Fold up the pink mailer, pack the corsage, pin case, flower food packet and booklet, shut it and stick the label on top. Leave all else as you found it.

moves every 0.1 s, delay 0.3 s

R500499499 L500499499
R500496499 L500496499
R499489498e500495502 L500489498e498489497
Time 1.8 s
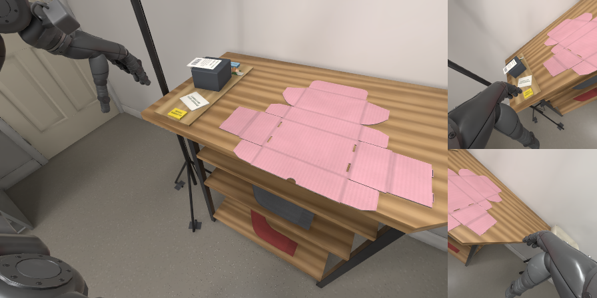C547 R618553265500600500546500589096t515488623i521606624m504606625r487607622l472604602e629549182 L442556350500600500454500411096t515512623i521394624m504394625r487393622l472396602e381556295 E528538

R499480498501500500500e499489504 L499480498501500500500e496476493
R499473498e499485506 L499472498e493461487
R500474498e498482505 L499473499e491454484
R500475500e498479503 L500473500e491451482
R500478500e498480502 L502479500e493455484
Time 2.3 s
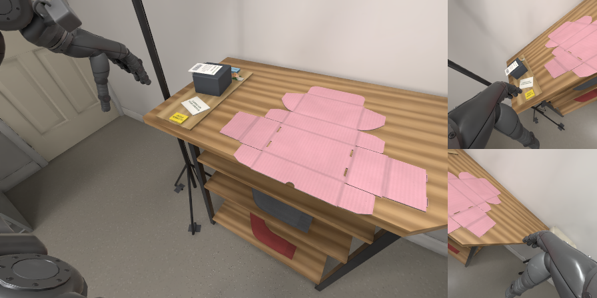C546 R619552266500600501546499589096t515488623i521606624m504606625r487607622l472604602e630552186 L443554352500600501454501411096t515512623i521394624m504394625r487393622l472396602e381556296 E528538

R501482501e498483500 L501481500e495464487
R501484501e498485500 L500483501e496469490
R501481501e498483501 L501481501e497465490
R501481501e498482501 L501481501e498465491
R501485501e498484500 L501484501e499471494
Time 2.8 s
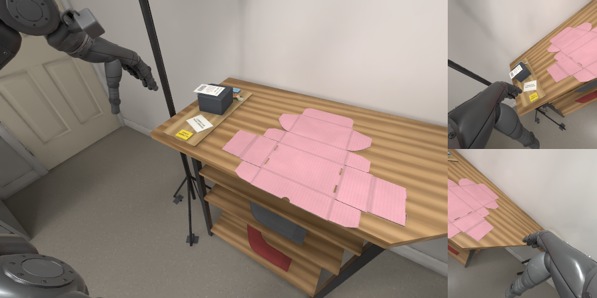C543 R622553273500600501547499588096t515488623i521606624m504606625r487607622l472604602e632555193 L447556358500600501453501412096t515512623i521394624m504394625r487393622l472396602e381545294 E528538

R501492501499500500500e498487498 L501491501e499480497
Re499494498 L501497502499500500500e499490499
Le500498501
hold
hold
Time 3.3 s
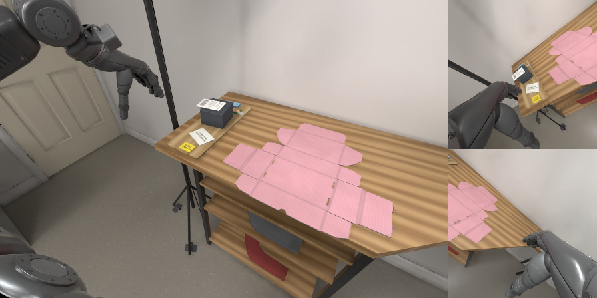C541 R625557277500600500547500588096t515488623i521606624m504606625r487607622l472604602e634558198 L450559363500600501453500412096t515512623i521394624m504394625r487393622l472396602e382540295 E528538

R500499500
B499503498
R500499500 B498514493
L499499500 B496529485
B494541479
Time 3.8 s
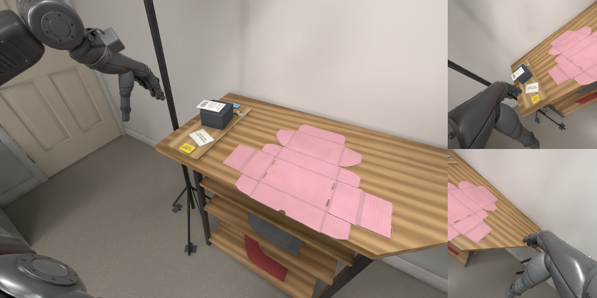C541 R625557277500600500547500588096t515488623i521606624m504606625r487607622l472604602e634557198 L450560364500600500453500412096t515512623i521394624m504394625r487393622l472396602e382539295 E528538

B493546477
B493545478
B495535482
B497520489
hold
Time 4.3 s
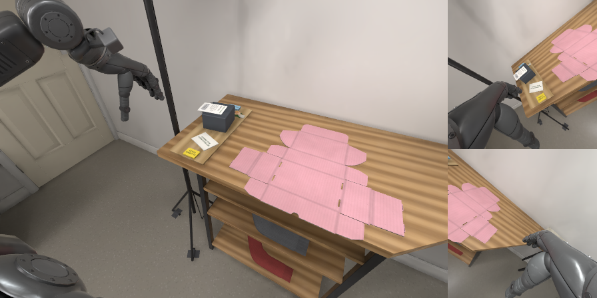C541 R624557278500600500547500588096t515488623i521606624m504606625r487607622l472604602e637557199 L449560364500600499453500412096t515512623i521394624m504394625r487393622l472396602e384540293 E528538

hold
hold
hold
hold
hold
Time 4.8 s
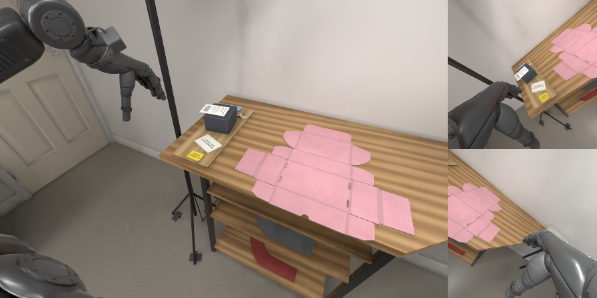C541 R625558277499600500547500588096t515488623i521606624m504606625r487607622l472604602e633557197 L450559363499600500453500412096t515512623i521394624m504394625r487393622l472396602e382538295 E528538

hold
hold
hold
E491502
E468509
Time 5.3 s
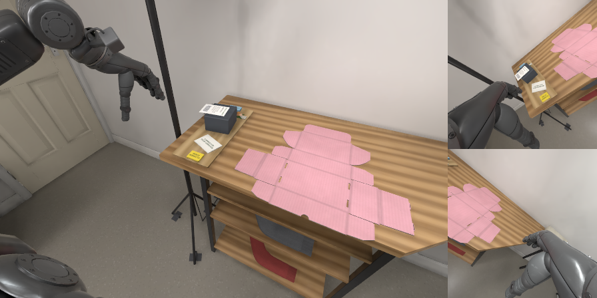C541 R625557277500600500547500588096t515488623i521606624m504606625r487607622l472604602e634557198 L450560363500600500453500412096t515512623i521394624m504394625r487393622l472396602e383539295 E528538

E437518
E411525
E404527
E419523
E449515
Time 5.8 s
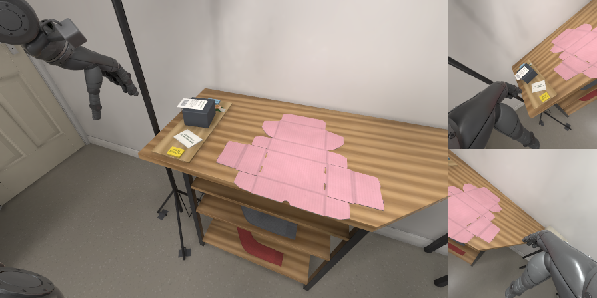C544 R612556302500600500528500596096t515488623i521606624m504606625r487607622l472604602e637556226 L424559351500600500472500404096t515512623i521394624m504394625r487393622l472396602e371538270 E516541

hold
hold
hold
hold
hold
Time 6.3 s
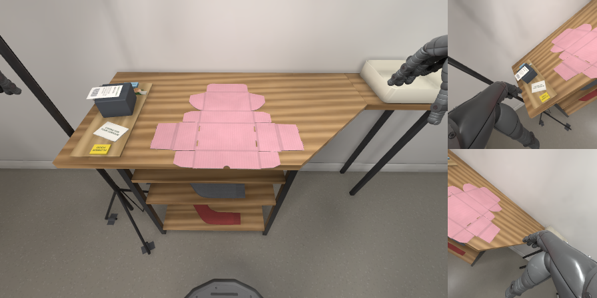C549 R588554331500600500500500600096t515488623i521606624m504606625r487607622l472604602e633555265 L393557325500600500500500400096t515512623i521394624m504394625r487393622l472396602e365536233 E500546

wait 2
R498500501500500501500
R494501502500500504500
R489501503499501508500
R484501505499502513500
R478502506498502517500e500501500
R473501507497503521500e500501500
R469498507495504525500e500503501
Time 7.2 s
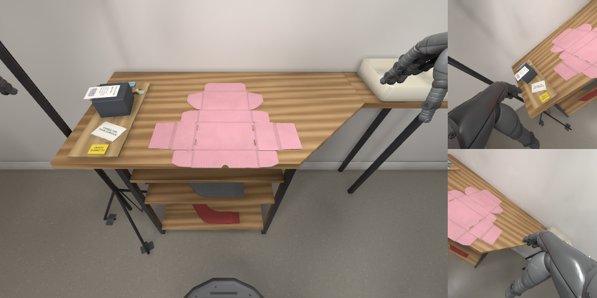C549 R585555332494600499500501600096t515488623i521606624m504606625r487607622l472604602e633555266 L393557325500600500501500400096t515512623i521394624m504394625r487393622l472396602e365536233 E500546

R465497507493506529500e498504504
R462493507490507534500e499505502
R462488507487509537500e499505502
R463483508484510541500e498506503
R465477510480511544500e498507503
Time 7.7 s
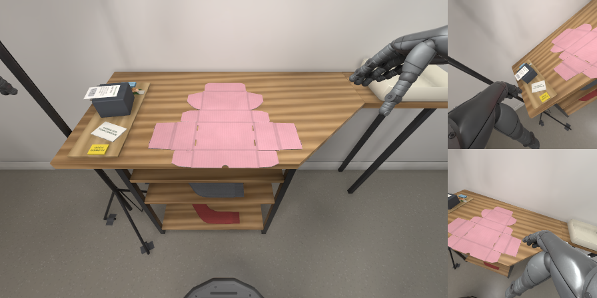C549 R568554335455589494505509599096t515488623i521606624m504606625r487607622l472604602e632556267 L393557325500600500501500400096t515512623i521394624m504394625r487393622l472396602e365536233 E500546

R471472512475513546500e498507503
R477468516471514548500e498507503
R486467522466514550500e498508503
R496466528462514552500e497508504
R507470535459513554500e498509502
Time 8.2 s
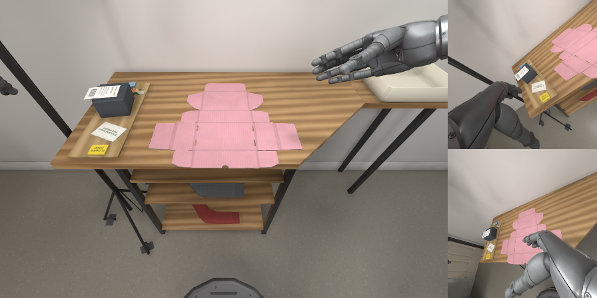C549 R546540340403522488501551586096t515488623i521606624m504606625r487607622l472604602e631560270 L393557325500600500501500400096t515512623i521394624m504394625r487393622l472396602e366536232 E500546

R518476541456513555500
R527484548453512557500
R530492553454509559500e492512511
R525498558458506558500e486512520
R516503559464504553500e479512529
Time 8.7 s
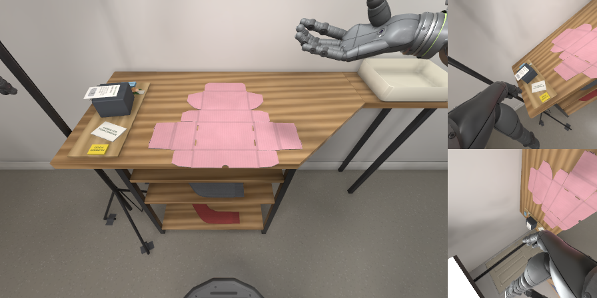C549 R547523357421443523457578545096t515488623i521606624m504606625r487607622l472604602e630564271 L393557325500600500501500400096t515512623i521394624m504394625r487393622l472396602e366536232 E500546

R507512558468503547500e475512532
R504522555467503545500
R506530551463504546500
R510536545461504548500
R509541536461505547500
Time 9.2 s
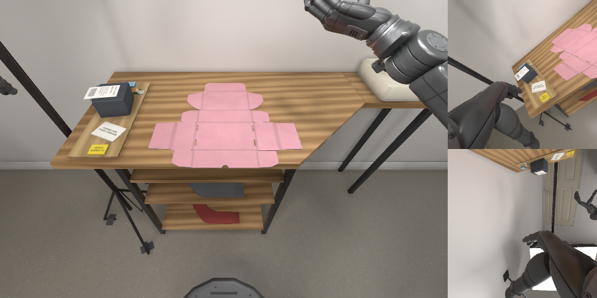C549 R561523389493438578403523509096t515488623i521606624m504606625r487607622l472604602e621570282 L393557325500600500501500400096t515512623i521394624m504394625r487393622l472396602e365536232 E500546

R504545528461505545500
R496546520463505542500
R490545512465505539500
R486542506468505535500
R484537501470504530500
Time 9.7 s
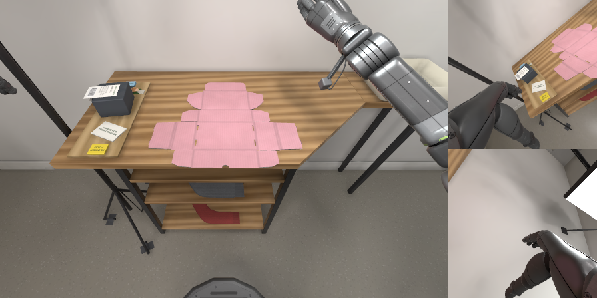C549 R565549413523522595420448532096t515488623i521606624m504606625r487607622l472604602e608572295 L393557324500600500501500400096t515512623i521394624m504394625r487393622l472396602e366536232 E500546

R482534496473504526500
R482527493477504522500e489499507
R483523493480503518500e491498506
R486516493484503514500e493497505
R489513493487502510500
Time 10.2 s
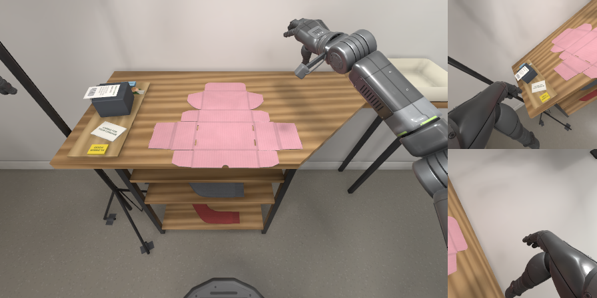C549 R557571414503573568455440566096t515488623i521606624m504606625r487607622l472604602e602573299 L393557324500600500501500400096t515512623i521394624m504394625r487393622l472396602e366536232 E500546

R494506495492501507500
R498503497496501504500
hold
hold
hold
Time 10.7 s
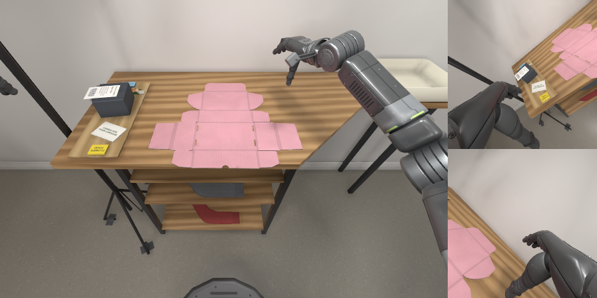C549 R549581410486588546472452583096t515488623i521606624m504606625r487607622l472604602e598572302 L393557325500600500501500400096t515512623i521394624m504394625r487393622l472396602e366536232 E500546

hold
hold
R502498499
R502497498
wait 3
R501503499t500501500i500499500r500498500l500499501 L509506509505501497500t500499500i500501500r500502500l500501501
R502507498t500507502i500497501m500498500r500496500l500497502 L518514520510502494500t500493502i500503501m500502500r500504500l500503502
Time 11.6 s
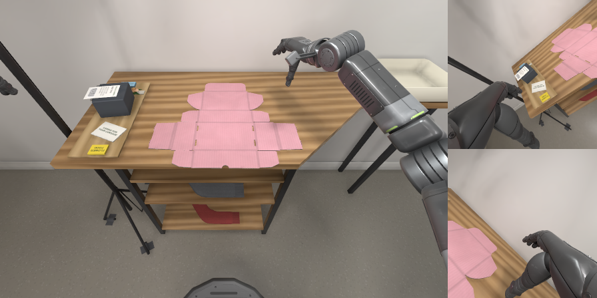C549 R549581410486588545473453584096t515488623i521606624m504606625r487607622l472604602e598573302 L393557325500600500501500400096t515512623i521394624m504394625r487393622l472396602e366536232 E500546

R502511498t500502501i500499501r500498500l500499501 L524520528516503491500t500498501i500501501r500502500l500501501
R502512498t500504501i500496501r500499500 L527522532521504489500t500496501i500504501r500501500e499581523
R501513497t500501500r500497500l500498501 L531526537525504486500t500499500r500503500l500502501
R501515497t500507502i500497501m500499500r500495500l500497502 L533531542528503484500t500493502i500503501m500501500r500505500l500503502
R502516496t499500500i500505499r500499500l500499501 L537533545528503485500t499500500i500495499r500501500l500501501
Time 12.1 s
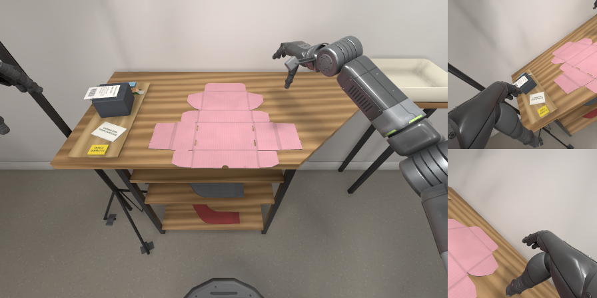C549 R549585409485588545473453584096t515491624i521602625m504605625r488604622l472602604e599575301 L402565336512597520497521402096t515509624i521398625m504396625r488396622l472398604e364556238 E500546

R502517496t500503500i500502499m500495500r500496500l500498501 L541535549526503488500t500497500i500498499m500505500r500504500l500502501e536576523
R502518496i500501499m500495500r500496500l500498501 L543535552521503493500i500499499m500505500r500504500l500502501e543565532
R502519497t500502499i500498499m500495500r500495500l500497501 L545536553515503498500t500498499i500502499m500505500r500505500l500503501e546552539
R502519496t500503499i500497498m500495500r500496500 L545535553508503503500t500497499i500503498m500505500r500504500e545534545
R502518496t500504500i500497498m500495500r500496500l500497501 L545534553502503508500t500496500i500503498m500505500r500504500l500503501
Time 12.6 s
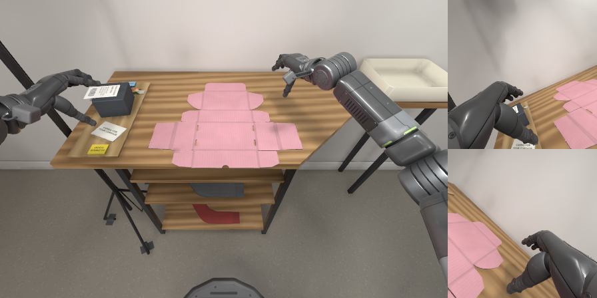C549 R549593408486588545473453584089t515496625i521598627m504601625r488599622l472598606e600578299 L420580360534576556501559419089t515504625i521402627m504399625r488401622l472402606e375590247 E500546

R502515496t500504500i500503498m500495500 L542530551496503513500t500496500i500497498m500505500
R501515496t500505500m500498500r500498500l499501500 L540529549492503516500t500493501i500496500m500502500r500503500
R501514497t500515500i500498501m500496500r500498500l499501500 L535525545490503516500t500484500i500503501m500504500r500503500l499498500
R501512497t500503500i500496500m500496500r500496500l500499500 L531523539489503515500t500497500i500505500m500504500r500504500l499500500
R500510497t500501500i500492500m500495500r500496500 L524518532491503512500t500500499i500508499m500505500r500504500
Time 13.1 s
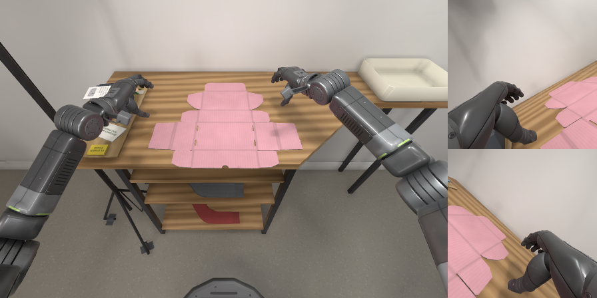C549 R550603406486588545473453584078t515501624i521595626m504594625r488593622l473590609e600583296 L442598387529576558489563423078t515499624i521405626m504406625r488407622l473410609e397606270 E500546

R500507497t500503500i501500500m500498500l500499500 L518514525494502509500t500499500i500498500m500502500r500502500
R500503498t500512500i500498501m500498500 L508509514497501505500t500489500i500501501m500503500r500501500
Rt500498500i500498500m500498500 Lt500502500i500502500
Rt500494500i500499499 Lt500498500
L498498499t500508500
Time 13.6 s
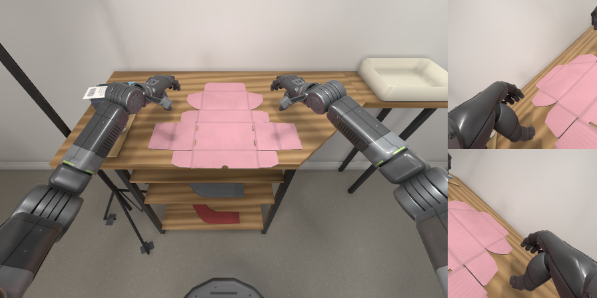C549 R550609405485588545473453584065t515509625i521591626m504589625r488588622l473590609e600586294 L455609405515588545473547416066t515491625i521409626m504411625r488412622l472410609e412598292 E500546

Ri500499500
hold
R499499499
R498499499i500499500 L499498499
hold
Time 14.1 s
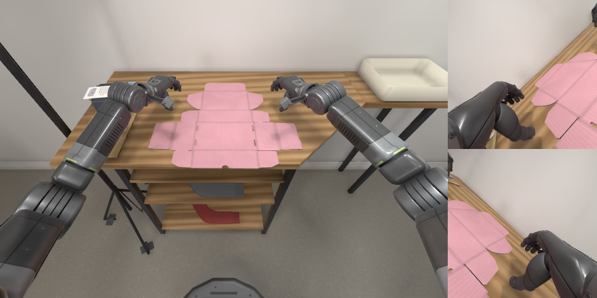C549 R550609405485588545473453584066t515506625i521588626m504587625r488588622l472590609e600586294 L455609405514588545473547416066t515493625i521413626m504413625r488412622l472410609e414597293 E500546

hold
hold
R500512498t500503500i500497500m500497500r500497500l500497501 L498512497t500497500i500503500m500503500r500503500l500503500
R499525497t500504500i500499500m500499500r500495500l500495501 L497525496i500501500m500501500r500505500l500505500
R499527496t501514500i500494500m500496500r500495500 L497529495t501486500i500506500m500504500r500505500
R500519496t500503500i500497500m500496500l500496500 L498520496t500498500i500502500m500504500l500504500
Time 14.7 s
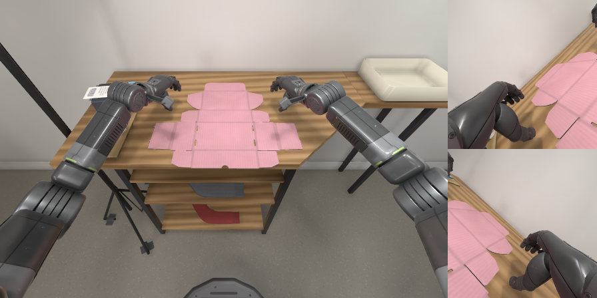C549 R550609405485588545473453584066t515506625i521587626m504587625r488588622l472590609e600587294 L455609405514588545473547416066t515494625i521413626m504413625r488412622l472410609e414597293 E500546

R501513496t500502500i500497500m500495500r500497500 L499514496t500497500i500503500m500505500r500503500
R501509496t500502500m500499500 L499509496t500499500m500501500
R500503497t500510499i500496500m500499500 L500504497t500490499i500504500m500501500
Rt501515498i500492499m500497499 Lt500500499i501500500
Rt500495500i500499500m500499500 Lt500504500i501501500
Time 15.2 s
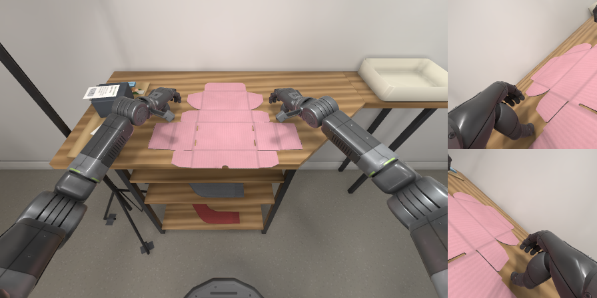C549 R550621404485588545473453584053t515514625i521583626m504582625r488583622l472583609e599592292 L454620404514588544473547416054t515487625i521417626m504418625r488418622l472417609e414602289 E500546

Lt500507500
Rt499489501 Lt500507501
Rt499492500 Lt499508500
R501501497i500499500m500499500r500499500l500499500 L499501497i500501499m500501500r500501500l500501500
R501502494500499500500 L499502494
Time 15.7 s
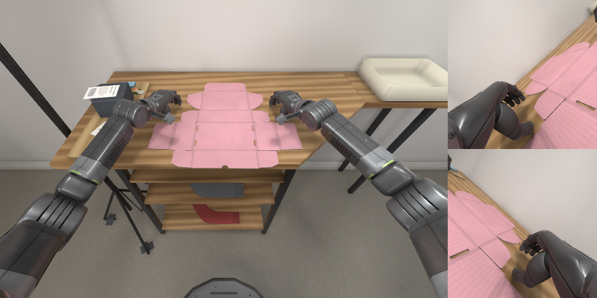C549 R550622404485588545473453584045t516520624i521579626m504580625r488581622l472583609e599592292 L454621403514588545473547416048t515482624i521419626m504419625r488419622l472417609e414602289 E500546

R501502489t499494501l500499500 L499503489i500501500m500501500
R500502483e510503490 L499503483t500507501
R500503477t500492501e513505486 L500503477t500508501
R500503471 L500502471
R500503469t501490500 L500503467t501510501
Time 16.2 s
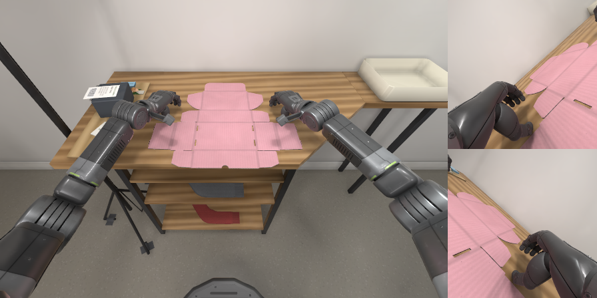C549 R550621402485588545472453584047t515517624i521579626m504580625r488580622l472582609e600593290 L454621402514588545473547416048t515483624i521420625m504420625r488420622l472418609e413603288 E500546

R500503469t501489500 L499503468
R500503472t501489500 L499503471t501511500
R499503477t501489500 L500503476t501511500
R499503482t501489500 L500503481t501512500
R500503485t501489500 L500503485
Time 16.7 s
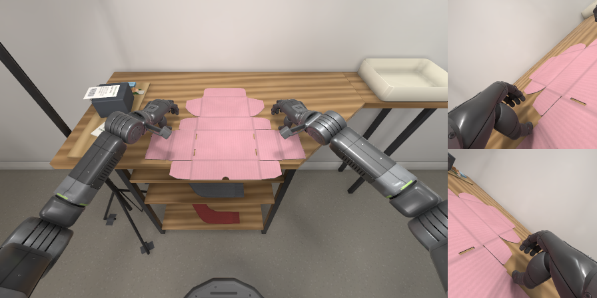C549 R550621389485588545472452583047t515517624i521579626m504580625r488580622l472582609e607596282 L454621388514588545473547416048t514483624i521420626m504420625r488420622l472418609e407609278 E500546

R500504489t501489500 L500504489
Lt501511500
Lt501512500
Rt501488501
hold
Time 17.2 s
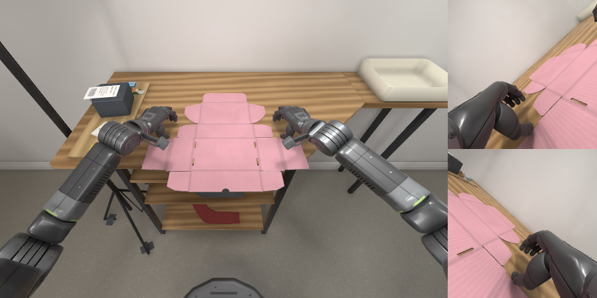C549 R550621380485588545472452583049t515516624i521579626m504580625r488580622l472582609e611598276 L454621379514588545473547416049t515484624i521420626m504420625r488420622l472418609e403611272 E500546

R500501499 L500500499t502513500
R500497500 L499493502
R500492501t501488500 L500485502501499499500t500503500i500501500r500502500l500502500
R500488502 L504481497t500486499i499505499m500502499
R500485504500500500500t500499500 L509481487503498498500t500474497i499509499m500505499r500505500l500505500
R501486505498501502500t499508500 L512485478505496497500t499499500i500501500m500501500r500501500l501502500
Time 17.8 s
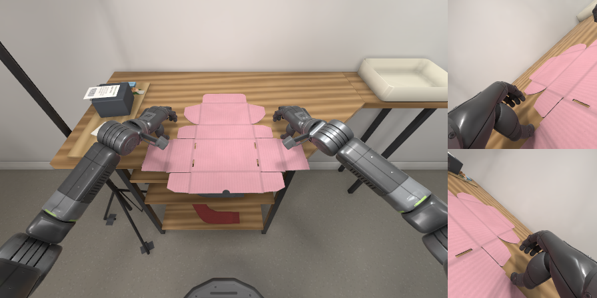C549 R550620380485588545472453584052t515512625i521579626m504580625r488580622l472582609e611597276 L454620380514589544473547416056t516491625i521420626m504420625r488420622l472418609e403611272 E500546

R501490505495502505500t499510500 L515488470506494495500t499503501i500503501m500504501r500505500l501505500
R501491505492502508500 L517490466507493494500t499503501m500504500r500504500
R501491506489503511500 L519492462508492493500t500496500i500505500m500505500r500505500l500506500
R502491508486505514500 L521495460508492493500t500495500i500504500m500505500r500505500
R503492508483506517500 L522496459508493493500t500496500i500506499m500504500r500505500l500505500
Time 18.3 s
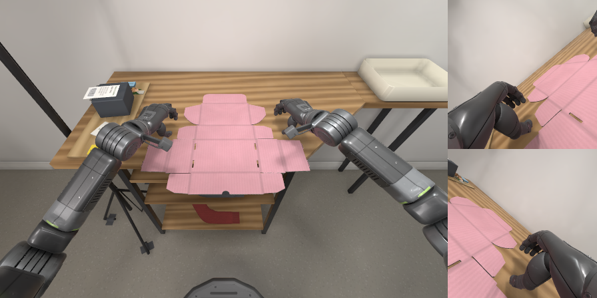C549 R550615383483589541475455586054t515510625i521579626m504580625r488580622l472582609e611594279 L458612372515585551480553418042t515482624i521425625m504423625r488424622l473423609e406615267 E500546

R503493508480506520500 L523498460507494495500t500496500i500504500m500505500r500505500
R503494508478507521500 L524500463505495497500t500496500i500505500m500505500r500505500l500505500
R503495509477508523500 L525502466t500496500m500504500r500504500
R503495509476508524500 L527506468t500496500i500505500m500505500r500505500l500505500e519507474
R503496508475508524500 L530510469500500500500t500495500m500505500l500504500e510504479
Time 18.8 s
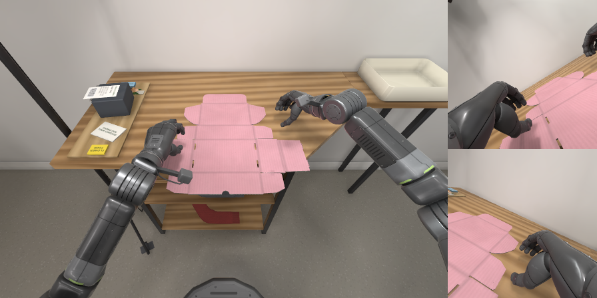C549 R550612386460590519492476597051t515513625i521579626m504580625r488580622l472582609e608590286 L469609353517575564498565424029t515476624i521433625m504431625r488432622l473430609e421629248 E500546

R502497507475508524500 L532514471t500495500i500506500m500505500r500505500l500505500e505502483
R502498507475508524500 L531516473t500495500m500505500l500504500e502501486
R502498506477508522500 L526518478t500495500i500505500m500505500r500504500l500504500e502500487
R501499505479507520500 L518519485t500495500e498500491
R501499505481506518500 L511521492t500495500i500506500m500505500r500505500l500505500e494499495
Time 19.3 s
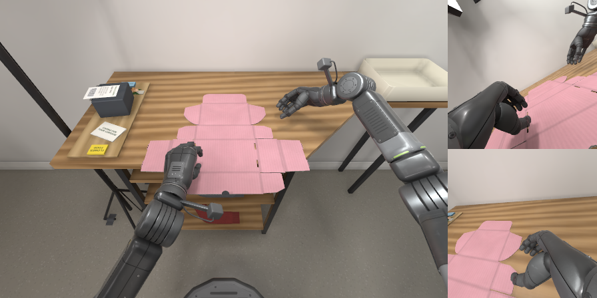C549 R551609390426567491507521598051t515513625i521579626m504580625r488580622l472582609e600587294 L485613336516573566501567426016t515470624i521439626m504439625r488439622l472437609e431633234 E500546

R500499504483505516500 L504522497t500495500i500506500m500505500r500505500l500505500e494499495
R500498503486505513500 L500522500t500495500m500505500r500505500l500505500
R500499502490504510500 L499519501t500496500m500504500r500504500l500503500
R500499502493503507500 L499513502t500496498i500504498m500501499
L499507501t500491497i500507498m500503499
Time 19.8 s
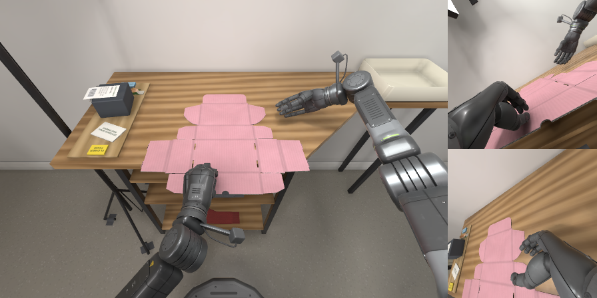C549 R551607392406530482503558581051t515513625i521579626m504580625r488580622l472582609e591582302 L494624330516573566501567426000t515461624i521447626m504446625r488445622l472444609e430633230 E500546

Lt500496499i500504499m500501500
hold
R500499499 Lt500495498i499505498m500501499
Lt501489496i499508497m500503499
Lt502480491i498513494m500505497
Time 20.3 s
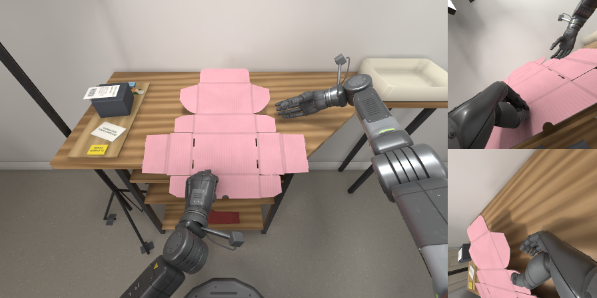C549 R551607393403518483499567574051t515513625i521579626m504580625r488580622l472582609e588580305 L494630330517573566500567426000t515458624i522448626m504450625r488449622l472447609e430633227 E500546

R493499500500501502500 Lt503473486i498517492m500507496
R481500502500505506500 Lt503476489i499515493m500506497
R468501504500508509500 Lt504475487i499517492
R460501506500507508500 Lt504476487i496517492m501506497
R459500507500505505500 L499498500i495514493
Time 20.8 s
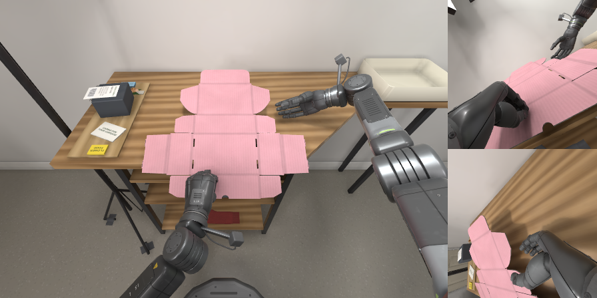C549 R550607394403517484499567574051t515513625i521579626m504580625r488580622l472582609e588580304 L494630330517573566500567426000t514455623i520448626m504451624r488449622l472447609e430633227 E500546

R464500506500503503500 L498497500t505480489
R475499504500502502500 L499493500i496514493
L499487500t504486493i497511495m501505497
R497499500 L501479505t502494497i498506498m501503499
R500499499 L502472515t501503500i498501500m500501500
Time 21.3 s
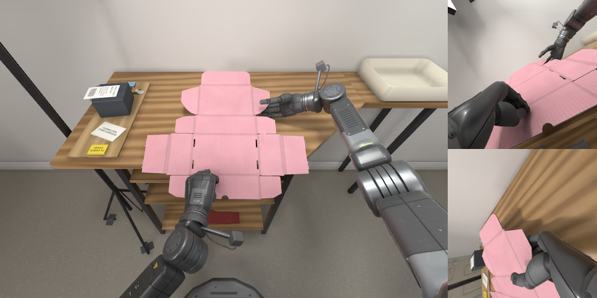C549 R532607397400506494499567574051t515513625i521579626m504580625r488580622l472582609e583590302 L494630330517573566500567426000t514450621i523452625m503450625r488449622l472447609e430633228 E500546

L503472527t500506501i498500500m500500501e502499544
Ri500500499 L504476538i499501500e497494557
L504486542e500492551
L504497538t500503500m500499500e503493537
L504506529i500501500e497493526
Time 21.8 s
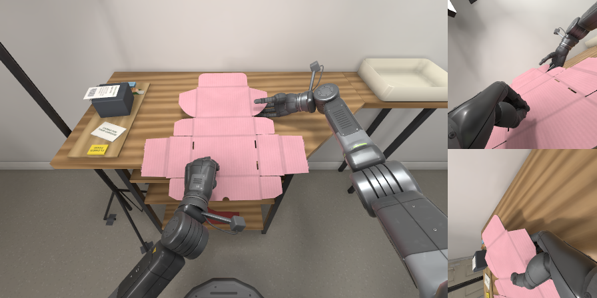C549 R529607397400505495499567574051t515513625i521579626m504580625r488580622l472582609e581590302 L494618339516573566500567426000t514454621i522449626m503451625r488449622l472447609e431632245 E500546

R499498498501499499500 L502514518e493494516
R499499497502499499500i500500501 L500518509e494498504
R498500497504498499500 L499518502m499498501
R499499497505498499500 L499516499i501499500
R498498497504498498500i500498500 L499515498t500502501i501502500r500504500l500504500
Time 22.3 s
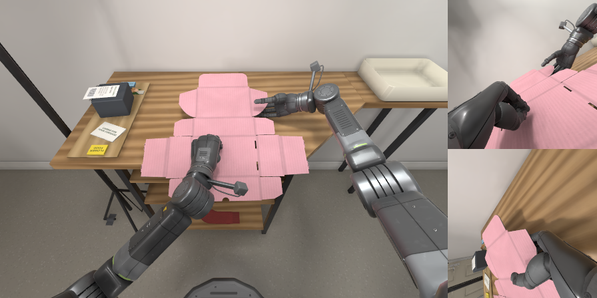C549 R529607397400505494499567575051t515514625i521580625m504580625r488580622l472582609e581590302 L496619354516573566500567426000t514455621i523450626m504451625r488449622l472447609e430629257 E500546

R499499498503498499500i501497500 L499513499t501498500i500503499m500502500
Ri501496500 L499511499i499503499m501503499r500502499
Ri501496499 Lt502499501i498503499r500503499
Ri501495499 L499508500498500499500i498504499
Lt502499501r500503499
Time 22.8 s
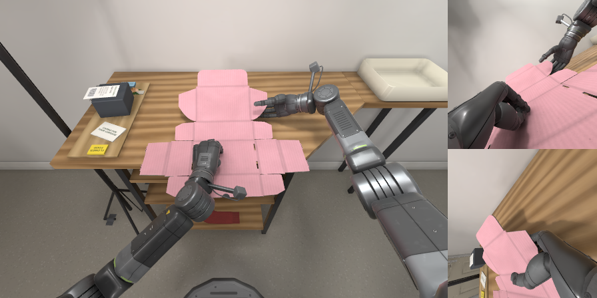C549 R529608396401508491498562579052t515514625i521582626m504580625r488580622l472582609e581591302 L496625355517572567500568427000t512455621i524451625m502447626r488450623l472449609e430630256 E500546

R499498500i500496500 L498508500m501504498
hold
R499493493508496497500e510501495 Lt503499501i498505498
R498484482519490493500
R498478472527486490500
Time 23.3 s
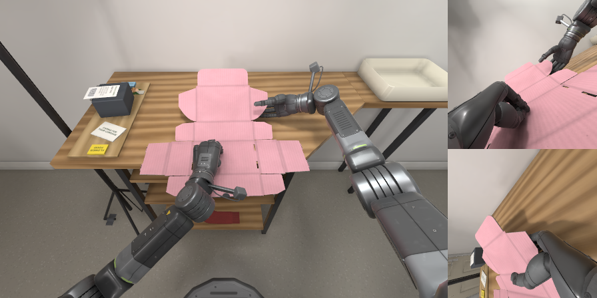C549 R529608396401508491498562579051t515514625i521580625m504580625r488580622l472582609e581591302 L497625355517572567500568427000t512453621i523451625m503447626r487449623l472451609e430630255 E500546

R498477467531485489500
R500478465532486489500 Li499503498r501501499l501497500
R501481462532488489500i500496500 Li499507498r501503499l501501500
R501485459530490490500
R501489454528490491500 Lr500503499l500502500
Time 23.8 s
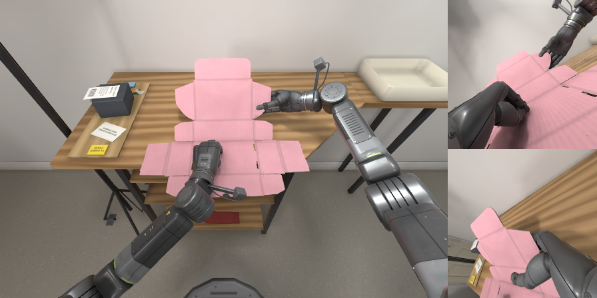C549 R529600384406529480487526596051t515514625i521580625m504580625r488580622l472582609e592596294 L496625355517572567500568427000t512452622i522450626m503447626r487449623l472451609e430630255 E500546

R502495452525491491500
R502500452520491489500 Lt503500500
R501507453518490487500
R501514455518490487500i500497499
R501511473511493492500
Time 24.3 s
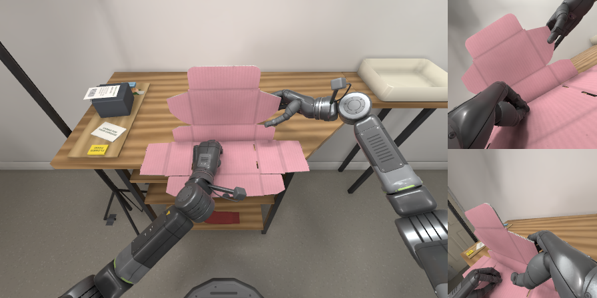C549 R531596362418555486471481594050t515514625i521579626m504580625r488580622l472582609e606603277 L496625355517572567500568427000t512452622i522450626m503446626r487448623l473451609e430630255 E500546

R501498501499499500500
R501489532487505509500i500499500
R502488555478510515500
R508493564473512516500i499500500
R516502564469512514500
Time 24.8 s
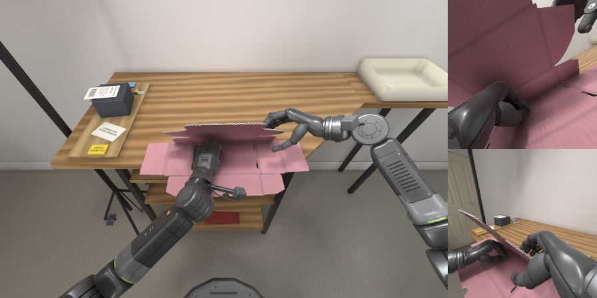C549 R533599350426566489460470587049t515514625i521577625m504580625r488580622l472582609e609603273 L496625355517572567500568427000t512452622i522450626m503446626r487448623l473451609e430630256 E500546

R525510556468511512500i500501500
R534514547468511511500
R529512531475509507500i500502501
R514506514488505503500
hold
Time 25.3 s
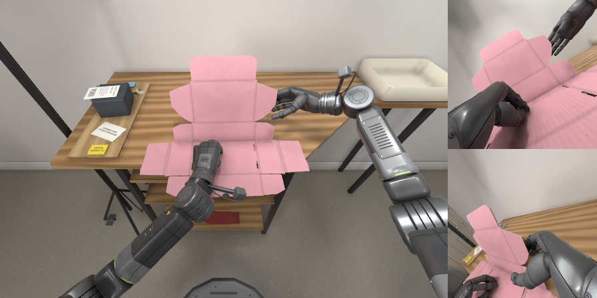C549 R539597377410539479480507598050t515514625i520578625m504580625r488580622l472582609e598597289 L496625355517572567500568427000t512452622i522450626m503446626r487448622l473451609e430630255 E500546

hold
hold
hold
hold
R499500501
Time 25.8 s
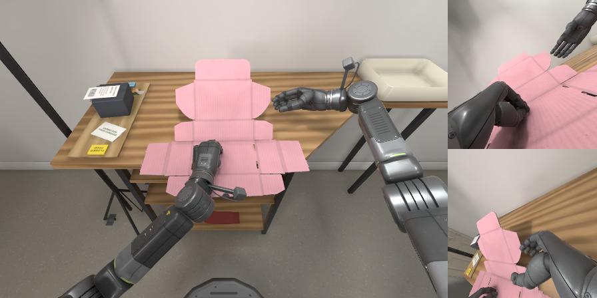C549 R546600385406528479486527595051t515514625i521580626m504580625r488580622l472582609e595592295 L496625355517572567500568427000t512452622i522450625m503446626r487448622l473451609e430630255 E500546

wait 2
R499501501500500497500
R502508500501499486500
R505517500503497473500
R505525498505496463500e512482503
R503529496505496460500
R497528489504497470500
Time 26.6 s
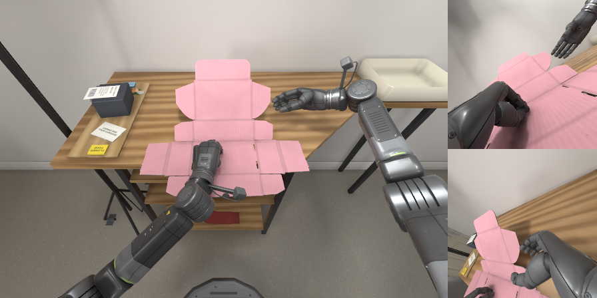C549 R547602386409535479488528595051t515514625i521580626m504580625r488580622l472582609e596591295 L496625355517572567500568427000t512452622i522450625m503446626r487448622l473451609e430630255 E500546

R488525482502498483500
R478517474501499493500
R475505470
R481494469503500500500
R490487469505500500500
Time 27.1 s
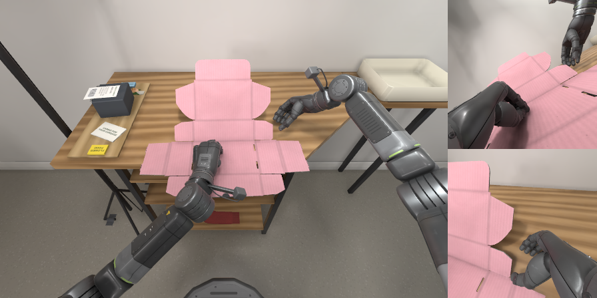C549 R548618381442578478497524597051t515514625i520580626m504580625r488580622l472582609e601587294 L496625355517572567500568427000t512452622i522450625m503446626r487448622l473451609e430630255 E500546

R493486469508500501500i501499499
R489488469511499501500
R481492472512499500500
R474494478512499500500i500497500
R468497489508499501500i500497500
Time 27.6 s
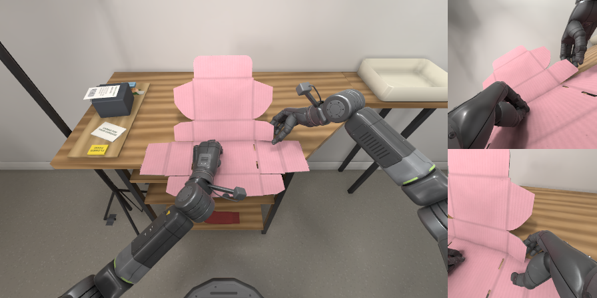C549 R540616365443581485498517599051t515514625i521581626m504580625r488580622l472582609e610591284 L496625355517572567500568427000t512452622i522450625m503446626r487448622l473451609e430630255 E500546

R469499499i500497500
R480499505501500500500
R498498507500500500500
R526498508497500500500
R546498509495500500500
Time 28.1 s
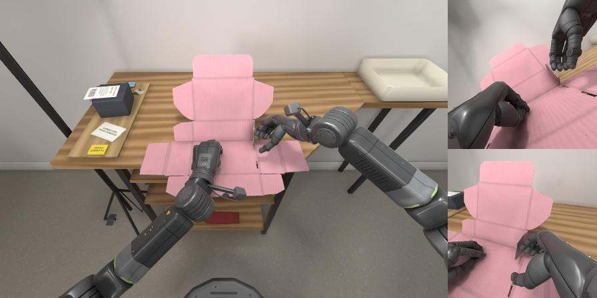C549 R527613357443582498497500600050t515514625i521578625m504580625r488580622l472582609e609596281 L496625355517572567500568427000t512452622i522450625m503446626r487448623l473451609e430630256 E500546

R536498506496500500500i500501501e518485492
R514499502i500502500e508492497
hold
hold
hold
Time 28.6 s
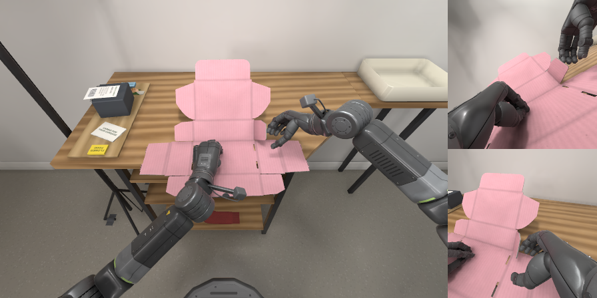C549 R540612360442582494497505600050t515514625i521578626m504580625r488580622l472582609e615590278 L496625355517572567500568427000t512452622i522450625m503446626r487448623l473451609e430630256 E500546

hold
R499498493507494498500 L498493501
R500497484516487496500 L498480502
R502495477523478495500 L499477501499502500500t503502501i499503499m501503499r501500499l500497500
R503494473526472495500 L499486499499504502500t503504502i500498500m501500499r500496500l500495500
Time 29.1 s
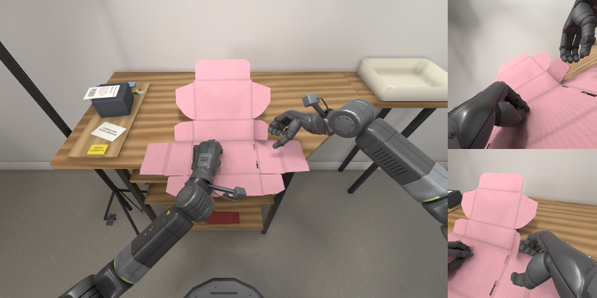C549 R540612359444582495494501600051t515514625i521579625m504580625r488580622l472582609e616590276 L496625355517573566500567426000t512453622i522451625m503447626r487450622l473451609e430630256 E500546

R503494472527472497500e521486473 L498495499498507504500t503512502i500491500m500493500r500490500l500489500
R502496475525475500500e516492474 L497498500497510505500i500491500m500493500r500492500l500492500
R502497476525477502500e507508473 L497499500495512505500t502506501i500497500m500500499r500498500l500496500
R502497473527479503500e501521467 L498499501494516508500t500505500i499495500m500497499r500496500l500495500
R501498470528482505500 L499498501493521510500t500501500i499499500m500500499r500499500l500498500
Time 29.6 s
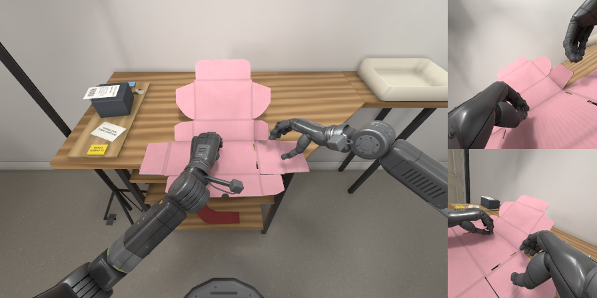C549 R542610347447584509453462579051t515514625i521579625m504580625r488580622l472582609e626586263 L496619355519576562490565424004t515462624i522444625m504442626r487443621l473442609e424626262 E500546

R499499468529489507500 L498498501491526512500t500507500i499493500m500493500r500493500l500493500
R497502465529495509500 L498499501489530515500t500503500i500496500m500497500r500497500l500496500
R494505464527502509500 L498498502488532516500t500506500i500495500m500495500r500494500l500494500
R490508465524507508500 L498498502488531516500t500506500i500495500m500495500r500494500l500495500
R485513464523509508500 L498498502488531515500t500504500m500496500r500496500e495450534
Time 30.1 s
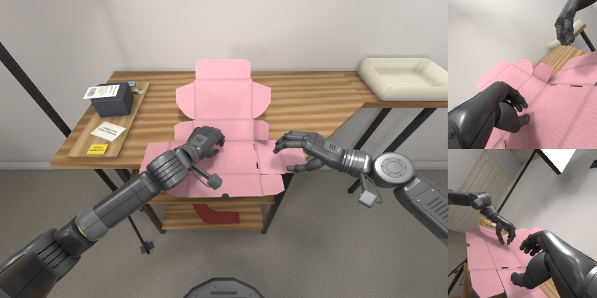C549 R542608334436571531442430541051t515514625i521579625m504580625r488580622l472582609e625596247 L496619355524586545454550427014t515467624i521439625m504439625r487439621l472437609e410614274 E500546

R478520461523507508500 L499499502488531515500t500505500i500494500m500494500r500495500l500495500
R472524462522503508500 L500499502489530514500i500497500m500497500r500497500l500497500
R468525469520497507500 L501500501490527513500t500506500i500495500m500494500r500494500l500494500
R467523482517492504500e461515498 L502500500492523510500t500504500i500497500m500497500r500497500l500497500
R466522499512490502500e479514520 L502500500494517507500t500506500i500494500m500494500r500494500l500494500
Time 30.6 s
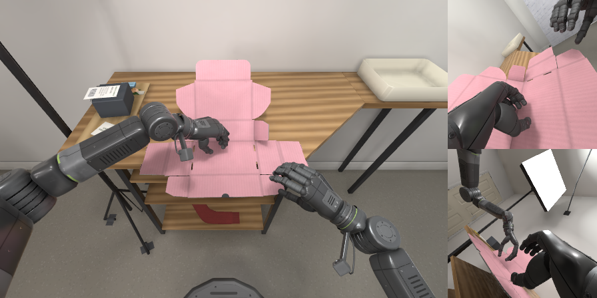C549 R535615316433539563457410511051t515514625i521579625m504580625r488580622l472582609e599620214 L495619355513598514411518458028t515474624i521431625m504431625r487431621l472429609e403587294 E500546

R468518513506491501500 L502503500496511505500t500503500i500497500m500497500r500497500l500497500
R470511519503494500500 L502511500498505503500t501504500i500496500m500497500r500496500l500496500
R474503519 L503517499i500498500
R480493515 L502518499500500500500m500499500r500499500l500499500
R487484510 L501512499
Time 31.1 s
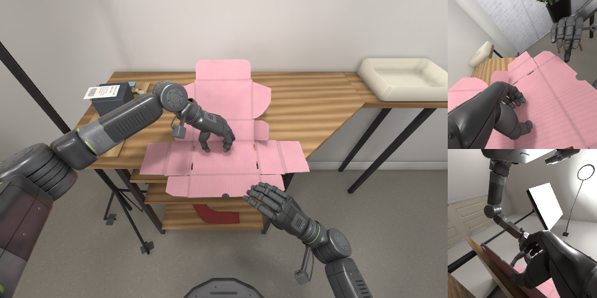C549 R519624313424520562464408486051t515514625i521579625m504580625r488580622l472582609e577629213 L495620355501600501401501488041t514481624i521425625m504425625r487425621l472423609e413580303 E500546

R494475507 L499511499t499499500
R498470509e511499511
R500469514t499503499
R500472520t497506499
R499477526t496508499 Li500498500m500499500
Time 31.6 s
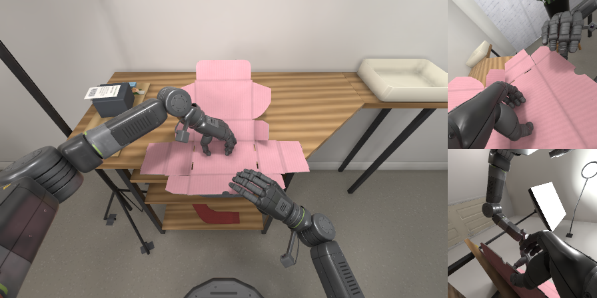C549 R511616320423521561463408485055t517509625i521579625m504580625r488580622l472582609e576632224 L496624355501600501401501488044t515484624i521425625m504424625r487423621l472421609e415582304 E500546

R499484531t495509499 Lt499498501
R499492534t494509499
R499498534t494509499 Li501498501
R499504531t494507500 Lt502498501
R499505520t494505500 L498512499t503498501
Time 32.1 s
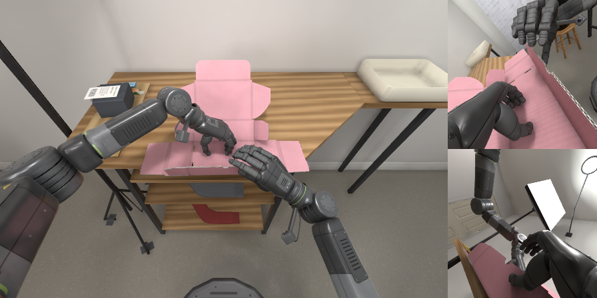C549 R511607333423521561463408486051t518513624i521579625m504580625r488580622l472582609e577632238 L496624356500600501401500488044t513483624i521424625m504423625r487423621l472421609e415582304 E500546

R501499498t494502500e504500497
R508496478t495499500 Lt503498500
R521501468t496497500 L499512498t503499500
R534509470t498495500 Lt504499500
R542515479t499495501
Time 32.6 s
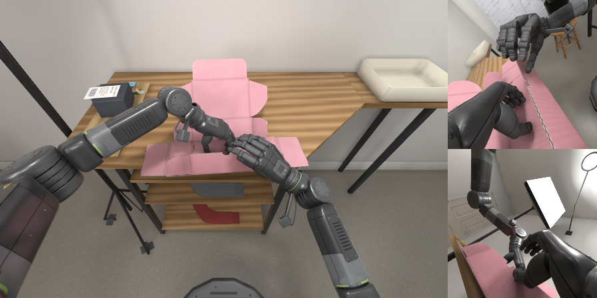C549 R511607337423521561463408485043t514521624i521579625m504580625r488580622l472582609e576632243 L496624356500600501401500488044t513482625i522423626m504423625r487423621l472421609e416582304 E500546

R538515488t500495501e515494482 Li500499500
R522510495t503497500 Lt505498500
R507504499 Lt505498500i499499500
Rt503500500
Lt506498500
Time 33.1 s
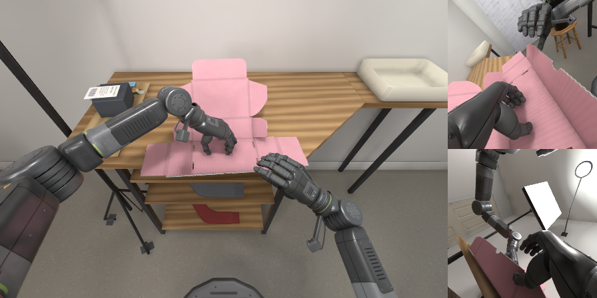C549 R528612326423520561463408485050t511515625i521579625m504580625r488580622l472582609e584630228 L496624356500600501401500489045t513483625i521424626m504423625r487423621l472421609e415582304 E500546

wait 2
Lt507498500
R501501502
Lt508497500
R500500501
hold
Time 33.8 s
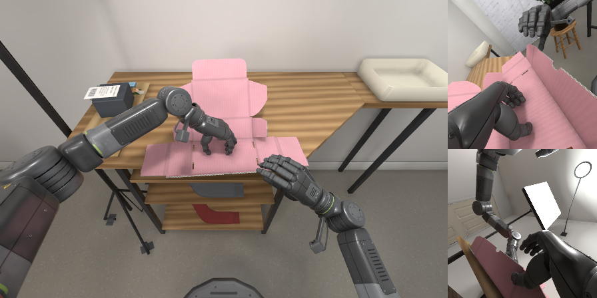C549 R528612325423520561463408485050t515514624i521579625m504580625r488580622l472582609e584630228 L496624356500600501401501489045t513483624i521424625m504423625r487423621l472421609e416582304 E500546

R501500501 Lt507497501
R516505507499496500500
R535511514499492500500
R533504522500493500500
R516492527 Lt503498500
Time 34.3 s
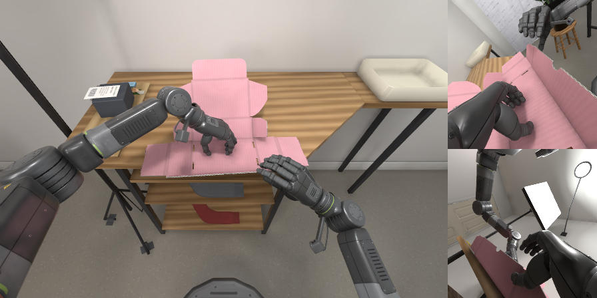C549 R529612326423520561463408485050t515514624i521579625m504580625r488580622l472582609e585630228 L496624356501600501401501489044t516483624i521424625m504423625r487423621l472421609e416582304 E500546

R499486529e504496531 Lt503498500
R490487530 Lt502498500i500499500
R482490528500500500500
R475493524500499500500 Lt501498500
R470496513500496500500
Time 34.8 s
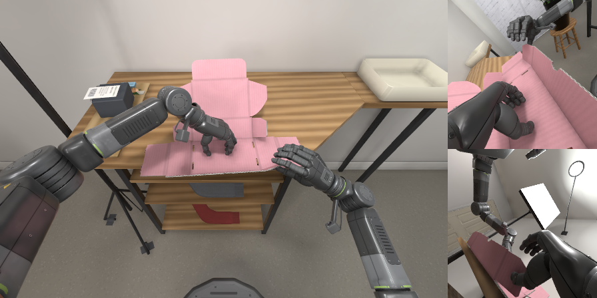C549 R539612336418520554465408482050t516514625i521579625m504580625r488580622l472582609e590628242 L496624356500600501401500489044t517483625i521424625m504423625r487423621l472421609e415582304 E500546

R468497503500493500500t499500500
R477498496500494500500 Lt500497500
R490498495
R519499494500502500500t500501500e513498489 Lt499498500m500501500
R545498494500507500500e522496479 Li500500501
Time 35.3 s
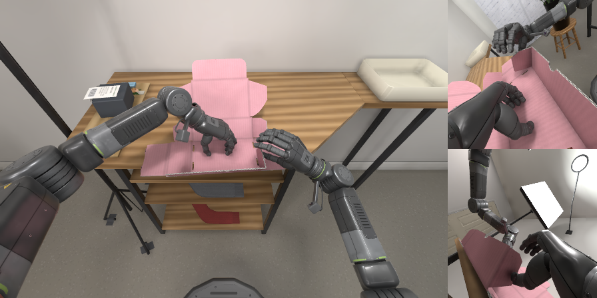C549 R526609345416520549466408480051t515514624i521579625m504580625r488580622l472582609e584628254 L496624355500600501401500489044t517483624i521424625m504423625r487423621l472421609e416582304 E500546

R541498495500507500500e518497482 Lt498498501
R518500498t501500500
R502500501500501500500 Lt498497500
Lt498497500
hold
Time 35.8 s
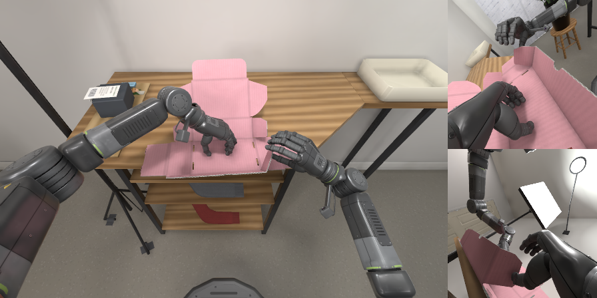C549 R536608342418521553465408482050t514514624i521579625m504580625r488580622l472582609e590627248 L496624356500600501401500489044t517483625i521424625m504424625r487423621l472421609e415582304 E500546

R505502498 Lt497497500
R524509485500503500500 Li501499500
R542519476500506500500
R545530480499508499500 Lt496498499
R539535493499508499500e505498484
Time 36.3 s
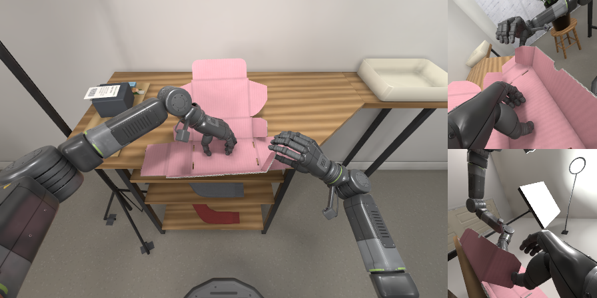C549 R538608341418521554465408482050t515514625i521579625m504580625r488580622l472582609e590627248 L497624355500600501401500488043t517483625i521424626m504424625r487423621l472421609e416582304 E500546

R522530510499505499500
R508520521 Lt496497500
R500506522 Li501498500
R499494516
R498479509 Lt496497500
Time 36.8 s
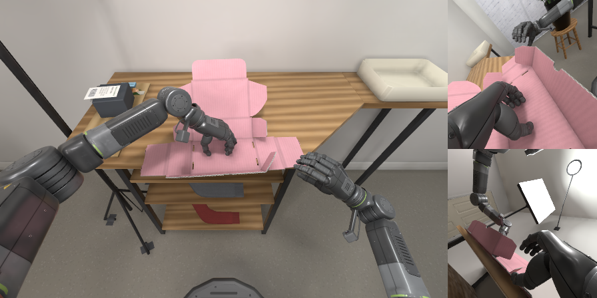C549 R557622336426522563462408487050t515514625i521579625m504580625r488580622l472582609e593626238 L496624356501600501401501488044t516483624i521424625m504424625r487423621l472421609e415582304 E500546

R495468503 Li500499500
R488457502499499499500e511495498 Lt495497500
R480454502e512494501
R471456501500498499500 Lm500499500
R464462500t499502500
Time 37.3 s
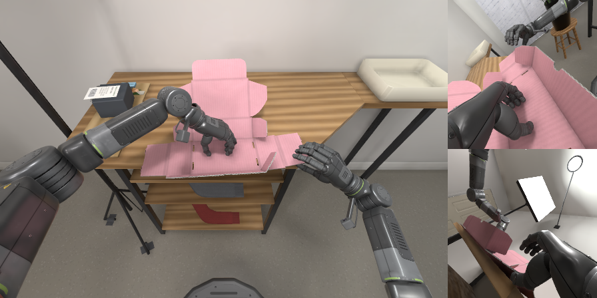C549 R556617342426522563462408487051t515514625i521579625m504580625r488580622l472582609e593626243 L496624355500600500401500488044t516483624i521423625m504424625r487423621l472421609e415582304 E500546

R457470500499499500500
R452478499499499500500t499503500e493502509
R450488498t500503500e490504509
R448497498500498500500e485506509
R449509498e479509507 Lt495497499
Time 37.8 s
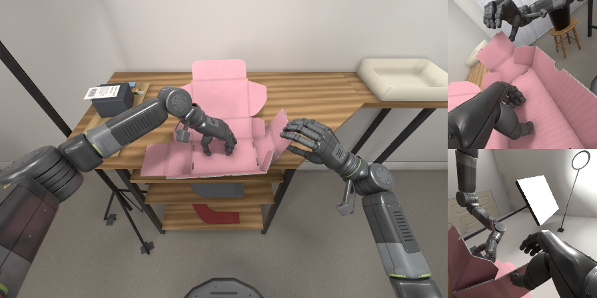C549 R538595342424525560460409488051t514513625i521579625m504580625r488580622l472582609e595624247 L496624355500600500401500488044t515483624i521423625m504424625r487423621l472421609e415582304 E500546

R455514498500499499500
R472511499t502502499 Li501500501
R489504500499499500500t504501500
Rt505500500
Rt505498500 Lt496497500
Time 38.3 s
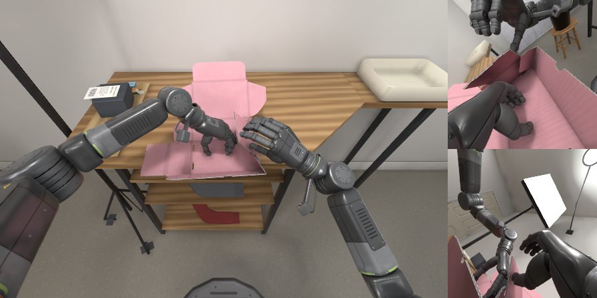C549 R516596340424526559460409487049t512515624i521579625m504580625r488580622l472582609e588627249 L496624355500600500401500488044t515483624i521423625m504424625r487423621l472421609e415582304 E500546

R506499503t506497500
R527491508500501501500t506496501
R549487513501502501500t504495501 L498511500t497499500i500497500m500499500r500499500l500499500
R561494514t502495501e521490500 L498506500499499501500t497500500
R561505513500501501500t501494500i500502500m500503500r500502500l500503500e519491498 L498499501499496501500t498503500i500496500m500497500r500497500l500497500
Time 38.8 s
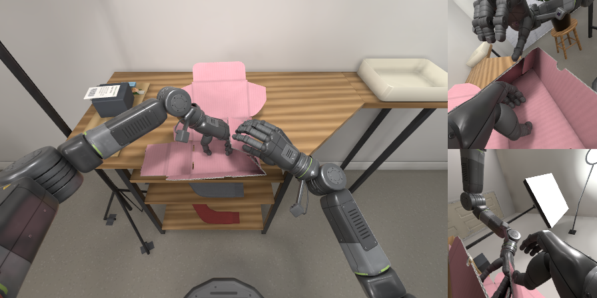C549 R514596340423526558460409488046t514518623i521579625m504580625r488580622l472582609e587627250 L497624355501600501401501488043t514482624i521424626m504423625r487423621l472421609e415582303 E500546

R550514513496502502500t500494500 L499487501500491501500t498505501i500495500m500497500r500497500l500497500
R537517513492502502500t498497500i500503500m500503500r500503500l500503500 L499476500500486500500t502505500i500495500
R526511515486502502500t497498500i500504500m500503500r500504500l500503500 L499473495499482501500t503506500i500496500m500496500r500496500l500496500
R519503520480502503500t497499500m500503500 L499478491496479503500t503503500i500499500m500498500r500497500l500497500
R514493526472502504500t498497500i500505500m500505500r500505500l500504500e530475517 L500482489495477506500t502506500i500497500m500495500r500495500l501495500
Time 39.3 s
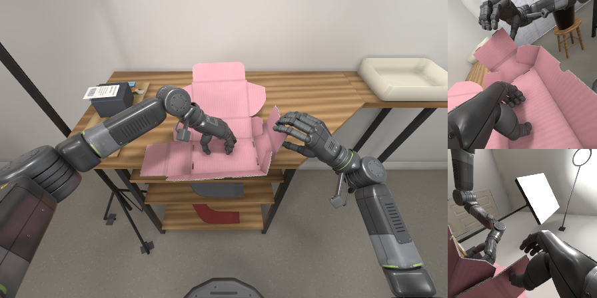C549 R541596346424525560461408490055t518511624i521581625m504582625r488582622l472585609e596623249 L496622355500600499402499482048t511484624i521420626m504421625r487421621l472419609e414581303 E500546

R510486530466502504500t499498500i500503500m500503500r500502500l501502500 L501485489494476508500t501503500i500498500m500497500r500497500l500497500
R508485531463502505500t500495500i500505500m500505500r500505500l500504499 L501486489494475509500t501506500i500495500m500494500r500494500l500495499
R505489531461502505500t500497500i500502500m500502500r500502500l500502499 L501488487495475509500t500502500i500498500m500498500r500497500l500498500
R503495529462503505500t500494500i500505500m500505500r500506500l500504498 L500489486498475508500t500506500i500494500m500494500r500494500l500495499
R503500528462503505500t500497500i500502500m500502500r500502500l500502499 L501491485501476506500t500503500i500498500m500497500r500498500l500499500e506489505
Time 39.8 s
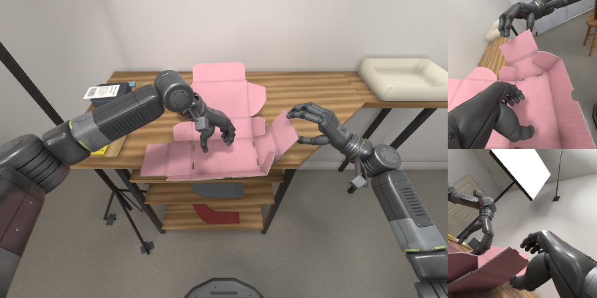C549 R551598358424544548467410529064t515507624i521587625m504587625r488587622l472590609e608613256 L496612351493599492416490447060t515491624i521415626m504416625r487415621l472412609e412574304 E500546

R502505527462503505500t500494500i500506500m500506500r500506500l500505498 L502493485505477503500t500507500i500494500m500494500r500494500l500496498e505492504
R500507526463503505500t500498500i500503500m500503500r500502500l500502499 L502494485508477501500t500503500i500498500m500498500r500498500l500497499
R499510522464503504500t500494500i500506500m500507500r500506500l500505498 L502497483511475498500t500506500i500494500m500494500r500494500l500494497
R498511520465503504500t500497500i500503500m500503500r500503500l500501500e487477532 L503498482514474496500t500503500i499497500m500497500r500497500l500496498
R497514517465502505500t500494500i500506500m500506500r500507500l500504498e482480533 L504500482514475495500t500506500i499494500m500493500r500494500l500494497
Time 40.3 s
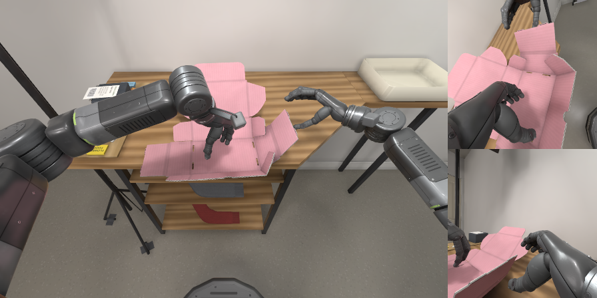C549 R553597372420558513476448582076t515501624i521592625m504592625r488593622l472594607e617592273 L496607344487598486448481417073t515497624i521410626m504409625r487409622l472408608e415568307 E500546

R496517515465502505500t500497500i500503500m500503500r500503500l500502499 L505501482513476494500t500503500i500497500m500497500r500497500l499495498
R496518513468502504500t500495499i500503500m500506500r500506500l500505497 L505505483510479494500t500506500i500496500m500494500r500494500l499494497
R496515510473502503500i500503500m500503500r500503500 L504509485507483495500t500503500i500497500m500497500r500497500l499495497
R497510506482502502500t500496499i500504500m500504500r500504500l500505497 L503519489501489497500t500505499i500495499m500494500r500494500l500494497
R497505502490501501500 L502528494497494499500t500502499i500497499m500497500r500497500l499495497
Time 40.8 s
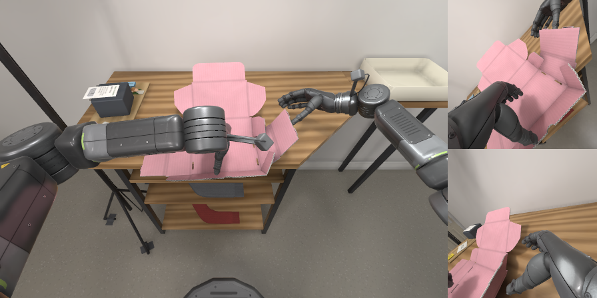C549 R552605382414547478482512598092t515493624i521600625m504600625r488601622l472598606e606580293 L499606335497600507494507400089t515505624i521401626m504401625r487401622l473403606e421574308 E500546

Rm500502500 L500534499495498499500t500504499i500497499m500496500r500496500l499494497e499515494
Rl499504498 L499534502494500499500e496512494
Ri500502499 L498526503494500500500l500498499
L498516503496500500500
hold
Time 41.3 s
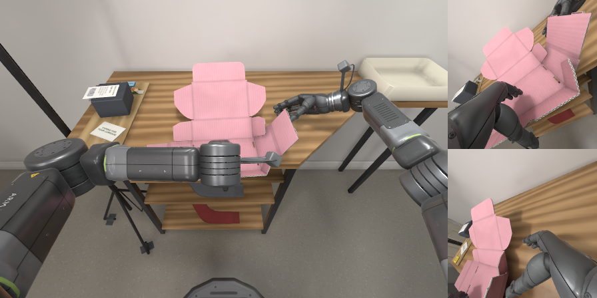C549 R551609384413538469483534592096t515489623i521603625m504605625r488605622l473600604e600579298 L501618332500600507508507401096t515510623i521398626m504396625r487395622l472398603e424581306 E500546

Lm501498501
hold
hold
Lm501497501
hold
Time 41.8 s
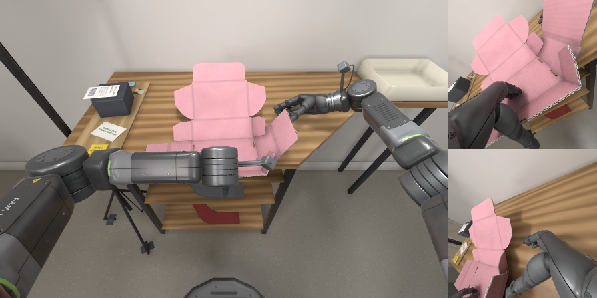C549 R551609385413538470483534592096t515489623i521601626m504605625r488605622l472604603e600579299 L501625334500600502508502400096t515513623i521395624m503395625r487394622l472396602e423583306 E500546

R499498499 Lm502496501
hold
R499498499 L499505500m502495500
L499505500497501499500
R499499500
Rt500499500m500501500r500501500
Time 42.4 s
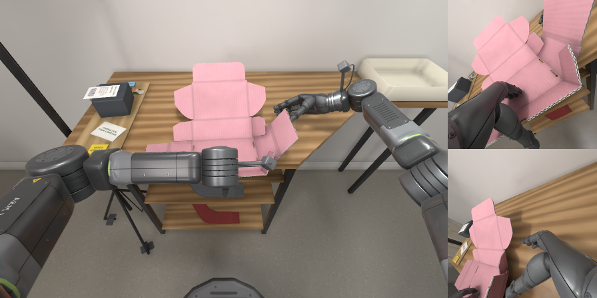C549 R551609385413538470483534592096t515489623i521601626m504605625r488605622l472604603e600579299 L501625334500600503509503400096t515513623i521395624m504395626r487394622l472396602e424583306 E500546

R492501500498501500500
R481502500496502500500
R471504499494503500500i500505498l500501500 Lm502496501
R467505498492503501500
R467504497492504503500
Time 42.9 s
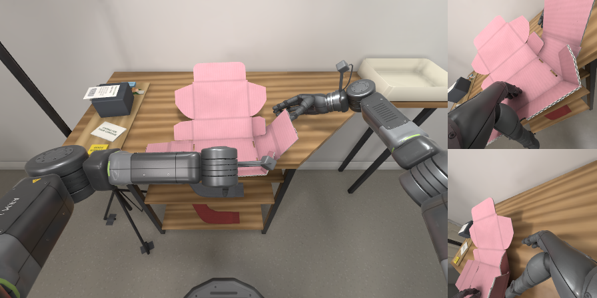C549 R548609385412537470484536592096t515488623i521601626m504606626r487606622l472604603e599579299 L501625334500600503508503400096t515513623i521395624m504394625r487394622l472396602e423583306 E500546

R469501497494504505500t501502501i500503499l499500500
R475500495495504506500m500498500r500498500e501505497
R482499494495504507500t501503501m500500499r500500499l500499501 Lt500499500i500501500m502497500
R489498493495504508500t500501500i500501500r500496500 Lt500497501m501501500r501502500l500501501
R492497493495504509500t500506501i500498500m500498500r500494500l500498501 L499504500496501500500t500490503i500505502m500507501r501505500l500503502
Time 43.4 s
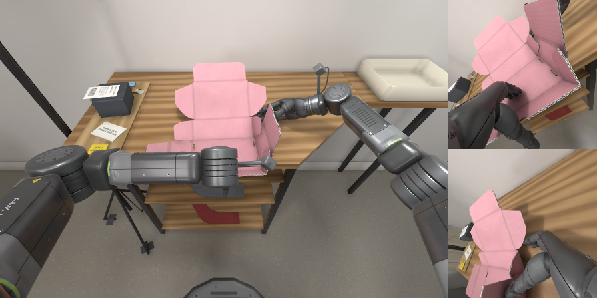C549 R533610383409529471487546588096t515489623i521601626m504606626r487606622l472602603e597582299 L501625334500600503508503400096t515513623i521395624m504393626r487394622l472396602e423583306 E500546

R493497493496502509500t500510502i500495501m500496501 L499504501t500489503i500504501m500508501r500504500
R493498493497500507500t500512503i500493502m500494501l500498501 L499503501495501500500t500489503i500504501m500508501r500505500l500504502
R493498492499498505500i500494501r500496500l500496502 L498503502494501499500t500494501r500505500l500504502
R494498493500497504500t500507501m500497500r500496500 L498503503494501499500t500495501
R495499493500497503500 L498503504495500500500t500498500i500501500m501505501
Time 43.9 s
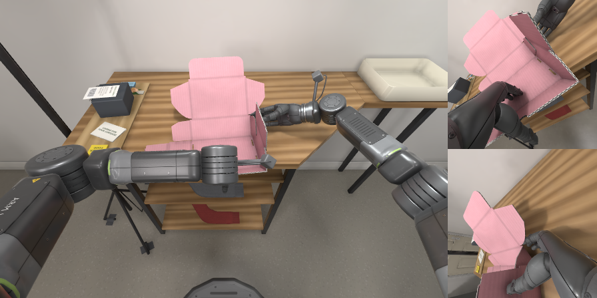C549 R528609380404513475485551584089t515496625i520599626m504603625r488600622l472600605e599586296 L501625335500600502508502400092t515504625i521401626m503393625r488398622l472398604e423583306 E500546

R497500494501497502500 L498504504494500500500t500499500i500499500
R498498494t499501500m500499500r500499500 L498504504494500499500
R498497494501499501500t500501500i501497500l500499500 L498503504493501499500t500497501i500501500m501503501r500502500l501502501
R498498493501499501500r500499500 L498504503493501500500t500494501i500503500m501503501
R497498493502499501500m500499500 L498504503494500500500t500493501i500503500r500502500
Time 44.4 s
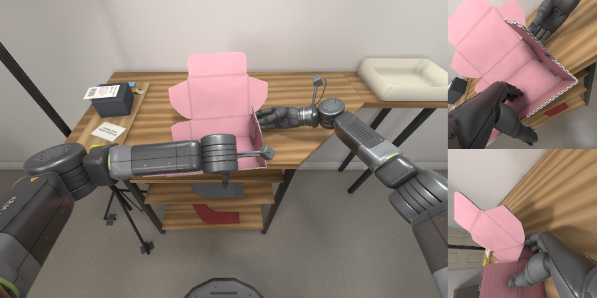C549 R527609377405507470478550584077t516505627i520596626m504599626r488596622l472596607e598589294 L501624337500600496508496400086t515502626i521402627m503399624r488403622l472402606e424582306 E500546

R497498493502499501500 L498505503495500499500t500497500i500501500m501500501
R498498493502499501500t499499499l500500501 L498505503495500499500
R498498492502500501500t499497499i499500500r500498500 L497506503
R498498492503501501500t499496499i500501500r500498501 L497507503t500497500i501500499m501500500r500502500l500502501
R497498491504501501500t499494499i500502500r500500501l500501500 L497507503t500495500i501500499
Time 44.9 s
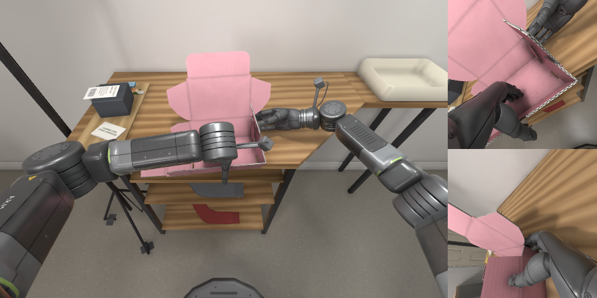C549 R526608373405506469475547585074t516506626i521594626m504598626r488598621l472595607e601590292 L501623339501599490508490401079t515499626i520406627m503404625r488405622l473404607e423581306 E500546

R497498490505501501500i500501499r500498501l500499501 L497507503r500502500
R497498490504502501500r500498501 L497508503498501501500t500494500i501500500m500501501r500503500l500502501
R497498491504502501500t500497500m500499500r500499501 L497508503499501501500t500498500i501498500m500500501
R497499492503502501500 L497509503500500501500
R497500493503501501500r500499500 L498509502500500500500
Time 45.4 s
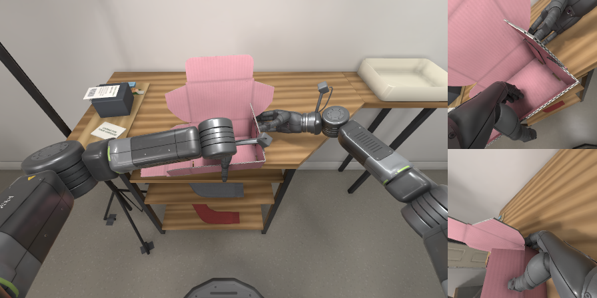C549 R527607370404507472477541588081t515501625i521595626m504599625r488602621l472595607e604592288 L500623340502599489508489401073t515497625i520411626m504406625r488407622l473406607e423581307 E500546

R497500495t499499499i500501500r499499500 L498509502500500500500
R497501497
Rr499497501
Rt499499500
L499500501500500500500
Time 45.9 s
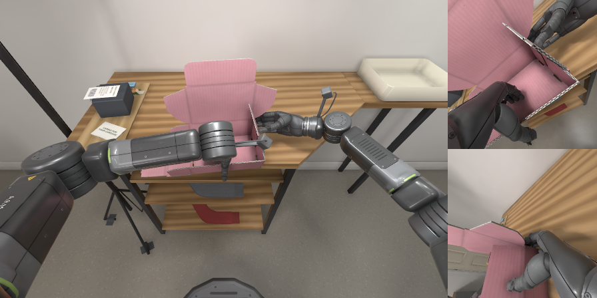C549 R526606368404506474478535591084t516499625i521595625m504600625r488605621l472594607e606594285 L500623341501600494507494400071t515498625i520415627m504409625r488409622l473407608e423581307 E500546

Rr500497501
hold
R499499499500501500500m500499500 Lt500496500i500502500m500501500r500502500l500502501
Lt500494500m500501500
L499499499500500500500t500493500i500503500m500502500
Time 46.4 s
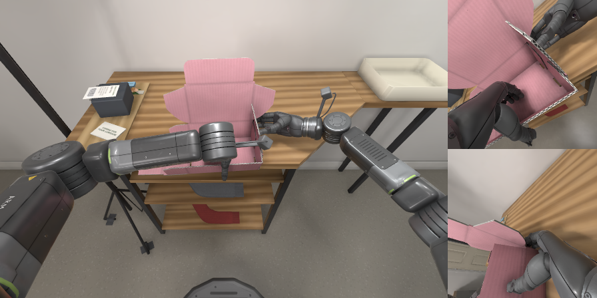C549 R526607367404506474478536591085t515497625i521596625m504599625r488603621l472594607e606594284 L501623341501600494508494400074t515497625i521409626m504407626r488409622l473407608e423581306 E500546

Lt500494500i500503500m500503500r500502500l500502501
Lt501494500i500503500m500504500r500503500l500502501
Lt501494500i500504500m500504500r500504500l500503500
L499499499t501494499i500504499m500504499r500504500l500504500
Lt501494499i500504499m500504499r500504500l500504500
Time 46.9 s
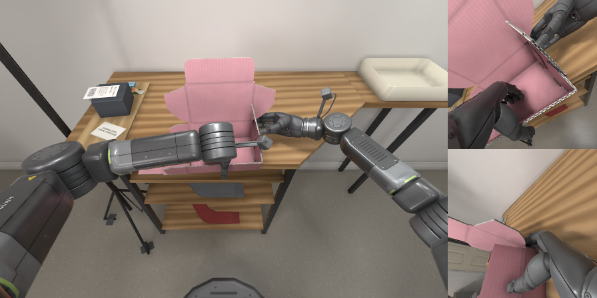C549 R526607367403506475479536591086t515497625i521596625m504599625r488603621l472594607e607594283 L500623341501600494507494400064t515490625i521413626m504409626r488412622l473410609e423581306 E500546

Lt500493499i500505499m500505499r500505500l499503499
Lt500493499i500506499m500506500r500507500l499503498
Lt500493499i500506499m500506500r500506500l499504498
L499501499499500500500t501492499i500505500m500505500r500505500
L499505500498500500500t500506501i500498501m500502501r500499500l500497500
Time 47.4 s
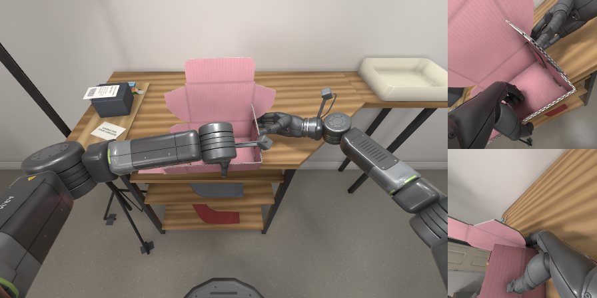C549 R526607367403506475479536591085t515497625i521596625m504599625r488603621l472594607e607594283 L500623341501600494507494400051t515483624i521419625m504416625r488418622l473419611e423581306 E500546

L498505500
R499499499 L499499499500500500500t500510502
Li500494501
Lt501503500i500495500
Lt501500500i500497500m500499500
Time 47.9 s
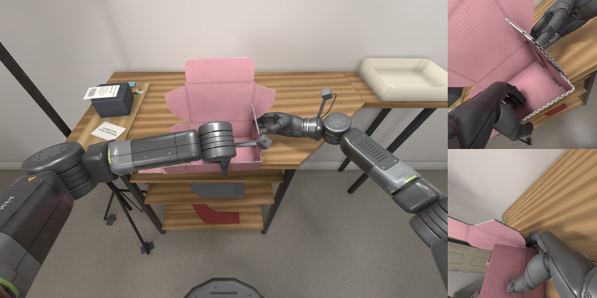C549 R526607367403506475479536591085t515497625i521596625m504600625r488603621l472594607e607594284 L500624341502600493507493400049t515487625i521424625m504422625r488421622l472418609e423582306 E500546

Lt501499499
Lt501500500i500496500m500496500r500497500l500498500
L499502499498499500500m500496500l500497500
L499505499496499501500t501500500i500496500m500496500l500498500
L499506499496499501500t501503500i500492500m500493501r500496500l500497500
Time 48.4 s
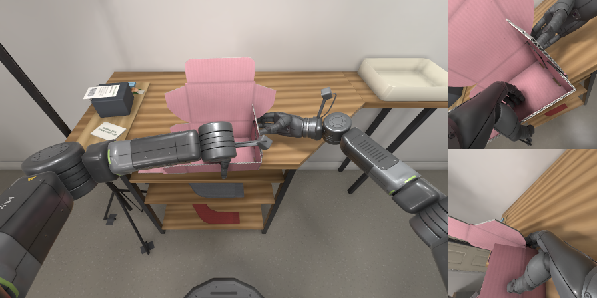C549 R526607367403506475479536591085t515497625i521596625m504600625r488603621l472594607e607594283 L500623341502600493507493400053t515489625i521420625m504421625r488421622l473418609e423582306 E500546

L500506499496498501500t501501499i500494500m500495500r500499500l500499500
L500506498t501506499i500488499m500490500r500495500l500496500
L500506498496499500500t500501500i500491500m500493501r500499500l501499500
L500505498496499500500t500506500i501485500m500488501r500494500l500496499
L500505500496498500500t500502500i501489500m500492501r500499500
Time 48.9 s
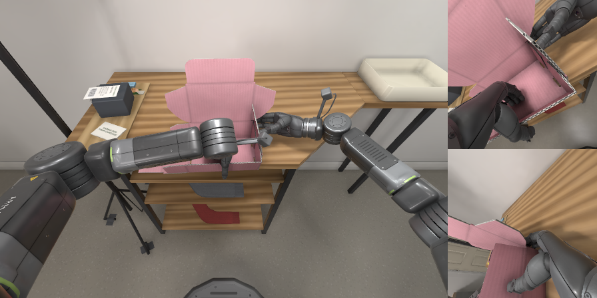C549 R526607367403506475479536591085t515497625i521596625m504600625r488604621l472594607e607594284 L501623341502600490509490401060t515492624i521418625m504417624r488416622l472413609e425582307 E500546

L500505500495499501500t501506500i501483499m501486500r500495500
L499505501494499500500t501502500i501487499m501491501r499500500l500499500
L499505502493499500500i501487499m501491501r500499500l500501500
L498505504492500500500t501500500i501491499
L498506505493500500500t500498501i500498500m500499501r500503500l500503501
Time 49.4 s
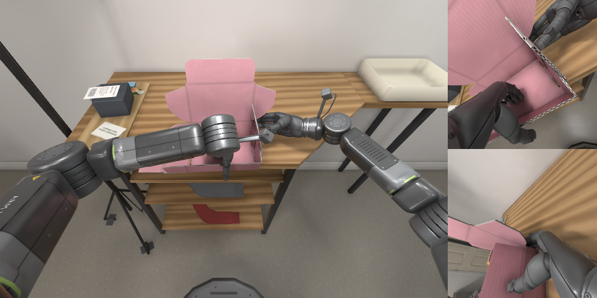C549 R526607367403506475479536591085t515497625i521596625m504600625r488604621l472594607e607594284 L501623341502599486511486402075t515499624i521410625m504408624r488411622l472409608e426582307 E500546

L498507505t500492501i500503501m500502501r500504500l500503500
L498508504t500486500i500506500m500502500
L498508502499500500500t501484500i500506500m500502500
L498509501501500501500
L498509499503500501500t501488499i500508500m500505500r500505500l500504500
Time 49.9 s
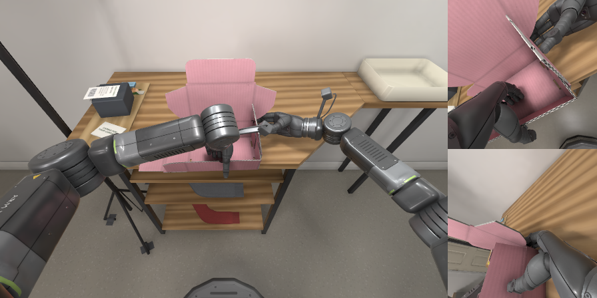C549 R526607367403506475479536591085t515497625i521596625m504600625r488604621l472594607e607594284 L501622343503598481511481403065t515494624i521414626m504412625r488415622l472414609e426581308 E500546

L498509499504500501500t501494499i500505500r500507500l500506500
L498510498505500502500t500498500i500503500m500502500
L499509497504500502500
Lt500495500i500505500m500504500r500504500l500504500
Lr500504500l500504500
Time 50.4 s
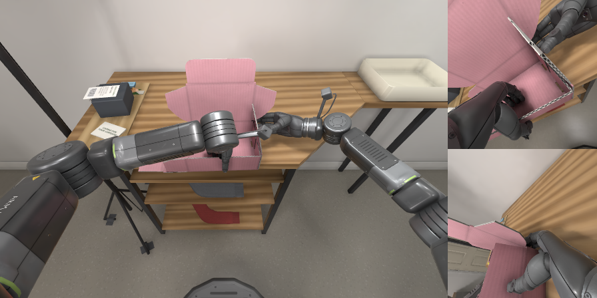C549 R526607367403506475479536591085t515497625i521596625m504599625r488603621l472594607e607594284 L501623344502600491511490401047t515481624i521421625m504418624r488421622l472419609e425582307 E500546

L498507498r500504500l500504500
Lt501498500i500503501
R495499499502504500500 Lt501499500m500500501
R490499498504511500500 L497507497497502501500t500501500i500502500r500498500l500498500
R488500497506516498500 L496507497497503501500t500503500i501500500r500496500l500496500
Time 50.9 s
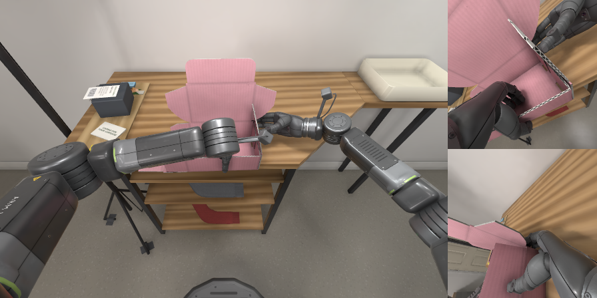C549 R526607367403506475479536591085t515497625i521596625m504599625r488603621l472594607e607594284 L501624344502600494511493401044t515481624i521422625m504422624r488426622l472424609e425582307 E500546

R488501496507517496500t500499500i500502500l500505498 L495507497497504501500t500503500r500495500l500495500
R489500496506512497500 Lr500497500
R493499497504506499500t499501500e501505494 Lm499499500
Re493516493 Li499500501
Re490520492 Lm499498501
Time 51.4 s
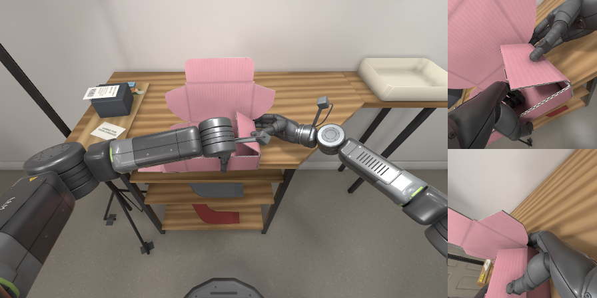C549 R522607367401511496500528596088t517494624i521597625m504598625r488602622l472596606e611594279 L500624344501600493507493400047t515484624i521422625m505423625r488422622l472420609e423582306 E500546

Rt498503500i500498500e488521493
Re487521493 Lm500500501
R497502499503505496500e496510494 L497508497497501501500
R496504498506509491500 L496508497497502501500i499501500m501500500
R496503498507509487500 L496508497
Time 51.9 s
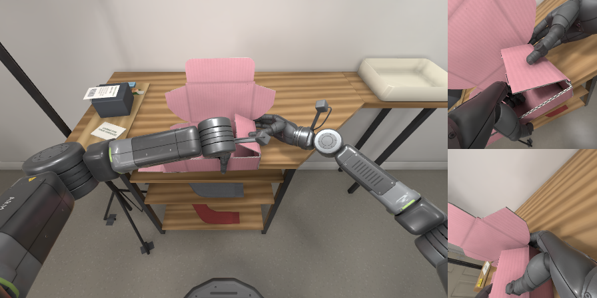C549 R522607367401511499502526597088t517494624i521597625m504598625r488602622l472599605e609600276 L500624344501600493507493400048t515485624i521422626m503422625r488421622l472419609e423582306 E500546

R497501499507507484500
R498501501508504483500t497503501
R497501502509501483500
R497500502507500488500
hold
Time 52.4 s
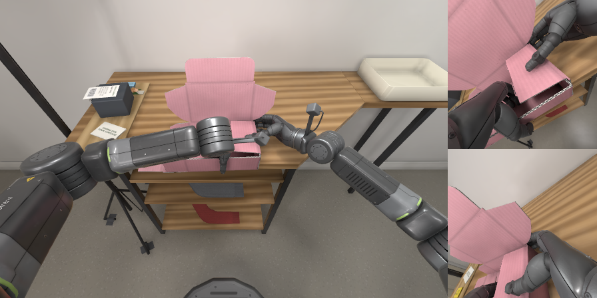C549 R521609367405529512517515597089t519494624i520597625m504598625r488602622l472599605e609601274 L500624344501600493505493400048t515485624i521422625m504422625r488421622l472419609e422582306 E500546

hold
L495499496503500501500t500502500i499499500m500497500r500498500l500499500e496497500
L494491494510500501500t500499500i500501500m500499500r500501500l500501500e494495500
L496482493515499500500t500495500i500503500m500502500e494495500
L499479491517500499500t501491500i501505500m500504500r500505500l500505500
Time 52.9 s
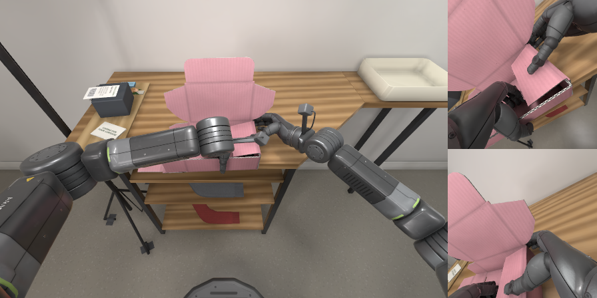C549 R521610367409540514519507598090t520493624i519597625m504598625r488602622l472599605e608601275 L500623344501600494505494400048t515485624i521421625m504422625r488421622l472419609e422582306 E500546

L501480490518500498500t500499500i500502500m500502500r500502500l500504500
L502484490518500498500t500497500i500505500m500505500r500505500l500505500
L504487491517501498500r500504500
L506489492517501498500t500497500i500505500m500505500r500505500l500505500
L510490492514502496500t500497500i500503500m500504500r500504500e507501501
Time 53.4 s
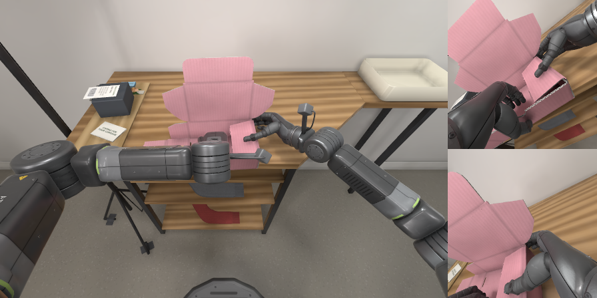C549 R521610367410540514518506598089t520493624i520597625m504598625r488602622l472599605e609601275 L499615341502597522505522403041t515480624i521425625m504424625r488424622l472423609e420580306 E500546

L516492493509503495500t500499500i500501500m499500500r500504500l500504500
L522497498501503494500t500494499i500503499m500501499
R500500499500499500500 L524504501494503493500t500497500i500502500m500503500r500501500
R500498499495496506500t495503500 L517506504490502494500m500501500
R502497499491492511500t495501500i501501500m500501500r500498500 L509506503489501496500t500501501
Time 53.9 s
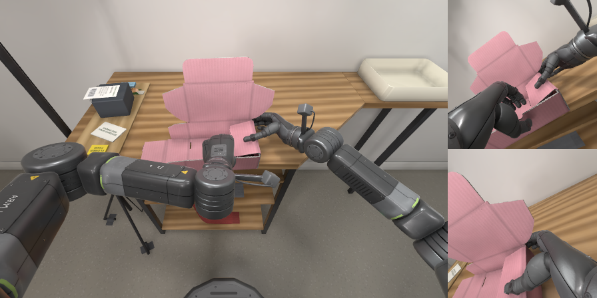C549 R521610367410540515519506598089t520493624i520597625m504598625r488602622l472599605e609601275 L505610339509589544504544410032t515477624i521431625m504429625r488431622l472429609e422581306 E500546

R504496499490489512500i500502500l500501500e504490506 L503503501493501498500t500499500m500500501
R506496500492487510500t500498500e494503504 L501501500t500494499i500503500m500502500
R506496500494484510500t500499500e486511506 L499500499499500499500t500502500i500497500m500499500r500497500l501497500
R507497501496480510500r499498500e478511513 L499500501498500498500i501496500e498497501
R507500501499476510500 L498500503496501498500t500506500i501494500l500497500
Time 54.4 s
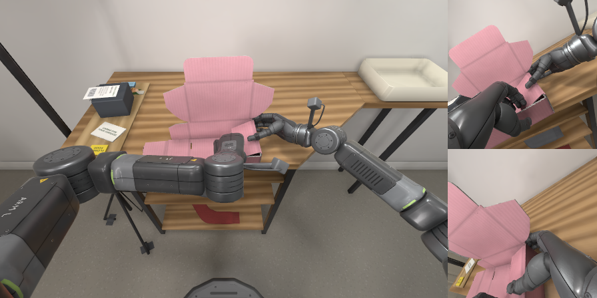C549 R523609367404529499505520598089t515495624i521599625m504600625r488601621l472599605e611597277 L512613340517593531505531405027t515474624i521433625m504431625r488432622l472430609e426584306 E500546

R506503501504477510500 L498499505494501497500t500505500i501492500m500497500r500497500l500497500
R504508499509482510500 L498500504493501496500
R500510493512497507500r500498501 L499500502495501497500t500503500i500494500m500497500r500497500l500497500
R496509489513508505500 Li500496501
R497505490508509502500m500498500r501500500
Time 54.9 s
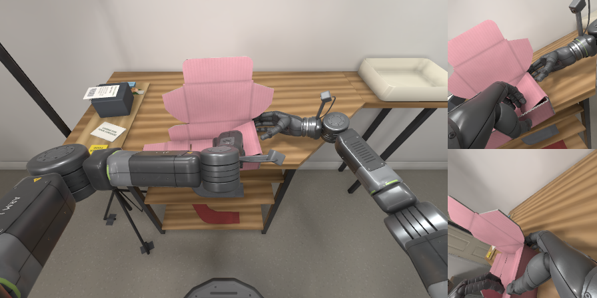C549 R527610366408511461463516592090t515494624i521600625m504600625r487600621l472598606e596602286 L512613341522595523505523403036t515478624i521426625m504428625r488427622l473425609e424583305 E500546

R498501495503504501500i500499501
R499500498i501498501r500501500
Li499500500
hold
Ri500498501 L499500500499499500500i500501500
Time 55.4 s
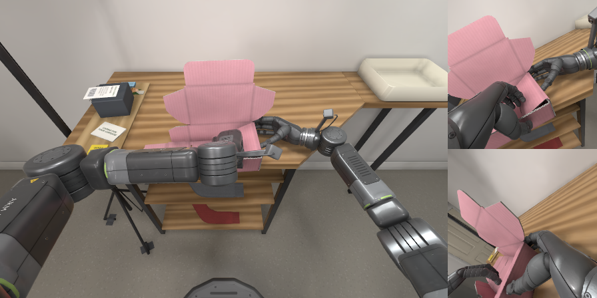C549 R526613364405510471471503596091t515494624i521601625m504600625r488599622l472598606e596608279 L512613341523595522505521402041t515481624i521423626m504426625r488425622l472424609e423583306 E500546

L502504498497499498500t500497500m500501500r500504500l500504500
R498499497m499498501 L505508496494498495500t500492499i500504499m500502499r500505500l500505500
R498500496 L507511497492499492500t501488498i500507499m500503499
R499500495500499499500i499498500 L506512500491500490500t501491498i500506499
R499500495t499502501m500499500 L506513502491501489500t501494499r500502500l500501500
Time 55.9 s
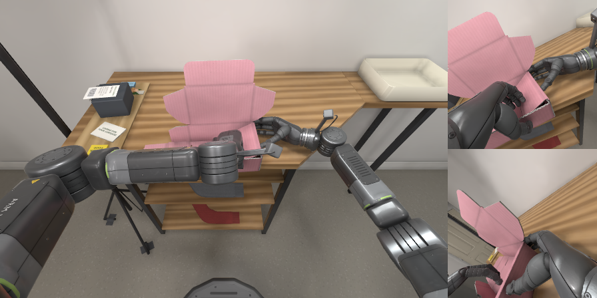C549 R526613364405510471471503596091t515494624i522600626m504599625r487600622l472598606e596608279 L513614341525595519506518402040t515480624i521423626m504427625r488427622l472426609e423583305 E500546

R498499496 L506512503492501489500t500497500l500502500
R497500497 L507508503495500491500t500500501i500500501m500500501
R496500497t499500500m500499500r500499500l500501500 L508504502497500494500t500500501i500498501
Rt500504501i500497501r500495500l500498501 L508500502499500496500t501500500
R495499497t500509501i500495501m500498500 L508498501t501500500
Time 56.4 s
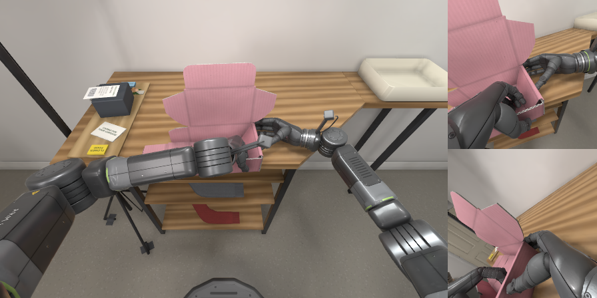C549 R527613363405511470470504595090t515495625i521599626m504600626r487600622l472598606e597608278 L517620341541591505508502400031t515476624i521430624m504429624r488432622l472430609e422589302 E500546

R494499497t501512502i500494501m500497500r500499500 L510498500i501495501m500499500e509497504
R493499497r500498500 L511497500t501499500
R492499497t501511502l500499500 L511497500
R492500497t501509501r500499500 L509497500
Rt501508501i500497500r500498500 L506496499t501499500
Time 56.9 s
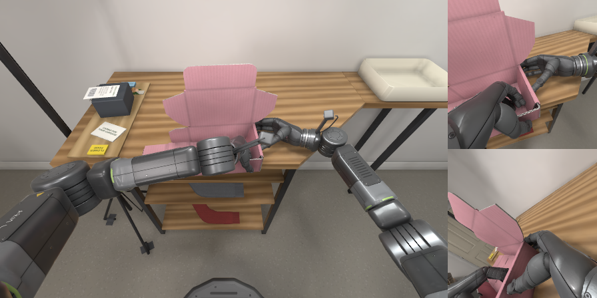C549 R526613363405511469470504595088t514495625i521598626m504599625r487599622l472596606e597608278 L520621342545589504509499400034t514479624i519431624m504428625r488432622l472430609e423591302 E500546

Rt501507501m500499500 L504496499
Rt501505501i500498500
Rt501504501i500499501
Rt501502501i500500501m501500500
L503500499
R495501497 L502503497
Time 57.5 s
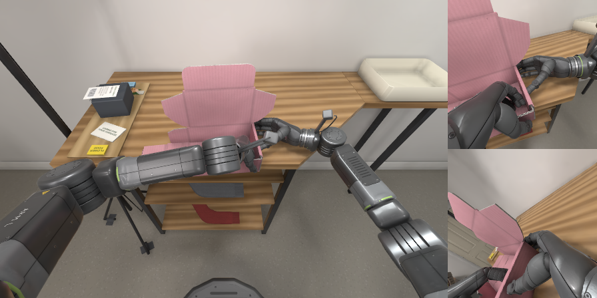C549 R526613363406511469469504595089t514494624i521598625m504599625r487598621l472595606e596608279 L522620342545589503509499400035t515479625i519431625m504428625r488432622l472430609e426591302 E500546

R496501497500500500500t501507501i500498500m500499500r500501501l500504498 L501505497t500499500
R497501497t501512502i500496500m499498500 L501507497500500500500
R499498497499500500500t500513502i499495500m499497500r500498500l500499501 L501507498t500501500m500498500r500494500l500493500
R501495498497501499500t500510501i499496500m500498500r500499500 L501507498
R501490500491505497500t500507501i500497500 Lm500499500
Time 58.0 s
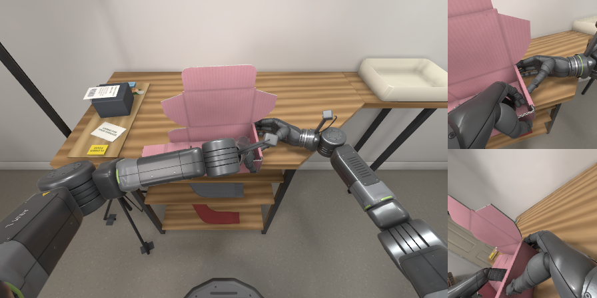C549 R526613362406511468469504595090t515493625i521598626m505599625r488599621l472596606e596608279 L522622342545589504509500400035t515479625i519429625m504428625r488432622l472430609e425592302 E500546

R501487501487508495500t502503500i500499500m500499500
R497488502492510492500t503501500i500499500m500498500r500499500l500498501 Li502498500r498493502
R492492502502510490500t503499500i500502500m499500500l500504498
R492500501511507491500t502499500i500502500 Lr498492502
R496506500515504492500t499500500i500499500m500499500l500498501e504502494 Lr498491502
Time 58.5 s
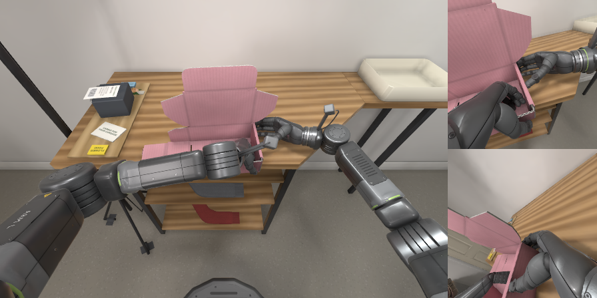C549 R527611363405511472473515595083t512499625i521595626m504598625r488600621l472595607e601606278 L523623342545589505510501400038t515480625i520427625m504426625r489431620l472423609e426592302 E500546

R498510499514501494500i500498500r500499500e500506494 Li503499501r497491502
R500512499512500495500i500498500e497508494 Lr497490503
R499511498508499497500t490501500e496508495 L501505500499501499500r497490503
Re498505496 Li503500500r497490503
R498508498502500499500r500499500 Lr497492503
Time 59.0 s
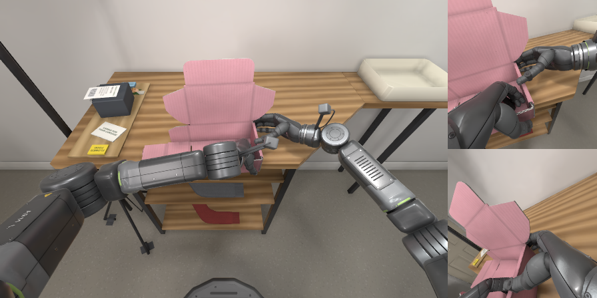C549 R525611364405528485485502599085t527497625i521597625m504597625r488599621l472594608e605604276 L523622342544589505510501400039t515480625i520426625m504426625r488429620l472423609e426592302 E500546

hold
Lr496491503
Ri500499500
Rr500499500 Lr496490503
Rt486497500 Li503501500
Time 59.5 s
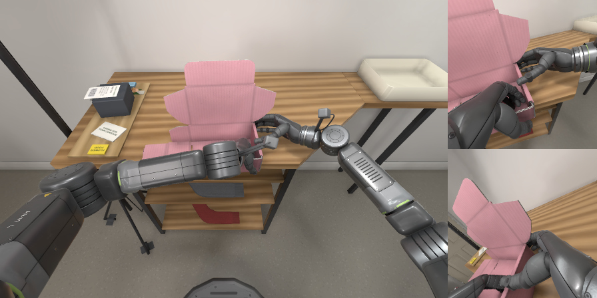C549 R525611364406530486484498599083t531499624i521597625m504597625r488598621l472593608e605605276 L523622342544589505510501400039t515480625i521426625m504426625r488427620l472423609e426592302 E500546

R500501501495501501500i500500501r500500501l500501500 Lr496489503
R503492503485504503500t486495500i500502500m500502500r500502500l500504498
R514488506483506502500t488494500i500503500m500503500r500504500l500507497
R530488507488507498500t492498500i500501500m500501500r500501500l500506497 L501506499r496488503
R545488506494507492500t496500500
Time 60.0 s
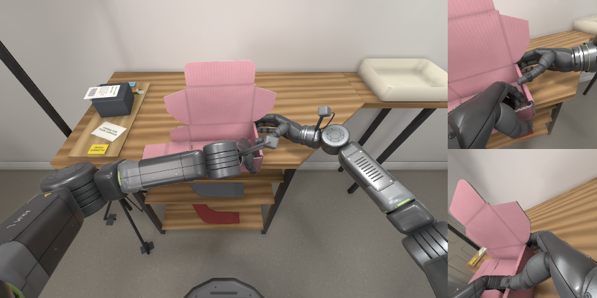C549 R526611365405528485485505599084t527498625i521597626m504597625r488598622l472593608e605604276 L523622342544589505510501401039t515480625i521425625m504426625r488427621l472423609e426592302 E500546

R552486503499505488500l499500500 Li502501500r495489503
R546484496504502485500t499501500r500497500l500499501
R532483487506498482500t500509501i500495501m500497500r500495500l500496502e525471487 Lt500501500m500499500r495488503
R517482477508493481500t500502500i500497500m500496500r500498500l500501499e522472487 L499506499i502501500l500499500
R506481470509489481500t500503499i500497499m500495500r500496500l500498501e519475487 L497504499r496488502
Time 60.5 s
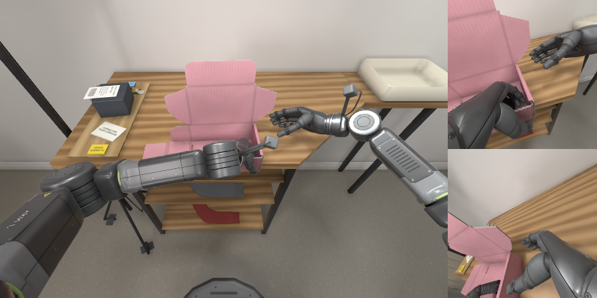C549 R547604366409540491499518598088t515495625i521599626m504599625r488599622l472599605e618590273 L523622342544589505510501400039t515480625i521426625m504426625r487426622l472423609e426592302 E500546

R496485469509487481500t500501499i500498499m500495500r500496500l500498501 L493497498498502501500t500502500i502500500m500498500r496487501l500498500
R490487473509486481500t500503499i500496499m500495500r500496500l500497501 L488488498498502504500t500501500m500499500l500499500
R486489479509484482500t500505500i500494500m500495500r500496500l500496502 L484474499498501513500t500502500i500498500m500499500r498492500l500499500e502473514
R483492484508483483500t500507501m500498500r500494500l500495502 L484463498498501522500i498498500m500499500r503506499e516459522
R481494488507482484500t500501500r499500500l500497501 L481458497498501525500r504509499e518455521
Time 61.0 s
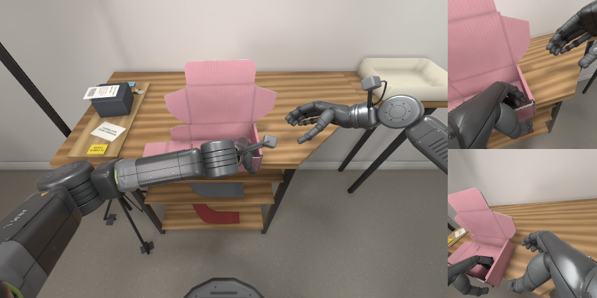C549 R551597353427567487487506599077t515501624i521594625m504593625r488593622l473594607e626579268 L521621341543590504508500400041t515481625i523426625m504425625r484415624l472422609e424591302 E500546

R479496490507482484500t500501500i500498500m500499500r500496500l500496501 L475458497499500522500t500498500i498501500m500501500r503501499l500502500e510460515
R476497492508481485500t500509500i500494500m500497500r500496500l500497500 L462465499t500496500i499502500r501497499e484473504
R473498493508480486500t500502500i500496500r500497500l499500499 L448476500500500501500t500499500i500501500m500501500r500501499e456488491
R469500496508478488500t500504500i500494500m500495500r500495500l499502499 L436487502500500493500t500498500i500501500m500501500r500510499l500502500e433500476
R465503498510475489500t500503499i500495500m500495500r500495500l499502498 L430493504500500488500t501489498i500506499m500504499r500513500l500504500e423506461
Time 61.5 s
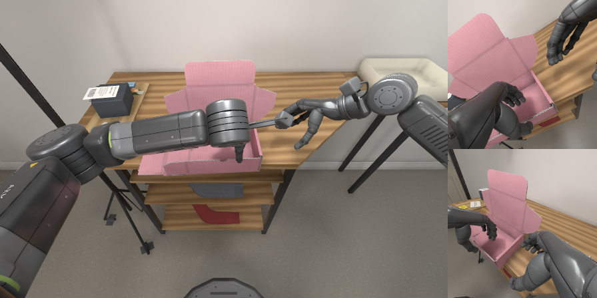C549 R542596346459589479454500589065t515507625i521586625m504588625r487586622l474584611e621576277 L506601340509600501508500400041t515481625i521425625m504425625r487416622l472423609e425571310 E500546

R461506500511473490500t500504500i500495500m500495500l499498498 L430498508501500486500t500497500i500504500m500503500r500501500e424508450
R458508503512471491500t500504500i501496500m500495500r500495500l499496499 L432502513501500485500t500496499i500503500m500502500r500502500l500504500e431505443
R458510504511470492500t500504500i501496500m500495500r500495500l499498499 L434507521501500482500t500503501i500499501r500502500l500501500e440503439
R460510505511472494500t500504500i500496500m500495500r500495500l500496500 L435511529501500479500t500498500i500504500m500505500r500505500l500503500e452500440
R466509505509476495500t500504500i500496500m500495500r500496500l500496500 L441515534502500480500r500505500
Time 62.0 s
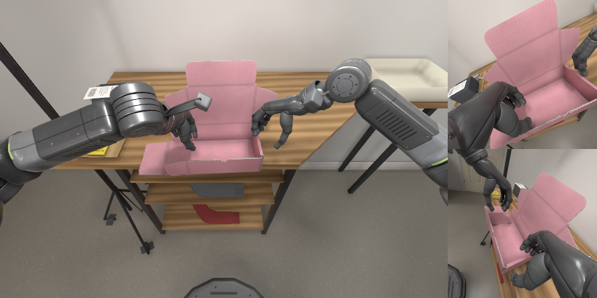C549 R528598345484597483423499564053t515513624i521579625m504582625r488581622l473582609e612576289 L477598343526596502508500400031t515475624i521429625m504428625r487424622l472427609e397573295 E500546

R473506504508481496500t500504500m500495500l500496500 L450518536502499483500m500505500r500505500
R485505502505489498500m500499500 L473525533502499489500t500493499i500504499m500501500r500504500
R495501500502496500500t500512498i500494499m500497499 L498530527t500501500i500501500r500501500
Rt500501500i500499500m500499500 L510523517t500499500i500501500m500501500r500501500
Ri500501500 L508510506t500502501i500499501m500501500
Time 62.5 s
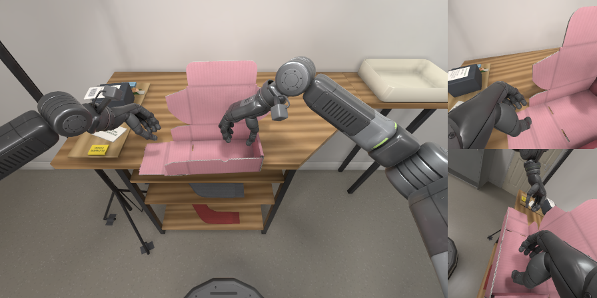C549 R510603348499600496403501525040t515518624i521574625m504574625r488574622l472576609e595577302 L448606359556583504508499400025t515473624i521433625m504433625r487431622l472430609e377574270 E500546

Ri500503501
L501499498
hold
hold
R502500500
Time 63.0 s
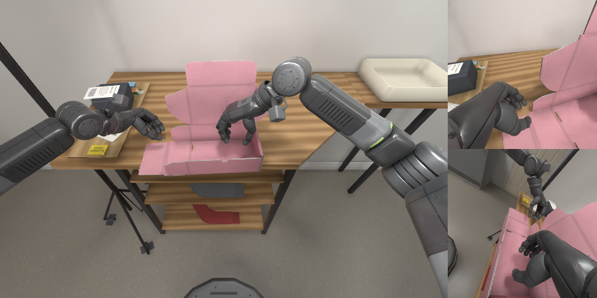C549 R509603348499600497403500524038t515520624i521573626m504573625r488574622l472576609e593578303 L449613365557582504508500400024t515472625i521434626m504434625r487433622l472430609e380579273 E500546

R503500499 L502499499
R503500499
R502499499 L502499499
hold
hold
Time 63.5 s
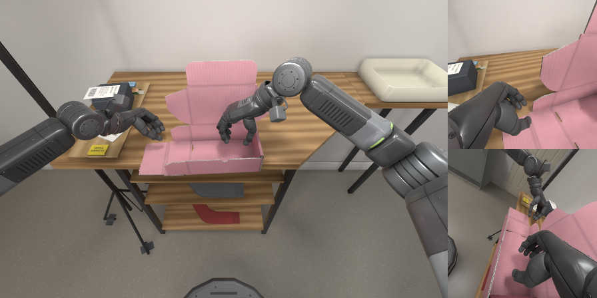C549 R510603348499600496403500524038t515520624i521573626m504573625r488574622l472576609e593578303 L450614365557582505508500400024t515472625i521434626m504434625r487433622l472430609e380579273 E500546

R499520503500501500500t500502500i500498500m500498500r500498500l500498500 L506499501
R497541506500502500500t500505500i500497500m500499500 L511500503500501500500
R497549505t500502500i500498500m500499500 L515502505
R499542503 L516502505500501500500
R500531500 L517502501
R501520499 L517502495
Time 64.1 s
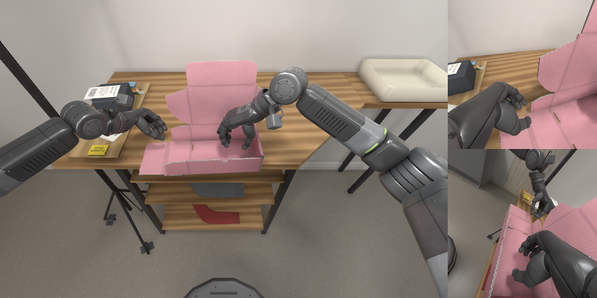C549 R509612350499600496403500525035t515522624i521572626m504572625r488573622l472575609e593582302 L452614366557582504507500400024t515472625i521434626m504434625r487433622l472430609e381580275 E500546

R501510499 L515502483
R502510498t499500500 L513502474501500502500
R502511499 L516502471504500505500i500501499
Ri500501500 L522502473506499509500
L529501479509495513500e512512509
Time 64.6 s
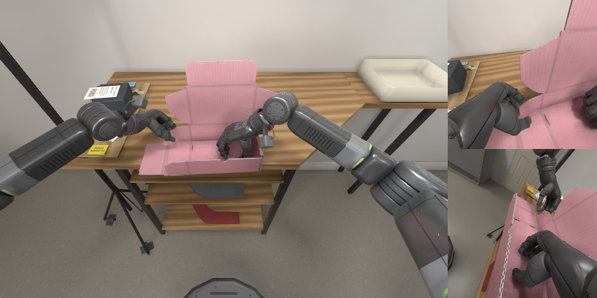C549 R509624351499600497403499525034t516522624i521571626m504571625r488572622l472574609e591588300 L460616365557582504506500400024t515472625i521433626m504434625r487433622l472430609e384582277 E500546

Rt499501501m499501501 L534500488512492517500i500502499
Rt499503500i500499500 L537500497516488520500i500502500
Rt500507499i500497499m500499500 L536501505519486520500
Rt500509498i500496499m500498500 L532502511520488517500
Rt500508499 L524502515518491514500
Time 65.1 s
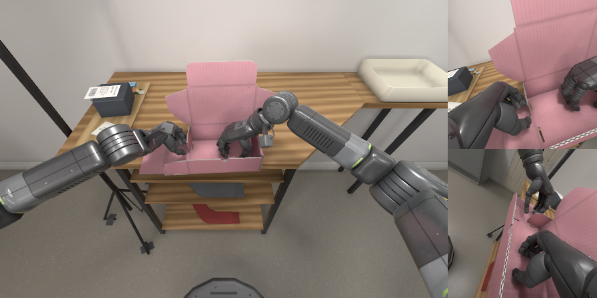C549 R509624352499600497403500525034t515522624i521571625m504571625r488572622l472574609e591587300 L473617354537591522513518403024t515473625i521433625m504434625r487433622l472430609e392590282 E500546

Rt500507499i500499500m500498500 L513502511512495509500
Rt500506499 L505501505i501499500
Rt499505499i500501500
Rt499504500 L498500500498501499500
L492498495493503495500i500498500e484491496
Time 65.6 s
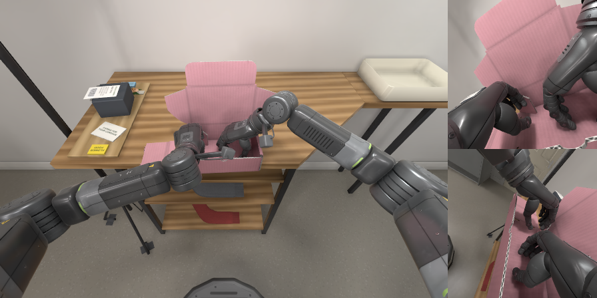C549 R508624352499600497403500525031t516523624i521567624m504571625r488572622l472574609e591587300 L483617359510586550521548415023t515472625i521435625m504434625r487433622l472430609e408599290 E500546

Rt499505500 L483497490486507490500
Rt499505499 L471497489481511484500
L464497490480513481500
L474496494487509486500
L489496498
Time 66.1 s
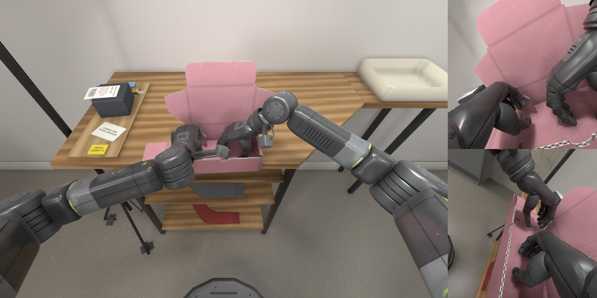C549 R508624352499600497403500525030t516523624i521568624m504570624r488572622l472574609e591588300 L479617356521590538518534408024t515473625i521434625m504434625r487433622l472430609e397594285 E500546

Rt500508499i500499500
Rt500509499
R501510498t500509499i500498500
hold
Rt500507499 L499501501
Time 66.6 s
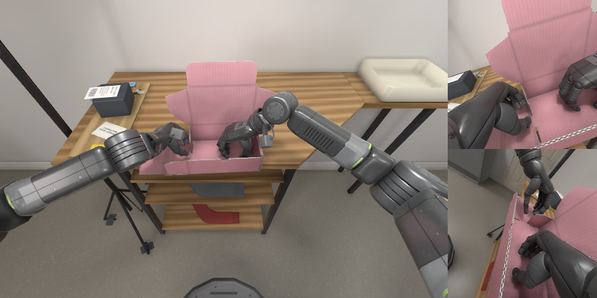C549 R509625352499600497403500525031t516523623i521568624m504570624r488572622l472574609e591588300 L471616353538590521513517402024t515473625i521433625m504434625r487433622l472430609e388588279 E500546

Rt500506500i500501501
Rt499505500i500502501 L499501501
Rt499504500m500500501
Rt499503500i500503500
Rt499502500i500504500
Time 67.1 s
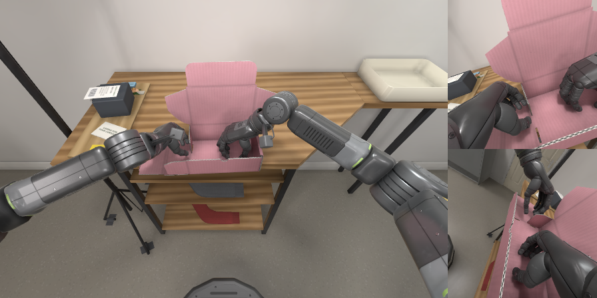C549 R509624352499600497403500525029t516523624i521566625m504570624r488572622l472574609e591588300 L471616353538590521513518402024t515473625i521433625m504434625r487433622l472430609e388589279 E500546

Rt499501500 L492493501497503497500
Rm500501501 L479482501492507492500
Rt499502500 L473475498493514489500t500502500i500498500m500498500r500498500l501499500
Rt499504500 L480475492498522490500
Rt500505499i500499500m500501500 L488478486507526493500t500504500i500497500m500496500r500497500l500497500
L495481483516527496500
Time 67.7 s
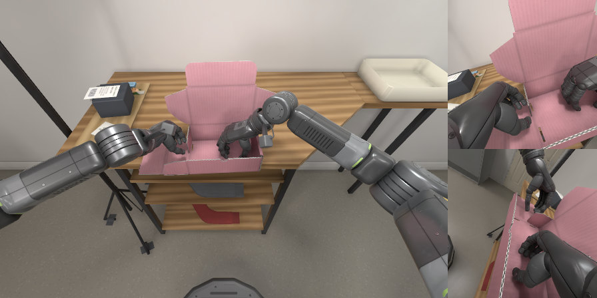C549 R508624352499600497403500525031t516523624i521569625m504570624r488572622l472574609e591587300 L467614353543589515509512401024t515473625i521433625m504434625r487433622l472430609e384584277 E500546

L497485482522524497500t500504500i500496500m500496500r500496500l500496500
Rt500508499i500498500m500500501 L499490483523518496500
Rt500510499i500497500m500499501 L500493484523514496500t500500499i500500501m501500500r501500500l501500500
Rt500511499i500496500 L500495486522510495500t500503500i500498500m500497500r500498500l500497500
Rm500499500 L501497488519506495500r500498500
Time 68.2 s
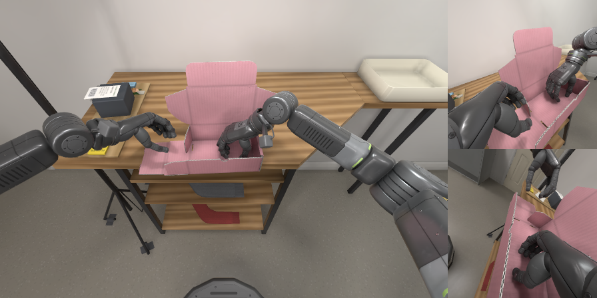C549 R509624352499600497403500525032t516522623i521569625m504569624r488572622l472574609e591588300 L462602346556582507469529409032t515477625i521430625m504429625r487429622l472427609e373574264 E500546

Rt500505500i500499500m500501501 L502499489517503495500
Rt500501500 L503499489517502495500
Rt499499500i500501500 L503500488518502495500t500502500i500497500m500498500r500497500l500498500
Rt499498500i500502500m500502500 L503501487522503496500t500502500e524562465
Rt499497501 L502502486526502496500r500498500e538571461
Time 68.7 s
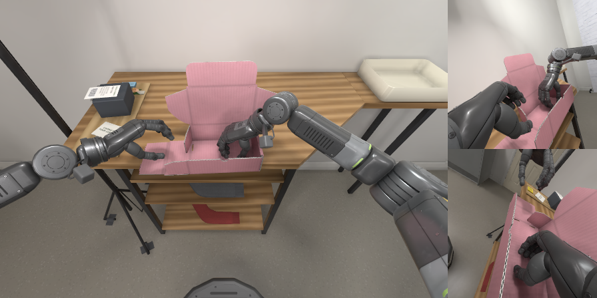C549 R509624352498600497403499525025t516528623i521568625m504568624r488572622l472574609e591588300 L462600339565571526460562432039t515480625i521426625m504425625r487426622l473423609e370576253 E500546

Rm500503501 L502502485528502496500i499500500m500501500r500500499e551571461
Rt499496501i500502501 L503504484530502497500t500503500i500498500m500498500r500498500l500498500e561565465
Ri500502501 L505506482534502500500t500501500i500500501m500499500r501500500l500499500e565554472
L507513485530501503500t500503500i500497500m500497500r500497500l500497500e554538481
Rt500495501 L508519492521499505500i500498500e535521489
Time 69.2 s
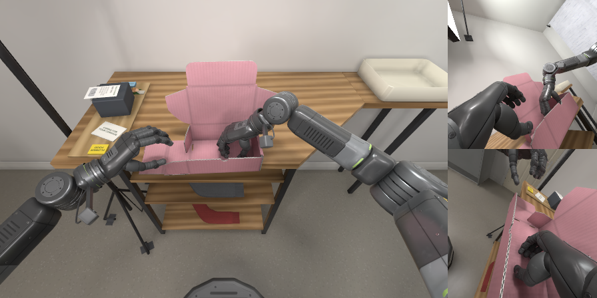C549 R509624352499600497403499525025t516528623i521568624m504569624r488572622l472574609e591588300 L463599332572546551465588469043t515482625i521424625m504424625r487423621l472421609e392614231 E500546

L508523506511499505500e521511503
L506524520
R502510499 L505517530498503501500
L506508533496505501500
L510501532494507501500
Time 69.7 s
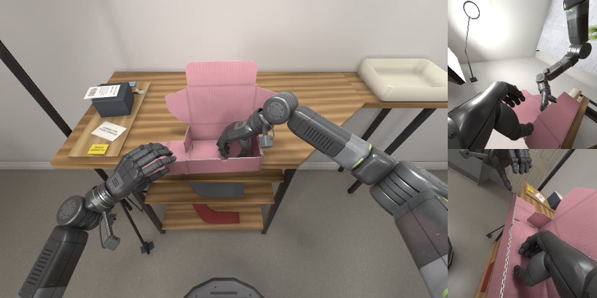C549 R508624352498600497403499525025t515528623i521568625m504569624r488572622l472574609e591588300 L465606328570527566461592504049t515485625i521421625m504421625r487420621l472418609e409625226 E500546

L516499529492509501500
Ri500503501 L523498522491512501500t499501500e494490541
L528499515490514501500
L530499506489516501500
L530499498488518500500
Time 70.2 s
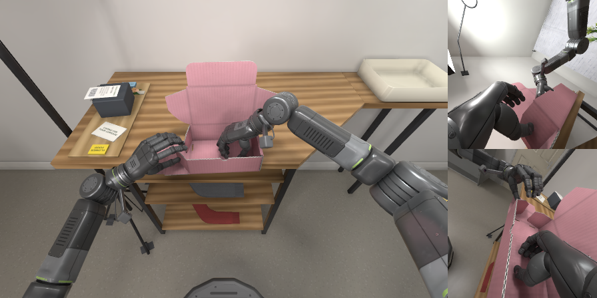C549 R508624352498600497403499525025t516528623i521568625m504569624r488572622l472574609e591588300 L470610343576533556460592501049t516485625i521421625m504421625r487420621l472418609e410626245 E500546

L525499492488517500500
L519499488489514501500
L511499490493509502500
Lt502499499
L501500499
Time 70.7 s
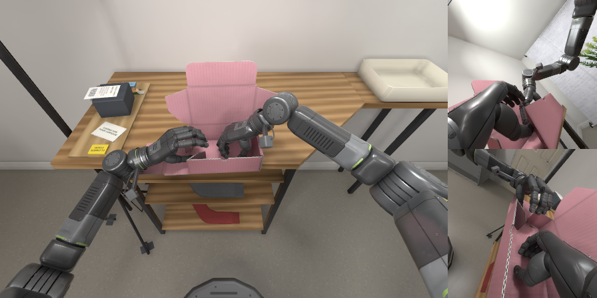C549 R508624352498600497403499525025t516528623i521568625m504569624r488572622l472574609e591588300 L486610343588542521458591494051t514487625i521421625m504421625r487420621l472418609e410620263 E500546

hold
L496500504503496499500t502499500
L489500510507490498500
L479500513511485498500t502499501
L470500510513481499500t502500501e495507475
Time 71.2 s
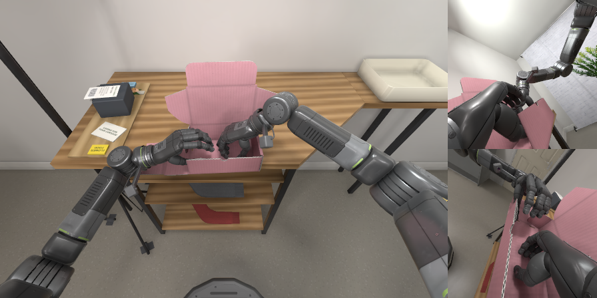C549 R508624352498600497403499525025t516528623i521568625m504569624r488572622l472574609e591588300 L488610341589544514456590493050t514486624i521421625m504421625r487420621l472418609e409619264 E500546

L473500506510484500500t501500501e494505477
L486500502t499501500
hold
hold
hold
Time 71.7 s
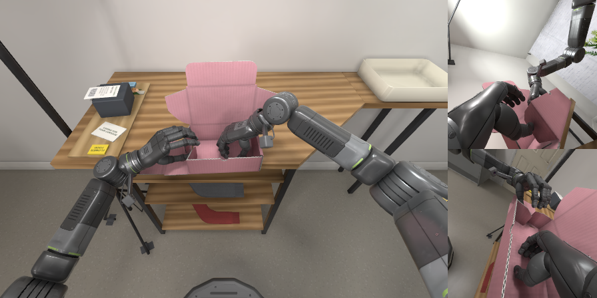C549 R508624352498600497403499525025t516528623i521568625m504569624r488572622l472574609e591588300 L476610346582537543459591498049t516485625i521421625m504421625r487420621l472418609e409622255 E500546

hold
hold
L502499501
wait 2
L499500497501499500500m500499500
L494497479506496499500t500502500i500497500m500497500r500497500l500497500
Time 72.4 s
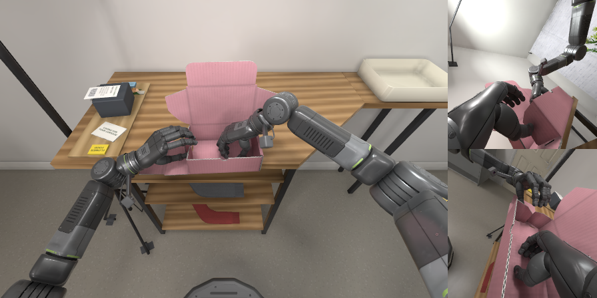C549 R508624352498600497403499525025t516528623i521568625m504569624r488572622l472574609e591588300 L476610346582537544459591498050t515486624i521421625m504421625r487420621l472418609e409623254 E500546

L487495459512492497500
L483496448515489497500t500505500i500495500m500495500r500495500l500495500
L481500449514488497500t500502500i500498500m500498500r500498500l500499500e512508431
L482509465510488498500t500506500i500495500m500495500r500495500l500495500e515504445
L484517484505489499500t500502500i500498500m500498500r500498500l500499500e516503465
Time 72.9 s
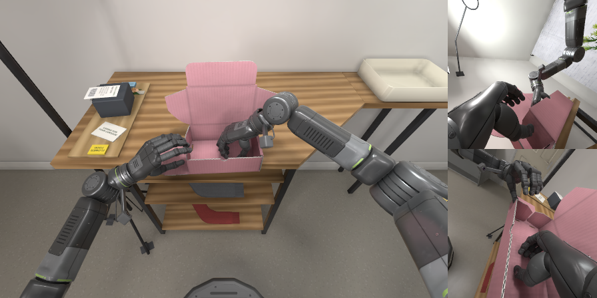C549 R508624352498600497403499525025t516528623i521568625m504569624r488572622l472574609e591588300 L472608336579530554461592506054t515488624i521418625m504418625r487418621l472415609e409625243 E500546

L488523500501491500500t500507500i500494500m500494500r500494500l501497499e515504483
L492525508499493500500t500502500i500498500m500498500r500498500l501500500e511504496
L497521515498496501500t500507500i500494500m500493500r500494500l500493498e508504508
L500516520t500502500i500498500m500498500r500498500l499494498e505504516
L501508524t500506500i500494500m500494500r500494500l499493497e502503522
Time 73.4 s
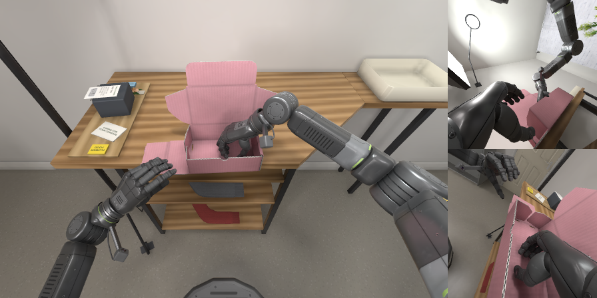C549 R508624352498600497403499525025t515528623i521568625m504569624r488572622l472574609e591588300 L463616325566521572461592508068t515495624i521411625m504411625r487411621l473413610e417628219 E500546

L501500524t500503500i500497500m500498500r500497500l499496498e499502523
L500493518t500507500i500494500m500494500r500494500l499493497
L501490509t500503500i500498500m500497500r500497500l499495498
L502483503t500505500i500495500m500494500r500494500l500494497
L504476502t500503500r500496500l500495498
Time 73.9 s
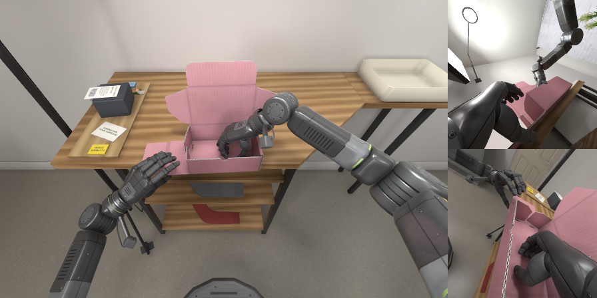C549 R508624352498600497403499525025t516528623i521568625m504569624r488572622l472574609e591588300 L463620335565523573461592507081t515502625i521405625m504406625r487405622l473407608e418630229 E500546

L509467505499499496500t500502500
L514462508497499491500e502501508
L512468510494499480500e516506507
L507479512490499471500t499496501
L505491512488500466500t499494502
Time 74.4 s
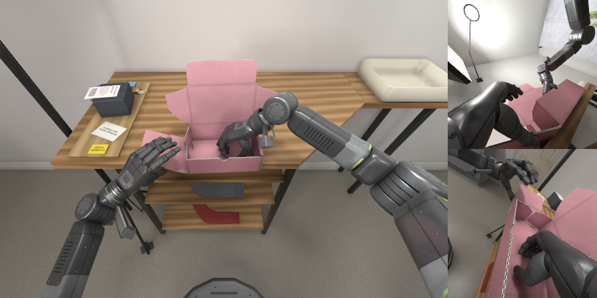C549 R508624352498600497403499525026t515528623i521568625m504569624r488572622l472574609e591588300 L465608337565521573464593505096t516511623i521400625m504400625r487399622l473402605e417629230 E500546

L506496511488500468500
L505499507492500479500t500494502
L503500504t501495501
Lt502495501
hold
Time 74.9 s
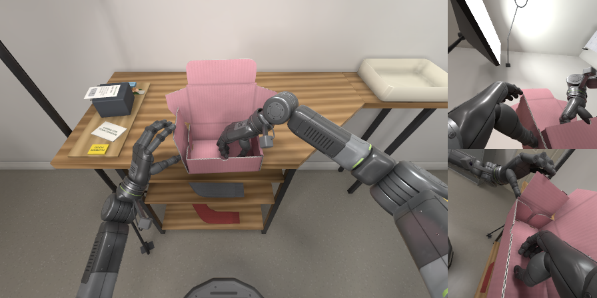C549 R508624352498600497403499525026t516528623i521568625m504569624r488572622l472574609e591588300 L469599342570500571513598487093t513508624i521400625m504400625r487399622l473401605e432634232 E500546

L500502500501501499500t502498500i500501500m500501500r500502500l499500500
L500510499502502498500t502499501i500502501
L501519499502503498500t502493502i499505501m500503500e505500502
L504517504497504505500t502485502i499510501m500505500l500499499e486498504
L508508509490507514500t502485502i500509501m500505500l500498499e463494510
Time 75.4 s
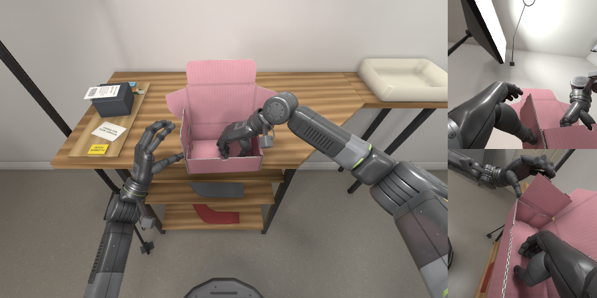C549 R508624352498600497403499525026t516528623i521568625m504569624r488572622l472574609e591588300 L469600342571498571516598487088t513504625i521401626m504400625r487400622l472402606e436634232 E500546

L512500512487510522500
L514497512487512525500t503513497i500492499m500497500
L514498511490515524500t504517496i500490498
L514500509493518522500i500493498m500497500r500501500l500499500
L513502508495519522500t503503500i501499500m500501500
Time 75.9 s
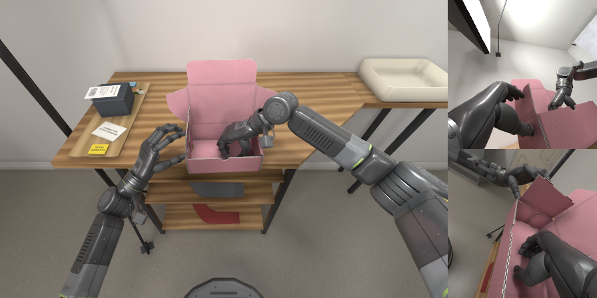C549 R509624352498600497403499525026t515527623i520567625m504569624r488572622l472574609e591588300 L472606345577522560493596474068t512491627i521410627m504405625r487401622l472402606e423631236 E500546

L512503506495520522500t501491502i501505501m500505500r500503500l500502501e468458549
L511504505495519524500t501481503i500510502m500508500
L510505505495517525500t501471501i500514501m500509499r500505500l500504502
L510506505495513524500t500481501i500509501m500505500r500506500l500504502
L510505505496509522500t499490500i500503500m500501500l500504502
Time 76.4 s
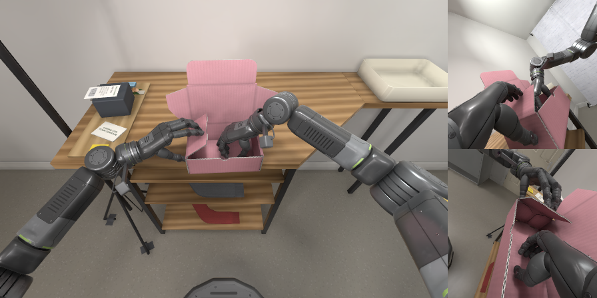C549 R509624352498600497403499525026t515527623i520567625m504569624r488572622l472574609e591588300 L478608347573563527443578475082t515502625i520404626m504406625r487403622l472403606e393607264 E500546

L509504504496506519500t498500500i501497500m500497501r500503500
L508504503496504518500t498502500i501496499m500497500
L507505502496502517500t499499499i500500499m500501500r500504500l500502501
L505506501496501517500
L502506501497501516500i500501500
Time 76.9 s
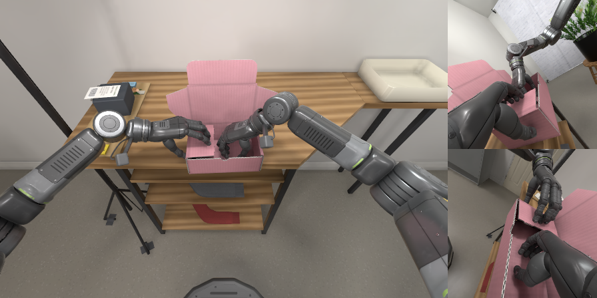C549 R508624352498600497403499525026t516527623i521567625m504569624r488572622l472574609e591588300 L480612348546588510414547480072t516495626i521409626m504409625r487409621l472409609e393593280 E500546

L501506500497501514500
L501506500498501511500
L500506499499501508500
L498506499499501506500
L498505499499502504500
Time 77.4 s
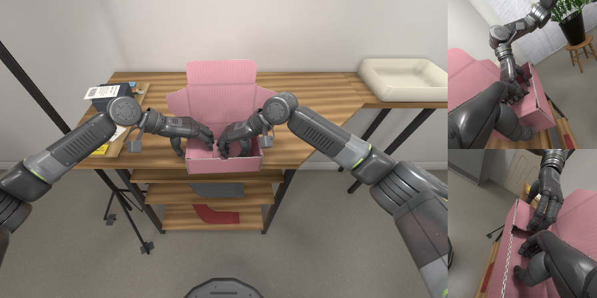C549 R508624352498600497403499525026t516527623i521567625m504569624r488572622l472574609e591588300 L480616348523597504405524480068t516493625i521410626m504410625r487413621l472411609e395587287 E500546

L498505499499502503500t500496500i500504500m501504500r500501500l500502500
L498505499l500504500
L497505499500501502500m500505500
L497504499500501502500t500497500i500503500m500505500l500503500
L497503499500502501500t500497500i500504500m500505500r500501500l500503500
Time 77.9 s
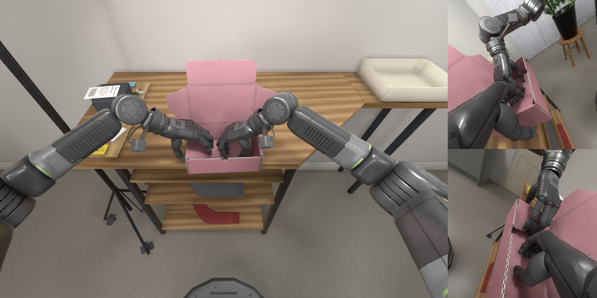C549 R508624352498600497403499525026t516527623i521567625m504569624r488572622l472574609e591588300 L479619348515599502403515482065t516492625i521412626m504411625r487413621l472412609e396586289 E500546

L497503499t500497500m500505500l500503500
L496503499t500497500i500504500m500506500r500501500l500503500
L496502499t500497499i500504499r500501500l500503500
L496501499499501500500t500496499i500504499m501506499l500503500
L497501500t500496499i500504499m501507499r500501500l500503500
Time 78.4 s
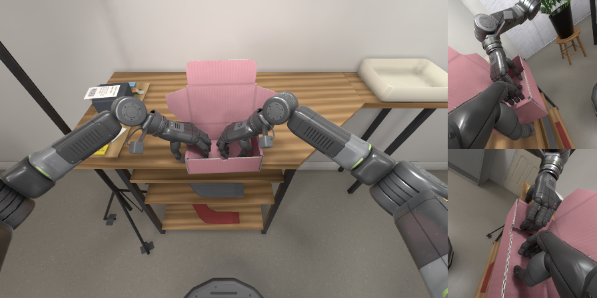C549 R508624351498600497403499525026t516527623i521567625m504569624r488572622l472574609e591588300 L477621347514599502402514484057t516487625i521416626m504415626r487414621l472418609e396586289 E500546

L498501500500501500500t500496500i500504500m500507499l500504500
L498501500501501499500t500496500i500505500m500507500r500501500
L498501500t500496500i500504500m500506500r500501500l500503500e496498498
L498501500500500499500t500495500i500505500m500507500r500501500l500503500
L498500500500501498500t500494499i500506500m500507499r500501500l500504500
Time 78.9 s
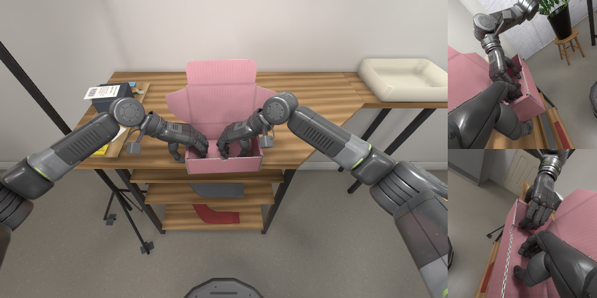C549 R508624351498600497403499525026t516527623i521567625m504569624r488572622l472574609e591588300 L476622347514599502402514486046t516481624i521421625m504420625r487415621l472423609e395586288 E500546

Lt500493499i500506500m500507499r500502500l500504500
L499499500500500498500t500492498i500507499m500507498l500505500
L499498500500500498500t500492499i500507499m500508499r500502500l500501500
L498496500500500498500t500493499i500507499m500508499r500502500l501501500
L498495500501500498500t500493499i500507499m500508499r500502500l501501500
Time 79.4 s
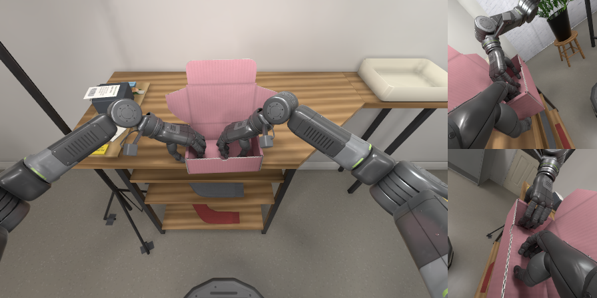C549 R508624351498600497403499525026t516527623i521567625m504569624r488572622l472574609e591588300 L475622347517599502402517487031t516473623i521427625m504426626r487417621l472427609e394586287 E500546

L499495500t500492498i500509498m500509498r500502500
L499496500500500499500t501491497i500510498m501510497r500502500
L499496500t501490497r500503500
Lt501488496i499510498m501510497l500501500
Lt501487496i499511497r500503500
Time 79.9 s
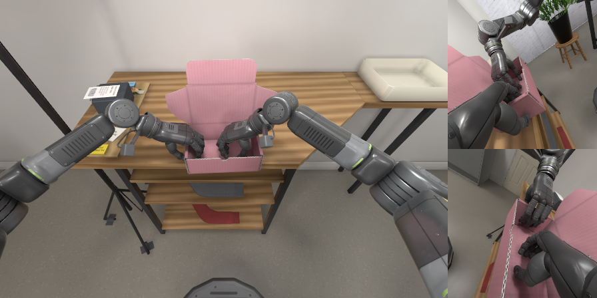C549 R508624351498600497403499525026t516527623i521568625m504569624r488572622l472574609e591588300 L475621347520598502403520487021t516467622i521432625m504430626r487420622l473429609e394587286 E500546

Lt502486495i499512497m500511497r500503500
Lt502484495r500503500l500501500
Lt502483494i500513496m500512496r500503500
Lt502482493i500514496r500503499l500501500
L499496500t502481493i500515496m500513496r500504499
L499495500t503480492l500502500
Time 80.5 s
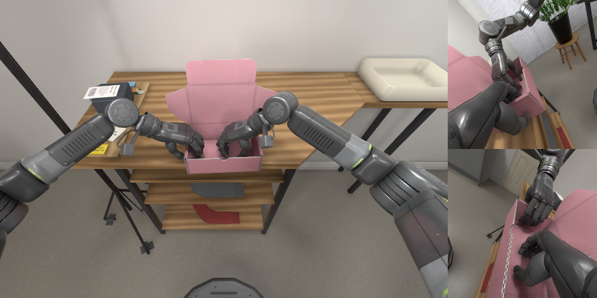C549 R508624351498600497403499525026t516527623i521568625m504569624r488572622l472574609e591588300 L475621347520598502403520487019t516466623i521433625m504431626r487424622l473430609e394587286 E500546

L499494500t503479491i499515495
L499493500t503477490i499515495m501513495r500502500
Lt503476490i499516495m501513495r500502500l500502500
L500492500
L501493500t503477490m500511496r500502500l500502500
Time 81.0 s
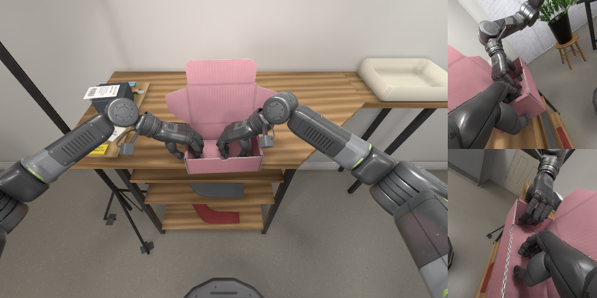C549 R508624351498600497403499525026t516527623i521567625m504569624r488572622l472574609e591588300 L475620347520598502403520487017t516466623i521434625m503433626r488429621l473431609e394586286 E500546

hold
Lt503478490i500510497m500508498r500502500l500502499
Lt503478490r500502500l500502499
Lt503477490
Lt503476489i499510496m501508497r500502500
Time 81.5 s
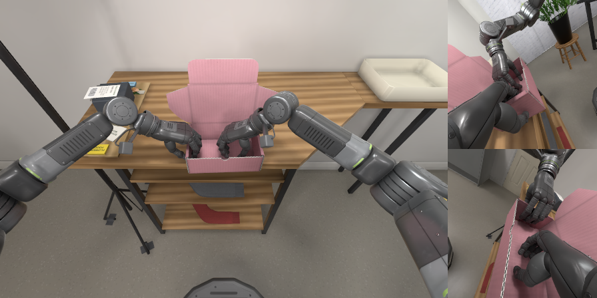C549 R508624351498600497403498525026t516526623i521566624m504568624r488572622l472574609e591588300 L475620347520598502403520487005t516461622i521442623m504441624r488432621l473433610e394586286 E500546

Li499511496
L503498500500499504500m501509496r500502500
L504502500499499509500
L505505500498500514500t503475488r500502500
L505509500498501517500
L505513500498500518500
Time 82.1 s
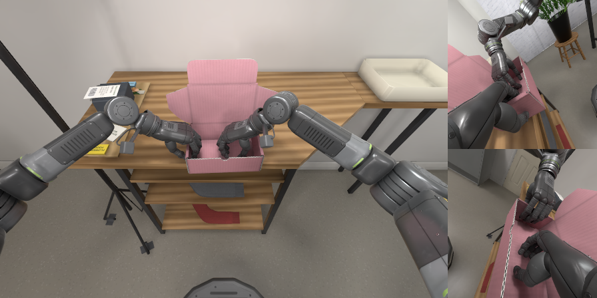C549 R508624351498600497403499525026t516527623i521567625m504569624r488572622l472574609e591588300 L475620347516599502402516487004t516461622i521443624m504441625r488435621l473435609e394586287 E500546

L505516500497500517500
L503517500497500514500t502476489i499512495m500509497r500502500
L502517500498500510500
hold
L500513499
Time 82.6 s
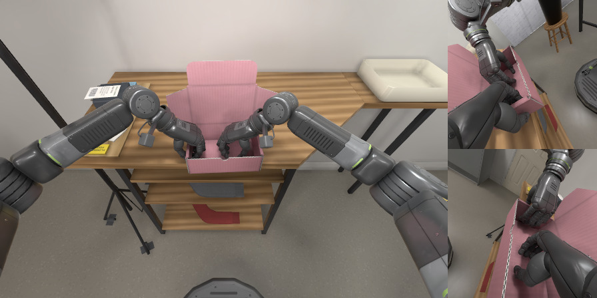C549 R509624352498600498403499525026t515527623i520567625m504569624r488572622l472574609e591588300 L475622348489599499401489487004t516462622i521444624m504442624r488437621l473435609e400581296 E500546

Lr500502500
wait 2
L499511500498500500500
L499510500498500499500t502480492i500507498m500505498r500501500
L499508500499500498500t501493498i500503499m500502499
L500505500500501498500t500501500i500499500m500499500r500499500
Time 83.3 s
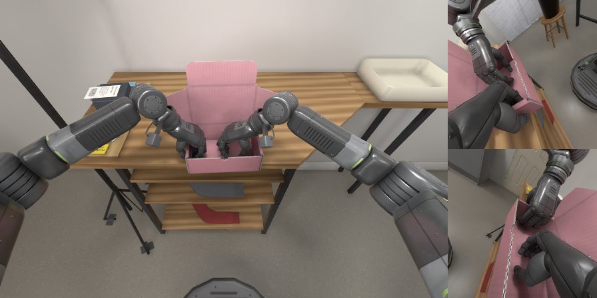C549 R508624352498600498403499525026t515527623i520568625m504570624r488572622l472574609e591588300 L475623348484599499402484487004t515464623i520446623m504444624r488440621l473435609e402579298 E500546

L500502500500500497500t500501500r500498500l500498500
L500496500500499496500t500499500l500499500
L499488499500498494500t500499500i500499500m500499500r500498500l500499500
L500479499500497493500t500501499i500497500m500497500r500497500l500497500
L500467499500494494500t500506499i500492501m500492500r500494500l500494500
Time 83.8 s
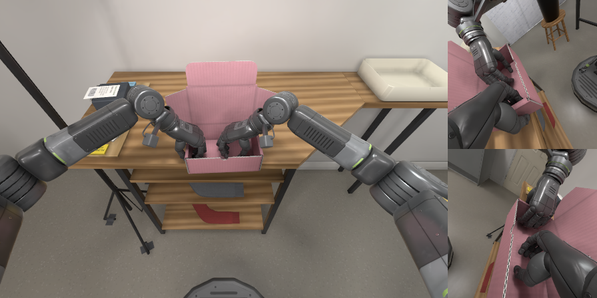C549 R508624351498600497403499525026t516527623i521567625m504570624r488572622l472574609e591588300 L475623347488599499401488488008t515467623i520444623m504443624r488440621l473435609e401580296 E500546

L501459499499491495500t500504500i500494502m500495501r500498501l500498500e492484500
L498465498496487494500t500508501i501490502m500492501r500494501l500495500e489486497
L495477496493483492500t500505501l500498501
L491488494489475488500t500506501i501493501m500493501r500494500l500496501
L489494493485468484500t500502500i500498500m500497500r500497500l499500500
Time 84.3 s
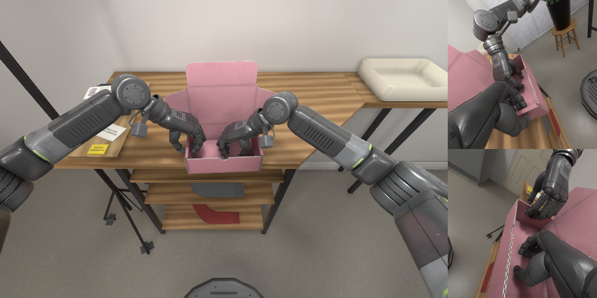C549 R508624351498600497403499525026t516527623i521567625m504569624r488572622l472574609e591588300 L476610347499600498402498479019t515471623i520438624m504436624r488435621l473430609e397577294 E500546

L488499492484463483500t500504500i500496500m500495500r500496500l500497500
L490501491486461483500t500502500i500498500m500498500r500498500l500499500
L495503490490461487500t500505500i500495500m500495500r500495500l500495500
L500505490494463492500t501503500i500497500m500498500r500498500l500498500
L504507491497468497500t501505500i500495500m500496500r500496500l500496500
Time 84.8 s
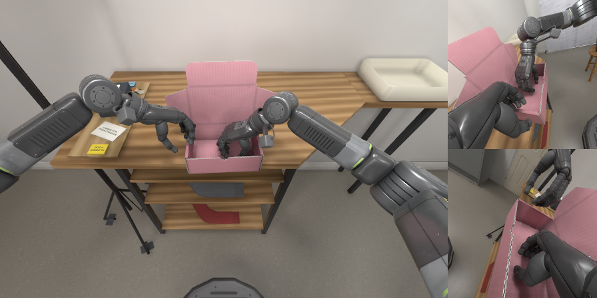C549 R508624351498600497403499525026t516527623i521567625m504569624r488572622l472574609e591588300 L472603343526595484425510435033t515477624i521430625m504429625r488428621l472426609e387578284 E500546

L506509493499474500500t500502500i500498500m500498500r500498500l500498500
L505512496500484501500t500503500i500498500m500497500r500497500l500497500
L503514498500493500500i500498500
L501516499500497500500
L501519499i500499500m499497502
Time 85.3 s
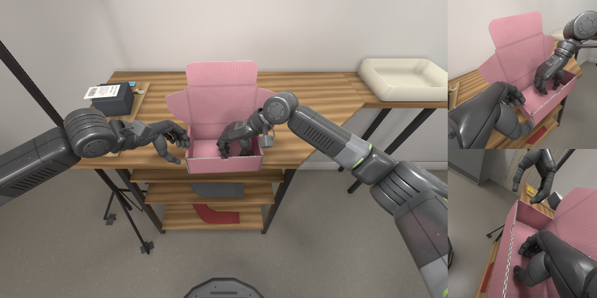C549 R508624352498600497403499525026t516527623i521567625m504569624r488572622l472574609e591588300 L472606339545589498477510403044t515483624i521423625m504424625r488423622l473421609e380580273 E500546

L501518500
Lm498498503
Lm498498504
hold
L501516499m497498505
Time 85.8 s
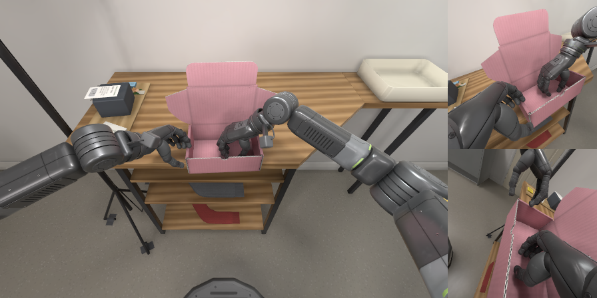C549 R508624352498600498403499525026t515527623i520568625m504570624r488572622l472574609e591588300 L473608339546589506484515402047t515484624i521422625m506423622r487422621l473419609e380583272 E500546

Lm497497506
L501514499t500502500i500498500m497495506r500498500l500498500
L501505499m496494506
L498494498494500501500t500503500i500497500m496490506r500497500l500497500
L486482499493500498500t500503500i500497500m496488505r500497500l500497500
L470471502492501494500t500502500i500499500m499494501r500498500l500499500
L453472509491502490500t500504500i500496500m502499497r500496500l500496500
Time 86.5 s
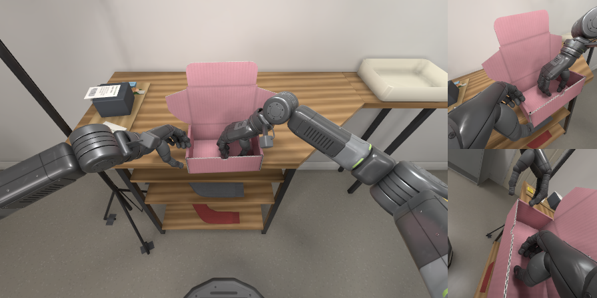C549 R508624352498600498403499525026t515527623i520567625m504570624r488572622l472574609e591588300 L473607339546589506485514402049t515486624i521420625m505423624r487420621l473418609e380583272 E500546

L447479518492502488500t500502500i500498500m503503497r500498500l500498500
L452488530493499487500t500505500i500495500m502499497r500495500l500496500
L466497538494495486500e501500501
L492508543496488483500l500498500e508511511
L515514543498482483500
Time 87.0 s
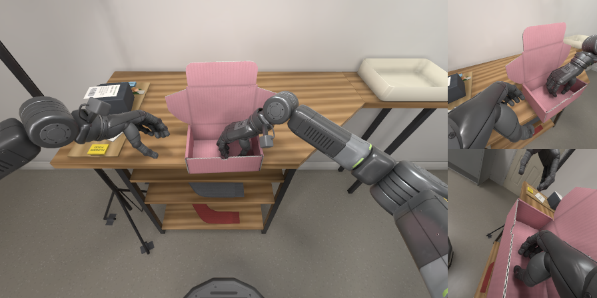C549 R509624352498600497403499525026t516527623i521567625m504569624r488572622l472574609e591588300 L453595342558581493484503401060t515490624i521416625m503415626r487416621l473413609e372572262 E500546

L532512530499486489500
L538505514500493496500
L533502493
L524503476
L521504467
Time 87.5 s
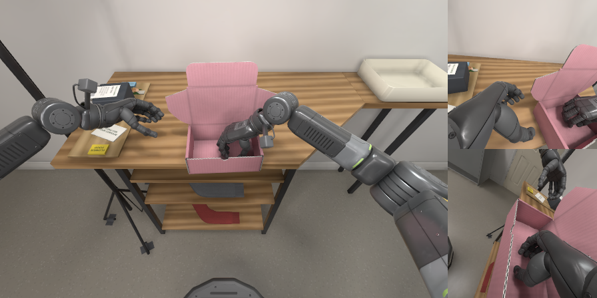C549 R509624352498600497403499525026t516527623i521567625m504569624r488572622l472574609e592588300 L454599361576565502503499400066t515493624i521413625m504412625r487412621l473411609e377578269 E500546

L523504468501499500500
L530504477506496502500i501504500
L535502487511491503500i501505500e518534503
L537499496514487504500i501506500e532548509
L537497506516484506500i501506500
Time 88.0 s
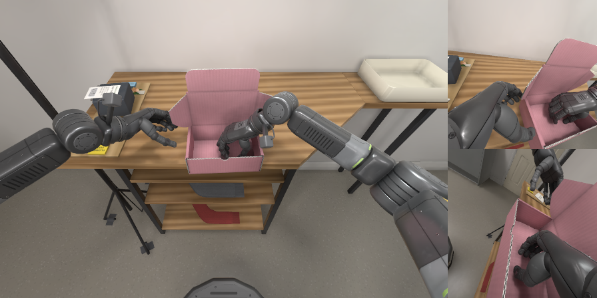C549 R509624352498600497403499525026t516527623i521567625m504569624r488572622l472574609e592588300 L467600351576565505507500400068t515493624i521409625m504412625r487412621l473411609e378581268 E500546

L536497516517483507500i501504501
L532498525517483508500
L524500526514486507500
L514500521508491505500i501498500
L505501514i500497500
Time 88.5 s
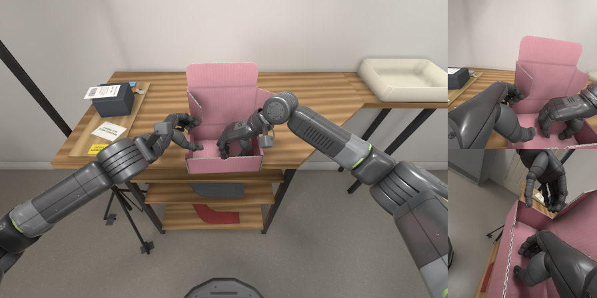C549 R508624352498600497403499525026t516527623i521567625m504569624r488572622l472574609e591588300 L483600352565566538528526408064t515494624i521416625m504412625r487412621l473411609e395602274 E500546

L502500507501499501500i500497500
L498500492498503498500i500497500m501499501
L494500472493508495500i500497500e475491488
L489498459488513494500
L485494453485516493500
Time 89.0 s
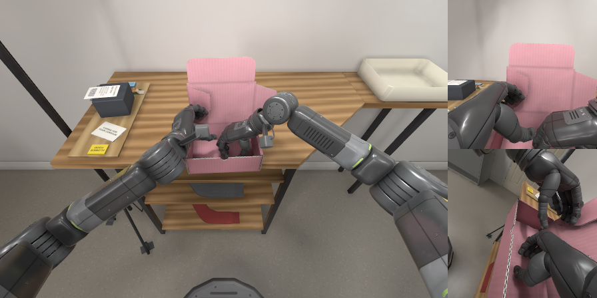C549 R508624352498600497403499525026t516527623i521567625m504569624r488572622l472574609e591588300 L489600362553564556538540417064t515494624i521415626m504413625r487412621l473412609e408609279 E500546

L486493463487514494500
L493496480
L499499495
L501500500499501500500
hold
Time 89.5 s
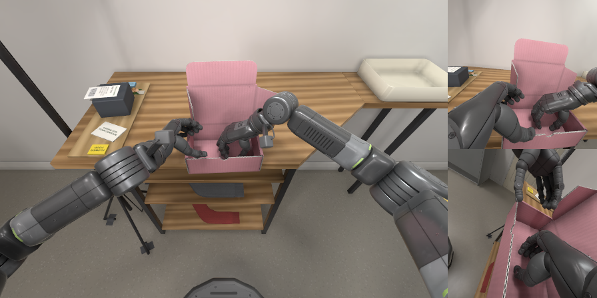C549 R508624352498600497403499525026t516527623i521567625m504569624r488572622l472574609e591588300 L484598341570565529522519404066t515494624i521412626m504412626r487412621l473412609e390600270 E500546

hold
hold
hold
hold
L500501501
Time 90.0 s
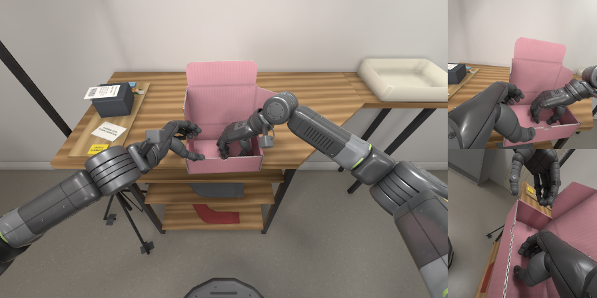C549 R508624352498600497403499525026t516527623i521567625m504569624r488572622l472574609e591588300 L484598341570566528521518404066t515494624i521412626m504412626r487412621l473412609e389599270 E500546

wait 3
R503496498
R504482498e504488504
R502465498t500497501i500502500m500501500
R501455496t500497501i500502500m500502500r500501500l500501500 Li500501499m500501499
R503455494t500494500i500506500m500505500r500505500l500505500
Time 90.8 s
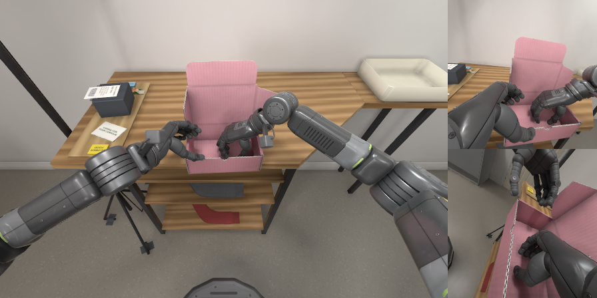C549 R509624351499600497403500525029t515525624i521569625m504570625r488572622l472574609e591588300 L484599341570566528521518404066t515494624i521412626m504412626r487412621l473412609e389599269 E500546

R509459493500502500500t500497500i500503500m500502500r500502500l500502500 L501498498499502502500t500498500i500501500m500503500r500502500l500501500
R519468494496509502500t500494500i500506500m500506500r500506500l500506500 L503495495495508512500t500495500i500502500m500501500
R528476494492517504500t500498500i500502500m500502500r500502500l500502500 L506491492492516522500t500490500i499505500m500502500r500504500l499503500
R536484495488527506500t500494500i500506500m500506500r500506500l500505500 L510490491491521528500t500498500i500501500m499500500l499499499
R542489496485535509500t500498500i500501500m500502500r500501500l500501500 L514492494492524531500t500491500i500505500m500504500r500505500l499501499
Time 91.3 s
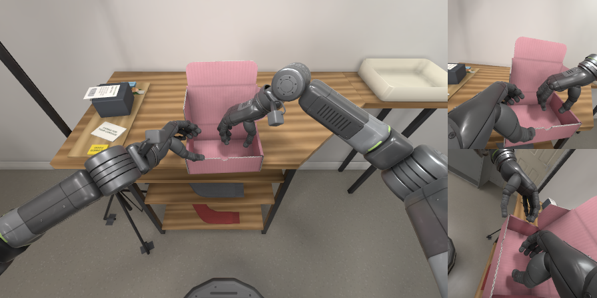C549 R511604349499600497404500526041t515519624i521575626m504575625r488576622l472577609e594578302 L484599340570566527520518404065t515493624i521413625m504414625r487413621l473412610e389599270 E500546

R546492498485537512500t500494500i500506500m500506500r500506500l500506500 L520497504496524531500t500499500i500503500m500502500r500502500l499494498
R550493501486534514500t500498500i500502500m500502500r500502500l500502500e539498463 L525502514500524529500t500497500i500505500m500505500r500505500l499499498
R556495505486530516500t500494500i500506500m500506500r500506500l500505500 L524511520504523525500i500504500m500505500r500504500l499502498
R560497509488528519500t500498500i500502500m500502500r500502500l500501500 L518518523505523520500t500497500i500505500m500505500r500505500
R554502514490527520500t500495500i500505500m500505500r500505500l500504500 L509528523506521513500t500497500i500505500m500505500r500504500l499501499
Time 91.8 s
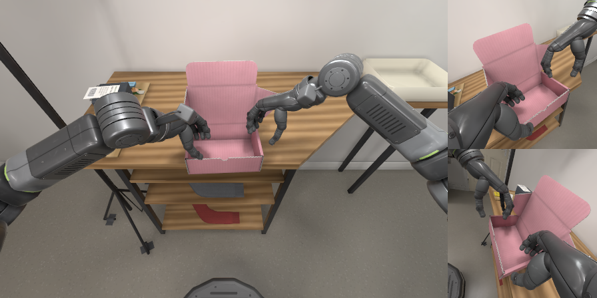C549 R531595347476595480433499574053t515513624i521581626m504581625r487582622l472584609e615577287 L489597338529596496474503403051t515484624i521419625m504417625r487418622l473418611e401580296 E500546

R539506520492526520500 L502535522505518508500i500501500m500501500l500503500e505506501
R508511530494524520500l500503500 L497543515503510503500t501488498i500506499m500503499e499514495
R482514536496523519500 L496546508502504500500t500498500i500501500m500501500e499519492
R465511528498514512500 L497539502t501490498i500506499m500504499
R461505513500506505500 L499526500t499505501i500498501m500501501
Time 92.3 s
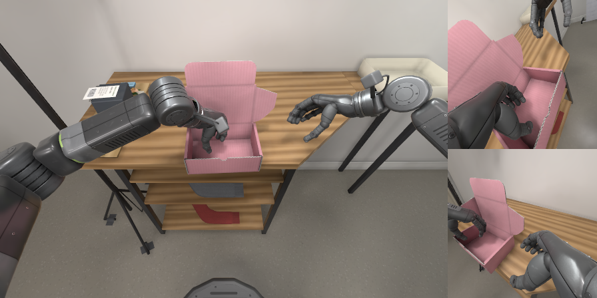C549 R554595353439578483473500596064t515508624i521587626m504587625r487587622l472589609e625577271 L494608349500600498443499418042t515482624i521425625m504424625r487424622l472421609e408578301 E500546

R468501491 L500516499
R478501474e506498491 L500510498t499507501
R481504467 L499511497t499507501i500495501
R476505467501500499500i502498500 Lt500507502i500495501m500498501
R469505475506504498500i502497500 Lt501508502i501494501
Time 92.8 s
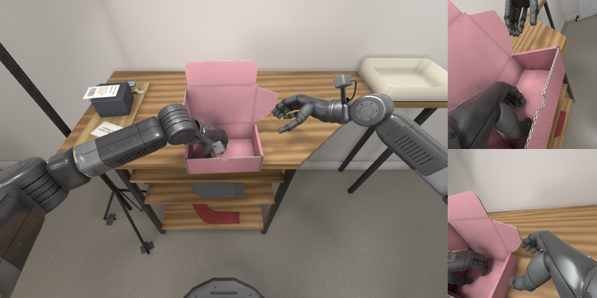C549 R541599364423564496495500600066t515507624i520588626m504588625r487588622l473588609e620585275 L495624352501600500440501420032t515475623i521429625m504427625r487425622l473423609e409585298 E500546

R467501485512509497500i501499500 Lt501509502m500497501
R463499494515513497500e474543501 Lt501510501i501495500
R463497504517516496500e457556506 Lt501511501i500495500
R466497515518518495500e447553511 Lt502512501
R469497524518518493500e444543514 Lt502513502
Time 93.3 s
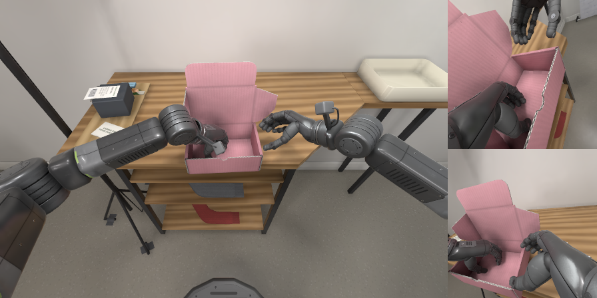C549 R527602351426566510504489599066t515506624i521587625m504588625r487588622l473588610e618593271 L495624353501600501440501420034t514476624i521427625m504426625r487425622l473423609e409585299 E500546

R477499524514515494500e453529512 Lt502514502i500497501
R487500519508509496500 Lt502515502m499497501
R495501512 Lt502515502i500499501m499497501
R499500505 Lt502516501m499497500
R504500490497497501500 Lt502516501i500499500m500497500
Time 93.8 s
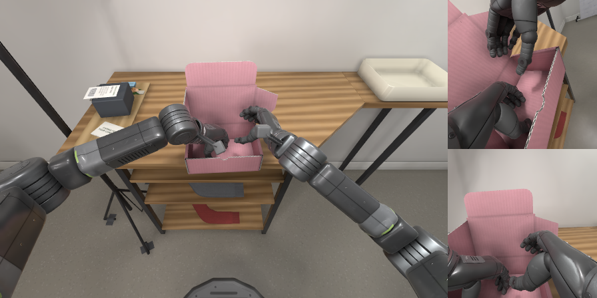C549 R513600359438564546527462589066t515506624i521587625m504588625r487588622l473588609e597611276 L495624353501600501440501420037t515477624i521423625m504426625r487425622l473423609e409585299 E500546

R509499471491491504500 Lt502515501
R516497458487486506500 Lt501513501m501501500
R520494454485484506500e553466481 Lt500498500i500504499
R517494465487487504500e542468486 Lt500486498i499508499m500504499
R508496483e521482493 Lt501475495i499513498m500506499
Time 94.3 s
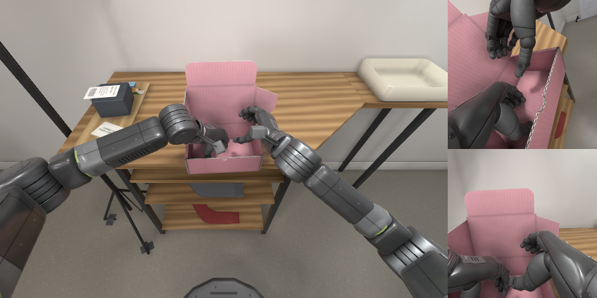C549 R514600354435565540524468592066t515506624i521587625m504587625r487588622l473588609e604608272 L495624353501600500440501420045t516484624i521424626m504423625r487425622l473423609e409585299 E500546

Lt502469493i499514497m500507498
Lt502478495i500511498m500505499
Lt499516503i501496501m500496501
R499499500 Li501493502m500495502
Li500492502
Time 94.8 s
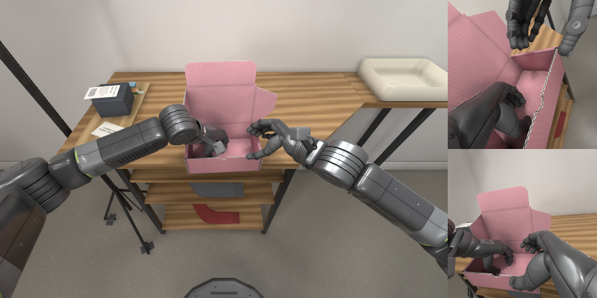C549 R519599342428566521511482598066t515506624i521587625m504588625r487588622l473588609e614600269 L495624353501600501440502420015t517460620i520430624m504430624r487425622l473423609e409585299 E500546

Lt499513502i500493501m500496501
Lt499512502i500493501m500497501
L500500501500500500500t498513502i500493501m500497501
Lt498514502i500493501
Lt499512502i500497501
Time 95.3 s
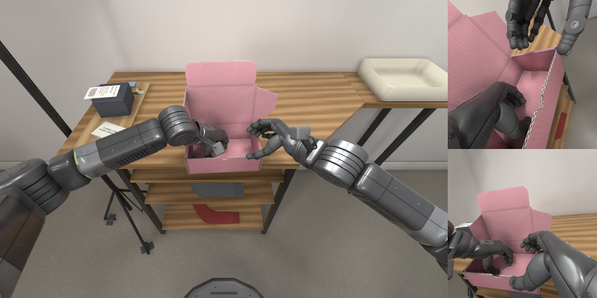C549 R519599342428566521511481598066t515506624i521587625m504588625r487588622l473588609e614600269 L495624353502600501440502420031t516473623i521428625m504427625r487425622l473423609e409586299 E500546

Li500503500m500501500
Lt499506501
Li500504499
L497507496499500501500t499502500
R498499500 L495511495498499501500t500501500
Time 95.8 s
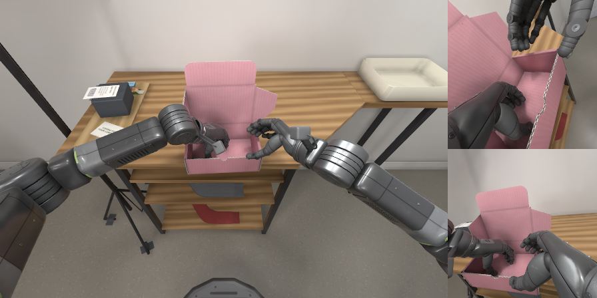C549 R519599342428566521511482598066t515506624i521587625m504588625r487588622l473588609e614600268 L495624353502600501440502420046t515485625i521423626m504425626r487425622l473423609e409585298 E500546

L496511495t499500500
R500499500 L500499501501500500500t500501500
R500500500 Lt500501500
hold
Lt501498500
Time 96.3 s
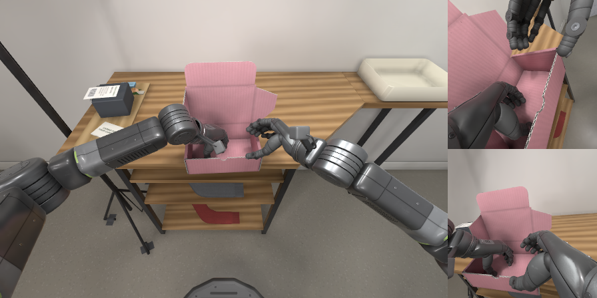C549 R519599342428566521511482598066t515506624i521587625m504588625r487588622l473588609e614600269 L494624353501600500440501420042t514483625i521426625m504425626r487425622l473423609e409585299 E500546

Lt501497500
L499501498t501496500
L498507496
R499499499 L497511494499500500500t501497500
L497512495t501497500
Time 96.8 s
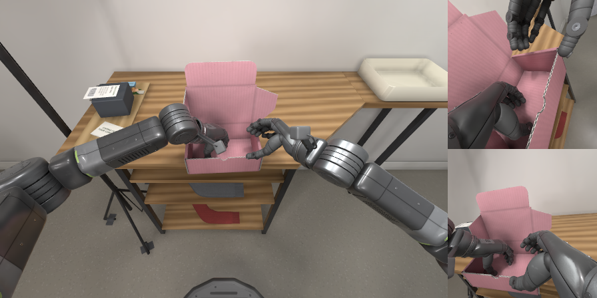C549 R519599342428566521511482598066t515506624i521587625m504588625r487588622l473588609e614600269 L495624353501600501440501420042t515483625i521426625m504425626r487425622l473423609e409585299 E500546

R499500500 L498512497t502499500
hold
Lt503501500
Lt503501501m500501500
Lt504501501
R499499501 Lt504501501i500499500m500501500
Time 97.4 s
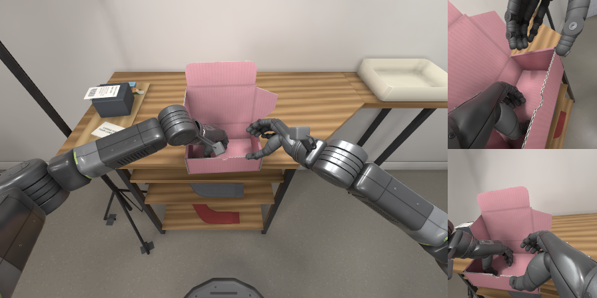C549 R519599342428566521511482598066t515506624i521587625m504588625r487588622l473588609e614600269 L495624352501600501440501420038t513479624i521426625m504425625r487425622l473423609e409586299 E500546

R498499502 Lt504502501
hold
R499500501 Lt505503502
Lm500502500
R500500500500499500500t500501500i500499500m500499500r500499500
R513499498498492495500t500504500i500498500l500501500 Lt505504501m499500500
R530498495495484488500t500501500i500499500r500500499 Lm500499500
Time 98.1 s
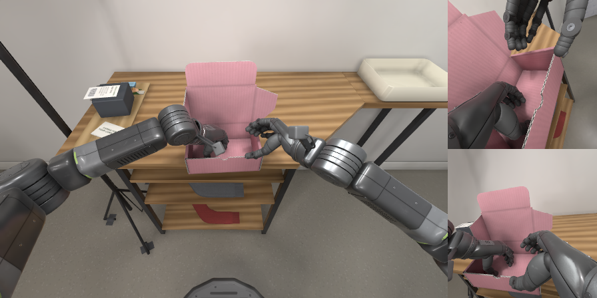C549 R519599342428566521511482598066t515506624i521587625m504588625r487588622l473588609e614600270 L495624352501600501440501420039t514479624i521426625m504425625r487425622l473423609e409586299 E500546

R546496496494479486500t500503500i500499500m500499500r500498500l500499500 Lt505505501
R551495499493479487500t500499500m500499500l500499500 Lt505505501
R555492511493483492500t500498500i500501500m501500500r500500501l500501500 Lt505505501
R556490529493489498500t500498500r500501500
R545492544493497505500t500498500i500502500m500501500r500502500 Lt506506501
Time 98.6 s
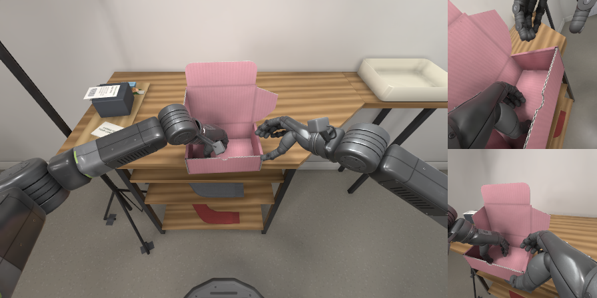C549 R532599340436577500486488598062t515509624i521586625m504586625r487587622l473588609e627580266 L494624352500600500440501420038t514479624i521426625m504426625r487425622l473423609e409585299 E500546

R524500549493505510500
R497508544494511513500
R474511535497514513500 Lt506506501
R463510519499513510500
R462506501
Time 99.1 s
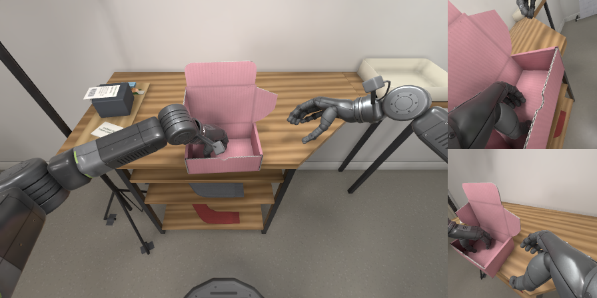C549 R553596355435574485477499597065t515507624i521587625m504587625r487588622l473589609e626578271 L494624352500600500440501420039t514480624i521426625m504426625r487425622l473423609e409585299 E500546

R469503483
R477504469
R476504465503502500500
R468502471508507499500i502499500 Lm500499501
R463501482512511497500
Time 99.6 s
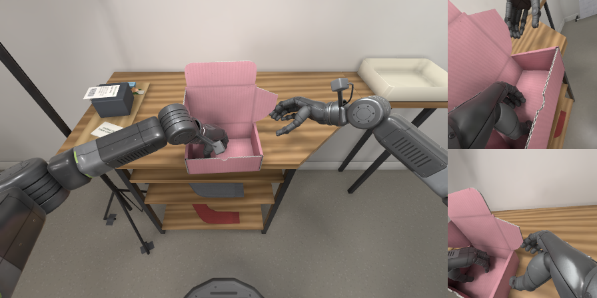C549 R539600362424564495493500600066t515507624i520588625m504587625r487588622l473589609e620584275 L494624352500600500440501420040t515481624i521426625m504426625r487425622l473423609e409585298 E500546

R462498493515513497500e472543502 Lt506506501
R464497503517515496500e454558503
R467497514518517495500e440561504
R471497522517518494500 Lt506507501
R479499523512514495500
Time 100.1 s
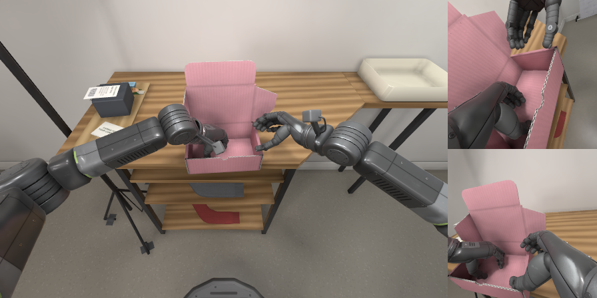C549 R524602351426566515506485599065t515506624i521587625m504587625r487588622l473589609e617594272 L494624353501600501440501420039t515480624i521426625m504426625r487425622l473423609e409585299 E500546

R487500520507508496500
R495500512504503498500
R500500501501500500500
R506500483495495502500m500501500 Lt506508501m500500499
R512500466489489504500
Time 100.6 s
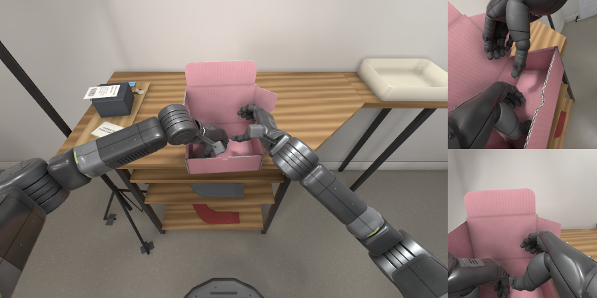C549 R512601362439564548528461588065t515506624i521587625m504587625r487588622l473589609e592614275 L495624352501600501440501420039t515480624i521426625m504426625r487425622l473423609e409585298 E500546

R519497456486485506500e552473483
R522494456485484506500e554465482
R515495471489489504500 Lm500500501
hold
Lt506508502
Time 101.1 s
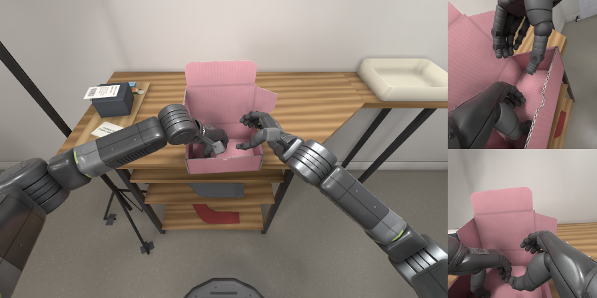C549 R515601350431565532518472594065t515506624i521587625m504587625r487588622l473589609e604609271 L495624352501600500440501420039t515480624i521426625m504426625r487425622l473423609e409585298 E500546

R499499501
R503499500500498498500r500499500
R519498497498490492500
R536497496495482486500t500501500i500499500 Lt505509501
R549494499493479485500m500499500
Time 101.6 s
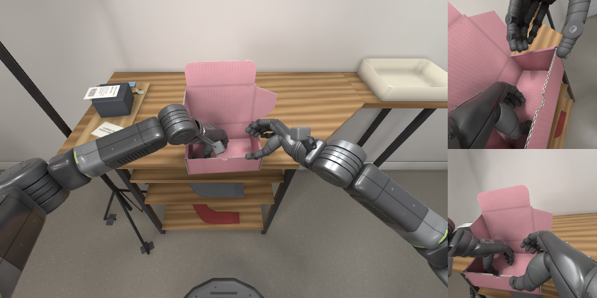C549 R519599343426565519510482598065t515506624i521587625m504587625r487588622l473589609e612603268 L494624353501600501440501420039t515480625i521426625m504426625r487425622l473423609e409585299 E500546

R553493504493480487500i499500500m501500500
R552491519493486494500i500501500m501500500 Lt505509501
R547491534492492501500t500499500m500501500r500501500
R534494545492499507500 Lt506509500
R518499548494504509500
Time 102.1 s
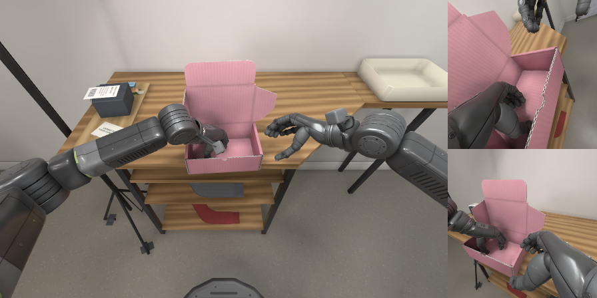C549 R537599341439579495480491597064t515507624i521586625m504587625r487587622l473589609e626582266 L494624353500600500440501420040t515480625i521426625m504426625r487425622l473423609e409585299 E500546

R497506546496511512500 Lt506509500
R478510538497516513500 Lm500499500
R467509522498513509500
R466503507
R471500494
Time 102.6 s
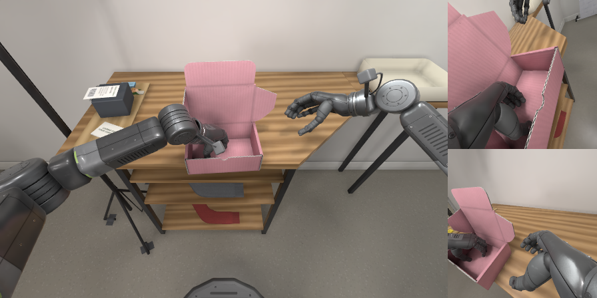C549 R551597363430570486480500598066t515506624i521587625m504588625r487588622l473589609e620583276 L494624352500600500440501420040t515481624i521426625m504427625r487425622l473423609e409585298 E500546

R479500486
R487503476 Lt506507502
R491505469501501500500
R486504468503503500500 Lm499498501
R478503472506505499500i500497500 Li500501501
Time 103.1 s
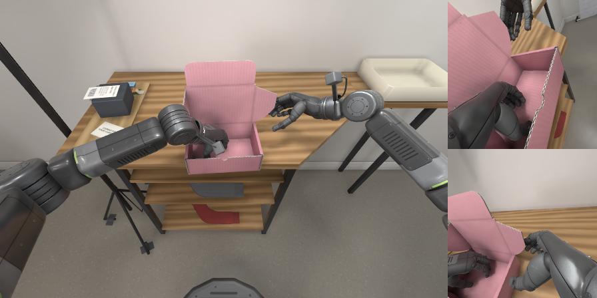C549 R537599366424564493491500600066t515506624i521587625m504588625r487588622l473589609e616587280 L495624352501600501440501420040t515481624i521425625m504426625r487425622l473423609e409585298 E500546

R469503480510508498500i500495501 Lt506506501i500500501
R464500489513511497500
R462497498515514497500i501493501
R463496506517515496500 Lm500498500
R468497516516515495500i501497500
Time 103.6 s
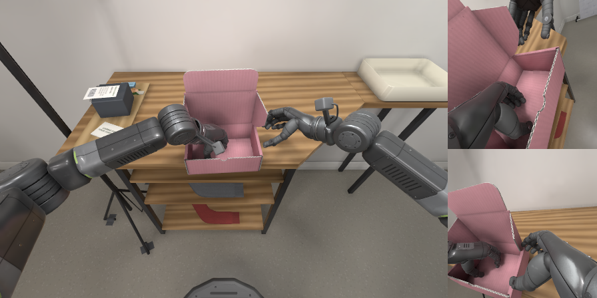C549 R529602354425566506500491600068t515506624i520591625m504588625r487588622l473589609e619591272 L494624353501600501440501420040t515482625i521426626m503426625r487425622l473423609e408585298 E500546

R473498523515515495500 Lm501500500
R481499521511511496500i501501500 Lm501501500
R490500514i501503500 Li500500499
R497500507501502499500i500503500 Lt506507500
R500500501500500500500i500503500
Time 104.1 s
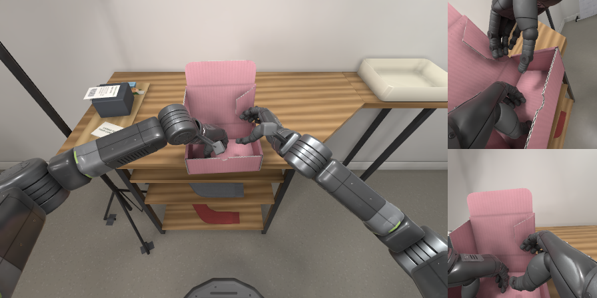C549 R513600359436564542523464590064t515506624i521583626m504588625r487588622l473589609e598610275 L495624353501600501440501420041t515481625i521426626m504424626r487425622l473423609e409585299 E500546

R505500485496495502500
R511500468490489504500e536484488 Lt505506501m500501500
R518498458486486505500i500502499e550472484
R522494456484484505500 Lm499501500
R517494469488488504500
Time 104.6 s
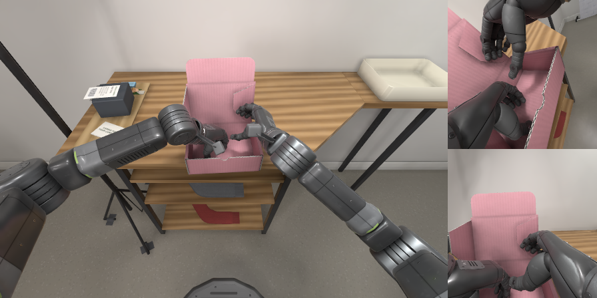C549 R512600360437563545525462589065t515506624i521586626m504587625r487588622l473589609e595612275 L495624352501600501440501420041t516481624i521426625m504425625r487425622l473423609e409585298 E500546

R507497487
Ri500499501 Lt505505501
hold
R499499500
hold
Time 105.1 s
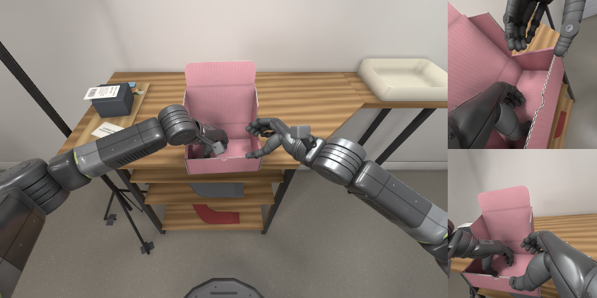C549 R519599343426565519509482598067t515506624i521588625m504588625r487588622l473589609e614600269 L494624353501600501440501420040t515481624i521426625m504425625r487425622l473423609e409586299 E500546

hold
hold
R512496492497490491500t500501500i500501500r500498500l500499500 L498502496500499500500t506504501
R526493483494481483500t500507500i500498500m500498500r500496500l500497500 L499494495500495500500t506505501i500499500l500499500
R537489481494478478500t500502500i500499500r500498500l500499500 L505491497502484499500t504504501m501500500
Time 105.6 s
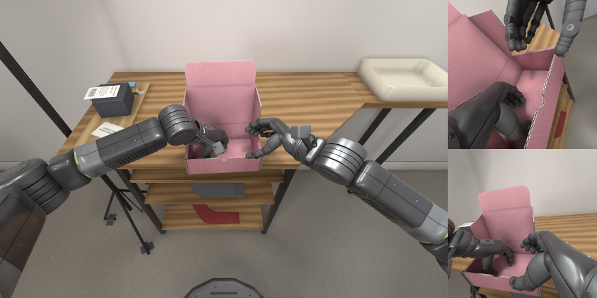C549 R519599343426565518508482598066t515506624i521587626m504588625r487588622l473589609e614600269 L494624353501600501440501420040t515481624i521426625m504425625r487425622l473423609e409585299 E500546

R540490484496481477500t500504500i500497500m500495500r500495500l500496500 L512492499505472498500t497500500i500499500m501498500r500499500l500498500
R542491493502487477500t500503500i500497500m500495500 L517497500506463498500t495498500m500498500
R542494502507492478500t500504500i500497500m500495500r500495500l500496500 L517500502507460498500i500499500
R543497510511497478500t500504500i500496500m500495500r500497500l499497500 L513501506505470498500r500499500e535509508
R542498514513499479500t500504500i500496500m500495500r500495500l499496500 L508500511503484499500
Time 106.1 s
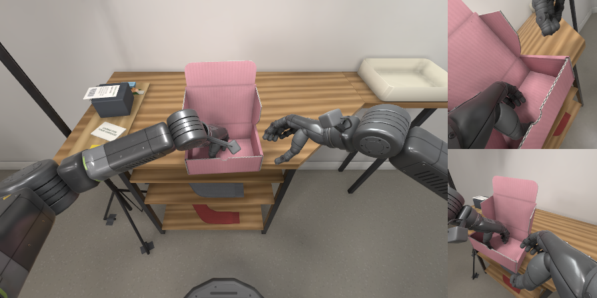C549 R535597335450586495475491596059t515510625i521585626m504584625r487583622l473585609e626580269 L497622351501600504464504407045t519485625i521425625m504425625r487424622l473422609e412587299 E500546

R537498515513500481500t500504500i500496500m500495500l500496500 L501498521502494500500
R532498514512501484500t500504500i500495500m500496500r500496500l500496500 L498499528
R522499510509501489500t500504500i500494500 L496499536
R512500505505500493500t500508499i500495499m500498500 L496499540
R505499502503500497500t500501500i500498500m500499500 L497498539e511488508
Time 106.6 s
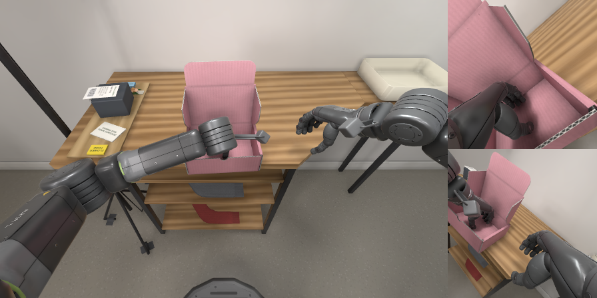C549 R558596342484598512467483593046t515516625i521579626m504576625r488577622l472579609e631571263 L502622359501599511500511401044t516483625i521424625m504424625r487423622l473421609e427591303 E500546

R501499500 L497498534
L498493520
Rt500499500 L499487505t499501499i500498500m500498500r500498500l500498500
L497471495500501500500
L493457490500503500500t499502500i500498500m500497500r500498500l500498500
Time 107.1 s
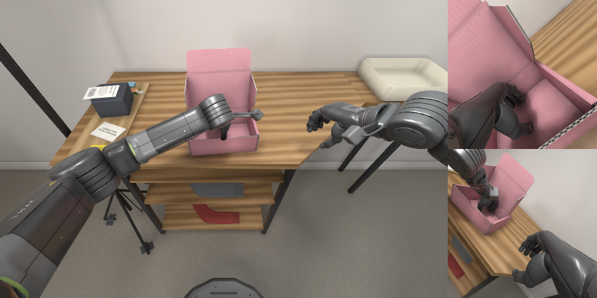C549 R563596345492598520465479591040t515519624i521575626m504574625r488575622l472577609e632569260 L500622378500599510500510401044t516483625i521424625m504424625r487423622l473421609e432586306 E500546

L486452486500505500500t500502500i500498500r500498500l500498500
L478457480500508499500e469483499
L465471471499510496500
L454485462499511495500
L446494461499510496500
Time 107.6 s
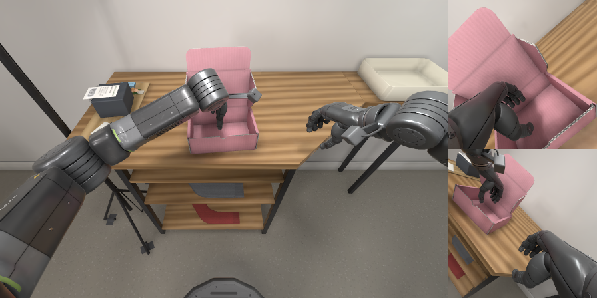C549 R563596345492598520465479591040t515519624i521575626m504574625r488575622l472577609e632569260 L497604374501599511495511401049t515485624i521421625m504421625r487421622l473419609e428580308 E500546

L443496465500508498500
L440496474501504500500
L439495482502501502500e451489460
L445495488502499504500e460486465
L457495492502499504500
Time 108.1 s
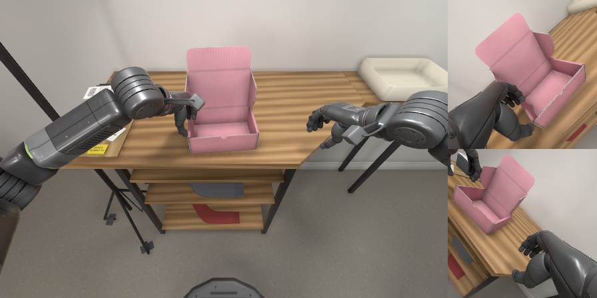C549 R564596345492598520465479591040t515519624i521575626m504574625r488575622l472577609e633569261 L473597357508599510479512403050t515486624i521421625m504421625r487420622l473418609e400579295 E500546

L475497496
hold
hold
hold
hold
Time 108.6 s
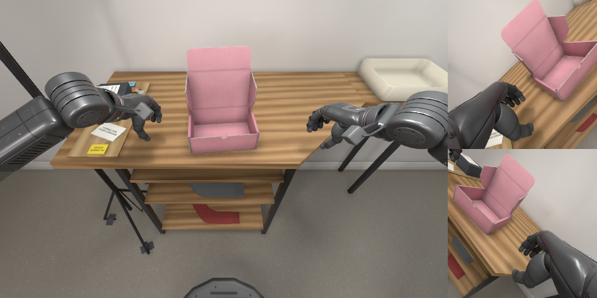C549 R564596345492598520465479591040t515519624i521575626m504574625r488575622l472577609e633569261 L451596352504599514479514403050t515486624i521421625m504421625r487420622l473418609e382575279 E500546

L499499499
R499499498
hold
R500499498
hold
hold
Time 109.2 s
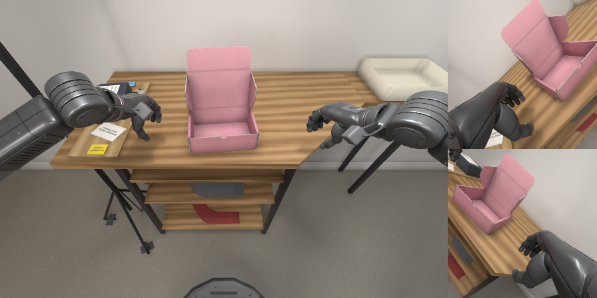C549 R563596345492598520465479591040t515519624i521575626m504574625r488575622l472577609e633569260 L451596352503599514479514403050t515486624i521421625m504421625r487420622l473418609e382574279 E500546

hold
Lt500501501i500499501m500501500
Lt500506501i499492501m500509497r500506498l500501500
Lt500515501i497483501m501526480r501526487l502517498
Lt500521499i495481499m502532462r502537468l505537483
Lt500520498i495483498m502524457r502531454l506540462
Li497490498m501510470r502513461l504524455
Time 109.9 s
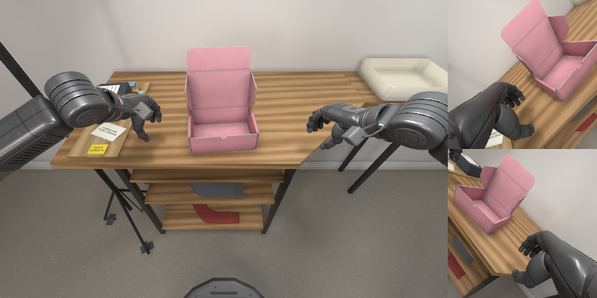C549 R564596344492598520465479591040t515519624i521575626m504574625r488575622l472577609e633569260 L451596352503599514479514403053t515489625i521416626m504427623r487424620l473419609e382575279 E500546

Lm501501488r501503478l501506471
Lm500500495r500500492l500500489
hold
Lr500500498l500500498 E501500
E514500
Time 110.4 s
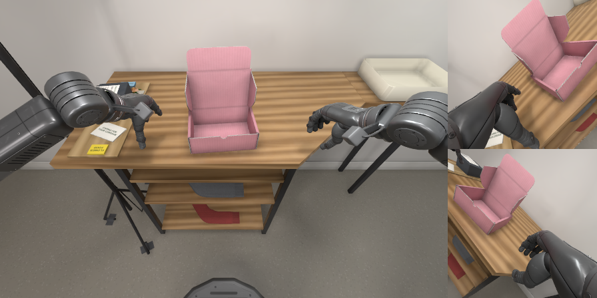C549 R564596344492598520465479591040t515519624i521575626m504574625r488575622l472577609e633569260 L451596352503599514479514403071t515512623i516396624m506456576r490460568l479462563e382575279 E500546

E540500
Ll501500498 E568500
E583500
Ll500499499 E576500
E550500
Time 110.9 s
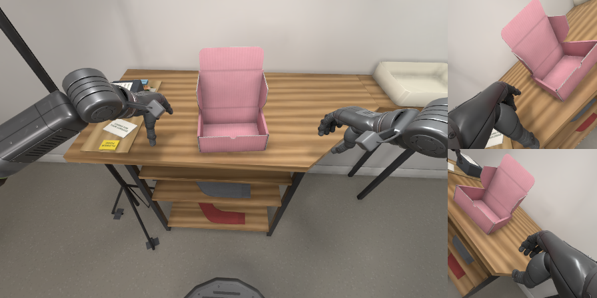C549 R573596339494598520474479594040t515519624i521575626m504574625r488575622l472577609e635569249 L462596356505599513471514405070t515512623i516397625m506456574r490460566l478462561e386575289 E505546

hold
hold
hold
hold
hold
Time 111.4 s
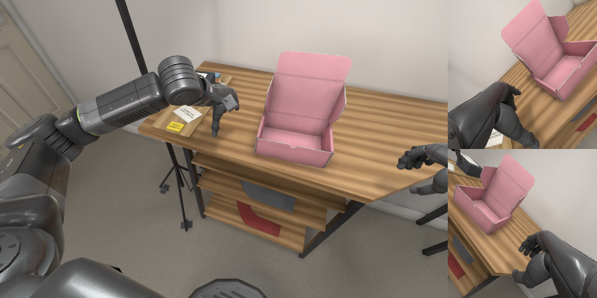C549 R602596312500598521503479598040t515519624i521575626m504574625r488575622l472577609e634569208 L501596363508599511444514419070t515512623i516397625m506456574r490460566l478461560e409575321 E522546

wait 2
L494502503500499500500t500498501i499500500
L488505506499498500500t500495501i499503501
L482507509499498500500t500492502i500505501
L479508510499497501500t500497501i500502501
L477509511498497501500t500498501i500501501
L475510513498497501500t500491502i500509502m500500498r500499498l501500498
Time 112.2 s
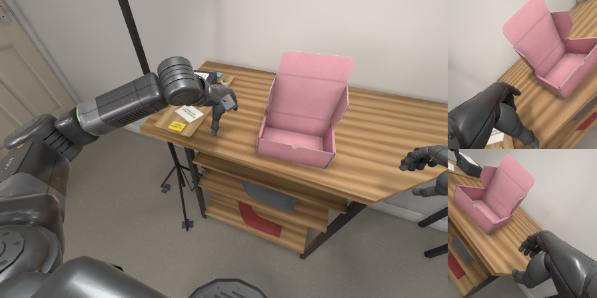C549 R603596312500598521504479598040t515519624i521575626m504574625r488575622l472577609e634569207 L499597364508599510445513418067t515509624i515398625m506456574r490460566l478461560e408575321 E523546

L473511514498497501500t500501500i500502500m501500500r500499500l501500500
L472512514498496501500t500500499i500500499m500500501r500500501
L471512515498496501500i500494498r500500501l500500501
L471513515498496501500t500497499i500498498
L470512516498496501500t500495499i500503498
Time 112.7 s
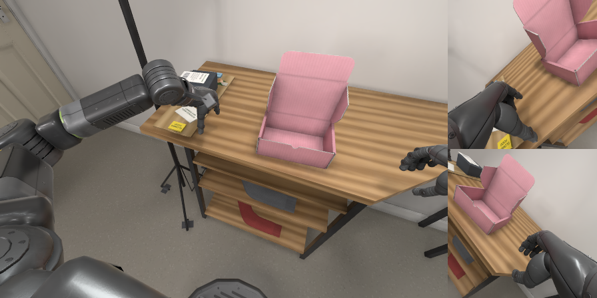C549 R603596312500598521504479598040t515519624i521575626m504574625r488575622l472577609e634569207 L486603371506600508449510415056t515503626i515408627m506456573r490459565l479461559e401573316 E523546

L470512516498496502500t500494500
L472512515498496502500i500505495
L473512514498497501500t500495496i500504493
L474511513499497501500t500495495i500504492
L476510512499497501500t500495492i500504492
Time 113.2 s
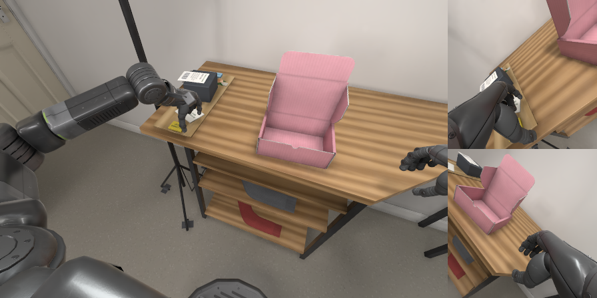C549 R603596312500598521504479598040t515519624i521575626m504574625r488575622l472577609e634569207 L471610379503600504455505411050t515498624i515410625m506456575r490460566l479461560e394572311 E523546

L479509510499497501500t500497494i500504493
L481507510499497501500t500495491i500504493e497495498
L485506508499498501500t500495491i500504493
L489504506t500495492
L494503503499499500500t500496500i501504499m500500499l500500499
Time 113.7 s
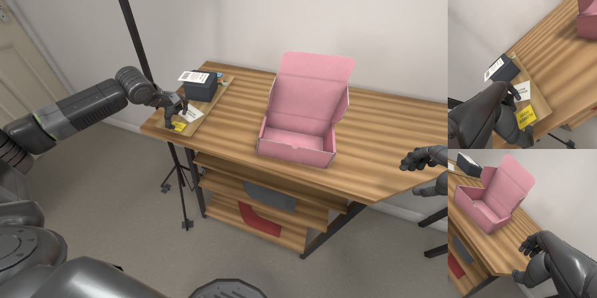C549 R603596312500598521504479598040t515519624i521575626m504574625r488575622l472577609e634569207 L458616386501600501460502408038t515491616i515419613m506456575r490460566l479461560e391571308 E523546

L497500501500499500500t500499499i500500499l500501500
Lt500499499i500499500
hold
Lm500500501
Ll500499500
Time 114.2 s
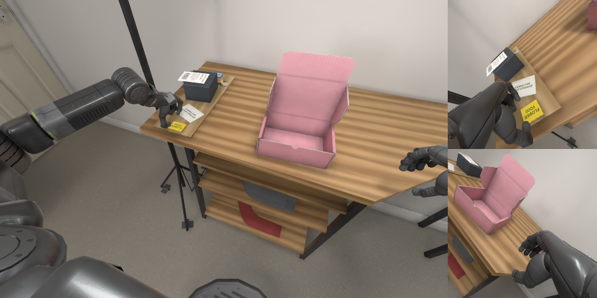C549 R603596312500598521504479598040t515519624i521575626m504574625r488575622l472577609e634569207 L454618388501600500462500408030t515485609i516423607m506456574r490460566l479461560e391570307 E523546

L500498499
L500498498
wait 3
L501512500500499501500
L502525500i500501500
L502525499
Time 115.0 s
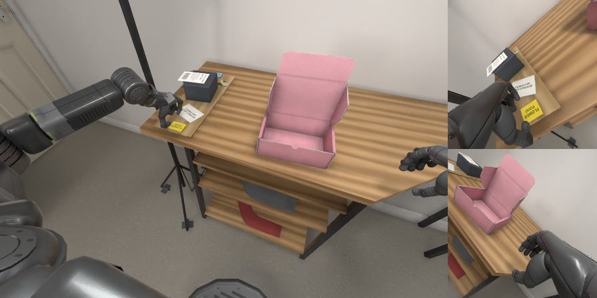C549 R603596312500598521504479598040t515519624i521575626m504574625r488575622l472577609e634569207 L454618388501600500462501408030t515484607i516421607m506456575r490460566l478461560e391570307 E523546

L500516500t500498499i500503500
L500506500t500498500m500500499
L500502500t501493499i501507498m500500497r500500498l501500498
L500501500t501499500i500501500m500501500r500501500l501500500
L500503500m500500501r500500501
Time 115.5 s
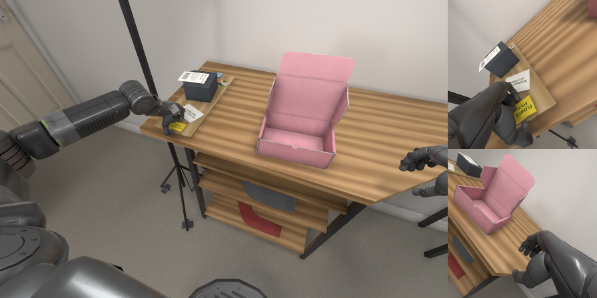C549 R603596312500598521504479598040t515519624i521575626m504574625r488575622l472577609e634569207 L454627388500600500463500407028t516483607i516423608m506456575r490460566l478461560e392573307 E523546

Li499497501r500500501
R500499500 Lt500502500
hold
Li500498501
Lt500499500i500502501
Lt501493500i501508501
Lt501489500i501511501
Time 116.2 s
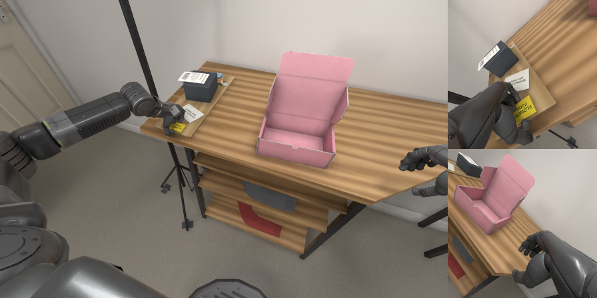C549 R603596312500598521504479598040t515519624i521575626m504574625r488575622l472577609e634569207 L454628388500600500463500407025t516481606i516426607m506456574r490460566l479461560e392573308 E523546

Lt501494500i501504500
L500502498t500500499i501502498m500500499r500500499l500500499
Lt500498498i501503497m500500497r500500497l500500497
L500501499
L500496499t500496499i500505499m500500497r500500497l501500497
L500489499m500500497r500500497l501500498
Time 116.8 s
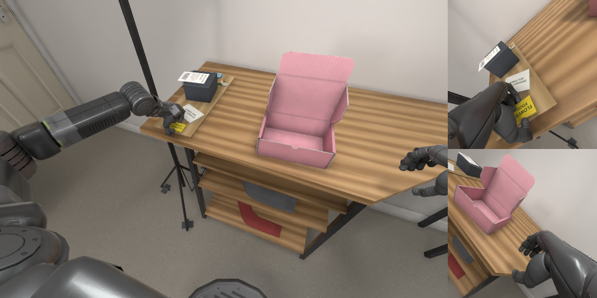C549 R603596312500598521504479598040t515519624i521575626m504574625r488575622l472577609e634569207 L454628388500600501463501407021t517478607i517427608m506456574r490460566l479461560e392573308 E523546

L500481499
L500476499m500500497r500500497l500500498
L501475500
L500479500m501500497r500500497l500500498
L500488500
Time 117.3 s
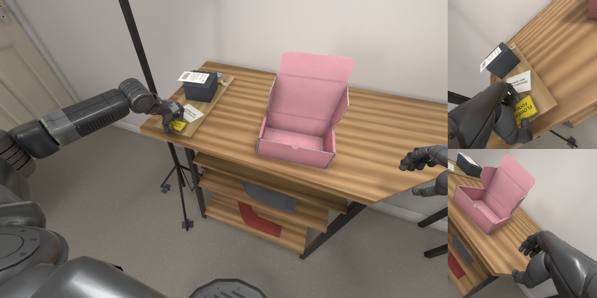C549 R603596312500598521504479598040t515519624i521575626m504574625r488575622l472577609e634569207 L454623388500600500463500407022t517479606i517428607m506456569r490460561l479461555e391572308 E523546

L500495499m500500497r499499498l500499498
hold
hold
L514494493m500499499r500498499l500499499
L529489486500502500500
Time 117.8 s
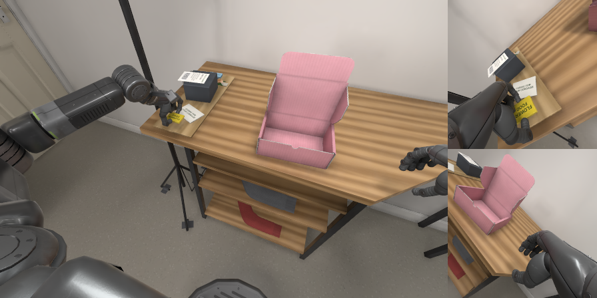C549 R603596312500598521504479598040t515519624i521575626m504574625r488575622l472577609e634569207 L454616388500600500463500407022t517479606i517428607m507456566r490460558l479460553e391570308 E523546

L542484480500503500500
L548482477500503500500
L554481474500503500500e524505520
L558481472500504500500
L560481471499504500500
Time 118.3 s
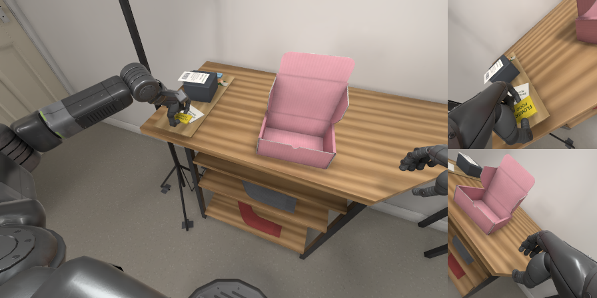C549 R603596312500598521504479598040t515519624i521575626m504574625r488575622l472577609e634569207 L465613383500600500461500408022t517479606i517428607m506455564r490458557l478459551e394572311 E523546

L561482471499504500500
L559486474500503500500
L558490475500503500500
L555494475500503500500e548503518
L555498475e549502515
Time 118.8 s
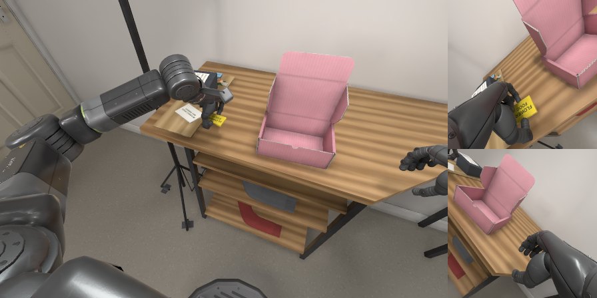C549 R603596312500598521504479598040t515519624i521575626m504574625r488575622l472577609e634569207 L498603368500600500454500411022t517479606i517428607m506455564r490458557l478459551e416576325 E523546

L555500479500502500500
L556501483500502500500
L558501493500502499500
L560499502500502499500
L561499512500503500500
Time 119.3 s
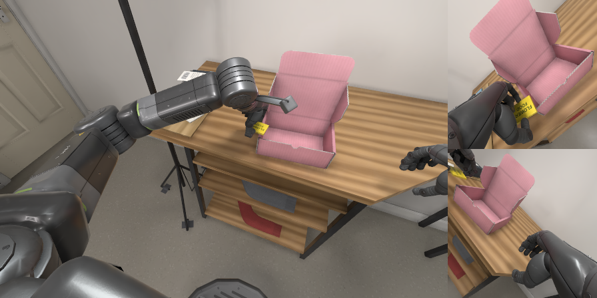C549 R603596312500598521504479598040t515519624i521575626m504574625r488575622l472577609e634569207 L525601357500600500451500413022t517479606i517428607m506455564r490458557l478459551e437577331 E523546

L559502517
L548511516501502499500e544493492
L534523512e529501491
L515541507e512515491
L501553502e499526492
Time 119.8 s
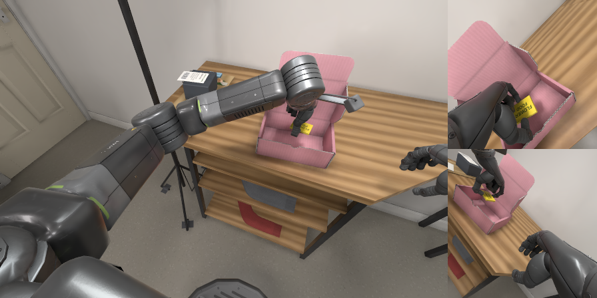C549 R603596312500598521504479598040t515519624i521575626m504574625r488575622l472577609e634569207 L556602359499600499448498415022t517479606i517428607m506455564r490458557l478459551e467575331 E523546

L494548500
L494535500
L497519500
L498512499t500497499i500504499
L499505499t500499500i500501500
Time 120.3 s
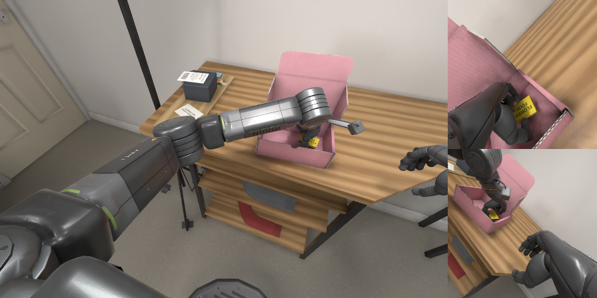C549 R602596312500598521504479598040t515519624i521575626m504574625r488575622l472577609e633569207 L565622362499600499447499415022t517479606i517428607m506455564r490458557l478459551e474582327 E523546

Lt500501500i500499500
Lt500502500i500499500
Lt500502500i500498500
Lt498503500i500498500
Lt499503500i499496499
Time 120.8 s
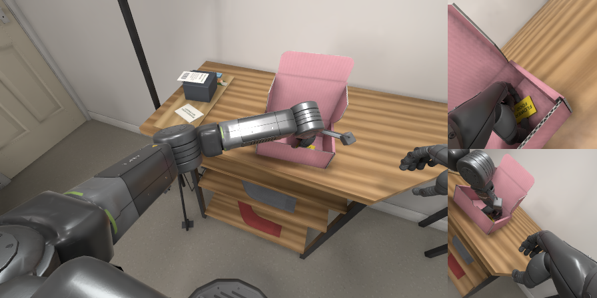C549 R602596312500598521504479598040t515519624i521575626m504574625r488575622l472577609e633569207 L564629362500600500447500415023t517479607i517427608m506455564r490458557l478459551e473585326 E523546

Li500497500m500501504r500501502l500501501
Li500498500m500500506r500502506l500502505
Lm500500506
Lm500500506l500501503
Lm500501505r500500502l501500502
Lr500500502
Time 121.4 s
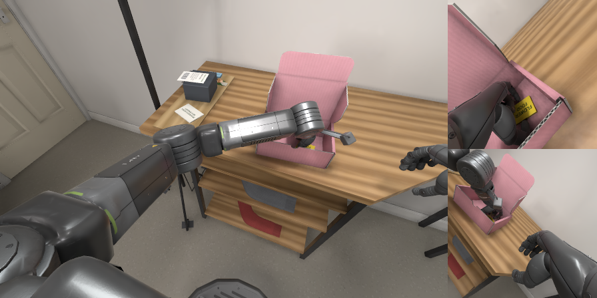C549 R602596312500598521504479598040t515519624i521575626m504574625r488575622l472577609e633569207 L564629362500600500447500415029t516483607i516423607m506456567r490459559l478460553e473585326 E523546

Lr500500502l501500502
Lr500500502l500500502
Lr500500502
Ll500500501
L498499500
L497499500
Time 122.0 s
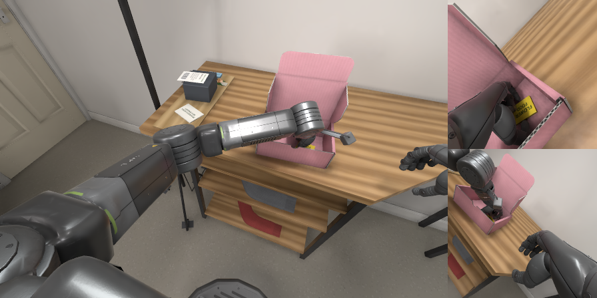C549 R602596312500598521504479598040t515519624i521575626m504574625r488575622l472577609e633569207 L564628362500600500447500415029t516483607i516423607m506456574r490460565l478461559e473585326 E523546

hold
hold
hold
L499489499
L499477499
L499465500
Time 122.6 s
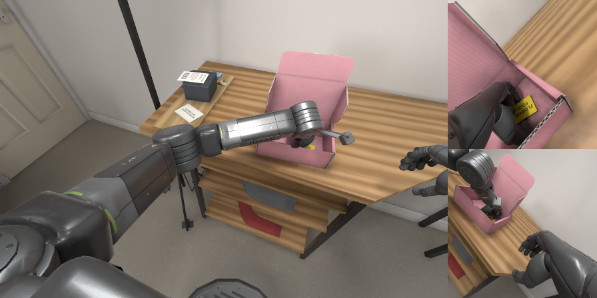C549 R602596312500598521504479598040t515519624i521575626m504574625r488575622l472577609e633569207 L564629362500600500447500415029t516483607i516423607m506456574r490460566l478461559e473585326 E523546

L497459500
L485457496500502500500e488481510
L471462491500505500500e473485512
L464469490500507500500
L465477490500507500500
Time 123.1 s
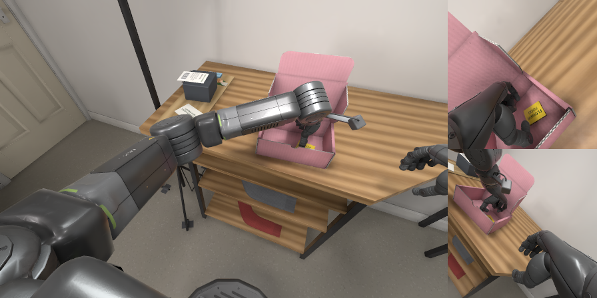C549 R602596312500598521504479598040t515519624i521575626m504574625r488575622l472577609e633569207 L563614362500600500446500416029t516483607i516423607m506456574r490460566l478461559e473580328 E523546

L478487493499505500500
L492495497
L499499499
hold
hold
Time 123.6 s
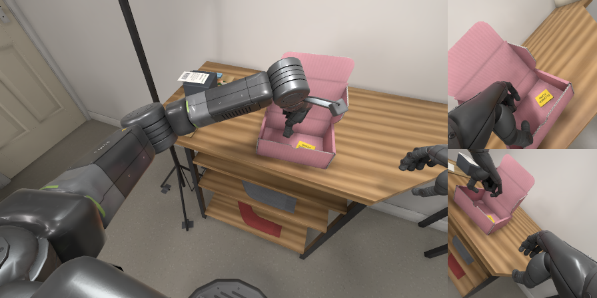C549 R603596312500598521504479598040t515519624i521575626m504574625r488575622l472577609e634569207 L550602358501600500438500421029t516483607i516423607m506456574r490460566l478461559e459576332 E523546

Lt501502504i499497506
Lt504509512i498488514
Lt500518516i498478516
Lt498523512i500477509
Lt498519505i501487502
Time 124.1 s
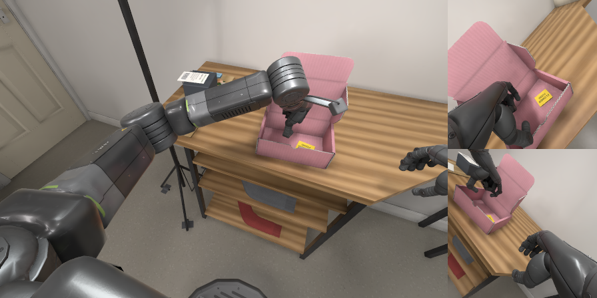C549 R602596312500598521504479598040t515519624i521575626m504574625r488575622l472577609e634569207 L550602358500600500438500421031t516485609i516420611m506456574r490460566l478461559e458576332 E523546

Lt499511500i501495499
hold
hold
hold
L498477500
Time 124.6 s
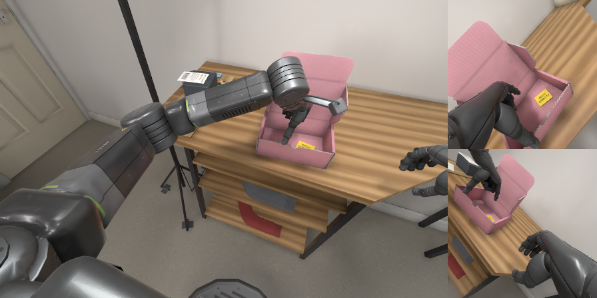C549 R602596312500598521504479598040t515519624i521575626m504574625r488575622l472577609e634569207 L550602358500600500438500421070t516511623i515395624m506456574r490460566l478461559e458576332 E523546

L497454501500499500500
L496433502
L494426503500499500500e511457506
L491421505500498500500e509453504
L486426508e506454502
L478440514500498500500
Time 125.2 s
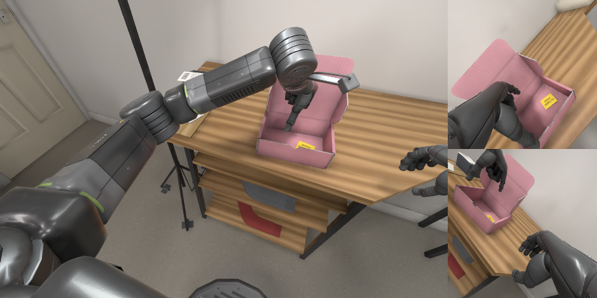C549 R602596312500598521504479598040t515519624i521575626m504574625r488575622l472577609e634569207 L549587359500600500439500421071t516512623i515394623m506456574r490460566l478461559e460568334 E523546

L470454520500497500500
L459468529500494500500
L449477536500492500500
L441487541501490500500
L437494544501488500500
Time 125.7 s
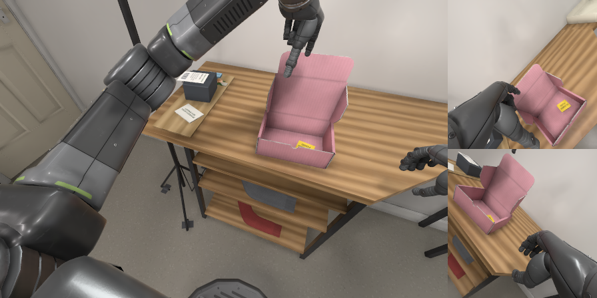C549 R602596312500598521504479598040t515519624i521575626m504574625r488575622l472577609e633569207 L540552365500600499442500418071t516512623i515394623m506456574r490460566l478461559e461548336 E523546

L437502544500488500500e465501499
L440510542500490500500e466504498
L447518536500492500500
L456528530500494501500
L469543522501496500500
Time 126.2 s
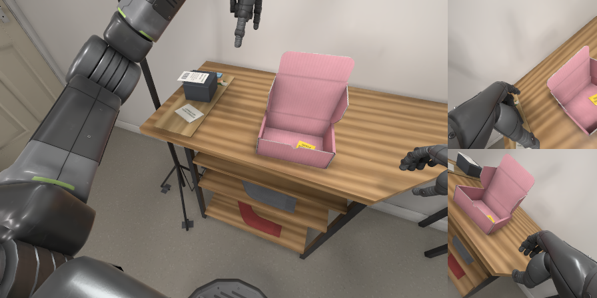C549 R603596312500598521504479598040t515519624i521575626m504574625r488575622l472577609e634569207 L508547388500600499460500409071t516512623i515394623m506456574r490460566l478461559e441546335 E523546

L478559515501497500500
L486573508
L492576504500498500500e480537490
L496568501e485530491
L498552500
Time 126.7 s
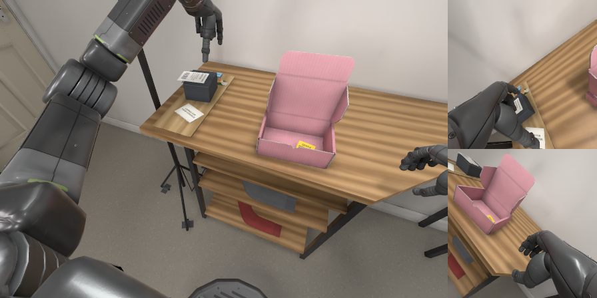C549 R603596312500598521504479598040t515519624i521575626m504574625r488575622l472577609e634569207 L491566401500600500467500405071t516512623i515394623m506456574r490460566l478461559e430556334 E523546

L499530499
L500509499
hold
hold
hold
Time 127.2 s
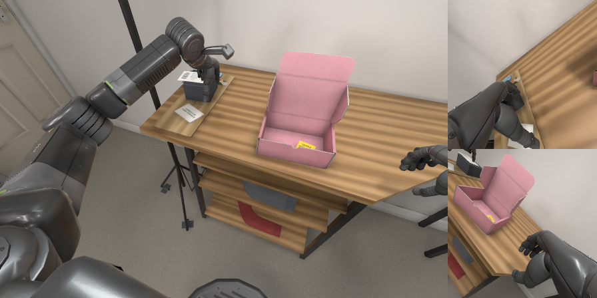C549 R603596311500598521504479598040t515519624i521575626m504574625r488575622l472577609e634569207 L488597402500600499469499405071t516512623i515394623m506456574r490460566l478461559e423571329 E523546

hold
B502503496
B508512484
B517523466
B525534450
B531542439
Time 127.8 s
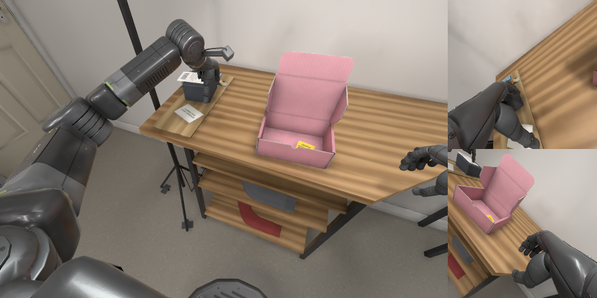C549 R603596312500598522504478598040t515519624i521575626m504574625r488575622l472577609e634569208 L488596402500600500469500405071t516512623i515394623m506456574r490460566l478461559e423571329 E523546

B534546434
B534546433
B531542439
B525534450
R502499496500500500500 B518524464
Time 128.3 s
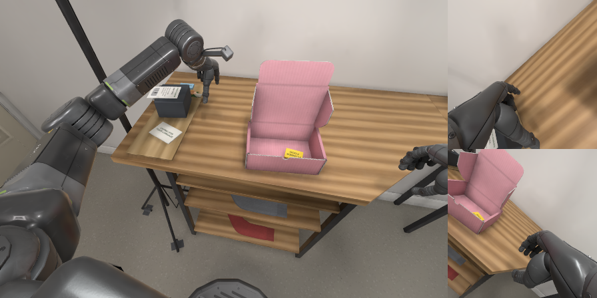C549 R603596312500598521503479598040t515519624i521575626m504574625r488575622l472577609e637569208 L488597402500600500469500405071t516512623i515394623m506456574r490460566l478461559e423571325 E523546

R502499496 B509512482
hold
hold
hold
hold
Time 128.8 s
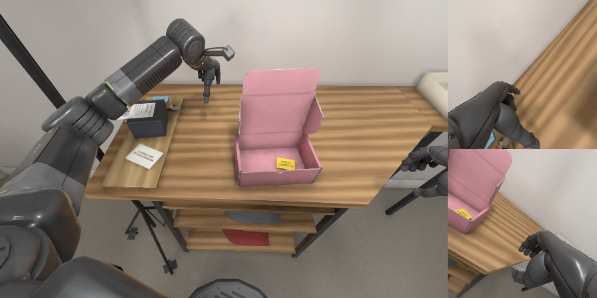C549 R603596311501598521504479598040t515519624i521575626m504574625r488575622l472577609e635569205 L489597401500600499469499405071t516512623i515394623m506456574r490460566l478461559e424571328 E523546

hold
hold
hold
hold
hold
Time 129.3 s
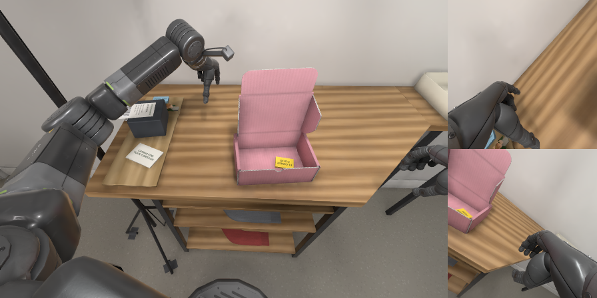C549 R603596312500598521504479598040t515519624i521575626m504574625r488575622l472577609e634569207 L488597402500600499469500405071t516512623i515394623m506456574r490460566l478461559e424571329 E523546

hold
hold
L494501502500499500500t499497501i500503501
L487502505500498500500t499495501i500505502
L481503507500497500500
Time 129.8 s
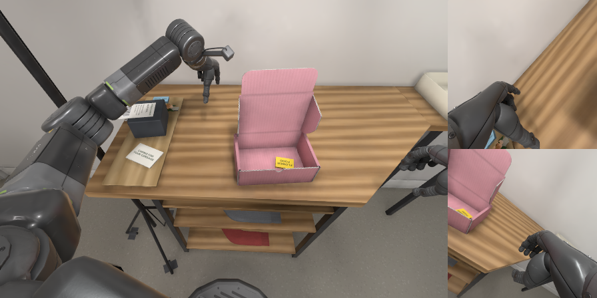C549 R603596312500598521504479598040t515519624i521575626m504574625r488575622l472577609e634569207 L488597402500600500469500405071t516512623i515394623m506456574r490460566l478461559e423571329 E523546

L479505508500496500500t500496501i500506501
L476506510500496500500t500496501i500505501
L474507511500495500500t500487502i500513502m500500498r500500498l501500498
L472506512501495500500t500496500i500503500m500500501r500500501l500500501
L471507512501495500500i500501499m500500501r500500501
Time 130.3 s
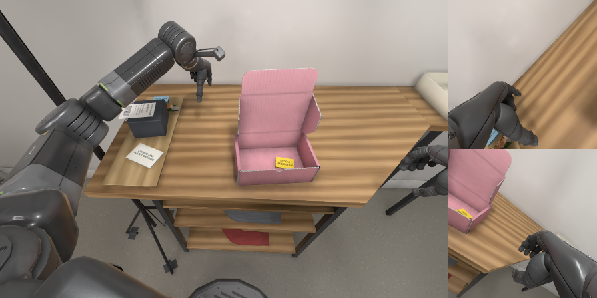C549 R603596312500598521504479598040t515519624i521575626m504574625r488575622l472577609e634569207 L481599405500600499474499403062t515506624i515402626m506456574r490460566l478461559e421571328 E523546

L469507513500494500500t500502499i500498499m500500501r500500501
L468508513500494500500t500499499i500502499
L468508514500494500500t500497500i500504500
L468507514500494500500t500497500i500504500
L468507513501494500500t500496500i500504500
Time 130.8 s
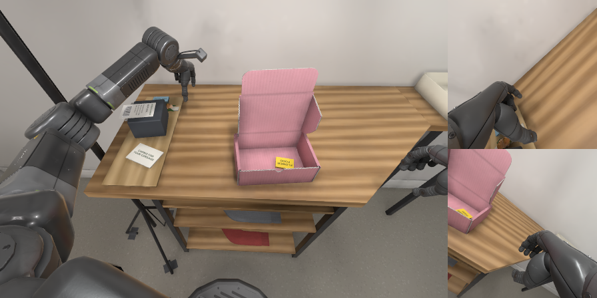C549 R603596312501598521504479598040t515519624i521575626m504574625r488575622l472577609e634569207 L466603412500600499483499401054t515501625i515407626m506456574r490460566l478461560e417572326 E523546

L469507513501494500500i500504500
L470507512500495501500t500497500i500504500e498496500
L472506512500495501500t500496500i500505500
L473506511501495500500
L476506510501495500500t500494500i500505500
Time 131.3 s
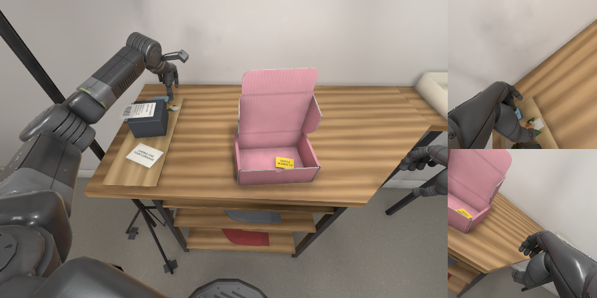C549 R603596312501598521504479598040t515519624i521575626m504574625r488575622l472577609e634569207 L449608420501600500494500400045t515495625i515413625m506456574r490460566l478461560e415572325 E523546

L478505509500496500500t500497500i500505500
L482503508500497500500t500495500i500505500
L485503506501497500500i500505500
L488502504t501493499i501508499m500500499r500500499l501500499
L493500502500499501500t500500499i500502500m499500500r499500500l501500500
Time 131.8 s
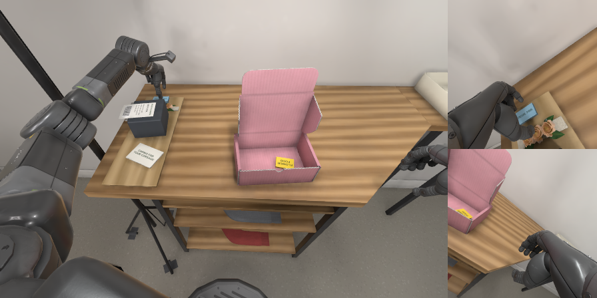C549 R603596312501598521504479598040t515519624i521575626m504574625r488575622l472577609e634569207 L436611426500600499502499400036t515490625i515421626m506456574r490460566l478461560e416571326 E523546

Lt500496500m500500501r499500500
Lt500492499i500506499m500500499r500500499l500500499
L500499499t501482497i502517496m501500497r500500497l500500497
L500501499t500500501i500497500m500499500r501500500l501500500
L500512500500501499500t500506501m500500502l500500501
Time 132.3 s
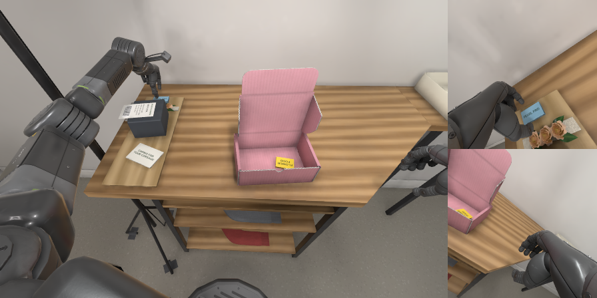C549 R603596312501598521504479598040t515519624i521575626m504574625r488575622l472577609e634569207 L432613428500600500504500400028t515484624i515425625m506457574r489460566l479461560e417570327 E523546

L500523500500502499500i498489502m500500502r500500502
L500523500i499496500
L499515500
L500508499
L500505498
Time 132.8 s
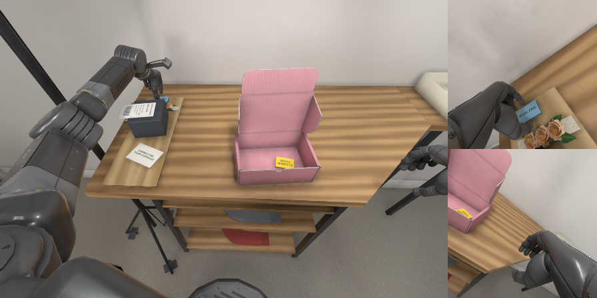C549 R603596312501598521504479598040t515519624i521575626m504574625r488575622l472577609e634569207 L432620428500600499502499400027t515482624i515424625m506456574r490460566l478461559e419573327 E523546

hold
hold
Lt499497500i500502500
Lt500491500i500508500
Lt500488500i500511500
Lt500489500i500511500
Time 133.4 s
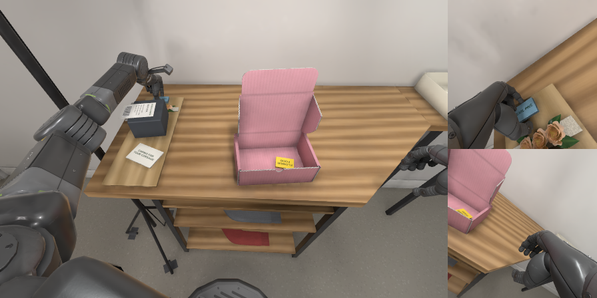C549 R603596312501598521504479598040t515519624i521575626m504574625r488575622l472577609e634569207 L432623428500600500502500400027t515482624i515424625m506456574r490460566l478461559e419574327 E523546

Lt500496500i501509500
Lt500498499i501505499m500500499r500500499
Lt501496498i502507498m500500497r500500497l501500497
L499496498
L500489498t500492499i501510499m500500497r500500497
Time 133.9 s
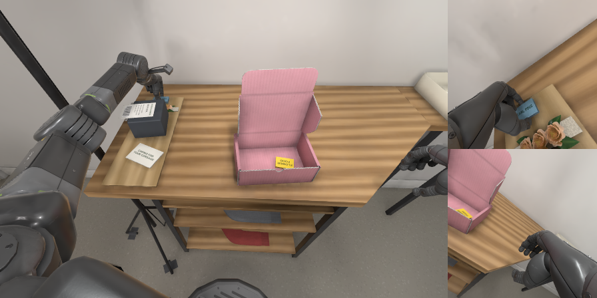C549 R603596312501598521504479598040t515519624i521575626m504574625r488575622l472577609e634569207 L432623428501600500502500400018t515475625i514428626m507457574r490460566l478461559e419574327 E523546

L500480499m500500497r500500497l500500498
L500476499t500491499m500500497l500500498
L500476499m500500497r500499497l500499498
L500478499
L500486499t501492498i501509498m500500497l500499498
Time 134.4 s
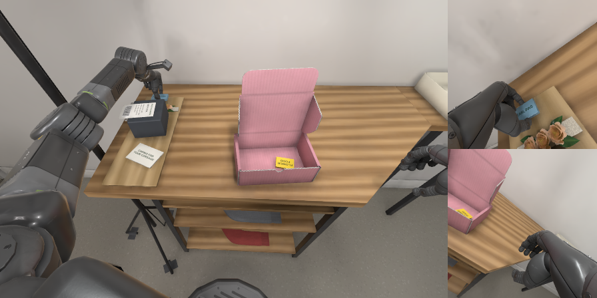C549 R603596311501598521504479598040t515519624i521575626m504574625r488575622l472577609e634569207 L432617428500600500502500400017t515475625i515429626m507456569r490460561l479461555e418572327 E523546

hold
Lm500499499r500499499
hold
hold
hold
hold
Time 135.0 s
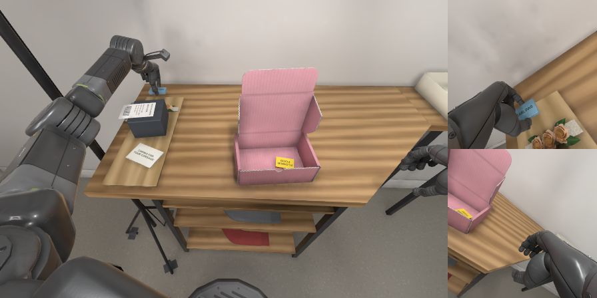C549 R603596312501598521504479598040t515519624i521575626m504574625r488575622l472577609e634569207 L432611428500600500502500400017t515475624i515430626m507456566r490459559l478459553e418570327 E523546

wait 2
L509482487
L518465475500501500500e476492490
L524455466501502500500
L527456460500502500500
L529462456
L530468454499502500500
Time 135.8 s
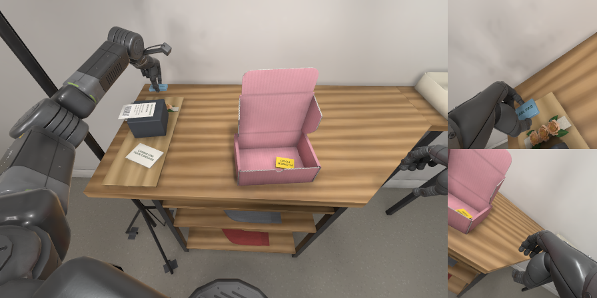C549 R603596311501598521504479598040t515519624i521575626m504574625r488575622l472577609e634569207 L437603422500600500502500400017t515475624i515430626m507456566r490458559l478459553e413569325 E523546

L530474452
L530476448499502500500
L530478445499502500500
L530480444499502500500
L531482444499502500500e497493499
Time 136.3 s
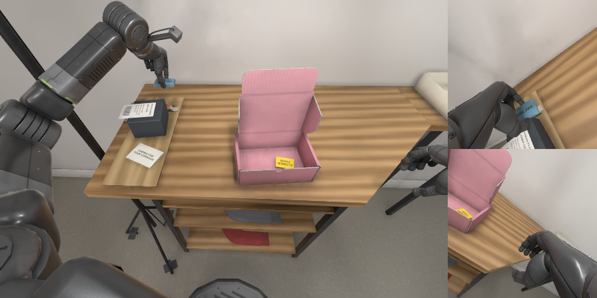C549 R603596312500598521504479598040t515519624i521575626m504574625r488575622l472577609e634569207 L452586399500600500499500400017t515475624i515430626m507456566r490458559l478459553e403565319 E523546

L532484445499502500500
L533485445499503500500
L535487447
L536488450499503499500e518488514
L538489453e521477516
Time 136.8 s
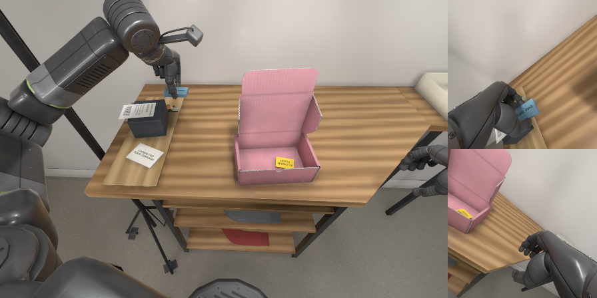C549 R603596312501598521504479598040t515519624i521575626m504574625r488575622l472577609e634569207 L468577371499600500495500400017t515475624i515430626m507456566r490458559l478459553e400563318 E523546

L539490457499503500500e525471517
L541491461500503500500e533469518
L545491468500503500500e537464517
L548492475499503500500e541463515
L554496487499504500500e544459511
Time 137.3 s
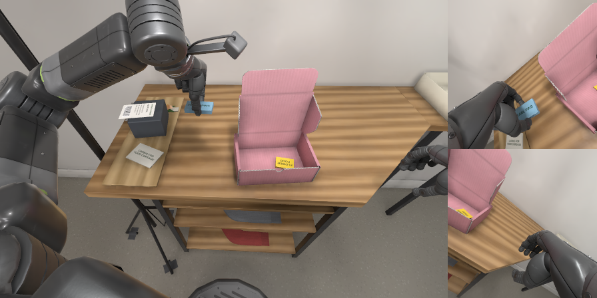C549 R603596312501598521504479598040t515519624i521575626m504574625r488575622l472577609e634569207 L490571345500600501490501400017t515475624i515430626m507456566r490458559l478459553e414552328 E523546

L557504499499505500500e545467507
Re500502500 L553517509500505499500e541489507
L545531513500505499500e534510508
L534543514500504499500
L524550512
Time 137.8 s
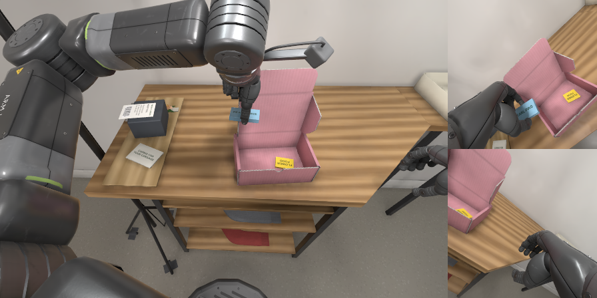C549 R603596312500598521504479598040t515519624i521575626m504574625r488575622l472577609e634569207 L514571340499600500484500401017t515475624i515430626m507456566r490458559l478459553e432536333 E523546

L513557508
L505561503
L498561500
L495557498
L494545498
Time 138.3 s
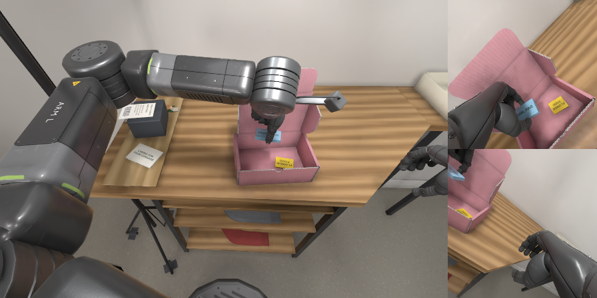C549 R602596312500598521504479598040t515519624i521575626m504574625r488575622l472577609e634570207 L529596345499600500480499402017t515475624i515430626m507456566r490458559l478459553e445546336 E523546

L495532498
L497520499
L498513499
L499508499
L499505500t501494499i501506499
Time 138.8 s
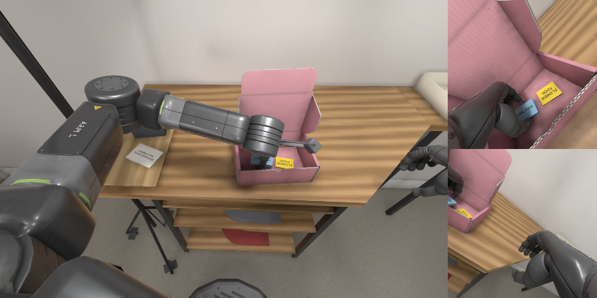C549 R603596312500598521504479598040t515519624i521575626m504574625r488575622l472577609e634570207 L527621345500600500480500402017t515475624i515430626m507456566r490458559l478459553e445563335 E523546

Lt500498500i500502500
Lt500501500i500499500
Lt500501500i500498500
Lt500502500i500498500
Lt500502500i500497500
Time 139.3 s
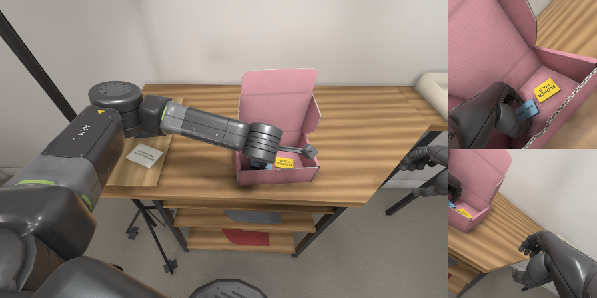C549 R603596312500598521504479598040t515519624i521575626m504574625r488575622l472577609e634570207 L527624345500600500480500402019t515476625i515429626m507456566r490458559l478459553e445565335 E523546

Lt500505500i500494500m500500501r500500501l500500501
Lm500501505r500500503
Lm500500506r500500504l500500502
Li501498499m500500506
Ll501502503
Li500501500m500501502r500500502l501502503
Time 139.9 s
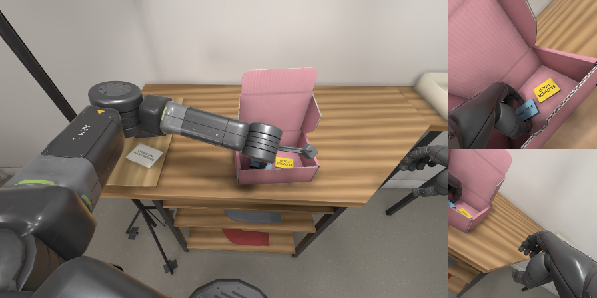C549 R603596312500598521504479598040t515519624i521575626m504574625r488575622l472577609e634570207 L527624345500600500480500402026t515481625i515424626m507456567r490459560l478459554e445565335 E523546

Ll501501503
L499499499r500500502
Li500501500l500500502
Li500501500m499500501r500501501
Ll500500501
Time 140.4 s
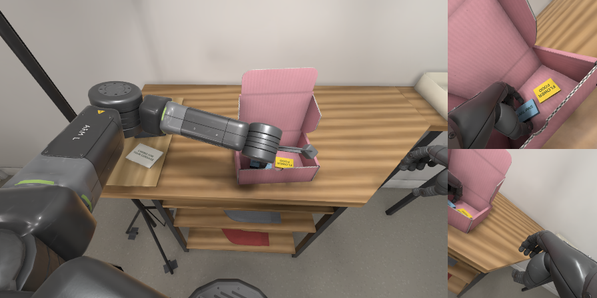C549 R603596312500598521504479598040t515519624i521575626m504574625r488575622l472577609e634570207 L527624345500600500480500402027t515482625i515423625m507457574r490459564l479461558e445565335 E523546

L498500500r500501501
hold
hold
hold
L498487500
L499472500e499484502
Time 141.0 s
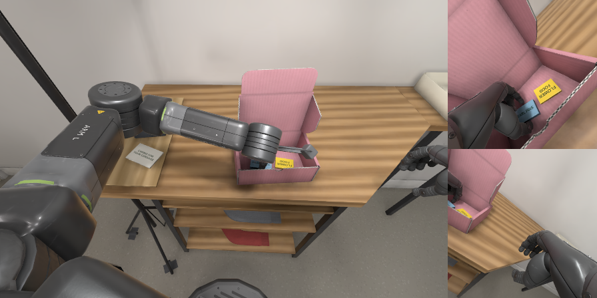C549 R603596312500598521504479598040t515519624i521575626m504574625r488575622l472577609e634570207 L527624345500600500480500402027t515482625i515424625m506457574r490460566l479461560e444565335 E523546

L501455501e500474503
L503444501e503470502
L502435500e502467501
L499432499t500501500i500499500e499465500
L489434495500501500500e491467498
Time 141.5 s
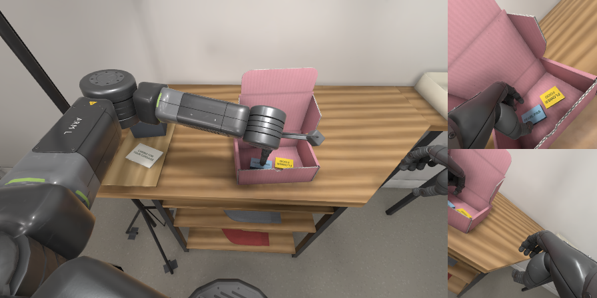C549 R603596312500598521504479598040t515519624i521575626m504574625r488575622l472577609e634570207 L528608345500600500480500402027t515482625i515424626m506457574r490460566l479461560e444556336 E523546

L478440490500501499500t500502500i500498500e482470495
L465449486499501498500t500504500i500497500
L454459486499502497500t500502500i500498500
L443476491499502497500t500505500i500495500
L437491498498502497500t500502500i500498500
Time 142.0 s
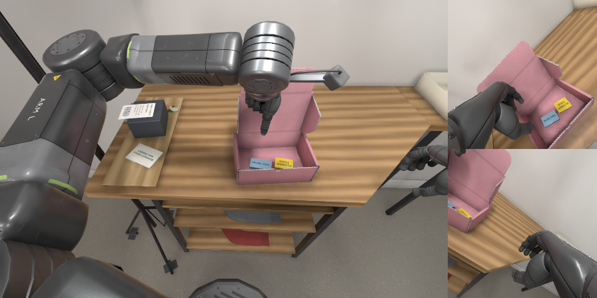C549 R603596312500598521504479598040t515519624i521575626m504574625r488575622l472577609e633570207 L520576342502600500479500402030t515484625i515422626m506457575r490460566l479461560e437540334 E523546

L437505503498502497500t500505500i500495500
L441515506498503496500t500502500i500498500
L442523508498504495500t500505500i500496500
L443528510497504494500t500503500i500498500
L443532511497504493500t500504500i500496500
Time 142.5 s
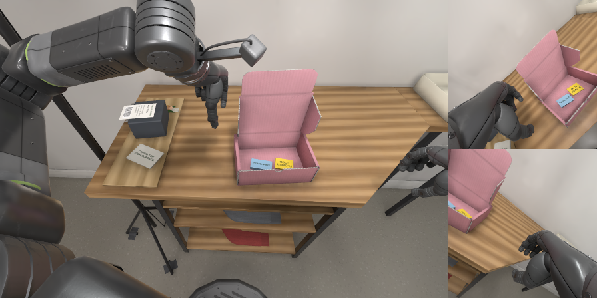C549 R603596312500598521504479598040t515519624i521575626m504574625r488575622l472577609e634570207 L491573341508600497474500403038t515489625i515417626m506457575r490460566l479461560e404546321 E523546

L443535512497505492500t500503500
L445537513498505492500t500503500i500497500
L447538514498505492500t500504500i500497500e474499444
L451536514497505492500i500497500e484500458
L455534514497504492500t500503500i500496500e490500470
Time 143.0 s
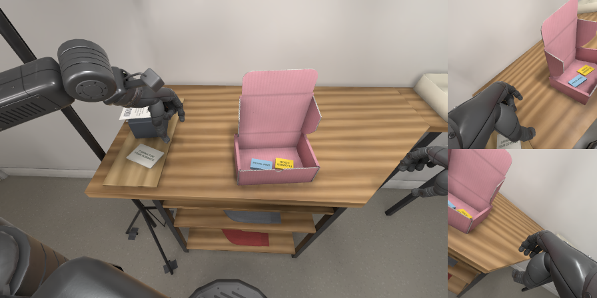C549 R603596312500598521504479598040t515519624i521575626m504574625r488575622l472577609e634570208 L465588346519598491467498406044t515494625i515413626m506457575r490460566l479461560e379552294 E523546

L460532513498504493500
L465530511499504494500t500503500i500497500
L471523508499503496500
L478517506499502497500
L489509503
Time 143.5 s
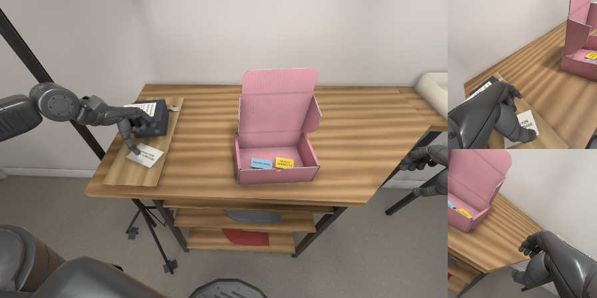C549 R603596312501598521504479598040t515519624i521575626m504574625r488575622l472577609e634569208 L441606352532594485459499409051t515498625i515408626m506457575r490460566l479461560e371551274 E523546

hold
hold
L501499500500501500500
hold
L501507501
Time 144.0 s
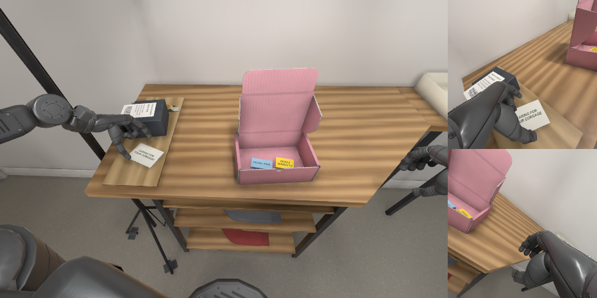C549 R603596312501598521504479598040t515519624i521575626m504574625r488575622l472577609e634570208 L433612354535592483457500410053t515500625i515406626m506457575r490460566l479461560e371551273 E523546

L502519501
L502525501
L501521501
L501513501
L501507500
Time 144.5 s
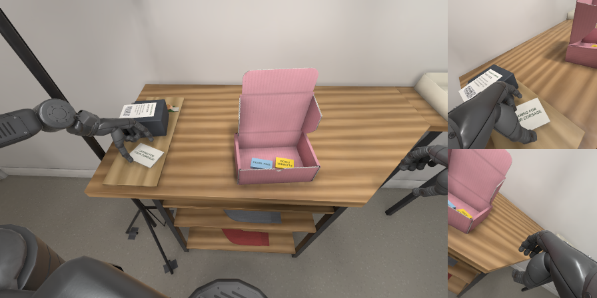C549 R603596312501598521504479598040t515519624i521575626m504574625r488575622l472577609e634570208 L434618354535592483456500410053t515500625i515406626m506457575r490460566l479461560e372551275 E523546

L501503499
hold
L500500500500501500500t500499500i500502500
Lt500494500i500507500
Lt500490500i500511500
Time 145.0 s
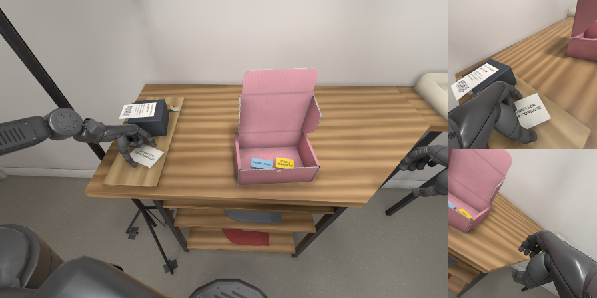C549 R603596312501598521504479598040t515519624i521575626m504574625r488575622l472577609e634570208 L434623354535592483456500410053t515500625i515406626m506457575r490460566l479461560e372552277 E523546

L501500500i500511500
Lt499490500i500511500
Lt499501500i500500499
Lt500496500i501503500m500500499r500500499l500500499
Lt500494500i501505500m501500497r500500497l500500498
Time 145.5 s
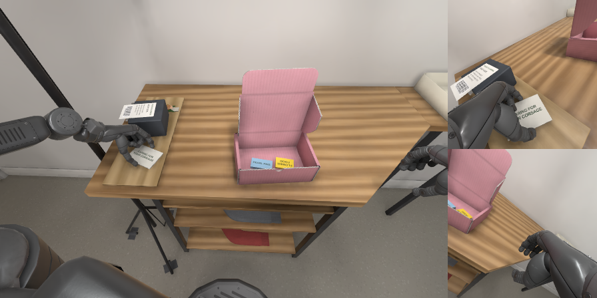C549 R603596312501598521504479598040t515519624i521575626m504574625r488575622l472577609e634570208 L434623354535592482455500410043t516494625i515416626m506457575r490460566l479461560e372552277 E523546

Lt500492500i500507500l501500497
Li500507500m500500497r500500497
Li500507500m500500497r500500497l501499498
Lm500500497l500499498
Lm500500497r499499498
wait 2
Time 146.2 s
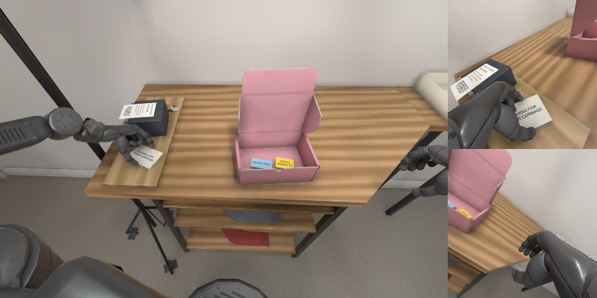C549 R603596312501598521504479598040t515519624i521575626m504574625r488575622l472577609e634570208 L434623354535592483455500410042t516494625i515416625m506457570r491460562l479461556e372552277 E523546

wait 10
Lt499492500i500507500m500499500l500499499
Lt499491500i500509500m500499499r500499499
Lt500490499i501510499m500499498r500499498l500499498
Lt500488499i501511499m500500497r500499498
Lt500488499i501511499m500500497r500499498l500499498
hold
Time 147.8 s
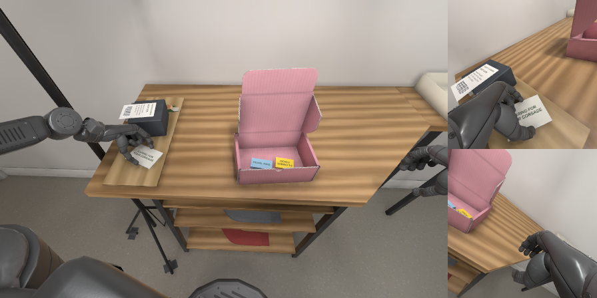C549 R603596312501598521504479598040t515519624i521575626m504574625r488575622l472577609e634570208 L434622355535592483456500410037t516490625i515421626m506456567r490459560l478459554e372552277 E523546

L500501499r500499498
L500497499
L500491500
L501483500
L501477500
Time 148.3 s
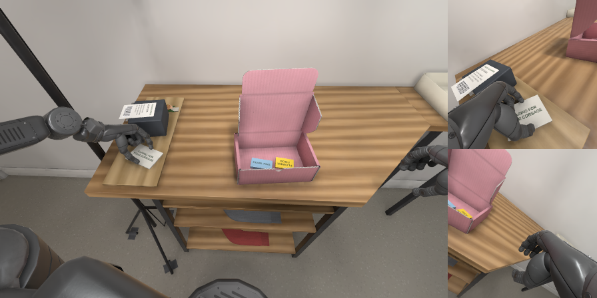C549 R603596312501598521504479598040t515519624i521575626m504574625r488575622l472577609e634570208 L434622354535592483456500410033t516487625i516422626m506456564r490457557l478458552e372552277 E523546

L501476500
L501479500t500489499m500499499l500500499
L501487500
hold
hold
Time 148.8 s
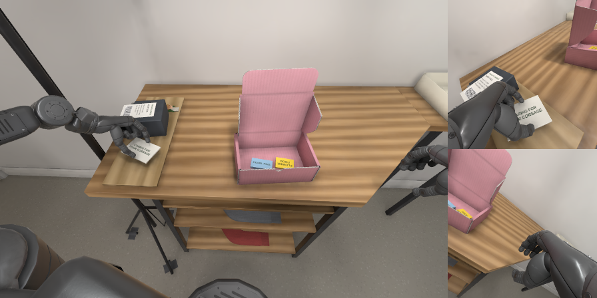C549 R603596312501598521504479598040t515519624i521575626m504574625r488575622l472577609e634570208 L434612354535592483456500410034t516487625i516422626m506455563r490457556l478458552e371551274 E523546

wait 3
L502500501
hold
hold
L501499500
hold
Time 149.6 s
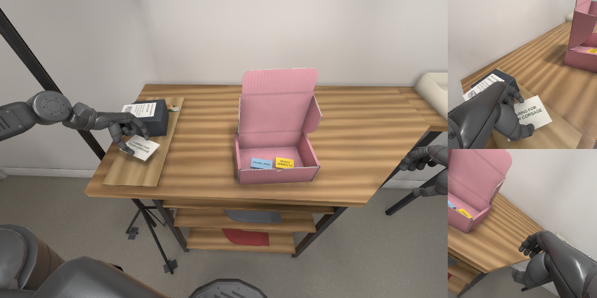C549 R603596312501598521504479598040t515519624i521575626m504574625r488575622l472577609e634570208 L434611354535592483455500410034t516487625i516422626m506455563r490457556l478458551e371551274 E523546

L502498500
L511491497500498500500
L524482494500497500500
L534474491500495501500e500503502
L541468489500495501500e501502505
L546464488500494500500e503501512
L549463486499493499500e506503521
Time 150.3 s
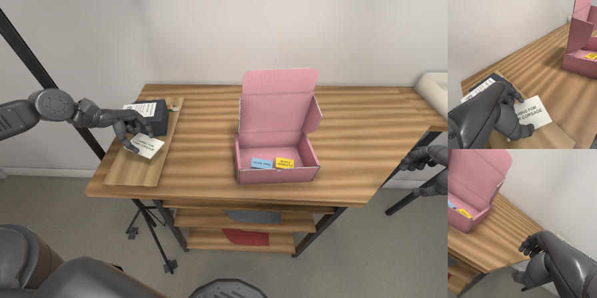C549 R603596312501598521504479598040t515519624i521575626m504574625r488575622l472577609e635570208 L441607353536592484458500409034t516487625i516422626m506455563r490457556l478458551e372550274 E523546

L553460486500492499500
L555460487500492500500
L557462487499492500500
L559464488499492499500
L559469489500492499500
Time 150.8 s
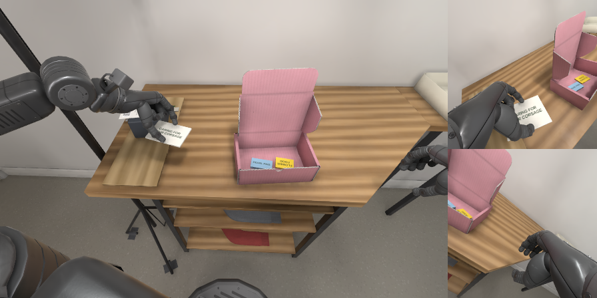C549 R603596312501598521504479598040t515519624i521575626m504574625r488575622l472577609e634570208 L468586346537592489471500404034t516487625i516422626m506455563r490457556l478458551e376552287 E523546

L558473490500493500500
L558480492500493500500
L559487494499492500500e563483548
L559497496499492500500
L559505500500493500500
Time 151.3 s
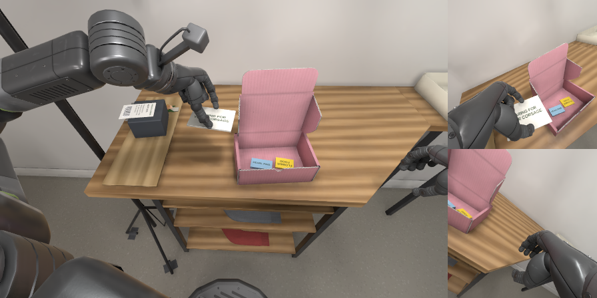C549 R603596312501598521504479598040t515519624i521575626m504574625r488575622l472577609e634570207 L496571341538592494483500402034t516487625i516422626m506455563r490457556l478458551e393549312 E523546

L556517506500493499500
L552527512500492499500
L543535515501492500500e547513512
L535541515501494500500e538517507
L523549511e524524503
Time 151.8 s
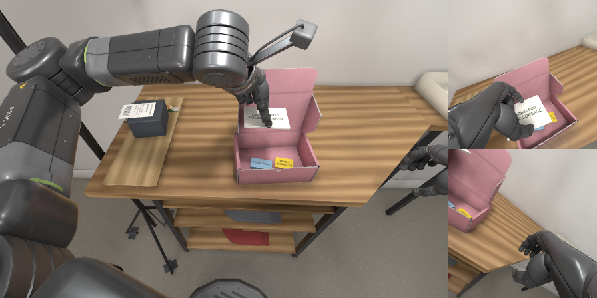C549 R603596312501598521504479598040t515519624i521575626m504574625r488575622l472577609e634569207 L528575343539592499498499400034t516487625i516422626m506455563r490457556l478458551e433545334 E523546

L511554505e509529501
L500559501500500499500e500532499
L495560499e495532498
L493549498
L494536498
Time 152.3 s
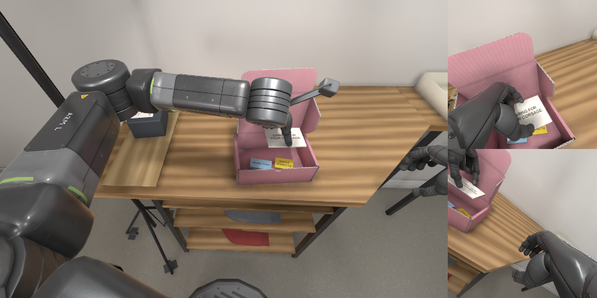C549 R602596312500598521504479598040t515519624i521575626m504574625r488575622l472577609e633569207 L540598347538592501504500400034t516487625i516422626m506455563r490457556l478458551e444554336 E523546

L496523498
L498514499
L499508500
L499505500i500511498
L498502499t500492499i500508499m500501502r500501501l501500501
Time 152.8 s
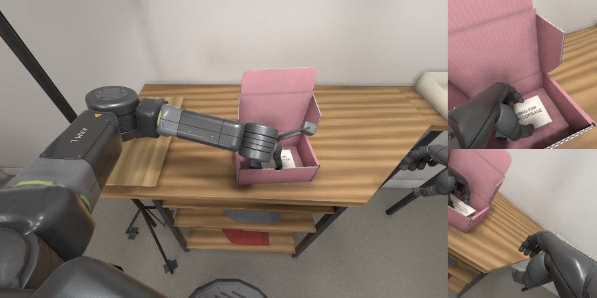C549 R603596312500598521504479598040t515519624i521575626m504574625r488575622l472577609e634569207 L538619347539592501504500400034t516487625i516422626m506455563r490457556l478458551e442567335 E523546

Lt500497500i500501500m500501506r500502504l502503503
Lt499501500i500496500m500503509r500501506l501502507
Lt499502500i500495500m500501509r500501505l500501504
Li499494500l500500503
Lt498503500r500500502l500500502
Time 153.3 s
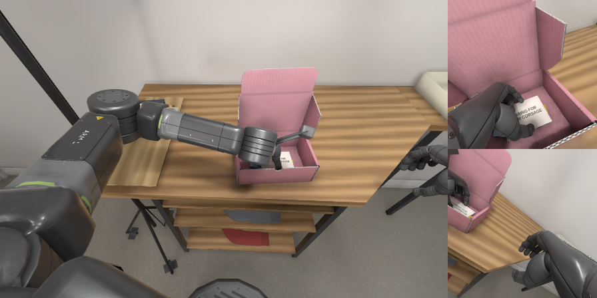C549 R603596312500598521504479598040t515519624i521575626m504574625r488575622l472577609e634569207 L538621347539592502504500400033t516487625i516422626m506456567r490459559l479460553e442569334 E523546

Li499496499r500500502
Lt498503499r500500502l500500502
Li500500499r500500502
Lt498503500i500502501
Lr500501501
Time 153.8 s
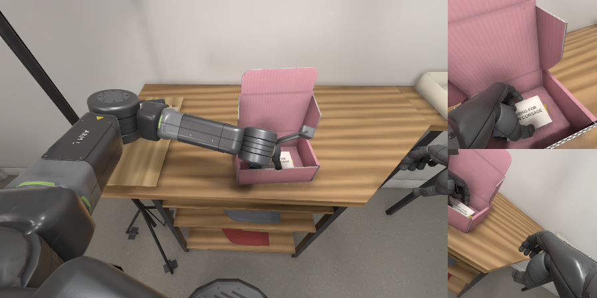C549 R603596312500598521504479598040t515519624i521575626m504574625r488575622l472577609e634569207 L538621347539592501504500400037t516489625i515415625m506457574r490459564l478461558e442569334 E523546

Li500502500r500501501
Lt498501500
Lt499499500
Lt500493500i501505500m500500499r500500499
L499492500
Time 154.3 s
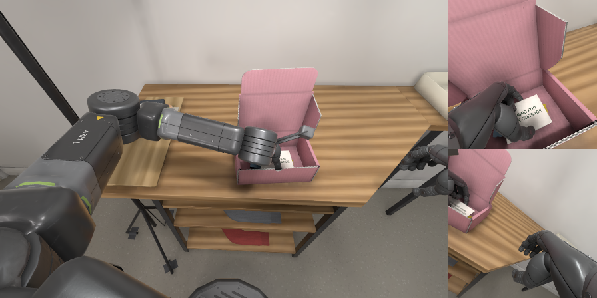C549 R603596312500598521504479598040t515519624i521575626m504574625r488575622l472577609e634569207 L538621347539592501504500400039t515491624i515417625m506457574r490460566l478461559e442569334 E523546

L499480499t499496500i500502500l501500500e501487502
L499463496t500501500i500498500m500500501r500500501e501479503
L497449491t500502500i500497500r500500501e500473503
L495439488501503501500t501504500i500496500e497468503
L492433488502507502500t500503500e493463501
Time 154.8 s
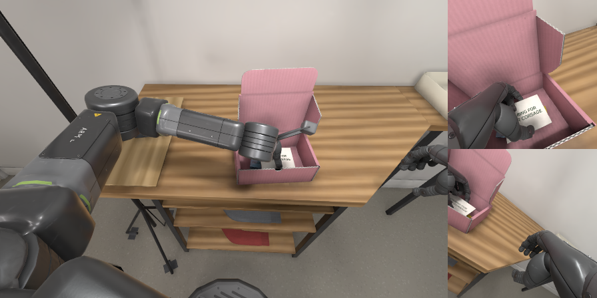C549 R603596312500598521504479598040t515519624i521575626m504574625r488575622l472577609e634570207 L538616347539592501504500400038t515490624i515417625m506457573r490460565l479461559e442567335 E523546

L483437489502511503500t500504500i500496500e481465498
L470444492503513503500e465469493
L455457496503515503500t500504500i500496500
L443467499504517504500
L436479504504520505500t500504500i500496500
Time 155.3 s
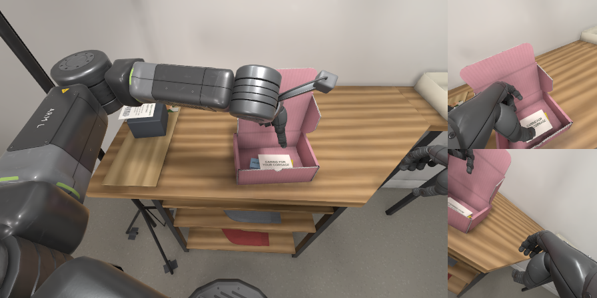C549 R603596312500598521504479598040t515519624i521575626m504574625r488575622l472577609e633569207 L533585341536593500492503400045t515494625i515412625m506457574r490460566l479461559e438550335 E523546

L434489509505523505500
L436499515506525506500t500504500i500496500
L439508522506527507500t500503500
L445516530507528507500t500505500i500496500
L453524536507529507500i500497500
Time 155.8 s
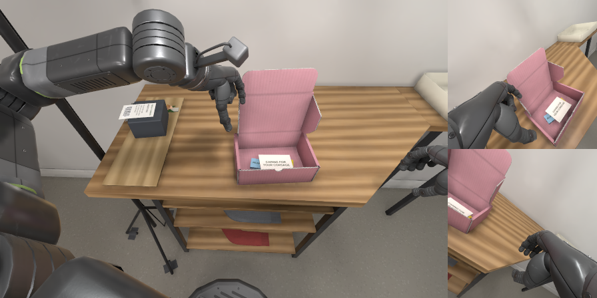C549 R603596312500598521504479598040t515519624i521575626m504574625r488575622l472577609e634570207 L499573344527596496454509412053t515500625i515406625m506457574r490460566l479461559e398548317 E523546

L459529540507529507500t500504500i500496500
L464531543507528507500t500503500i500497500
L470529544507526506500t500504500i500496500e508504510
L477526545506524506500t500504499i500497499
L482521543506521505500t500504499i500497499
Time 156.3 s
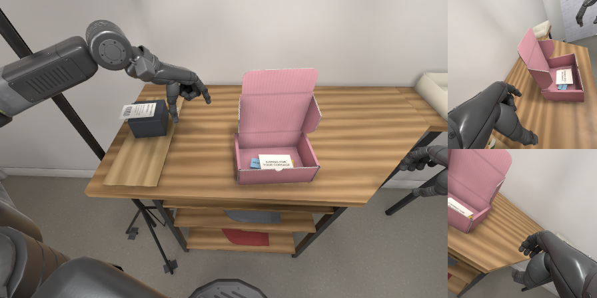C549 R603596312501598521504479598040t515519624i521575626m504574625r488575622l472577609e634570207 L474586363513599497416510446063t515506624i515400625m506457574r490460566l479461559e387553306 E523546

L488518537505517504500t500504499i500496499
L492513527504512503500
L497505513
hold
hold
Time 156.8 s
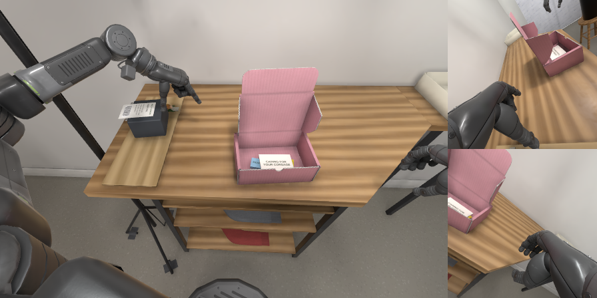C549 R603596311501598521504479598040t515519624i521575626m504574625r488575622l472577609e634569207 L465596382506600502403506477070t515512623i515397624m506457574r490460566l479461559e394555314 E523546

hold
hold
L499499499
L499498499
L499498499
hold
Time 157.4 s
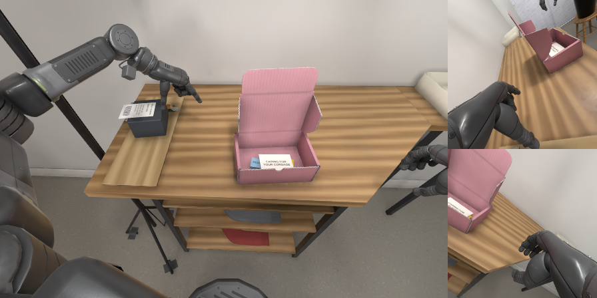C549 R603596312501598521504479598040t515519624i521575626m504574625r488575622l472577609e634569207 L465597384505600503402506480071t515512623i515395624m506457574r490460566l479461559e397556316 E523546

hold
L499499499
L497499498 B500500498
L495499498 B500500496
L493499497500499500500 B500500494
L491499497500498500500 B500500492
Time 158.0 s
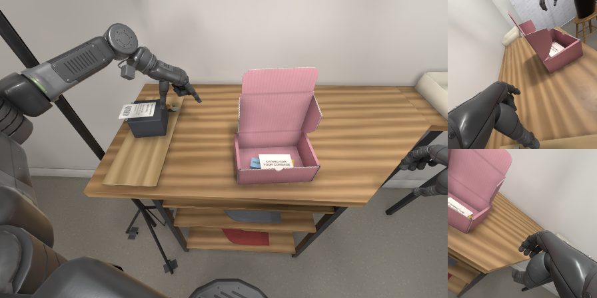C549 R603596312501598521504479598040t515519624i521575626m504574625r488575622l472577609e634569207 L464597384505600503402506479071t515512623i515395624m506457574r490460566l479461559e397556316 E523546

L489499496500498500500 B501500490
L487499496500497500500 B501500488
L484499495500497501500 B500500486
L483499494500497501500 B500499485
L481498493500497500500 B500499483
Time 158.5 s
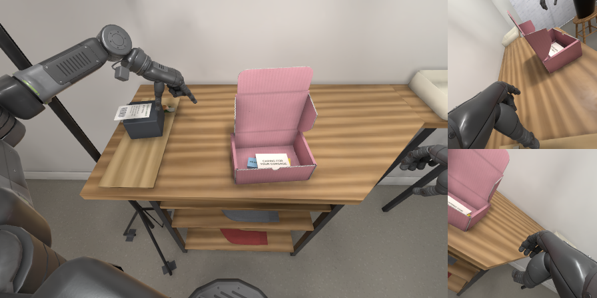C549 R603596312501598521504479598040t515519624i521575626m504574625r488575622l472577609e634569207 L461597383505600503403506478071t515512623i515395624m506457574r490460566l479461559e394556313 E523546

L480498493500496500500 B501500482
L478499492500496500500 B501500480
L476500492500496500500 B501500479
L476500491500496500500 B500500478
L476498490500495500500 B500500477
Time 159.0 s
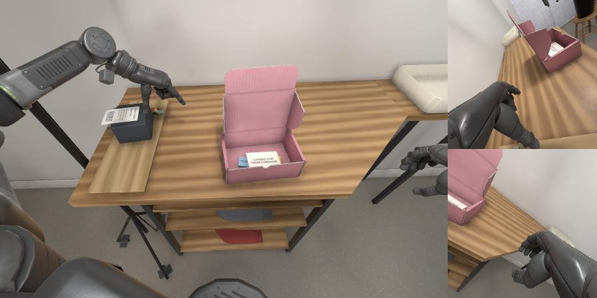C549 R603596312500598521504479598040t515519624i521575626m504574625r488575622l472577609e634569207 L450596380504600504405505471071t515512623i515395624m506457574r490460566l479461559e387555306 E523546

L475498488500495500500 B501499476
L474499488500495500500 B501499475
L475500488500495500500 B501500475
L475499488500495500500 B501500476
L474499487500495500500 B501500476
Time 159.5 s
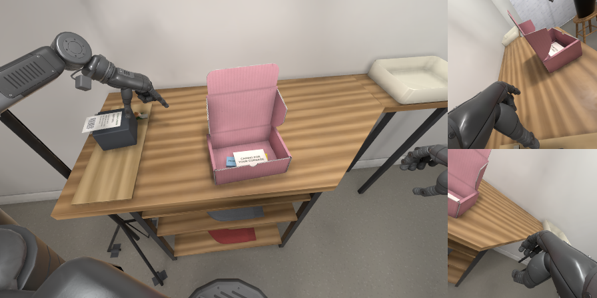C549 R603595312501598521504479598040t515519624i521575626m504574625r488575622l472577609e634569206 L437596374504600504407505463071t515512623i515395624m506457574r490460566l479461559e381553296 E523546

L475499487500495500500 B500499476
L476499486500495500500 B500500476
L478499486500496500500 B501500477
L479499487500496500500 B501500478
L480500488499496500500 B501499479
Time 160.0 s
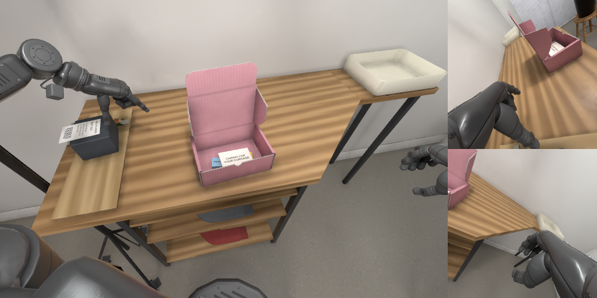C549 R603596312501598521504479598040t515519624i521575626m504574625r488575622l472577609e634569207 L425597369504600505411506455071t515512623i515395624m506457574r490460566l479461559e375551285 E523546

L481499488499496500500 B500499480
L483499488500496501500e495500482 B500500481
L485499489500496501500 B500500483
L485499490500497500500 B501500484
L487500491500497500500 B501500486
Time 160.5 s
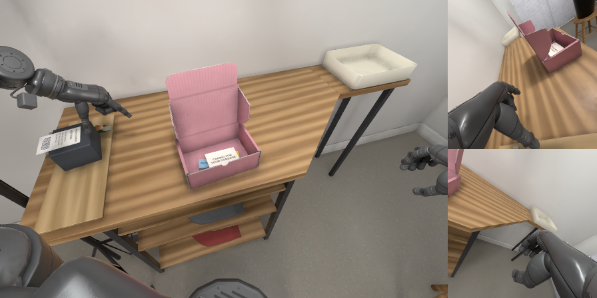C549 R603596312501598521504479598040t515519624i521575626m504574625r488575622l472577609e634569206 L412597361503600505415505448071t515512623i515395624m506457574r490460566l479461559e372549274 E523546

L490499492500498500500 B501500488
L492499493500498500500 B500500490
L494499495 B500500492
L495499496500499500500 B500500494
L497499498 B500500496
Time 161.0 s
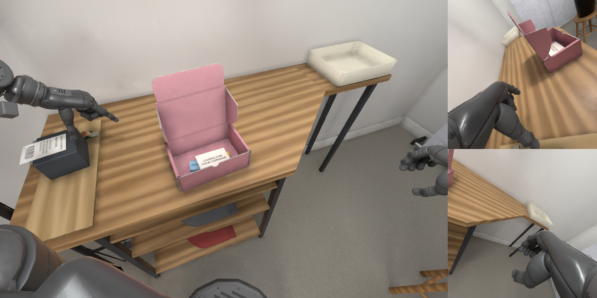C549 R603596312501598521504479598040t515519624i521575626m504574625r488575622l472577609e634570207 L405597356503600505418505444071t515512623i515395624m506457574r490460566l479461559e370549267 E523546

L499499499
hold
hold
hold
L493500517499503501500
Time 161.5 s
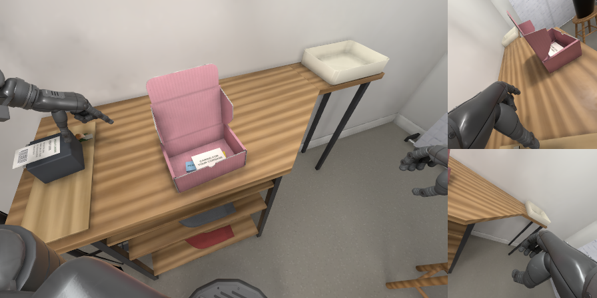C549 R603596312501598521504479598040t515519624i521575626m504574625r488575622l472577609e634570208 L403597355503600505418505443071t515512623i515395624m506457574r490460566l479461559e370549265 E523546

L484501534498506501500
L478502545497509502500
L475503548498509502500
L473504542498508502500
L470506532499506502500
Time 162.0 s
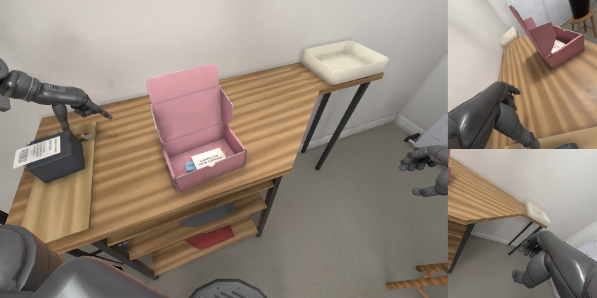C549 R603596312501598521504479598040t515519624i521575626m504574625r488575622l472577609e634570208 L397598366502600503414503449071t515512623i515395624m506457574r490460566l479461559e373551279 E523546

L466509514499504502500
L462512495
L461515483
L464516479
L471517481
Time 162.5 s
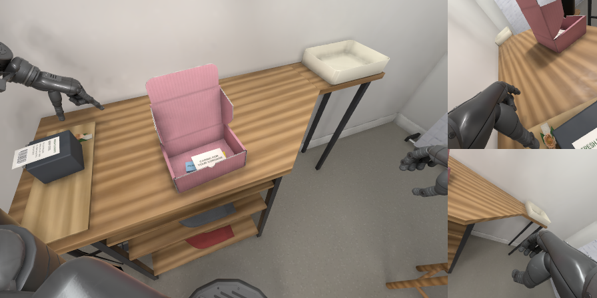C549 R603596312501598521504479598040t515519624i521575626m504574625r488575622l472577609e634569207 L380602378501600500409500457071t515512623i515395624m506457574r490460566l479461559e383554299 E523546

L478516485
L488511491
L496504496
hold
hold
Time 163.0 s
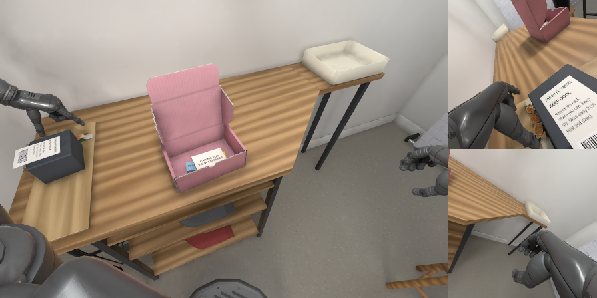C549 R603596312501598521504479598040t515519624i521575626m504574625r488575622l472577609e635570207 L366611370500600500410500457071t515512623i515395624m506457574r490460566l479461559e382556298 E523546

hold
hold
L502499501
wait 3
L500509500
L499519501
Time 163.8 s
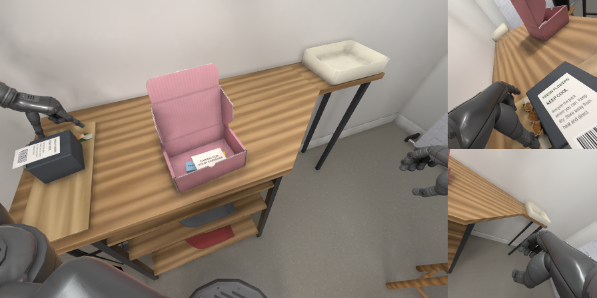C549 R603596312501598521504479598040t515519624i521575626m504574625r488575622l472577609e635570207 L366611370500600500410500457071t515512623i515395624m506457574r490460566l479461559e382556298 E523546

L499521501
L500516501
L501511500
L501508499
L501504499
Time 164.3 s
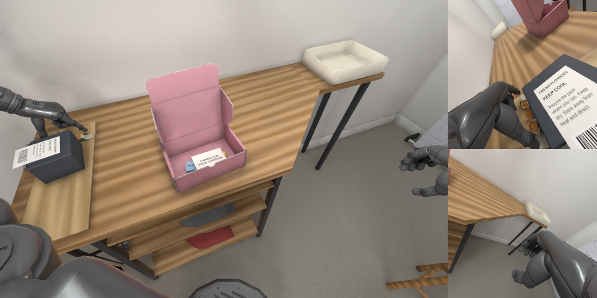C549 R603596312501598521504479598040t515519624i521575626m504574625r488575622l472577609e635570207 L366617370500600500410500457071t515512623i515395624m506457574r490460566l479461559e384559301 E523546

hold
hold
hold
hold
L501499500t500498501i500507502
Lt500492502i500513502
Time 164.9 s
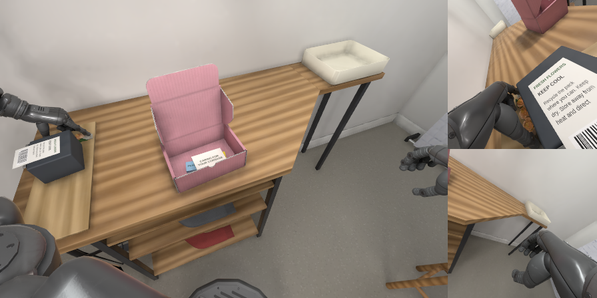C549 R603596312501598521504479598040t515519624i521575626m504574625r488575622l472577609e635569207 L366622370500600500410500457071t515512623i515395624m506457574r490460566l479461559e385560302 E523546

Lt500488501i500515501
Lt500487501i500511500
Lt500500501i500499500
Lt500498501i500502501m500500498r500500499l500500499
Lt500502500i500503501m500500497r500500497l500500498
L501494499t500497500i500504500
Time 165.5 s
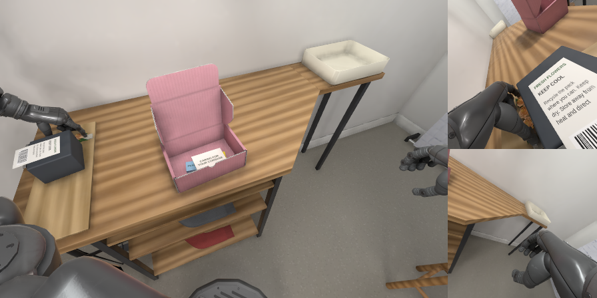C549 R603596312501598521504479598040t515519624i521575626m504574625r488575622l472577609e635570207 L366622370500600500410500457057t515504625i515406625m506457574r490460566l479461559e385560302 E523546

L501489499m500500497r500500497l500500498
L502482500r500499498
L503478502t500497500i500503500
L504477503t500496501i500504501l500500499
L505480503
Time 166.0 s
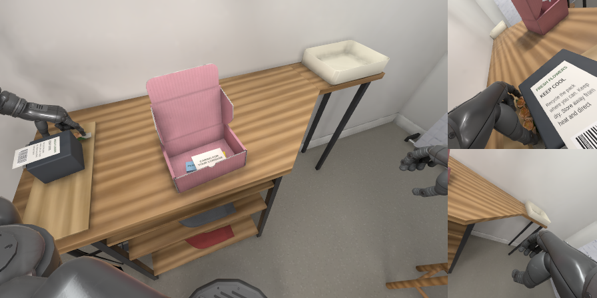C549 R603596312501598521504479598040t515519624i521575626m504574625r488575622l472577609e635570207 L366619370500600500410500457057t515505625i515408625m506457570r490460563l479460557e384559301 E523546

L503486501
L502494500
hold
hold
L514491508
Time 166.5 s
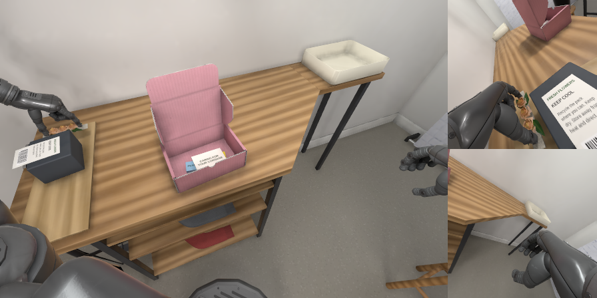C549 R603596312501598521504479598040t515519624i521575626m504574625r488575622l472577609e634570207 L367610371500600500410500457056t515504625i515408626m506457570r490459562l478460556e383556300 E523546

L528482516
L539476518
L542474514
L542474501
L540475487501499500500
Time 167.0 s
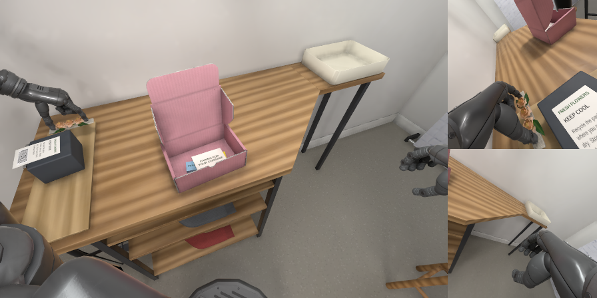C549 R603596312501598521504479598040t515519624i521575626m504574625r488575622l472577609e635569207 L375606376500600500410500457056t515503625i515409626m506457570r490459562l478460556e383556300 E523546

L538476471502499500500
Re500500500 L537477460502498500500e479493454
L538477453502497500500e481497451
L541477449502497500500e485498451
L542477450502497501500
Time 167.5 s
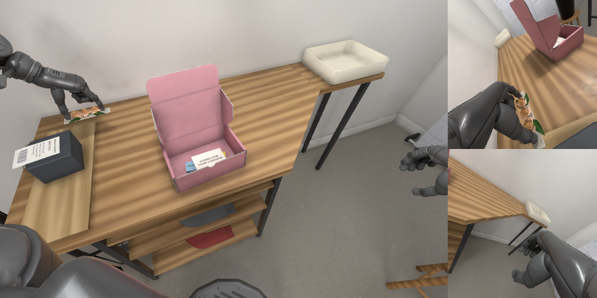C549 R603596312501598521504479598040t515519624i521575626m504574625r488575622l472577609e634570207 L395593371499600501410499456055t515503625i515409626m506457570r490459562l478460556e377552289 E523546

L544477453502497501500
L547477457
L548477462501498500500
L551477466501498500500e500501498
L552478469501498501500e502502511
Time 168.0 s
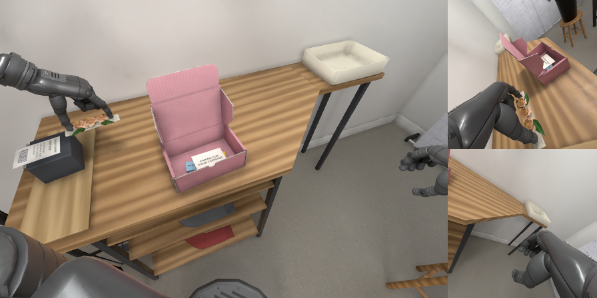C549 R603596312501598521504479598040t515519624i521575626m504574625r488575622l472577609e634570208 L417582347496600506413500451055t515503625i515409626m506457570r490459562l478460556e370550266 E523546

L553481476
L555484483500499500500
L558487494501498500500
L559490506501498500500
L560495515501498500500
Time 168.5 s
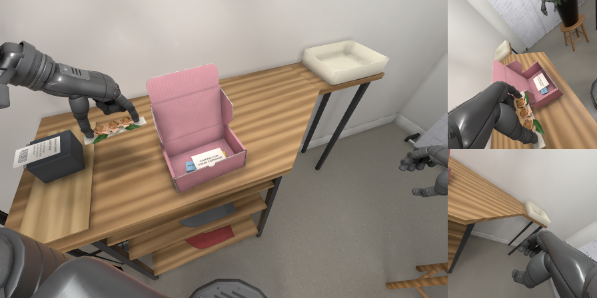C549 R603596312501598521504479598040t515519624i521575626m504574625r488575622l472577609e634570208 L444571331494599508414499449055t515503625i515409626m506457570r490459562l478460556e370550267 E523546

L559501521
L552512522501499500500
L544523521e533506539
L533535519e522509523
L524544518e513513513
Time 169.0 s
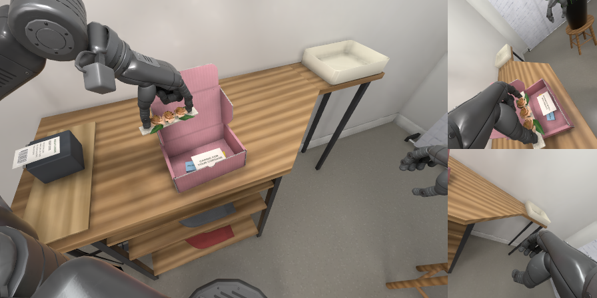C549 R603596312501598521504479598040t515519624i521575626m504574625r488575622l472577609e634570207 L474568336493599510416500446055t515503625i515409626m506457570r490459562l478460556e384551301 E523546

L513550516
L505553514
L498554511
L495554509
L494548506
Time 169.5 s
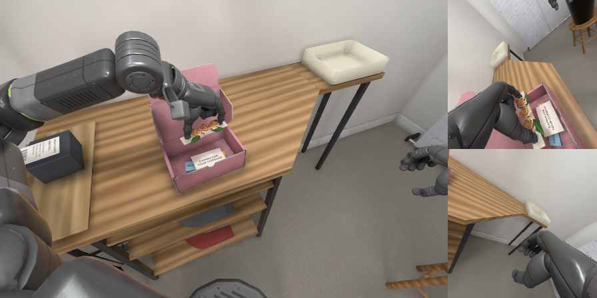C549 R603596312501598521504479598040t515519624i521575626m504574625r488575622l472577609e634570207 L488592346493599510416500446055t515503625i515409626m506457570r490459562l478460556e395559314 E523546

L495542504
L497529502
L499517501
L500509500
L500505500t499498500
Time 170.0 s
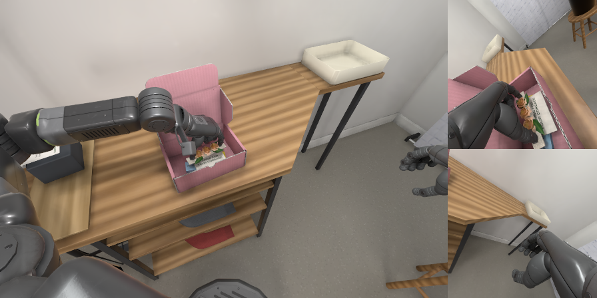C549 R603596312501598521504479598040t515519624i521575626m504574625r488575622l472577609e634569207 L486616349493599510416500446055t515503625i515409626m506457570r490459562l478460556e393565311 E523546

L500502500t500499500i500501500
Lt500501500i500499500
Lt500501500i500498500
Lt500502500i500498500
Lt501503500i500497500
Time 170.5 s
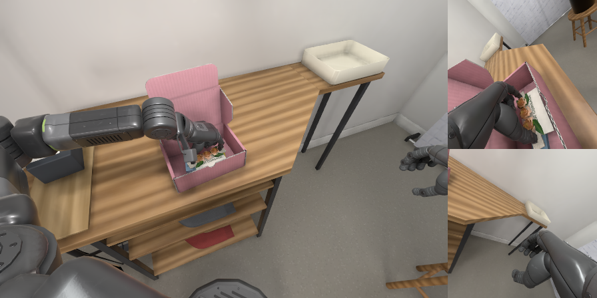C549 R603596312501598521504479598040t515519624i521575626m504574625r488575622l472577609e634569207 L486619350493599511416500446055t514503625i515409626m506457570r490459562l478460556e393567311 E523546

Lt501505499i500494500m500500501
Lt501506498i500492499m500500502r500500502l500500502
Lt500504499i500494499m500500503
Li500497499m500500503
Lt500501500i500498500r500500502l500500502
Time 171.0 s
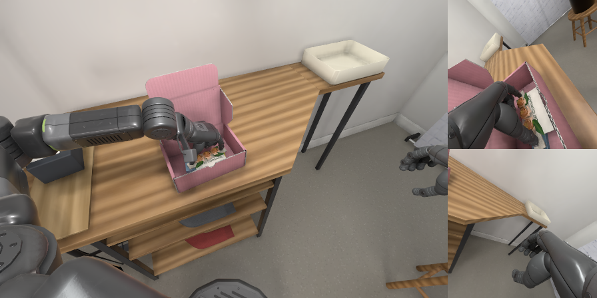C549 R603596312501598521504479598040t515519624i521575626m504574625r488575622l472577609e634569207 L486619350493599511416500446065t515509624i515401626m506457571r490459562l478460556e393567311 E523546

Lm500500502
hold
Lr500501501l501500501
hold
hold
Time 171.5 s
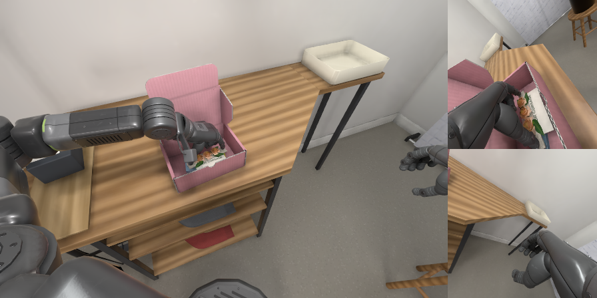C549 R603596312501598521504479598040t515519624i521575626m504574625r488575622l472577609e634569207 L486619350493599511416500446069t515511623i515398625m506457574r490459565l478461559e393567311 E523546

hold
L499499499
hold
L499500499
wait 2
L500499500
L500495500
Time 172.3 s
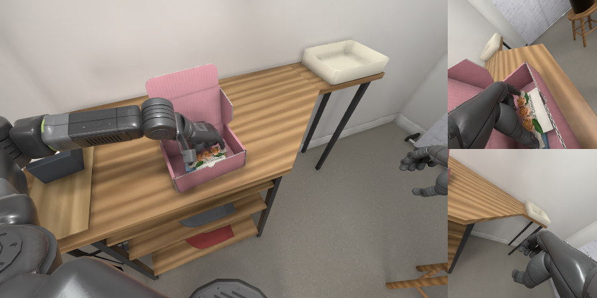C549 R603596312501598521504479598040t515519624i521575626m504574625r488575622l472577609e634570207 L486619349493599511416500446069t515511623i515398625m506457574r490460566l479461560e393566311 E523546

L500486500
L501474499t500499500
L502463496t500498500e500487503
L504453493t500497501i500501501e504484506
L506447492
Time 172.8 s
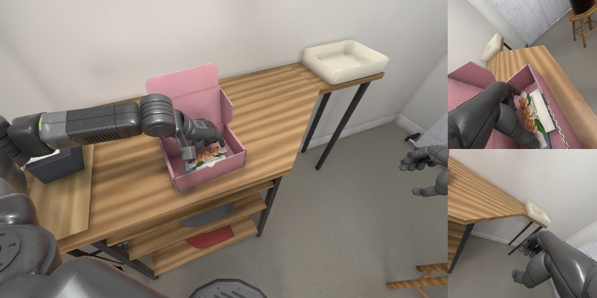C549 R603596312501598521504479598040t515519624i521575626m504574625r488575622l472577609e634569207 L486615349494599511416500446069t515511623i515398625m506457574r490460566l479461560e393566311 E523546

L508444491t500495501i500505501
L509441491t500488502i500511502m500500498r500500499l500500499
L508445492t500496500i500501500m500499500r499500500l500501500
L506454494t500499499
L504468496i500493498m500500501r500500501
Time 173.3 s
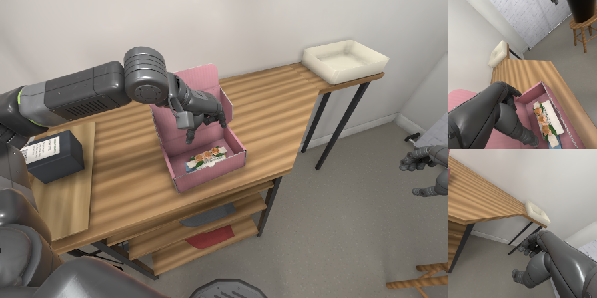C549 R603596312501598521504479598040t515519624i521575626m504574625r488575622l472577609e634569207 L489586345494599511416501446057t515504625i515406627m506457574r490460566l479461559e396557316 E523546

L502484498i500495498
hold
hold
Lt500493501i500497499m500500499r500500499l500499499
Lt500500501i500495498m499500500r500499500l500499500 B500500503
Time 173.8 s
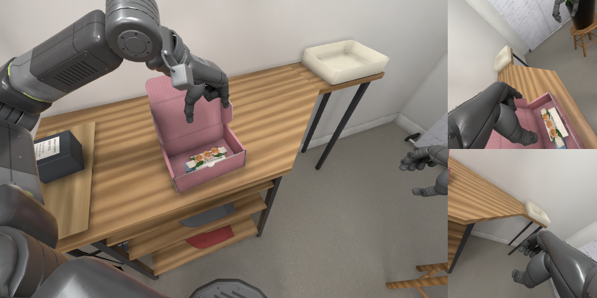C549 R603596312500598521504479598040t515519624i521575626m504574625r488575622l472577609e634570207 L491572344493599511416500446056t515503624i515407627m506456574r490460566l479461560e401553319 E523546

Lt500501500i500495498m500500501 B499500513
Li500495498m500500501 B497499528
L499499499 B496498543
Li500496498 B495498556
Li500496498 B495498565
Lt500492501i500499500m500500499r500500499l500500499 B494498571
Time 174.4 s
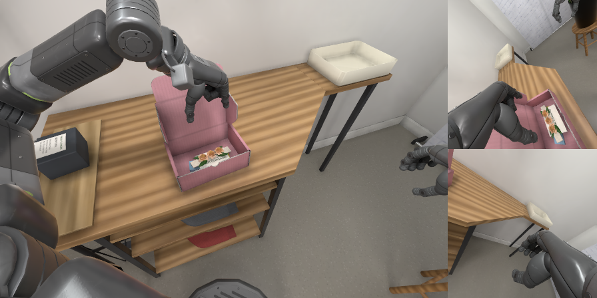C549 R603596312500598521504479598040t515519624i521575626m504574625r488575622l472577609e634569209 L491572344493599510416500446055t515502624i515407627m506456575r490459566l478460560e399553317 E523546

Lt500482501i500509501m500500497r500500497l500500498 B494497572
Lt501473500i501520501l501500497 B494497570
Lt501480500i501518501m500500497r500500497 B494498564
Lt500516499i500487497m500500502r500500502l500500502 B495499555
Lt499524499i499480497r500500502l500500502 B497499542
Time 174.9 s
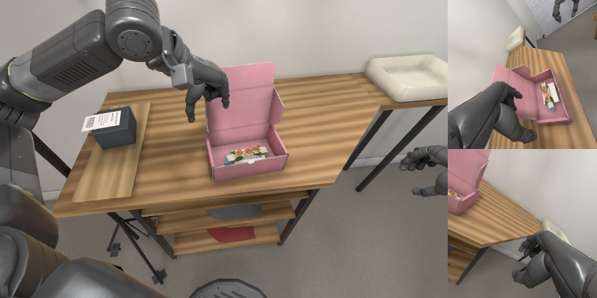C549 R603596312500598521504479598040t515519624i521575626m504574625r488575622l472577609e634569207 L491572343493599511416500446047t515495625i515409628m506456574r490459565l478460559e401553319 E523546

B498499527
Lr500500501l500500501 B499499511
hold
hold
hold
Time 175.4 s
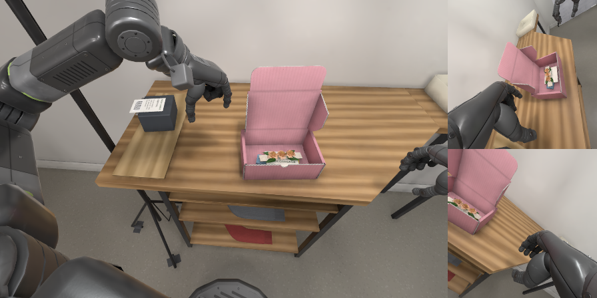C549 R603596312501598521504479598040t515519624i521575626m504574625r488575622l472577609e634570208 L491572344494599511416500446054t515500625i515405626m506457574r490459565l479460559e401553320 E523546

hold
L500506502494494494500t500499500
L500513505488488487500t500498500i500502500
L500519508482482481500t500495501i500504501
L499523509478477476500t500498500i500501500
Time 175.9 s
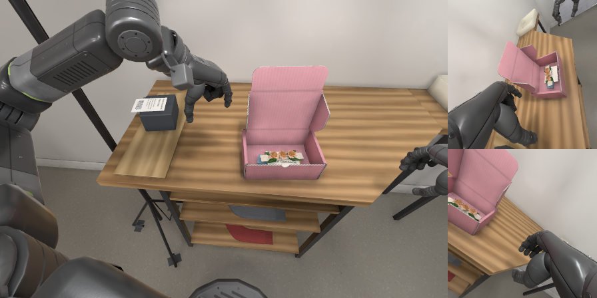C549 R603596312501598521504479598040t515519624i521575626m504574625r488575622l472577609e634569207 L491572344494599510416501445057t515503624i515404626m506456574r490460566l478461560e400553319 E523546

L499527509474473472500t500496500i500502500
L499530509472471470500t500491500i500507500m500500498r500500498l501500498
L500531508472471470500t500501500i500501500m501500500r499500500l501500500
L502532508472472471500t500495500i500505500m500500499r500500499l500500499
L503531507475475474500t500504500i500498500m500500501r500500501l500500501
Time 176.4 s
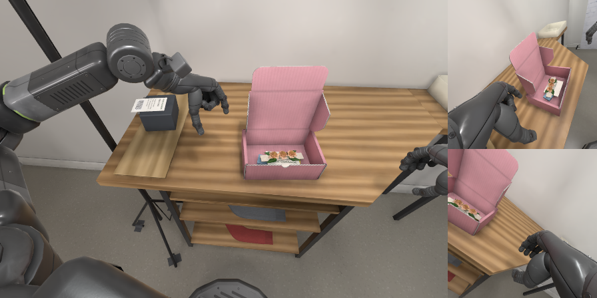C549 R603596312500598521504479598040t515519624i521575626m504574625r488575622l472577609e634569207 L493583346531593481441503420052t515499624i515407626m506456574r490460566l478461560e391559310 E523546

R499499501t500501500i500498500r500499500l500499500 L504528507479478478500t500501500
R495495504i500499500 L506523507485484484500i500498500
R489490508501500500500t500502500i500498500m500498500r500498500l500498500 L507518507490489489500t500503500i500497500
R477480517503500500500t500504499i500497499m500499500 L508513508495494494500
R465471525504499500500t500502500i500498500m500498500r500498500 L508508508t500505500i500496500e507506508
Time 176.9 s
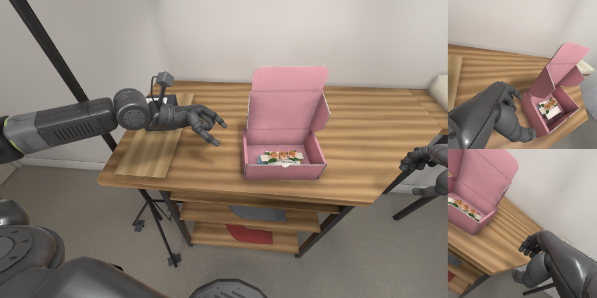C549 R602596312501598521504479598039t515520624i521574626m504574625r488575622l472577609e634570209 L496599351582550474483478404048t515496625i515409626m506456574r490460566l479461559e384564301 E523546

R453461534506499500500t500503500i500497500l500498500 L508505509
R446456540506499499500t500507499i500495499m500498499r500498500l500498500 L507502509t500505500i500496500
R439452545507499499500t500501500i500498500m500499500 L508501508
R436451547507499500500t500505499i500497499m500498500r500498500l500498500e464482583 L510500507t500504500i500496500
R435452547507499500500t500498501i500502501m500499501e458475576 L513502506
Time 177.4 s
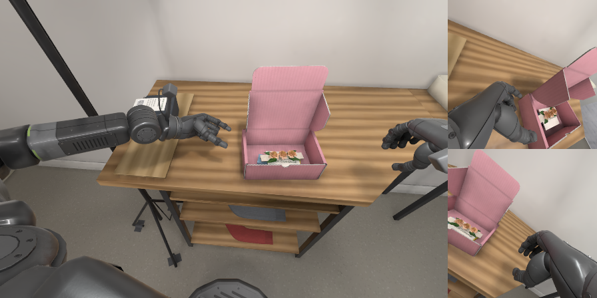C549 R585582324500596528503472596033t515523624i521570626m504572625r488572622l472574609e629574236 L501604355588542477488473405056t515502625i515405626m506456574r490460566l479461560e388568305 E523546

R437455546507499500500t500501500i500499500m500501500r500498500l500498500e453472566 L518503503
R442462543507499500500t500506499i500496500m500499500e452475554 L523507499
R449469539506499500500t500499500i500499500m500499500r500498500l500498500e455477542 L525510495
R460481533505499500500t500504499i500498499m500497499 L518514493
R472493526t500498501i500499500m500498500r500497500l500498500 L508513494
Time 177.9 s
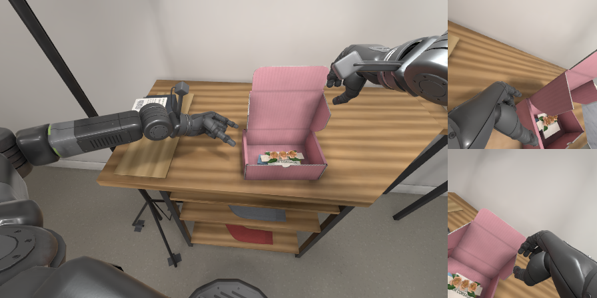C549 R556560347500593537501463593028t515526624i521569625m504570625r488570622l472572609e612565268 L507606358588542477488473405062t515506625i515402626m506456574r490460566l479461560e393572308 E523546

R485509518t500501501m500496500r500497500l500496500 L502509495i500498499
R496521511m500496501 L501506496i500497499
R502518505t500504499i500498500m500499500 Lt498493502i500503501m500500499r500500499l500500499
Rt501514496i500493498m500497499 Lt497487502i500508501m500500497r500500497l500500497
R501500498501500500500t500499500i500500501m500499500 Lt496484503i500511502
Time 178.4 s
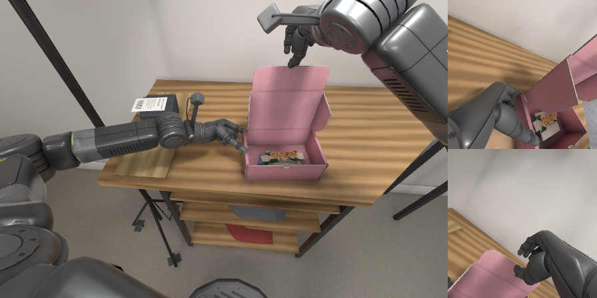C549 R537552363500590543500457590023t515528624i521565625m504568625r488566622l472569609e595558282 L514611356588542477488473404063t517507625i515402626m506456574r490460566l479461560e398578310 E523546

Rt500496501i500502500 Lt496483502i500511502m500500497r500500497l501499497
Ri500504501 Lt496487502m500500497r500500497l501499498
Lt499495500m500500497l501499498
Lt500499500i500499500m500500497r500500497l500500498
R502498498 L501498498t500501500m500500497l500500498
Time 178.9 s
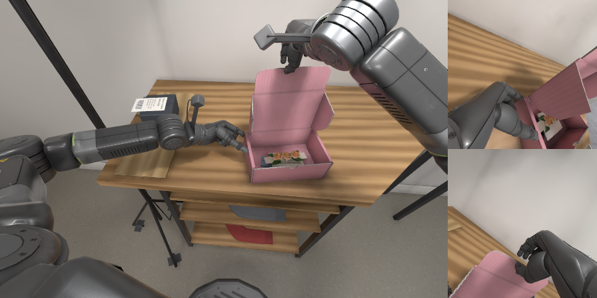C549 R537557365500590544500456590018t515531624i521563625m504564625r488565622l472567609e595561282 L514613356588542477488473405043t516493627i515414628m506456571r490460562l479460556e398579310 E523546

R503498498 Li500498500m500500497r500499497l500500498
L501498498t500503499i500497499m500500497l500499498
Lm500500497r500499498l500499498
Lt500501500i500498500m500499498r499499498
Lt500501500i500496499
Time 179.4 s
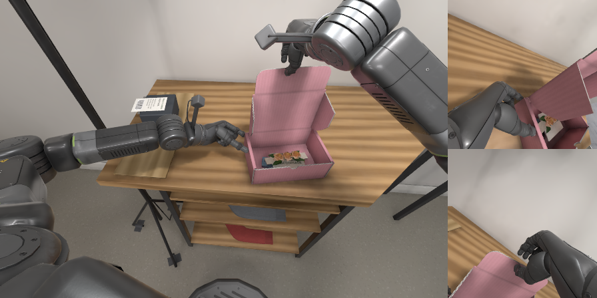C549 R537557365500590544500456590020t515530624i521565625m504564625r488565622l472567609e595561282 L514613355588542477488473404042t515492627i515413628m506456566r490459558l479459553e398579310 E523546

R501503497500499500500t500502500i500499500m500499500r500497500l500498500 Lt500513498i500485497m500500511r500501509l501502508
R503510495500496500500t500506499i500497499m500498499 Lm500501511
R504512494500495500500t500503500i500496500m500496500r500496500l500497500 Lt500510498r500501508
R503506496t500503500i500498500m500499500 Lr500500502l500500502
Rt500497501i500501501 Lr500500501
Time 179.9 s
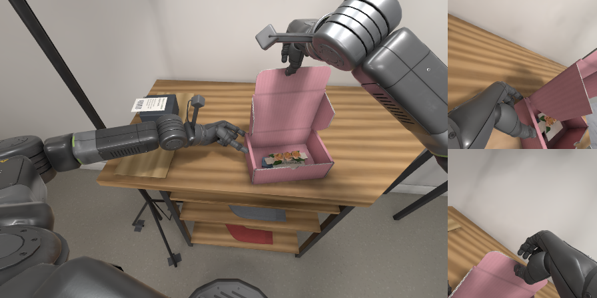C549 R537558365500590544499456590018t515530624i521564625m504564625r488564622l472566609e597563281 L514612355588542477488473404055t515500626i515405627m506457569r490460561l479460555e398579310 E523546

Rt500499500i500499500m500499500
R501501498500499500500i500499500m500499500
R502506496500497500500t500503500
R503509495500496501500t500499500r500498500l500497500
R503506496500497501500t500504500i500495500m500495500r500494500l500496500
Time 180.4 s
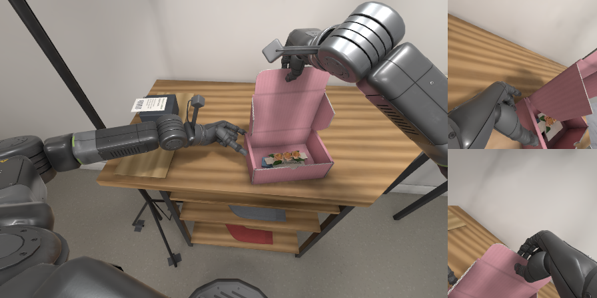C549 R538561364498590544495456590015t515532624i521562626m504562625r488561622l472563609e598564280 L514612355588542477488473404063t515506624i515399625m506457574r490460566l479461559e398579310 E523546

Rt500504500l500499500
R500499499i500495500m500495500r500494500
Rt500504500i500494500m500495500r500495500
Rt500499500i500495500m500495500r500499499
Rt500501500m500497500r500498499l500499500
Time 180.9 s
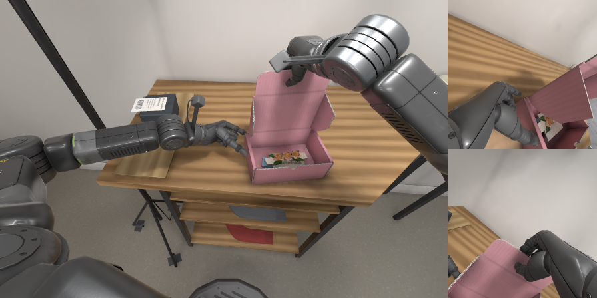C549 R538564363496590543492456590007t515535624i521557626m504558625r488556622l472561610e600567278 L514612355588542477488473404063t515506624i515399625m506457574r490460566l479461559e398579310 E523546

Rt500505498m500500499r500498499
Rt501511497i499497498m500500499r500499500
Rt501513496i499496498m500499499r500499499l500499500
R501500497504500500500r500498499
R502501491514500501500i500494498m500497499l500499500
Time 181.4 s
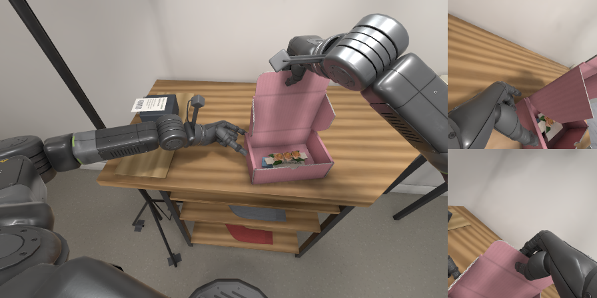C549 R538564363496590543492457590002t515536624i521553626m504553625r487554622l472561609e600567278 L514612355588542477488473404063t515506624i515399625m506457574r490460566l479461559e398579310 E523546

R502504484525500502500l500499500
R503507481531500503500
R502510483532500503500l500498500
R501514486532500503500
R501516488531500503500e489561461
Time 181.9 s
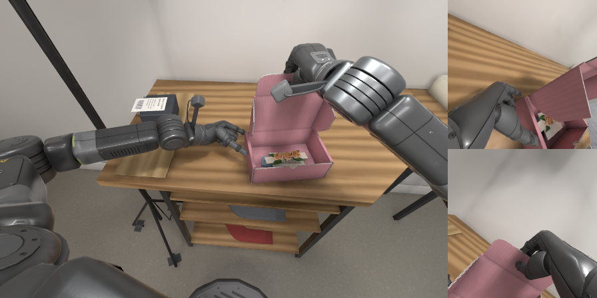C549 R539564360494577564492436577000t515538624i521553626m504553625r487554622l472560610e604575273 L514612355588542477488473404063t515506624i515399625m506457574r490460566l479461559e398579310 E523546

R501518491527500503500e479559463
R501518495524500502500e467558464
R501518497521500502500i499492497m500497498l500498499e458553466
R501518500517500502500e456543471
R501520502514500502500e462531479
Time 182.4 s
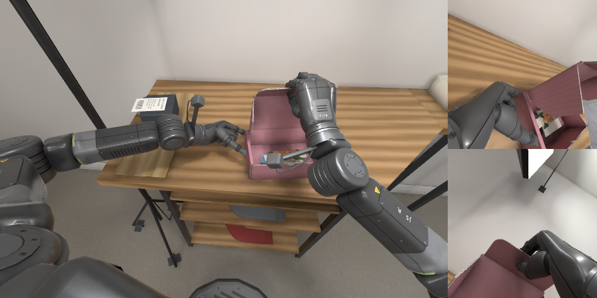C549 R539569354491534594497406534000t515540624i521554626m504554625r487554622l472559610e601604255 L514612356588542477488473404064t515506624i515399625m506457574r490460566l479461559e398579311 E523546

R501520504511501502500t502508498i499492497m501495498r501497499e475518488
R501520504511501501500 Li499501500
R500520506511500501500
R500521507511499501500
R500515506508499501500
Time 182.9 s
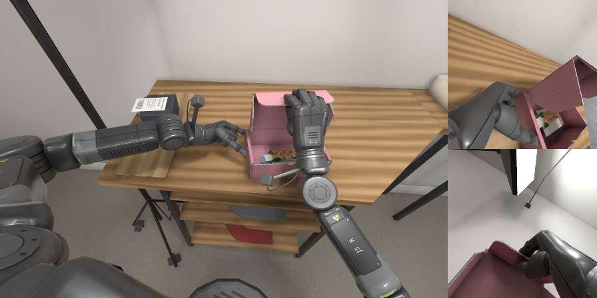C549 R539576355491505600500400505000t515540624i521554626m504554625r487554622l472557609e584623243 L514612356588542477488473404064t515506624i515399625m506457574r490460566l479461559e398579311 E523546

R500508502t501508497i500493497m500496498r500499500
R500501495497500500500t500503499i500497499m500498499 Li500502500
R501496488493500500500t500499500i499500500m500500499r500500499
R502491483489500500500t500499500i500501500m500501500r500501500l500502500
R503487480487500499500m500499500l500501500
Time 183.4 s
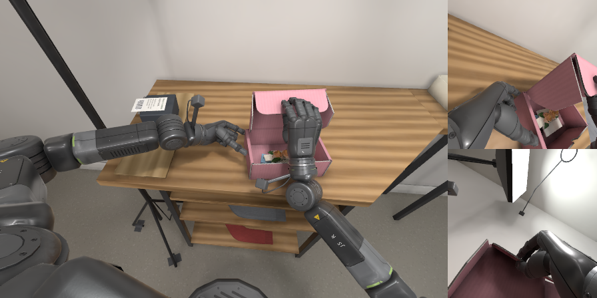C549 R539580356491492599500400492000t515539624i521554626m504555625r487554622l472557609e587620246 L514612356588542477488473404064t515506624i515399625m506457574r490460566l479461559e398579311 E523546

R504484481488500499500t500499500m500501500r500501500l500502500 Li500500501
R503484484490500500500t500497500i500502500m500502500r500503500l500503500
R502486488491500499500t500492500i500511500m500508500r500507499l500508500
R502488490490500499500t500493500i500512500m500507500r500508499l500506500
R502488491487500499500t500498500i500503499m500502499r500503500l500501500
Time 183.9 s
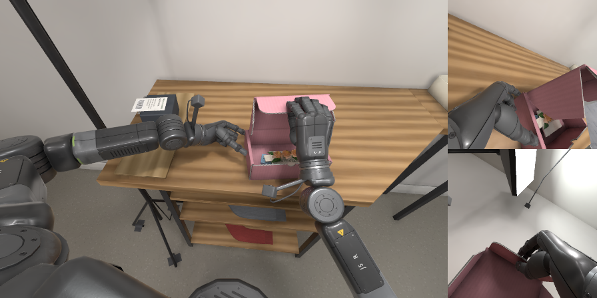C549 R540575347491513599499401513004t515537624i521556626m504557625r487556622l472559609e581626235 L514612356588542477488473404063t515506624i515400625m506457574r490460566l479461559e398579311 E523546

R501482491481500499500t500496500i500502499m500504499r500505500l500504500e546458530
R501476491475500498500t500498500i500499500m500502500r500502500l500502500e544446541 Li500499500
R501473496471499497500t500494500i500504500m500506500r500506500l500506500e533438549
R501473503468499497500t500498500i500501500m500501500r500501500l500501500e518434553
R499472510466500497500t500494500i500505500m500505500r500505500l500506500
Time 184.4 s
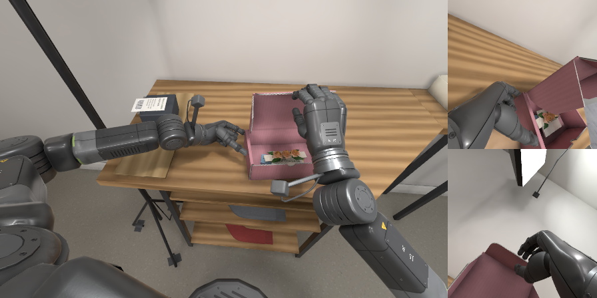C549 R541567342492540591497409540020t515530624i521565625m504565625r487565622l472567609e602609248 L514612356588542477488473404063t515506624i515400625m506457574r490460566l479461559e398579311 E523546

R497473515464500497500t500499500i500501500m500501500r500501500l500501500
R492483522463499497500t500494500i500506500m500506500r500506500l500506500
R487495529462499497500t500499500i500501500m500501500r500501500l500501500
R484506531466500497500t501494500i500506500m500506500r500506500l500506500
R483511529471500497500t501494500i500505500m500505500r500505500l500505500e467458525
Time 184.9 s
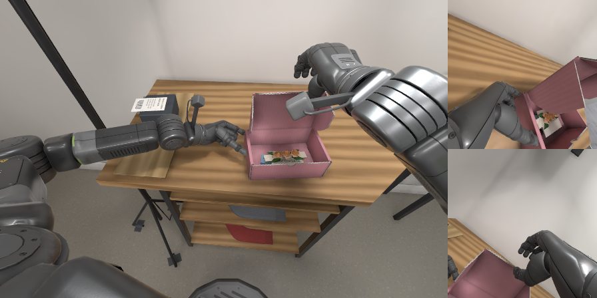C549 R540557346495582556493443582029t514525624i521569625m504569625r487569622l473571609e604581270 L514612356588542477488473404063t515506624i515400626m506457574r490460566l479461559e398579310 E523546

R489510519482500498500e480469514
R497504507493500500500e492486505
hold
hold
hold
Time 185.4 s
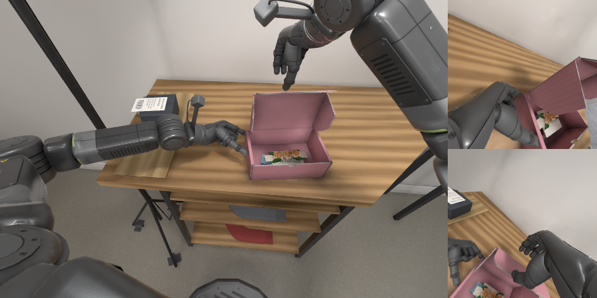C549 R533561358500600510490490599043t515518624i521576625m504576625r487576622l473578609e589557285 L514612355588542477488473405063t515506624i515400626m506457574r490460566l479461559e398579310 E523546

hold
R500499500
R500500500
hold
hold
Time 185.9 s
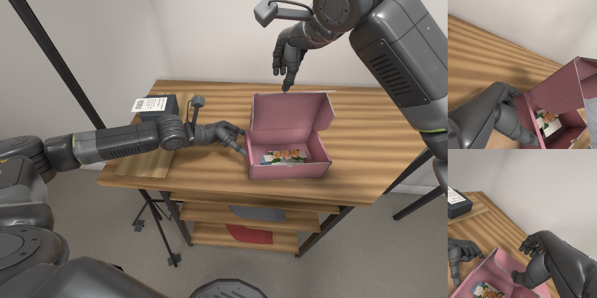C549 R533561358499599510490490599044t515517624i521576625m504576625r487577622l473578609e588557286 L514613355588542477488473405063t515506624i515400626m506457574r490460566l479461559e398579310 E523546

hold
L503490500500499500500
L505484500500498500500t500501500
L508488499500497500500
L509499498500497500500
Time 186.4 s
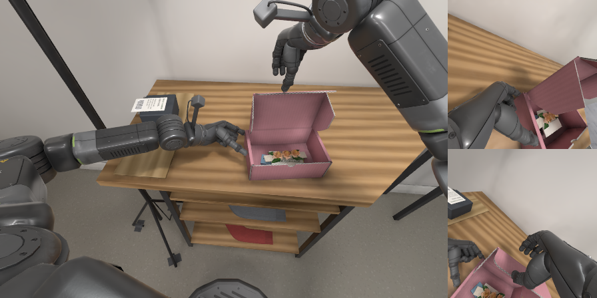C549 R533562358499599510490490599044t515517624i521576625m504576625r487577622l473578609e588558286 L514612355588542477488473405063t515506624i515400626m506457574r490460566l479461559e398579310 E523546

L506507497500498500500
L501511498
L499507498
Lt499496501i500502501
Lt497491502i500506502m500500498r500500498l500500498
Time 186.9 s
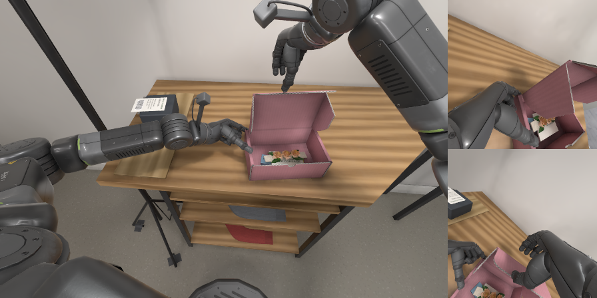C549 R533562358499599510490490599044t515517624i521576625m504576625r487577622l473578609e588558286 L517611355589542480492473404064t515508624i515400625m506457574r490460566l479461559e400581311 E523546

L501501499t497487502i500510502m500500497r500500497
Lr500500498
L501497499t496492502i500504501m500500499
L500494498t495500500i500495499m500500502r500500501l500500501
L499494498t495505499i500490498m500500503r500500502l500500502
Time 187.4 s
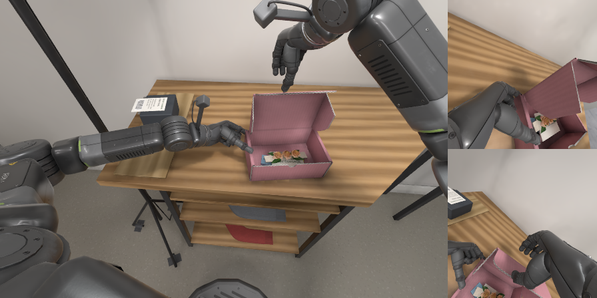C549 R533562358499599510490490599044t515517624i521576625m504576625r487577622l473578609e588558286 L517612356589542480492472404059t520505625i515406627m506456572r490460564l479461558e400582311 E523546

R500499499499501500500t500499500i500501500m500501500r500502500l500502500 L498497499t497506498
R500501502496501500500 L498500499
R499505506492502499500t500498500i500503500m500503500r500503500l500503500 L499502499
R498512511486503499500t500497500i500503500m500503500 L500504499
R496517514481504498500l500502500e469482511 L501504499
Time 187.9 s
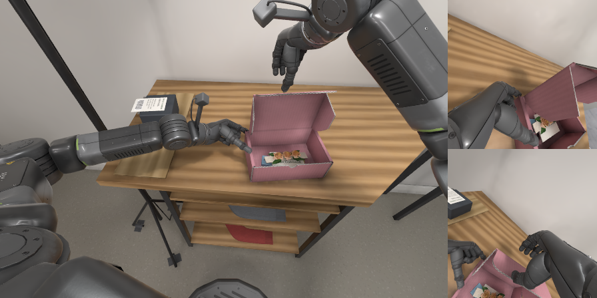C549 R533562358499600509491491599045t515517624i521577625m504577625r487577622l473579609e588557286 L516610355589542481492473404064t515508624i515401626m506457574r490460566l479461559e399581311 E523546

R498511510486503499500e478483507
R500503503
hold
L502499498t498498501
Lt498497501
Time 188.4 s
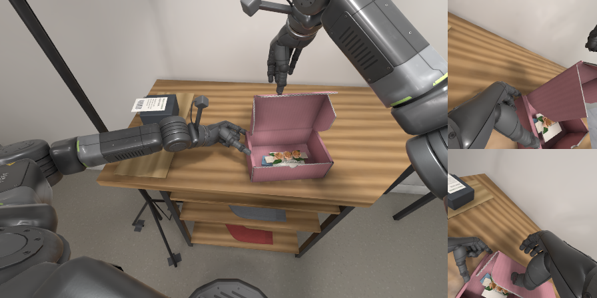C549 R532568363501599485496515599050t515514624i521580625m504580625r487580622l473582609e577551290 L516612355589542480492472404067t517510624i515400626m506457574r490460566l479461559e400582310 E523546

hold
L500499499t497497500
L500495499
L501493499
L503493499
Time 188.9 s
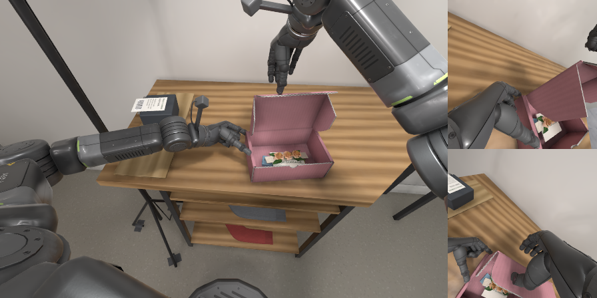C549 R532568363501599486496514599051t515514624i521580625m504580625r487580622l473582609e577550290 L516612355589542480492472404066t516509624i515400626m506457574r490460566l479461559e399582310 E523546

L505496499t500501500
L505499499t501501500
L503502499t501501500
L501505499
L500505499
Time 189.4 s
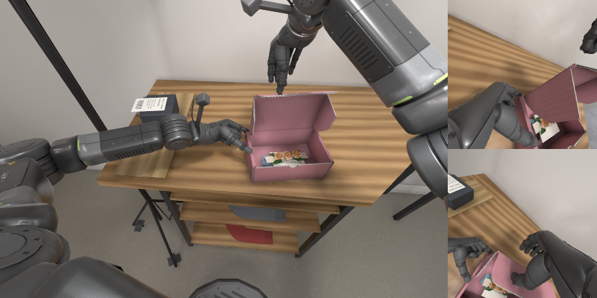C549 R532568363501599486496514599050t515514624i521580625m504580625r487580622l473582609e577550290 L517610355589542480492473404064t514508624i515400625m506457574r490460566l479461559e400581311 E523546

hold
L501502498
hold
Lt495498500
R501499497t500501500i500499500m500499500l500499500 Lt494498500
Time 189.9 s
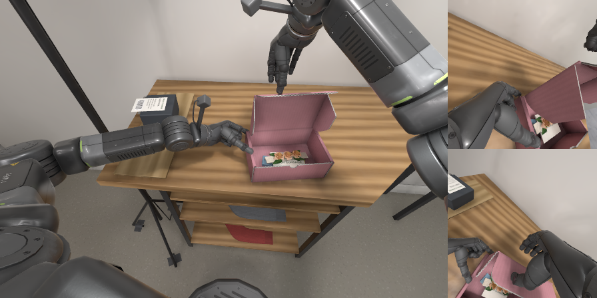C549 R532567363501599486496514599051t515514624i521580625m504580625r487580622l473582609e577550290 L517612356589542480492472404067t518510624i515400625m506457574r490460566l479461559e401582311 E523546

R502503489500499500500 Lt493497500
R503507480500498500500e518508494
R503513475e523508492 Lt492496500
R503517475500499500500t499500500e521510492 Lt492495500
R502521478 Lt492494500
R502524481502500500500t499500500i500499500m500499500r501498500l500498500
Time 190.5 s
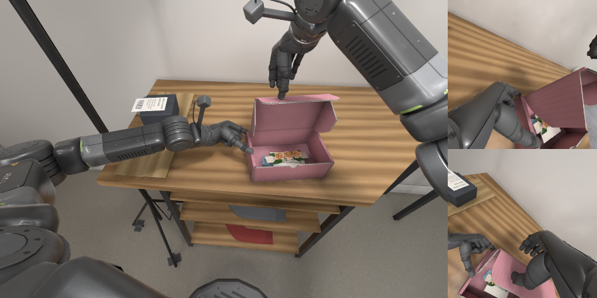C549 R533570358501599486494514599048t516515624i521579625m504579625r487580622l473582609e581552289 L518612356589542480492472404067t518510623i515400625m506457574r490460566l479461559e401582311 E523546

R502525481511500501500t500504500i500498500 Lt492495500
R502525479521500501500t501509500i500495500m500498500r500497500l500497500 Lt491495500
R502523479527500502500t501512499i500494500m500497500r500495500l500495500
R502523481529500502500t500505500i500496500m500498500
R502522484530500502500t500505499i500496499m500497499r500496500l500496500
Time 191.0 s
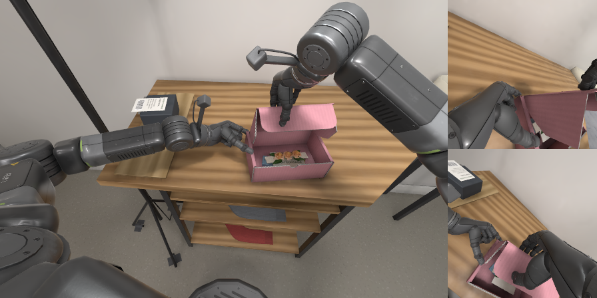C549 R534582347501600502494498600045t515518624i521578625m504578625r488578622l473579609e596566281 L518612356589541480491472404065t517508623i515400625m506457574r490460566l479461559e401582311 E523546

R502522486530500502500r500499500 Lt490495500
R502524486530499502500m500499500r500499500
R502525486529499502500e510544460
R501518491520500501500r500499500e505530472
R500508497
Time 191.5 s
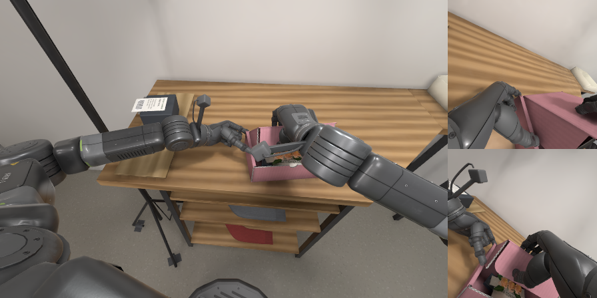C549 R534593341497585553495447585038t515521624i521574625m504575624r488574622l473574609e607587264 L517612356589541480491472404064t517508623i515400625m506457574r490460566l479461559e400582312 E523546

R500501502502500500500t500504500i500497500m500498500l500498500 Lt489495500
hold
Rt501504500r500498500 L500503500
hold
R501504500502500500500t501503500i500498500r500499500
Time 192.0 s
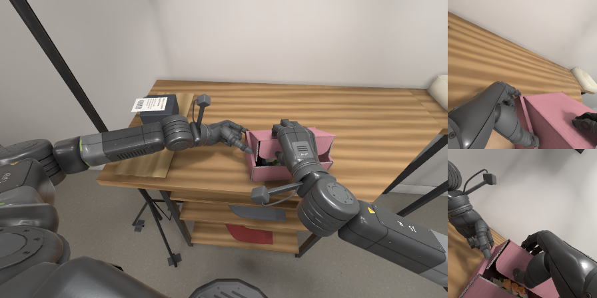C549 R534597339496574567495433574037t514522624i521574625m504575625r487574622l473573609e609594257 L517611356589541480492472404065t516508623i515400625m506457574r490460566l479461559e400582312 E523546

R502514494508500500500t500501500i500499500m500499500r500501500
R503520488507499500500t500499500i500501500m500501500l500501500
R503512488491499500500t500499500i500502500m500502500r500502500l500502500
R503501491476500499500t500501500i500499500m500499500r500499500l500501500 L499500499502499501500t489492501i500501500
R503499493473500498500i500499500m500499500r500500499l500501500e502471525 L492491498502497501500
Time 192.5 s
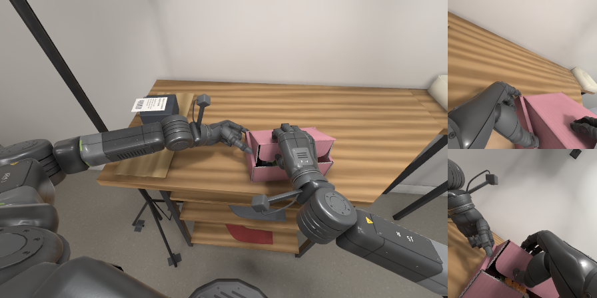C549 R534601336495570571495428570040t514520624i521575625m504576625r487575622l473572609e609599251 L517611356589541480492472404065t516508623i515400625m506457574r490460566l479461559e400582312 E523546

R503504492478500498500t500497500i500501500m500502500r500503500l500503500e502477518 L485481496501496501500t495494502
R505509492485500498500t500492500i500506500m500506499r500508500l500509500 L482475495501497500500t504498500i500499499
R506512492490500499500t500495500i500503500m500502499r500504500l500506500 L483476494t508500500i500498499
R507512494t500493500i500506500m500505500r500505500l500508500 L485480494
R505511497i499505500 L488484495t502498499
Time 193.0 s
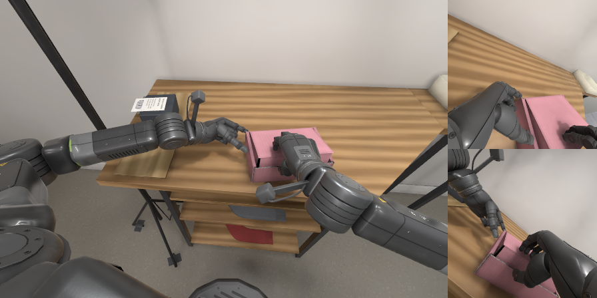C549 R535604330497591541493459591047t514518624i521579625m504581625r487579622l473577609e611589258 L512605354589542484496472404056t509501625i515405627m506457574r490460566l479461559e396578308 E523546

R504511498 L493490497t501498500i500496498
R504510499i499500500 L497495499t501497500
Ri500497500m499500500 Lt501487501i500507501m500500498r500500498l500500498
R502502500l499500500 Lt500501500i500496498m499500500r500500501l501500500
Rm499499500 Lt500503500i500494498m500500501r500500501l500500501
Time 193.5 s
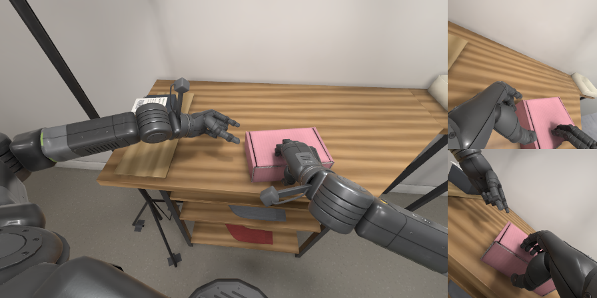C549 R538610329497593538493462592059t514512624i521586625m504586625r487583622l473585609e612590256 L507599353589542485496473404053t515500624i515407627m506457574r490460566l479461559e391573306 E523546

Li500490497m500500501
Rm500498500
Li500495498
Ri501499500 Li500494498
Rm500497500 L502500499t500489501i500503501m500500498r500500499l501500499
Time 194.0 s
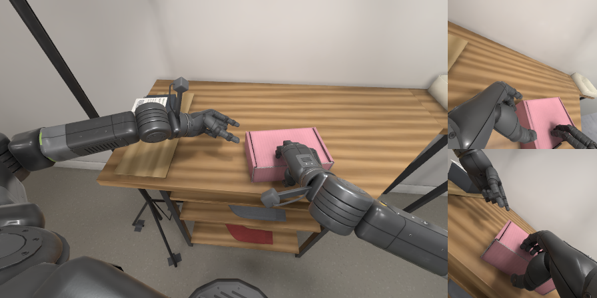C549 R538610329497593538493462592058t514511624i521584625m504586625r487583622l472585609e612591255 L507599353589542485496473404052t515499625i515407627m506457574r490460566l478461560e391572306 E523546

Ri501498500 Lt501476500i501517502m500500497r500500497l501500497
Rm499497501 Lt501468497i501527500m500500497
Rm499496501 Lt501475496i501525499m500500497r500500497l501500497
Ri500499500 Lt499522499i499481496m500500503r500500502l500500502
Ri499500500 Lt499527502i499479498
Rm500496500 Lt500511501i500495498m500500501r500500501l500500501
Lt500507499i500497498m500500501r500500501l500500501
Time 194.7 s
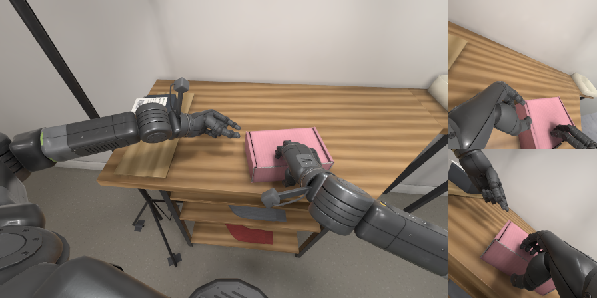C549 R538610329497592538493462592057t514511624i522582625m504585626r487583622l472585609e612591255 L507599353589542485496473404010t516469623i516432628m506456571r490460563l479461557e391573306 E523546

Ri500501500 Lt500508499i500493499
hold
Rm500495499
R501500499i500499500r500499500l500499500 L500499500t500499500i500501500
R502491499t501504500i500498500m500498499 L493499501504498504500
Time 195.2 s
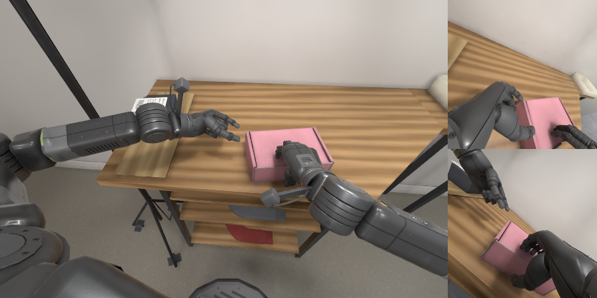C549 R538610329497592538493462592057t514511624i521583625m504585626r487583622l472585609e612591255 L507599353589542485496473404048t515496624i515410625m506457574r490460566l479461559e391573306 E523546

R504480498t501509500i500495500m500498500r500497500l500497500 L485499503509496508500t500497500i500503500
R510471497t501519498i500490500m500497500 L478499504513494512500t500497500i500504500
R517469494t501521496i500488498m500494499r500495500l500496500e514479497 L474500504516493515500t500489500i500511500m500500498r500500498l500500498
R521471493t500497500i500499500m500496500l500497500e517478492 L472500504520492518500t500496500i500504500m500499500r499500500l500501500
R521475493t500491501i500503500m500501500 L470500505522490520500t500492500i500507500m500500499l500500499
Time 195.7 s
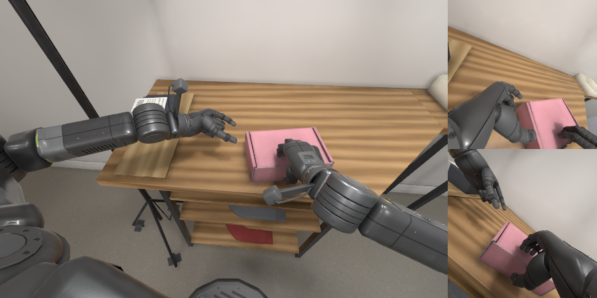C549 R539605329497593537493462592049t515517624i521579625m504582625r487581622l472583609e614588256 L502599354586550492501481402049t515497624i515410625m506457574r490460566l479461560e388571303 E523546

R515483496t499489502m500502501 L468500507524489522500t500499500i499500500m500500501r500500501l500500501
R508491498t500496501m500499501l500499500 L465501507526489524500t500496500i500506500
R503496499m500497500r500499500 L464502507527488524500t501487499i501514499m500500498r500499498l500500499e497499495
Rt500499500m500496500l500499500 L464503508527488524500t500497500i500503500m500500501r500500501l501500500
Rm500498500 L463503509526488524500t500499500i500502500m500500501r500500501
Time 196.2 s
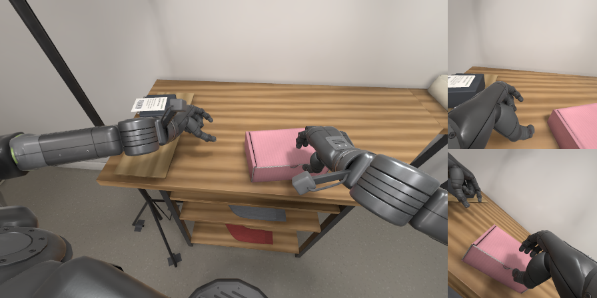C549 R547594327497593538493462592042t515520624i521576625m504580625r487577622l472580609e620580253 L487601359566571524517517403036t515489624i515419625m506456574r490460566l478461559e384568300 E523546

L462505509525489523500t499501500
R501500500 L462505509523490520500t500497500i500504500
L462505510521491518500t500499500i500501500
L462504510517492516500t500499500i500501500
L464504510514494513500t501491499i501508499m500500498r500500498l500500499
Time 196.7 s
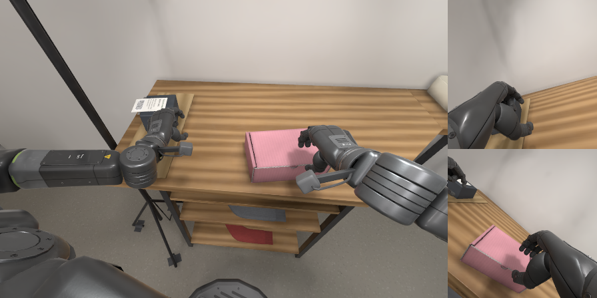C549 R548593327497593537493462592042t515518624i521576625m504576625r487577622l473579609e620580252 L466603365524569568516566427028t515483624i515425625m506456574r490460566l479461559e383569297 E523546

L466503510510496509500t500499500i500501500m500500499r500500499l500500501
L466503510507497506500t500496500i500502500m500500501r500500501
L467503510t500492499i500508499m499500500r499500500l500500499
L467502510501499501500t499500500i499500500m500500501r500500501l500500499
L468501510t500497500i500503500r500500499
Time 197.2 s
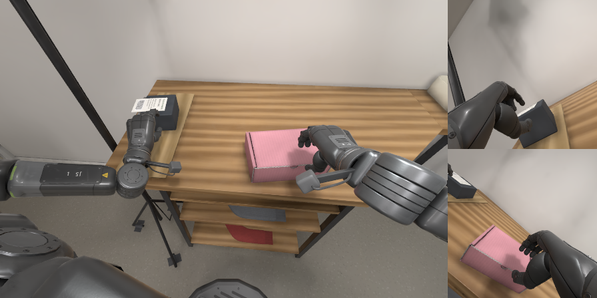C549 R548594327497593537493462592043t515518624i521576625m504576625r487577622l473579609e620580252 L443605372498549587503587451019t516478624i516430625m506456573r490460565l479461559e380565292 E523546

L469501510t499503501i499496501r500500501l500500501
L475502508
L481501506t500502500
L489500503
L496499501
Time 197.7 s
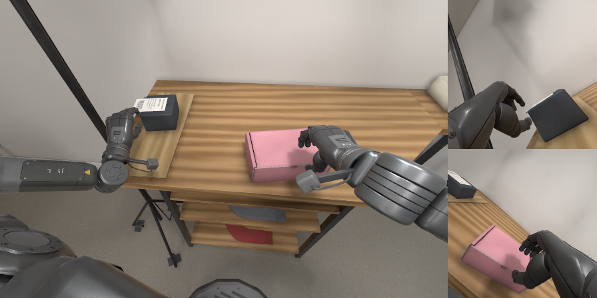C549 R548594327497593538493462592043t515518624i521576625m504576625r487577622l473579609e621580252 L427606377496547588502588453015t515474624i515432625m506457574r490460566l479461559e377558289 E523546

Lr500500499
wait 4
R502499499
hold
hold
hold
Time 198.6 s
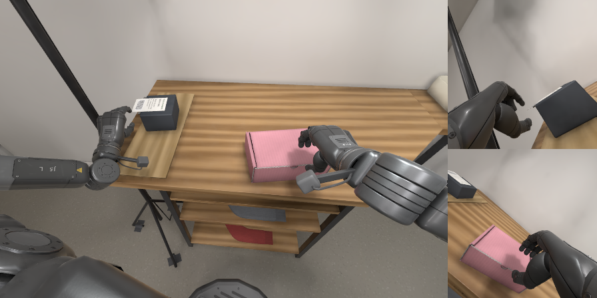C549 R548594327497593538493462592043t515518624i521576625m504576625r487577622l473579609e621580252 L422607378496547588502588453018t515476624i515430626m506457575r490460566l478461560e377556288 E523546

L501499506i500503499
L500500514t501495499i501507498m500500498r500500499l501500499
L500500519t500499500i500502500m500500499r500500501l501500500
L500500521t500499500i500501500r500499500
L500500518t500496500i500503500m500500499r500500498l500500499
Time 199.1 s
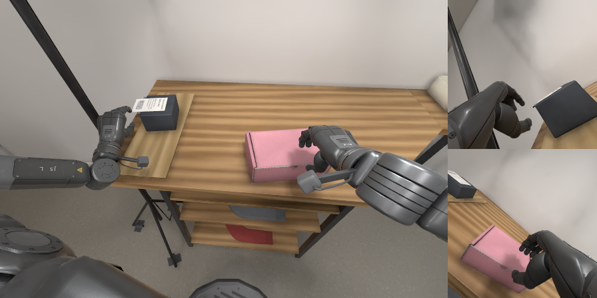C549 R549593327497593538493462592043t515518624i521576625m504576625r487577622l473579609e621580252 L422607379496547588502588453017t515476624i515431626m506457575r490460566l478461560e377556289 E523546

L500499512t500497500i500501500m500500501r501500500l499500500
L500499506t500498500i500502500r500501500l500500499
Li500499501r500500501l500500501
Lt500499500i500502500l501500500
Lt500495499i500506498m500500497r500499498l500500498
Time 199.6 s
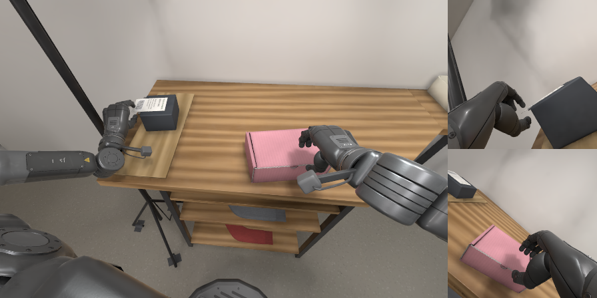C549 R549593326497593537493462592043t515518624i521576625m504576625r487577622l473579609e621580251 L421607389496547588502588453010t515471624i516436625m506457573r490460565l478461559e378561291 E523546

Lt500497501i500504500m500500501r500500501l501500500
Lt500497501i500503501m500500501r500500501l500500501
Lt500498501i500501501
Lt500495500i501505500
Lt500495500i501506500
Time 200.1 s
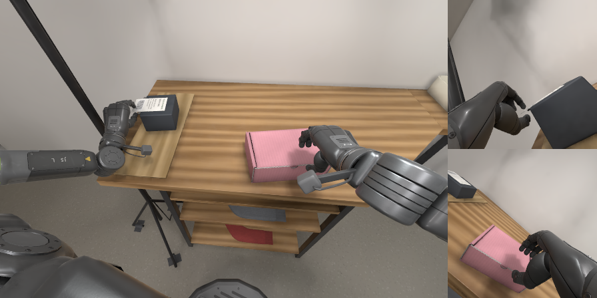C549 R549593327497593538493462592043t515518624i521576625m504576625r487577622l473579609e621580251 L421608389496547588502588453005t515468624i516439625m506457573r490460565l479461559e378561291 E523546

Lt499495500
Lt499495500i500506500
L501499499t500495500i500500499
Li500502499
Lt501496498i501507498m500500499r500500499l500500499
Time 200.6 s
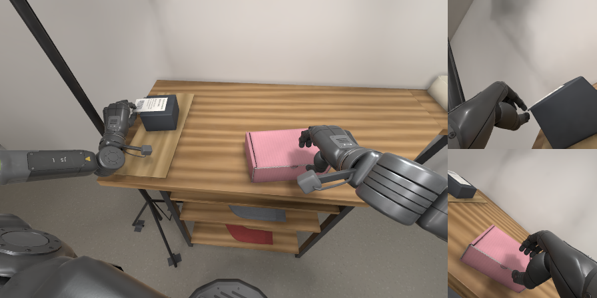C549 R549593327497593538493462592043t515518624i521576625m504576625r487577622l473579609e621580252 L421607389496547588502588453000t515462625i516444626m506457574r490460566l479461560e378561291 E523546

Lt501493497i502513496m500500497r500500497l501500497
hold
L501499499i502510496m500500497r500500497l501499497
L502496499m500500497r500500497l501500497
L504491499m500500497r500500497l500500498
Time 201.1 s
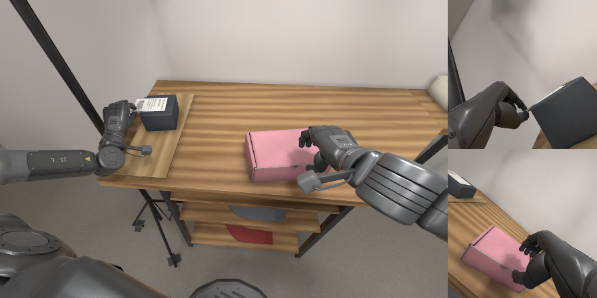C549 R549593327497593538493462592043t515518624i521576625m504576625r487577622l473579609e621580252 L421607389496547588502588453000t515460624i516446626m506457572r490460564l479461558e378561291 E523546

L507484499m500500497r500500497l500500498
L510478499m500500497r500500497l500500498
L514472499t502493498i501508498m500500497l500499498
L516468499m500500497r500499497l500499498
L518466499m500500497
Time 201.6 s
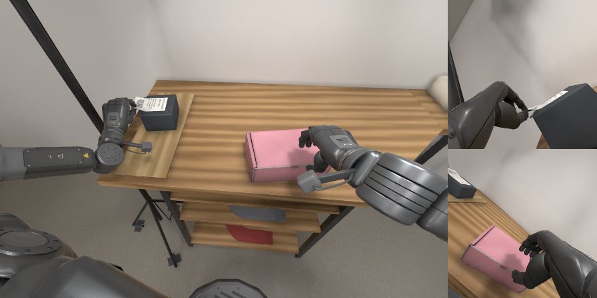C549 R549593326497593537493462592043t515518624i521576625m504576625r487577622l473579609e621580251 L423603389496547588502588453000t514459624i517448625m507457568r490460560l479460554e378559290 E523546

L517467500
L515472500t503493497m500499498r499499499l500499499
L511479500
L507487500
Li501506498m500499500r500498499
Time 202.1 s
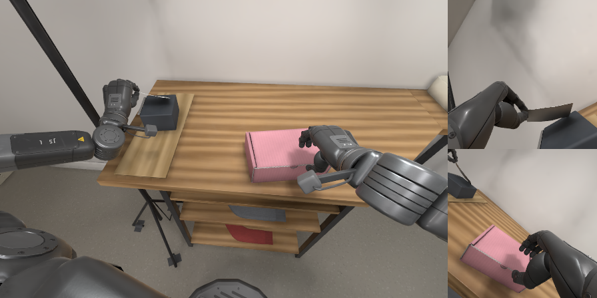C549 R549594327497593538493462592043t515518624i521576625m504576625r487577622l473579609e621580252 L431586390496547588502588453000t514459624i517449625m507456563r490459557l478459552e377555290 E523546

hold
hold
L516489500
L533479500
L543477496
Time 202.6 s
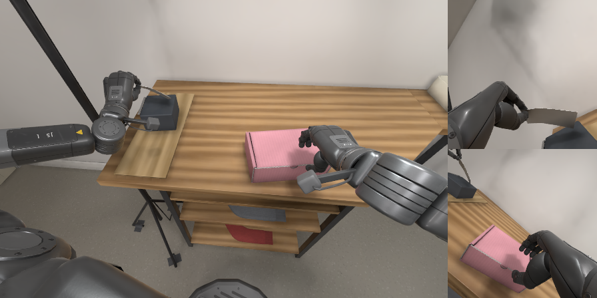C549 R549594327497593537493462592043t515518624i521576625m504576625r487577622l473579609e621580252 L433583390496547588502588453000t514460624i517449625m507455563r490457556l478458551e377555290 E523546

L546483489501501501500e514523520
L548487482502502501500e517522522
L549489478503503501500
L551492474503504501500
L552493471504505502500t504492498
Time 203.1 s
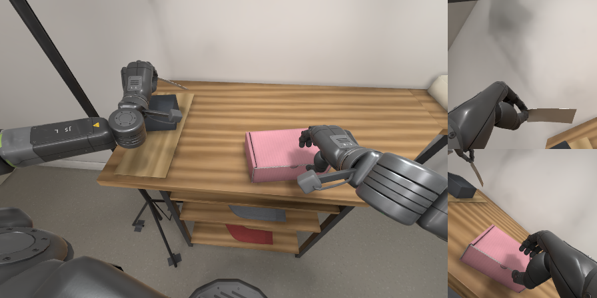C549 R549593326497593537493462592043t515518624i521576625m504576625r487577622l473579609e621580251 L451575387497546589501589454000t514460624i517449625m507455563r490457556l478458551e382563296 E523546

L553495468504506502500
L553496467505507502500e533529520
L553498466505507502500e538528520
L553499466505507502500e541528518
L553501465505507503500e544529515
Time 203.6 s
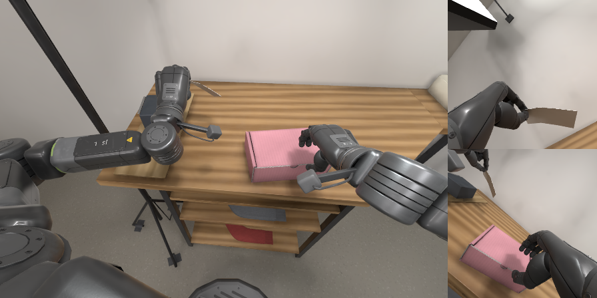C549 R548593326497593537493462592043t515518624i521576625m504576625r487577622l473579609e620580252 L480571371504540592494592460000t515459624i517449626m507455563r490457556l478458551e398581310 E523546

L551503466505507503500e545527511
L549505468505507502500e545525508
L547506470504506502500e545522505
L545507472504505502500e544520503
R500499500t500502500i500498500m500497500r500497500l500497500 L542508475503505501500e541517500
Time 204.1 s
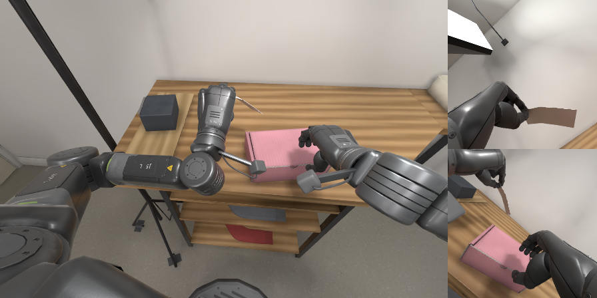C549 R548593327497593537493462592043t515518624i521576625m504576625r487577622l473579609e620580252 L505572356513533594487594469000t515459624i517449626m507455563r490457556l478458551e416593317 E523546

R501499502498497499500i500499500m500499500 L538511479502504501500e537515498
R503496505497494498500t500506499i500497500m500498499r500495500l500495500 L535512483502503501500e533512496
R507495509494489497500t500503500i500497500m500496500 L531515489e529511495
R509494514492484497500t500503500i500496500m500495500r500495500l500495500 L526518495e522509494
R512493518490480496500t500502500i500496500 L519522500e514508493
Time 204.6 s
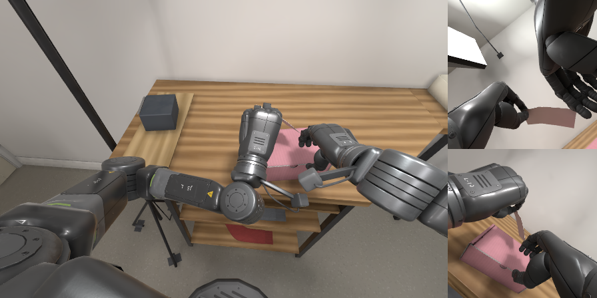C549 R549593327497593536490464593040t515520624i521575625m504574625r487574622l473576609e620579252 L528577343519528594482595476000t515459624i517449626m507455563r490457556l478458551e438603318 E523546

R513492521489478495500t500503500i500496500m500495500r500495500l500495500 L513523501e508507494
R513492522488477495500i500496500m500495500l500496500 L506522501e502506494
R512493522488477495500t500505500i500496500m500495500r500495500l500495500 L501520500e498506495
R511495522490479495500t500503500i500496500m500495500l500496500 L496518500e494505495
R509499520491482496500t500505500i500496500m500495500r500494500l500495500 L493516499t505492497e492504496
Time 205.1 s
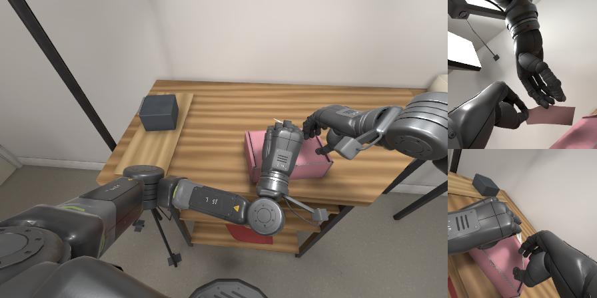C549 R554591336496598518458482589028t515524624i521569625m504568625r487567622l473569609e623569253 L539587342520527594481595476000t515459624i517449626m507455563r490457556l478458551e449608315 E523546

R506501518494487497500i500496500m500496500l500496500 L492513499
R502507514496491498500i500496500m500497500 L492513498
R492521507t499503500i500496500 L494509499
R483535501t499503500 L496505499
R483535498t500501500i500501500
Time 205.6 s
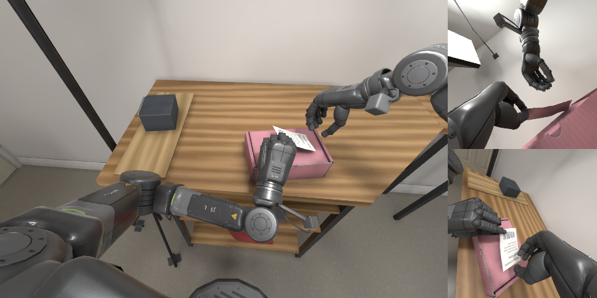C549 R560590346499600501432499573016t516530624i521563625m504560625r487560622l473562609e616562263 L537597342520527594481595476000t516459624i517448626m507455563r490457556l478458551e446610312 E523546

R488526498t501503499i500499499m500499499 L499500499
R494516498500500500500t500501500i500499500m500501500
R497511498t500501500i500499500m500499500
R499505499t500505499i500498500m500499500
Rt501507498i500498499m500498499
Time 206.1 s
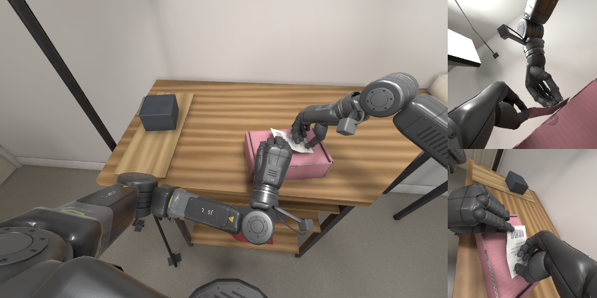C549 R554605347500600500430500572011t515533624i521560625m504559625r487559622l473562609e613569266 L535599341520527594481595476000t516459624i517448626m507455563r490457556l478458551e444611311 E523546

Rm500499500
Ri500499500 Lt503493498
Rt500501500
hold
Ri500499500
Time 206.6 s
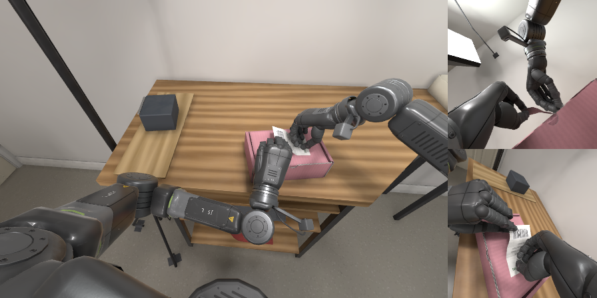C549 R553607347500600500430499572001t516540622i521557624m504557624r487559622l473562609e612571266 L536599342520527594481595476000t516459624i517448626m507455563r490457556l478458551e444611311 E523546

Rt499494502i500503501m500503501 L499498499
Ri500504502m500504502
hold
Ri501505502m500504502 L499499499
Rt500498501
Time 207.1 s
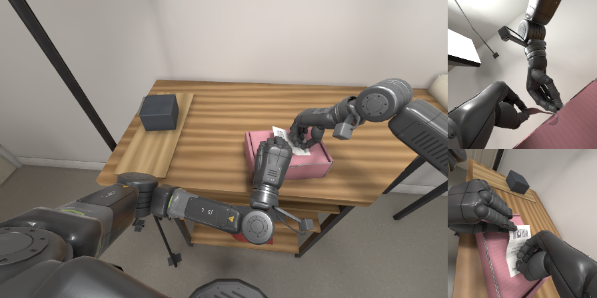C549 R553607347499600500430499572004t516538623i521557624m504557624r487559622l473562609e612571266 L535599342520527594481595476000t517460624i517448626m507455563r490457556l478458551e444611311 E523546

R500503499i501505502 L499499499500500503500t501496499i500503499
R500504499i500506501m500504501 L500498499499500510500t500501500i500501500
R500505499t500499500 L501498499498500517500i500499500
L501498500498500522500t500502500i500498500e499489510
Ri500505502m500503502 L501498500498500526500t501500500i500499500
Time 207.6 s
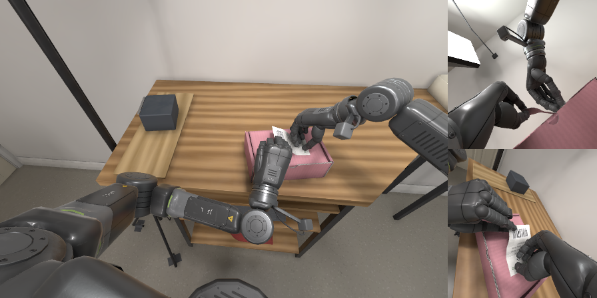C549 R553606347499600501430499572008t515535624i521557625m504559625r487559622l473562609e612571266 L535599342519528594478595476000t516460624i517448626m507455563r490457556l478458551e444611312 E523546

Ri500505502 L501499500498500528500t501500499i500497500
L501500500498500529500t500506500i499488500m500501502r500501501l500501501e505486513
Rm499503502 L500500500498500530500t499508500i498486499m500501505r500501502l501502503
Ri500506501 L496500499498500525500t498508500i498488499m500502507r500502506l501502505
Ri501507502 L490500498499500517500t497506500i499496500m500502505r500501504
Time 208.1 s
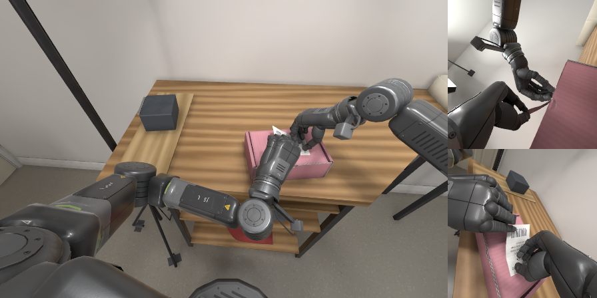C549 R553606347499600501430499572009t515534624i521558625m504559625r487559622l473562609e612571266 L536599342504537593440575473000t517463624i517449625m507455563r490457556l478458551e444606316 E523546

L485500498499500508500t495506500i500501501m500502504r500503504
L482498498m500501503r500502503l500500502
Ri500502500m500502501 L484497498t493507501m500500502r500501503
Lm500499502r500500502l500500502
Ri499499499 L496498500t492507501r500500502l500500502
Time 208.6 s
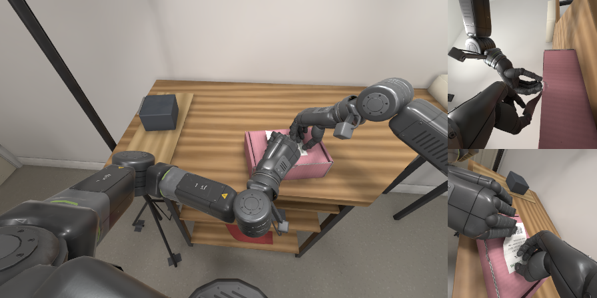C549 R553606347499600501430498571012t515534624i522563627m503561626r487559622l473562609e612571266 L532600341493539592419552472005t519468623i516437626m507458571r490460562l479461556e444601320 E523546

Ri499499500m500501501 Lr500500502
Ri499498500 Lt495503501m500499501r500499501
Ri499498500 L500500500500499506500t502496500r500499501l501500501e505496503
R502507498i499497500 L503502500500498516500t503494500
Rm501501500 L505504500500497525500t503496500i500499500
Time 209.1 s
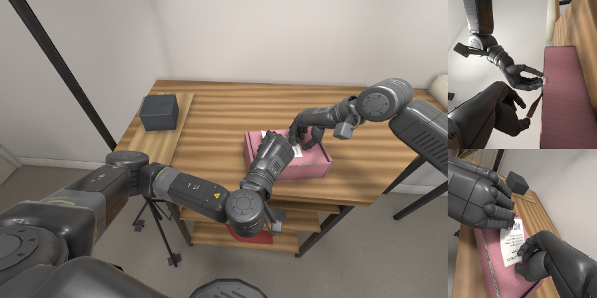C549 R553606347499600501430499571012t515534624i521562626m504560626r487559622l473562609e613571266 L529599341492539592419552471011t511474625i516438626m507457573r490461566l478461559e441601320 E523546

Ri500497499 L506506500500496530500e529490508
Ri500497499 L505506500500495532500e531488508
Ri500496499m499500500 L504506501500495533500e531488507
R502507498m499500500 L501506500500496530500
L498505499500498521500
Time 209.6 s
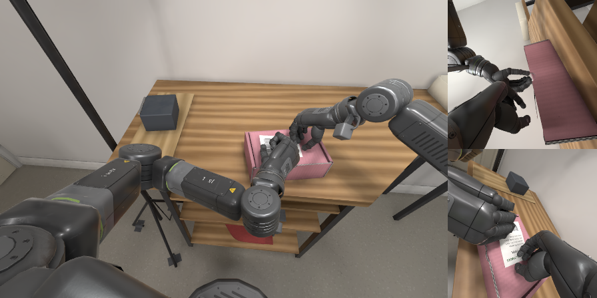C549 R553606347499600501430498572012t515534624i521562626m505560626r487559622l473562609e613571266 L530601341474533591408519467007t515469625i516438626m507456574r490460566l479461560e449598323 E523546

Ri500495499 L494502499500499512500
L490500499499499506500
Rm500499500 L491499499499499503500
Ri500495498
hold
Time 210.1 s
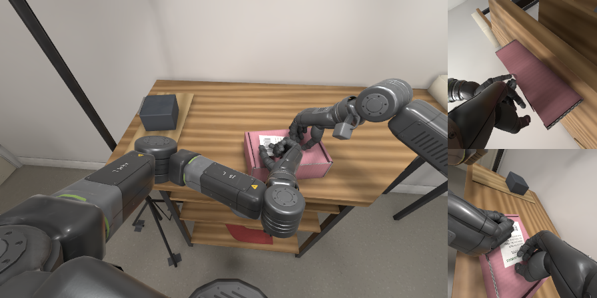C549 R553606347499600501430498572011t515534624i521561626m504560625r487559622l473562609e612571266 L528603341459519589409481462007t515469625i516438626m507456574r490460566l479461560e458593325 E523546

Ri500496499
Ri500500501
R502506498i500503501
Rm500501501
R501504498i500504501 L495497501502501497500t500501500i499499500
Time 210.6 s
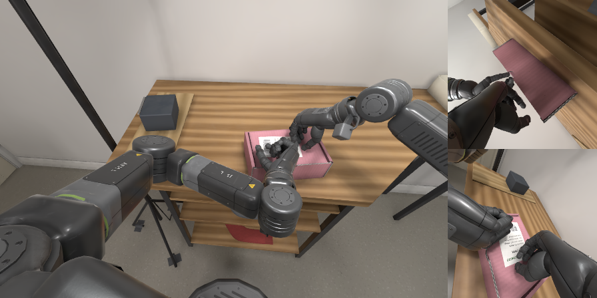C549 R553607347499600501430499572007t515535624i521556625m504559625r487559622l473562609e612571266 L526603341458519589410480462007t515469625i516438626m507456574r490460566l479461560e458593325 E523546

R499498498i500504501m501501501 L483490503505502488500
R496494498i500504501 L471485506508502481500t500503500i499497500
R492498498i500503501 L465482509509503478500t500503500i500497500
R490503498i500500501 L465482511509503479500e446490498
R491505498i500499500m499499500 L466483514509503480500t500504500i500496500e446487495
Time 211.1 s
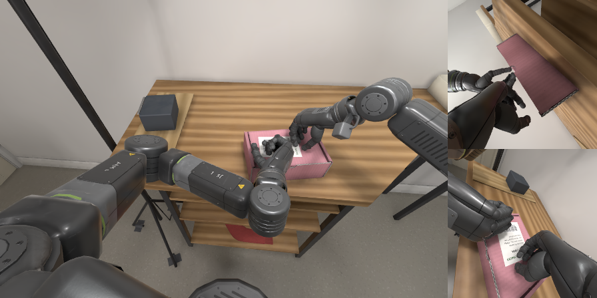C549 R552606347500600500430500572010t515534624i521559625m504560625r487559622l473562609e612571266 L522601342462519590408492463008t515470625i515437626m507456574r490460566l479461560e452593325 E523546

R491504498 L467483516508503480500t501502500i500498500e447486491
R486504497 L468485517508502481500t501505500i500495500e449487488
R480503497t500501500 L470485517507502482500t500501500i500498500e455486486
R474503497t501501500i500503500m500502500 L472487517507502484500t500506500i500494500e461486486
R471503497i500504501m500502501 L476489514506502486500t500502500i500498500
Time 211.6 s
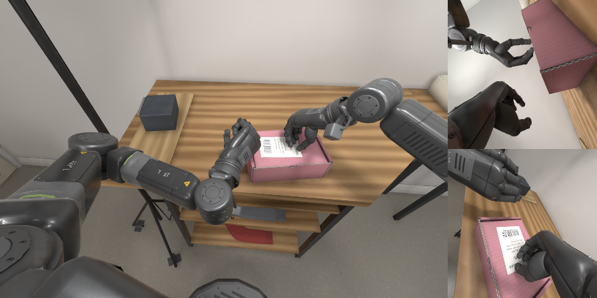C549 R548606347500600501430499572009t514533624i521557625m504558625r487559622l473562609e611571268 L505592350474517595410532470015t515474625i515433626m507456574r490460566l479461560e425588323 E523546

R469504496m500502501 L482491511505501489500t500507500i500494500
R470504496t503502500m500502501 L488493507503501493500
R473504497i501503501 L494496504
R478503497t503502500i501504501 L498498501501500499500
R486500497e494497506
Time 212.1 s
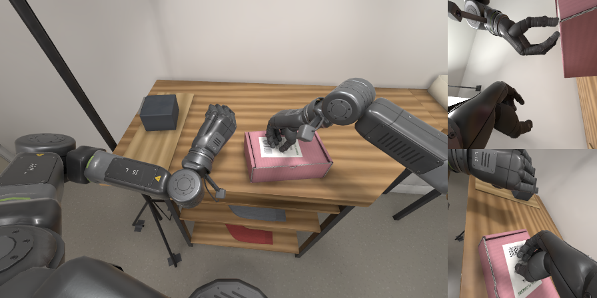C549 R535606346500600500430500572010t513533624i521558625m504558625r487559622l473562609e606571272 L493586357481513597421556477024t515481625i515426626m507456574r490460566l479461560e406582316 E523546

R493495498t502501500i500505501m500503501r500501500l500501500
R503484499t500499500m500503501
R513474499501501500500t499497500m500503500r500503500l500503500
R528472500502504500500i500499500m500501500l500502500
R542475501502506501500t499496500i500501499m500502499r500504500l500503500
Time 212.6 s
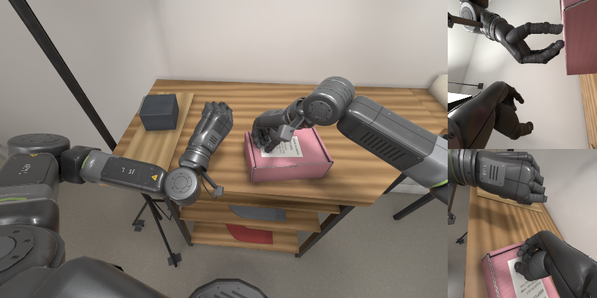C549 R527604345500600500430500572012t516535624i521563626m504561626r487560622l473563609e602569276 L492586358481512597422558478028t515483625i515424626m507456574r490460566l479461560e404581315 E523546

R553478502503508502500
R559480502504510502500t500497500i500502500m500502500r500503500l500503500
R561482502505511502500t500497500i500502500m500502500e527492472
R562483502505511501500t500496500i500503500m500504500r500503500l500504500
R559485502504511501500i500503500m500503500
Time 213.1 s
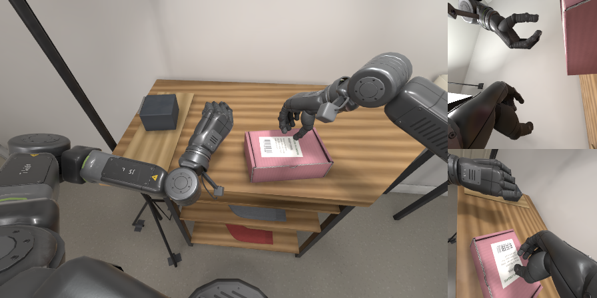C549 R546592346499600504438496578018t515530624i521564625m504564625r487564622l473566609e610565270 L492586358481512597422558478028t515483625i515424626m507456574r490460566l479461560e405581315 E523546

R552488502504509502500t500497500i500503500m500503500r500503500l500503500
R543490502503508501500t500497500i500503500m500502500r500503500l500502500
R531493501502506500500t500498500
R515495500
R504498499501501500500
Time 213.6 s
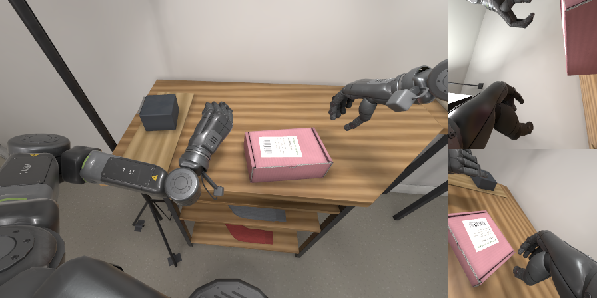C549 R576585348497599512453488588027t515526624i521568625m504568625r487568622l473571609e622563256 L492586358481512597422558478028t515483625i515424626m507456574r490460566l479461560e404581315 E523546

hold
hold
hold
hold
R499499498
R498498498
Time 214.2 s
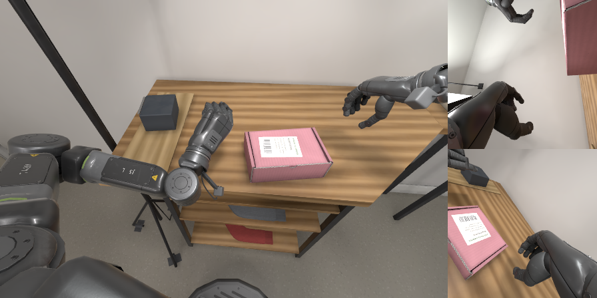C549 R582584349497599514457486589029t515525624i521569625m504569625r487570622l473571609e624563253 L492586358481512597422558478028t515483625i515424626m507456574r490460566l479461560e404581315 E523546

hold
hold
hold
hold
R500499499
hold
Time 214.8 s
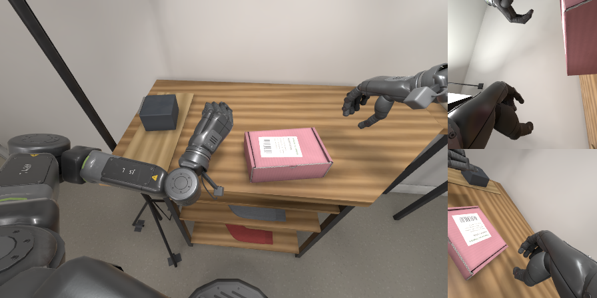C549 R581584349497599514457486589029t515525624i521569625m504569625r487570622l473571609e624562253 L492586358481512597422558478028t515483625i515424626m507456574r490460566l479461560e404581315 E523546

hold
hold
hold
hold
hold
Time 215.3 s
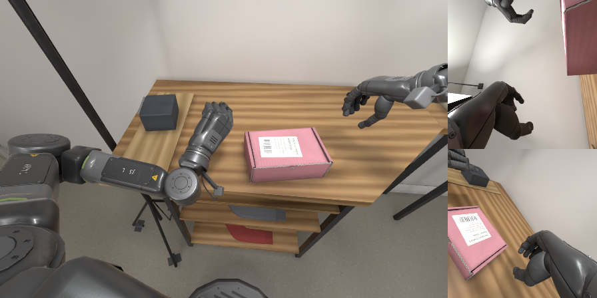C549 R581584349497599514457486589029t515525624i521569625m504569625r487570622l473571609e624563253 L492586358481512597422558478028t515483625i515424626m507456574r490460566l479461560e404581315 E523546

done
